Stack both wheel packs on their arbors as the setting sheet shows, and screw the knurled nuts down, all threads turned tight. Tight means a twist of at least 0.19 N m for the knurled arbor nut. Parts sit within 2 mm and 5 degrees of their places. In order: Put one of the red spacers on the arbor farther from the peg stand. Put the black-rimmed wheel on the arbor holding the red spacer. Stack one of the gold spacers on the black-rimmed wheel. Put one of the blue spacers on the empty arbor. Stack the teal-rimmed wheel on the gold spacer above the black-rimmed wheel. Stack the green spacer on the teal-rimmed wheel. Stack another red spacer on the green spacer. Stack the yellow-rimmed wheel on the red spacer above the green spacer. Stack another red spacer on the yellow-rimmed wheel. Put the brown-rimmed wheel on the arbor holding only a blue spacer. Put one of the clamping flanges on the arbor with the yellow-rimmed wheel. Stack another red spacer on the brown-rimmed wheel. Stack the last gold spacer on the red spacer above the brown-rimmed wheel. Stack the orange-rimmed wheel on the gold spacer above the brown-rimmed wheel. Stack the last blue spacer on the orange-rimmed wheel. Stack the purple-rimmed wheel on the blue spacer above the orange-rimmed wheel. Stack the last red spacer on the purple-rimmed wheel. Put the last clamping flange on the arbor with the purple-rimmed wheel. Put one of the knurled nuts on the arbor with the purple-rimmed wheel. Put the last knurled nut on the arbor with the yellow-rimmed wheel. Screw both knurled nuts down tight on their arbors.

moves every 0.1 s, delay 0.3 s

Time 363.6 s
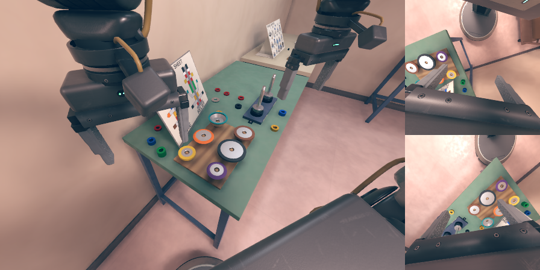C545 R562551340500600500407500462110e606478292 L477550293500600500408500462110e422470255 E477545

hold
L497501505499498499500
L493502513498494499500
L485502526495486497500
L477501540491477494500
L472500549489469491500
L470499552488465489500
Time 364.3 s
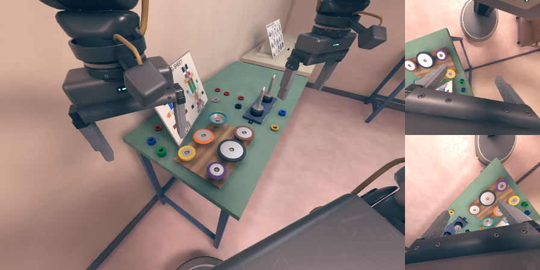C545 R562551340500600500407500462110e606478293 L474550298502600497411500454110e421472259 E477545

L470498550489462487500
L471498548491461486500
L473499546493461485500
L474500545495462484460
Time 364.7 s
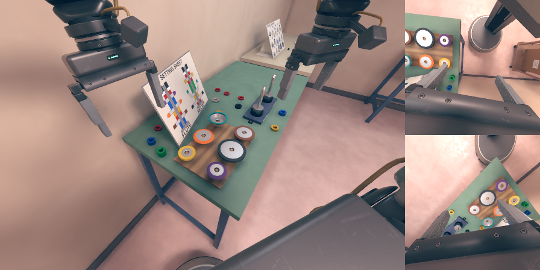C545 R562551340500600500407500462110e606478292 L463550318521597486442500418110e414482269 E477545

L475501546497462483460
L474502547500461482460
L474504548503461482465
L475506549505461483500
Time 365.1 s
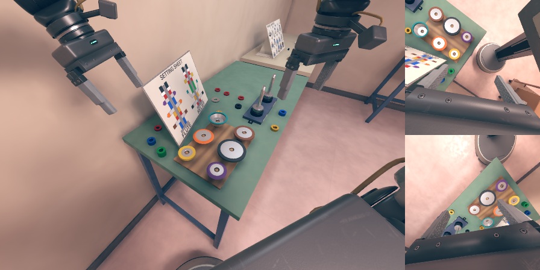C545 R562551340500600500407500462110e606478292 L453550337547588496492500400093e399495275 E477545

L476508551507461484500
L477509554510461485500
L477512558512461486500
L478515562514461487500
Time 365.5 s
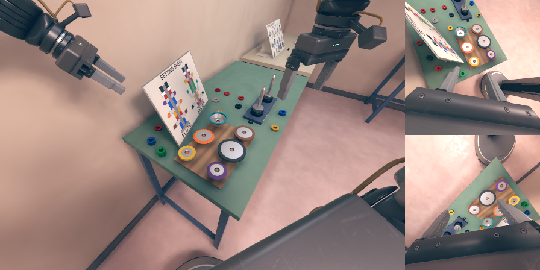C545 R562551340500600500407500462110e606478292 L443553357560575530545500411058e381513276 E477545

L481515560514465489500
R500500500 L485513554512472493500
L491509543509479496500
L496506530507486498500
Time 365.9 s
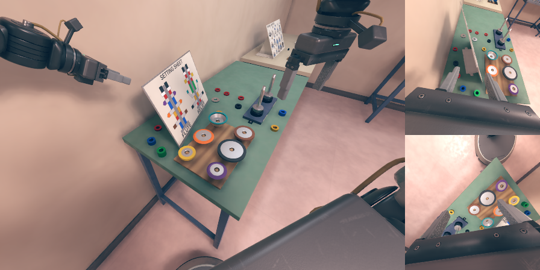C545 R562551340500600500407500462110e606478292 L433559380546557568583500445058e375530278 E477545

L498502520505492499500
L499501513504495499500
L499499507
L501500502501499500500
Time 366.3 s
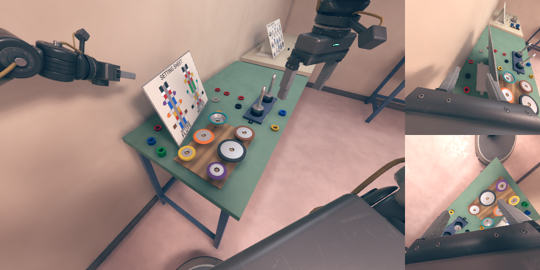C545 R562551340500600500407500462110e606478292 L430563394531549581593500464058e378536283 E477545

hold
L501499500
hold
hold
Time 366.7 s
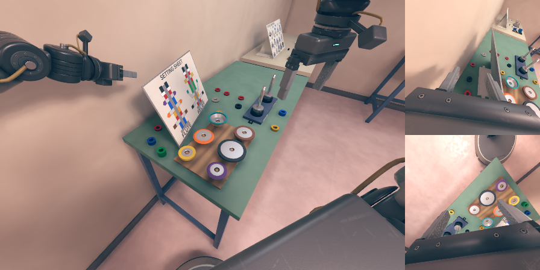C545 R562551340500600500407500462110e606478292 L430563396530547583594500467058e380537284 E477545

L499500499
R501500499 B500500498
R502500499 L498500499 B500500497
R503500499500501500500 L498500498 B500500495
R503500499 L497499498500499500500 B501500494
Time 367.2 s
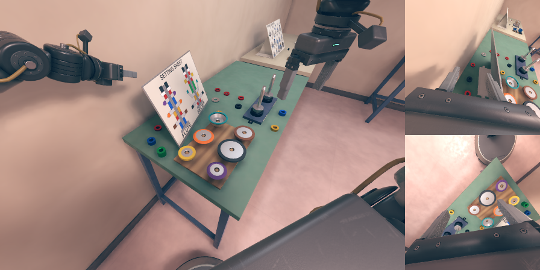C545 R562551340500600500407500462110e606478292 L430563396530547583594500466058e379537283 E477545

R502500498 L496500497 B501500493
R502500499 L493500497500499500500 B500500492
R502500499 L491500496500498500500 B500500491
R502499498500501500500 L490499494 B501500490
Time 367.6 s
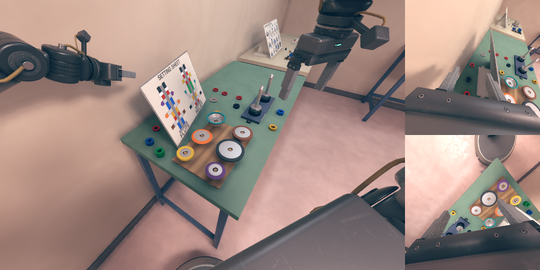C545 R563551340500600500407500463110e607478292 L429562395529547583594500467058e378537283 E477545

R502499498 L490499494500498500500 B501500489
R502500499 L488500494500498500500 B501500488
R502500499 L486500493500498500500 B501500487
R502500499 L485500491500498500500 B501500486
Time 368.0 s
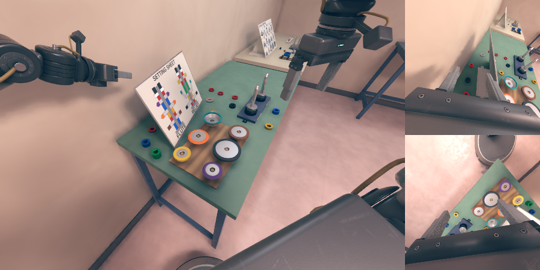C545 R564551339500600500407500464110e607478291 L425562393527547584595500469058e376537281 E477545

R502500498500501500500 L484500490500497500500 B501500485
R502500498 L484500490500497500500 B501500484
R503500499 L482500490500497500500 B501500483
R503500499 L481500489500497500500 B501500482
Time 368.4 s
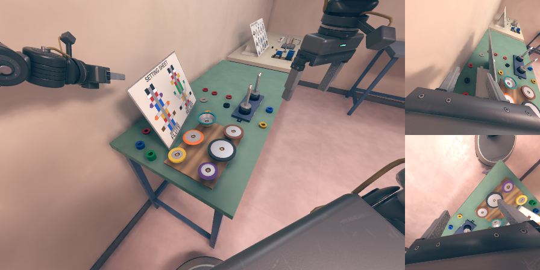C545 R565551339500600500407500464110e608478291 L419563390524547585596500473058e372537277 E477545

R502500499 L480500487500496500500 B501500481
R501500499500501500500 L479500486500496500500 B501500480
R502500499 L478499486500496500500 B501500480
R502500499 L477499485500496500500 B502500479
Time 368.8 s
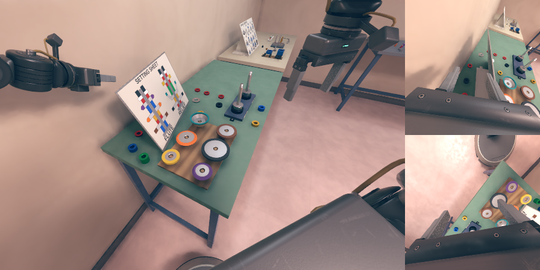C545 R566551338500600500407500465110e609479290 L411563385520547586597500477058e367537272 E477545

L477500484500496500500 B502500478
R501500499 L476500483500496500500 B501500478
L475500482499496500500e487497480 B501500478
R501499498 L475499480500495500500e487496478 B502500477
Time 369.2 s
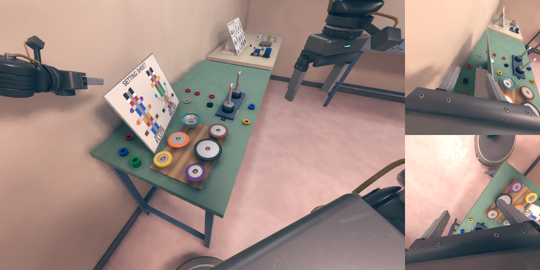C545 R566551338500600500406500465110e609479290 L402562379515547587599500483058e361538265 E477545

R502499499 L476500480500495500500 B502500476
R502500500500501500500 L475501480500495500500 B501500476
L474500479500495500500 B501500475
L474500477500495500500 B502500475
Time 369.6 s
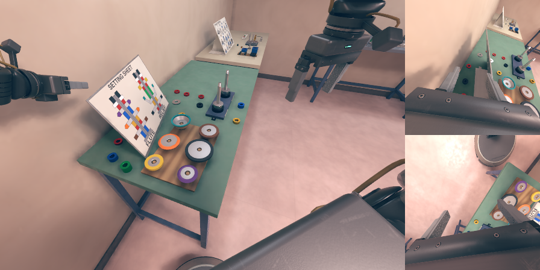C545 R567551338500600500406500465110e610479290 L392562372509547588599500489058e356537257 E477545

L475500476499495500500 B502500475
R500500499 L474500476499495500500 B502500475
L475500476500495500500 B502500475
L475500474500495500500 B502500475
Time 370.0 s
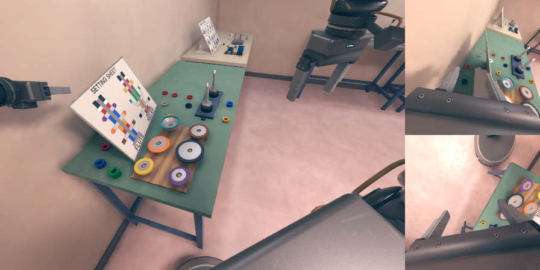C545 R567551338500600500406500466110e610479289 L382562363503547588600500496058e351538247 E477545

R501499500 L475500473500494500500 B501500474
L476499474500494500500 B501500475
L477500473500495500500 B502500475
L477500472500495500500 B502500475
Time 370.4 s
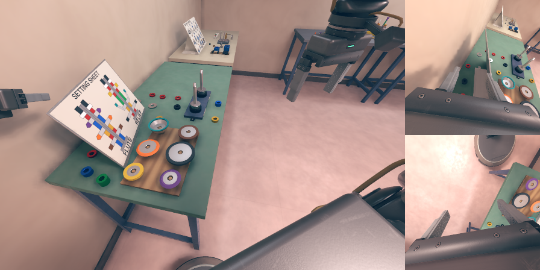C545 R567551337500600500406500466110e610479289 L372562352497547588600500504058e347539236 E477545

L477500473500495500500 B501500475
L478500473500495500500e496499472 B501500475
R500500499 L479499471500495500500 B502500475
R500500500 L479500471500494500500 B502500476
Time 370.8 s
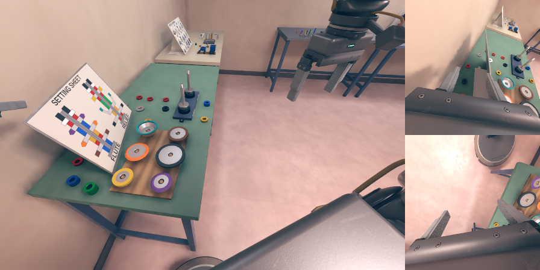C545 R567551337500600500406500466110e610479289 L362562342490547588599500511058e344541224 E477545

R499501501 L480500472499494500500 B502500477
R498500501 L480501472499495500500 B501500477
L481500472500495500500 B501500477
R499499500 L483500472500495500500 B501500479
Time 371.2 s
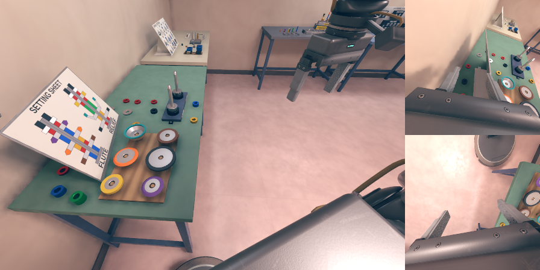C545 R567551338500600500406500466110e610479289 L354562330483547587598500519058e343541213 E477545

R499500500500499500500 L484499472500495500500 B502500479
L485500473500496500500 B502500479
R499500501 L485500475500496500500 B501500480
R498500501 L486500475500496500500 B501500482
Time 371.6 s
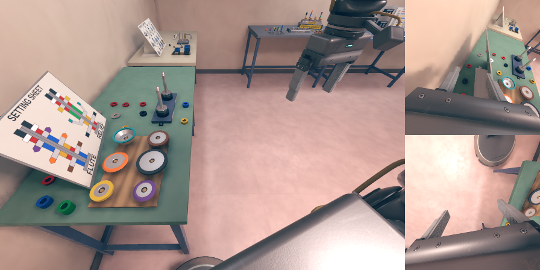C545 R566551338500600500406500466110e609479290 L347562319477547585597500526058e343543203 E477545

L487499474500495500500 B501500482
R499500500 L488500475500496500500 B501500482
R499500501 L489501477499496500500 B501500483
R498500502500499500500 L490500478499496500500 B501500485
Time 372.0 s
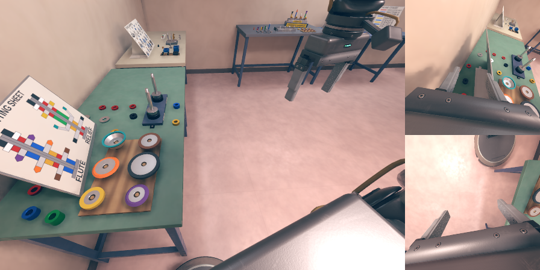C545 R566551338500600500406500465110e609479290 L341562309472547584595500531058e344546193 E477545

R497500502 L490500479500496500500 B501500486
L491500480500497500500 B501500487
R498500500 L492500481500497500500 B501500488
R498500501 L493500482500497500500 B501500488
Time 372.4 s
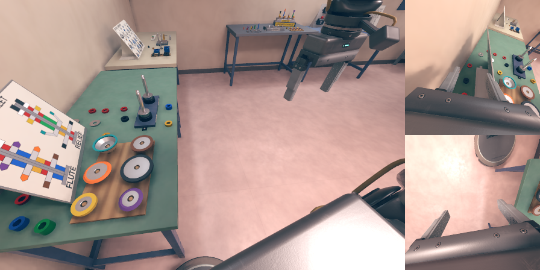C545 R565551338500600500407500465110e608478290 L337562299468547582593500536058e346547185 E477545

R498500501500499500500 L493500484500497500500 B501500489
R498500501 L494500486500498500500 B501500491
R498500501 L495500486500498500500 B500500493
R497500501 L495500486500498500500 B500500493
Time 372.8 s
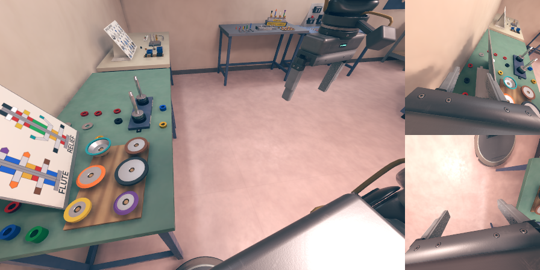C545 R564551339500600500407500464110e608478291 L333562292464547581592500540058e347549179 E477545

R498499501 L496499488500498500500 B500500494
R498499501500499500500 L496500491 B501500495
R498500502 L497500493500499500500
R497500502 L497500494500499500500 B500500498
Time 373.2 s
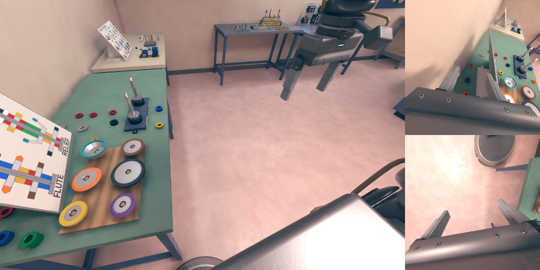C545 R563551339500600500407500464110e607478292 L332562287462547580590500543058e349550175 E477545

R497500501 L498500495500499500500
R498500500501499500500 L499500496500499500500
R498500501 L499500496
R499500501
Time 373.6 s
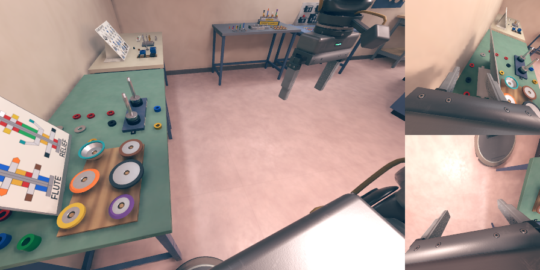C545 R562551340500600500407500463110e606478292 L330562284461547579590500544058e350551172 E477545

L500500500
hold
hold
E501500
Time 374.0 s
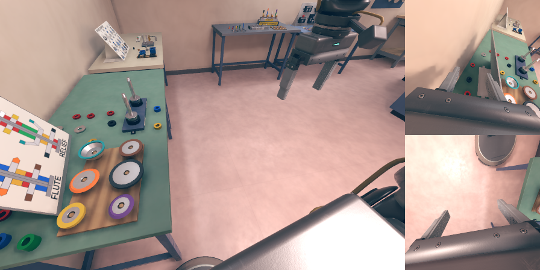C545 R562551340500600500408500462110e606477292 L330562283461547579590500544058e350551172 E477545

E517504
E545511
E576519
E595523
E593523
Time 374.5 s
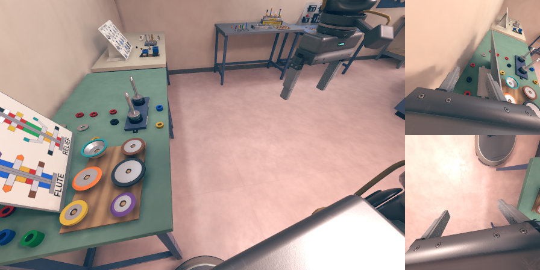C546 R569551336500600500405500468110e610477285 L334562294466547581592500539058e347551182 E481546

E569517
hold
hold
hold
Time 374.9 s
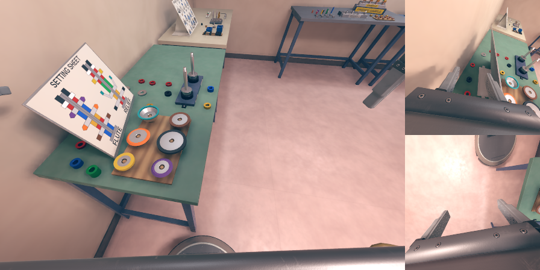C551 R603549304500600500400500505110e622475242 L369560352498547588600500502058e340549242 E503551

hold
hold
hold
hold
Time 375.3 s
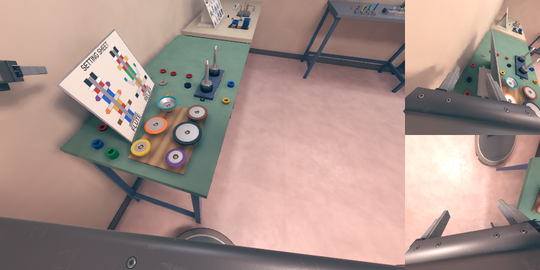C552 R607549298500600500401500511110e623475235 L376560359503547588600500496058e341549252 E506552

hold
R502500499500500501500
R504500498501501502500
R507501496502502503500
R510502495503503505500e511508485
R513503493504503507500e512510480
R514504492504503508500e516514478
R515506492505503509500e519520476
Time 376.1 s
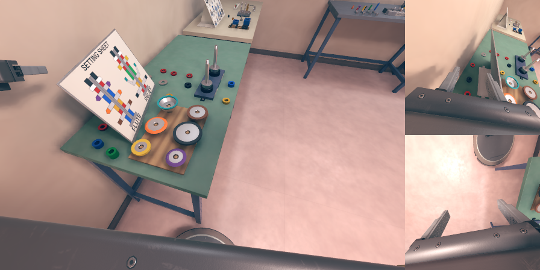C552 R609549297497600502401497513110e626478232 L376560359503547588600500496058e341549252 E506552

R515509492505503511500e522524475
R515512492506503513500e523529474
R513514492507503514500e525534474
R511518494507501515500e525539475
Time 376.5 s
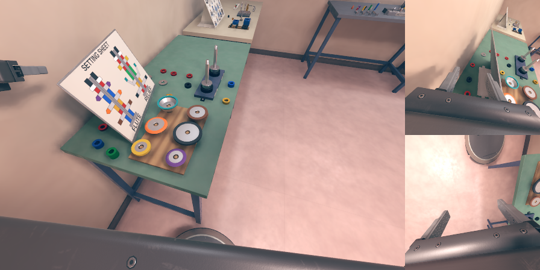C552 R614551294485599509403484516110e633485222 L376560359503547588600500496058e341549252 E506552

R507521497507500516500e526543479
R502524500508499517500e525548484
R497525504508497518500e525552489
R492528508508495519500
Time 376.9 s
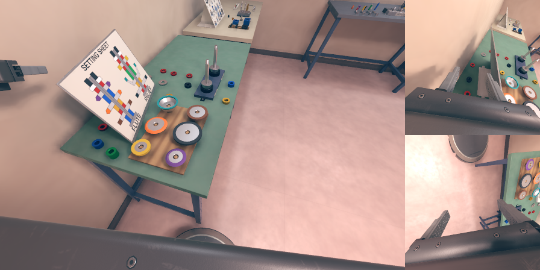C552 R619557292466592519409463516110e643500212 L376560360503547588600500496058e340549252 E506552

R487530513509493519500
R481531518509491517500e520559513
R475532522508490515500e517559524
R469533527507488513500e514558537
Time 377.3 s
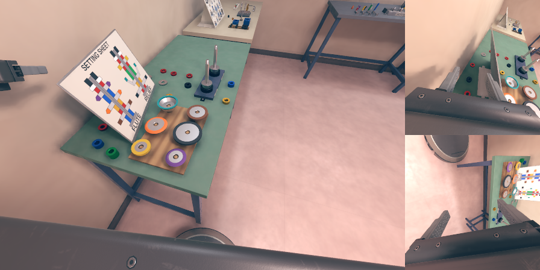C552 R617568294442577526421439506110e653523210 L376560360503547588600500496058e340549252 E506552

R464534530507486511500e509551546
R459535532506484507500e504544554
R455534531506483504500e499535559
R450530530506481500500e494525567
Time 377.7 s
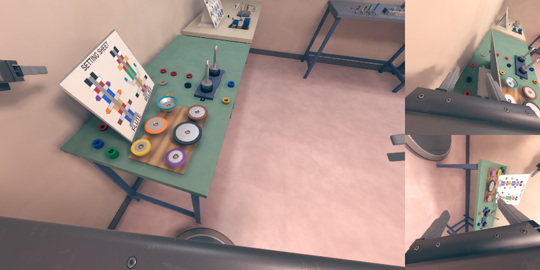C552 R607581303424561523436424487110e659546224 L376560360503547588600500496058e340549252 E506552

R449528527506480497500e489515569
R450525524506479493500e483505570
R454523521506478490500e478492570
R460520518507478487500e474483566
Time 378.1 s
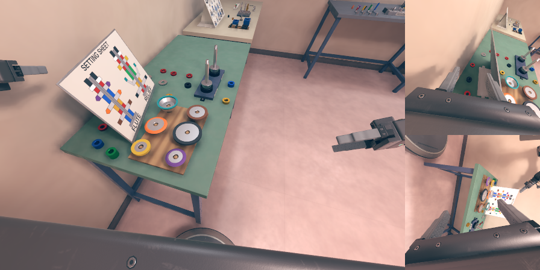C552 R588594315417556508445423466110e657557249 L376560359503547588600500496058e340549252 E506552

R468518516508478484500e471474562
R477517514508479482500e467469555
R487515515508480480500e465461549
R497512515508481478500e463459543
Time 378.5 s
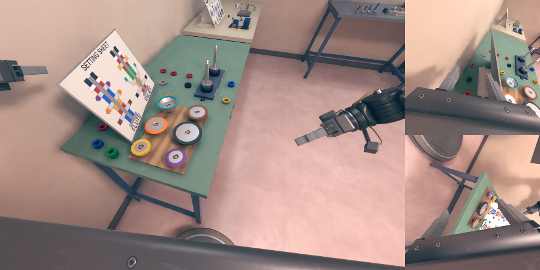C552 R570603324427567489450435443110e647551277 L376560359503547588600500496058e340549252 E506552

R506507516508483477500e463457535
R513502517508485477500e464457527
R519497517508486477500e464456521
R523493517508487478500e465458515
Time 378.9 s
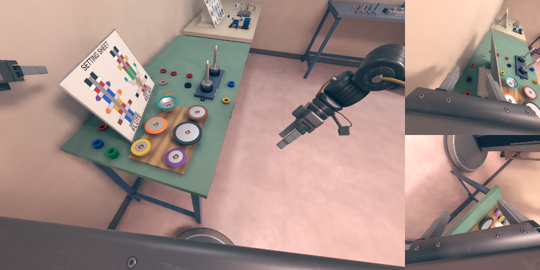C552 R566609330453586480453456423110e633536294 L376560359503547588600500496058e341549252 E506552

R526489517507489479500e466460511
R526486516506491480500e469464507
R525484515505492482500e472469505
R523483513504493484500e475474503
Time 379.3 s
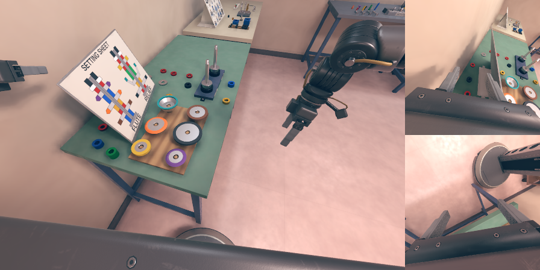C552 R574607337485598484459479411110e619519301 L376560359503547588600500496058e341549252 E506552

R520484510504495487500e481479500
R516486508503496490500e485483499
R512490506502498493500e489488499
R507494503501499495500
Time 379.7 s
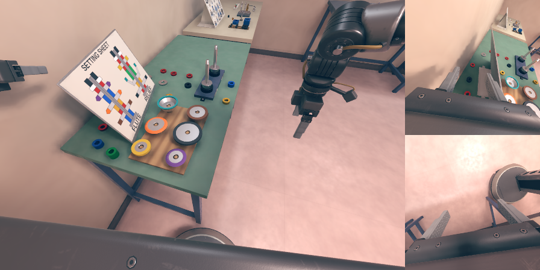C552 R584601343510599490466494406110e609508302 L376560359503547588600500496058e341549252 E506552

R503497501
R501499500
hold
hold
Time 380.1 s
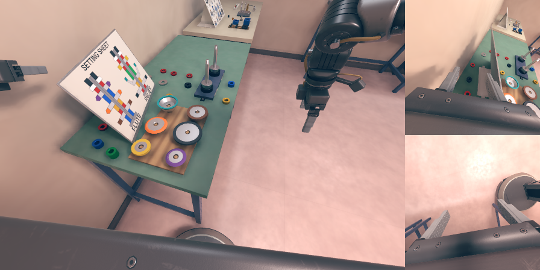C552 R588597345520598493469500405110e605504302 L376560359503547588600500496058e341549252 E506552

L499510504
L499523509
L497542517499501500500
L496556522
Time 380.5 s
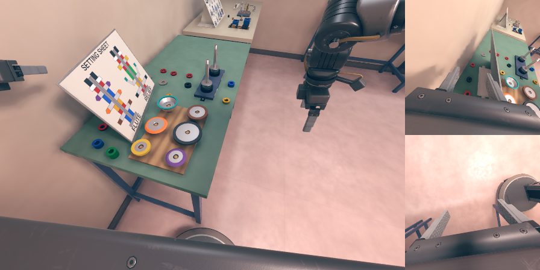C552 R588597345520598493469500405110e605504302 L376561360503547588600500496058e340549252 E506552

L495567525499501500500
L496570524499502500500
L496573523
L496573522500502500500
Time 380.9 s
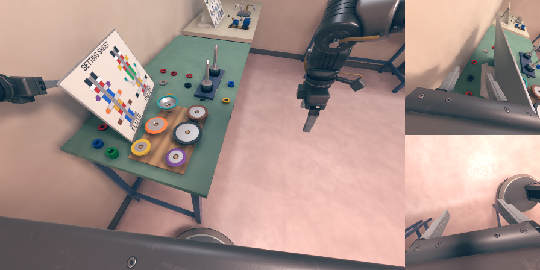C552 R588597345520598493469500405110e605504302 L375581368504548588600500495058e341550253 E506552

L497574523499502500500
L499569524
L502554525500501500500e512513542
L504538527500501500500
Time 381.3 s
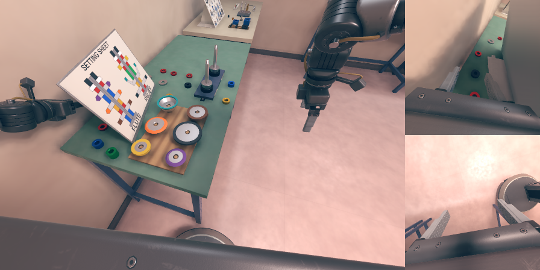C552 R588597345520598493469500405110e605504302 L374611378507550587600500492058e342553264 E506552

L508518536
L512508543
L515500550
L515500552
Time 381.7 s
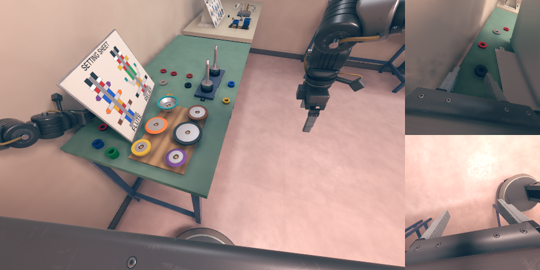C552 R588597345520598493469500405110e605504302 L375628389508550586600500491058e348558280 E506552

L515499554
L514499553e533505545
L514499551
L513498548
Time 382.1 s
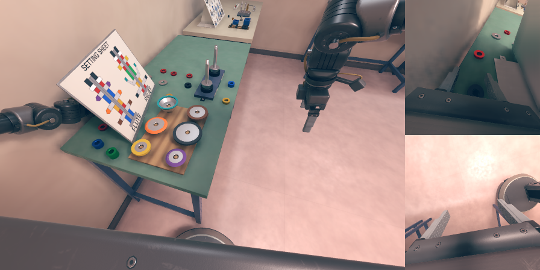C552 R588597345520598493469500405110e605504302 L381628410508550586600500490058e358562297 E506552

L511499538
L508499527
L505499518
L502499511
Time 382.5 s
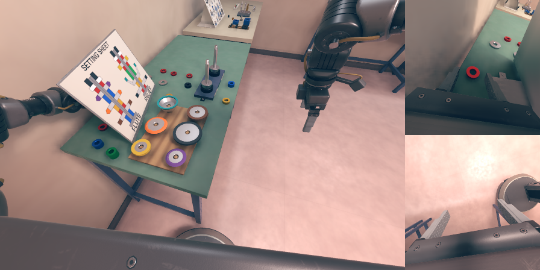C552 R588597345520598493469500405110e605504302 L386628429509550586600500490058e372565313 E506552

L501500505
hold
L500500500
hold
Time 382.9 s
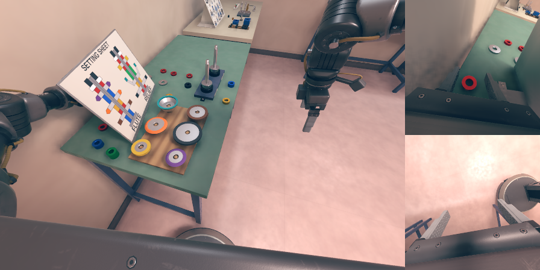C552 R588597345520598493469500405110e605504302 L387628434508550586600500491058e377566317 E506552

hold
L499508500
L499516501500500501500
L500521501
L500518501
L500514499
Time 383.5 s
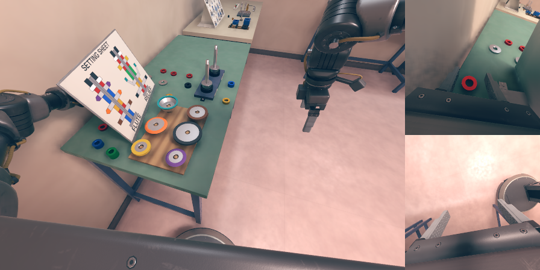C552 R588597345520598493469500405110e605504302 L387631435508550586600500491058e379568318 E506552

L500509499500500500460
L501504500500500500460
L501501500500500500460
L500500500500500500460
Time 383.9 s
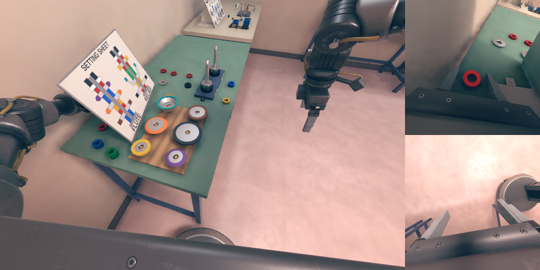C552 R588597345520598493469500405110e605504302 L387637435508550586600501491058e382572319 E506552

L499500500500500500490
L499500500500500500490
L500500500500499500490
hold
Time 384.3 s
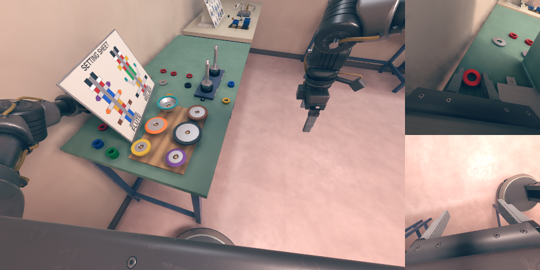C552 R588597345520598493469500405110e605504302 L387637435508550586600501491038e382573319 E506552

L500499500500500500500
L500497500
L499494498
L498490492
L496486483
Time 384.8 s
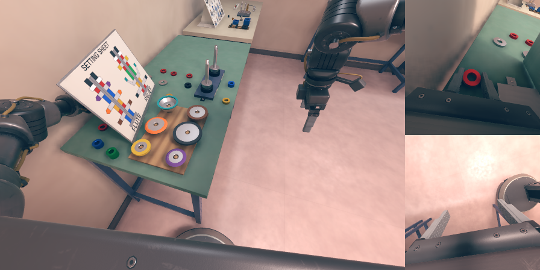C552 R588597345520598493469500405110e605504302 L387637435507550586600500491038e382573319 E506552

L492487470
L489490460
L487494453
L487494450e463485460
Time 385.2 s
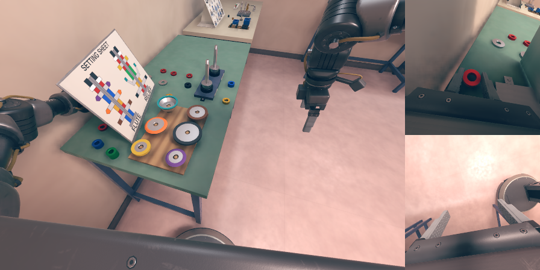C552 R588597345520598493469500405110e605504302 L386633430507550586600501491038e373568313 E506552

L487494449e466487458
L487494449e470488458
L486494449
L487493450
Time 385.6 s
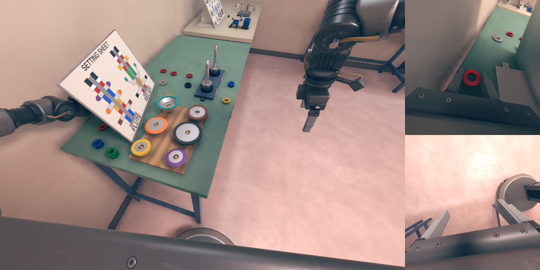C552 R588597345520598493469500405110e605504302 L381630412507550586600501491038e358562297 E506552

L489492453500502500500
L493489456500505500500
L498482451500510500500
L505473445500514500500
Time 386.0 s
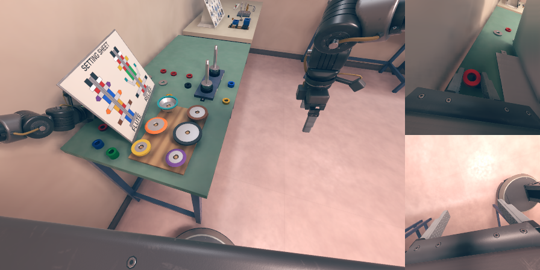C552 R588598345520598493469500405110e605505302 L376628391507550586600501491038e348558280 E506552

L510465440500519500500
L515462440500522499500e493489434
L520459442500525499500e496493438
L526458445500526499500
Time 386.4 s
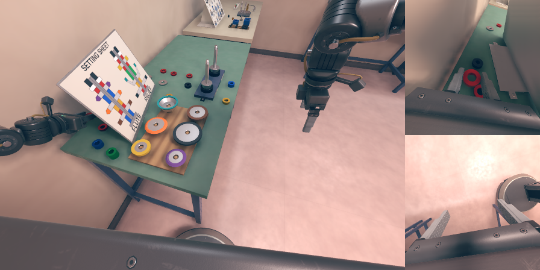C552 R588598345520598493468500405110e605505302 L375620371519550584597501477038e341553257 E506552

L532457449499528500500
L537457453499529500500
L544456460499530500500
L550457468500531499500
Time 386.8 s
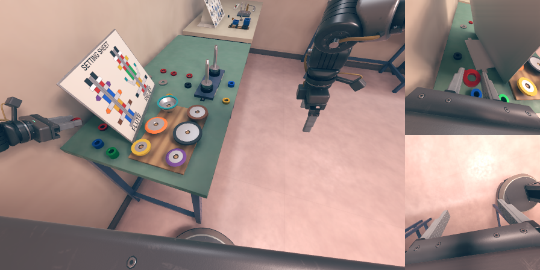C552 R588597345520598493469500405110e605504302 L384603348546550574585501447038e341550235 E506552

L557461480500532499500
L563464490499532500500
L567469502499531500500
L569474511500531499500
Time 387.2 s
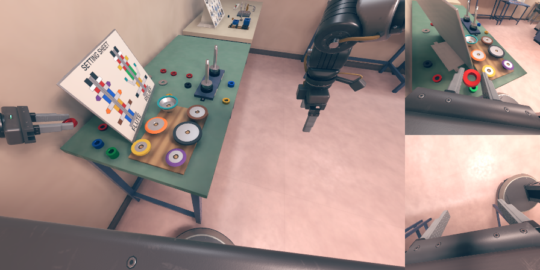C552 R588597345520598493469500405110e605504302 L402586333571550549557501418038e341547236 E506552

L569480519500530499500
L568486524500529500500e528496599
L567491528500527500500
L567495530500526500500
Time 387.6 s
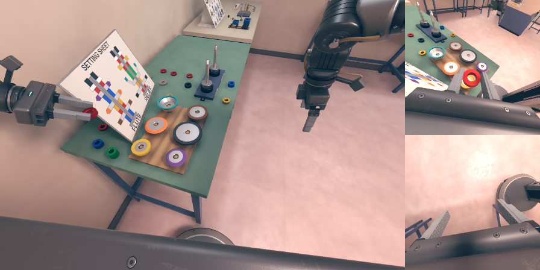C552 R588597345520598493469500405110e605504302 L428574334585550515517500401038e343548268 E506552

L567501529500523500500
L566504527501522500500
L559507520501517500500
L551508512500513500500
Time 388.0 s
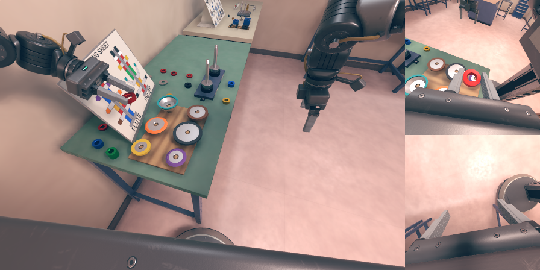C552 R588597345520598493469500405110e605504302 L455571345585550482479500402038e364545306 E506552

L536508504500509500500
L524507499501506500500
L514505497
L509503496500501500500
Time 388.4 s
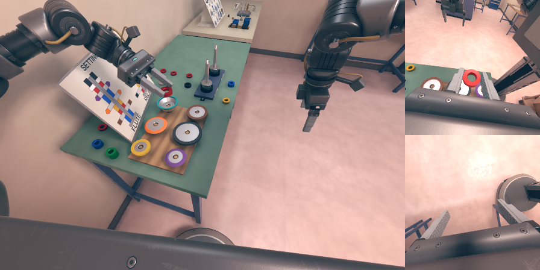C552 R588597345520598493469500405110e605504302 L477574352578550463457500410038e385542324 E506552

hold
L502500499
hold
hold
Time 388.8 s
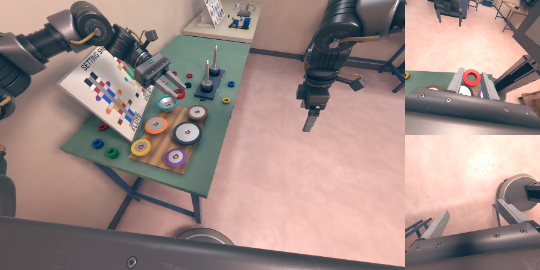C552 R588597345520598493469500405110e605504302 L483576351576550460453500412038e389542326 E506552

hold
B500500498
B500500493
L500500500500501500500 B500500486
B500500479
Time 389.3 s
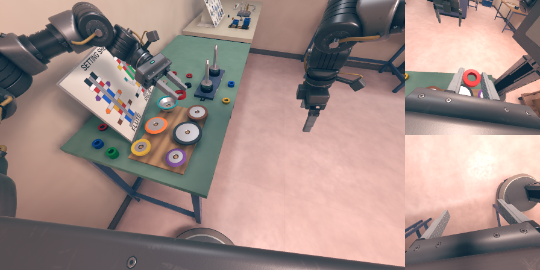C552 R588597345520598493469500405110e605504302 L484576351576550460453500412038e389542326 E506552

R502500500 B500500471
R502500499 B500500464
B500500457
R501500499 L502499499 B500500452
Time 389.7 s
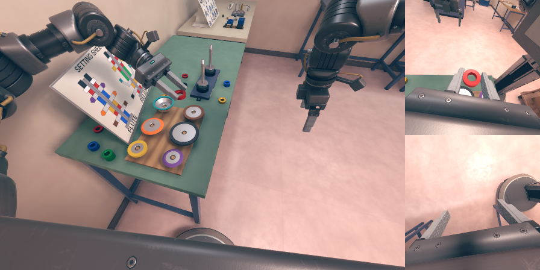C552 R588597345520598493469500405110e606504301 L484576351576550459453500412038e390542327 E506552

B500500446
B500500440
L501500500 B500500434
R501500499 B500500430
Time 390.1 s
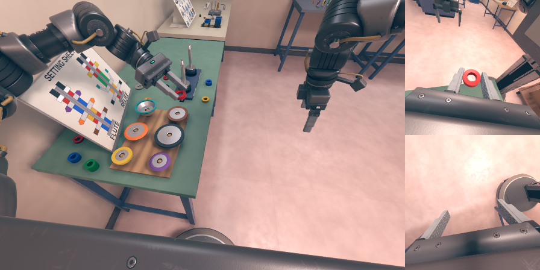C552 R589597345520598493469500405110e607504300 L484576351576550459453500412038e391542329 E506552

B500500427
B500500424
B500500421
B500500418
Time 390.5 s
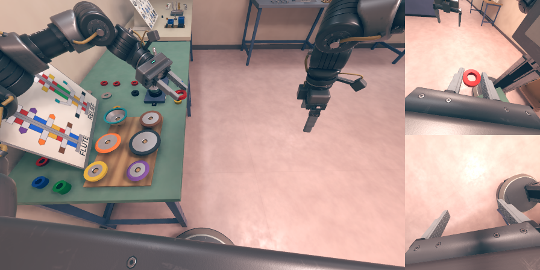C552 R589597345520598493469500405110e608504299 L484576351576550459453500412038e392542329 E506552

B500500417
B500500415
R501500499 B500500415
B500500413
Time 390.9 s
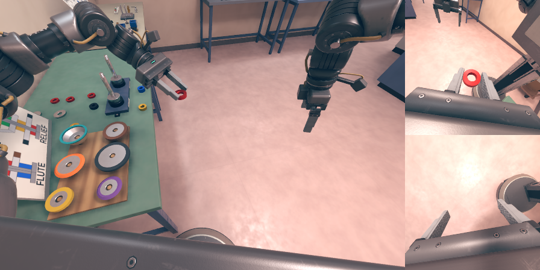C552 R589597345520598493469500405110e608504298 L484576351576550459453500412038e393542330 E506552

B500500415
B500500418
B500500421
B500500422
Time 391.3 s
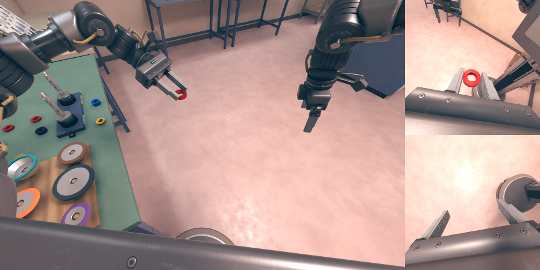C552 R589597345520598493469500405110e609504298 L484576351576550459452500412038e393542330 E506552

B500500425
B500500430
B500500436
R499499500 B500500440
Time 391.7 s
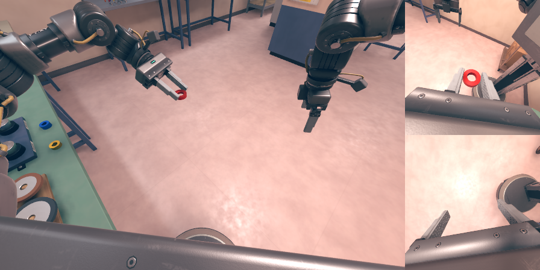C552 R589597345520598493469500405110e608504299 L484576351576550459452500412038e392542329 E506552

R498499500 B500500445
B500500451
B500500458
L499500500 B500500464
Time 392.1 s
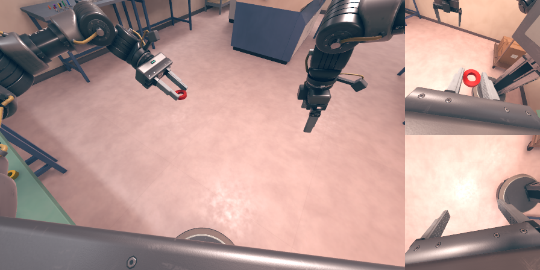C552 R589597345520598493469500405110e607504300 L484576351576550459452500412038e391542328 E506552

R499499500 B500500471
B500500478
B500500487
R498500501 L498500499 B500500493
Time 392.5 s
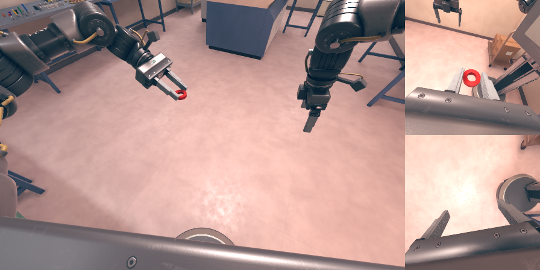C552 R589597345520598493469500405110e606504301 L484576351576550459453500412038e390542327 E506552

B501500500
B504500506
B508500512
B513500518
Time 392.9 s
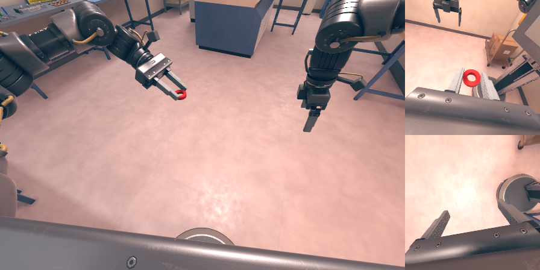C552 R588597345520598493469500405110e605504302 L484576351576550459453500412038e388542326 E506552

B517500524
L499500502 B521500529
R499500501 B525500534
B528501539
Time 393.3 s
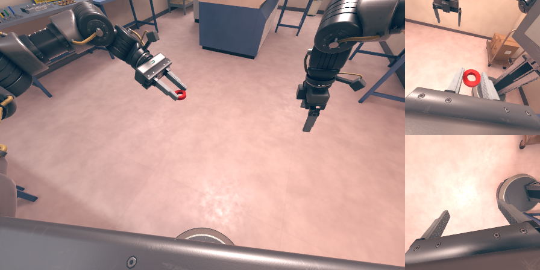C552 R588597345520598493469500405110e604504305 L484576351576550459453500412038e388542326 E506552

L499501500 B532501545
B536501549
R498500501 B539502552
R499500501500499500500 L499500501 B543502559
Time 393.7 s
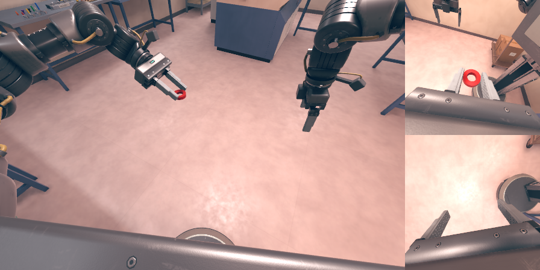C552 R588597345520598493469500405110e603504306 L483576351576550459453500412038e387542326 E506552

L499500501500499500500 B546502562
L498500501 B548503564
B551503570
B553503571
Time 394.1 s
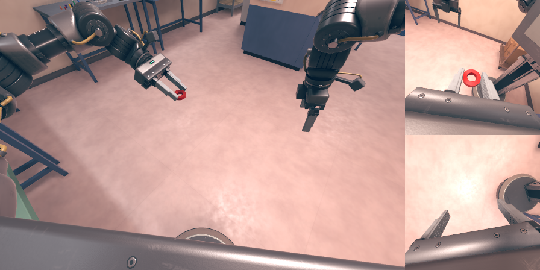C552 R588597345520598493469500405110e603504307 L483576351576550459453500412038e386542326 E506552

B556504575
B558504579
R498500501 B559504579
B561505581
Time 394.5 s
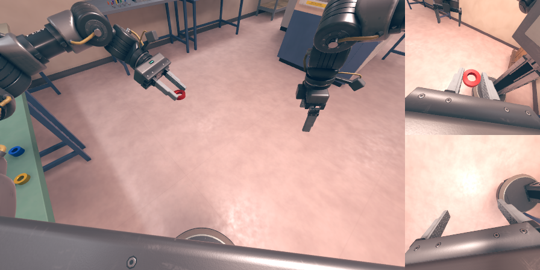C552 R588597345520598494469500405110e602504309 L483576351576550460453500412038e385542326 E506552

B562505584
B563505584
B563505584
B565506587
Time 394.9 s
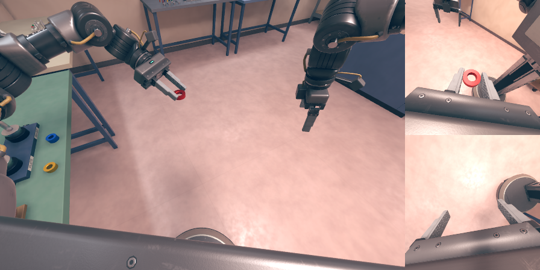C552 R588597346520598493469500405110e602504309 L483576351576551460453500412038e384542326 E506552

B565506587
B565506584
B564506583
B564506584
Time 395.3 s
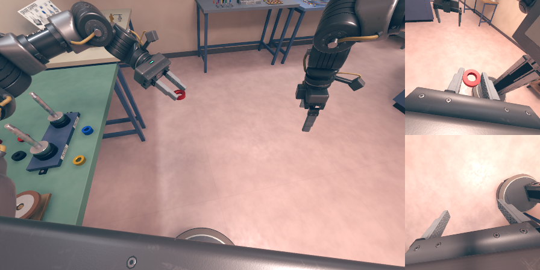C552 R588597345520598493469500405110e602504310 L483576351576551460453500412038e384542326 E506552

B563506583
B562505580
B560505578
B559505578
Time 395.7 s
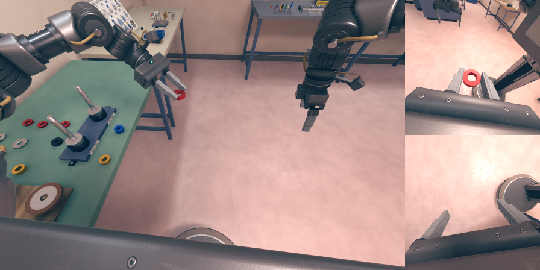C552 R588597345520598493469500405110e602504309 L483576351576550460453500412038e385542326 E506552

B557505576
B554504571
B552504568
B550504566
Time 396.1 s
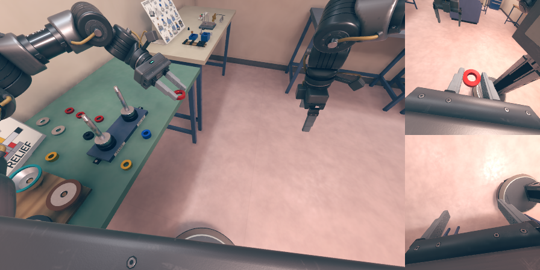C552 R588597345520598493469500405110e602504308 L483576351576550460453500412038e385542325 E506552

B548504563
B544503556
R500499498 B542503553
B538503549
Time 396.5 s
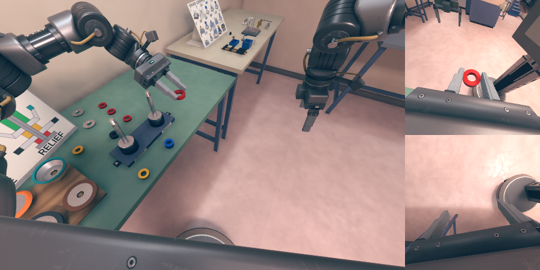C552 R588597345520598493469500405110e603504307 L483576351576550460453500412038e386542325 E506552

B534502543
B531502536
R501499498 L501499498 B528502533
B524501528
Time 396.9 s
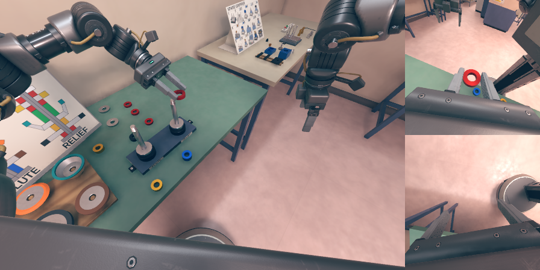C552 R588597345520598493469500405110e604504305 L483576351576550460453500412038e387542325 E506552

L501500499 B520501520
R501499498 B516501517
L502499499 B512501513
R501499498 B507501509
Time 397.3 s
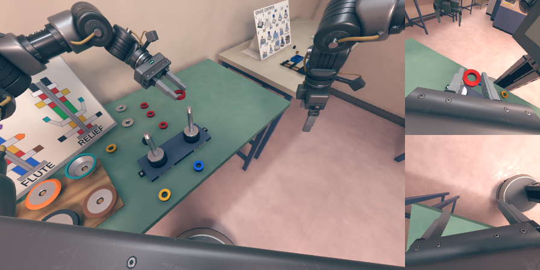C552 R588597345520598493469500405110e605504304 L483576351576550460453500412038e388542325 E506552

B503501505
B501501507
B500501517
R499500500 B500501531
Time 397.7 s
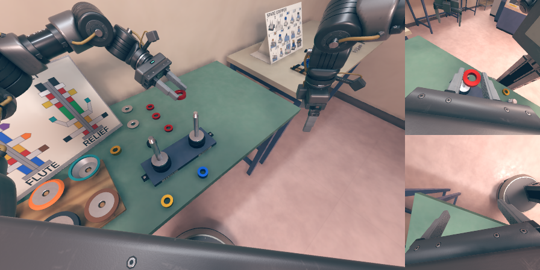C552 R588597345520598493469500405110e605504302 L484576351576550460453500412038e389542326 E506552

R497500501 L497500500 B500501545
L496500500500500499500 B500501556
L497500500 B499501564
R499499500 B499501571
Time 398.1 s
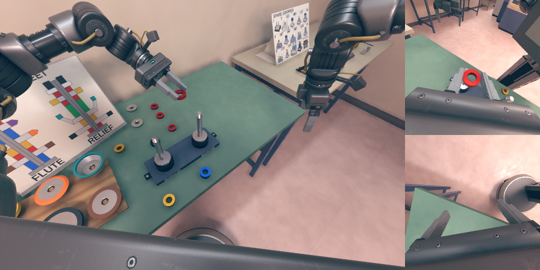C552 R588597345519598494469500405110e603504304 L483576351576551460453500412038e386542324 E506552

B499501575
L499499499 B499501577
L498500500 B499501574
B500501571
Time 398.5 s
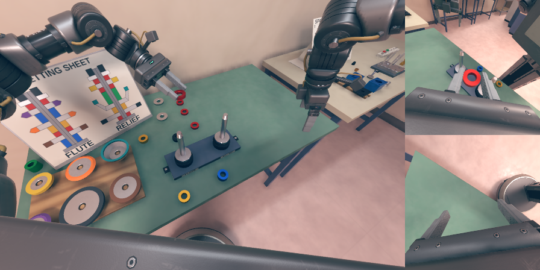C552 R588597345520598493469500405110e602504306 L483576351577550460453500412038e385542322 E506552

B499501565
B499501555
L502499499 B499501544
B499501533
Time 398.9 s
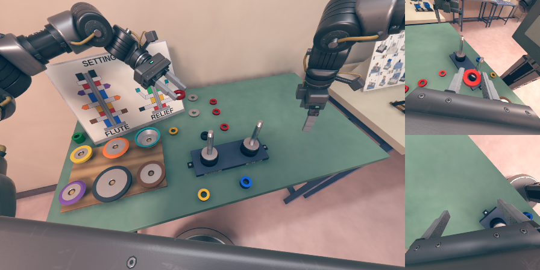C552 R588597345520598493469500405110e603504305 L483576351577550460453500412038e386542323 E506552

R502500499 L503500500 B498501519
hold
R503500498 L503500499
hold
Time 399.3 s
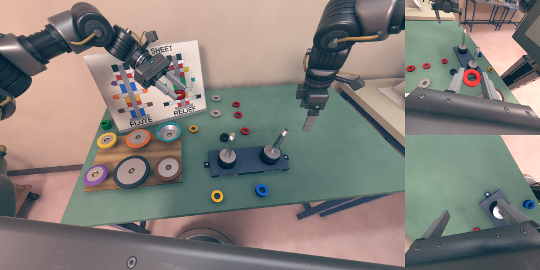C552 R588597345520598493469500405110e605504303 L483576351577550460453501412038e388542325 E506552

R500500500500501500500
hold
R499500500
hold
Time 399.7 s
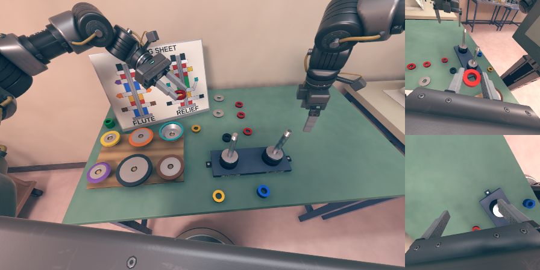C552 R588597345520598493469500405110e605504302 L484576351577550460453500412038e388543326 E506552

hold
hold
hold
hold
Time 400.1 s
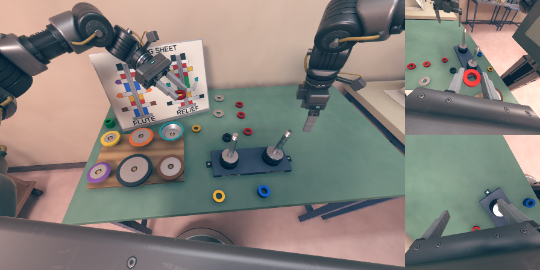C552 R588597345520598493468500405110e605504302 L484576351577550460453500412038e388543326 E506552

L509501497 B500500500
L521502494
L539505489
L553507485500499500500
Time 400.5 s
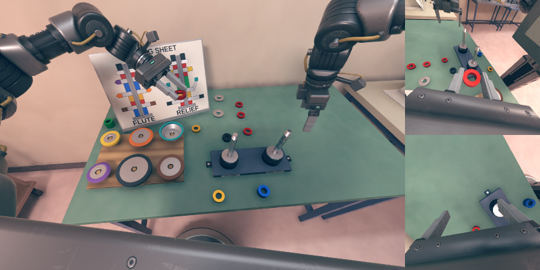C552 R588597345520598493469500405110e605504302 L484576351577550460453500412038e389543326 E506552

L562509482
L566508481
L568508481500498500500
L567508481
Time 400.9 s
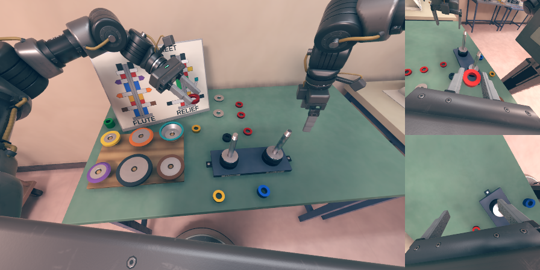C552 R588597345520598493469500405110e605504302 L500578346577550460453500412038e399548331 E506552

L568509480
L567509481500499499500
L568509481500498499500
L566509481
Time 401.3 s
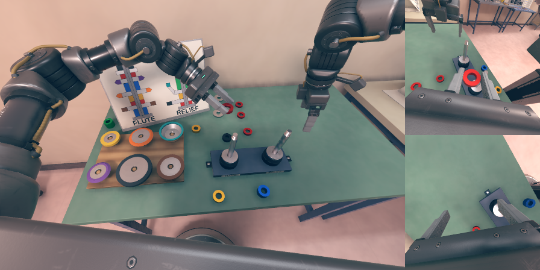C552 R588597345520598493469500405110e605504302 L527582338577551461455500411038e418553337 E506552

L558508483
L547507487
L534505491500499500500
L522503494
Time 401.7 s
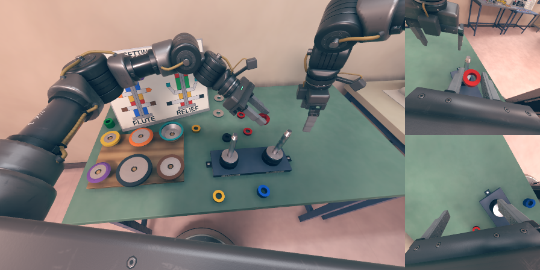C552 R588597345520598493469500405110e605504302 L554585330578550461456500410038e441556338 E506552

L514502496
L509501497
L505500499
hold
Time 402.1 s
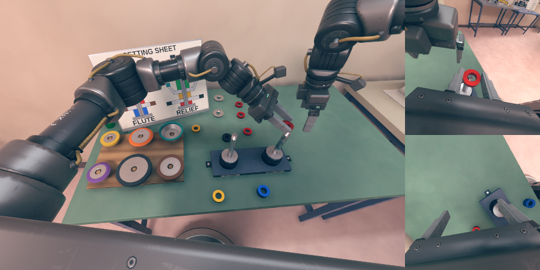C552 R588597345520598493469500405110e605504302 L566587327578550462456500410038e451556337 E506552

hold
hold
L501507499
L503514499
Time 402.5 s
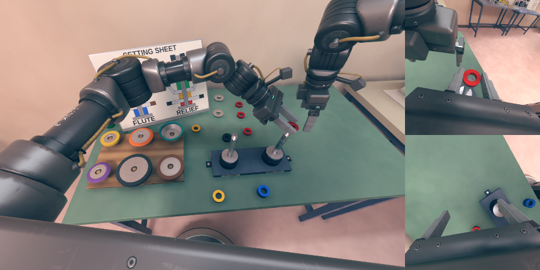C552 R588597345520598493469500405110e605504302 L568588326578550462456500410038e452556337 E506552

L503522499
L501527500
L500537500501499500500
L499546500
L500557500
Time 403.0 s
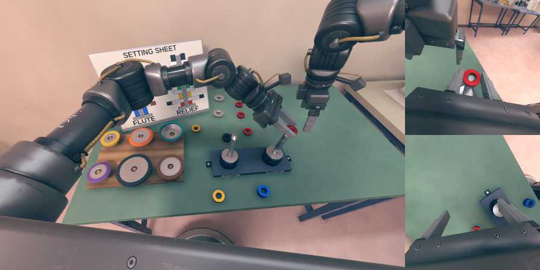C552 R588597345520598493469500405110e605504302 L569594326578550462456500410038e453561336 E506552

L500550500
L500537500
L500525500
L500517500
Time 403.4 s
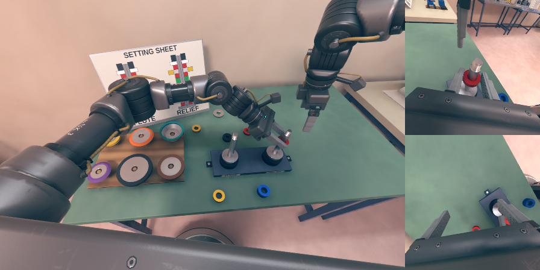C552 R588597345520598493469500405110e605504302 L569611326578550463457500410038e454571334 E506552

L500512500500500501518
hold
hold
L500500499
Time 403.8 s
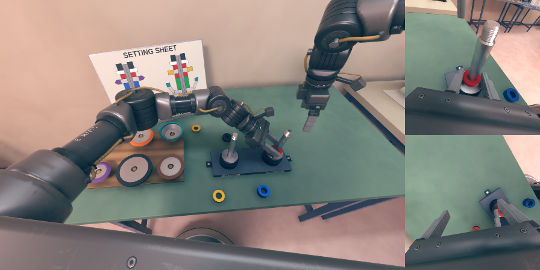C552 R588597345520598493469500405110e605504302 L569621326578550463457501410038e455576333 E506552

hold
L499499500
R498499500500499500500 L497497502
R491496503500496500500 L489492506
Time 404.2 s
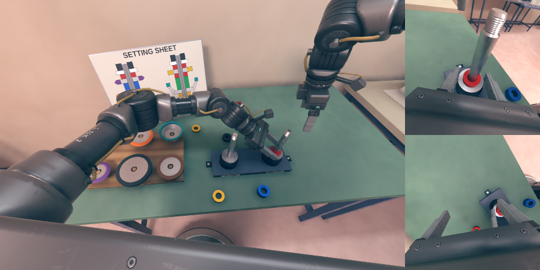C552 R588597345520598493469500405110e605504302 L569622326578550463457500410056e455576333 E506552

R479493506500491499500 L479489510
R460491511500481498500 L465488521501499501500
R444492514500471497500 L453489529501498503500
R435496512500463496500e448490512 L442490534502497504500
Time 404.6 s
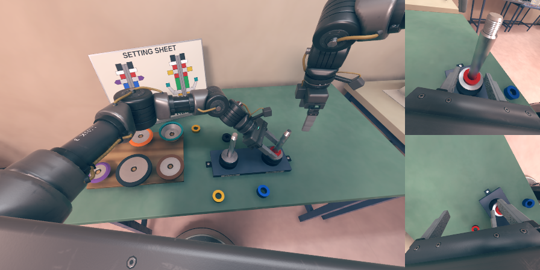C552 R585596346520598494474500403110e602503303 L565619328578550463457500410056e450574334 E506552

R432501508500458496500e447490509 L436492534502496506500
R435505503501456496500 L432494529502496507500
R438507500502456497500 L429495523503495507500
R442509496503456497500 L427497515503495507500
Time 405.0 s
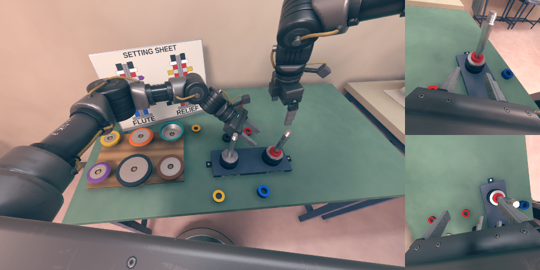C552 R561594351525597505521500402110e583500308 L544616341577555468461500408056e433567337 E506552

R444510493503456497500 L426497508503495508500
R445510490503456498500e472497499 L426498500502495509500
R446510488503456499490e476497498 L426498493502494509540
R448511485504457499500 L427500484502494509540
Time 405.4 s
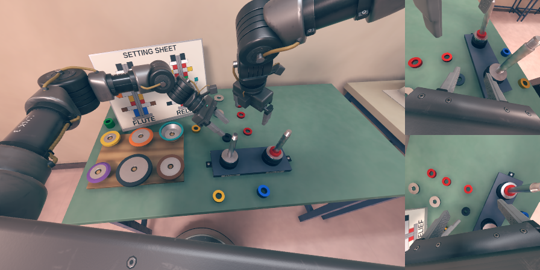C552 R537598350522595523574499433110e568499309 L515614348573564476468501405056e409561334 E506552

R448512482504457500500 L428500478502494509540
R448512480504456501500 L430502472502495509540
R448512478504456501500 L432502469502495509530
R449513475504456501500e489510505 L434504464501495509500
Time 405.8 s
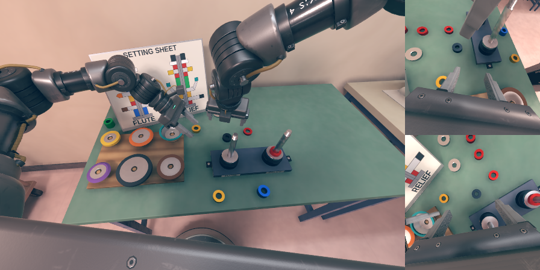C552 R515603344505593536599499489100e559499309 L485613343566573484476501403070e384555324 E506552

R448514472504456502500e491513507 L435505461501495509500
R447514469503456503500e491516508 L436506460500495508500
R445515466503456504500e490521510 L437507461500496508500
R443516464503456504500e486525510 L443509466500497506500
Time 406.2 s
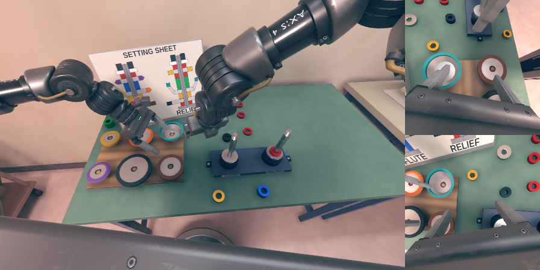C552 R494608335480591537587499548100e554503311 L458615330558581491484501401100e363552306 E506552

R442517463502458504500e480528509 L451509473500498505500
R446516467501464503500e478529508 L463508483500498504500
R453514473500471503500e482533509 L474507490
R465511481500480503500e487529507 L484505495
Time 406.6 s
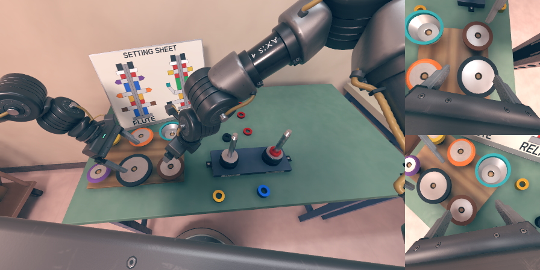C552 R471614320458588521544499590100e547512315 L435618316552585495489501401100e349551284 E506552

R477507489500488502500e489519503 L490503498499500501500
R486504494500493501500e493512502 L495501499
R490503495500495501500e496511502
Re499508502
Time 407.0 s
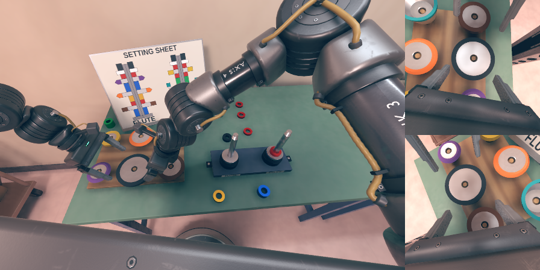C552 R456619312451587507514500599100e540523317 L426620313550586495490501400100e346551276 E506552

hold
hold
R500500500
hold
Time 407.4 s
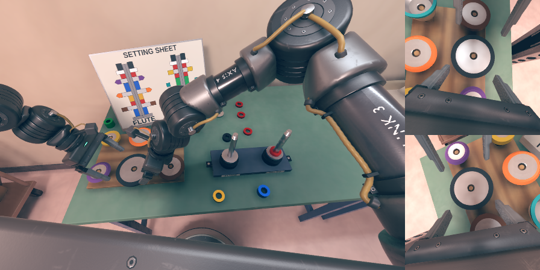C552 R453620311450587505510500600100e539526318 L426620313550587495490500400100e346551276 E506552

R499504501 L499504501
R497511502e499513503 L498511502
R496518503e498525505 L498519502
R497524502e501534507 L498524502
R499524501e502533506 L499524501
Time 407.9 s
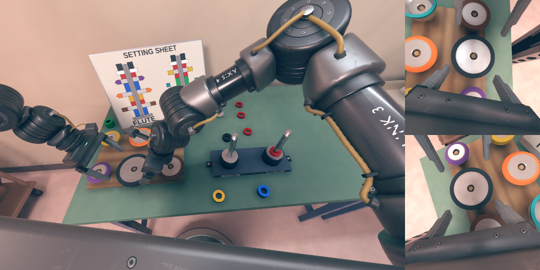C552 R453621311450586505510500600100e539528318 L426621314550587495490500400100e346551276 E506552

R500520500e504529505 L500520500
R501514500 L500514500
R501510500 L500510500
R498506500 L502506500
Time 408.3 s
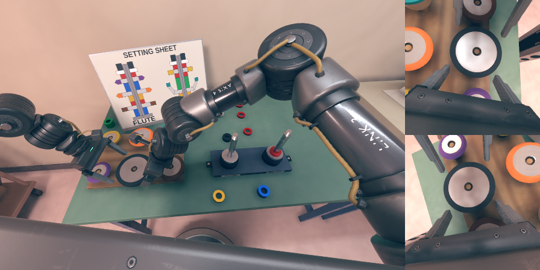C552 R452630312450587505510500600100e540540321 L425630314550587495490500401100e347554277 E506552

R494503500 L507502499
R492501500 L509500499
R493500500 L508500499
R494499501 L506500499
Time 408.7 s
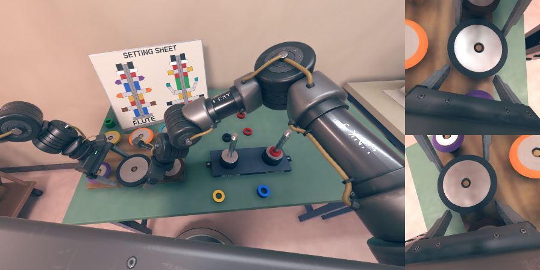C552 R451634312450586505510500600100e539544321 L426634314550587495490500400100e347555279 E506552

Re499505500 L504499500
R498498500 L502498500
R498496500e502507501 L502496500
R499489500e503500501 L503489500
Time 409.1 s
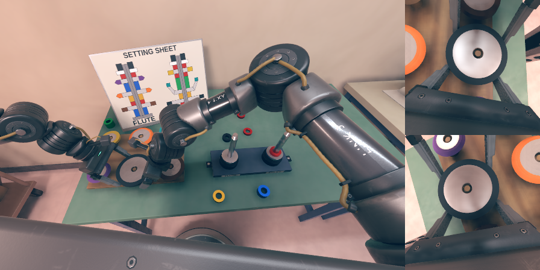C552 R448634312450587505510500600100e537545320 L428634314550587495490500400100e348556280 E506552

R500480499e505492501 L504479500
R508467500500501501500 L512467501
R522457501499503501500 L527458503501502499500
R538453503499503501500 L543454506500503499500
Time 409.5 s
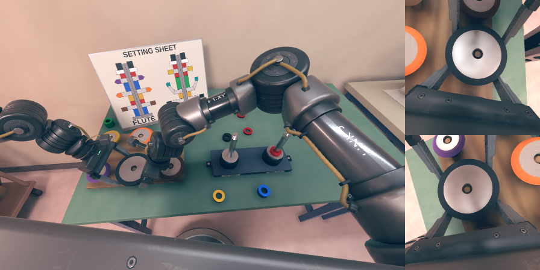C552 R449631312451587505510500600100e539544320 L429631314549587495490500400100e348554280 E506552

R551455505500504501500 L555455508500504500500e526481551
R558461506500504501500 L562461508500505500500e536479558
R561465505500504501500 L565465508500506499500e545479559
R562468505500505501500 L567469508500506499500e552479558
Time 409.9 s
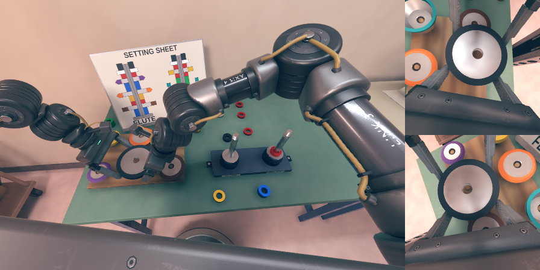C552 R460615313451587507514500599100e553531322 L440615316549587494488500401100e354549292 E506552

R563471505500505500500 L568471508500506499500e557479554
R565474505499505500500 L570474508500507499500e562479549
R566476505500505500500 L571475509500507499500
R566479505500506501500 L571478509500507499500
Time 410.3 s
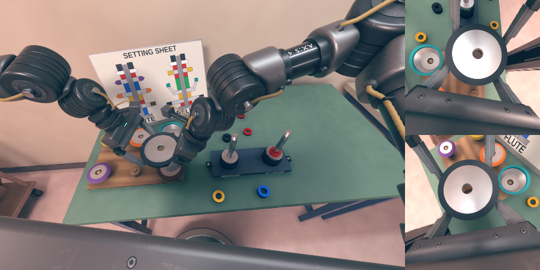C552 R484602315451587511521500598100e578520319 L464603319548587491481500402100e374540315 E506552

R567480505500506501500e571492464 L572479509500506499500
R567483505500506500500e569497460 L572482508500506499500
R568486506500506500500e566502455 L573485508500506499500
R569489506500506500500e564506450 L573488508500506498500
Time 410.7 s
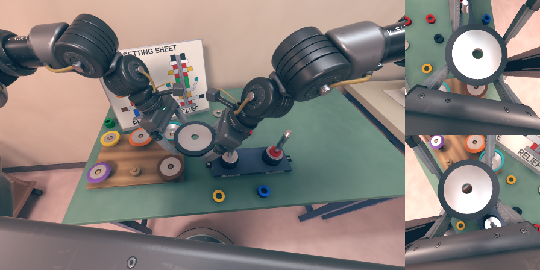C552 R511593317452587514528500596100e607516307 L491593323547587486472500404101e400533330 E506552

R569492506500506501500e558511447 L574491509500506498500
R568496506501506500500e551516448 L573496508500505499500
R568500507501505500500e545520448 L572500508501504499500
R562505506500504500500e537520453 L566504507501503499500
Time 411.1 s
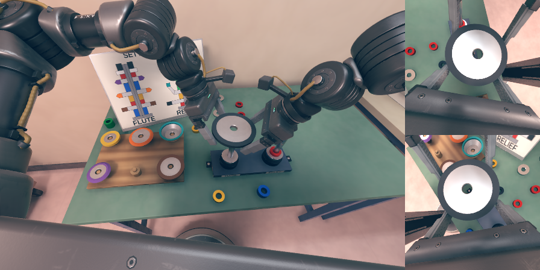C552 R538588319453587517535501594100e632518288 L519588326546587482464500407101e429528336 E506552

R553508506500504500500 L557507506501503499500
R540509504 L544508504
R527507504501502500500 L530507503500501498500
R515505503 L519505502500501498500
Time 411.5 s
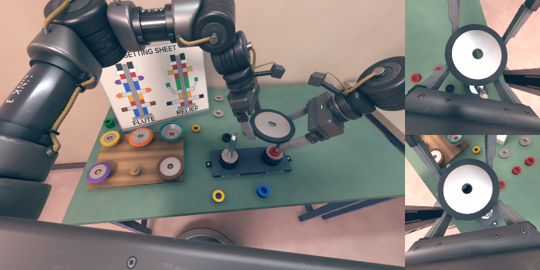C552 R564589322454587520541501591100e647526270 L546589330544587480459500409101e456527333 E506552

R509503502 L512504501
R505502501 L508502500
R502501500500501500500 L505500499
hold
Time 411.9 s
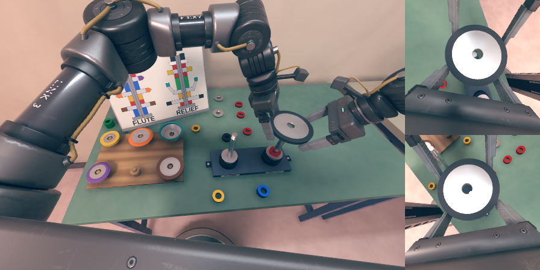C552 R575592323455587521543500591100e650530264 L557592331544587479457500410101e465529331 E506552

hold
R498498501 L501499499
R498499501 L501500499
R498505501 L501506499
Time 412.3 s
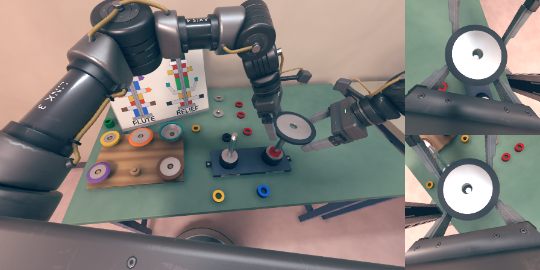C552 R577593323455587521543500590100e650530263 L558593331545587479457500410101e466529331 E506552

R498513500 L501513499
R498520500 L501520499
R498525501 L501525499
R498533501 L501534499
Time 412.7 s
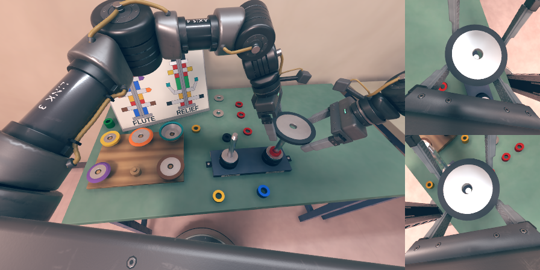C552 R577594323455587521543500590100e651531264 L558595332545587479457500410101e466531331 E506552

R498541500e502518505 L501541499
R500543500e501517505 L501543499
R500539500e499516506 L501540499
R500530500 L501531499
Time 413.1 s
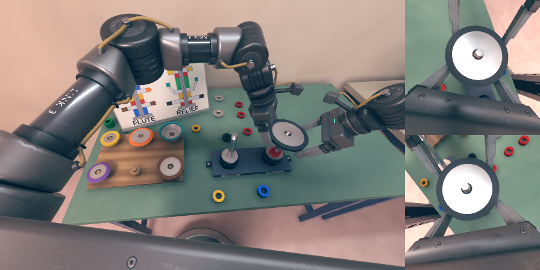C552 R576606323455587521543500590100e651537266 L559606331545587479457500410101e467539333 E506552

R500521500 L501522499
R500513500 L501514499
R500509500500501500510 L501509499500500500509
R499504500 L501504499
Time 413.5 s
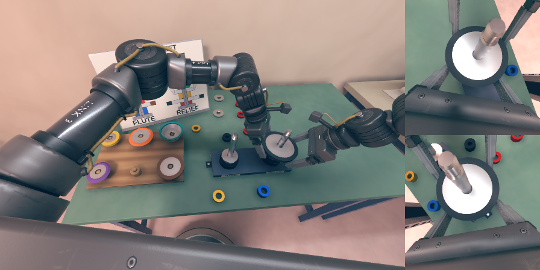C552 R576621323455587521543500590100e651543268 L559621331545587479457500410101e467548333 E506552

hold
hold
R501500499
R502500499 L497499501
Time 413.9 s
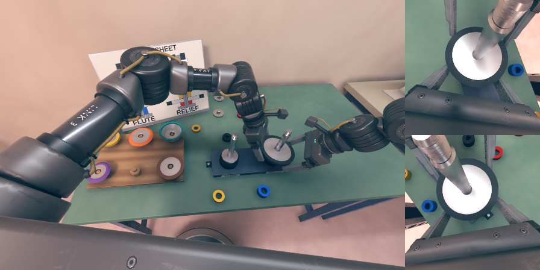C552 R576624323455587521544500590110e651544268 L559624331545587478457500410110e468550332 E506552

R504499498500499500500 L494499503
R509496495 L489498507
R513491490500496500500 L484497512500499500500
R510479479501488501500 L477494524500496500500
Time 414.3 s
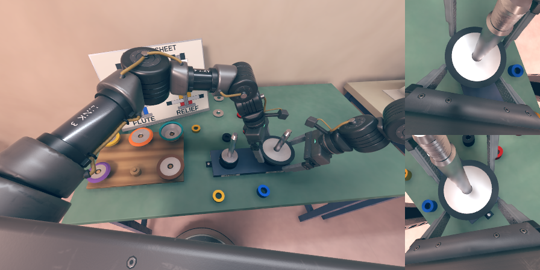C552 R577624323455587521544500590110e651544268 L558624331545587479457500410110e467550333 E506552

R501469468500479501500 L471490536500493501500
R482472456500468502500 L459484541500490500500
R463482449500460502500e492486515 L447479537500488500500
R447494451499455502500e480485543 L437476526500486499500
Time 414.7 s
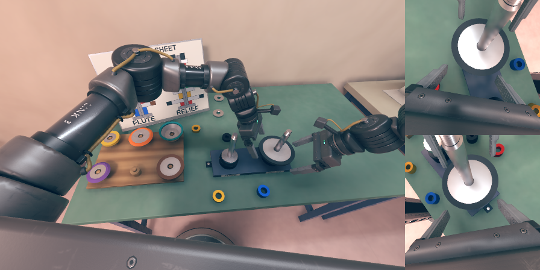C552 R580618317452586517533500594110e654542259 L551623339546587480460500408110e459548335 E506552

R437502460499455502460e467487566 L433475515500485498500
R431510470499459502460 L431477504499485498500
R428513480499466502460 L431477497499486498500
R427517489499479501460 L431479492500487498500
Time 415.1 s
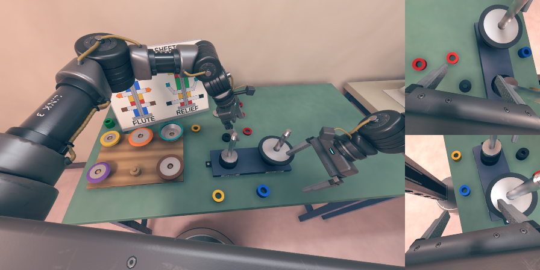C552 R565613299448585489480500598110e647537273 L530614352549587489477501403110e434543339 E506552

R427519495500492501471e434513564 L431481489500487498500
R432519498 L430483488499488499500
R442517499 L430485488499488499500
R458515498 L429489490499489499500e435496460
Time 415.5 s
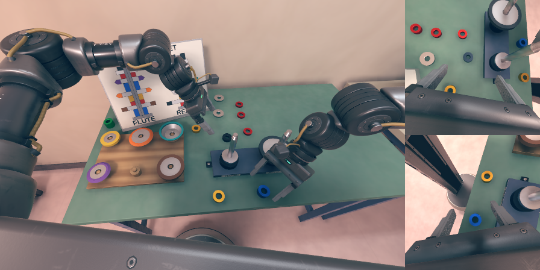C552 R538618292456584469444501583065e623540303 L502606350553585499496501400110e402541332 E506552

R472511498 L429492492500489499460e437497454
R483507497 L429495496500490499460
R490505497 L429497499500490499460
R495503498500500500500 L428501505499491500460
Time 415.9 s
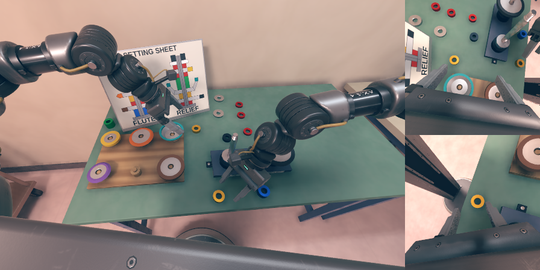C552 R517625291455584469444500583058e606546315 L474600346554584508513501401110e375540316 E506552

L427504509499491500500
L428508515500492500500
R500500500 L431510520500492500500
L434513526500493501500e489504480
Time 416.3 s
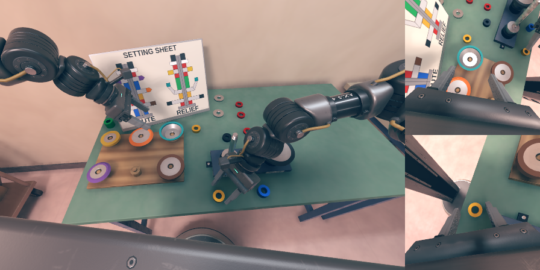C552 R513627291455584469444500583058e603548317 L445599347554583515527500404066e357543297 E506552

L435516531500494501500e495501490
L439519536500495501500
L443521541500495501500
L448523545
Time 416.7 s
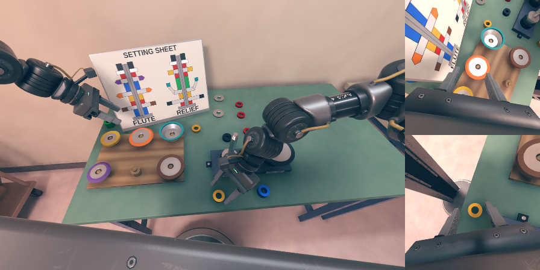C552 R513627291455584469444500583058e603548317 L417604356552583521537500407059e351545287 E506552

L453524549500498501500
L461525550e533499549
L468526551500499501500e546498556
L477524550500499502500e556505560
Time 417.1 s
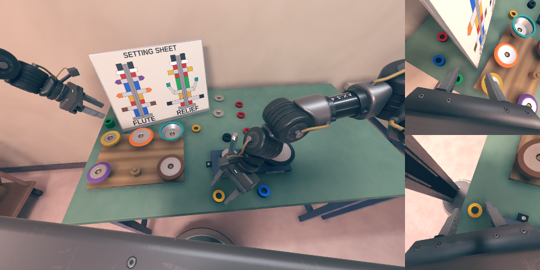C552 R513627291455584469444500583058e603548317 L394612373551583523541500409059e356547296 E506552

L487523550e565520558
L505516538501501502500
L523509521
L530504507
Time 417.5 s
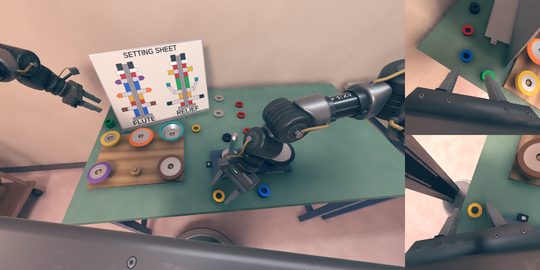C552 R513627291455584469444500583058e603548316 L382622392550583523543499410059e378549319 E506552

L527500500
L520499499
L514499500
L508500500
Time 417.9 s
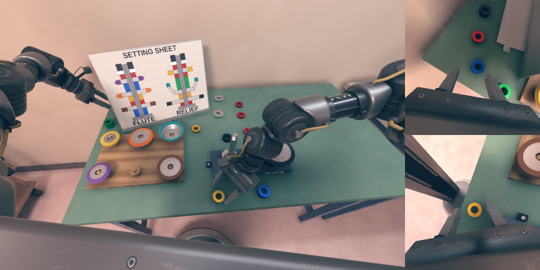C552 R513627291455584469444500583058e603548316 L389626399550584523542500409059e382551322 E506552

hold
hold
R500501500
R499509500 L501500500
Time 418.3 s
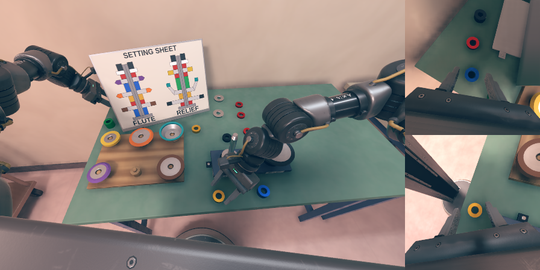C552 R513627291455584469444500583058e603548316 L394626399549584523542500409059e380550321 E506552

R498518501
R498522501
R499521501
R500516499
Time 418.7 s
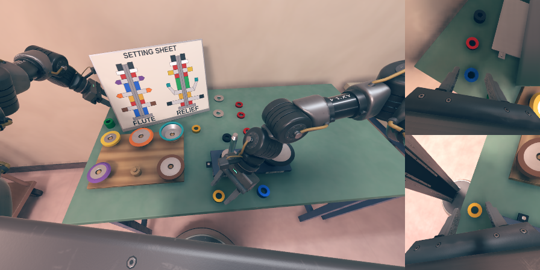C552 R513629291455584469444500583058e602551317 L394626399549584523542500409059e380550321 E506552

R500511499500500500460
R500505500500500501460
R500502500500500501460
R501500500500500500460
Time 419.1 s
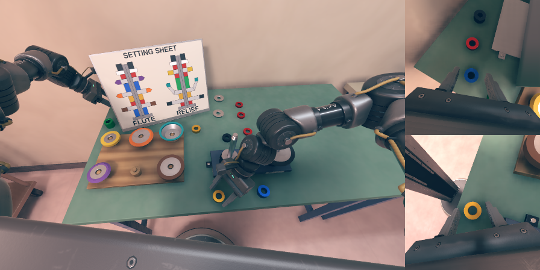C552 R512637291455584469444500583058e601557317 L394626399549584523542500409059e380550321 E506552

hold
hold
R500500500
R500499500
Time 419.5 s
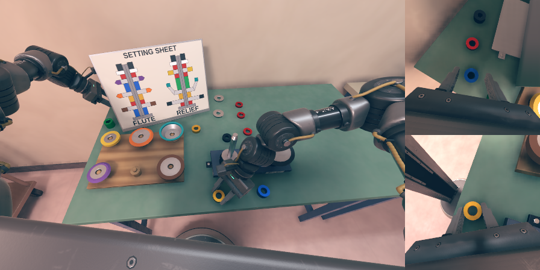C552 R512638291455584469443500582038e602557317 L394626399549584523542500409059e380550321 E506552

R500496500
R500486500
R501473500
R504456503e507462497
R509444506e513451492
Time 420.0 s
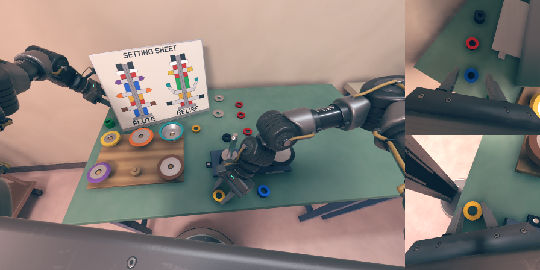C552 R512636291455584469444500583038e602556317 L394626399549584523542500409059e380550321 E506552

R521441513e526448483
R532445520
R542452527
R548457531
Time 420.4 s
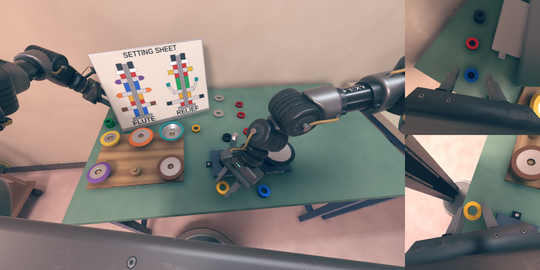C552 R517615294455584470444500583038e608538313 L394626399550584523542500409059e381550321 E506552

R552462534
R552466535
R554472536e519479474
R555477536
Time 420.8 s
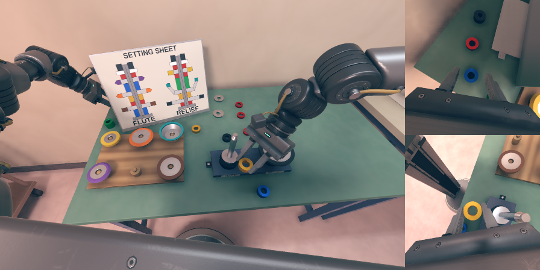C552 R535598305455584469444500583038e623526300 L394626399549584523542500409059e380550321 E506552

R550486533
R543493528
R532499521
R522501514
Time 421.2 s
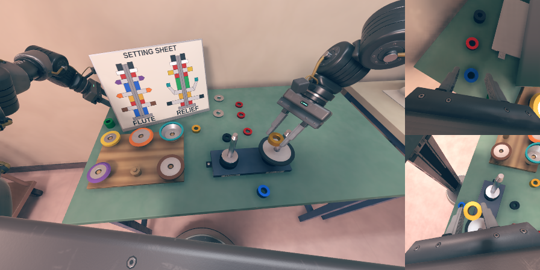C552 R556588319454583469444500583038e629518291 L394626399549584523542500409059e380550321 E506552

R514502509
R509502506
R505502503
hold
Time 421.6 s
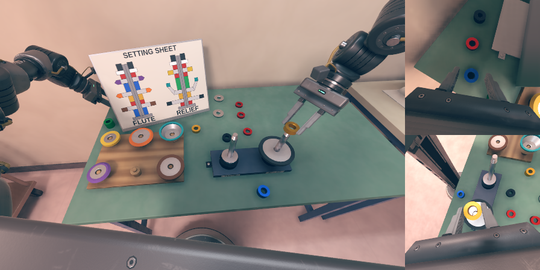C552 R566587326455584469444500583038e629517291 L394626399549584523542500409059e380550321 E506552

hold
hold
R499506501 L501510499
R498513501 L502521499499501500500
R499520501 L501527499
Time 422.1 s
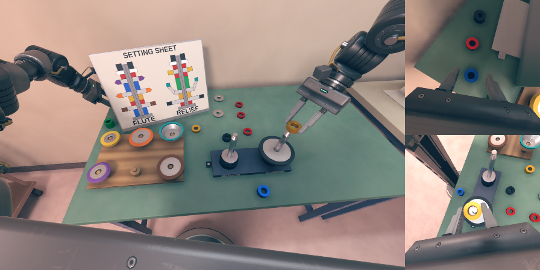C552 R567588326455584469443500582038e629517291 L394626399549584523542500409059e380550321 E506552

R500524501 L501524501
R501532500 L500518500
R500538499 L500511500501500501460
R501543500 L500505500501500501460
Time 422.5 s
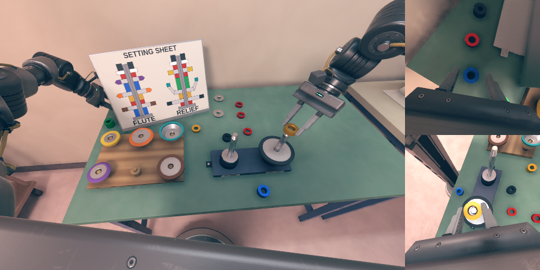C552 R567594327455584469443500582038e629521293 L395634399550584522541499409059e383556323 E506552

R501541500 L500503500500500500460
R501531500 L501500500500500500460
R501522500 L500499500500500500461
R501514500 L500497500
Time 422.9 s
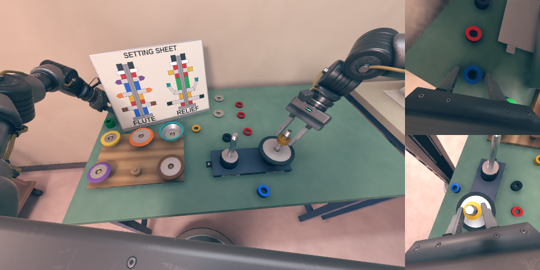C552 R566609327455584469443500582038e629530296 L395638399549584522541500409045e384558323 E506552

R501509500500500500518 L499495500
R501505500 L492490501
L484488501
R501499500 L476491502
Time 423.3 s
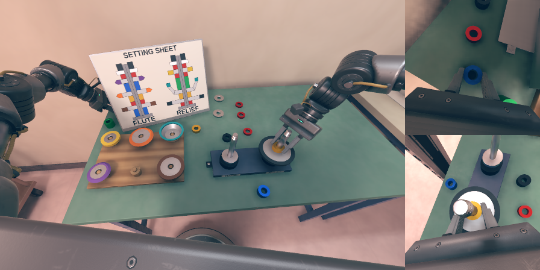C552 R566617327455584469443500582038e629534297 L395638399549584522541500409038e384557323 E506552

R502495502 L472495499
R506487505 L476494486
R509480510500501500500e498484497 L486488471500499500500e460480473
R509475520500502501500 L499480456e440477453
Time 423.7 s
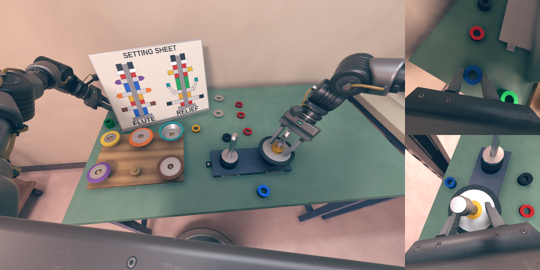C552 R567617327455584469443500582056e629534297 L387634400549584522541500409038e386558325 E506552

R506475532499503502500 L509473448e438487442
R491483540498504503500 L519467445e444495438
R473496542497505504540 L527466447
R452506531497507505540 L537465452
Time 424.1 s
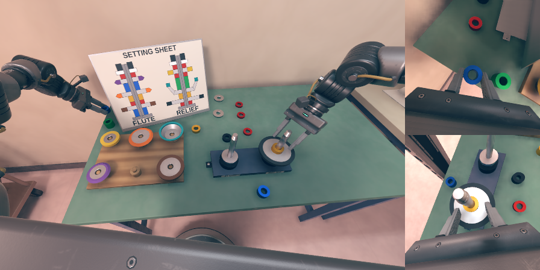C552 R570610333453583469445500583056e625528299 L384629387549584523542501409038e365552308 E506552

R438514513497508506540 L546467456499501499500
R437514499498507505540 L554467462
R446512492498506505540 L558468467
R458509492 L563470473
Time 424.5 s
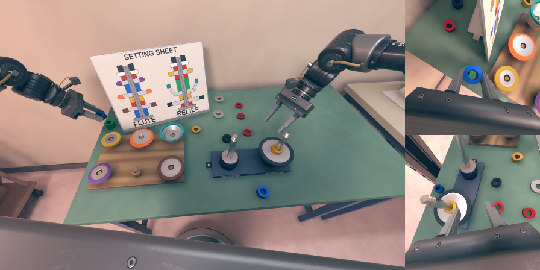C552 R557610347446579470452500588062e615534308 L395617367549584523542501409038e352551288 E506552

R469507495499503503500 L565473477
R479504499 L568476481e514490524
R488503501 L568479484e521487532
R494501501 L570480486e527486539
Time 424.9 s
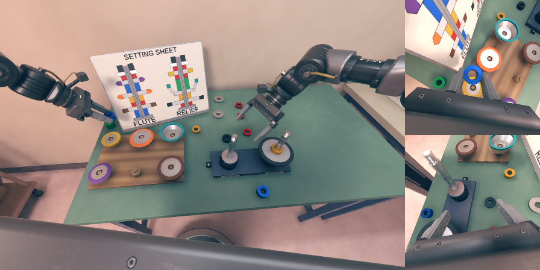C552 R537614345440575472457500590110e612542312 L418605355549584523542501409038e351549288 E506552

L571481486e534485544
L571484486e540484546
L570486487
L571489486
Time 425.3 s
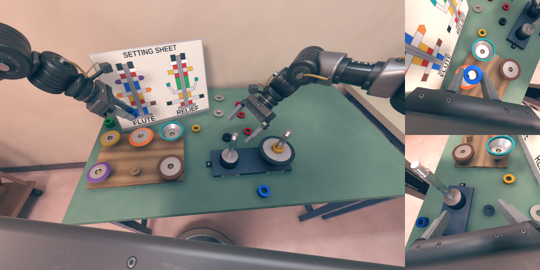C552 R532613345439574472458500591110e610542312 L445594348549584522542500409038e361541303 E506552

L570491485
L570492483
L569493481e570480533
L569495479e573479527
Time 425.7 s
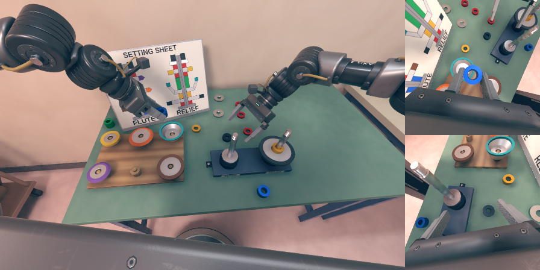C552 R532613345439574472459500591110e610543312 L473590342549584522541500409038e383535321 E506552

L568497477
L562499477
L553500478
L540501481
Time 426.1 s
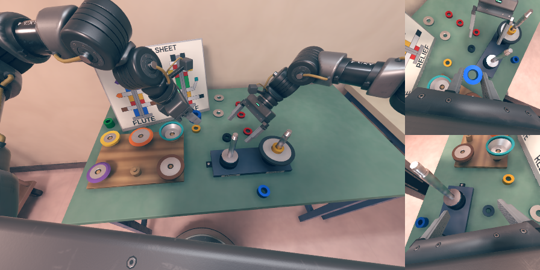C552 R532613345439574472459500591110e610543312 L501587335549584522541500409038e412527333 E506552

L527501486
L518500490
L511500494
L507500496
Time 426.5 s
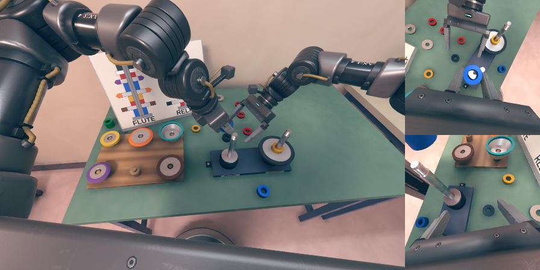C552 R532613345439574472459500591110e610543312 L521588326549584522541500409038e433524335 E506552

hold
hold
hold
L500507500
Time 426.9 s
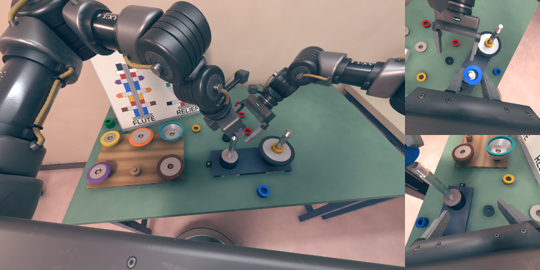C552 R532613345439574472459500591110e610543312 L525588324549584522541500409038e437524335 E506552

L501515500
L501523500
L500527500
L500536500
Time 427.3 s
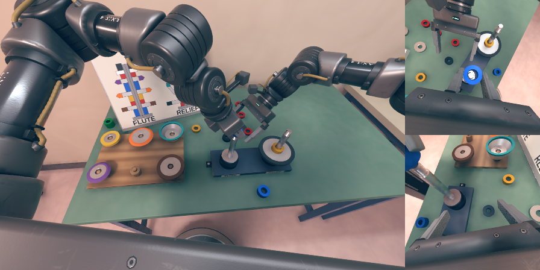C552 R532613345439574472459500591110e610543312 L526591324549584522541500409038e438526336 E506552

L500546499
L501551500e503541505
L501548500
L501536500
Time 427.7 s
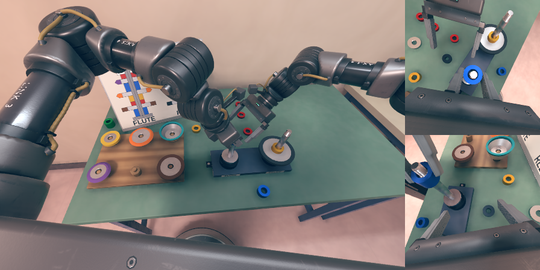C552 R532613345439574472459500591110e611543313 L526604325550584523541500409038e439538338 E506552

L501526500
L501516500
L501510500500500500518
L501505500
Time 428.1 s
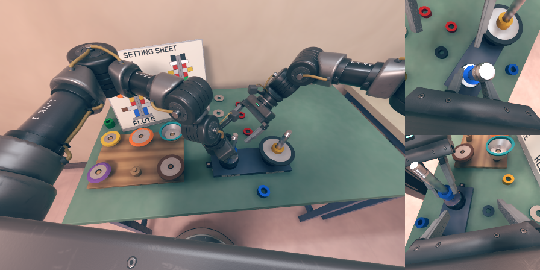C552 R532614345439574472459500591110e611543312 L526620324549584522541500409038e439551339 E506552

L501502500
hold
hold
hold
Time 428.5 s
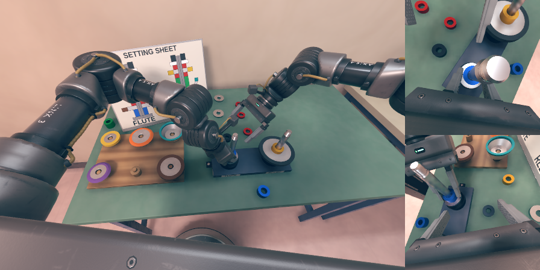C552 R532614345439574472459500591110e610543312 L526623324549584522541500409056e439554338 E506552

hold
L499499499
R498500500 L498496499
R489499501 L494489497
R477499502 L487484496
R457496504 L474484499
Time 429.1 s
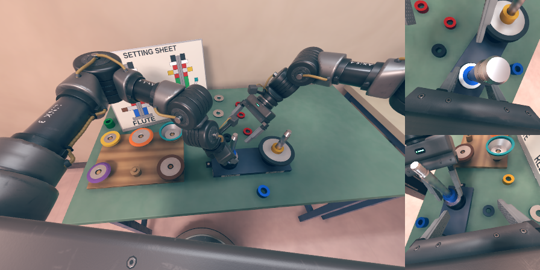C552 R532614345439574472459500591110e610543312 L526623324549584522541500409056e439553338 E506552

R441494506 L461490504
R430491507 L445496510
R427490508 L434499514
R426491508 L428501516e411505478
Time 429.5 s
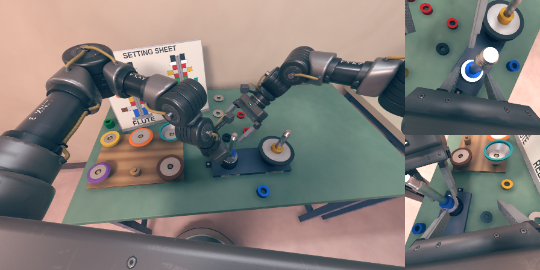C552 R520613347439574472458500591110e599544318 L518617324549584522541500409056e429549339 E506552

R427495507 L428501516
R435501506 L428501518
R445506505501501500500 L428500518
R461509504 L429500519
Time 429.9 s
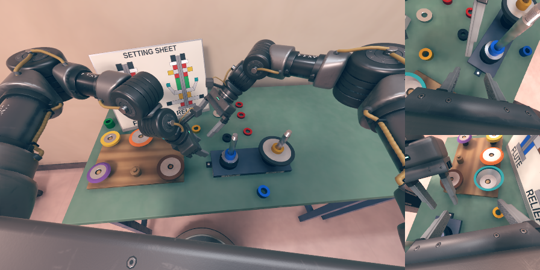C552 R492609350439574472458501591110e575543324 L493616329549584522541500409056e396550330 E506552

R474508503 L430499519500500500503
R486507502 L430498520e450496446
R492505501 L430497521e459494448
R496503501 L429497522e467494453
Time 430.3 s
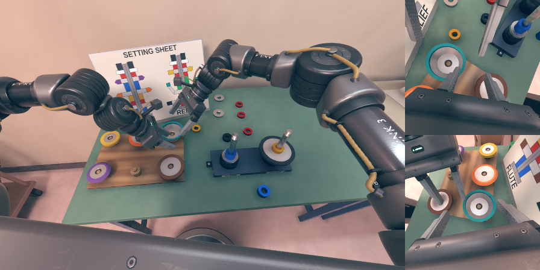C552 R471611352439575472459500591110e557546324 L464616337550584522541500409056e367553309 E506552

L430497522
L430496523
L431495525
L432496526
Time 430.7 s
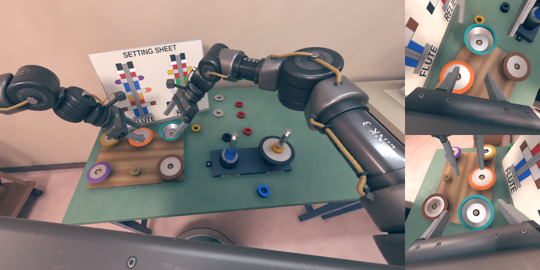C552 R468613352439574473459500591110e554547324 L435615345550584522541500409059e352551289 E506552

L434498528
L436500532
L444504536
L466512535
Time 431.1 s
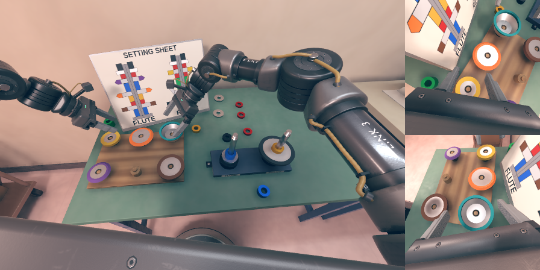C552 R468613352439574473459500591110e554547324 L407614356550584522541500409059e349550283 E506552

L487519532
L504520524
L511517515
L512512508
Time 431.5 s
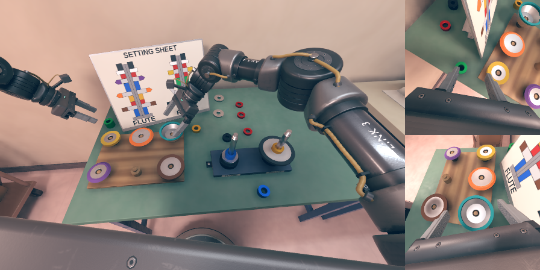C552 R468613352439575473459500591110e554547324 L388617369551583522541499409059e354551293 E506552

L509508504
L505504502
hold
hold
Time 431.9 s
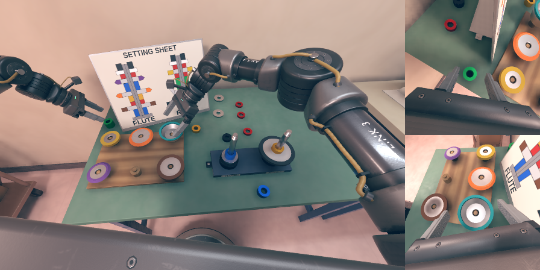C552 R468613352439574473459500591110e554547324 L391623375550584522541500409059e357553298 E506552

hold
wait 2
R499510500
R497520500
R498525499
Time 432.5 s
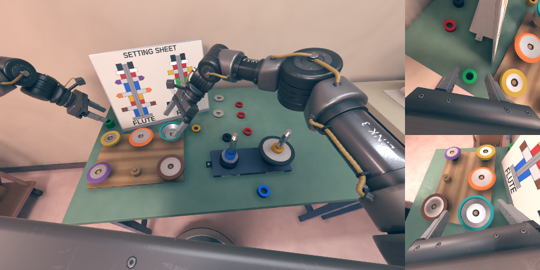C552 R468613352439574473459500591110e554547324 L392623375550584522541500409059e357553298 E506552

R499522500
R500517500
R500512499500500500460
R501506500500500500460
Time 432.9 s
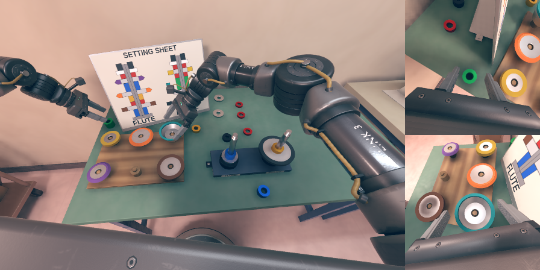C552 R467621352439574473459500591110e552552324 L392623375550584522541500409059e357553298 E506552

R500502500500500500460
R501501500500500500490
R500501500500500500490
R500501500500500500490
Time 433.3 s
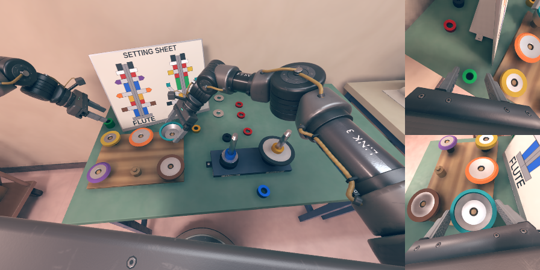C552 R467625352439574472459500591099e551554324 L392623375550584522541500409059e357553298 E506552

L501500500
R500499500
R501495500
R502486501
R506476502
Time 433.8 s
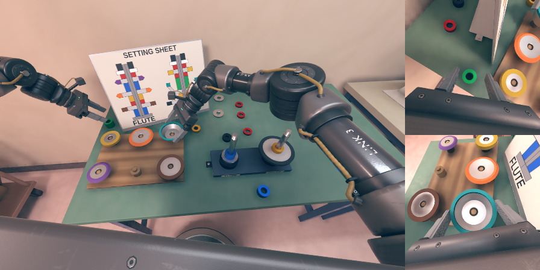C552 R467625352439574472459500591099e551554324 L392623375550584522541500409059e357553298 E506552

R519466505
R535459508
R550456509
R558457506
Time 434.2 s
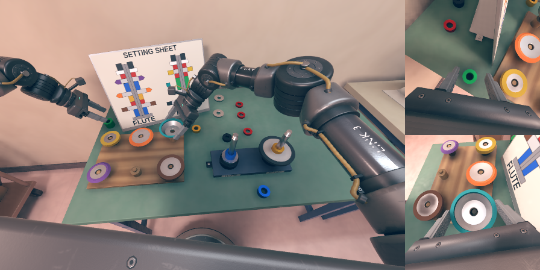C552 R470617353439574473459500591099e555548324 L392623375550584522541500409059e357553298 E506552

R563461501
R563464496
R564468490e558481486
R566471486
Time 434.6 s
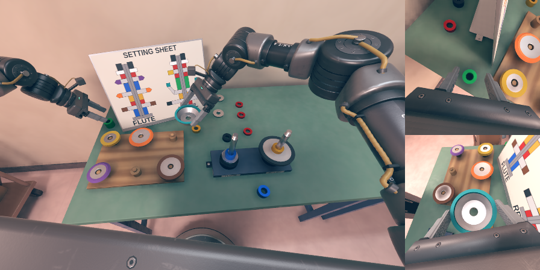C552 R491600356439574473459500591099e575536323 L392623375550584522541500409059e357553298 E506552

R567475480
R567478476
R566483471
R565487468
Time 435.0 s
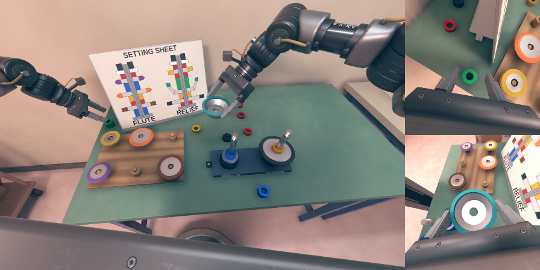C552 R517589351439574473459500591099e598529316 L392624375550584522541500409059e357553298 E506552

R564492466
R563495466
R556498470
R547500475
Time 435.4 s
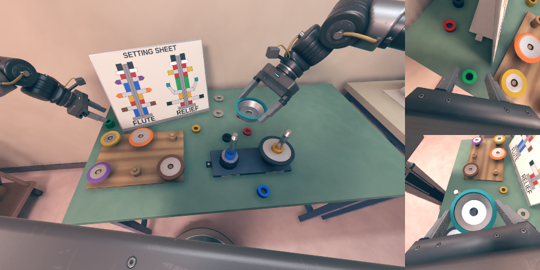C552 R543583339439574473459499591099e621526302 L392623375550584522541500409059e357553298 E506552

R535502483
R524502490
R515502495
R510501497
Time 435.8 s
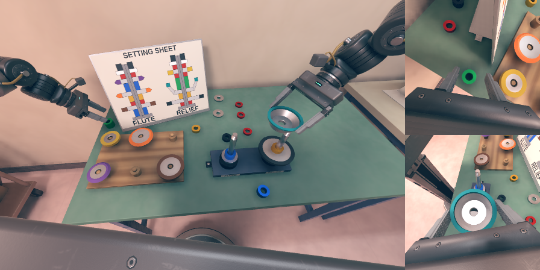C552 R562583329439574473459499591099e634525289 L392623375550584522541500409059e357553298 E506552

R506500498
hold
hold
hold
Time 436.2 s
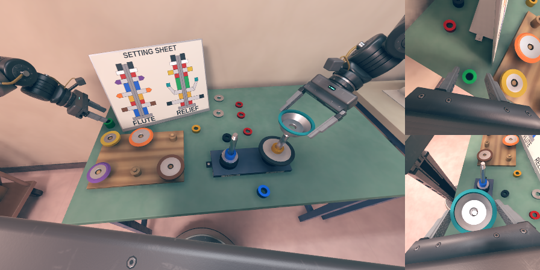C552 R567584327439574472459500591099e637525286 L392623375550584522541500409059e357553298 E506552

R499507500 L499509501
R498515499 L498518501
R499523499 L498523501e503506503
R499528500 L499521500
R500536500 L500516500
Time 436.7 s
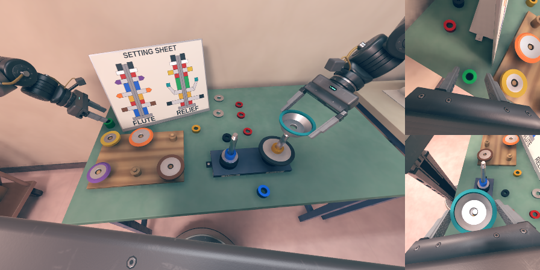C552 R567586327439574472459500591099e637527287 L392625375550584522541500409059e358555298 E506552

R501542499 L500511499501500500460
R501536499 L500505500501500500460
R500527499 L500501500500500500460
R500517499
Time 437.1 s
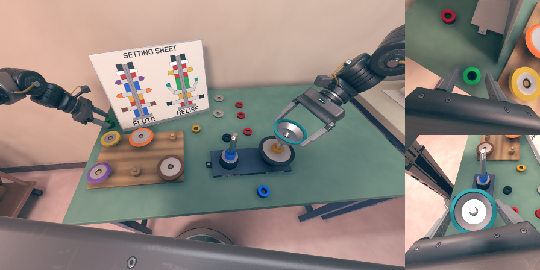C552 R566599327439574473459500591099e637534288 L391634375550584522541500409059e358557299 E506552

R500511499500500500511 L500499499500500500460
R500505499 L500498499500500500490
R501501499 L500495499500500500490
R502500500 L502485497500500500490
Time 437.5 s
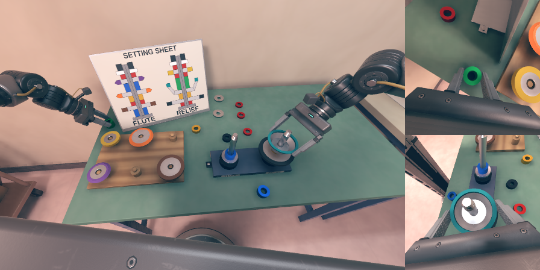C552 R566609327439574473459500591099e637539289 L391634375550584522541500409039e358557299 E506552

R504497501 L504473492500501500500
R508490503 L511462477500502500500
R513484507 L519457461500502500500
R517479519500501500500 L530457451500503500500
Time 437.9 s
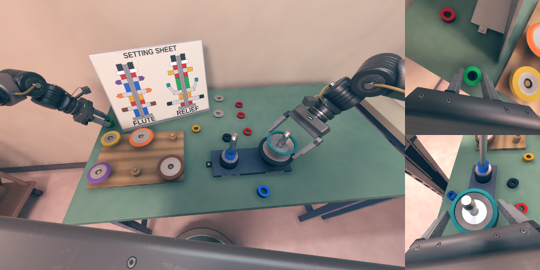C552 R567610327439574473459500591110e637539289 L392631375550584522541500409038e357555297 E506552

R519479532500503500500 L538459449500503500500
R512486548500504500500 L546464453499504500500
R500497557500505500500 L553467457499504499500
R481513554500505499500 L559471464499505499500
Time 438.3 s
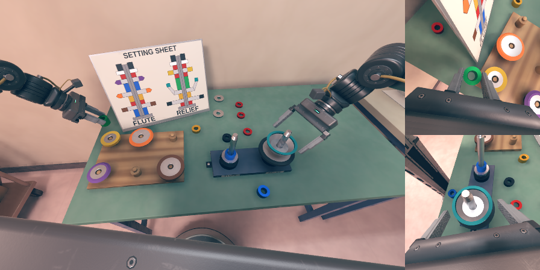C552 R572603333438574473460500592110e635534292 L401614360550584522538501408038e349550284 E506552

R465527545500506499460 L564473470499505499500e509489518
R457537532500506500460 L568474477499505499500
R457543523501506500460 L572476482500504499500
R465542515501505500460 L574479488500504500500
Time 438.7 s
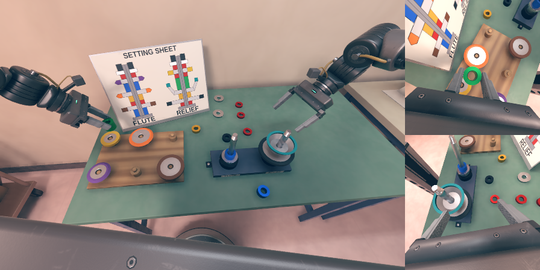C552 R570604353437574477466500594110e619535306 L422601343551584519534501406038e349547283 E506552

R473536510501504500468 L575482492499505500500
R483528506500503500500 L575484496499505499500e552480557
R490521504500502500500 L575485498500505499500
R495513502 L575487499501505499500
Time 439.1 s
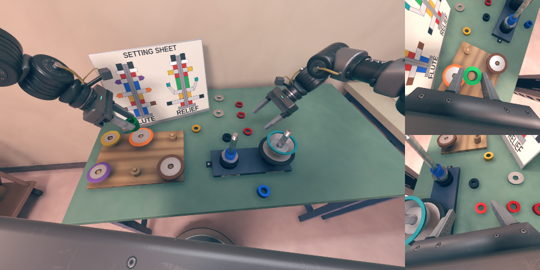C552 R555619361436574481472500596068e611547312 L450592337551584516528501404038e362541303 E506552

R498509501501501500500 L576489499500505499500
L575491499500504500500
R500502500 L575492500500504500500e573485531
L576494499501504500500e573488525
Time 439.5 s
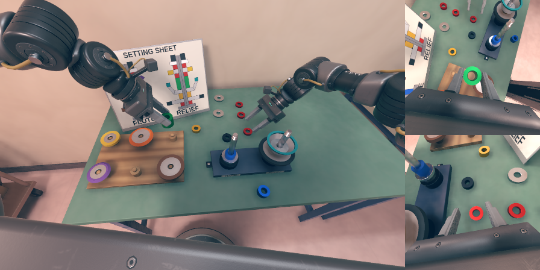C552 R551627363435574483475500597058e609552314 L481587336553584512521500402038e387534324 E506552

L576495498501504499500e574490518
L575496496500503499500
L575497495500503499500
L574499493501503499500
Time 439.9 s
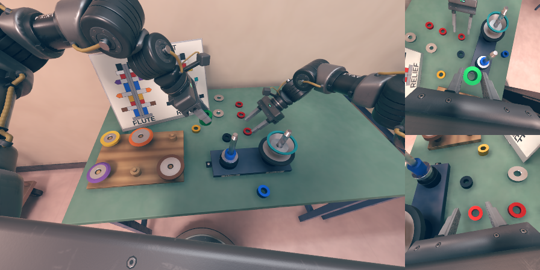C552 R551628363435574484475500597058e609552313 L511584335553584508515500401038e417529334 E506552

L574500491501503500500
L568500490501503500500
L561500489
L545500492500501499500
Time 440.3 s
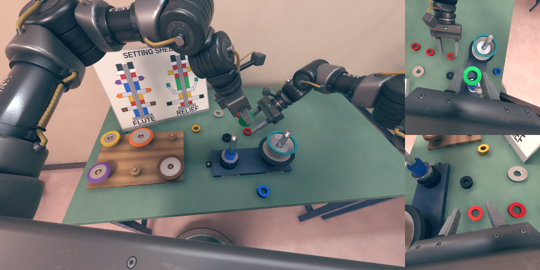C552 R551628363435574484475500597058e609552313 L541584332554584506511500401038e447527335 E506552

L531501494500501499500
L519500497
L512500498
L506500499
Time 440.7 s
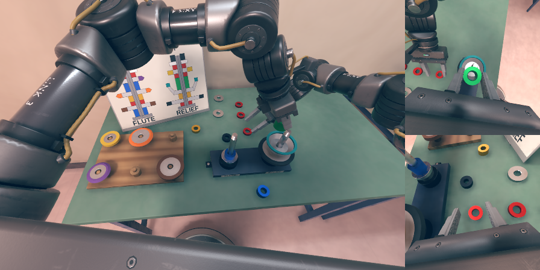C552 R550628363435574484475500597058e608552314 L563584328553584504508500400038e466527330 E506552

hold
hold
hold
hold
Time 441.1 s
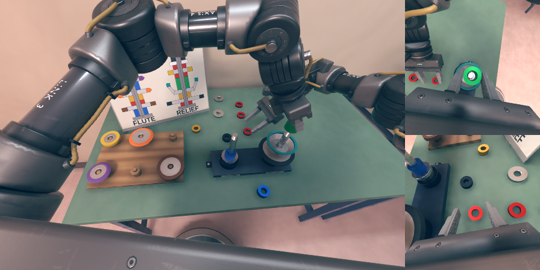C552 R551628363435574484475500597058e609552314 L568584327554584504507500400038e470527329 E506552

hold
R499508500 L501506500
R498516501 L502514499
R498521501 L502522499
R499519501 L501526500
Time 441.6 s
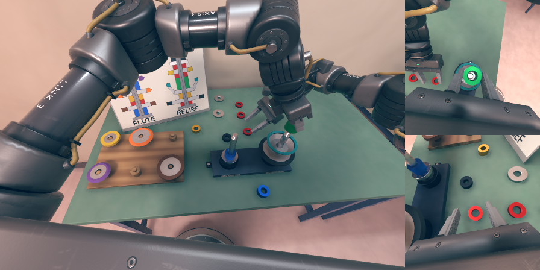C552 R551628363435574484475500597058e608553314 L568584327554584504507500400038e470527329 E506552

R499515500 L500532500
R500509500500500500460 L499536499
R500505500500500500460 L500534499
R501503500500500500460 L501530499
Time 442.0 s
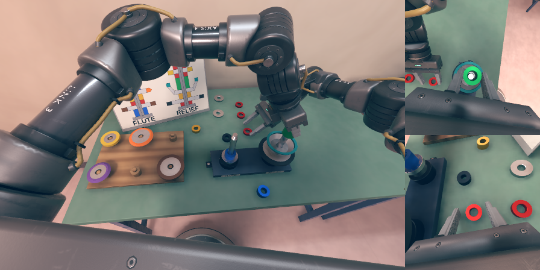C552 R550636363435574483475500597058e606558314 L569593327554584504508500400038e470534330 E506552

L501517499
R500499500500500500460 L501511499500500501511
R500498500500500500490 L501506499
R501495500500500500490
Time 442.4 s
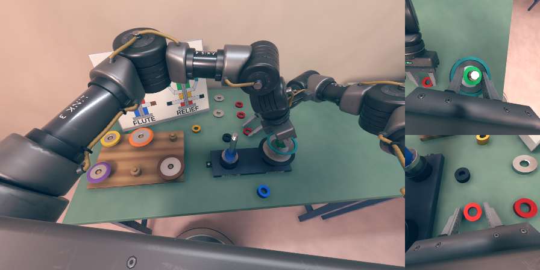C552 R550638363435574483475500597039e606558314 L569605327555584504507500400038e470542331 E506552

R501484499500500500490 L500500500500500500500
R501470496 L497496500
R504452490 L492488500
R507439482 L485481500
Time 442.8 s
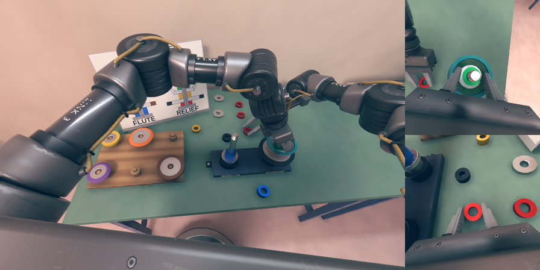C552 R550637363435574483475500597038e606557314 L569608327554584504507500400049e470543331 E506552

R511430475 L472479507
R514431468 L458481515
R516435462 L444485523
R518442456 L434489526
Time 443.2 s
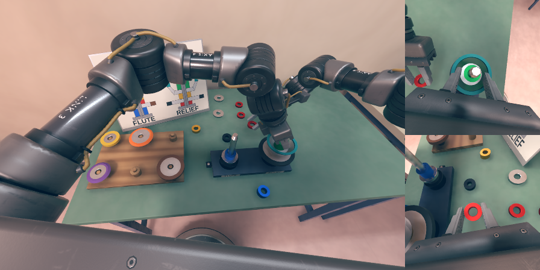C552 R552617359435575484475499597038e618544308 L565602327554584504507500400049e464539333 E506552

R520457452 L429494525
R521472452 L427498523e427497501
R518487460 L428501519e427501496
R513497471 L427503517e428505491
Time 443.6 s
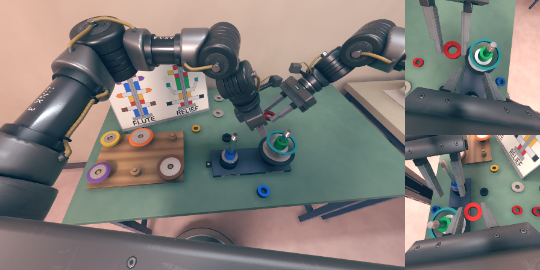C552 R559592343435575485476499597038e633533293 L542597336554584505508501400049e439537337 E506552

R507501483 L425506515e429506485
R504502490 L424508513500500501540e430507480
R502501495 L425510510500500501540e433511476
R501500497 L425511507500500500540e436511470
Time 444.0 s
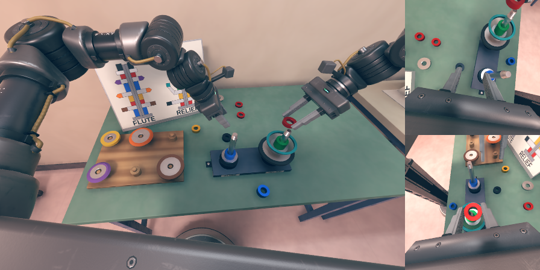C552 R565587329435574484475499597038e641534283 L512597344554584505508501400049e409538335 E506552

L426512504e438510465
L425514503e443509461
L426515501
L426516500
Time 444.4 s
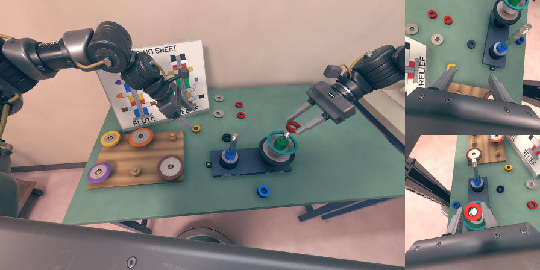C552 R566588327435574483475500597038e642534281 L482601348554584505508501400089e383542323 E506552

L427517498
L427518497
L427519497
L427519497
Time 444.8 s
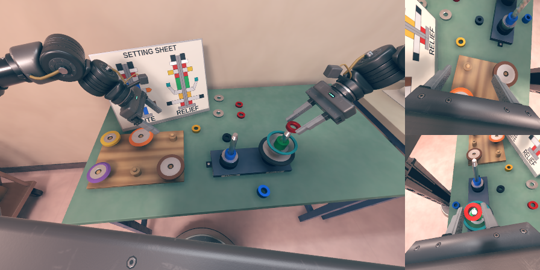C552 R566587327435574483475500597038e642534281 L452607349555584505508501400093e363546305 E506552

L434518498
L444516499
L459512500
L473507502e498497493
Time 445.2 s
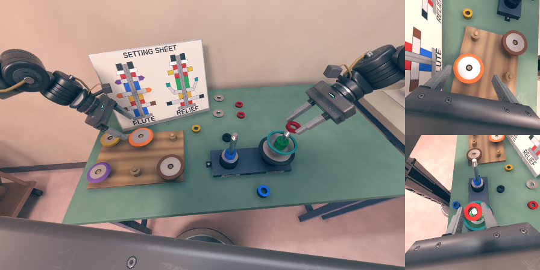C552 R566587327435574483475500597038e642534281 L423614348555583505508501400093e352549290 E506552

L483504502
L489502501500500501500
L495501500
hold
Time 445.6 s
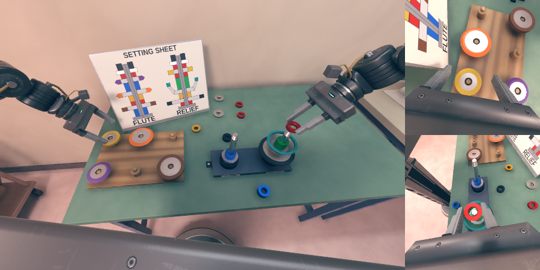C552 R566588327435574483475500597038e642534281 L408619348555584505507501400093e350549286 E506552

hold
L500500500
hold
R500504500 L500505500
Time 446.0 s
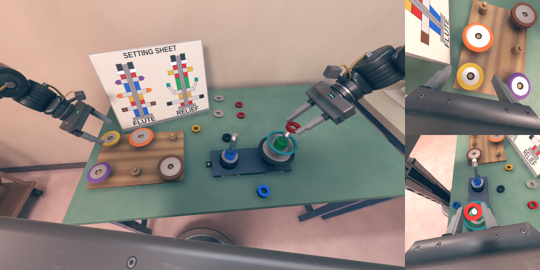C552 R566588327435574483475500597038e642534281 L405619348554584505507501400093e350549286 E506552

R499511500 L500514500
R498519500 L500521500
R499525500 L500523500
R500527500 L500519500
R501525500 L500513500
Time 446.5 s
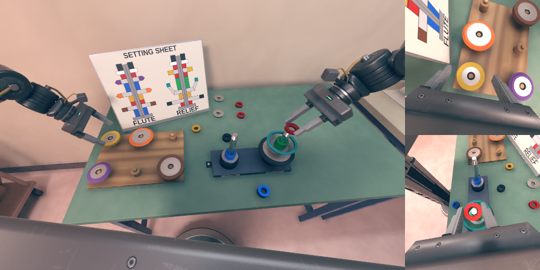C552 R566592327435574483475500597038e642536282 L405624348554584504507501400093e350551286 E506552

R501520499 L500507500500500500460
R501514500 L500503500500500500460
R501508500500500500517 L501501499500500500460
hold
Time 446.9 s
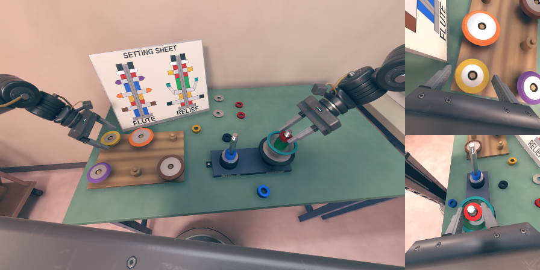C552 R566602327435574483475500597038e643541283 L405630348554584504507500400093e351553287 E506552

hold
L500499500500500500460
L499498500500500500460
R501498500 L500496500500500500490
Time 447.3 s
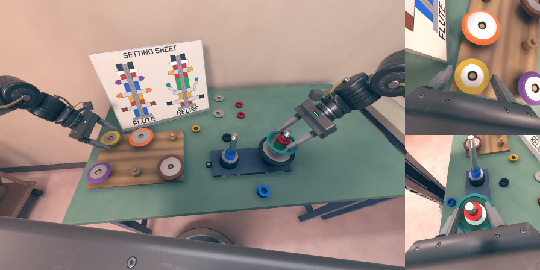C552 R566604327435574483475500597055e643542283 L406630348554584504507500400075e351553287 E506552

R505494501 L501491500500500500490
R511487502 L503483500500500500490
R517486510500502500500 L513476499
R522490524500506500500 L529470496
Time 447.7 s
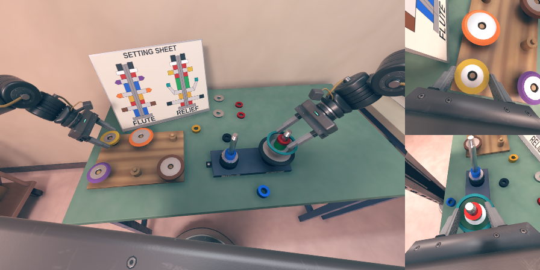C552 R567603327435574483475500597055e643541282 L406629348554584504507500400074e351552287 E506552

R520500540500510500500 L546468494
R513512556500513500500 L557469493
R502523563500517500500 L563471493e513488522
R489529565500520500500 L566472493e517488528
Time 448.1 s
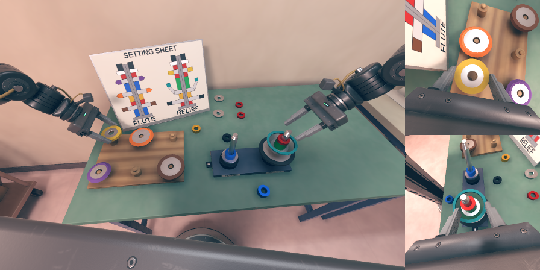C552 R574599336434574488482500598055e642539284 L416618347554584505508501400074e351550288 E506552

R477530561500521500503 L566473492e523489533
R468530557501521500500 L567474491e529489537
R462531552501521500500 L567476491e533486539
R457532548501521500500 L567477492
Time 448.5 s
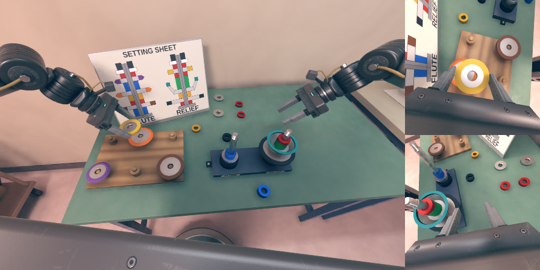C552 R571608361433574504507501600055e632545295 L442606343554584504508500400074e358545299 E506552

R459529543501518500500 L568478492
R465525535501514500500 L568479491
R475518527501510500500 L568480491
R483513519501507500500 L568481491e559481533
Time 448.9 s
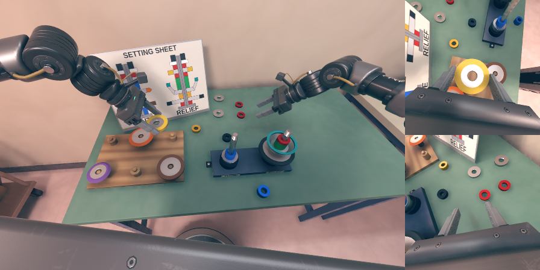C552 R556621380436574522533501594058e620556306 L469597340554584504507500400074e374540315 E506552

R489509513 L570482491e564480529
R494506509500502500500 L570484491e567481524
R497504505500502500500 L570486491e568484519
L570488491e569486514
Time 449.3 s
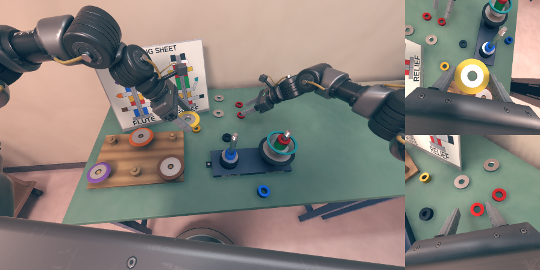C552 R548627389439574528542500591058e612561311 L496590337554584504507500400074e398532329 E506552

L569491491e569490509
L570493491e570492504
L570497491e570495499
R500500500 L570501491e570497494
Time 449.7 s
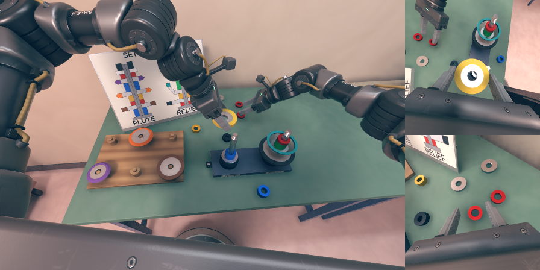C552 R547628391439574529544500590058e610562312 L525585333554584504507500400074e426526335 E506552

L564505492
L555507494
L542507495
L529506497
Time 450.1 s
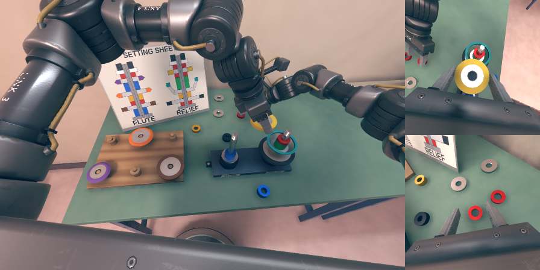C552 R547628391439574529544500590058e610562312 L552586329553584504507500400074e454525333 E506552

L518505499
L511504500
L506502500
hold
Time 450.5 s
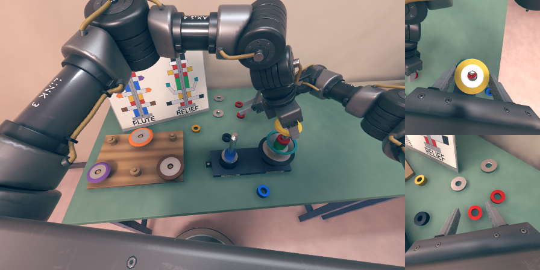C552 R547628391439574529544500590058e610562312 L566588327554584504507500400074e468527330 E506552

hold
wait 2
R499508501 L502506499
R498516502 L503513498
R498521501500499499500 L503519499
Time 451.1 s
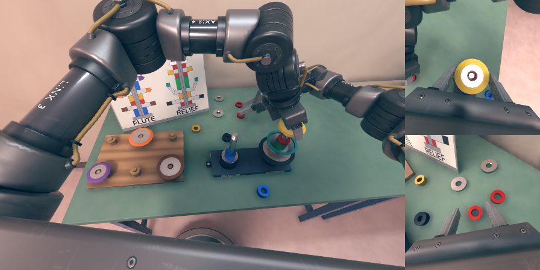C552 R547628391439574529544500590058e610562312 L568589327554584504507500400074e469527329 E506552

R499518501 L501522500
R500514500500500500500 L500522500
R500509500500500500460 L500518499
R500505500500500500460 L500517499499500500500
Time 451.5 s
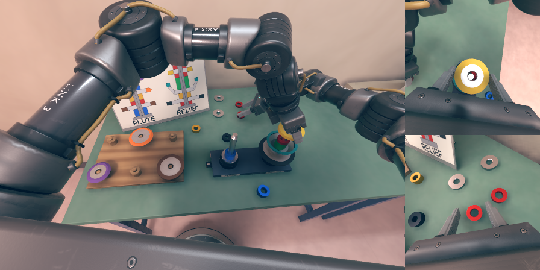C552 R547634391440574529543500590058e607565313 L569595327554584504507500400074e470532330 E506552

R501503500500500500460 L502514499499500500516
R501501500500500500460
R500499499500500500460 L502502499
hold
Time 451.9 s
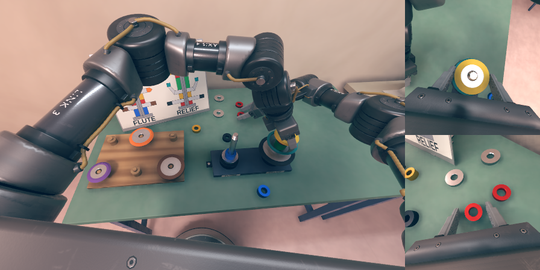C552 R547638391440574529543500590047e607567313 L569601327554584504508500400075e470536331 E506552

L500500500
hold
hold
R500498500 L499498500
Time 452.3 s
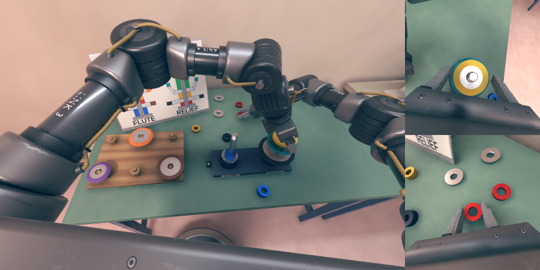C552 R547638391440574529543500590038e606567313 L569603327554584504508500400091e470537331 E506552

R500495500 L498496499
R501486498 L493489499
R501475495 L485482498500501500500
R504461485 L470483496500503500500
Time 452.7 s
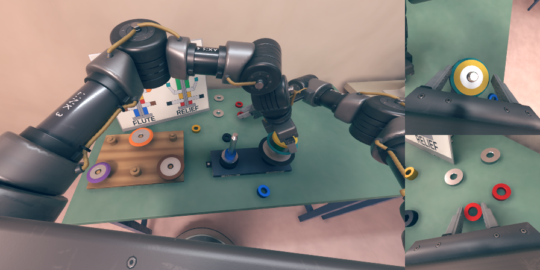C552 R547637391440574529543500590038e607566313 L569602327554584504508500400091e470536331 E506552

R507450474 L455489494500505500500
R511445465 L442499493500507500500
R513445459 L434507492500509500500
R514449454 L430514491500511500500
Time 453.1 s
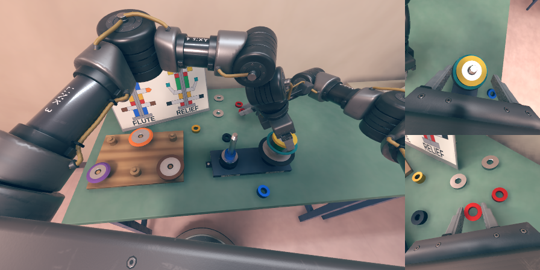C552 R548626387440574529543500590038e615559309 L560597326554584503505500400091e459533334 E506552

R515452451 L429516491499513501519
R516457448e536477463 L430518490499514501500e431512499
R518461443 L429520490499514501500
R518469440 L431521489500513500500
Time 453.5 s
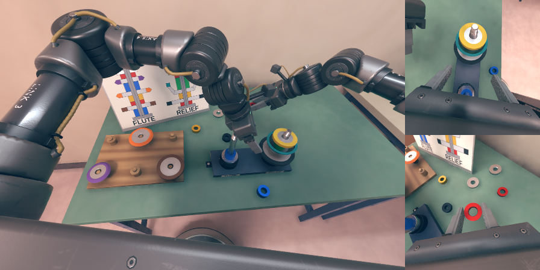C552 R553604371440574530544499590038e631549297 L534599323555584496492501400091e433537338 E506552

R519475438 L430522490500513500500
R517484444 L430523491500513501500
R514493454 L432523491499512501500
R510498467 L441521492499510501500e449511475
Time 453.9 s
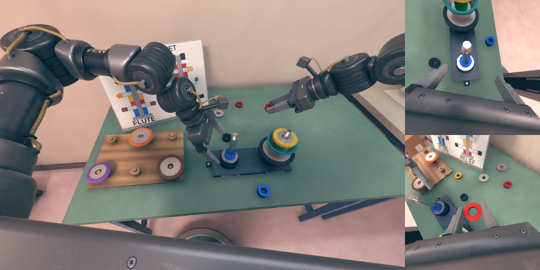C552 R560590348440574530544499590038e645543279 L507607319553584487474501403110e405543333 E506552

R507501477 L451518494499507500500e459506475
R504502485 L465514496499504500500e471505481
R503502490 L476510497500503500500
L486506498500502501500
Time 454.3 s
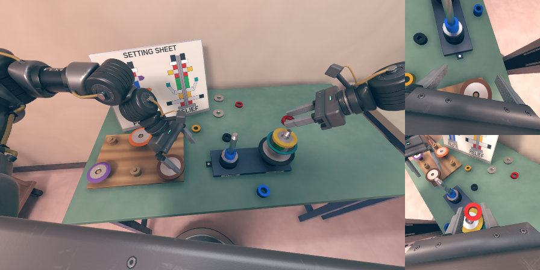C552 R565587331440574529543500590038e651543267 L481615316550584479460501408110e384548324 E506552

R501501498 L491505499
L495502500
L498501500
hold
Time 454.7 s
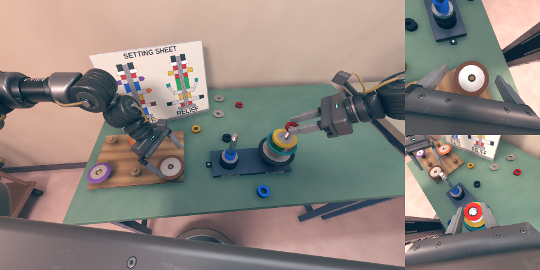C552 R566588328440574529543500590038e652544265 L472620315549584477457500410110e378550320 E506552

hold
R500508500 L499509499
R499516501 L499519499
R499522501 L499523499
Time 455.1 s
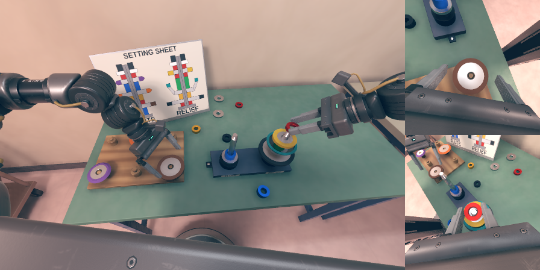C552 R566588328440574529543500590038e652544265 L471620315549584476457500410110e378550319 E506552

R499521501 L499521500
R500518499 L499516500
R501512499500500500517 L500511499500500500460
R501507500 L501505500500500500460
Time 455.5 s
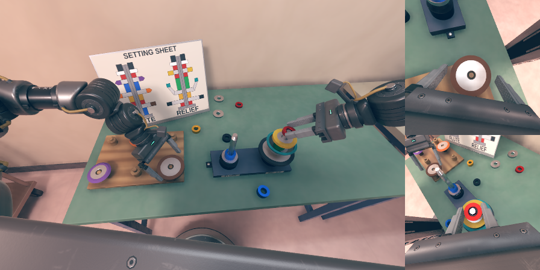C552 R566596328440574529543500590038e652547265 L471628315549584476457500410110e378555319 E506552

L501502500500500500460
L500500500500500500460
L499500500500500500490
R501498499 L499500500500500500490
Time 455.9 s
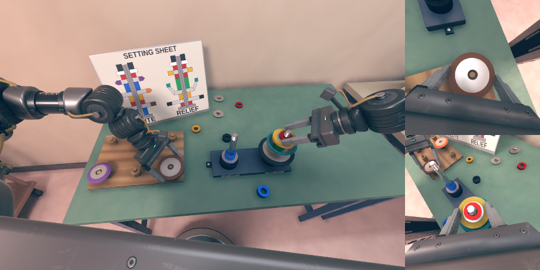C552 R566599328439574529543500590055e652549265 L471631315549584476457500410099e378557319 E506552

R503496499 L500499500500500500490
R507491497 L500498500
R510486496500501500500 L500494500
R502484500500502500500 L501484500
R489486509501503500500 L504473500
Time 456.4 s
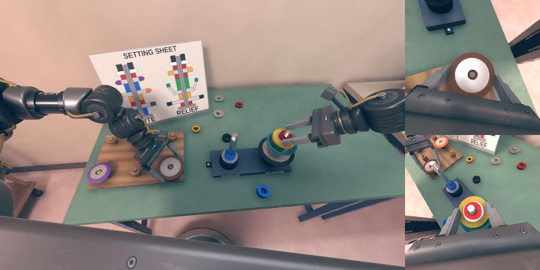C552 R567598328440574528543500590055e653548264 L471631315549584476457500410099e378557319 E506552

R473494525500505500500e485494535 L514459502
R461501539500507500500e476495550 L525450505e520466514
R456508549500509500500e467498559 L536446507e531460518
R457512554500511500500 L544446508
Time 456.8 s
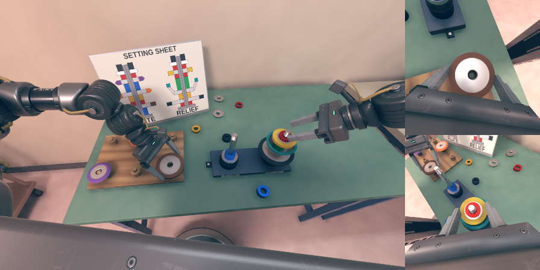C552 R566592330440574531546500589055e651546269 L472623315549584476457500410099e379552321 E506552

R462517556500513500500 L550452508
R465520558501514500500 L555456508
R469523560501515500500 L560466509
R473525561501515500516 L561474510
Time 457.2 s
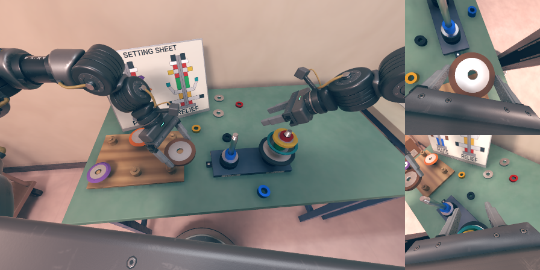C552 R549595349445575538557501582055e636546291 L487601317548584476457499410099e394536328 E506552

R476526562501515500500 L556485510
R479528563501515500500 L547493508501500499500
R481529563501515500500e450515528 L534499506
R483530563501515500500e447514525 L522502504
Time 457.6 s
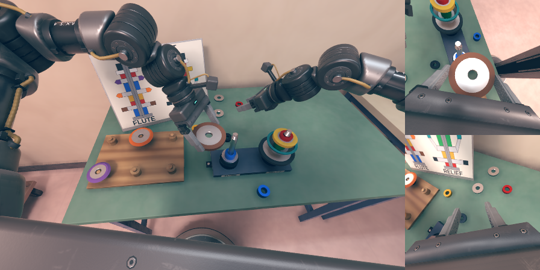C552 R537604373453574548572501570055e618552308 L511589321548584476457499410099e417528334 E506552

R485530563501514499500 L513502503
R486530561501512499500 L508502501
R488526554501510500500 L504501501
R490522543501508500500
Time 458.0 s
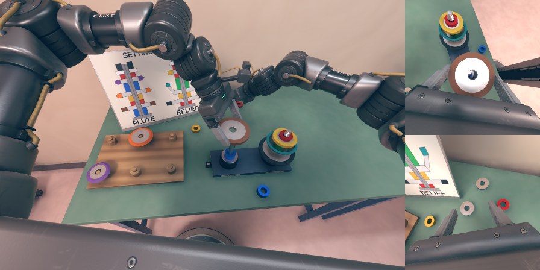C552 R529616399463574556584501554071e596558319 L524589323549584476456500410099e428528336 E506552

R492514531501505500500
R494509521501503499500
R496506514501502499500
R498504509501502500500
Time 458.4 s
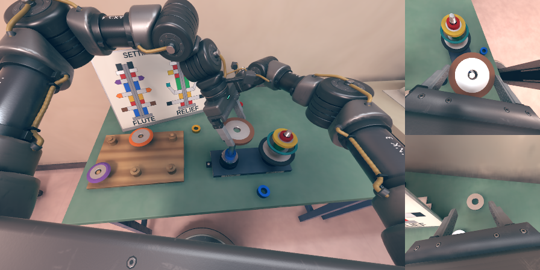C552 R524626419470574560590501544071e571562323 L526589324549584477457500410099e429529336 E506552

R499502505
hold
hold
hold
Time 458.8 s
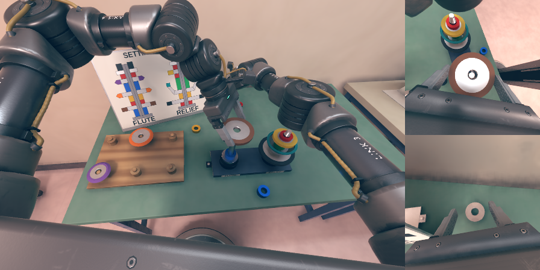C552 R523628424472574561591500541071e560564323 L526589324549584477457500410099e429529336 E506552

L501505499
L501512499
L501519499
L500523500
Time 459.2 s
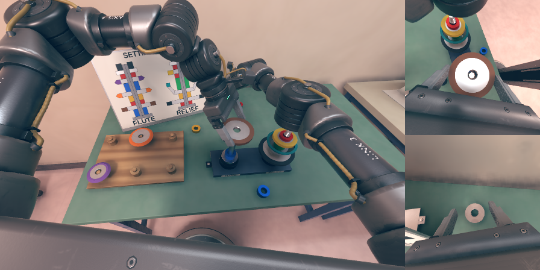C552 R522628425472574561591500541071e559564323 L526590324549584477457500410099e429529336 E506552

L500531500e501518503
L500538500e503523503
L500545501e502529504
L500546501499500502490e504529504
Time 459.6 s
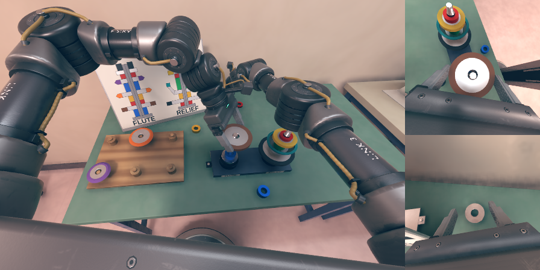C552 R522628425472574561591500541071e559564323 L526598323549584476456500410099e430535337 E506552

L500531500500500501490e504520501
L500520500501499500490e502512500
L500513500
L500509500500500500512
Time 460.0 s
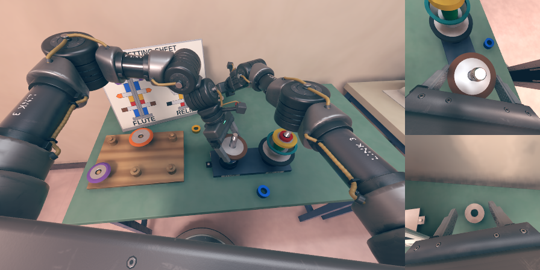C552 R522629424472574561591500541071e559564323 L526615323549584475456499410098e430546338 E506552

hold
L500502500
L499499500
L498496501
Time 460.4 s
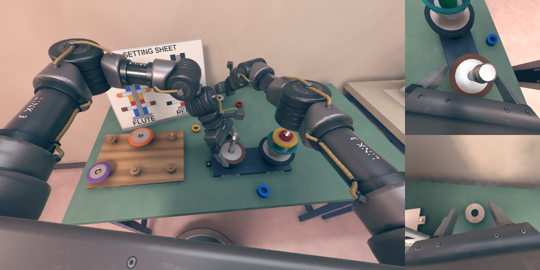C552 R522628425472574561591500541071e559564323 L526618323549584476456500410110e431548338 E506552

L494489503
R500501500 L488484503
R500508502 L478484500500498500500
R499516503 L467487495500497499500
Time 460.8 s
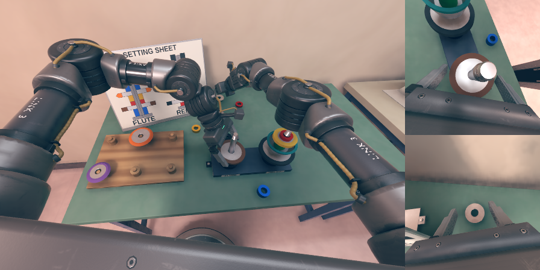C552 R522628425472574561591500541071e559564323 L525617324549584476456500410110e430546338 E506552

R497517504 L451491491499495498500
R497515503 L437493488499493498500e431500484
R500512502e493509497 L429495488499491498500e422500474
R500509500500500499460 L428495491499490497500e418499465
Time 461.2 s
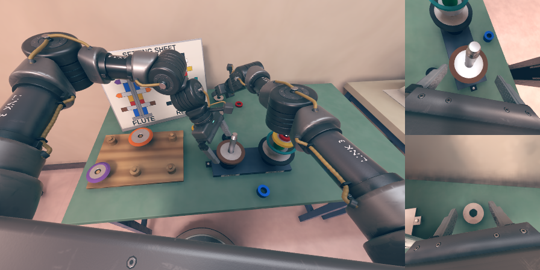C552 R522632425472574561591500541071e549567322 L512610323551583478460500408110e415543336 E506552

R501509498500500500460 L426500494498489497500
R499503500500500500460e503502500 L427499498498488497500
R500500501500500500460 L427499504499488497500
R501500500500500500490 L427499508499487497500
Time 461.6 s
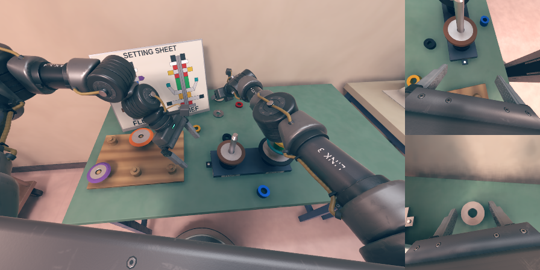C552 R522638426472574561591500541065e547572320 L483610320557581485474501404110e382545323 E506552

R501499500500500500490 L428500514499487496500
R501497500500500500490 L429501519499486496460
R500490500e509488503 L437501522500488496460
R501483499e510483505 L447501523500489497460
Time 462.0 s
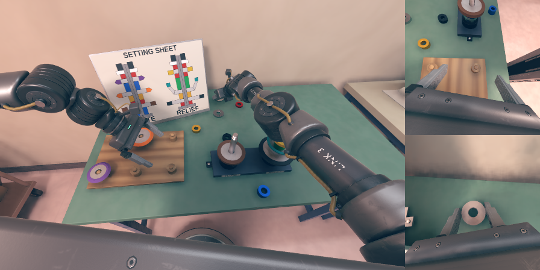C552 R522638426472574561591500541053e549571321 L454609323563577495492500400110e356548296 E506552

R502479498500499500500e506485504 L456501523500490498462
R503486491499497500500e527492506 L465501521500492499500
R505484488499497500500e551494505 L472502518500494499500
R507479487500496500500e558497502 L479502516500495499500
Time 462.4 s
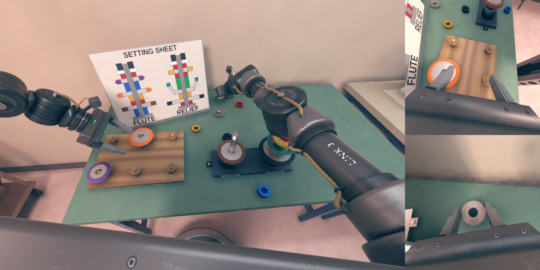C552 R522632426472574561591500541053e551566322 L432610332567574505508500400070e347550278 E506552

R508478486500496501500 L482501516501495499500
R506481485500497501500 L481500515501495499500
R506481483500497501500 L478501517501494498500
R512476470500494500500 L469502531500492497500
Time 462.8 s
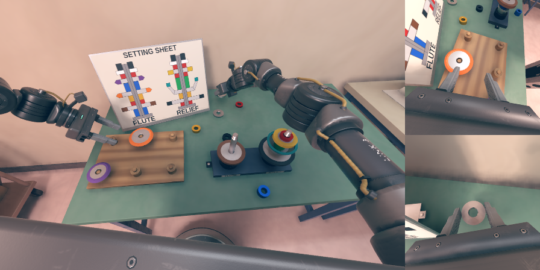C552 R525625421470575560589500545053e570565323 L421610339568573510515500401058e345550275 E506552

R520468455500490500500 L459503546501489497500
R526464445500487501500 L457503558501487497500e508500522
R528464441499486501500 L460503564501486497500e514499530
R527466440499486501500 L466504569502487497500e520500539
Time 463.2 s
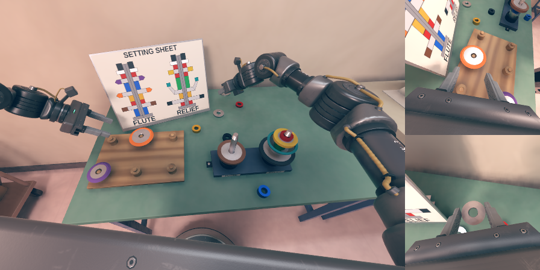C552 R530615409466574558585499552053e591562320 L410611351569570518526500403058e347551276 E506552

R525468440499485500500 L471506572502488497500
R526469439499485500500 L479508574502488498500
R528471437498485500500 L487508576502489498500
R529475436498485501500 L499509572502490498500
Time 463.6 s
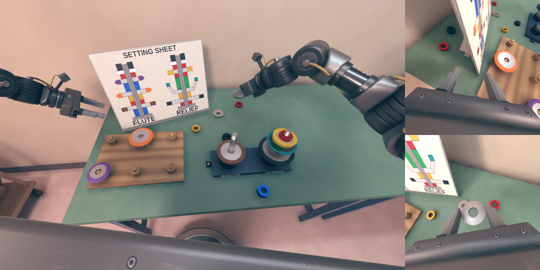C552 R540602386455574551574499567053e616558309 L395613378568566531542499409058e353551292 E506552

R529479435498485501500 L510511565502492499500
R529484434499486500500 L523514546502494500500
R529487434499487500500 L533516525501496500500
R526492438499489500500 L538518510
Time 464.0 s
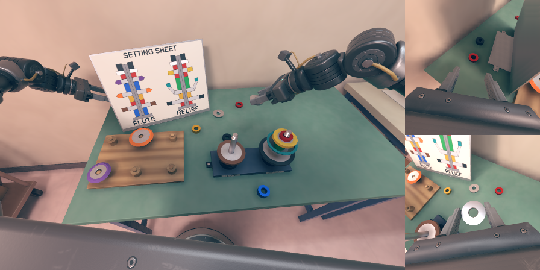C552 R552591361446574541559499580053e634553294 L393617406566563541553499416058e374556316 E506552

R522496446499492501500 L541518505
R516500460498494501500 L536516504
R512502473498496501500 L528512503
R507502483498497500500 L518507502
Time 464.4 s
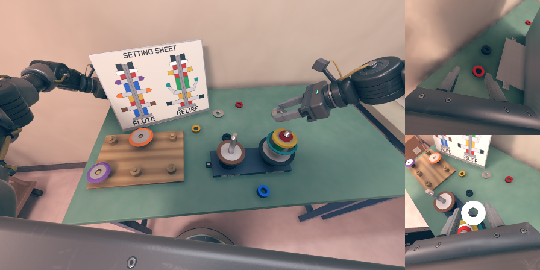C552 R562587337441574533547498588053e648552276 L407624413564563544556500417058e380562320 E506552

R504501488 L510506501
R502499493500499500500 L505503500
hold
hold
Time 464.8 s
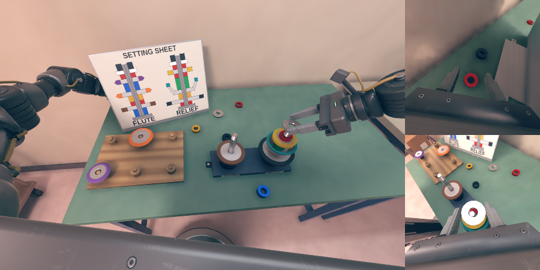C552 R566588328440574529544500590053e651552267 L416628414564563544556500417058e380564320 E506552

hold
R499500500
hold
hold
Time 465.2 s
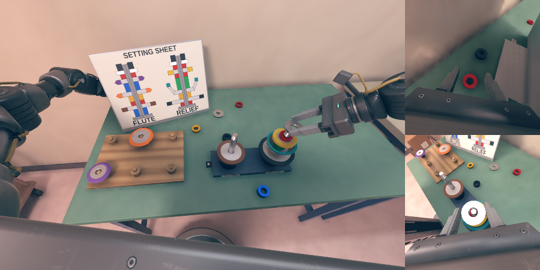C552 R566588328440574529543500590053e652552267 L416628414564563544556500417058e380565320 E506552

hold
R499499499
hold
hold
hold
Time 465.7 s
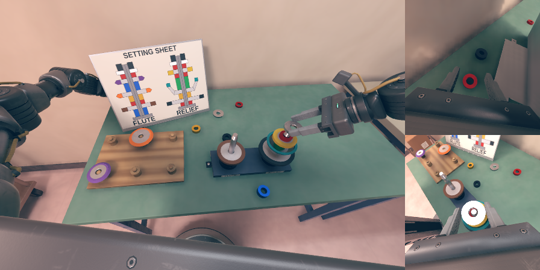C552 R566588328440574529543500590053e652552267 L416628414564563544556500417058e380565320 E506552

R499506501 L501508500
R498513502 L501516499
R498517501 L501521499
R499517500 L501519500
R500513499 L500514500
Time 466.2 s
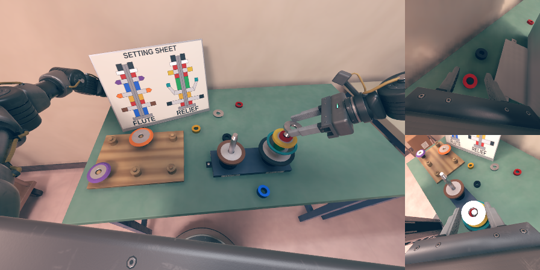C552 R566589328440574529543500590053e651553267 L416630414564563544556500417058e381566320 E506552

R500510499500500500517 L500509499500500500460
L500504500500500500460
R500502500 L500502500500500500460
L500500500500500500460
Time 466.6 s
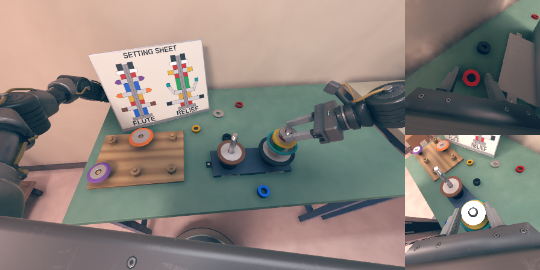C552 R565595328440574529543500590053e651555267 L416637413564563544556500417058e384570321 E506552

L500500500500500500490
L500500500500500500490
L500500500500500500490
R501499499
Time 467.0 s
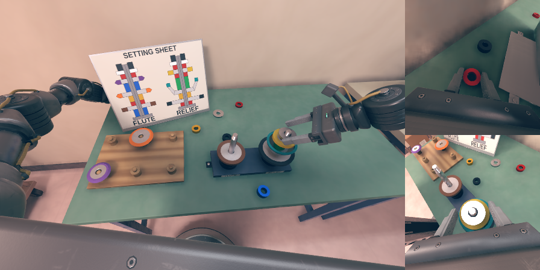C552 R565596328440574529543500590070e651556267 L416638414564563544556500417038e384570321 E506552

R503497498
R508490496 L500498500
R510485495 L498495499
R500489500499499500500 L491490498
R484498509499496499500e490497523 L483487497
R464510519499493497500e478499547 L470491495
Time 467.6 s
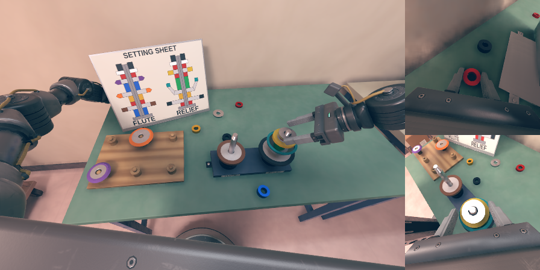C552 R567594327440574529543500590070e653554264 L416637413564563543556500417038e384570321 E506552

R450519526498490495500e464504563 L458498494500500500500
R442525529498488494500e454507568 L450500491
R439528530498486494500 L448497486500501500500
R441529529499486494500 L453487471500502500500
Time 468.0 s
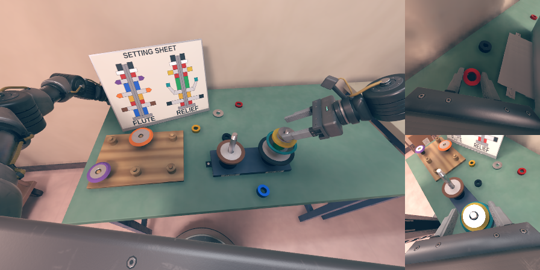C552 R559594332440576524537500593070e644554281 L407633412564563544556500417038e381567320 E506552

R441528529500487494488 L464474457
R440529529500490495500 L481465444500503500500
R440528529500493497500 L499460440500504500500
R440529531 L516459440500505500500
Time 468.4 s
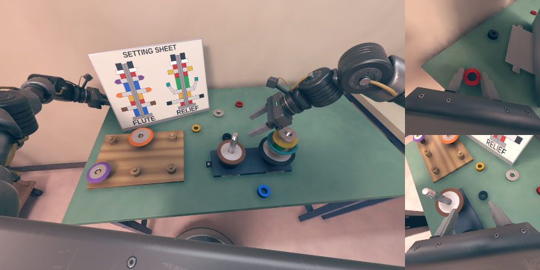C552 R535605344443581510519501598070e621557304 L388630403565563543555500417038e370562311 E506552

R443530532501499499500 L529460443500505500500
R449526529 L539463447499505499500
R457522524 L545464451499505499500
R467516518 L551467454499505500500
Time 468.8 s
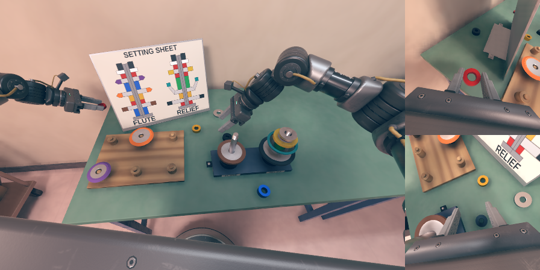C552 R511617356445584504510501600058e595561319 L389615381566563541552501415038e351554286 E506552

R479511513 L555469458500505500500
R488506509 L560473462500505500500
R493505506 L564475466500505499500
L567478470500505499500
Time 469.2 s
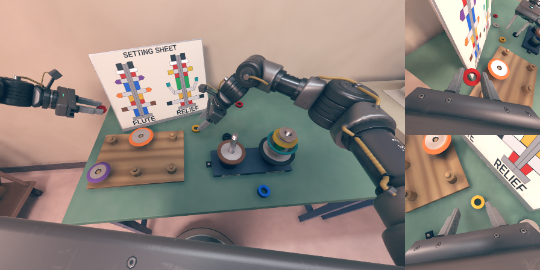C552 R495625365446584505509501600058e578563323 L407601362568563536547500412038e345550273 E506552

L568481474500505500500
L569484477500505500500
L571485479500505500500
R500500500 L572488481500505499500
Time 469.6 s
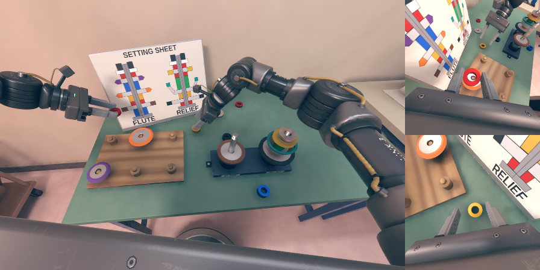C552 R492627367446584505510500600058e575563323 L431592349571563532541500409038e346549276 E506552

L572491483500505499500e533491555
L572493486500504499500e541490559
L572495487500504500500
L574497487500504500500
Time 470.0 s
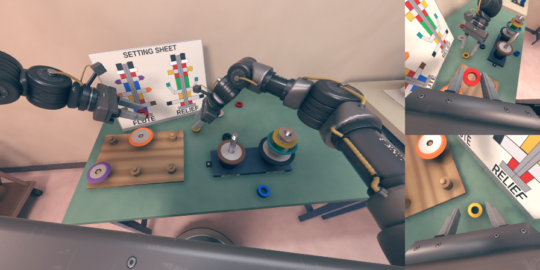C552 R492627367446584505510500600058e575563323 L460587340573563527535500406038e356548296 E506552

L573499487500504500500
L572501487500503500500
L571502486501503500500e575492543
L563503485501503500500e569491532
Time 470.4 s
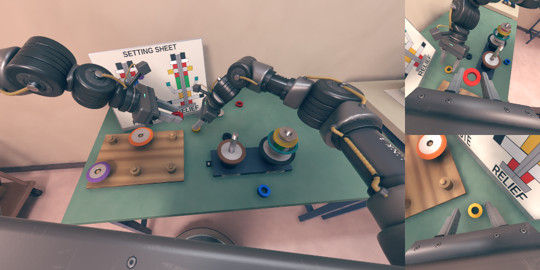C552 R492626367446584505510500600058e575563323 L489585335574563523530500405038e379544320 E506552

L552503485
L537502486500501499500
L524501490
L513501493
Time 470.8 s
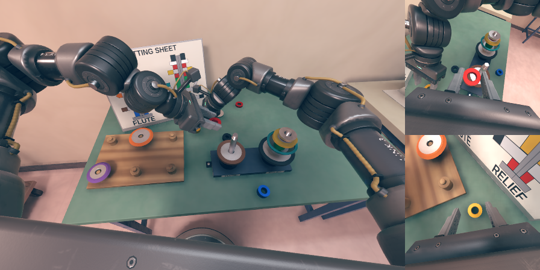C552 R491627367446584505510500600058e575563323 L516587329575563520526500403038e407542334 E506552

L508501495
L504500497
hold
hold
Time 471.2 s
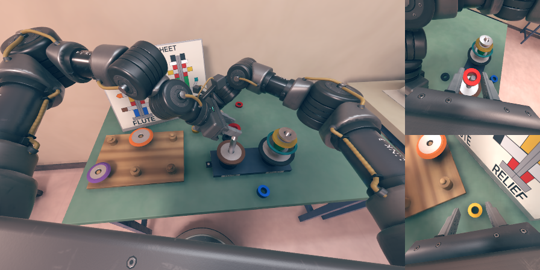C552 R492627367446584505510500600058e575563323 L525587325575563520525500403038e416541336 E506552

hold
R499509501 L502508499
R499518502 L503516498
R499524501 L503525499
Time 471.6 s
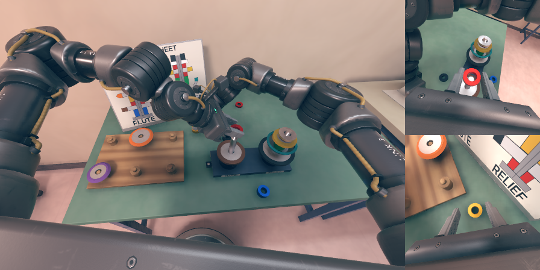C552 R492627367446584505510500600058e575563323 L526587325575563520525500403038e417541336 E506552

R500522501 L501530500
R500517500 L500539500
R500510500500500500460 L500545499e494545497
R501505500500500500460 L500551499e498542495
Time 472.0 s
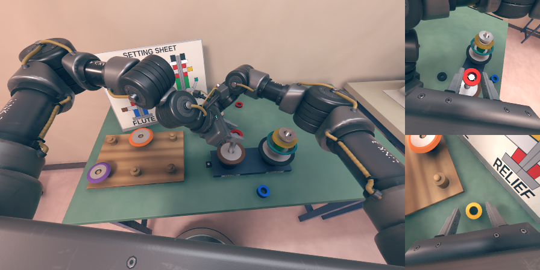C552 R491635367446584505510500600058e573568322 L527596324575563520525500403039e418550337 E506552

R501503502500500501460 L501533500e496530495
R500500500500500500460 L501519499e497521496
R500499499500500500490 L501512499500500500518e498514497
R500498499500500500490 L501506500e499507498
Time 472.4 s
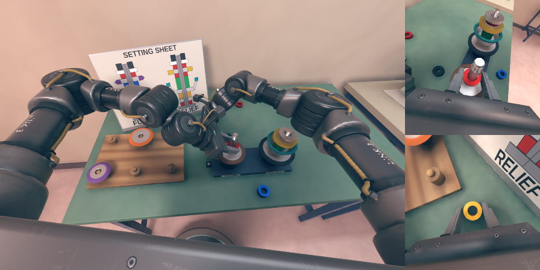C552 R491638367446584505510500600038e573569322 L527611324575563519525500403038e416565335 E506552

R501495500500500500490 Le500503499
R502485499 L499499500
R503473495 L496497498
R509458488 L489491497500500501500
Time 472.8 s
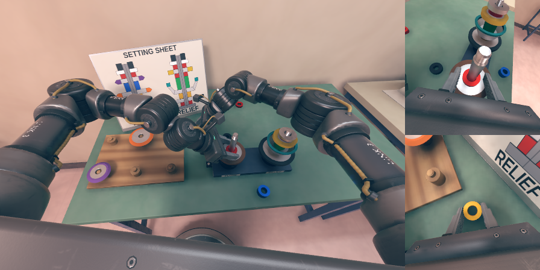C552 R491637367446584505510500600038e573569322 L527615324575563519525500403056e415569334 E506552

R515446480 L480486496500500502500
R521440473 L464485501499500506500
R525441467 L448489507497500511500
R528444463 L435494516496500516500
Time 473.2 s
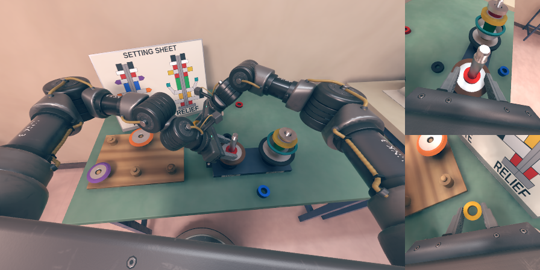C552 R495622363446584506510500599038e581561322 L523612323575564519525500403056e412565334 E506552

R530447459e543464487 L428500521495500520500
R534454454e545466482 L425505523494500523500e464461484
R537462452e546473479 L426507524493500524540e474465485
R536474454e543478477 L427508525493500525540
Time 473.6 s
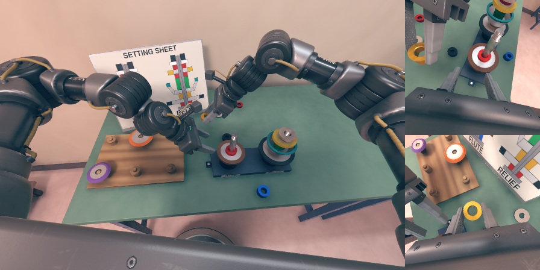C552 R505599349446584506510499599038e597549319 L499609329561578516525501403056e397550330 E506552

R532485460e538482477 L426510525493500526540
R523495469e528491481 L426513525493500525540e495476494
R515499479 L428514525494500523530e498473494
R509501487 L436514522495500519500e502477496
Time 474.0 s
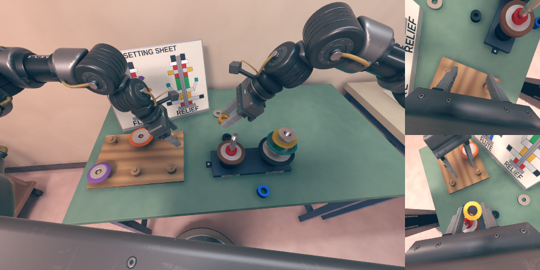C552 R519588331446584506510499599038e614540310 L469613339532594508524500403080e387538325 E506552

R507502491 L447513518496500515500e501482497
L461511513498500510500e503487498
L474508509499500507500e501492499
L483506505e501498500
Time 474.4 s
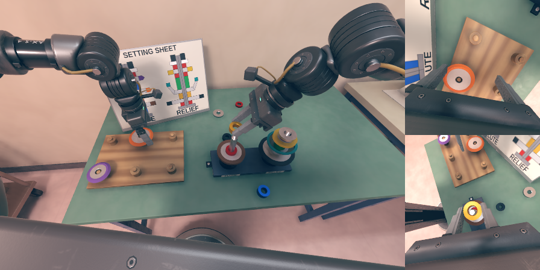C552 R524588325446584505510500600038e620539306 L444618347507600501524499403110e387530323 E506552

L489504503500500502500
L495503502500500501500
hold
hold
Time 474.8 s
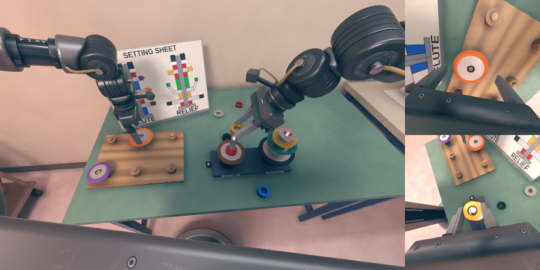C552 R524588324446584505510500600038e620539306 L436621350501600500524500403110e386528322 E506552

hold
hold
hold
R499507500 L500509500
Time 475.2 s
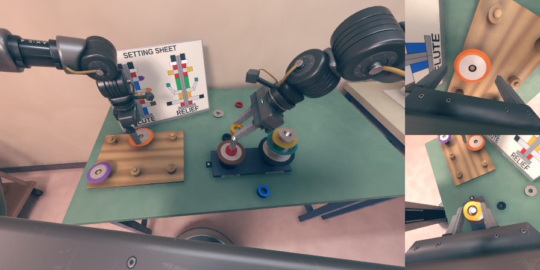C552 R524588324446584505510500600038e620539306 L435621350500600500524500403110e386528322 E506552

R498515500 L500518499
R499523500 L500523499
R499527500 L500521500
R500534500 L500516500
R501540500 L500510500500500500460
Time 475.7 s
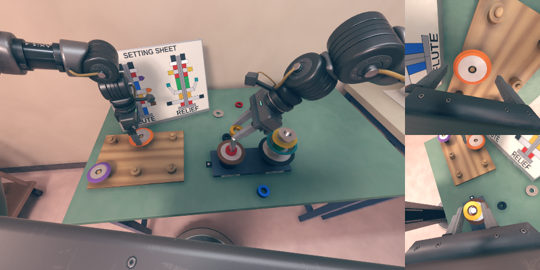C552 R524592324446584505510500600038e620543306 L435626350500600500524500403110e387532324 E506552

R500535500 L500506500500500500460
R500526500 L500502501500500500460
R500516500 L500500500500500500460
R500510500501500500518 L500500500500500500490
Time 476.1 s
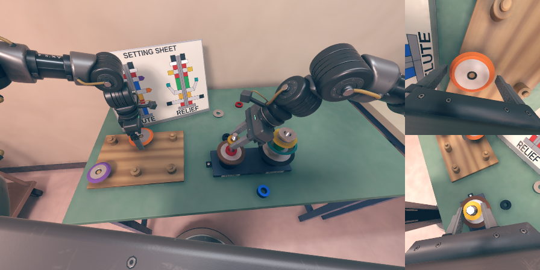C552 R524606324446584505510500600038e620554306 L435631350500600500525500403103e387535325 E506552

R500505500 L500498500500500500490
R500502500500500500500 L500494499500500500490
R501499500 L502486499
R503496500 L506478498
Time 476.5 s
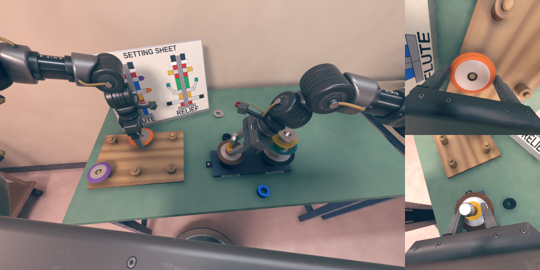C552 R524612324446584506510500600038e620557306 L435632350500600500525500403098e388535325 E506552

R508488499 L523473494
R515480497 L541471488
R525475490500500502500 L556471484e540477514
R533475481500500504500 L562469482e548475514
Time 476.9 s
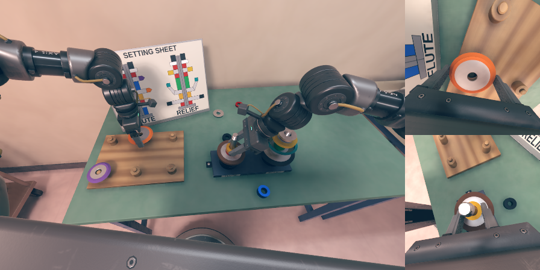C552 R524612324446584505510500600045e622556305 L437626350500600500525500403098e389531324 E506552

R539489467500500505500 L564468481e554468510
R540507456501500506500 L564466481e556465505
R537526452501500507500 L563465481e556467501
R532536455500500507503 L562464482e554472498
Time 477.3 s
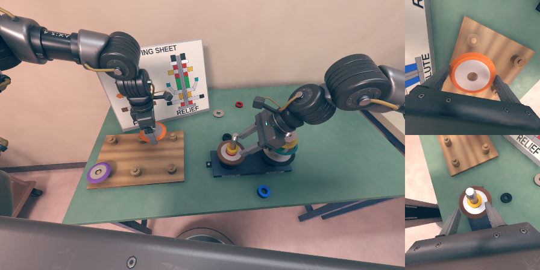C552 R534602319443582506510500599056e634552294 L459614343500600500525500403098e407521329 E506552

R523538465500500505500 L561466482e553476495
R515536476500500504500 L561467483e555478492
R509529486 L563470482e558481489
R506522492500500502500 L563474482e558485487
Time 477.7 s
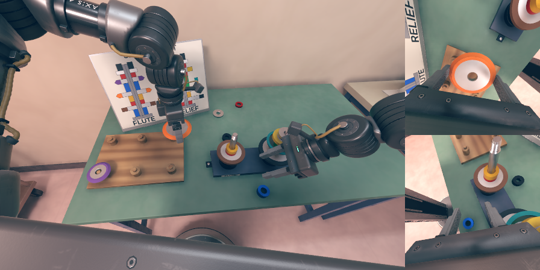C552 R548613301436577507510500599056e649562270 L484600336499600500525500403098e429509329 E506552

R503514496 L558484483e554492487
R502509498 L550493485
R500504499 L536502490
R499502500 L523505494
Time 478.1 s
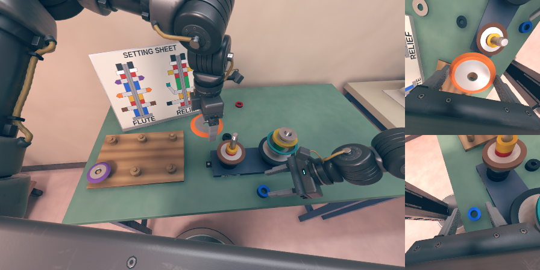C552 R552624296433574507510500599059e652566261 L509589329499600500525500403098e452502324 E506552

L513506496
L508504497
L505502498
hold
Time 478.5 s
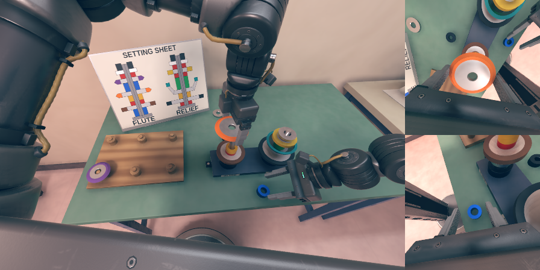C552 R552625295433574507510500599059e652567261 L523589325499600500525500403098e463504322 E506552

hold
hold
hold
hold
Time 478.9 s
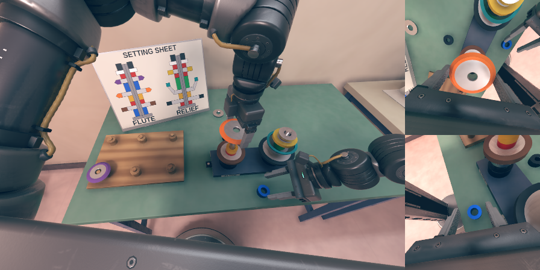C552 R552625295433574507510500599059e652567261 L525590324500600500525500403098e464504322 E506552

R499510499 L501505499
R498520499500499500500 L502512499
R498526500 L502519499
R499524500 L501523500
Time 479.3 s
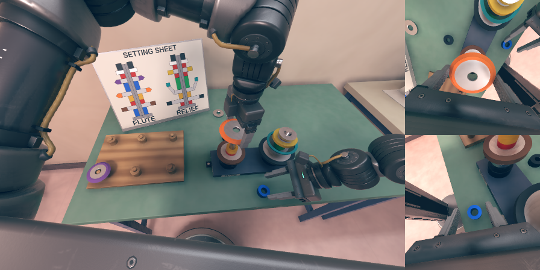C552 R552626296433574507510500599059e652568261 L525590324500600500525500403098e465505322 E506552

R500518500 L500529500
R500511500500500500460e499503500 L500532500
R500506500500500500460e500501500 L501531499
R500502501500500500460e500499501 L501523499
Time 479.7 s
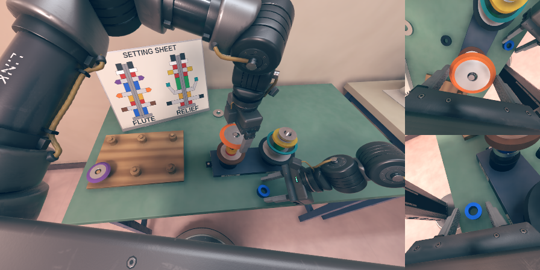C552 R551635295433574506509500600059e651573261 L525599324499600500525500403098e466511324 E506552

R500500500500501500460 L501514499
R500499499500501500460 L501509499501500500513
R500498499500500500500
R501495500
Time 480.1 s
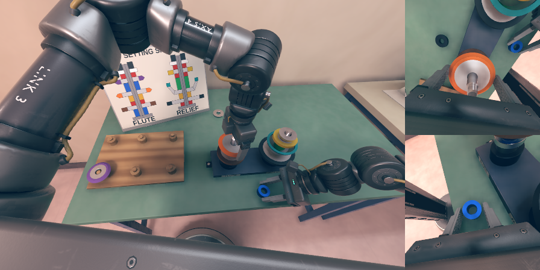C552 R551638295433574506509500600039e651573261 L525610324499600500525500403098e468517326 E506552

R500486500 L500498500
R500474501 L499495500
R501457506 L499487500
R503444512 L497480501
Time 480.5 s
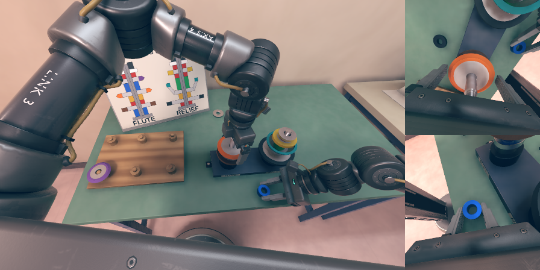C552 R552637295433574507510500600039e651572261 L525611324499600500525501403110e468518327 E506552

R503437522 L486479505500501499500
R501438530 L471483510500502498500
R492441538e489471532 L452491514501503496500
R482446542e482471540 L438497515501504495500
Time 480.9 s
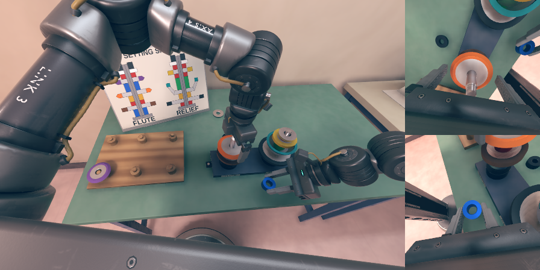C552 R553618299433574507510500599039e652562264 L524606324500600501525501403110e465514326 E506552

R466455539 L430502512501505494500
R453464532 L428505507501506493500e414504502
R449476521 L429507501501506493500e412509496
R454486513 L430508496501506492488e411513488
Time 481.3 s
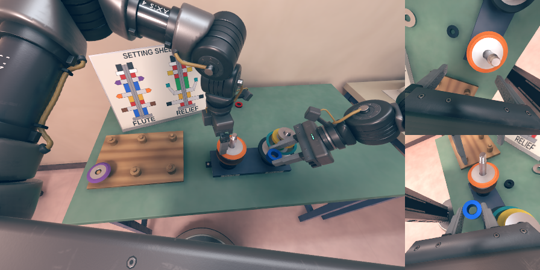C552 R549596314433574506510500600039e645551279 L505603329505600502520501402110e439512331 E506552

R465494508 L430509492501507492500e409518480
R477499506 L432510489500507492500e411520470
R487501506 L432511485500507493500
R492501505 L433512482500507492500
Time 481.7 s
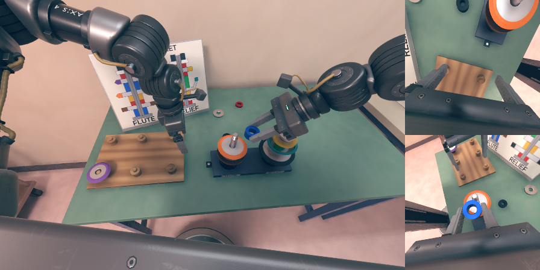C552 R530587322433574506509500600039e632547296 L477605330517599503511501401109e403517326 E506552

R496501503 L434512479500507492500
L434513477500506493500
L434514476500506494500
L436515476499505494500
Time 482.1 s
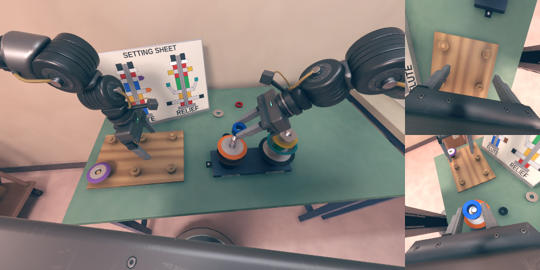C552 R524587324433574506510500600039e628547300 L449610324528596501501500400098e368528307 E506552

L444514479499504495500
L452513484499503496500
L465509490
L475507494499501499500
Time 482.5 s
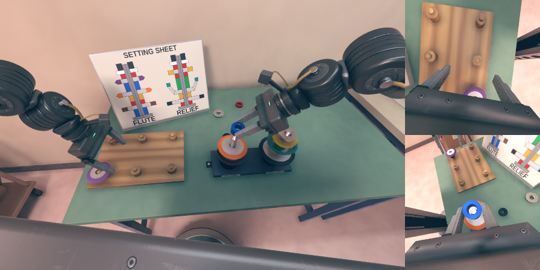C552 R525587324433574506510500600039e628547300 L423615315537593498493500400098e347543277 E506552

L485504498500501500500
L491503499500501500500
L495501500
L498501500
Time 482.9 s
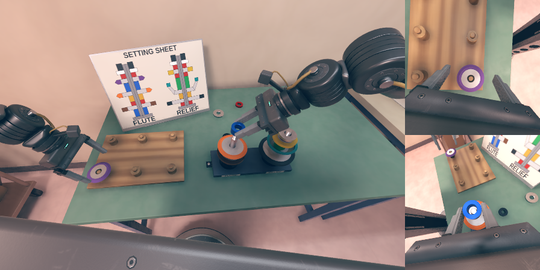C552 R525587324433574506510500600039e628547300 L410619310541591496491500400098e343548266 E506552

hold
hold
hold
hold
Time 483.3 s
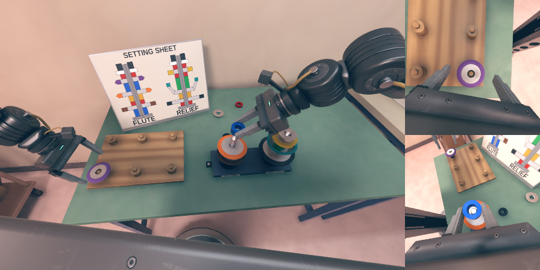C552 R525587324433574506510500600039e628547300 L408620310540591496490500400098e343549265 E506552

hold
R501500500
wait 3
R499506499 L500509500
R498512499 L500518500
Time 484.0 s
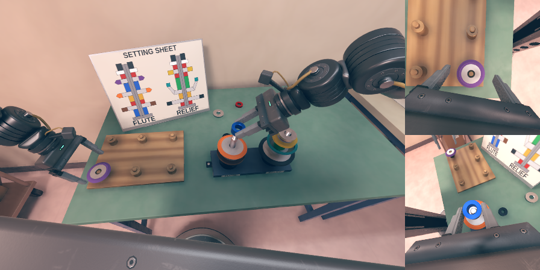C552 R525588324433574506510500600039e628547300 L408620310540591496490500400098e343549265 E506552

R498518499 L500523499
R499521500 L500521499
R500525500 L500515500
R500527500 L500510500500500500460
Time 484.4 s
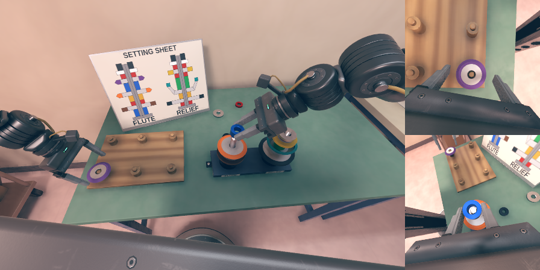C552 R524592324433574506510500600039e628550300 L408626310540591496490500400098e343549266 E506552

R501525500 L500506500500500500460
R501519500 L500502500500500500460
R501512500
R501508500500500500517 L500499500500500500460
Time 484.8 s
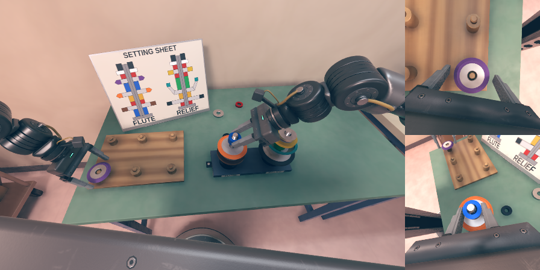C552 R524602324433574506510500600039e628557300 L408631310540591496490500400097e343550267 E506552

R501504500 L501497500500500500490
L501494500500500500490
R501499499 L502487500500500500490
R503496499 L506481501
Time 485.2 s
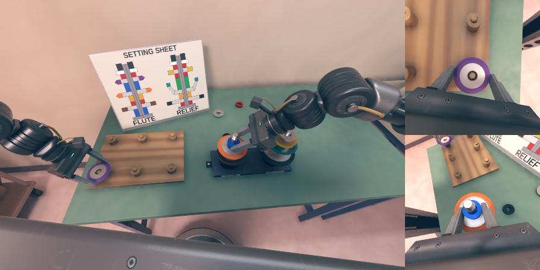C552 R524606324433574506509500600054e628560299 L408630310541591496490500400078e343550267 E506552

R509489499 L521478504
R516483500500501500500 L538479507e511482532
R525480510500503499500 L554479511e519475549
R530482524500505498500 L563479512e526471558
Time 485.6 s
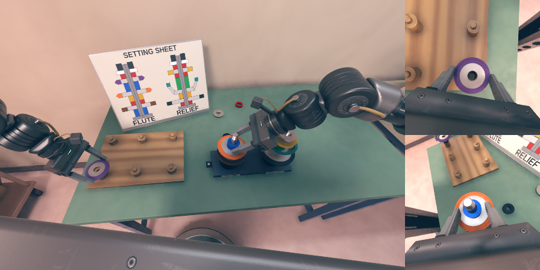C552 R526604324433574506510500600056e630559298 L412624311541591496490500400078e344549269 E506552

R527493543500507498500e503488498 L566479512e534471561
R521505559499509498500e493493509 L567478512
R515517567499511497500 L565477512
R512523569499512496503 L565475512
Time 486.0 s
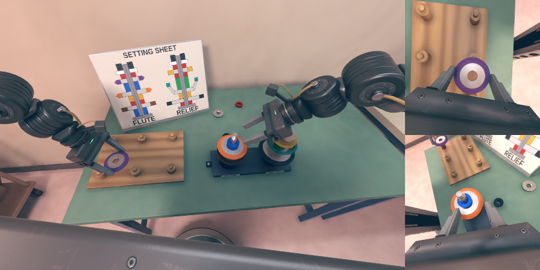C552 R536598333435575511516500599056e633553295 L435616315540592496490500400078e354537291 E506552

R509526568499513496500 L566473511
R508528567499514496500 L566473509
R507529567500514495500 L565473508e561470533
R507530567500514495500 L565473508
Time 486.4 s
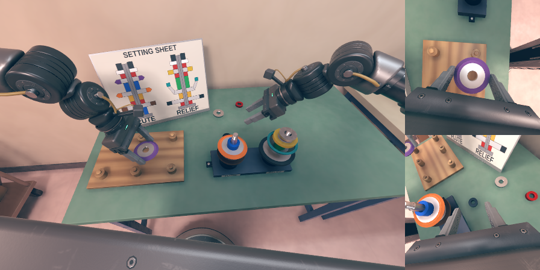C552 R541605360440578518531501595056e625554302 L461606320540592496490500400078e374526312 E506552

R506530567499513496500 L565473508
R507530565499512497500 L566475507
R506527557499510497500 L566478505
R506523546500508497500 L564483503e562485509
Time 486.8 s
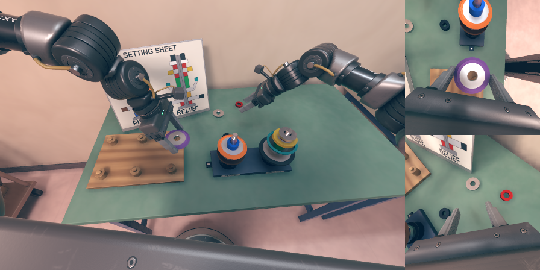C552 R544617387449582527547501588059e608556313 L487595323540592496490500400078e399515324 E506552

R504516533e444500515 L558489501e557489506
R503510523501504498500e450503509 L549494500
R503506515e461506504 L535499499
R501505510e471508503 L523502499
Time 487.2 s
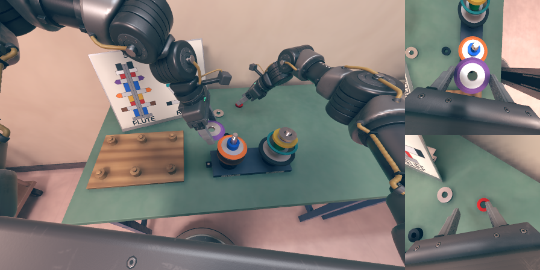C552 R547627405454583530556502583059e583557322 L513589324540592496490499400078e425509328 E506552

R500502506 L514503500
L509502499
hold
R500500500 L502500499
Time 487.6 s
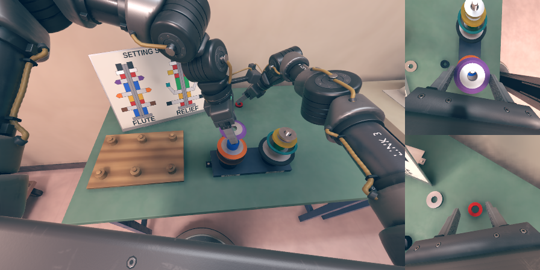C552 R548628410455584531558501581059e572559324 L524589324540592496490500400078e436509329 E506552

hold
hold
hold
R499508501
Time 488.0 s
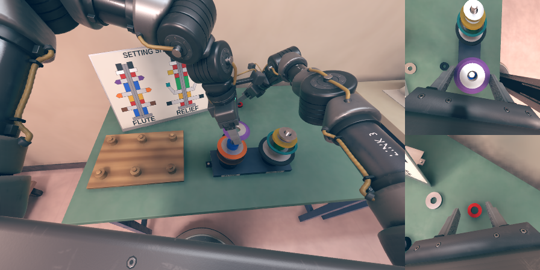C552 R548628411455584532558500581059e571559324 L526589324540591496490500400078e437510330 E506552

R498517502 L500501500
R498521501 L500506499
R499518501 L500513499
R500514501 L501519499
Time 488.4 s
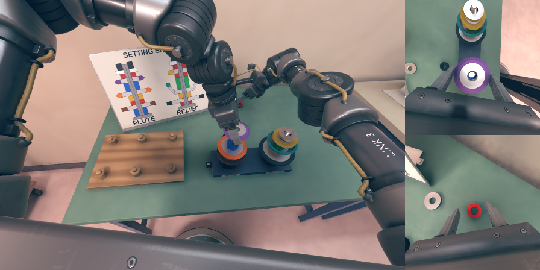C552 R547631411455584532558500581059e569561324 L526589324540591496490500400078e437510330 E506552

R500510500500500500460 L501522499
R500505500500500500460 L500521500
R499502500500500500460 L499519500
R500500500500500500460 L500514500
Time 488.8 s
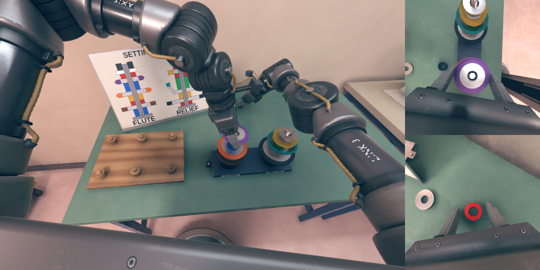C552 R547637411455584532558500581058e568566323 L526596324540591496490500400078e438514332 E506552

R500500500500500500490 L500509500501500500518
R500499500500500500490 L500504500
R500495500500500500490 L500502500500500500500
R500485499 L500499500
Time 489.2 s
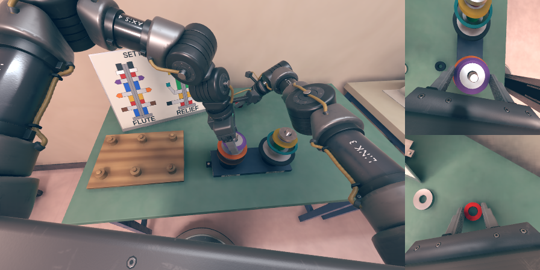C552 R547638411455584531558500581039e568567323 L526602324540591496490500400078e439519333 E506552

R500476497e518475502 L498497500
R497471489500498500500e539468500 L496491500
R495469480500497500500e552472496 L495488500500499500500
R494468476500497500500e550480493 L494485500
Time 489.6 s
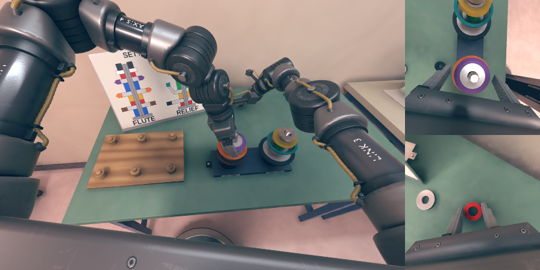C552 R547633411455584532558500581039e571562323 L526602324540591496490500400096e439519333 E506552

R492467469499496500500e547485489 L488485507500495500500
R489464458499494500500e550488485 L477485521500488499500
R486460447500493500500e553485480 L469491538500478498500
R484458442500492500500e546482481 L469502555500469497500
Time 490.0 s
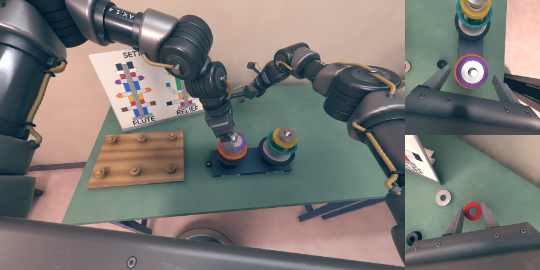C552 R544621402455584530555500583039e590553321 L522597325540591497493500400096e435515332 E506552

R483461440499491501500e536480482 L477516563501463496500
R484465439498491501500e528484484 L487526567502459496500
R484466438498491501500 L498531566503457496476
R483469435499491500500 L506536563503455497500
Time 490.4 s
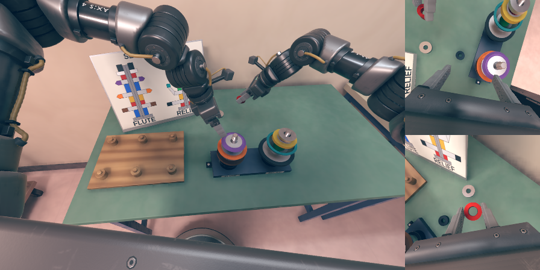C552 R539604380452584527546498589039e610546313 L512597345542590514532500405096e424517332 E506552

R483475433499492500500 L512538559504456497500e551527509
R482479431498492500500 L516540557505457498500
R482486433498493500500 L517539554505461499500
R484492441498494500500 L516535546504468499500
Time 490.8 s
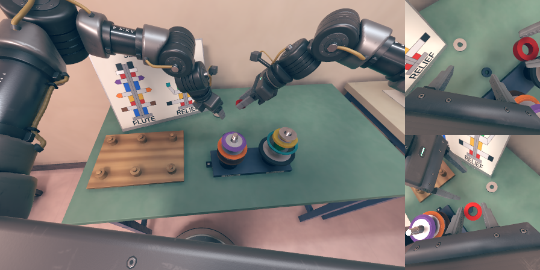C552 R532592355449584521536498593039e618541307 L513611370530587539580499440072e435528336 E506552

R487498454498496500500 L512527536503477499500
R489500466498497500500 L508519526503485500500
R492501476 L504512517502491500500
R495501484 L502507511501495500500
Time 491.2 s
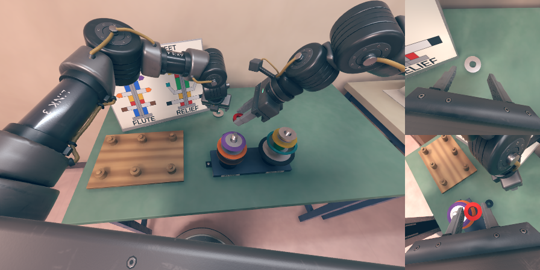C552 R526587332448584517529499596039e620538305 L518625389510585552598500481072e457542335 E506552

R497501490 L501504507501497500500
hold
L501501500
hold
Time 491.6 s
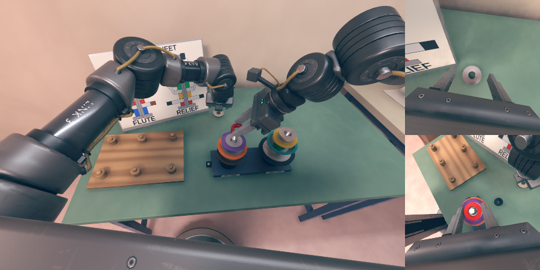C552 R524588325448584515528500596039e620537306 L519628395505584554600500490072e464546334 E506552

hold
L501508501
L502516501
L502520501
L501517501
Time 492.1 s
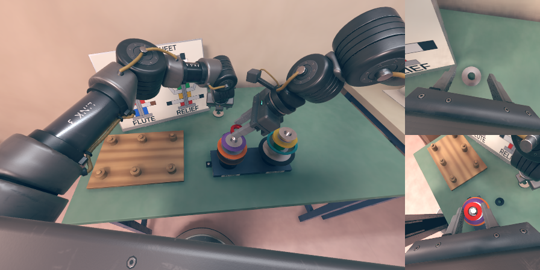C552 R524588325448584515528500596039e620537306 L520630395505584554600500491072e465547334 E506552

L501513500
R499501499 L500508499500501500460
R499508499e502502500 L500505499500501500460
R499516499 L500502500500500500460
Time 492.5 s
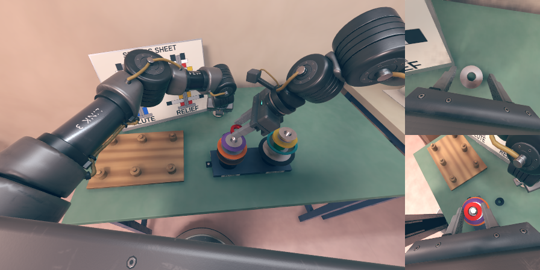C552 R524588325448584515528500596039e619537306 L520637395505584554600500491072e467553333 E506552

R499521500 L500500500500500500460
R499522500 L500500500500500500490
R500518500 L500499500500500500490
R500512500500500500517 L500495500500500500490
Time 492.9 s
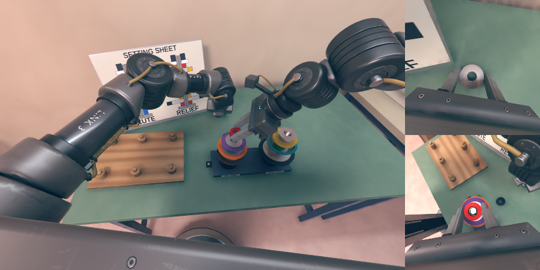C552 R523593324448584515528500596039e620540306 L520638395505584554599500490053e467554333 E506552

R500506500 L500485499500501500500
L500474495500504500500
R501500499 L501461482500509500500
R502497499 L502452468500514500500
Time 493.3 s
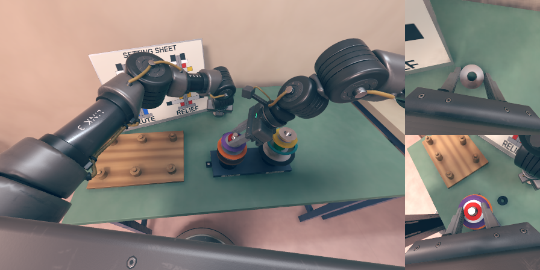C552 R523599324448584515527500596039e619545307 L520636395505584554599501489053e466552333 E506552

R507489497500499500500 L504450454500519499500e467453504
R515482498500497500500 L505453446500522500500
R527487507500488498500 L505454442499522500500
R535499519500478495500 L505455442499521500500
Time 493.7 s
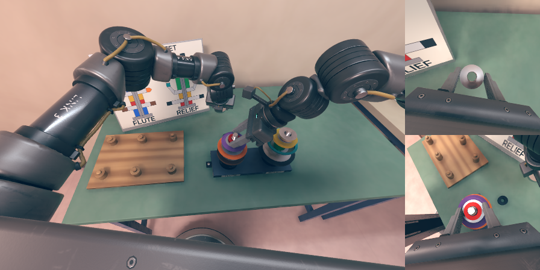C552 R524597324448584514527500596056e621544305 L521619384515584553596500472053e456537335 E506552

R531516533500467492500 L505457444499517500500
R519532543500461491503e467488523 L505458444499512500500
R498544548501463492500e445488536 L504460442499506500500e507458483
R481548546502471493500 L503464440
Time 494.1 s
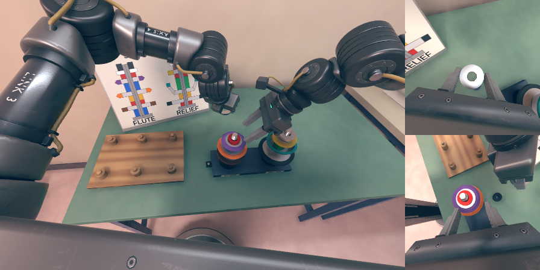C552 R536596331451587500500499600056e624542303 L523601361530583546584500446053e445521334 E506552

R472549537502483495500 L503474442500501501500
R473545527 L503486450
R481537518 L504498463
R489528511501500500500 L504504476
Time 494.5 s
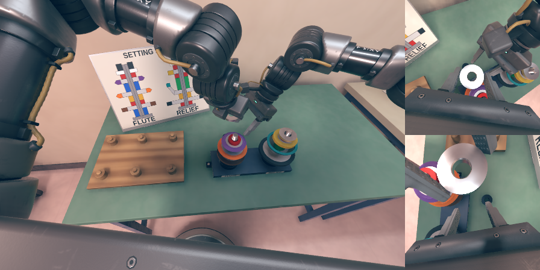C552 R532614348462591482459501591059e602541317 L524587338532584545581500442053e450506326 E506552

R494519506 L502506485e512495493
R496512503 L500505491e508493493
R498506501 L500503495e504495496
Le502498498
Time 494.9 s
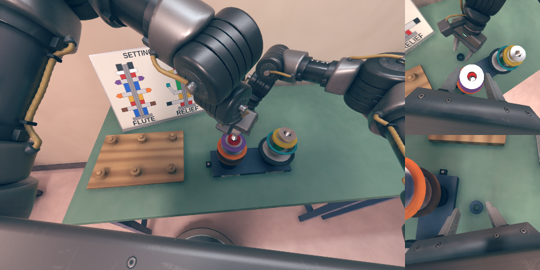C552 R526626354463591482458501591059e592548320 L525587326532584544581500442053e456502323 E506552

hold
hold
hold
R499508500 L500506499
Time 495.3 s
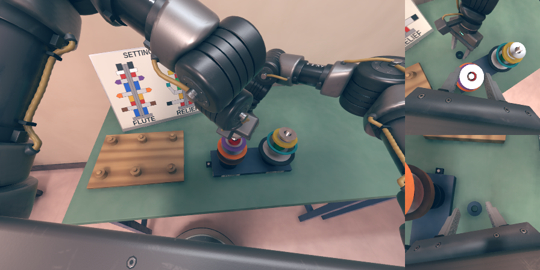C552 R526628354463591483458500591059e592549321 L525588325532584544581500442053e458501322 E506552

R498517500 L501512498
R498523500 L501517498
R499521501 L501516500
R500516500 L500513500
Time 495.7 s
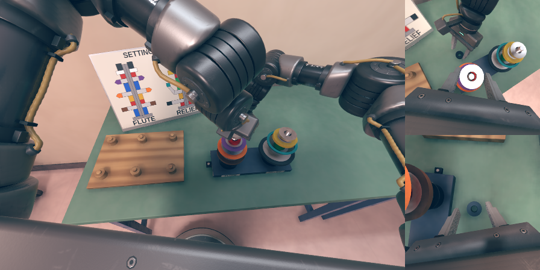C552 R526631354463591483458500591059e591551321 L526590325532584544581500442053e459502322 E506552

R500510500501500500460 L500509500500500500517
R500505499501500500460
R500502499500501500460 L500502499
R500500500
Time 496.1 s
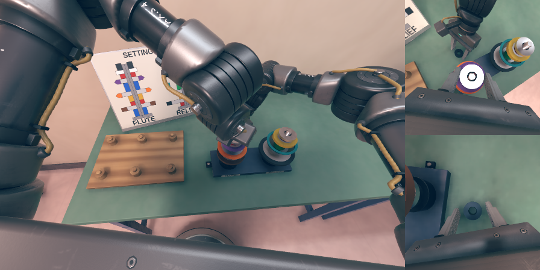C552 R526638354463591483458500591059e590555321 L526596325531584544581500441057e461506324 E506552

R500500500500500500460
R500500500500499500490
R500500500500500500490
R500500500500500500490 L499498499
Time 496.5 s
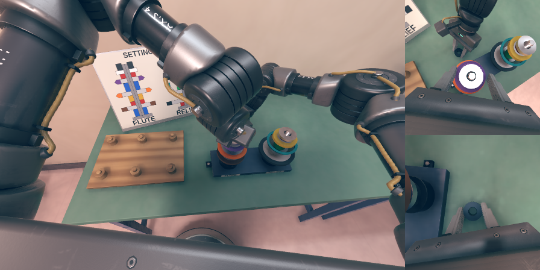C552 R526638354463591483459500591039e590555321 L526596325531584544581500441070e461507324 E506552

L499496498
R500498500 L496489495
R500495500 L492484493
R499485500 L482483499501501499500
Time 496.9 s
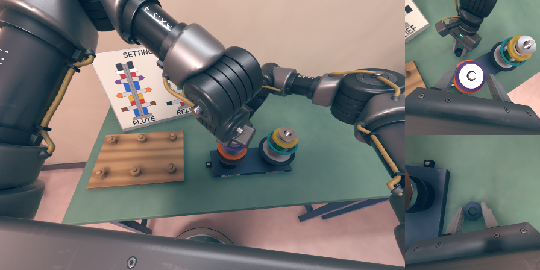C552 R526638354463591483459500591039e590555321 L525596325532584544581500441070e461506324 E506552

R499472498 L471487509502502498500
R499454495 L456493522502504498500
R499440492 L444498531503505498500e419514516
R499431486 L437502534504506497500e404525512
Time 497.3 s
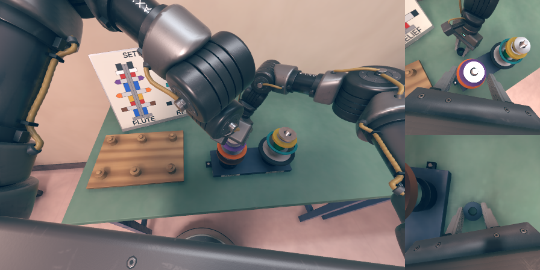C552 R525633354462591483459500591039e591552321 L519590325533583545580500440070e452502324 E506552

R498430478e514452489 L436504532505507496500e395535503
R498433469e517453486 L436506529505508496500e390546491
R498439461 L435506527505508496500e388554476
R498455456 L433507524505508495500e392557458
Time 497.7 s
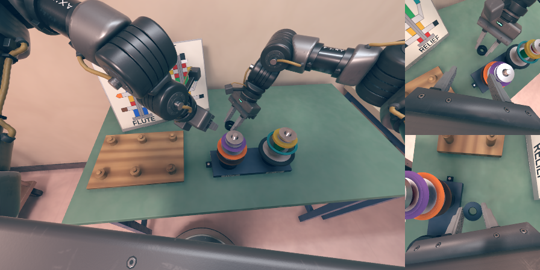C552 R525607349463591484459499591039e597536317 L496590337541579546575500434070e416511328 E506552

R499472456 L432508522505508494489e399554441
R499487463 L432507520506509494500
R499496473 L431507518506510494500
R500501482 L431507515505510494500
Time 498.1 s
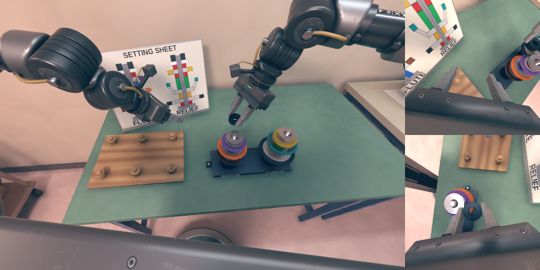C552 R525589333463591484459499591039e604525312 L469593348551573545567499426070e373532313 E506552

R500502489 L431507513505509494500
L431508511505509494500
R500501498 L430508510505509494500
L430507508504509494500
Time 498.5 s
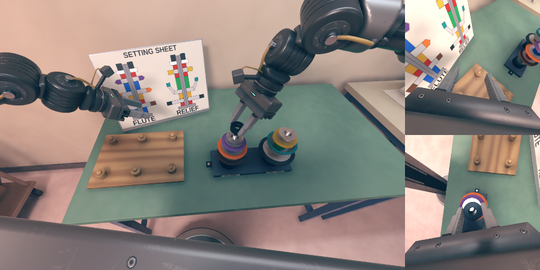C552 R524588324463591483459500591039e607525311 L442596354563565543557499418059e350546285 E506552

L430507507503508494500
L431507507503507494500
L433507507503507495500
L440505507502506496500
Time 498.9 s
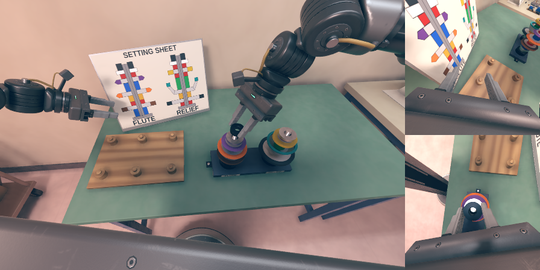C552 R524588324463591483459500591039e607526311 L413599358573557538546500411059e344550270 E506552

L449504507501504497500
L464503506500503498500e506495516
L476502505500502499500
L486500504
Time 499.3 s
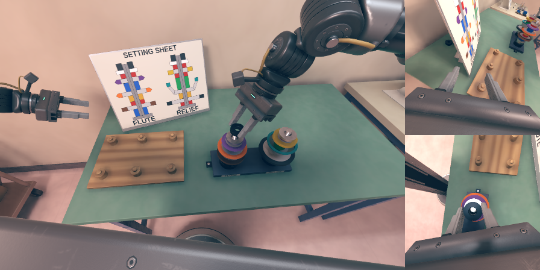C552 R524588324463591483459500591039e607526311 L388601361579551534539500408059e344551271 E506552

L492501503
hold
L499500501
hold
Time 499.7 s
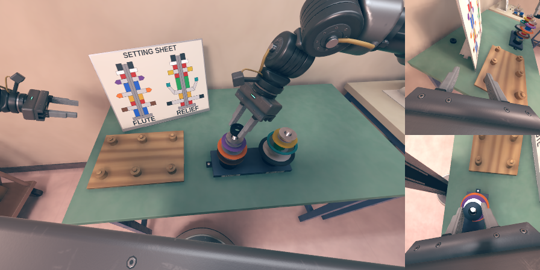C552 R524588324463591483459500591039e607526311 L380602362580550533538500407059e346550276 E506552

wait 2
R500505499
R499510498
R500511498
R500509500500500500518
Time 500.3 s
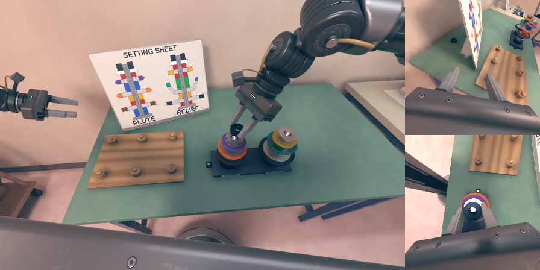C552 R524588324463591483459500591039e607526311 L380602363580550532538500407059e346549276 E506552

R500505500
hold
hold
hold
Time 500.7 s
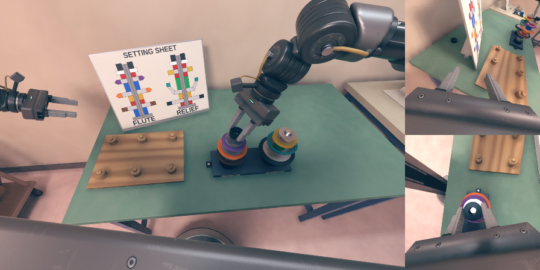C552 R524593324463591483459500591044e607529312 L380602363580550532538500407059e346549276 E506552

R501499500
R502496501
R505488502501501500500
R510479504501503499500
R521471506502513495500e510469484
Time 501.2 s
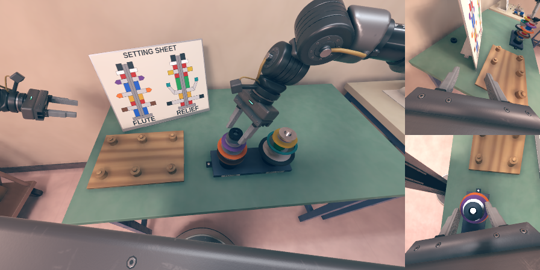C552 R524593324463591483459500591057e607528311 L380602363580550532538500407059e346549276 E506552

R532467509503523490500e513455475
R543474507503531486500e513451470
R549484505502536484497e510455469
R552495502500537484500e506461472
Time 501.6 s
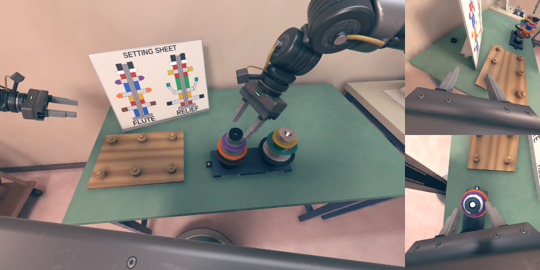C552 R530584326465593489469500595057e611517305 L380602362580550532538500407059e346549276 E506552

R552502501498535484500e500465476
R547505500497530487500e498474482
R540506500496525489500e499485488
R529505499497517493500e499491493
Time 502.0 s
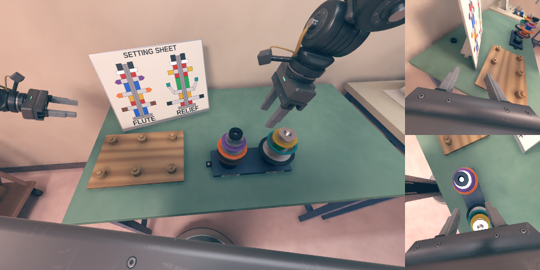C552 R549578327484599503518500598054e614501294 L380602363580550532537500407059e346549276 E506552

R522504500498511495500e498491494
R515502500499506497500e499493495
R510502500499504498500e500498498
R505501500
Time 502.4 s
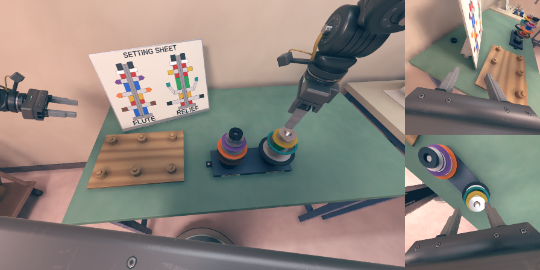C552 R564580327498600501547500588054e614496290 L380602363580550532538500407059e346549276 E506552

hold
hold
hold
B500500501
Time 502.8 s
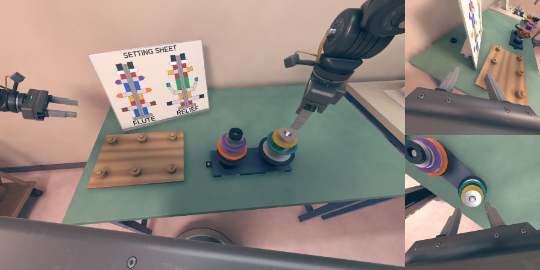C552 R567581327500600500552500586054e615496289 L380602363580550532538500407059e346549276 E506552

B500500509
B499500524
R499500500 L498500499 B499500541
R497499500 B499500555
L497501498 B498500564
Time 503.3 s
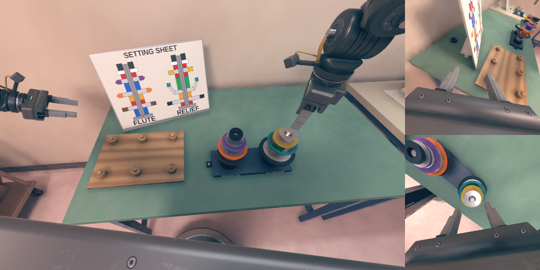C552 R567581327500600500552500586054e613496290 L380602363580550532537500407059e345549274 E506552

B498500569
L500499498 B498500568
B498500564
L501499500 B498500555
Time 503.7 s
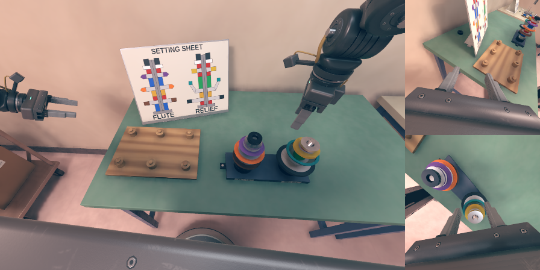C552 R567581327500600500551500586054e613496292 L380602362580550532538500407059e345549272 E506552

B499500542
B500500525
R502501500 L503500501 B502500510
R503501500 L504499502 B511500500
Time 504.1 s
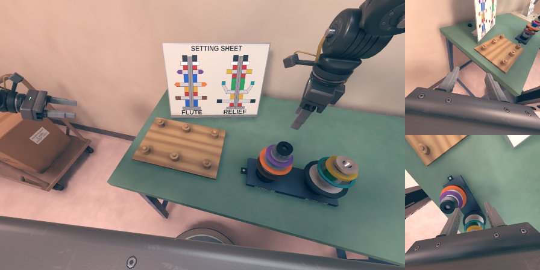C552 R567581328500600500551500586054e613496291 L380602362580550533538500407059e345550274 E506552

B526500498
B541500499
B551500499
B555500499
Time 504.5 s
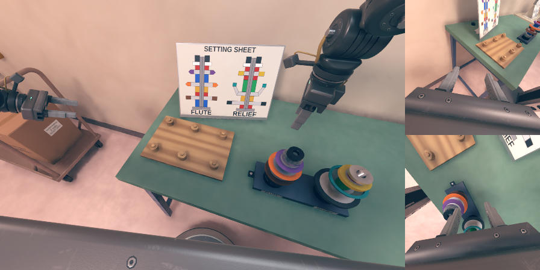C552 R567581328500600501551499586054e615496293 L380601363580550533538500407059e346550280 E506552

B551500499
B544500500
L500498496 B530500500
R500498496 B514500499
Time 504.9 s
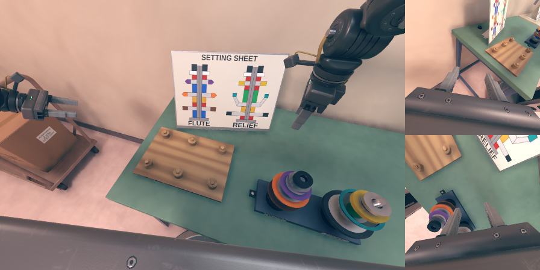C552 R567582327500600500551500586054e615495291 L380602362580550532537500407059e346549278 E506552

B503500494
B499500483
B499500469
R503501501 L503500502500501500500 B500500456
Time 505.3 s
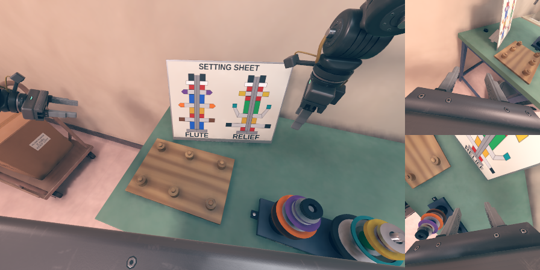C552 R567582327500600500551500586054e615495288 L380602362580550532537499407059e346549275 E506552

L504500504 B500500446
R502501501 B500500437
B500500430
R501499497 L501498498 B499500426
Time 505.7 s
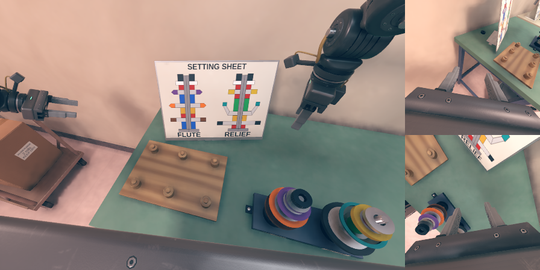C552 R568581327500600500551500586054e616496286 L380602363581550532537500407059e348550280 E506552

L501500500 B499500424
B500500426
B500500428
B500500435
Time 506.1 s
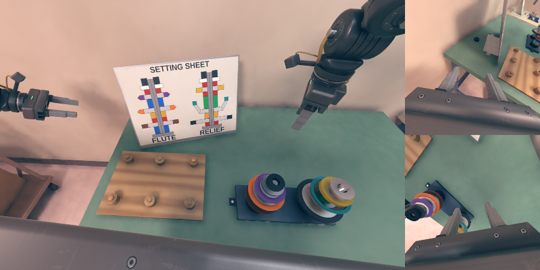C552 R568581327500600500551500586054e617496286 L381602363581550532537500407059e348549281 E506552

B500500445
R499499499 L499499498 B500500455
B499500467
L498500499 B500500480
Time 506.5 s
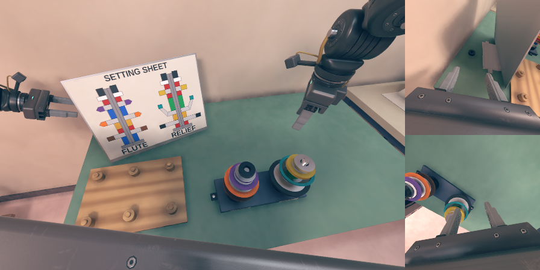C552 R568581327500600500551500586054e616496287 L381602363581550532537500407059e347549280 E506552

R498500500
L497500499
hold
R500499500
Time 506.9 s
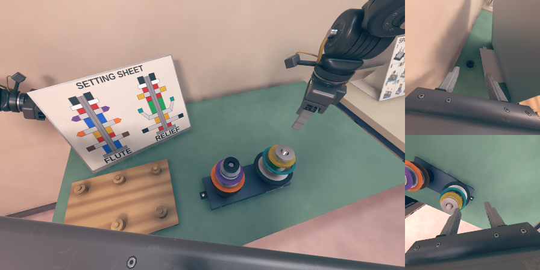C552 R568581327500600500551500586054e615496289 L380602363581550532537500407059e346549277 E506552

hold
hold
hold
hold
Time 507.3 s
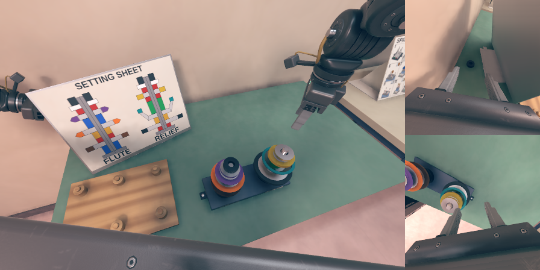C552 R568581327500600500551500586054e615496289 L380602363581550532537500407059e346549277 E506552

L507508503
L517517507500501500500
L530532514
L540542519500502500500
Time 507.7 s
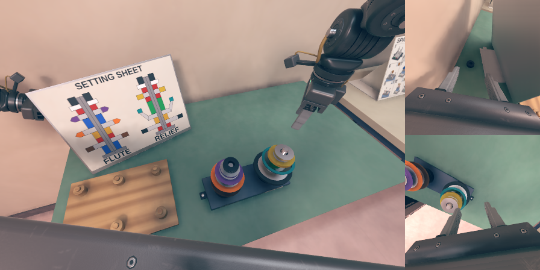C552 R568581327500600500551500586054e615496289 L381603363581550532537500407059e346550277 E506552

L545547521500502500500
L545544520500502500500
L540531516
L534517512
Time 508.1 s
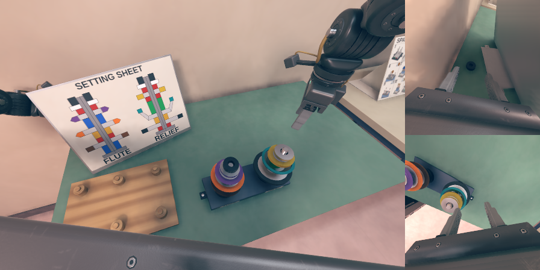C552 R568581327500600500551500586054e615496289 L395618369581550529534499406059e350556285 E506552

L529506508501500500500
L524502506
L518500505
L512499504
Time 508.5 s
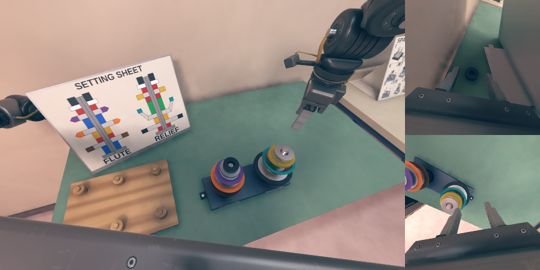C552 R568581327500600500551500586054e614496289 L410627375582550528533500406059e355562293 E506552

hold
L502500500
hold
hold
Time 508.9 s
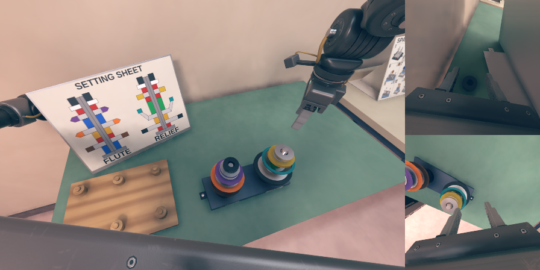C552 R568581327500600500551500586054e614496289 L415627376582550528533500406059e356562294 E506552

hold
L500509499
L500518498500500501500
L501523498
L500520500
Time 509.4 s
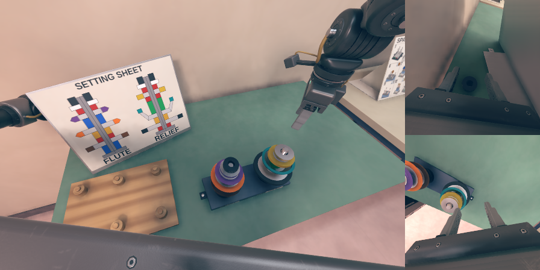C552 R568581327500600500551500586054e614496289 L415628376582550528533500406059e356563295 E506552

L500515500
L500510500500500500460
L500505500500500500460
L500502500500500500460
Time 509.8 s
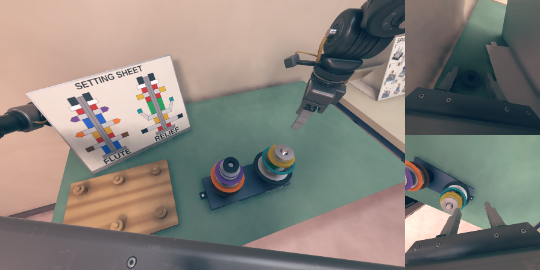C552 R568581327500600500551500586054e615496289 L415636376582550528533500405059e358567296 E506552

L500500500500499500460
L500500500500499500490
L500500500500500500490
L500500500500500500490
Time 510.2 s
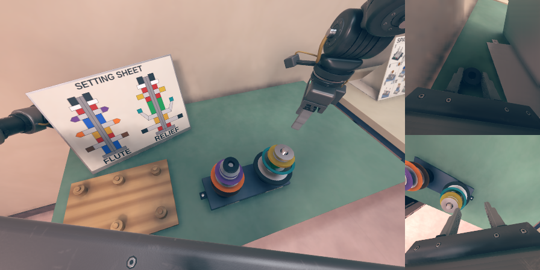C552 R568581327500600500551500586054e615496289 L415637376582550528533500406040e358567297 E506552

hold
L500500500500500500500
L500498499
L499495499
L491490498
L483487497
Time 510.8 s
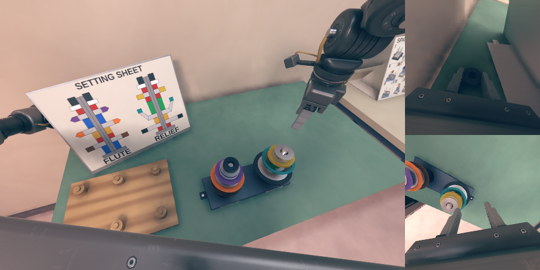C552 R568581327500600500551500586054e614496289 L415637376581550529533500406040e358567296 E506552

L474489495
L469489495
L468477494500501500500
L470460493500502500500
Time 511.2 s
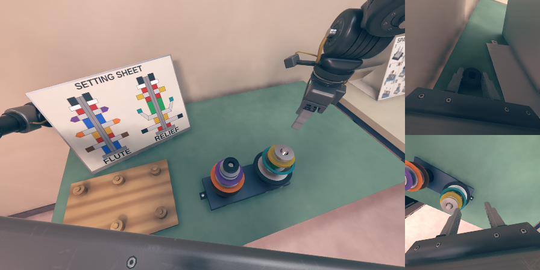C552 R568581327500600500551500586054e614496289 L411634375581550529533500406040e356565294 E506552

L476442493500503500500
L483431494500503500500
L492425496500504500500
L500425497500505500500
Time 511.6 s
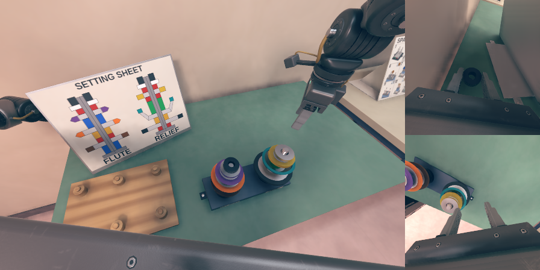C552 R568581327500600500551500586054e615496289 L398623372582550528532500405040e352557289 E506552

L509425499500505500500
L517426499500505500500
L528428498500505500500
L538433497500504500500
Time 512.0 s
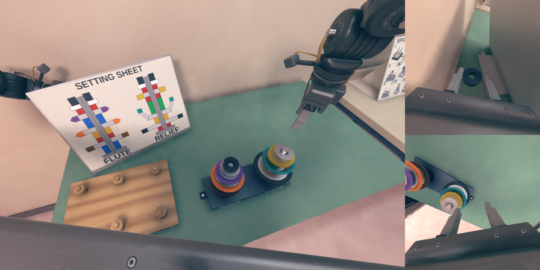C552 R568581327500600500551500586054e615496289 L395593371583550524527500404040e351544288 E506552

L550443494500503500500e505480501
L558453491500503499500
L565466486
L569479482500500499500
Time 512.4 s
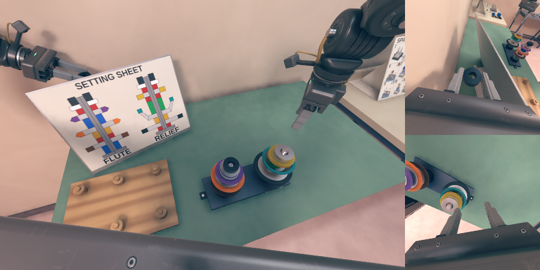C552 R568581327500600500551500586054e614496289 L407566370584551519522501402040e353534289 E506552

L571491478
L571500476500498499500
L570507474500498499500
L570512473500498499500e510500516
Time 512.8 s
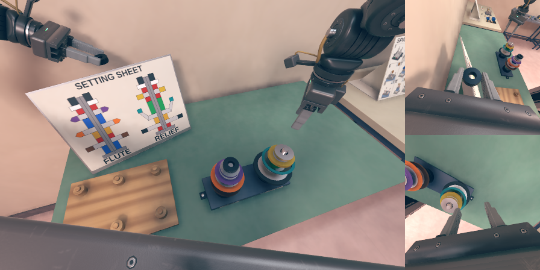C552 R568581327500600500551500586054e615496289 L433554364584551518520500402040e354534290 E506552

L569516472500498499500
L568519472500498499500
L567520471500498500500
L567521471500498500500e535496540
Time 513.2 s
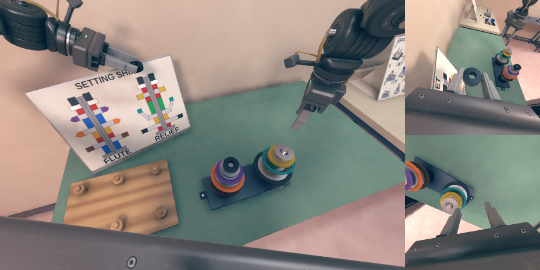C552 R568581327500600500551500586054e615496289 L461558354584551520523500403040e358534297 E506552

L568522470e544495544
L567523471500499499500e553495545
L567522471500499499500
L567522471
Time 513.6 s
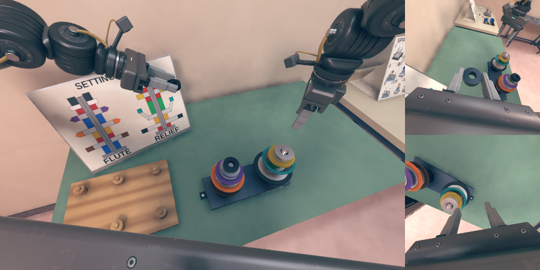C552 R568581327500600500551500586054e615496289 L488566343583551522526500403040e372533312 E506552

L567521470500499500500
L568521470
L569520470500499500500e592498525
L567519471e592498515
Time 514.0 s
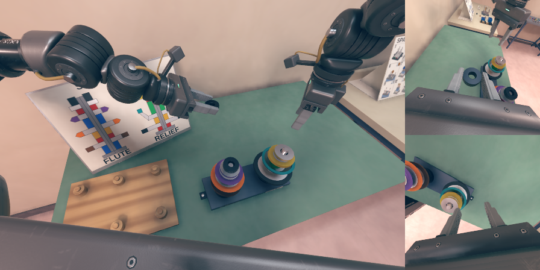C552 R568581327500600500551500586054e614496289 L514575331583550523527500404040e399532330 E506552

L563517472e586500507
L557515474500499499500e579502500
L544511480e561502496
L530507486e541503495
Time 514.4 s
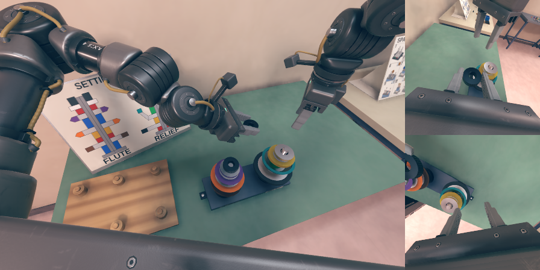C552 R567581327500600500551500586054e614495289 L541582319583551524528500404040e434532337 E506552

L520504491e527503496
L514503493e519503497
Le510504499
hold
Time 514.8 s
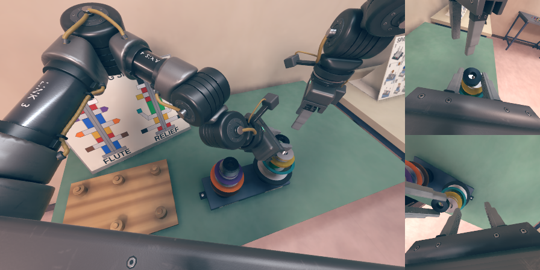C552 R567581327500600500551500586054e614495289 L557586312583550525529500404040e453532335 E506552

L500500500
hold
hold
L501505499
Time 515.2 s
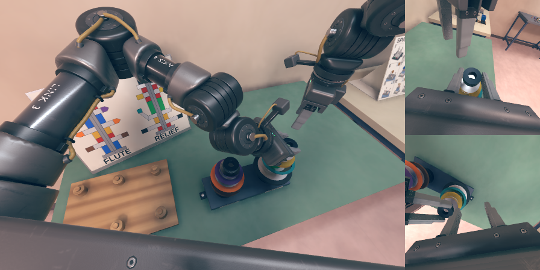C552 R567581327500600500551500586054e614496289 L560587311583550525529500404040e455534335 E506552

L501510498501500500500
L501512499
L500510500500500500517
hold
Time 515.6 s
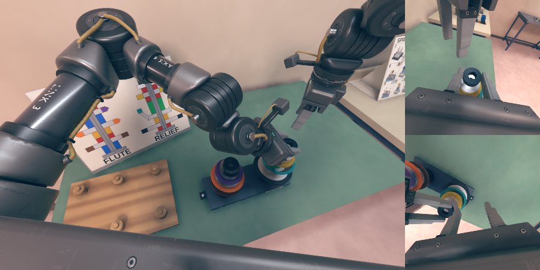C552 R568581327500600500551500586054e614496289 L560589311583550525529500404040e456536335 E506552

hold
hold
hold
hold
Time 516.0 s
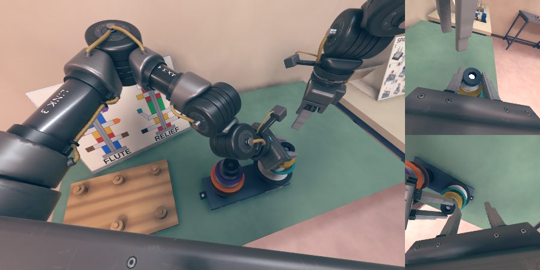C552 R568581327500600500551500586054e615496289 L560592311583550525529500404048e456539336 E506552

hold
L498499499
L496498498
L488493496500500501500
L477487494499500503500
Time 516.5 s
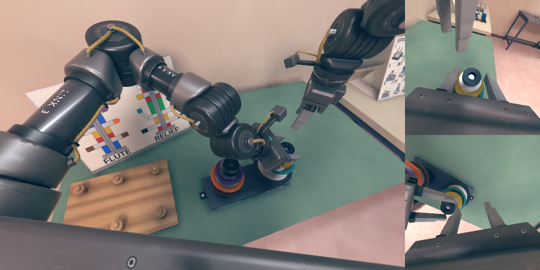C552 R568581327500600500551500586054e615496289 L560592311583550525529500404057e456539336 E506552

L458482494497500510500e482441490
L443481497495500519500
L438485503494500524500
L444491507493498523500
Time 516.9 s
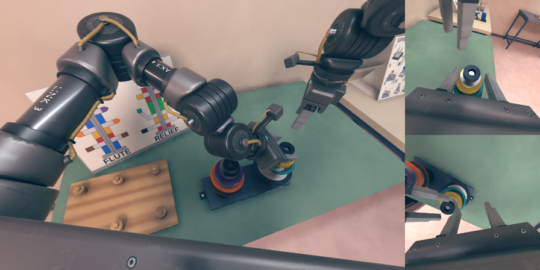C552 R567581327500600500551500586054e614496289 L554589309581553524529500404057e452527334 E506552

L457496510493490518500
L470499511494480513500
L475500511494469510500e526458471
L475500510494461509497
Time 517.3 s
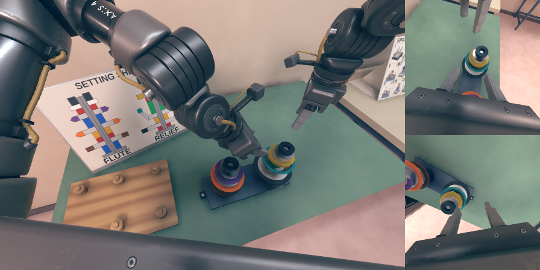C552 R568581327500600500551500586054e615496289 L531583310563575520530500405057e440505328 E506552

L474499510494456508500
L474500510494455507500
L475500510493454505500
L476501509494454503500e524487480
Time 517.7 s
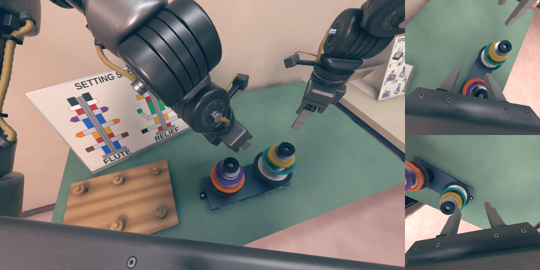C552 R567581327500600500552500586054e614496289 L520583315539585536568499427057e451490316 E506552

L477501507494454502500e520492485
L479500505495455501500
L479500505497454500500
L479501505499455500500e515496488
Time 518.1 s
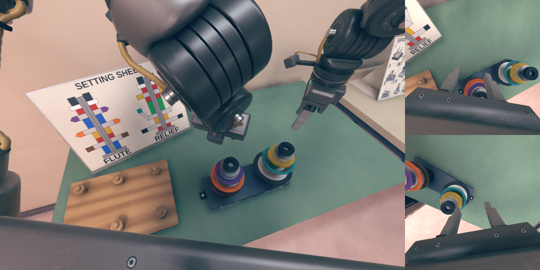C552 R568581327500600500551500586054e614496289 L511583318508590543598500481054e461485308 E506552

L479501505499454500500e513496489
L480500504500454500500e509501496
L481500503500455500500e505505503
L481501503500455501500e504503501
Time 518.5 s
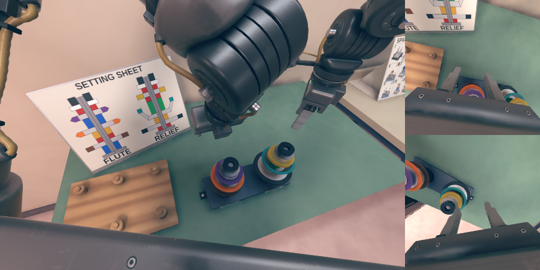C552 R568581327500600500551500586054e614496289 L502583320482591536590500544054e466484304 E506552

L481501503499455500500e499504505
L481501502500454500500e493507511
L481501502500454500500e489506511
L481502502500455500500e484507513
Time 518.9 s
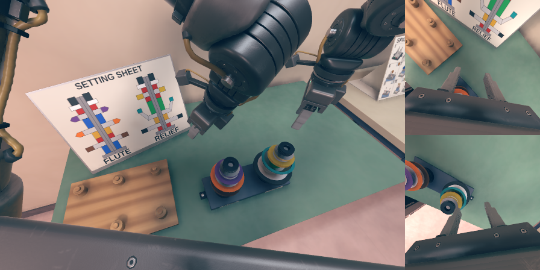C552 R568581327500600500551500586054e614496289 L494584322464591519546500589054e467485306 E506552

L481502502500455500500e476510519
L481502502500455500500
L482502503499460500500
L483503503499465500500
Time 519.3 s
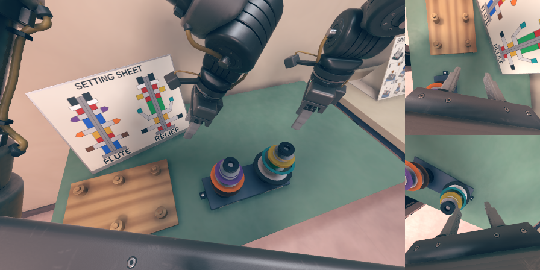C552 R567581327500600500551500586054e614495289 L487584323460592494484500599054e460488312 E506552

L486502503500474500500
L490501501500482500500
L494501500500489500500
L496501500500493500500
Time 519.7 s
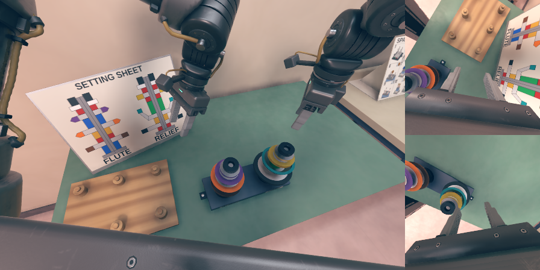C552 R568581327500600500551500586054e615496289 L480585324469591473435501576054e446494320 E506552

hold
hold
hold
hold
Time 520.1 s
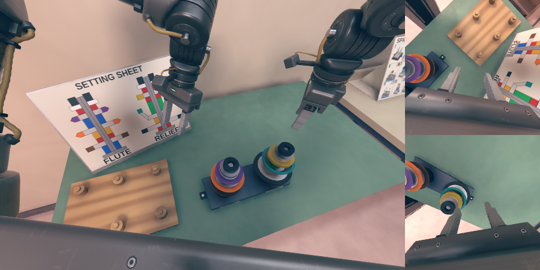C552 R568581327500600500551500586054e614496289 L477586324474591469425501566054e442496321 E506552

B496500499
B485500498
B469500496
B456500494
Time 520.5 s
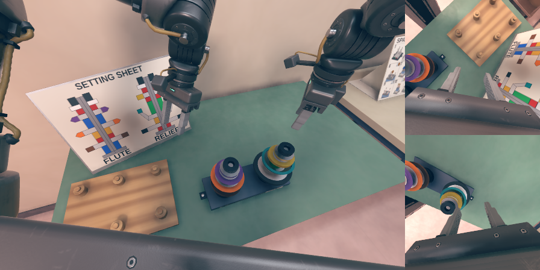C552 R567581327500600500551500586054e614496289 L477586324474591469425501566054e442496321 E506552

B447500492
L499497494 B444500492
B447500492
B456500493
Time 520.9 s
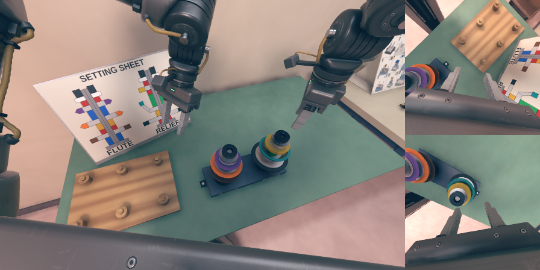C552 R567581327500600500551500586054e614496289 L477586324474591469425501566054e442496321 E506552

B468500495
B485500498
hold
hold
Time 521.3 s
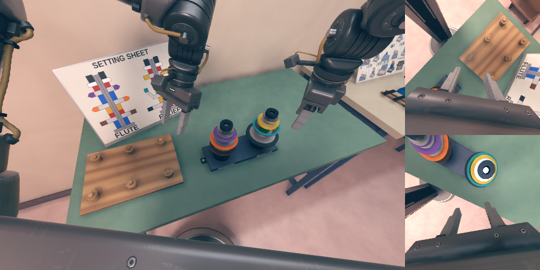C552 R568581328500600501551499586054e615496290 L477585325474592470425500566054e442496322 E506552

hold
hold
hold
hold
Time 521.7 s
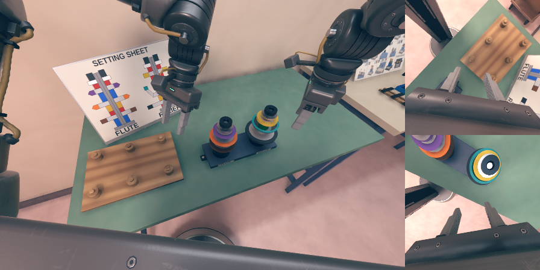C552 R567582327500600500551500586054e614496288 L477586324474591469425501566054e442496320 E506552

hold
hold
R497503509500498500500 L510501503502499499500e507498498
R492505519500495500500 L522501506504498497500e513498498
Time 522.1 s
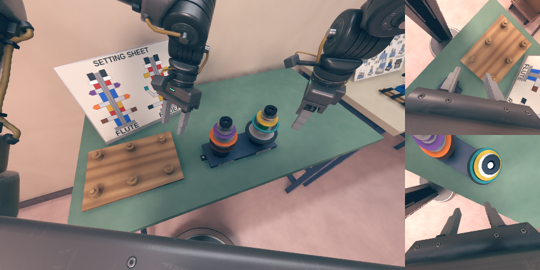C552 R568581327500600500551500586054e614496289 L477586324474592469425501566054e442496322 E506552

R486509534500489500500 L541502511509495494500e517502499
R482513546500484500500 L556503517513493490500e519506501
R482516548500484500500 L566504521516492487500e522508501
R485517540500487500500 L568504522518491487500e525508500
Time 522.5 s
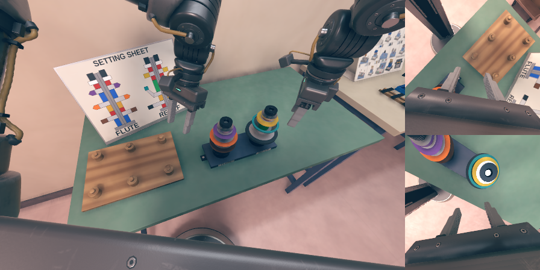C552 R565583335500600500545500589054e609497295 L486586327478594474423500563054e446496321 E506552

R492517523500492500500 L560505518516492489500e527509500
R497516508 L548506513512494492500e525509500
R500513501 L529511507506497495500e516510502
R500510499 L512515503503499498500
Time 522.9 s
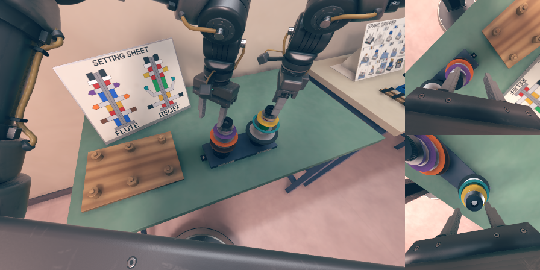C552 R559590350500600499528501596054e598501304 L512588334496600494416499554054e457499320 E506552

R499505500 L501514502
R498502500 L498510501
L499505500500500499500
hold
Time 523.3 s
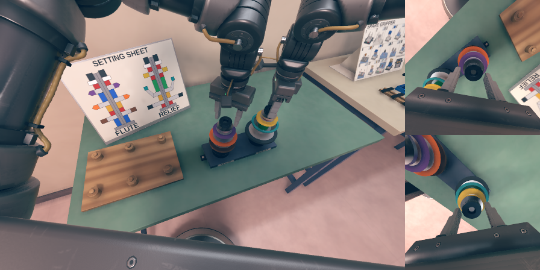C552 R559594350500600499528501596054e597504306 L519593337499600500414499552054e461503321 E506552

hold
hold
hold
R500500500500500500460 L500500500500500500460
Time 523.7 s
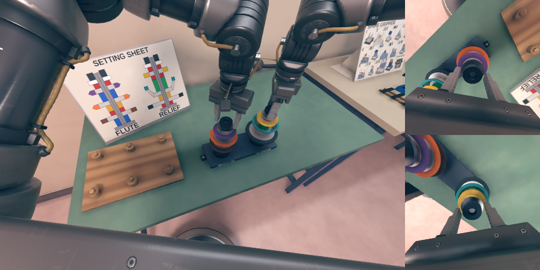C552 R559594350500600500528500596054e598504306 L519594337500600500414500552054e461504322 E506552

R500500500501503500460 L500500500500503500460
R500500500501517500460 L500500499500517500460
R501500501501534500460 L500500499500534500500
R501500501500549500500 L500500500500549500500e504489492
R501500501500558500500 L500500500501557500500
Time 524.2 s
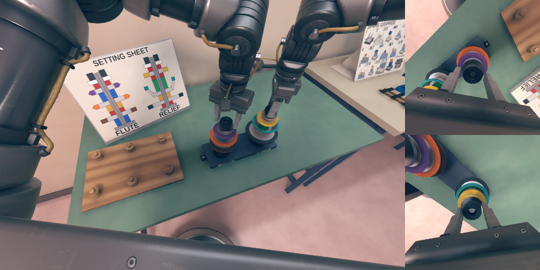C552 R559594350500600500531500595040e598505306 L519594337500600500416500555054e461503322 E506552

R501500501500563500500e502505502 L501500500501562500500
R500500500500564500500e500500500 L501500499500563500460
R500500500500564500500 L500500500500564500490
R500500500500563500500e500499500 L500500500500564500490e507487487
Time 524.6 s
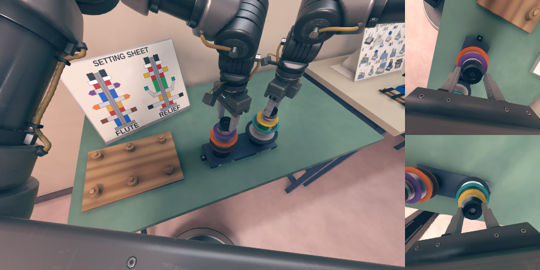C552 R559594350500600500584500554040e600508307 L519594337500600500470500595041e463499319 E506552

R500500500500562500500 L500500501500563500490e505491491
R500500500500563500500e499497499 L500500501501563500500e503496496
R500500500500563500500e499498499 L501500501501562500500e500499499
R500500500500564500500 L501500501500563500500e500500500
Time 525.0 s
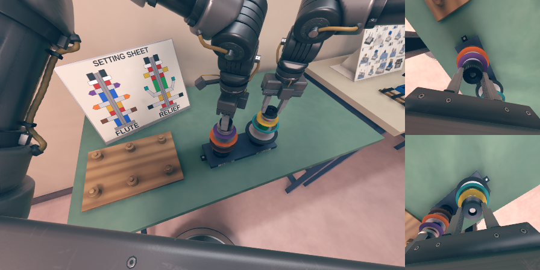C552 R559594350500600500595500469040e600508307 L519594336500600500555500583040e465494315 E506552

R500500500500563500500e500500500 L501500501500563500500
R500500500500561500500 L501500501500561499500e499500500
R500500500500554500500e500501500 L502500501501554499500
R500500500500542500514e498497499 L502500501501542499514e499501501
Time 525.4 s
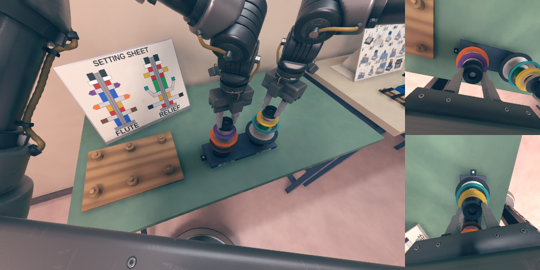C552 R559594350500600500537500407040e600508307 L519594336500600500599500511040e466494314 E506552

R500500500500525500500 L502500500500525499500
L502500500500510499500
R500500500 L501500500
R500500500500497500500 L500499500500497500500
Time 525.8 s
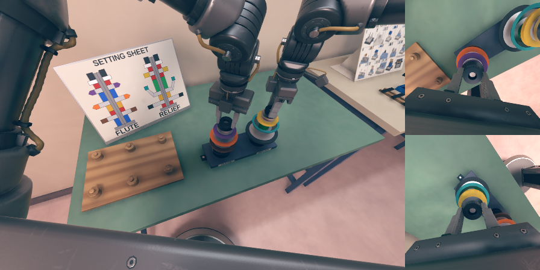C552 R559594350500600500470500405045e600507307 L519594336500600500584500446042e465494314 E506552

R499499499500483500500 L500499500500483500500
R499499500500466500500e496492497 L500500500500466500500
R500500500500451500500 L500500500500451500500
R500500500500442500500 L499500500500442500500
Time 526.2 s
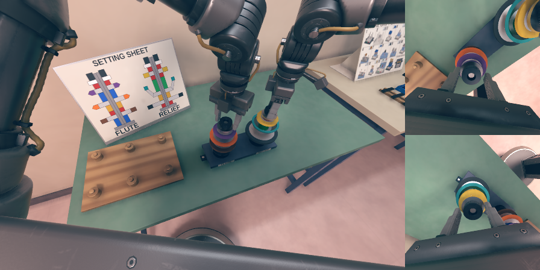C552 R559594350500600500469500405054e599507307 L519594336500600500584500445054e465494314 E506552

R500500500500438500500e494488496 L499500500500437500500
R500500500500437500500 L500500500500437500500
R500499499500437500500e498496499 L500500500500437500500
R500499499500438500500 L500500500500438500500
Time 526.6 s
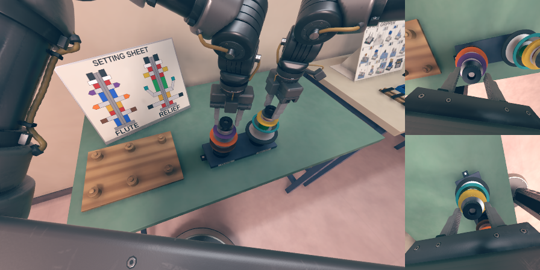C552 R559594350500600500537500407054e597503305 L519594336500600500599500512054e462498319 E506552

R500500500500437500500e502502500 L500500500499437500500e498512507
R500500500500437500500 L500500500499437500500
R500500500500436500500e501501500 L500500500500436500500
R500499500500437500500 L500500499500438501500e501509505
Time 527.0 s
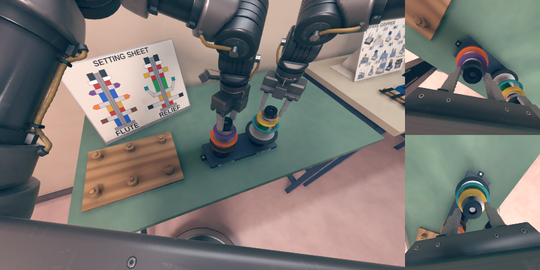C552 R559594350500600500595500469054e596502305 L519594336500600501555499584054e460504323 E506552

R500500500500437500500e502502501 L499500499499437501500e501503502
R500500500500439500500 L500500499499439500500
R500500500500447500500 L500500500500446500500
R500500500500457500460e500499499 L500500500500457500460e499504502
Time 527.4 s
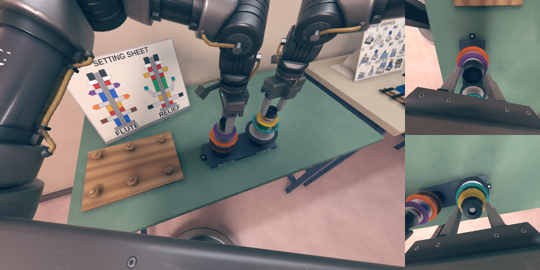C552 R559594350500600500584500554054e596501305 L519594336500600500470500595054e460507325 E506552

R499499500500475500460 L499500500500476500460
R500499500500490500460 L500499500500490500460
L501500499500498500460
L501499499500500500490
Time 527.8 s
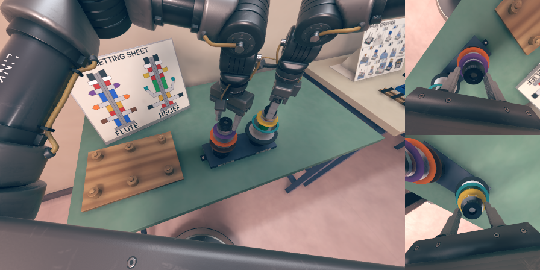C552 R559594350500600500531500595054e596501304 L519594336500600500416500555053e460509326 E506552

R500500499500500500460 L501499499500501500490
R500500500500500500460 L501500499500501500490
hold
R500500500500503500500 L501500499500504500500
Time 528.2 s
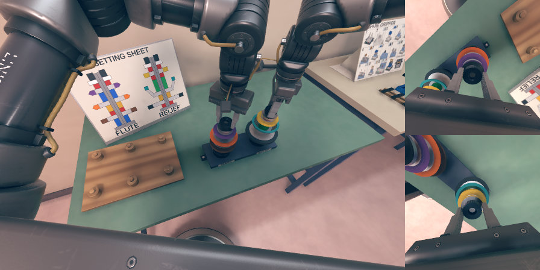C552 R559594350500600500527500596040e596501305 L519594336500600500414500551040e460509326 E506552

R500500500500517500500 L501500499500518500500
R501500500500534500500 L501500499500535500500e502491495
R501500500500549500500 L501500499500550500500
R501500500501558500500 L501500499500558500500
R501500500501562500500 L501500499500562500500e503486491
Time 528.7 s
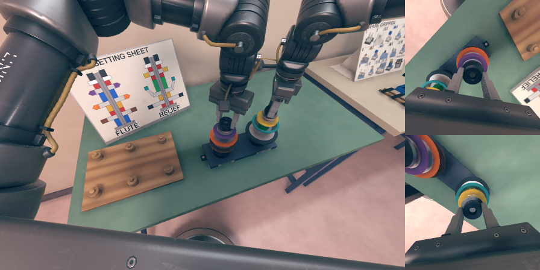C552 R559594350500600500542500591040e597502305 L519594336500600500423500564040e460508325 E506552

R500500500500564500500 L501500499500564500500
R500500500500563500500 L501500499500563500500
R500500500500563500500e500502500 L501500499500563500500e504486490
R500500500500563500500 L501500499500563500500
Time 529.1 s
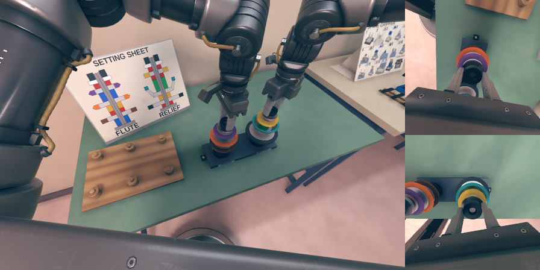C552 R559594350500600500594500534040e600507307 L519595336500600500492500600040e461503322 E506552

R500501500500563500500e498497499 L502500499500563500500
R500500500500562500500e498497499 L502500499500563500500
R500500500500563500500 L502500499500564499500
R500500500500563500500e499499500 L502500499500564499500
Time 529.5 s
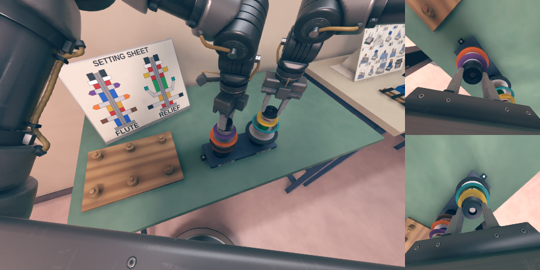C552 R559594350500600500586500449040e600508307 L519594336500600500571500570040e463498318 E506552

R500500500500562500500 L502500499500562500500e503493494
R500500500500553500500 L502500499500553500500e501499499
R500500500500543500514e498497499 L502500499500543500514
R500500500500525500500 L502500499500525500500e499501501
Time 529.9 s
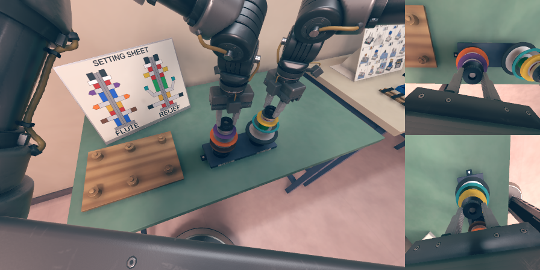C552 R559594350500600500516500401040e600508307 L519595336500600500599500489040e465494314 E506552

R500500500500510500500 L501500499500510500500
hold
L499500501
hold
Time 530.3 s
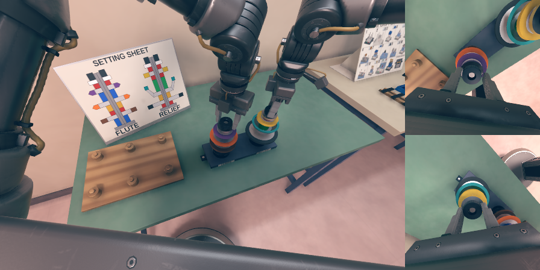C552 R559594350500600500466500406048e600507307 L519595336500600500582500443054e465494315 E506552

R500500499500497500500 L500499500500497500500
R500500499500483500500 L500499500500483500500
R500500500500466500500 L500500500500466500500
R500500500500451500500e494490497 L500500500500451500500
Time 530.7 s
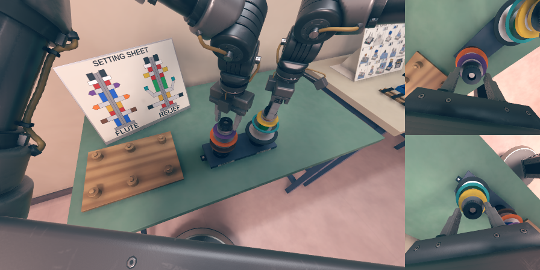C552 R559594350500600500466500406054e600507307 L519595336500600500582500443054e465494314 E506552

R499500500500442500500 L500500500500442500500
R500499500500438500500 L500500500500438500500e494511510
R500499500500437500500 L499500500500438500500
R501500500500437500500e498496498 L500500500500437500500
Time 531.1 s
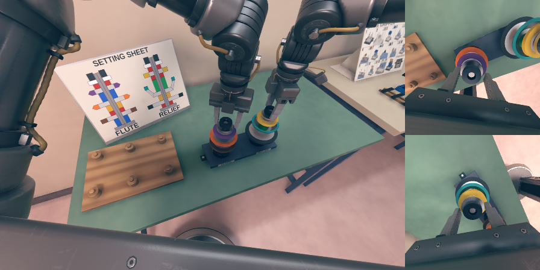C552 R559595350500600500516500401054e598504306 L519594336500600500600500490054e463498318 E506552

R500500499500438500500 L500500499500437500500
R500500500500438500500e502501500 L500500500500437500500e497512508
R500499500501436500500 L500500500500437500500
R499500500500437500500e502501500 L500500500500438500500
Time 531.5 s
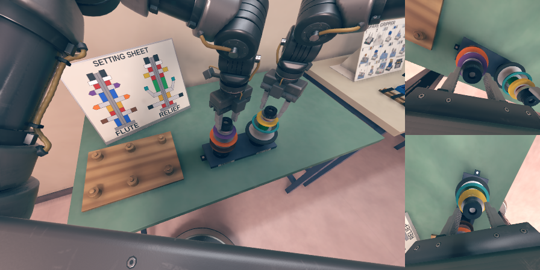C552 R559594350500600500586500449054e596502305 L519594336500600500572500570054e461503322 E506552

R500500499500437500500 L500500499499437500500e499507504
R499500500500438500500e502502501 L500500500499437500500e500502501
R500499500500438500500 L499499500500438500500
R500500500500447500500 L500499499500447500500
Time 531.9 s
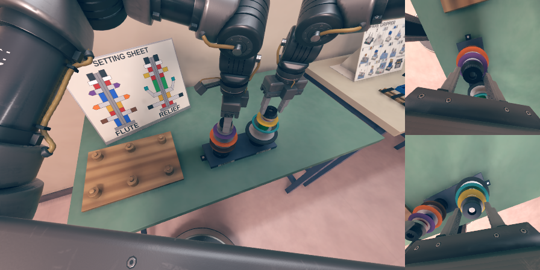C552 R559594350500600500594500534054e596502305 L519595336500600500492500600054e460508325 E506552

R500500500500457500500e499499499 L500500499500457500500e500500500
R500500500500475500500 L500500500500475500500
R500499500500490500500
hold
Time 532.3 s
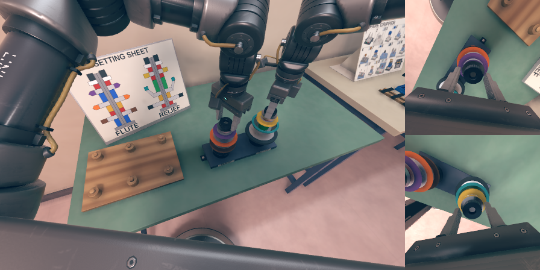C552 R559595350500600500542500591054e596501305 L519594336500600500423500564054e460509326 E506552

R500500500
hold
R500500500500500500460 L499501500500500500460
R500500499500500500460 L500500500500500500460
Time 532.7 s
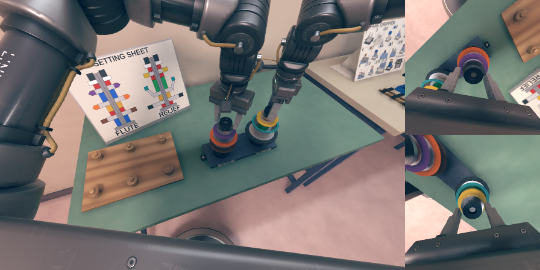C552 R559594350500600500527500596054e596501305 L519594336500600500414500551054e460508325 E506552

R500500499500500500460 L500500500500500500460
R500500500500500500460 L500500500500500500460
L501500499500500500460
hold
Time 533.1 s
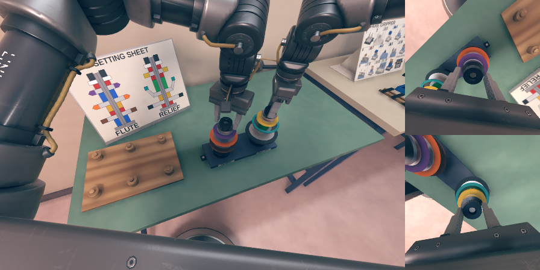C552 R559594350500600500527500596040e596501305 L519594336500600500414500551044e460508325 E506552

R500500500500510500500 L501500499500510500500
R500500500500526500500 L501500499500526500500e501493496
R500500500500542500500 L501500499500543500500
R500500500500554500500 L501500499500554500500
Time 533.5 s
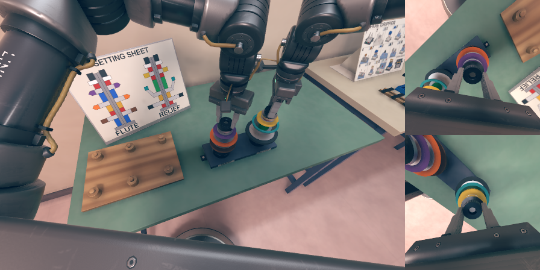C552 R559594350500600500528500596040e597502305 L519594336500600500415500552040e460508325 E506552

R500500500500560500500 L501500499500560500500e503487491
R500500500500562500500 L501500499500563500500
R500500500500563500500 L501500499500564500500
R500500500500564500500e503506502 L501500499500564500500e505486490
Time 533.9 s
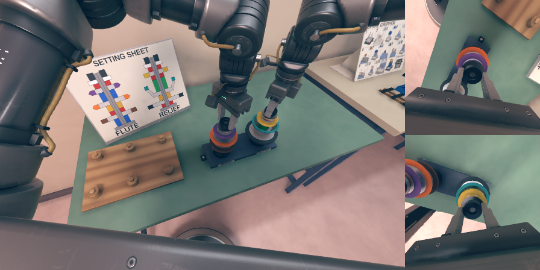C552 R559594350500600500578500562040e599505306 L519594336500600500460500592040e461504323 E506552

R500500500500563500500e500499500 L501500499500563500500
R500500500500563500500 L501500499500563500500
R500500500500563500500e498497499 L501500499500563500500
R501500500500564500500 L501500500500563500500
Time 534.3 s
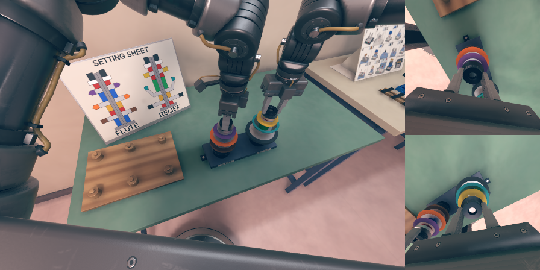C552 R559594350500600500598500480040e600508307 L519594336500600500546500589040e463498318 E506552

R501500500500563500500e499499500 L501500500500563500500
R501500500500563500500e499500500 L501500500500563500500e504494494
R501500500500558500500 L502500500500558500500e500500500
R501500500500549500500e499500500 L502500500500549500500
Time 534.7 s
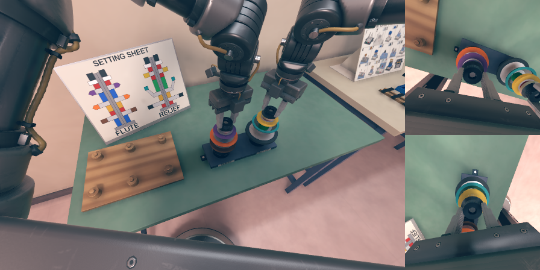C552 R559594350500600500547500411040e601508307 L519594336500600500598500522040e465494314 E506552

R501500500500534500514e497495499 L502500500500534500514
R501500500500517500500 L502500500500517499500
hold
hold
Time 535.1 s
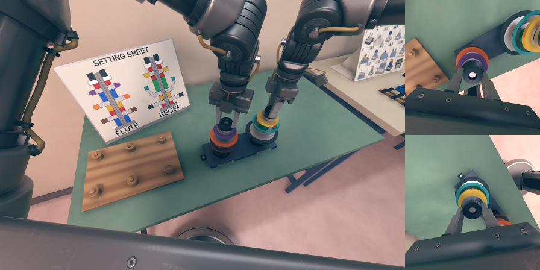C552 R559594350500600500474500403040e600507307 L519594336500600500586500450040e466493313 E506552

R500500500500491500500 L499500500500491500500
R499499499500474500500 L499500500500474500500
R499499499500458500500 L499500500500457500500
R499500500500446500500e493490497 L500500500500445500500
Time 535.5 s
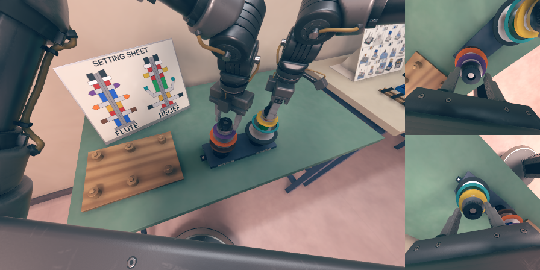C552 R559595350500600500467500406054e599507307 L519595336500600500582499443054e465493314 E506552

R500500500500440500500 L500499500500440501500
R500499500500437500500 L500500500500438501500
R500499499500436500500e497495498 L500499500500437500500
R500500500500437500500 L500500499500437500500e495511509
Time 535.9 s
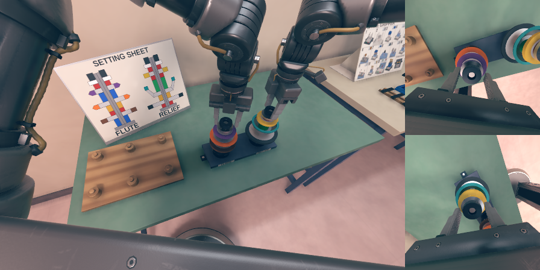C552 R559595350500600500526500404054e598504305 L519595336501600500600499501054e463498318 E506552

R500500500500438500500e500499500 L499500500500438500500
R500500500500437500500 L500500500500438500500
R499500500500437500500e501500499 L500500500499437500500
R500500500500437500500e502501499 L500500500499437500500
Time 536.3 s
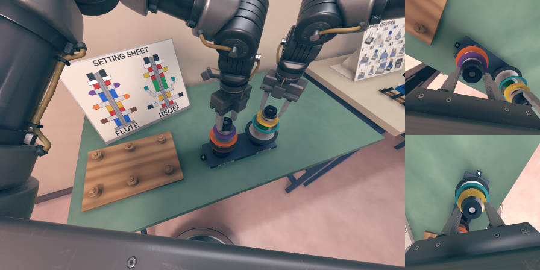C552 R559594350500600500591500459054e596502305 L519594336500600500563500577054e461502322 E506552

R500499500500437500500 L499500500500437500500e499509505
R500499500500437500500e502501500 L500500499500437501500e501503501
R499499500500442500500 L500500499500442500500
R500500500500452501500 L500500499500451500500e499506503
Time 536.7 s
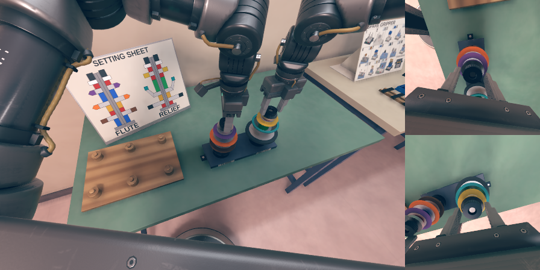C552 R559594350500600500590500544054e596501305 L519594336500600500481500598054e460507325 E506552

R500500500500466500460e501499499 L500500500500466500460
R500500500500483500460 L500500500500483500460
R500500500500495500460 L500500500500496500460
R500500500500500500460 L501500499499500500460
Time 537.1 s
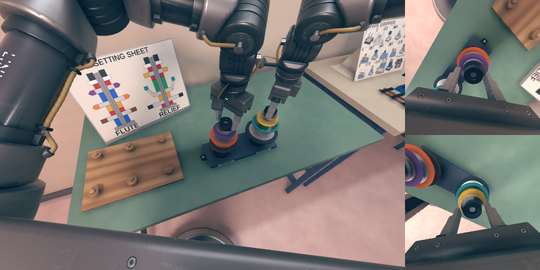C552 R559594350500600500536500593054e596501305 L519594336500600500419500559054e460509326 E506552

R500500500500501500490
R500500500500500500490
R500500500500509500490 L501500499500510499500
R500500500500526500500 L501500499500526499500
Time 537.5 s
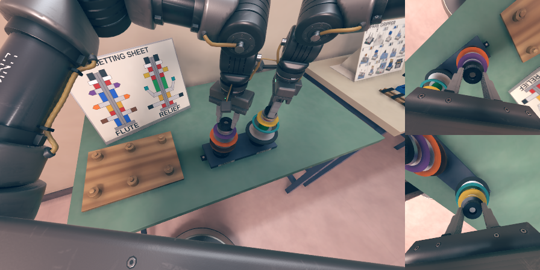C552 R559594350500600500527500596040e596502305 L519594336499600500414499551040e460509326 E506552

R500500500500543500500 L501500499500543500500
R500500500500554500500 L501500499500555500500e502488493
R500500500500560500500 L501500499500561500500
R500500500500562500500 L501500499500563500500
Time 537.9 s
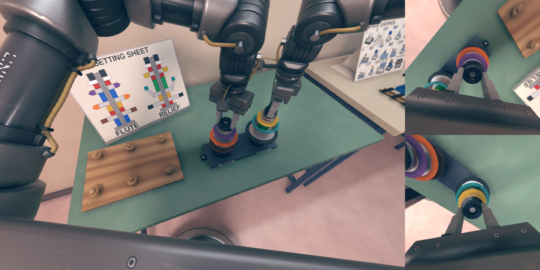C552 R559594350500600500548500588040e598503305 L519594336500600500428500569040e460508325 E506552

R500500500500564500500e505509503 L501500499500564500500e504486490
R500500500500563500500e502504501 L501500499500563500500
R500500500500563500500e499499500 L501500499500563500500
R500500500500563500500 L501500499500563500500
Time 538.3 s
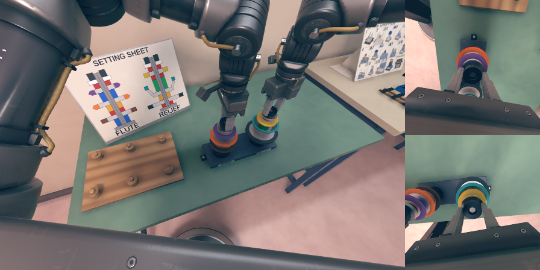C552 R559594350500600500597500523040e600508307 L519594336500600500503500600040e461503322 E506552

R500500500500563500500e499498500 L501500499500564500500
R500500500500563500500 L501500499500563500500
R500500500500563500500e499499500 L502500499500563500500e508487487
R500500500500563500500e499499500 L502500499500562500500
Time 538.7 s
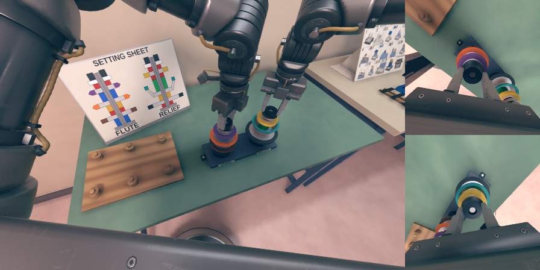C552 R559594350500600500580500440040e600508307 L519594336500600500579500562040e463498318 E506552

R500500500500559500500 L502500499500559500500e503495494
R500500500500549500500e499500500 L502500499500549500500
R500500500500533500514e497495499 L502500499500534500514e499501501
R500500500500517500500 L502500499500517500500
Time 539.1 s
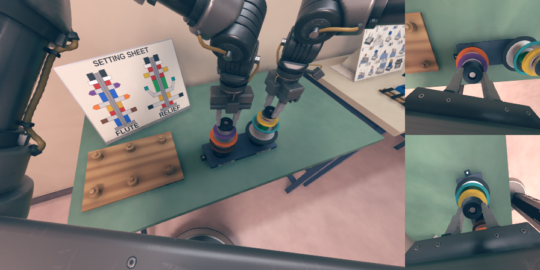C552 R559595350500600500505500400040e600508307 L519595336500600500598500479040e465494314 E506552

hold
L500500500500500500500
hold
hold
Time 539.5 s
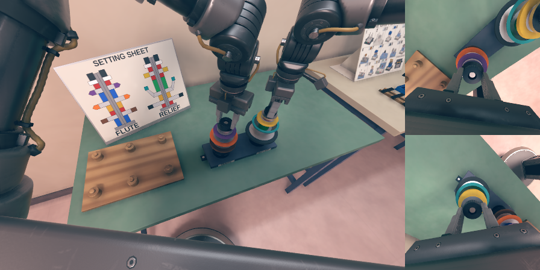C552 R559595350500600500466500406051e600507307 L519595336500600500582500442054e465494314 E506552

R500500500500490500500 L499500500500491500500
R500500500500474500500 L500500500500475500500
R500500500500458500500 L500500500500458500500
R500500499500446500500e494489496 L500500500500446500500
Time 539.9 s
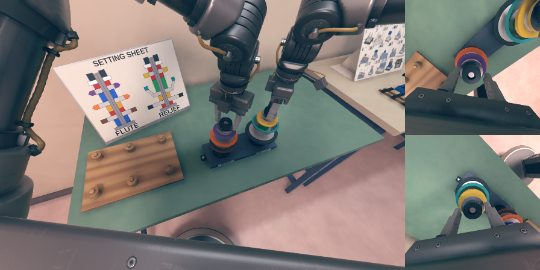C552 R559595350500600500467500406054e600507307 L519595336500600500582500443054e465494315 E506552

R500500499500439500500 L499500500500439500500
R499499500500438500500 L500499500500437500500e496511509
R500499500500437500500e497496499 L500500500500437500500
R500499500500437500500 L500500500500438500500
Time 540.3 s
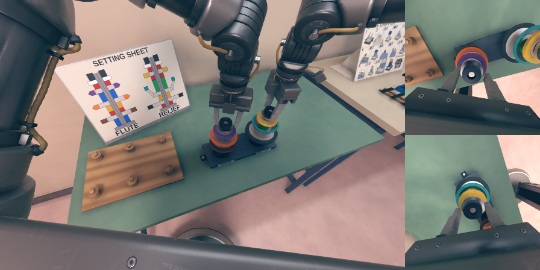C552 R559595350500600500527500404054e598504305 L519595336500600500600500500054e462498318 E506552

R501500500500437500500e500499499 L500500500500437500500
R500500500500437500500e500500500 L500500500499437500500
R499500500500438500500 L499500500499438500500
R500500500500437500500e501500500 L500500500499437500500e499512507
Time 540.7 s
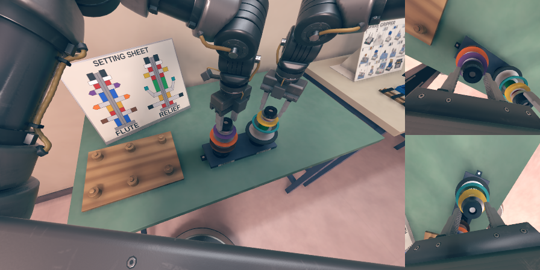C552 R559594350500600500591500460054e596502305 L519594336500600501563499577054e461503322 E506552

R500500500500437500500 L500500499500438500500e501504502
R500500499500437500500e503503500 L500500499500437501500e501502500
R500499499500442500500 L500500499500442501500
R500499500500451500500 L500500500500451500500e499507504
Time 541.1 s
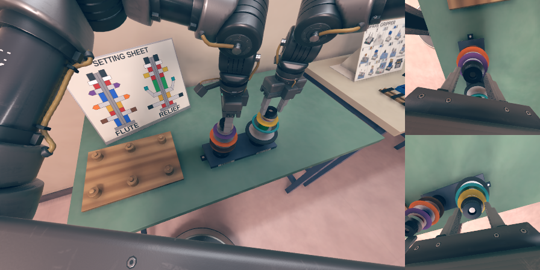C552 R559595350500600500590500544054e596502305 L519595336500600500481500598054e460508325 E506552

R500500501500466500500e500499500 L500500501500466500500e499501501
R499500500500484500500 L499500500500483500500
hold
hold
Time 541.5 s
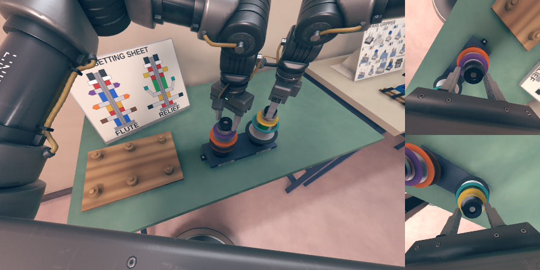C552 R559594350500600500535500594054e596501305 L519594336500600500419500559054e460509326 E506552

R500500500500500500500
hold
hold
R500500499500500500460 L500500500500500500460
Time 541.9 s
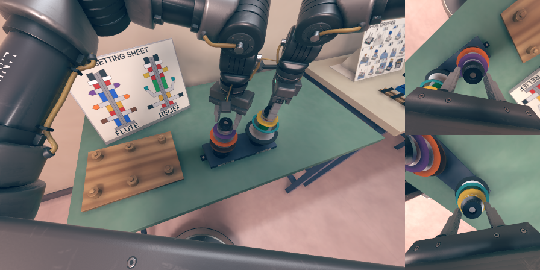C552 R559594350500600500528500596054e596502305 L519594336499600500414499551054e460509326 E506552

R500500499500500500460 L501499500500500500460
R500499500500500500460 L501499500500500500460
R500499500500500500460 L501500499500501499460
R500499500500500500490
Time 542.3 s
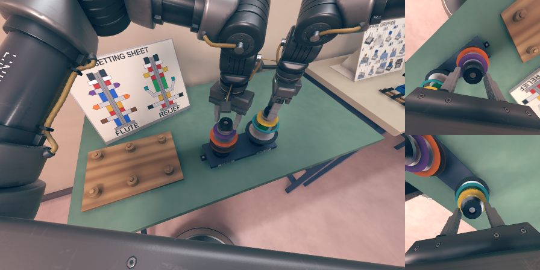C552 R559595350500600500527500596054e597502305 L519594336499600500414499551046e460509325 E506552

R500499500500500501490
R500499500500503500490 L501500499499503500500
R500499500500517500500 L501500499499517500500
R500500500500534500500 L501500499500534499500
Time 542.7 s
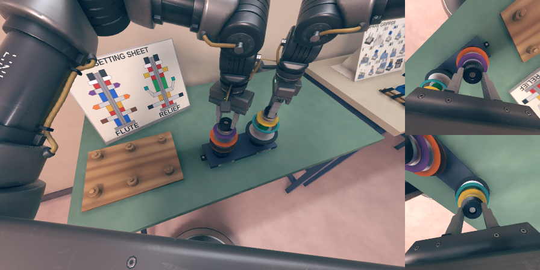C552 R559594350500600500527500596039e597502305 L519594336499600500414499552040e460509325 E506552

R500500500500550500500 L501500499500549499500e501489494
R500500500500559500500 L501500499500558500500
R500500500501562500500 L501500499500562500500
R500500500501562500500e505509503 L501500499500563500500e504487491
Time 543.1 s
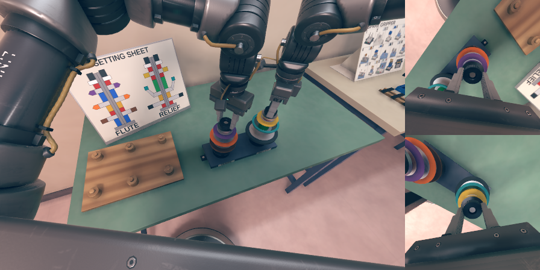C552 R559595350500600500556500583039e598504306 L519595336500600500434500575040e460507324 E506552

R500500500500562500500 L501500499500563500500
R500500500500563500500e501501500 L501500499500564500500
R500500500500563500500 L501500499500564500500
R500500500500562500500e499498499 L501500499500563500500e507486488
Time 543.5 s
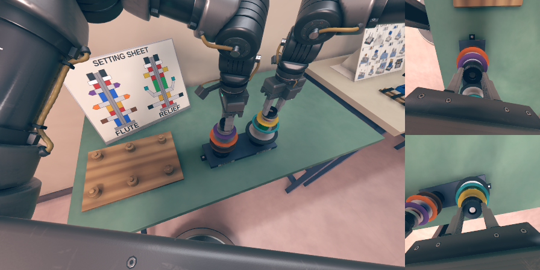C552 R559595350500600500599500512039e600508307 L519595336500600500514500599040e462501321 E506552

R501500500500563500500e499498499 L501500499500563500500
R501500500500563500500 L502500499500563500500
R501500500500564500500e500499500 L502500499500564500500
R501500500500561500500 L502500499500562500500e503495495
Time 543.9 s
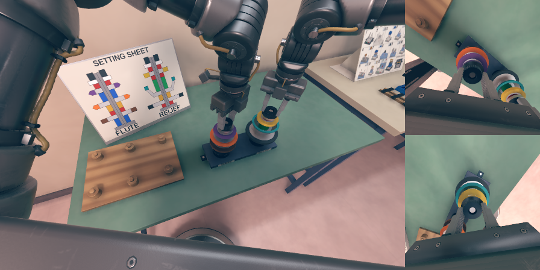C552 R559595350500600500573500432039e600508307 L519595336500600500585500553040e464496316 E506552

R501500500500553500500e499500501 L502500499500553500500e500500501
R501500500500543500515e498497499 L501500499500543500514e498502502
R501500500500526500500 L502500499500526500500
hold
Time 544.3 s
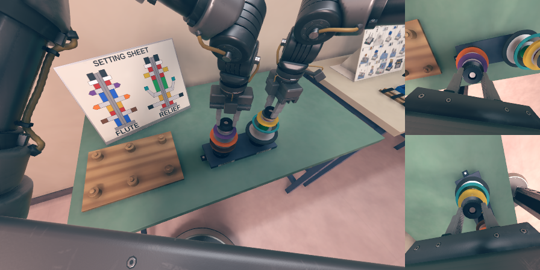C552 R559595350500600500496500400039e601508307 L519595336500600500595500470040e465494314 E506552

hold
R500500500500497500500 L499499501500497500500
R499499500500483499500 L498500501500483500500
R499499500500466499500 L499500500500466500500
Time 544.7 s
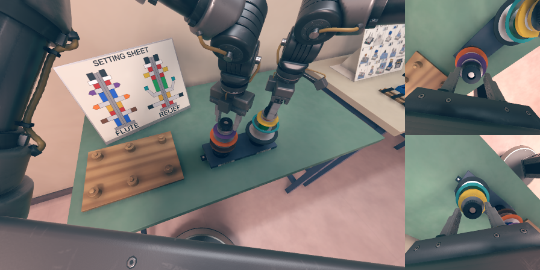C552 R559595350500600500465500406054e600507307 L519595336500600500582500442054e465494314 E506552

R499500499500450500500e495490496 L500500500500450500500
R500500499500442500500 L500499500500442500500
R500499500500438500500 L500500500500438500500
R500499500500438500500 L500500500500438500500e495511510
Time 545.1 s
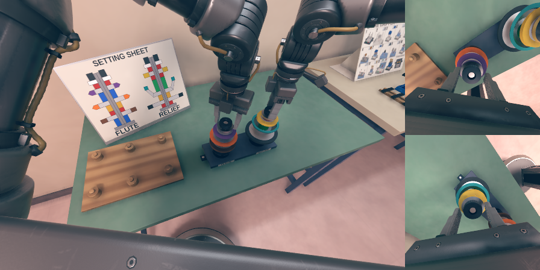C552 R559594350500600500496500400054e599506306 L519595336500600500595500470054e464497317 E506552

R500500500500437500500e498496499 L500500500500437500500
R500500500500437500500 L500500499500437500500
R500501499500437500500e501501500 L500500499500437500500
R500499500500437500500 L500500500500438500500
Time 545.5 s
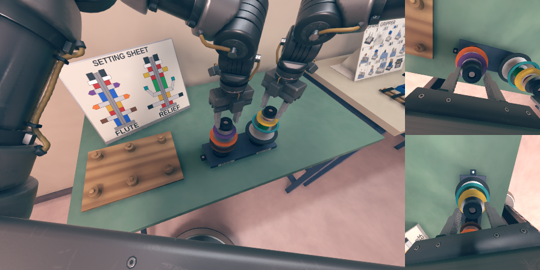C552 R559594350500600500573500432054e597502305 L519595336500600500585500553054e461501321 E506552

R500500500500437500500e502501500 L499500500500437500500
R500499500500437500500 L499500500499437500500e500506503
R499500500500437500500e502503501 L500500500499437500500e501502501
R500499500500439500500 L500499500500439500500
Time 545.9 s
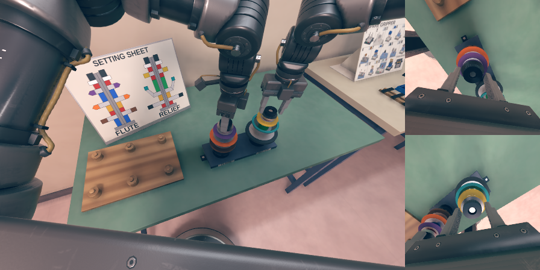C552 R559594350500600500599500513054e596502305 L519595336500600501514499599054e460507325 E506552

R500500500500446500500 L501499499500446500500e500507504
R500500500500457500460e500499499 L500500500500458500460e501500499
R499500500500475500460 L500500500500475500460
R500499499500490500460 L500500499500490500460
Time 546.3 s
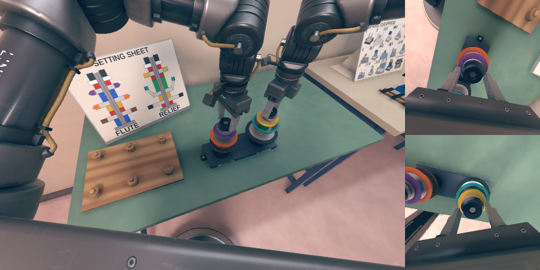C552 R559594350500600500555500583054e596501305 L519594336500600500434500575054e460509326 E506552

R500499499500499500460 L500500499499498500460
L501500499499501500460
hold
R501499500500503500500 L501500499500503499500
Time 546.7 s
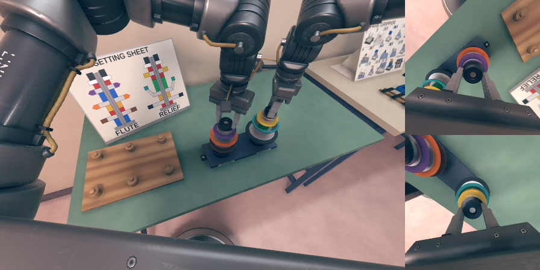C552 R559594350500600500527500596039e597501304 L519594336500600500414499551040e460508325 E506552

R501499500500517500500 L501500499500517499500e500494497
R501500500500534500500 L501500499500535500500
R501500500500550500500 L501500499500550500500
R501500500500558500500 L501500499500558500500
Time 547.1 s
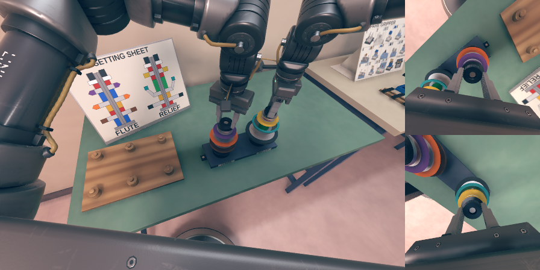C552 R559594350500600500531500595039e597502305 L519594336500600500416500554040e460508325 E506552

R501500500500562500500 L501500499500563500500e503486491
R500500500500562500500 L501500499500563500500
R500500500500563500500 L501500499500563500500
R500500500500564500500e501501500 L501500499500563500500e505487490
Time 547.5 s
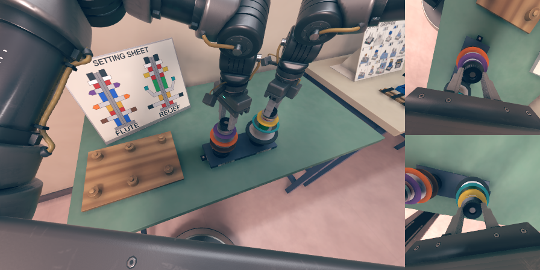C552 R559594350500600500585500553039e599506306 L519594336500600500470500596040e461503322 E506552

R500500499500563500500 L501500499500563500500
R500500499500563500500e498496499 L501500499500564500500
R500500499500563500500e499498499 L501500499500564500500
R500500499500564500500 L501500500500564500500
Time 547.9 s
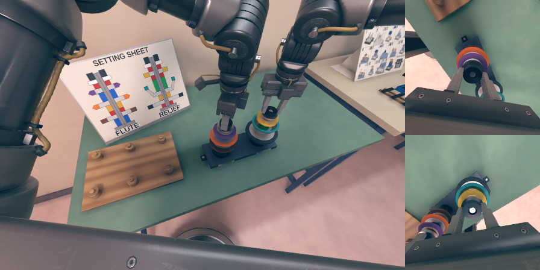C552 R559595350500600500595500469039e600508307 L519595336500600500554500584040e463498318 E506552

R500500500500563500500e500500500 L501500500500563500500e504494494
R500500500500561500500 L502500500500561500500e502498498
R500500500500553500500e501500500 L502500500500553500500
R500500500500543500515e500497498 L502500500500543500514e502498498
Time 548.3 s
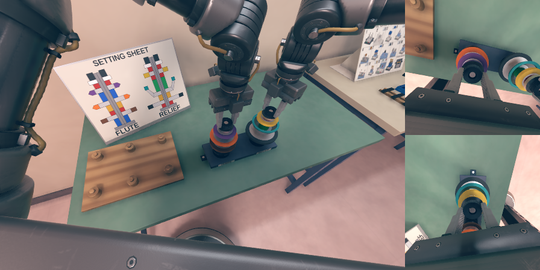C552 R559595350500600500536500407039e600508307 L519594336500600500599500511040e465494314 E506552

R500500500500525501500 L502500500500525500500
R500499500500510500500
hold
hold
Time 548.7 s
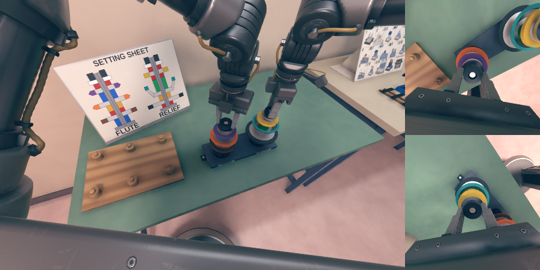C552 R559595350500600500469500405039e600508307 L519595336500600500584500445040e466494314 E506552

hold
R499500500500497500500 L499500500500497499500
R500500500500483500500 L499500500500483499500
R500500500500466500500e497492497 L500500500500466500500
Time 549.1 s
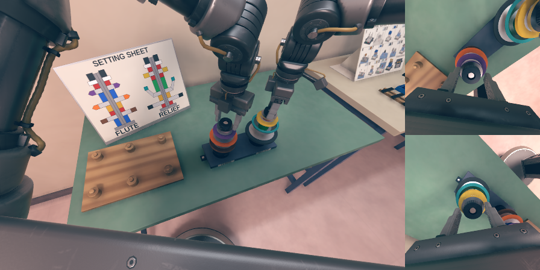C552 R559595350500600500466500406054e599508307 L519595336500600500582500442054e466494314 E506552

R500500500500451500500 L500500500500451500500
R500500499500442500500 L500500500500442500500
R500500499500438500500e494489495 L499500499500439500500e495511509
R500500500500437500500 L500500500500437500500
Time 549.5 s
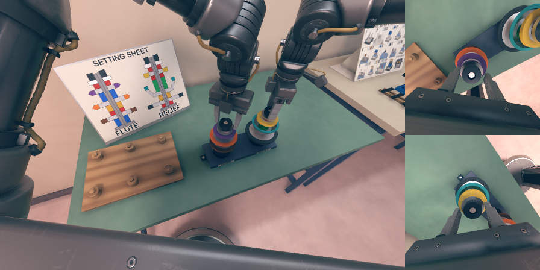C552 R559595350500600500496500400054e598505306 L519595336500600500596500471054e464496316 E506552

R500499500500436500500e498496498 L500500500500436501500
R500499500500437500500 L500499500499437500500
R500500500500437500500e502502500 L500500500499437500500e497512509
R500500500500437500500 L500500500500437500500
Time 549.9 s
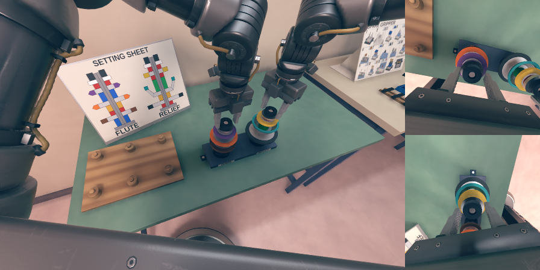C552 R559595350500600500573500432054e596502305 L519595336500600500585499553054e462501320 E506552

R499500500500437500500e501501500 L499500500500437501500
R500499499500437500500 L499500499500437500500
R500500500500437500500e502502501 L500500499500437500500e499505503
R500500500500438500500 L500500500500438500500e500502501
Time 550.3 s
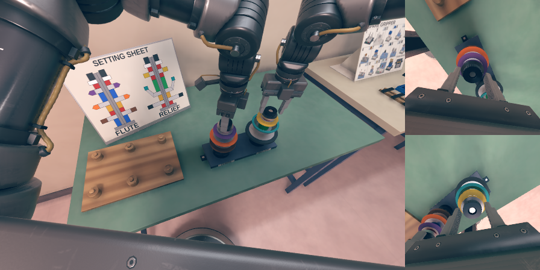C552 R559594350500600500599500513054e596502305 L519594336500600500513500599054e460506324 E506552

R500500500500446500500 L500500500499446500500
R500499499500457500500e500499500 L500500499499457500500
R499499500500475500500 L500500500500475500500
hold
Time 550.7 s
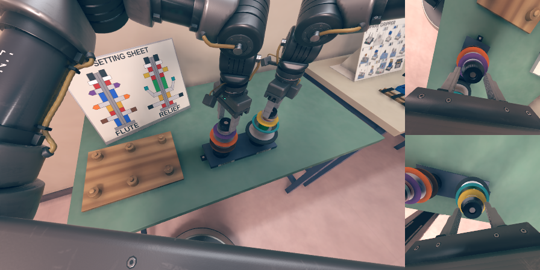C552 R559595350500600500555500583054e596501304 L519595336500600500434500575054e460509325 E506552

L500500500
hold
hold
hold
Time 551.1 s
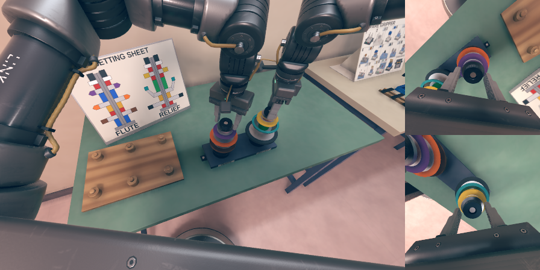C552 R559595350500600500527500596054e597502305 L519595336500600500414500551054e460510326 E506552

R500500500500500500460 L500500500500500500460
R500500500500500500460 L500500500500500500460
R500500500500500500460 L500500500500500500460
R500500500500500500460 L501500499500500500460
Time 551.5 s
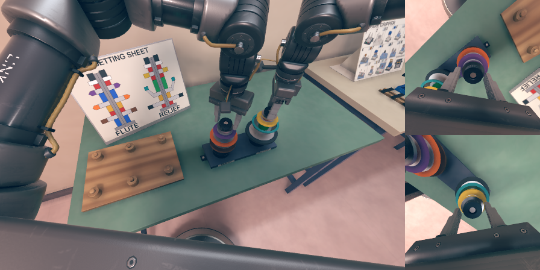C552 R559595350500600500528500596054e597502305 L519595336500600500414500552052e460510326 E506552

R501500500500500500461
hold
R501500500500503500500 L501500499500503500500
R501500500500517500500 L501500499500517500500
R500500500500534500500 L501500499500534500500e501491495
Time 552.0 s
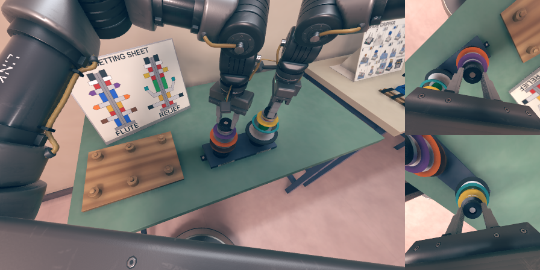C552 R559595350500600500528500596039e597502305 L519595336500600500414499551040e460510326 E506552

R500500500500549500500 L501500499500550500500
R500500500500558500500 L501500499500559500500
R500500500500561500500 L501500499500562500500e503487491
R500500500500563500500 L501500499500563500500
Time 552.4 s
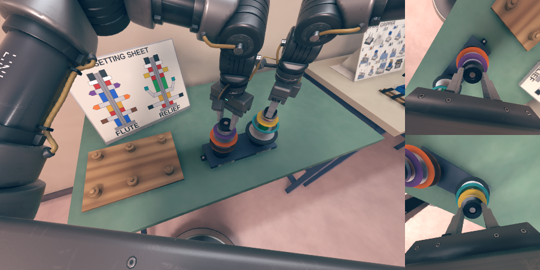C552 R559595350500600500564500577039e598504306 L519595336500600500442500582040e460507325 E506552

R500500500500563500500e504509503 L501500499500564500500
R500500500500562500500e500500501 L501500499500563500500
R500500500500563500500 L501500499500563500500
R500500500500564500500e499498499 L501500499500563500500e506487489
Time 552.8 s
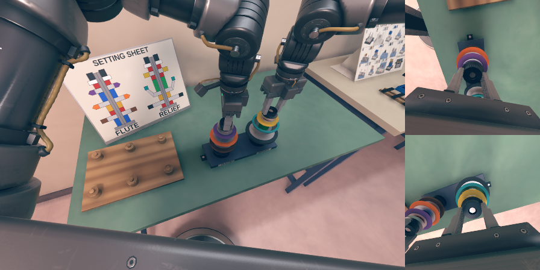C552 R559594350500600500600500501039e600508307 L519595336500600500525500597040e461502321 E506552

R500500500500564500500e499498499 L501500499500563500500
R500500500500562500500 L502500499500563500500
R500500500500562500500e500500500 L502500499500563500500
R500500500500561500500 L502500499500561500500e504493493
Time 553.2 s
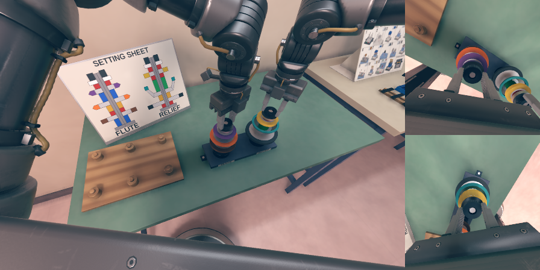C552 R559595350500600500565500424039e600508307 L519595336500600500590500543040e463497317 E506552

R500500500500554500500e500500500 L502500499500554500500
R500500500500543500515e498496499 L502500499500543500514e501499498
R500500500500525500500 L502500499500526500500
R500500500500510500500
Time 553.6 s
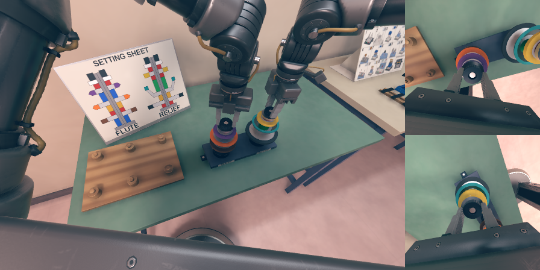C552 R559595350500600500488500401039e600509307 L519595336500600500593500462040e465494314 E506552

hold
R500500500500497500500 L499499500500497500500
R500500500500483500500 L499499500500482500500
R500499500500466500500 L499500500500466500500
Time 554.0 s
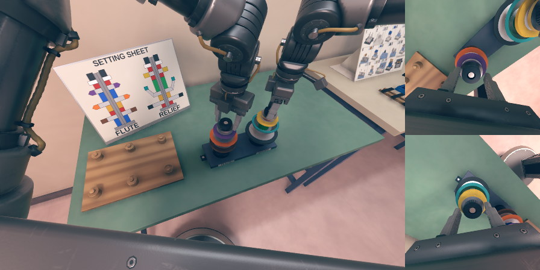C552 R559595350500600500466500406054e600508307 L519595336500600500582500442054e465494314 E506552

R500499499500451500500e494489496 L500500501500451500500
R500500499500442500500 L500500501500442500500
R500500500500437500500 L500500500500437500500
R499500500500437500500 L499500499500437500500e495511510
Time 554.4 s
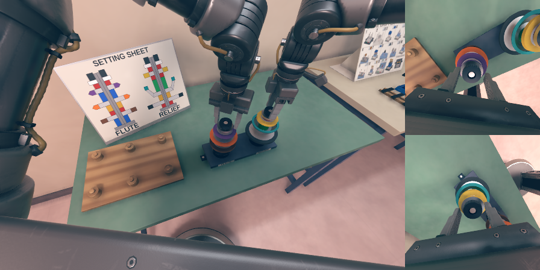C552 R559595350500600500506500400054e599506306 L519595336500600500598500479054e464496316 E506552

R500499500500437500500e498496499 L500500500500437500500
R500499499500437500500 L500500500500438500500
R500500500500437500500e502501500 L500500500500437500500
R500500500500438500500 L500500500500437500500
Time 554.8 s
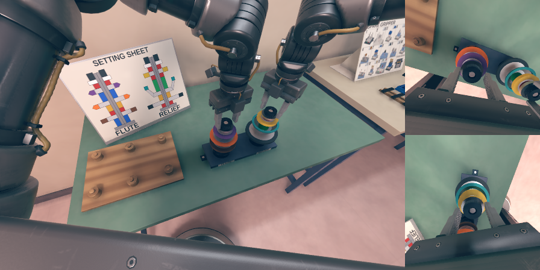C552 R559595350500600500580500440054e597502305 L519595336500600500579500562054e462501321 E506552

R500500500500437500500e502501500 L500500500500436500500
R500500500500437500500 L499500500499438500500e500509505
R500500500500437500500e502502500 L499500499499438500500e501503501
R500499500500439500500 L500499499500439500500
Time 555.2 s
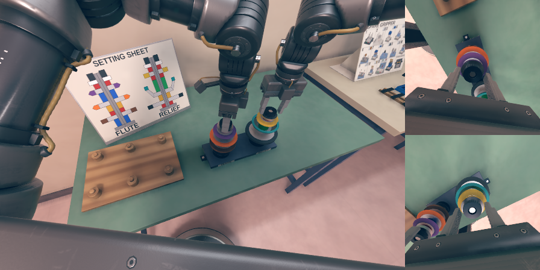C552 R559595350500600500597500524054e596502305 L519595336500600501502499600054e460507325 E506552

R500500499500447501500 L500500499500447500500
R500500500500458500460e500499499 L500500500499458500460e500503502
R499500500500475500460 L500500500499475500460
R500499500500491500460 L500499500500490500460
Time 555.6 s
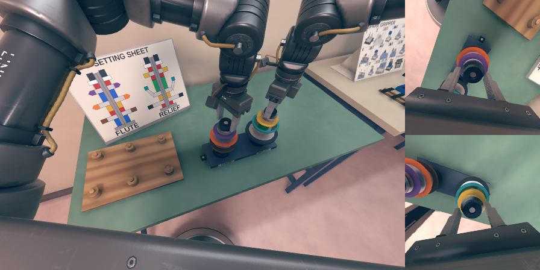C552 R559595350500600500548500588054e596501305 L519594336500600500428500569054e459510326 E506552

R500499499500499500460 L500500499500499500460
R500500500500500500460 L501500499500501500490
L501500499500501500490
R500500500500503500500 L501500499500503500490
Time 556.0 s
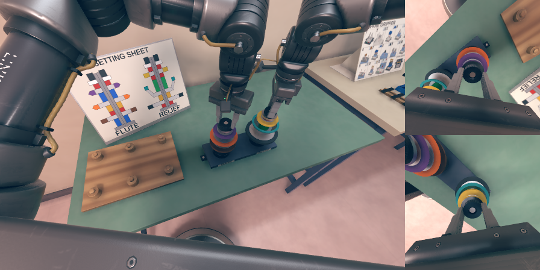C552 R559595350500600500527500596039e597502305 L519595336500600500414500551040e460509326 E506552

R500500500500517500500 L501500499500517500500
R500500500500534500500 L501500499500533500500
R500500500500549500500 L501500499500547500500e502489493
R500500500500557500500 L501500499500556500500
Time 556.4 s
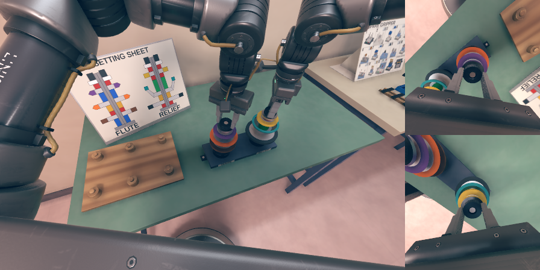C552 R559595350500600500535500594039e597502305 L519595336500600500419500558040e460509326 E506552

R500500500501560500500 L501500499500560500500
R500500500501562500500 L501500499500561500500e503486491
R500500500500563500500 L501500499500561500500
R500500500500563500500e501500500 L501500499500561500500
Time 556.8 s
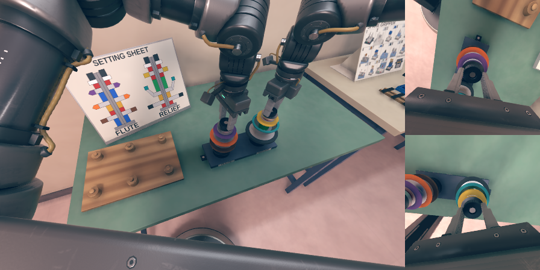C552 R559594350500600500589500545039e599506306 L519594336500600500477500597040e461504323 E506552

R500500500500562500500 L501500499500561499500
R500500500500562500500e500499500 L501500499500560499500e505487490
R500500500500561500500e499498499 L501500499500560500500
R500500500500562500500 L501500500501560500500
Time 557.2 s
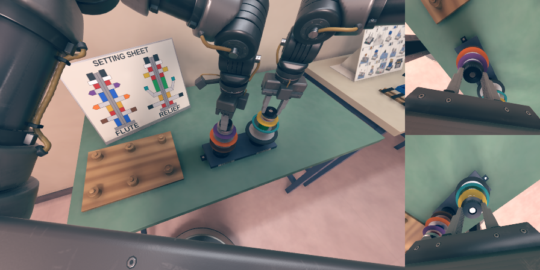C552 R559595350500600500592500461039e600508307 L519595336500600500558500581040e462500319 E506552

R500500500500562500500e499500500 L501500500500560499500
R500500500500561500500e499499500 L502500500500559500500e503495495
R500500500500553500500 L502500500500551499500
R500500500500542500500e500501501 L502500500500541499500e500499500
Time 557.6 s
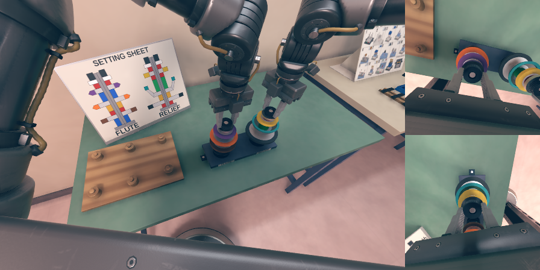C552 R559595350500600500530500405039e600508307 L518595336500600500599500512040e465495315 E506552

R500500500500526500500 L502500500500524499500
L502500500500509499500
hold
hold
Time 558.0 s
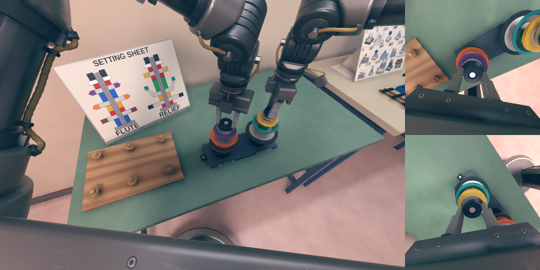C552 R559595350500600500474500404040e600508307 L519595336500600500590500455040e465494314 E506552

hold
hold
R502500499
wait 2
R502500499500513500500 L502500500500508499500
R502500499500524500500e501501500 L502500500500515499500
R502500499500529500500e498496499 L502500500500518499500e498501501
R501500500500526500500 L502500500500517499500e496504505
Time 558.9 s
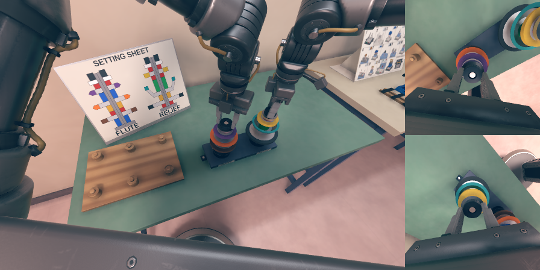C552 R559595350500600500471500404040e601509307 L519595336500600500589500454040e466494314 E506552

R500500500500516500500 L502500500500511499500
hold
hold
R501500500
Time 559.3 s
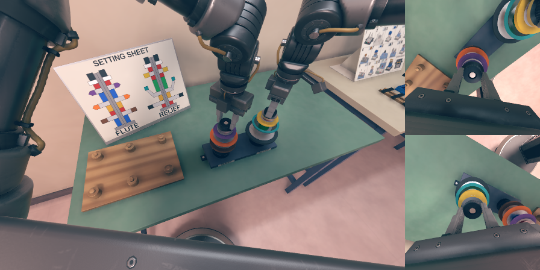C552 R559595350500600500440500420040e601508307 L519595336500600500575500434040e465494314 E506552

hold
L502500499500506499500
L502500499500517499500
L502500499500525499500e500500499
L502500499500527500500e498503503
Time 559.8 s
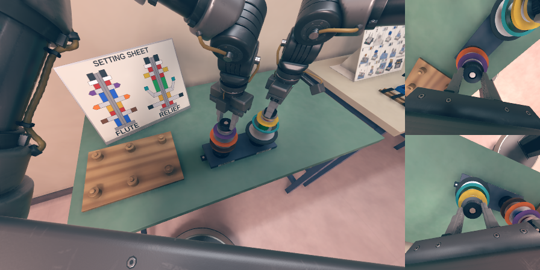C552 R559595350500600500438500421039e601508307 L519595336500600500574500432040e465494314 E506552

L502500499500521500500
L502500499500512499500
hold
hold
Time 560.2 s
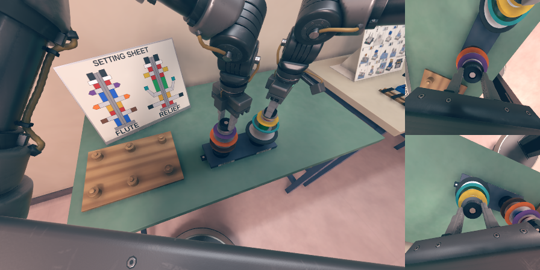C552 R559595350500600500438500421039e601508307 L519595336500600500549500413040e465494315 E506552

R501500500500502500520 L501500499499501500520
hold
hold
L501500500500500500500
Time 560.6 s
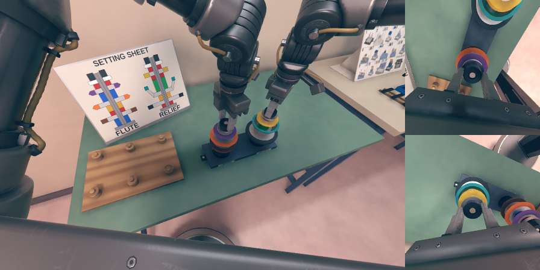C552 R559595350500600500438500421039e601508307 L519595336500600500544500410040e465494315 E506552

hold
hold
hold
R499498500 L500498500
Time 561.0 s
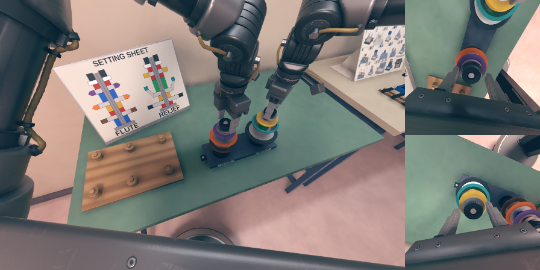C552 R559595350500600500437500422059e600508307 L519595336500600500543500410060e465495315 E506552

R500495500 L500495500
R500485500e497488494 L499485500
R503474501 L496474498
R517466505 L482466493
R533465510e505479484 L466465487
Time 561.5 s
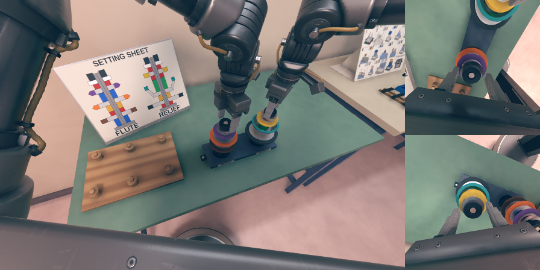C552 R559594350500600500437500423059e600506306 L519594336500600500544500410060e464493314 E506552

R546471516e505479483 L453471484
R548480517e504487489 L451480483
R541490515e504496495 L458490485
R529497511 L471497490
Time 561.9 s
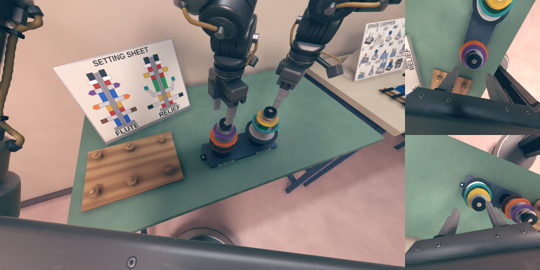C552 R568581353500600500437500423059e601498300 L510581333500600500544500410060e451483309 E506552

R519501507 L482501493
R512502504 L489501496
R506501501 L494501498
hold
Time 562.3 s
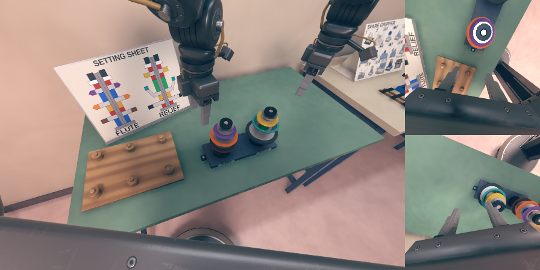C552 R583577358500600500437500423059e603497299 L495577328500600500544500410060e439479307 E506552

hold
hold
hold
hold
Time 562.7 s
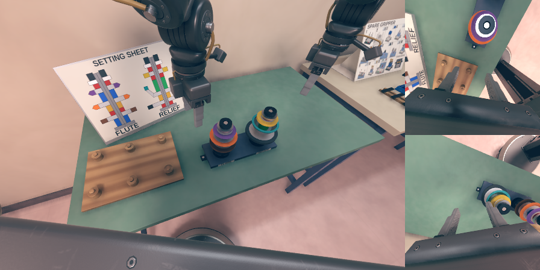C552 R585577359500600500437500423059e603498299 L493577327500600500544500410060e437479307 E506552

hold
R499500500 L500500499
hold
R499500500
hold
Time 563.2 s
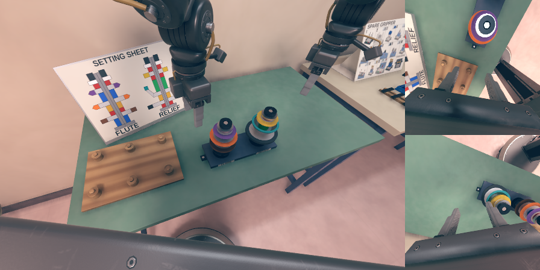C552 R585577359500600500437500423059e603498299 L493577327500600500544500410060e437479307 E506552

hold
hold
hold
hold
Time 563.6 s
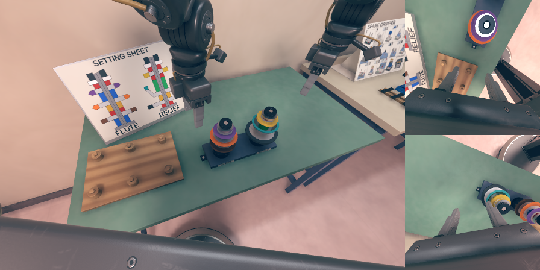C552 R585577359500600500437500423059e603498299 L493577327500600500544500410060e437479307 E506552

hold
hold
hold
hold
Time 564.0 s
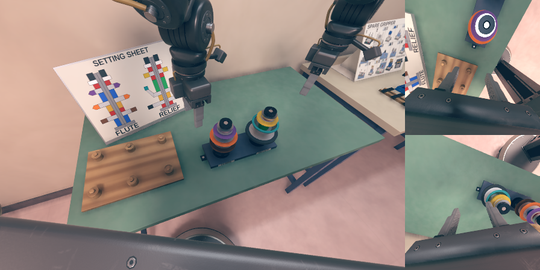C552 R585577359500600500437500423059e603498299 L493577327500600500544500410060e437479307 E506552

done
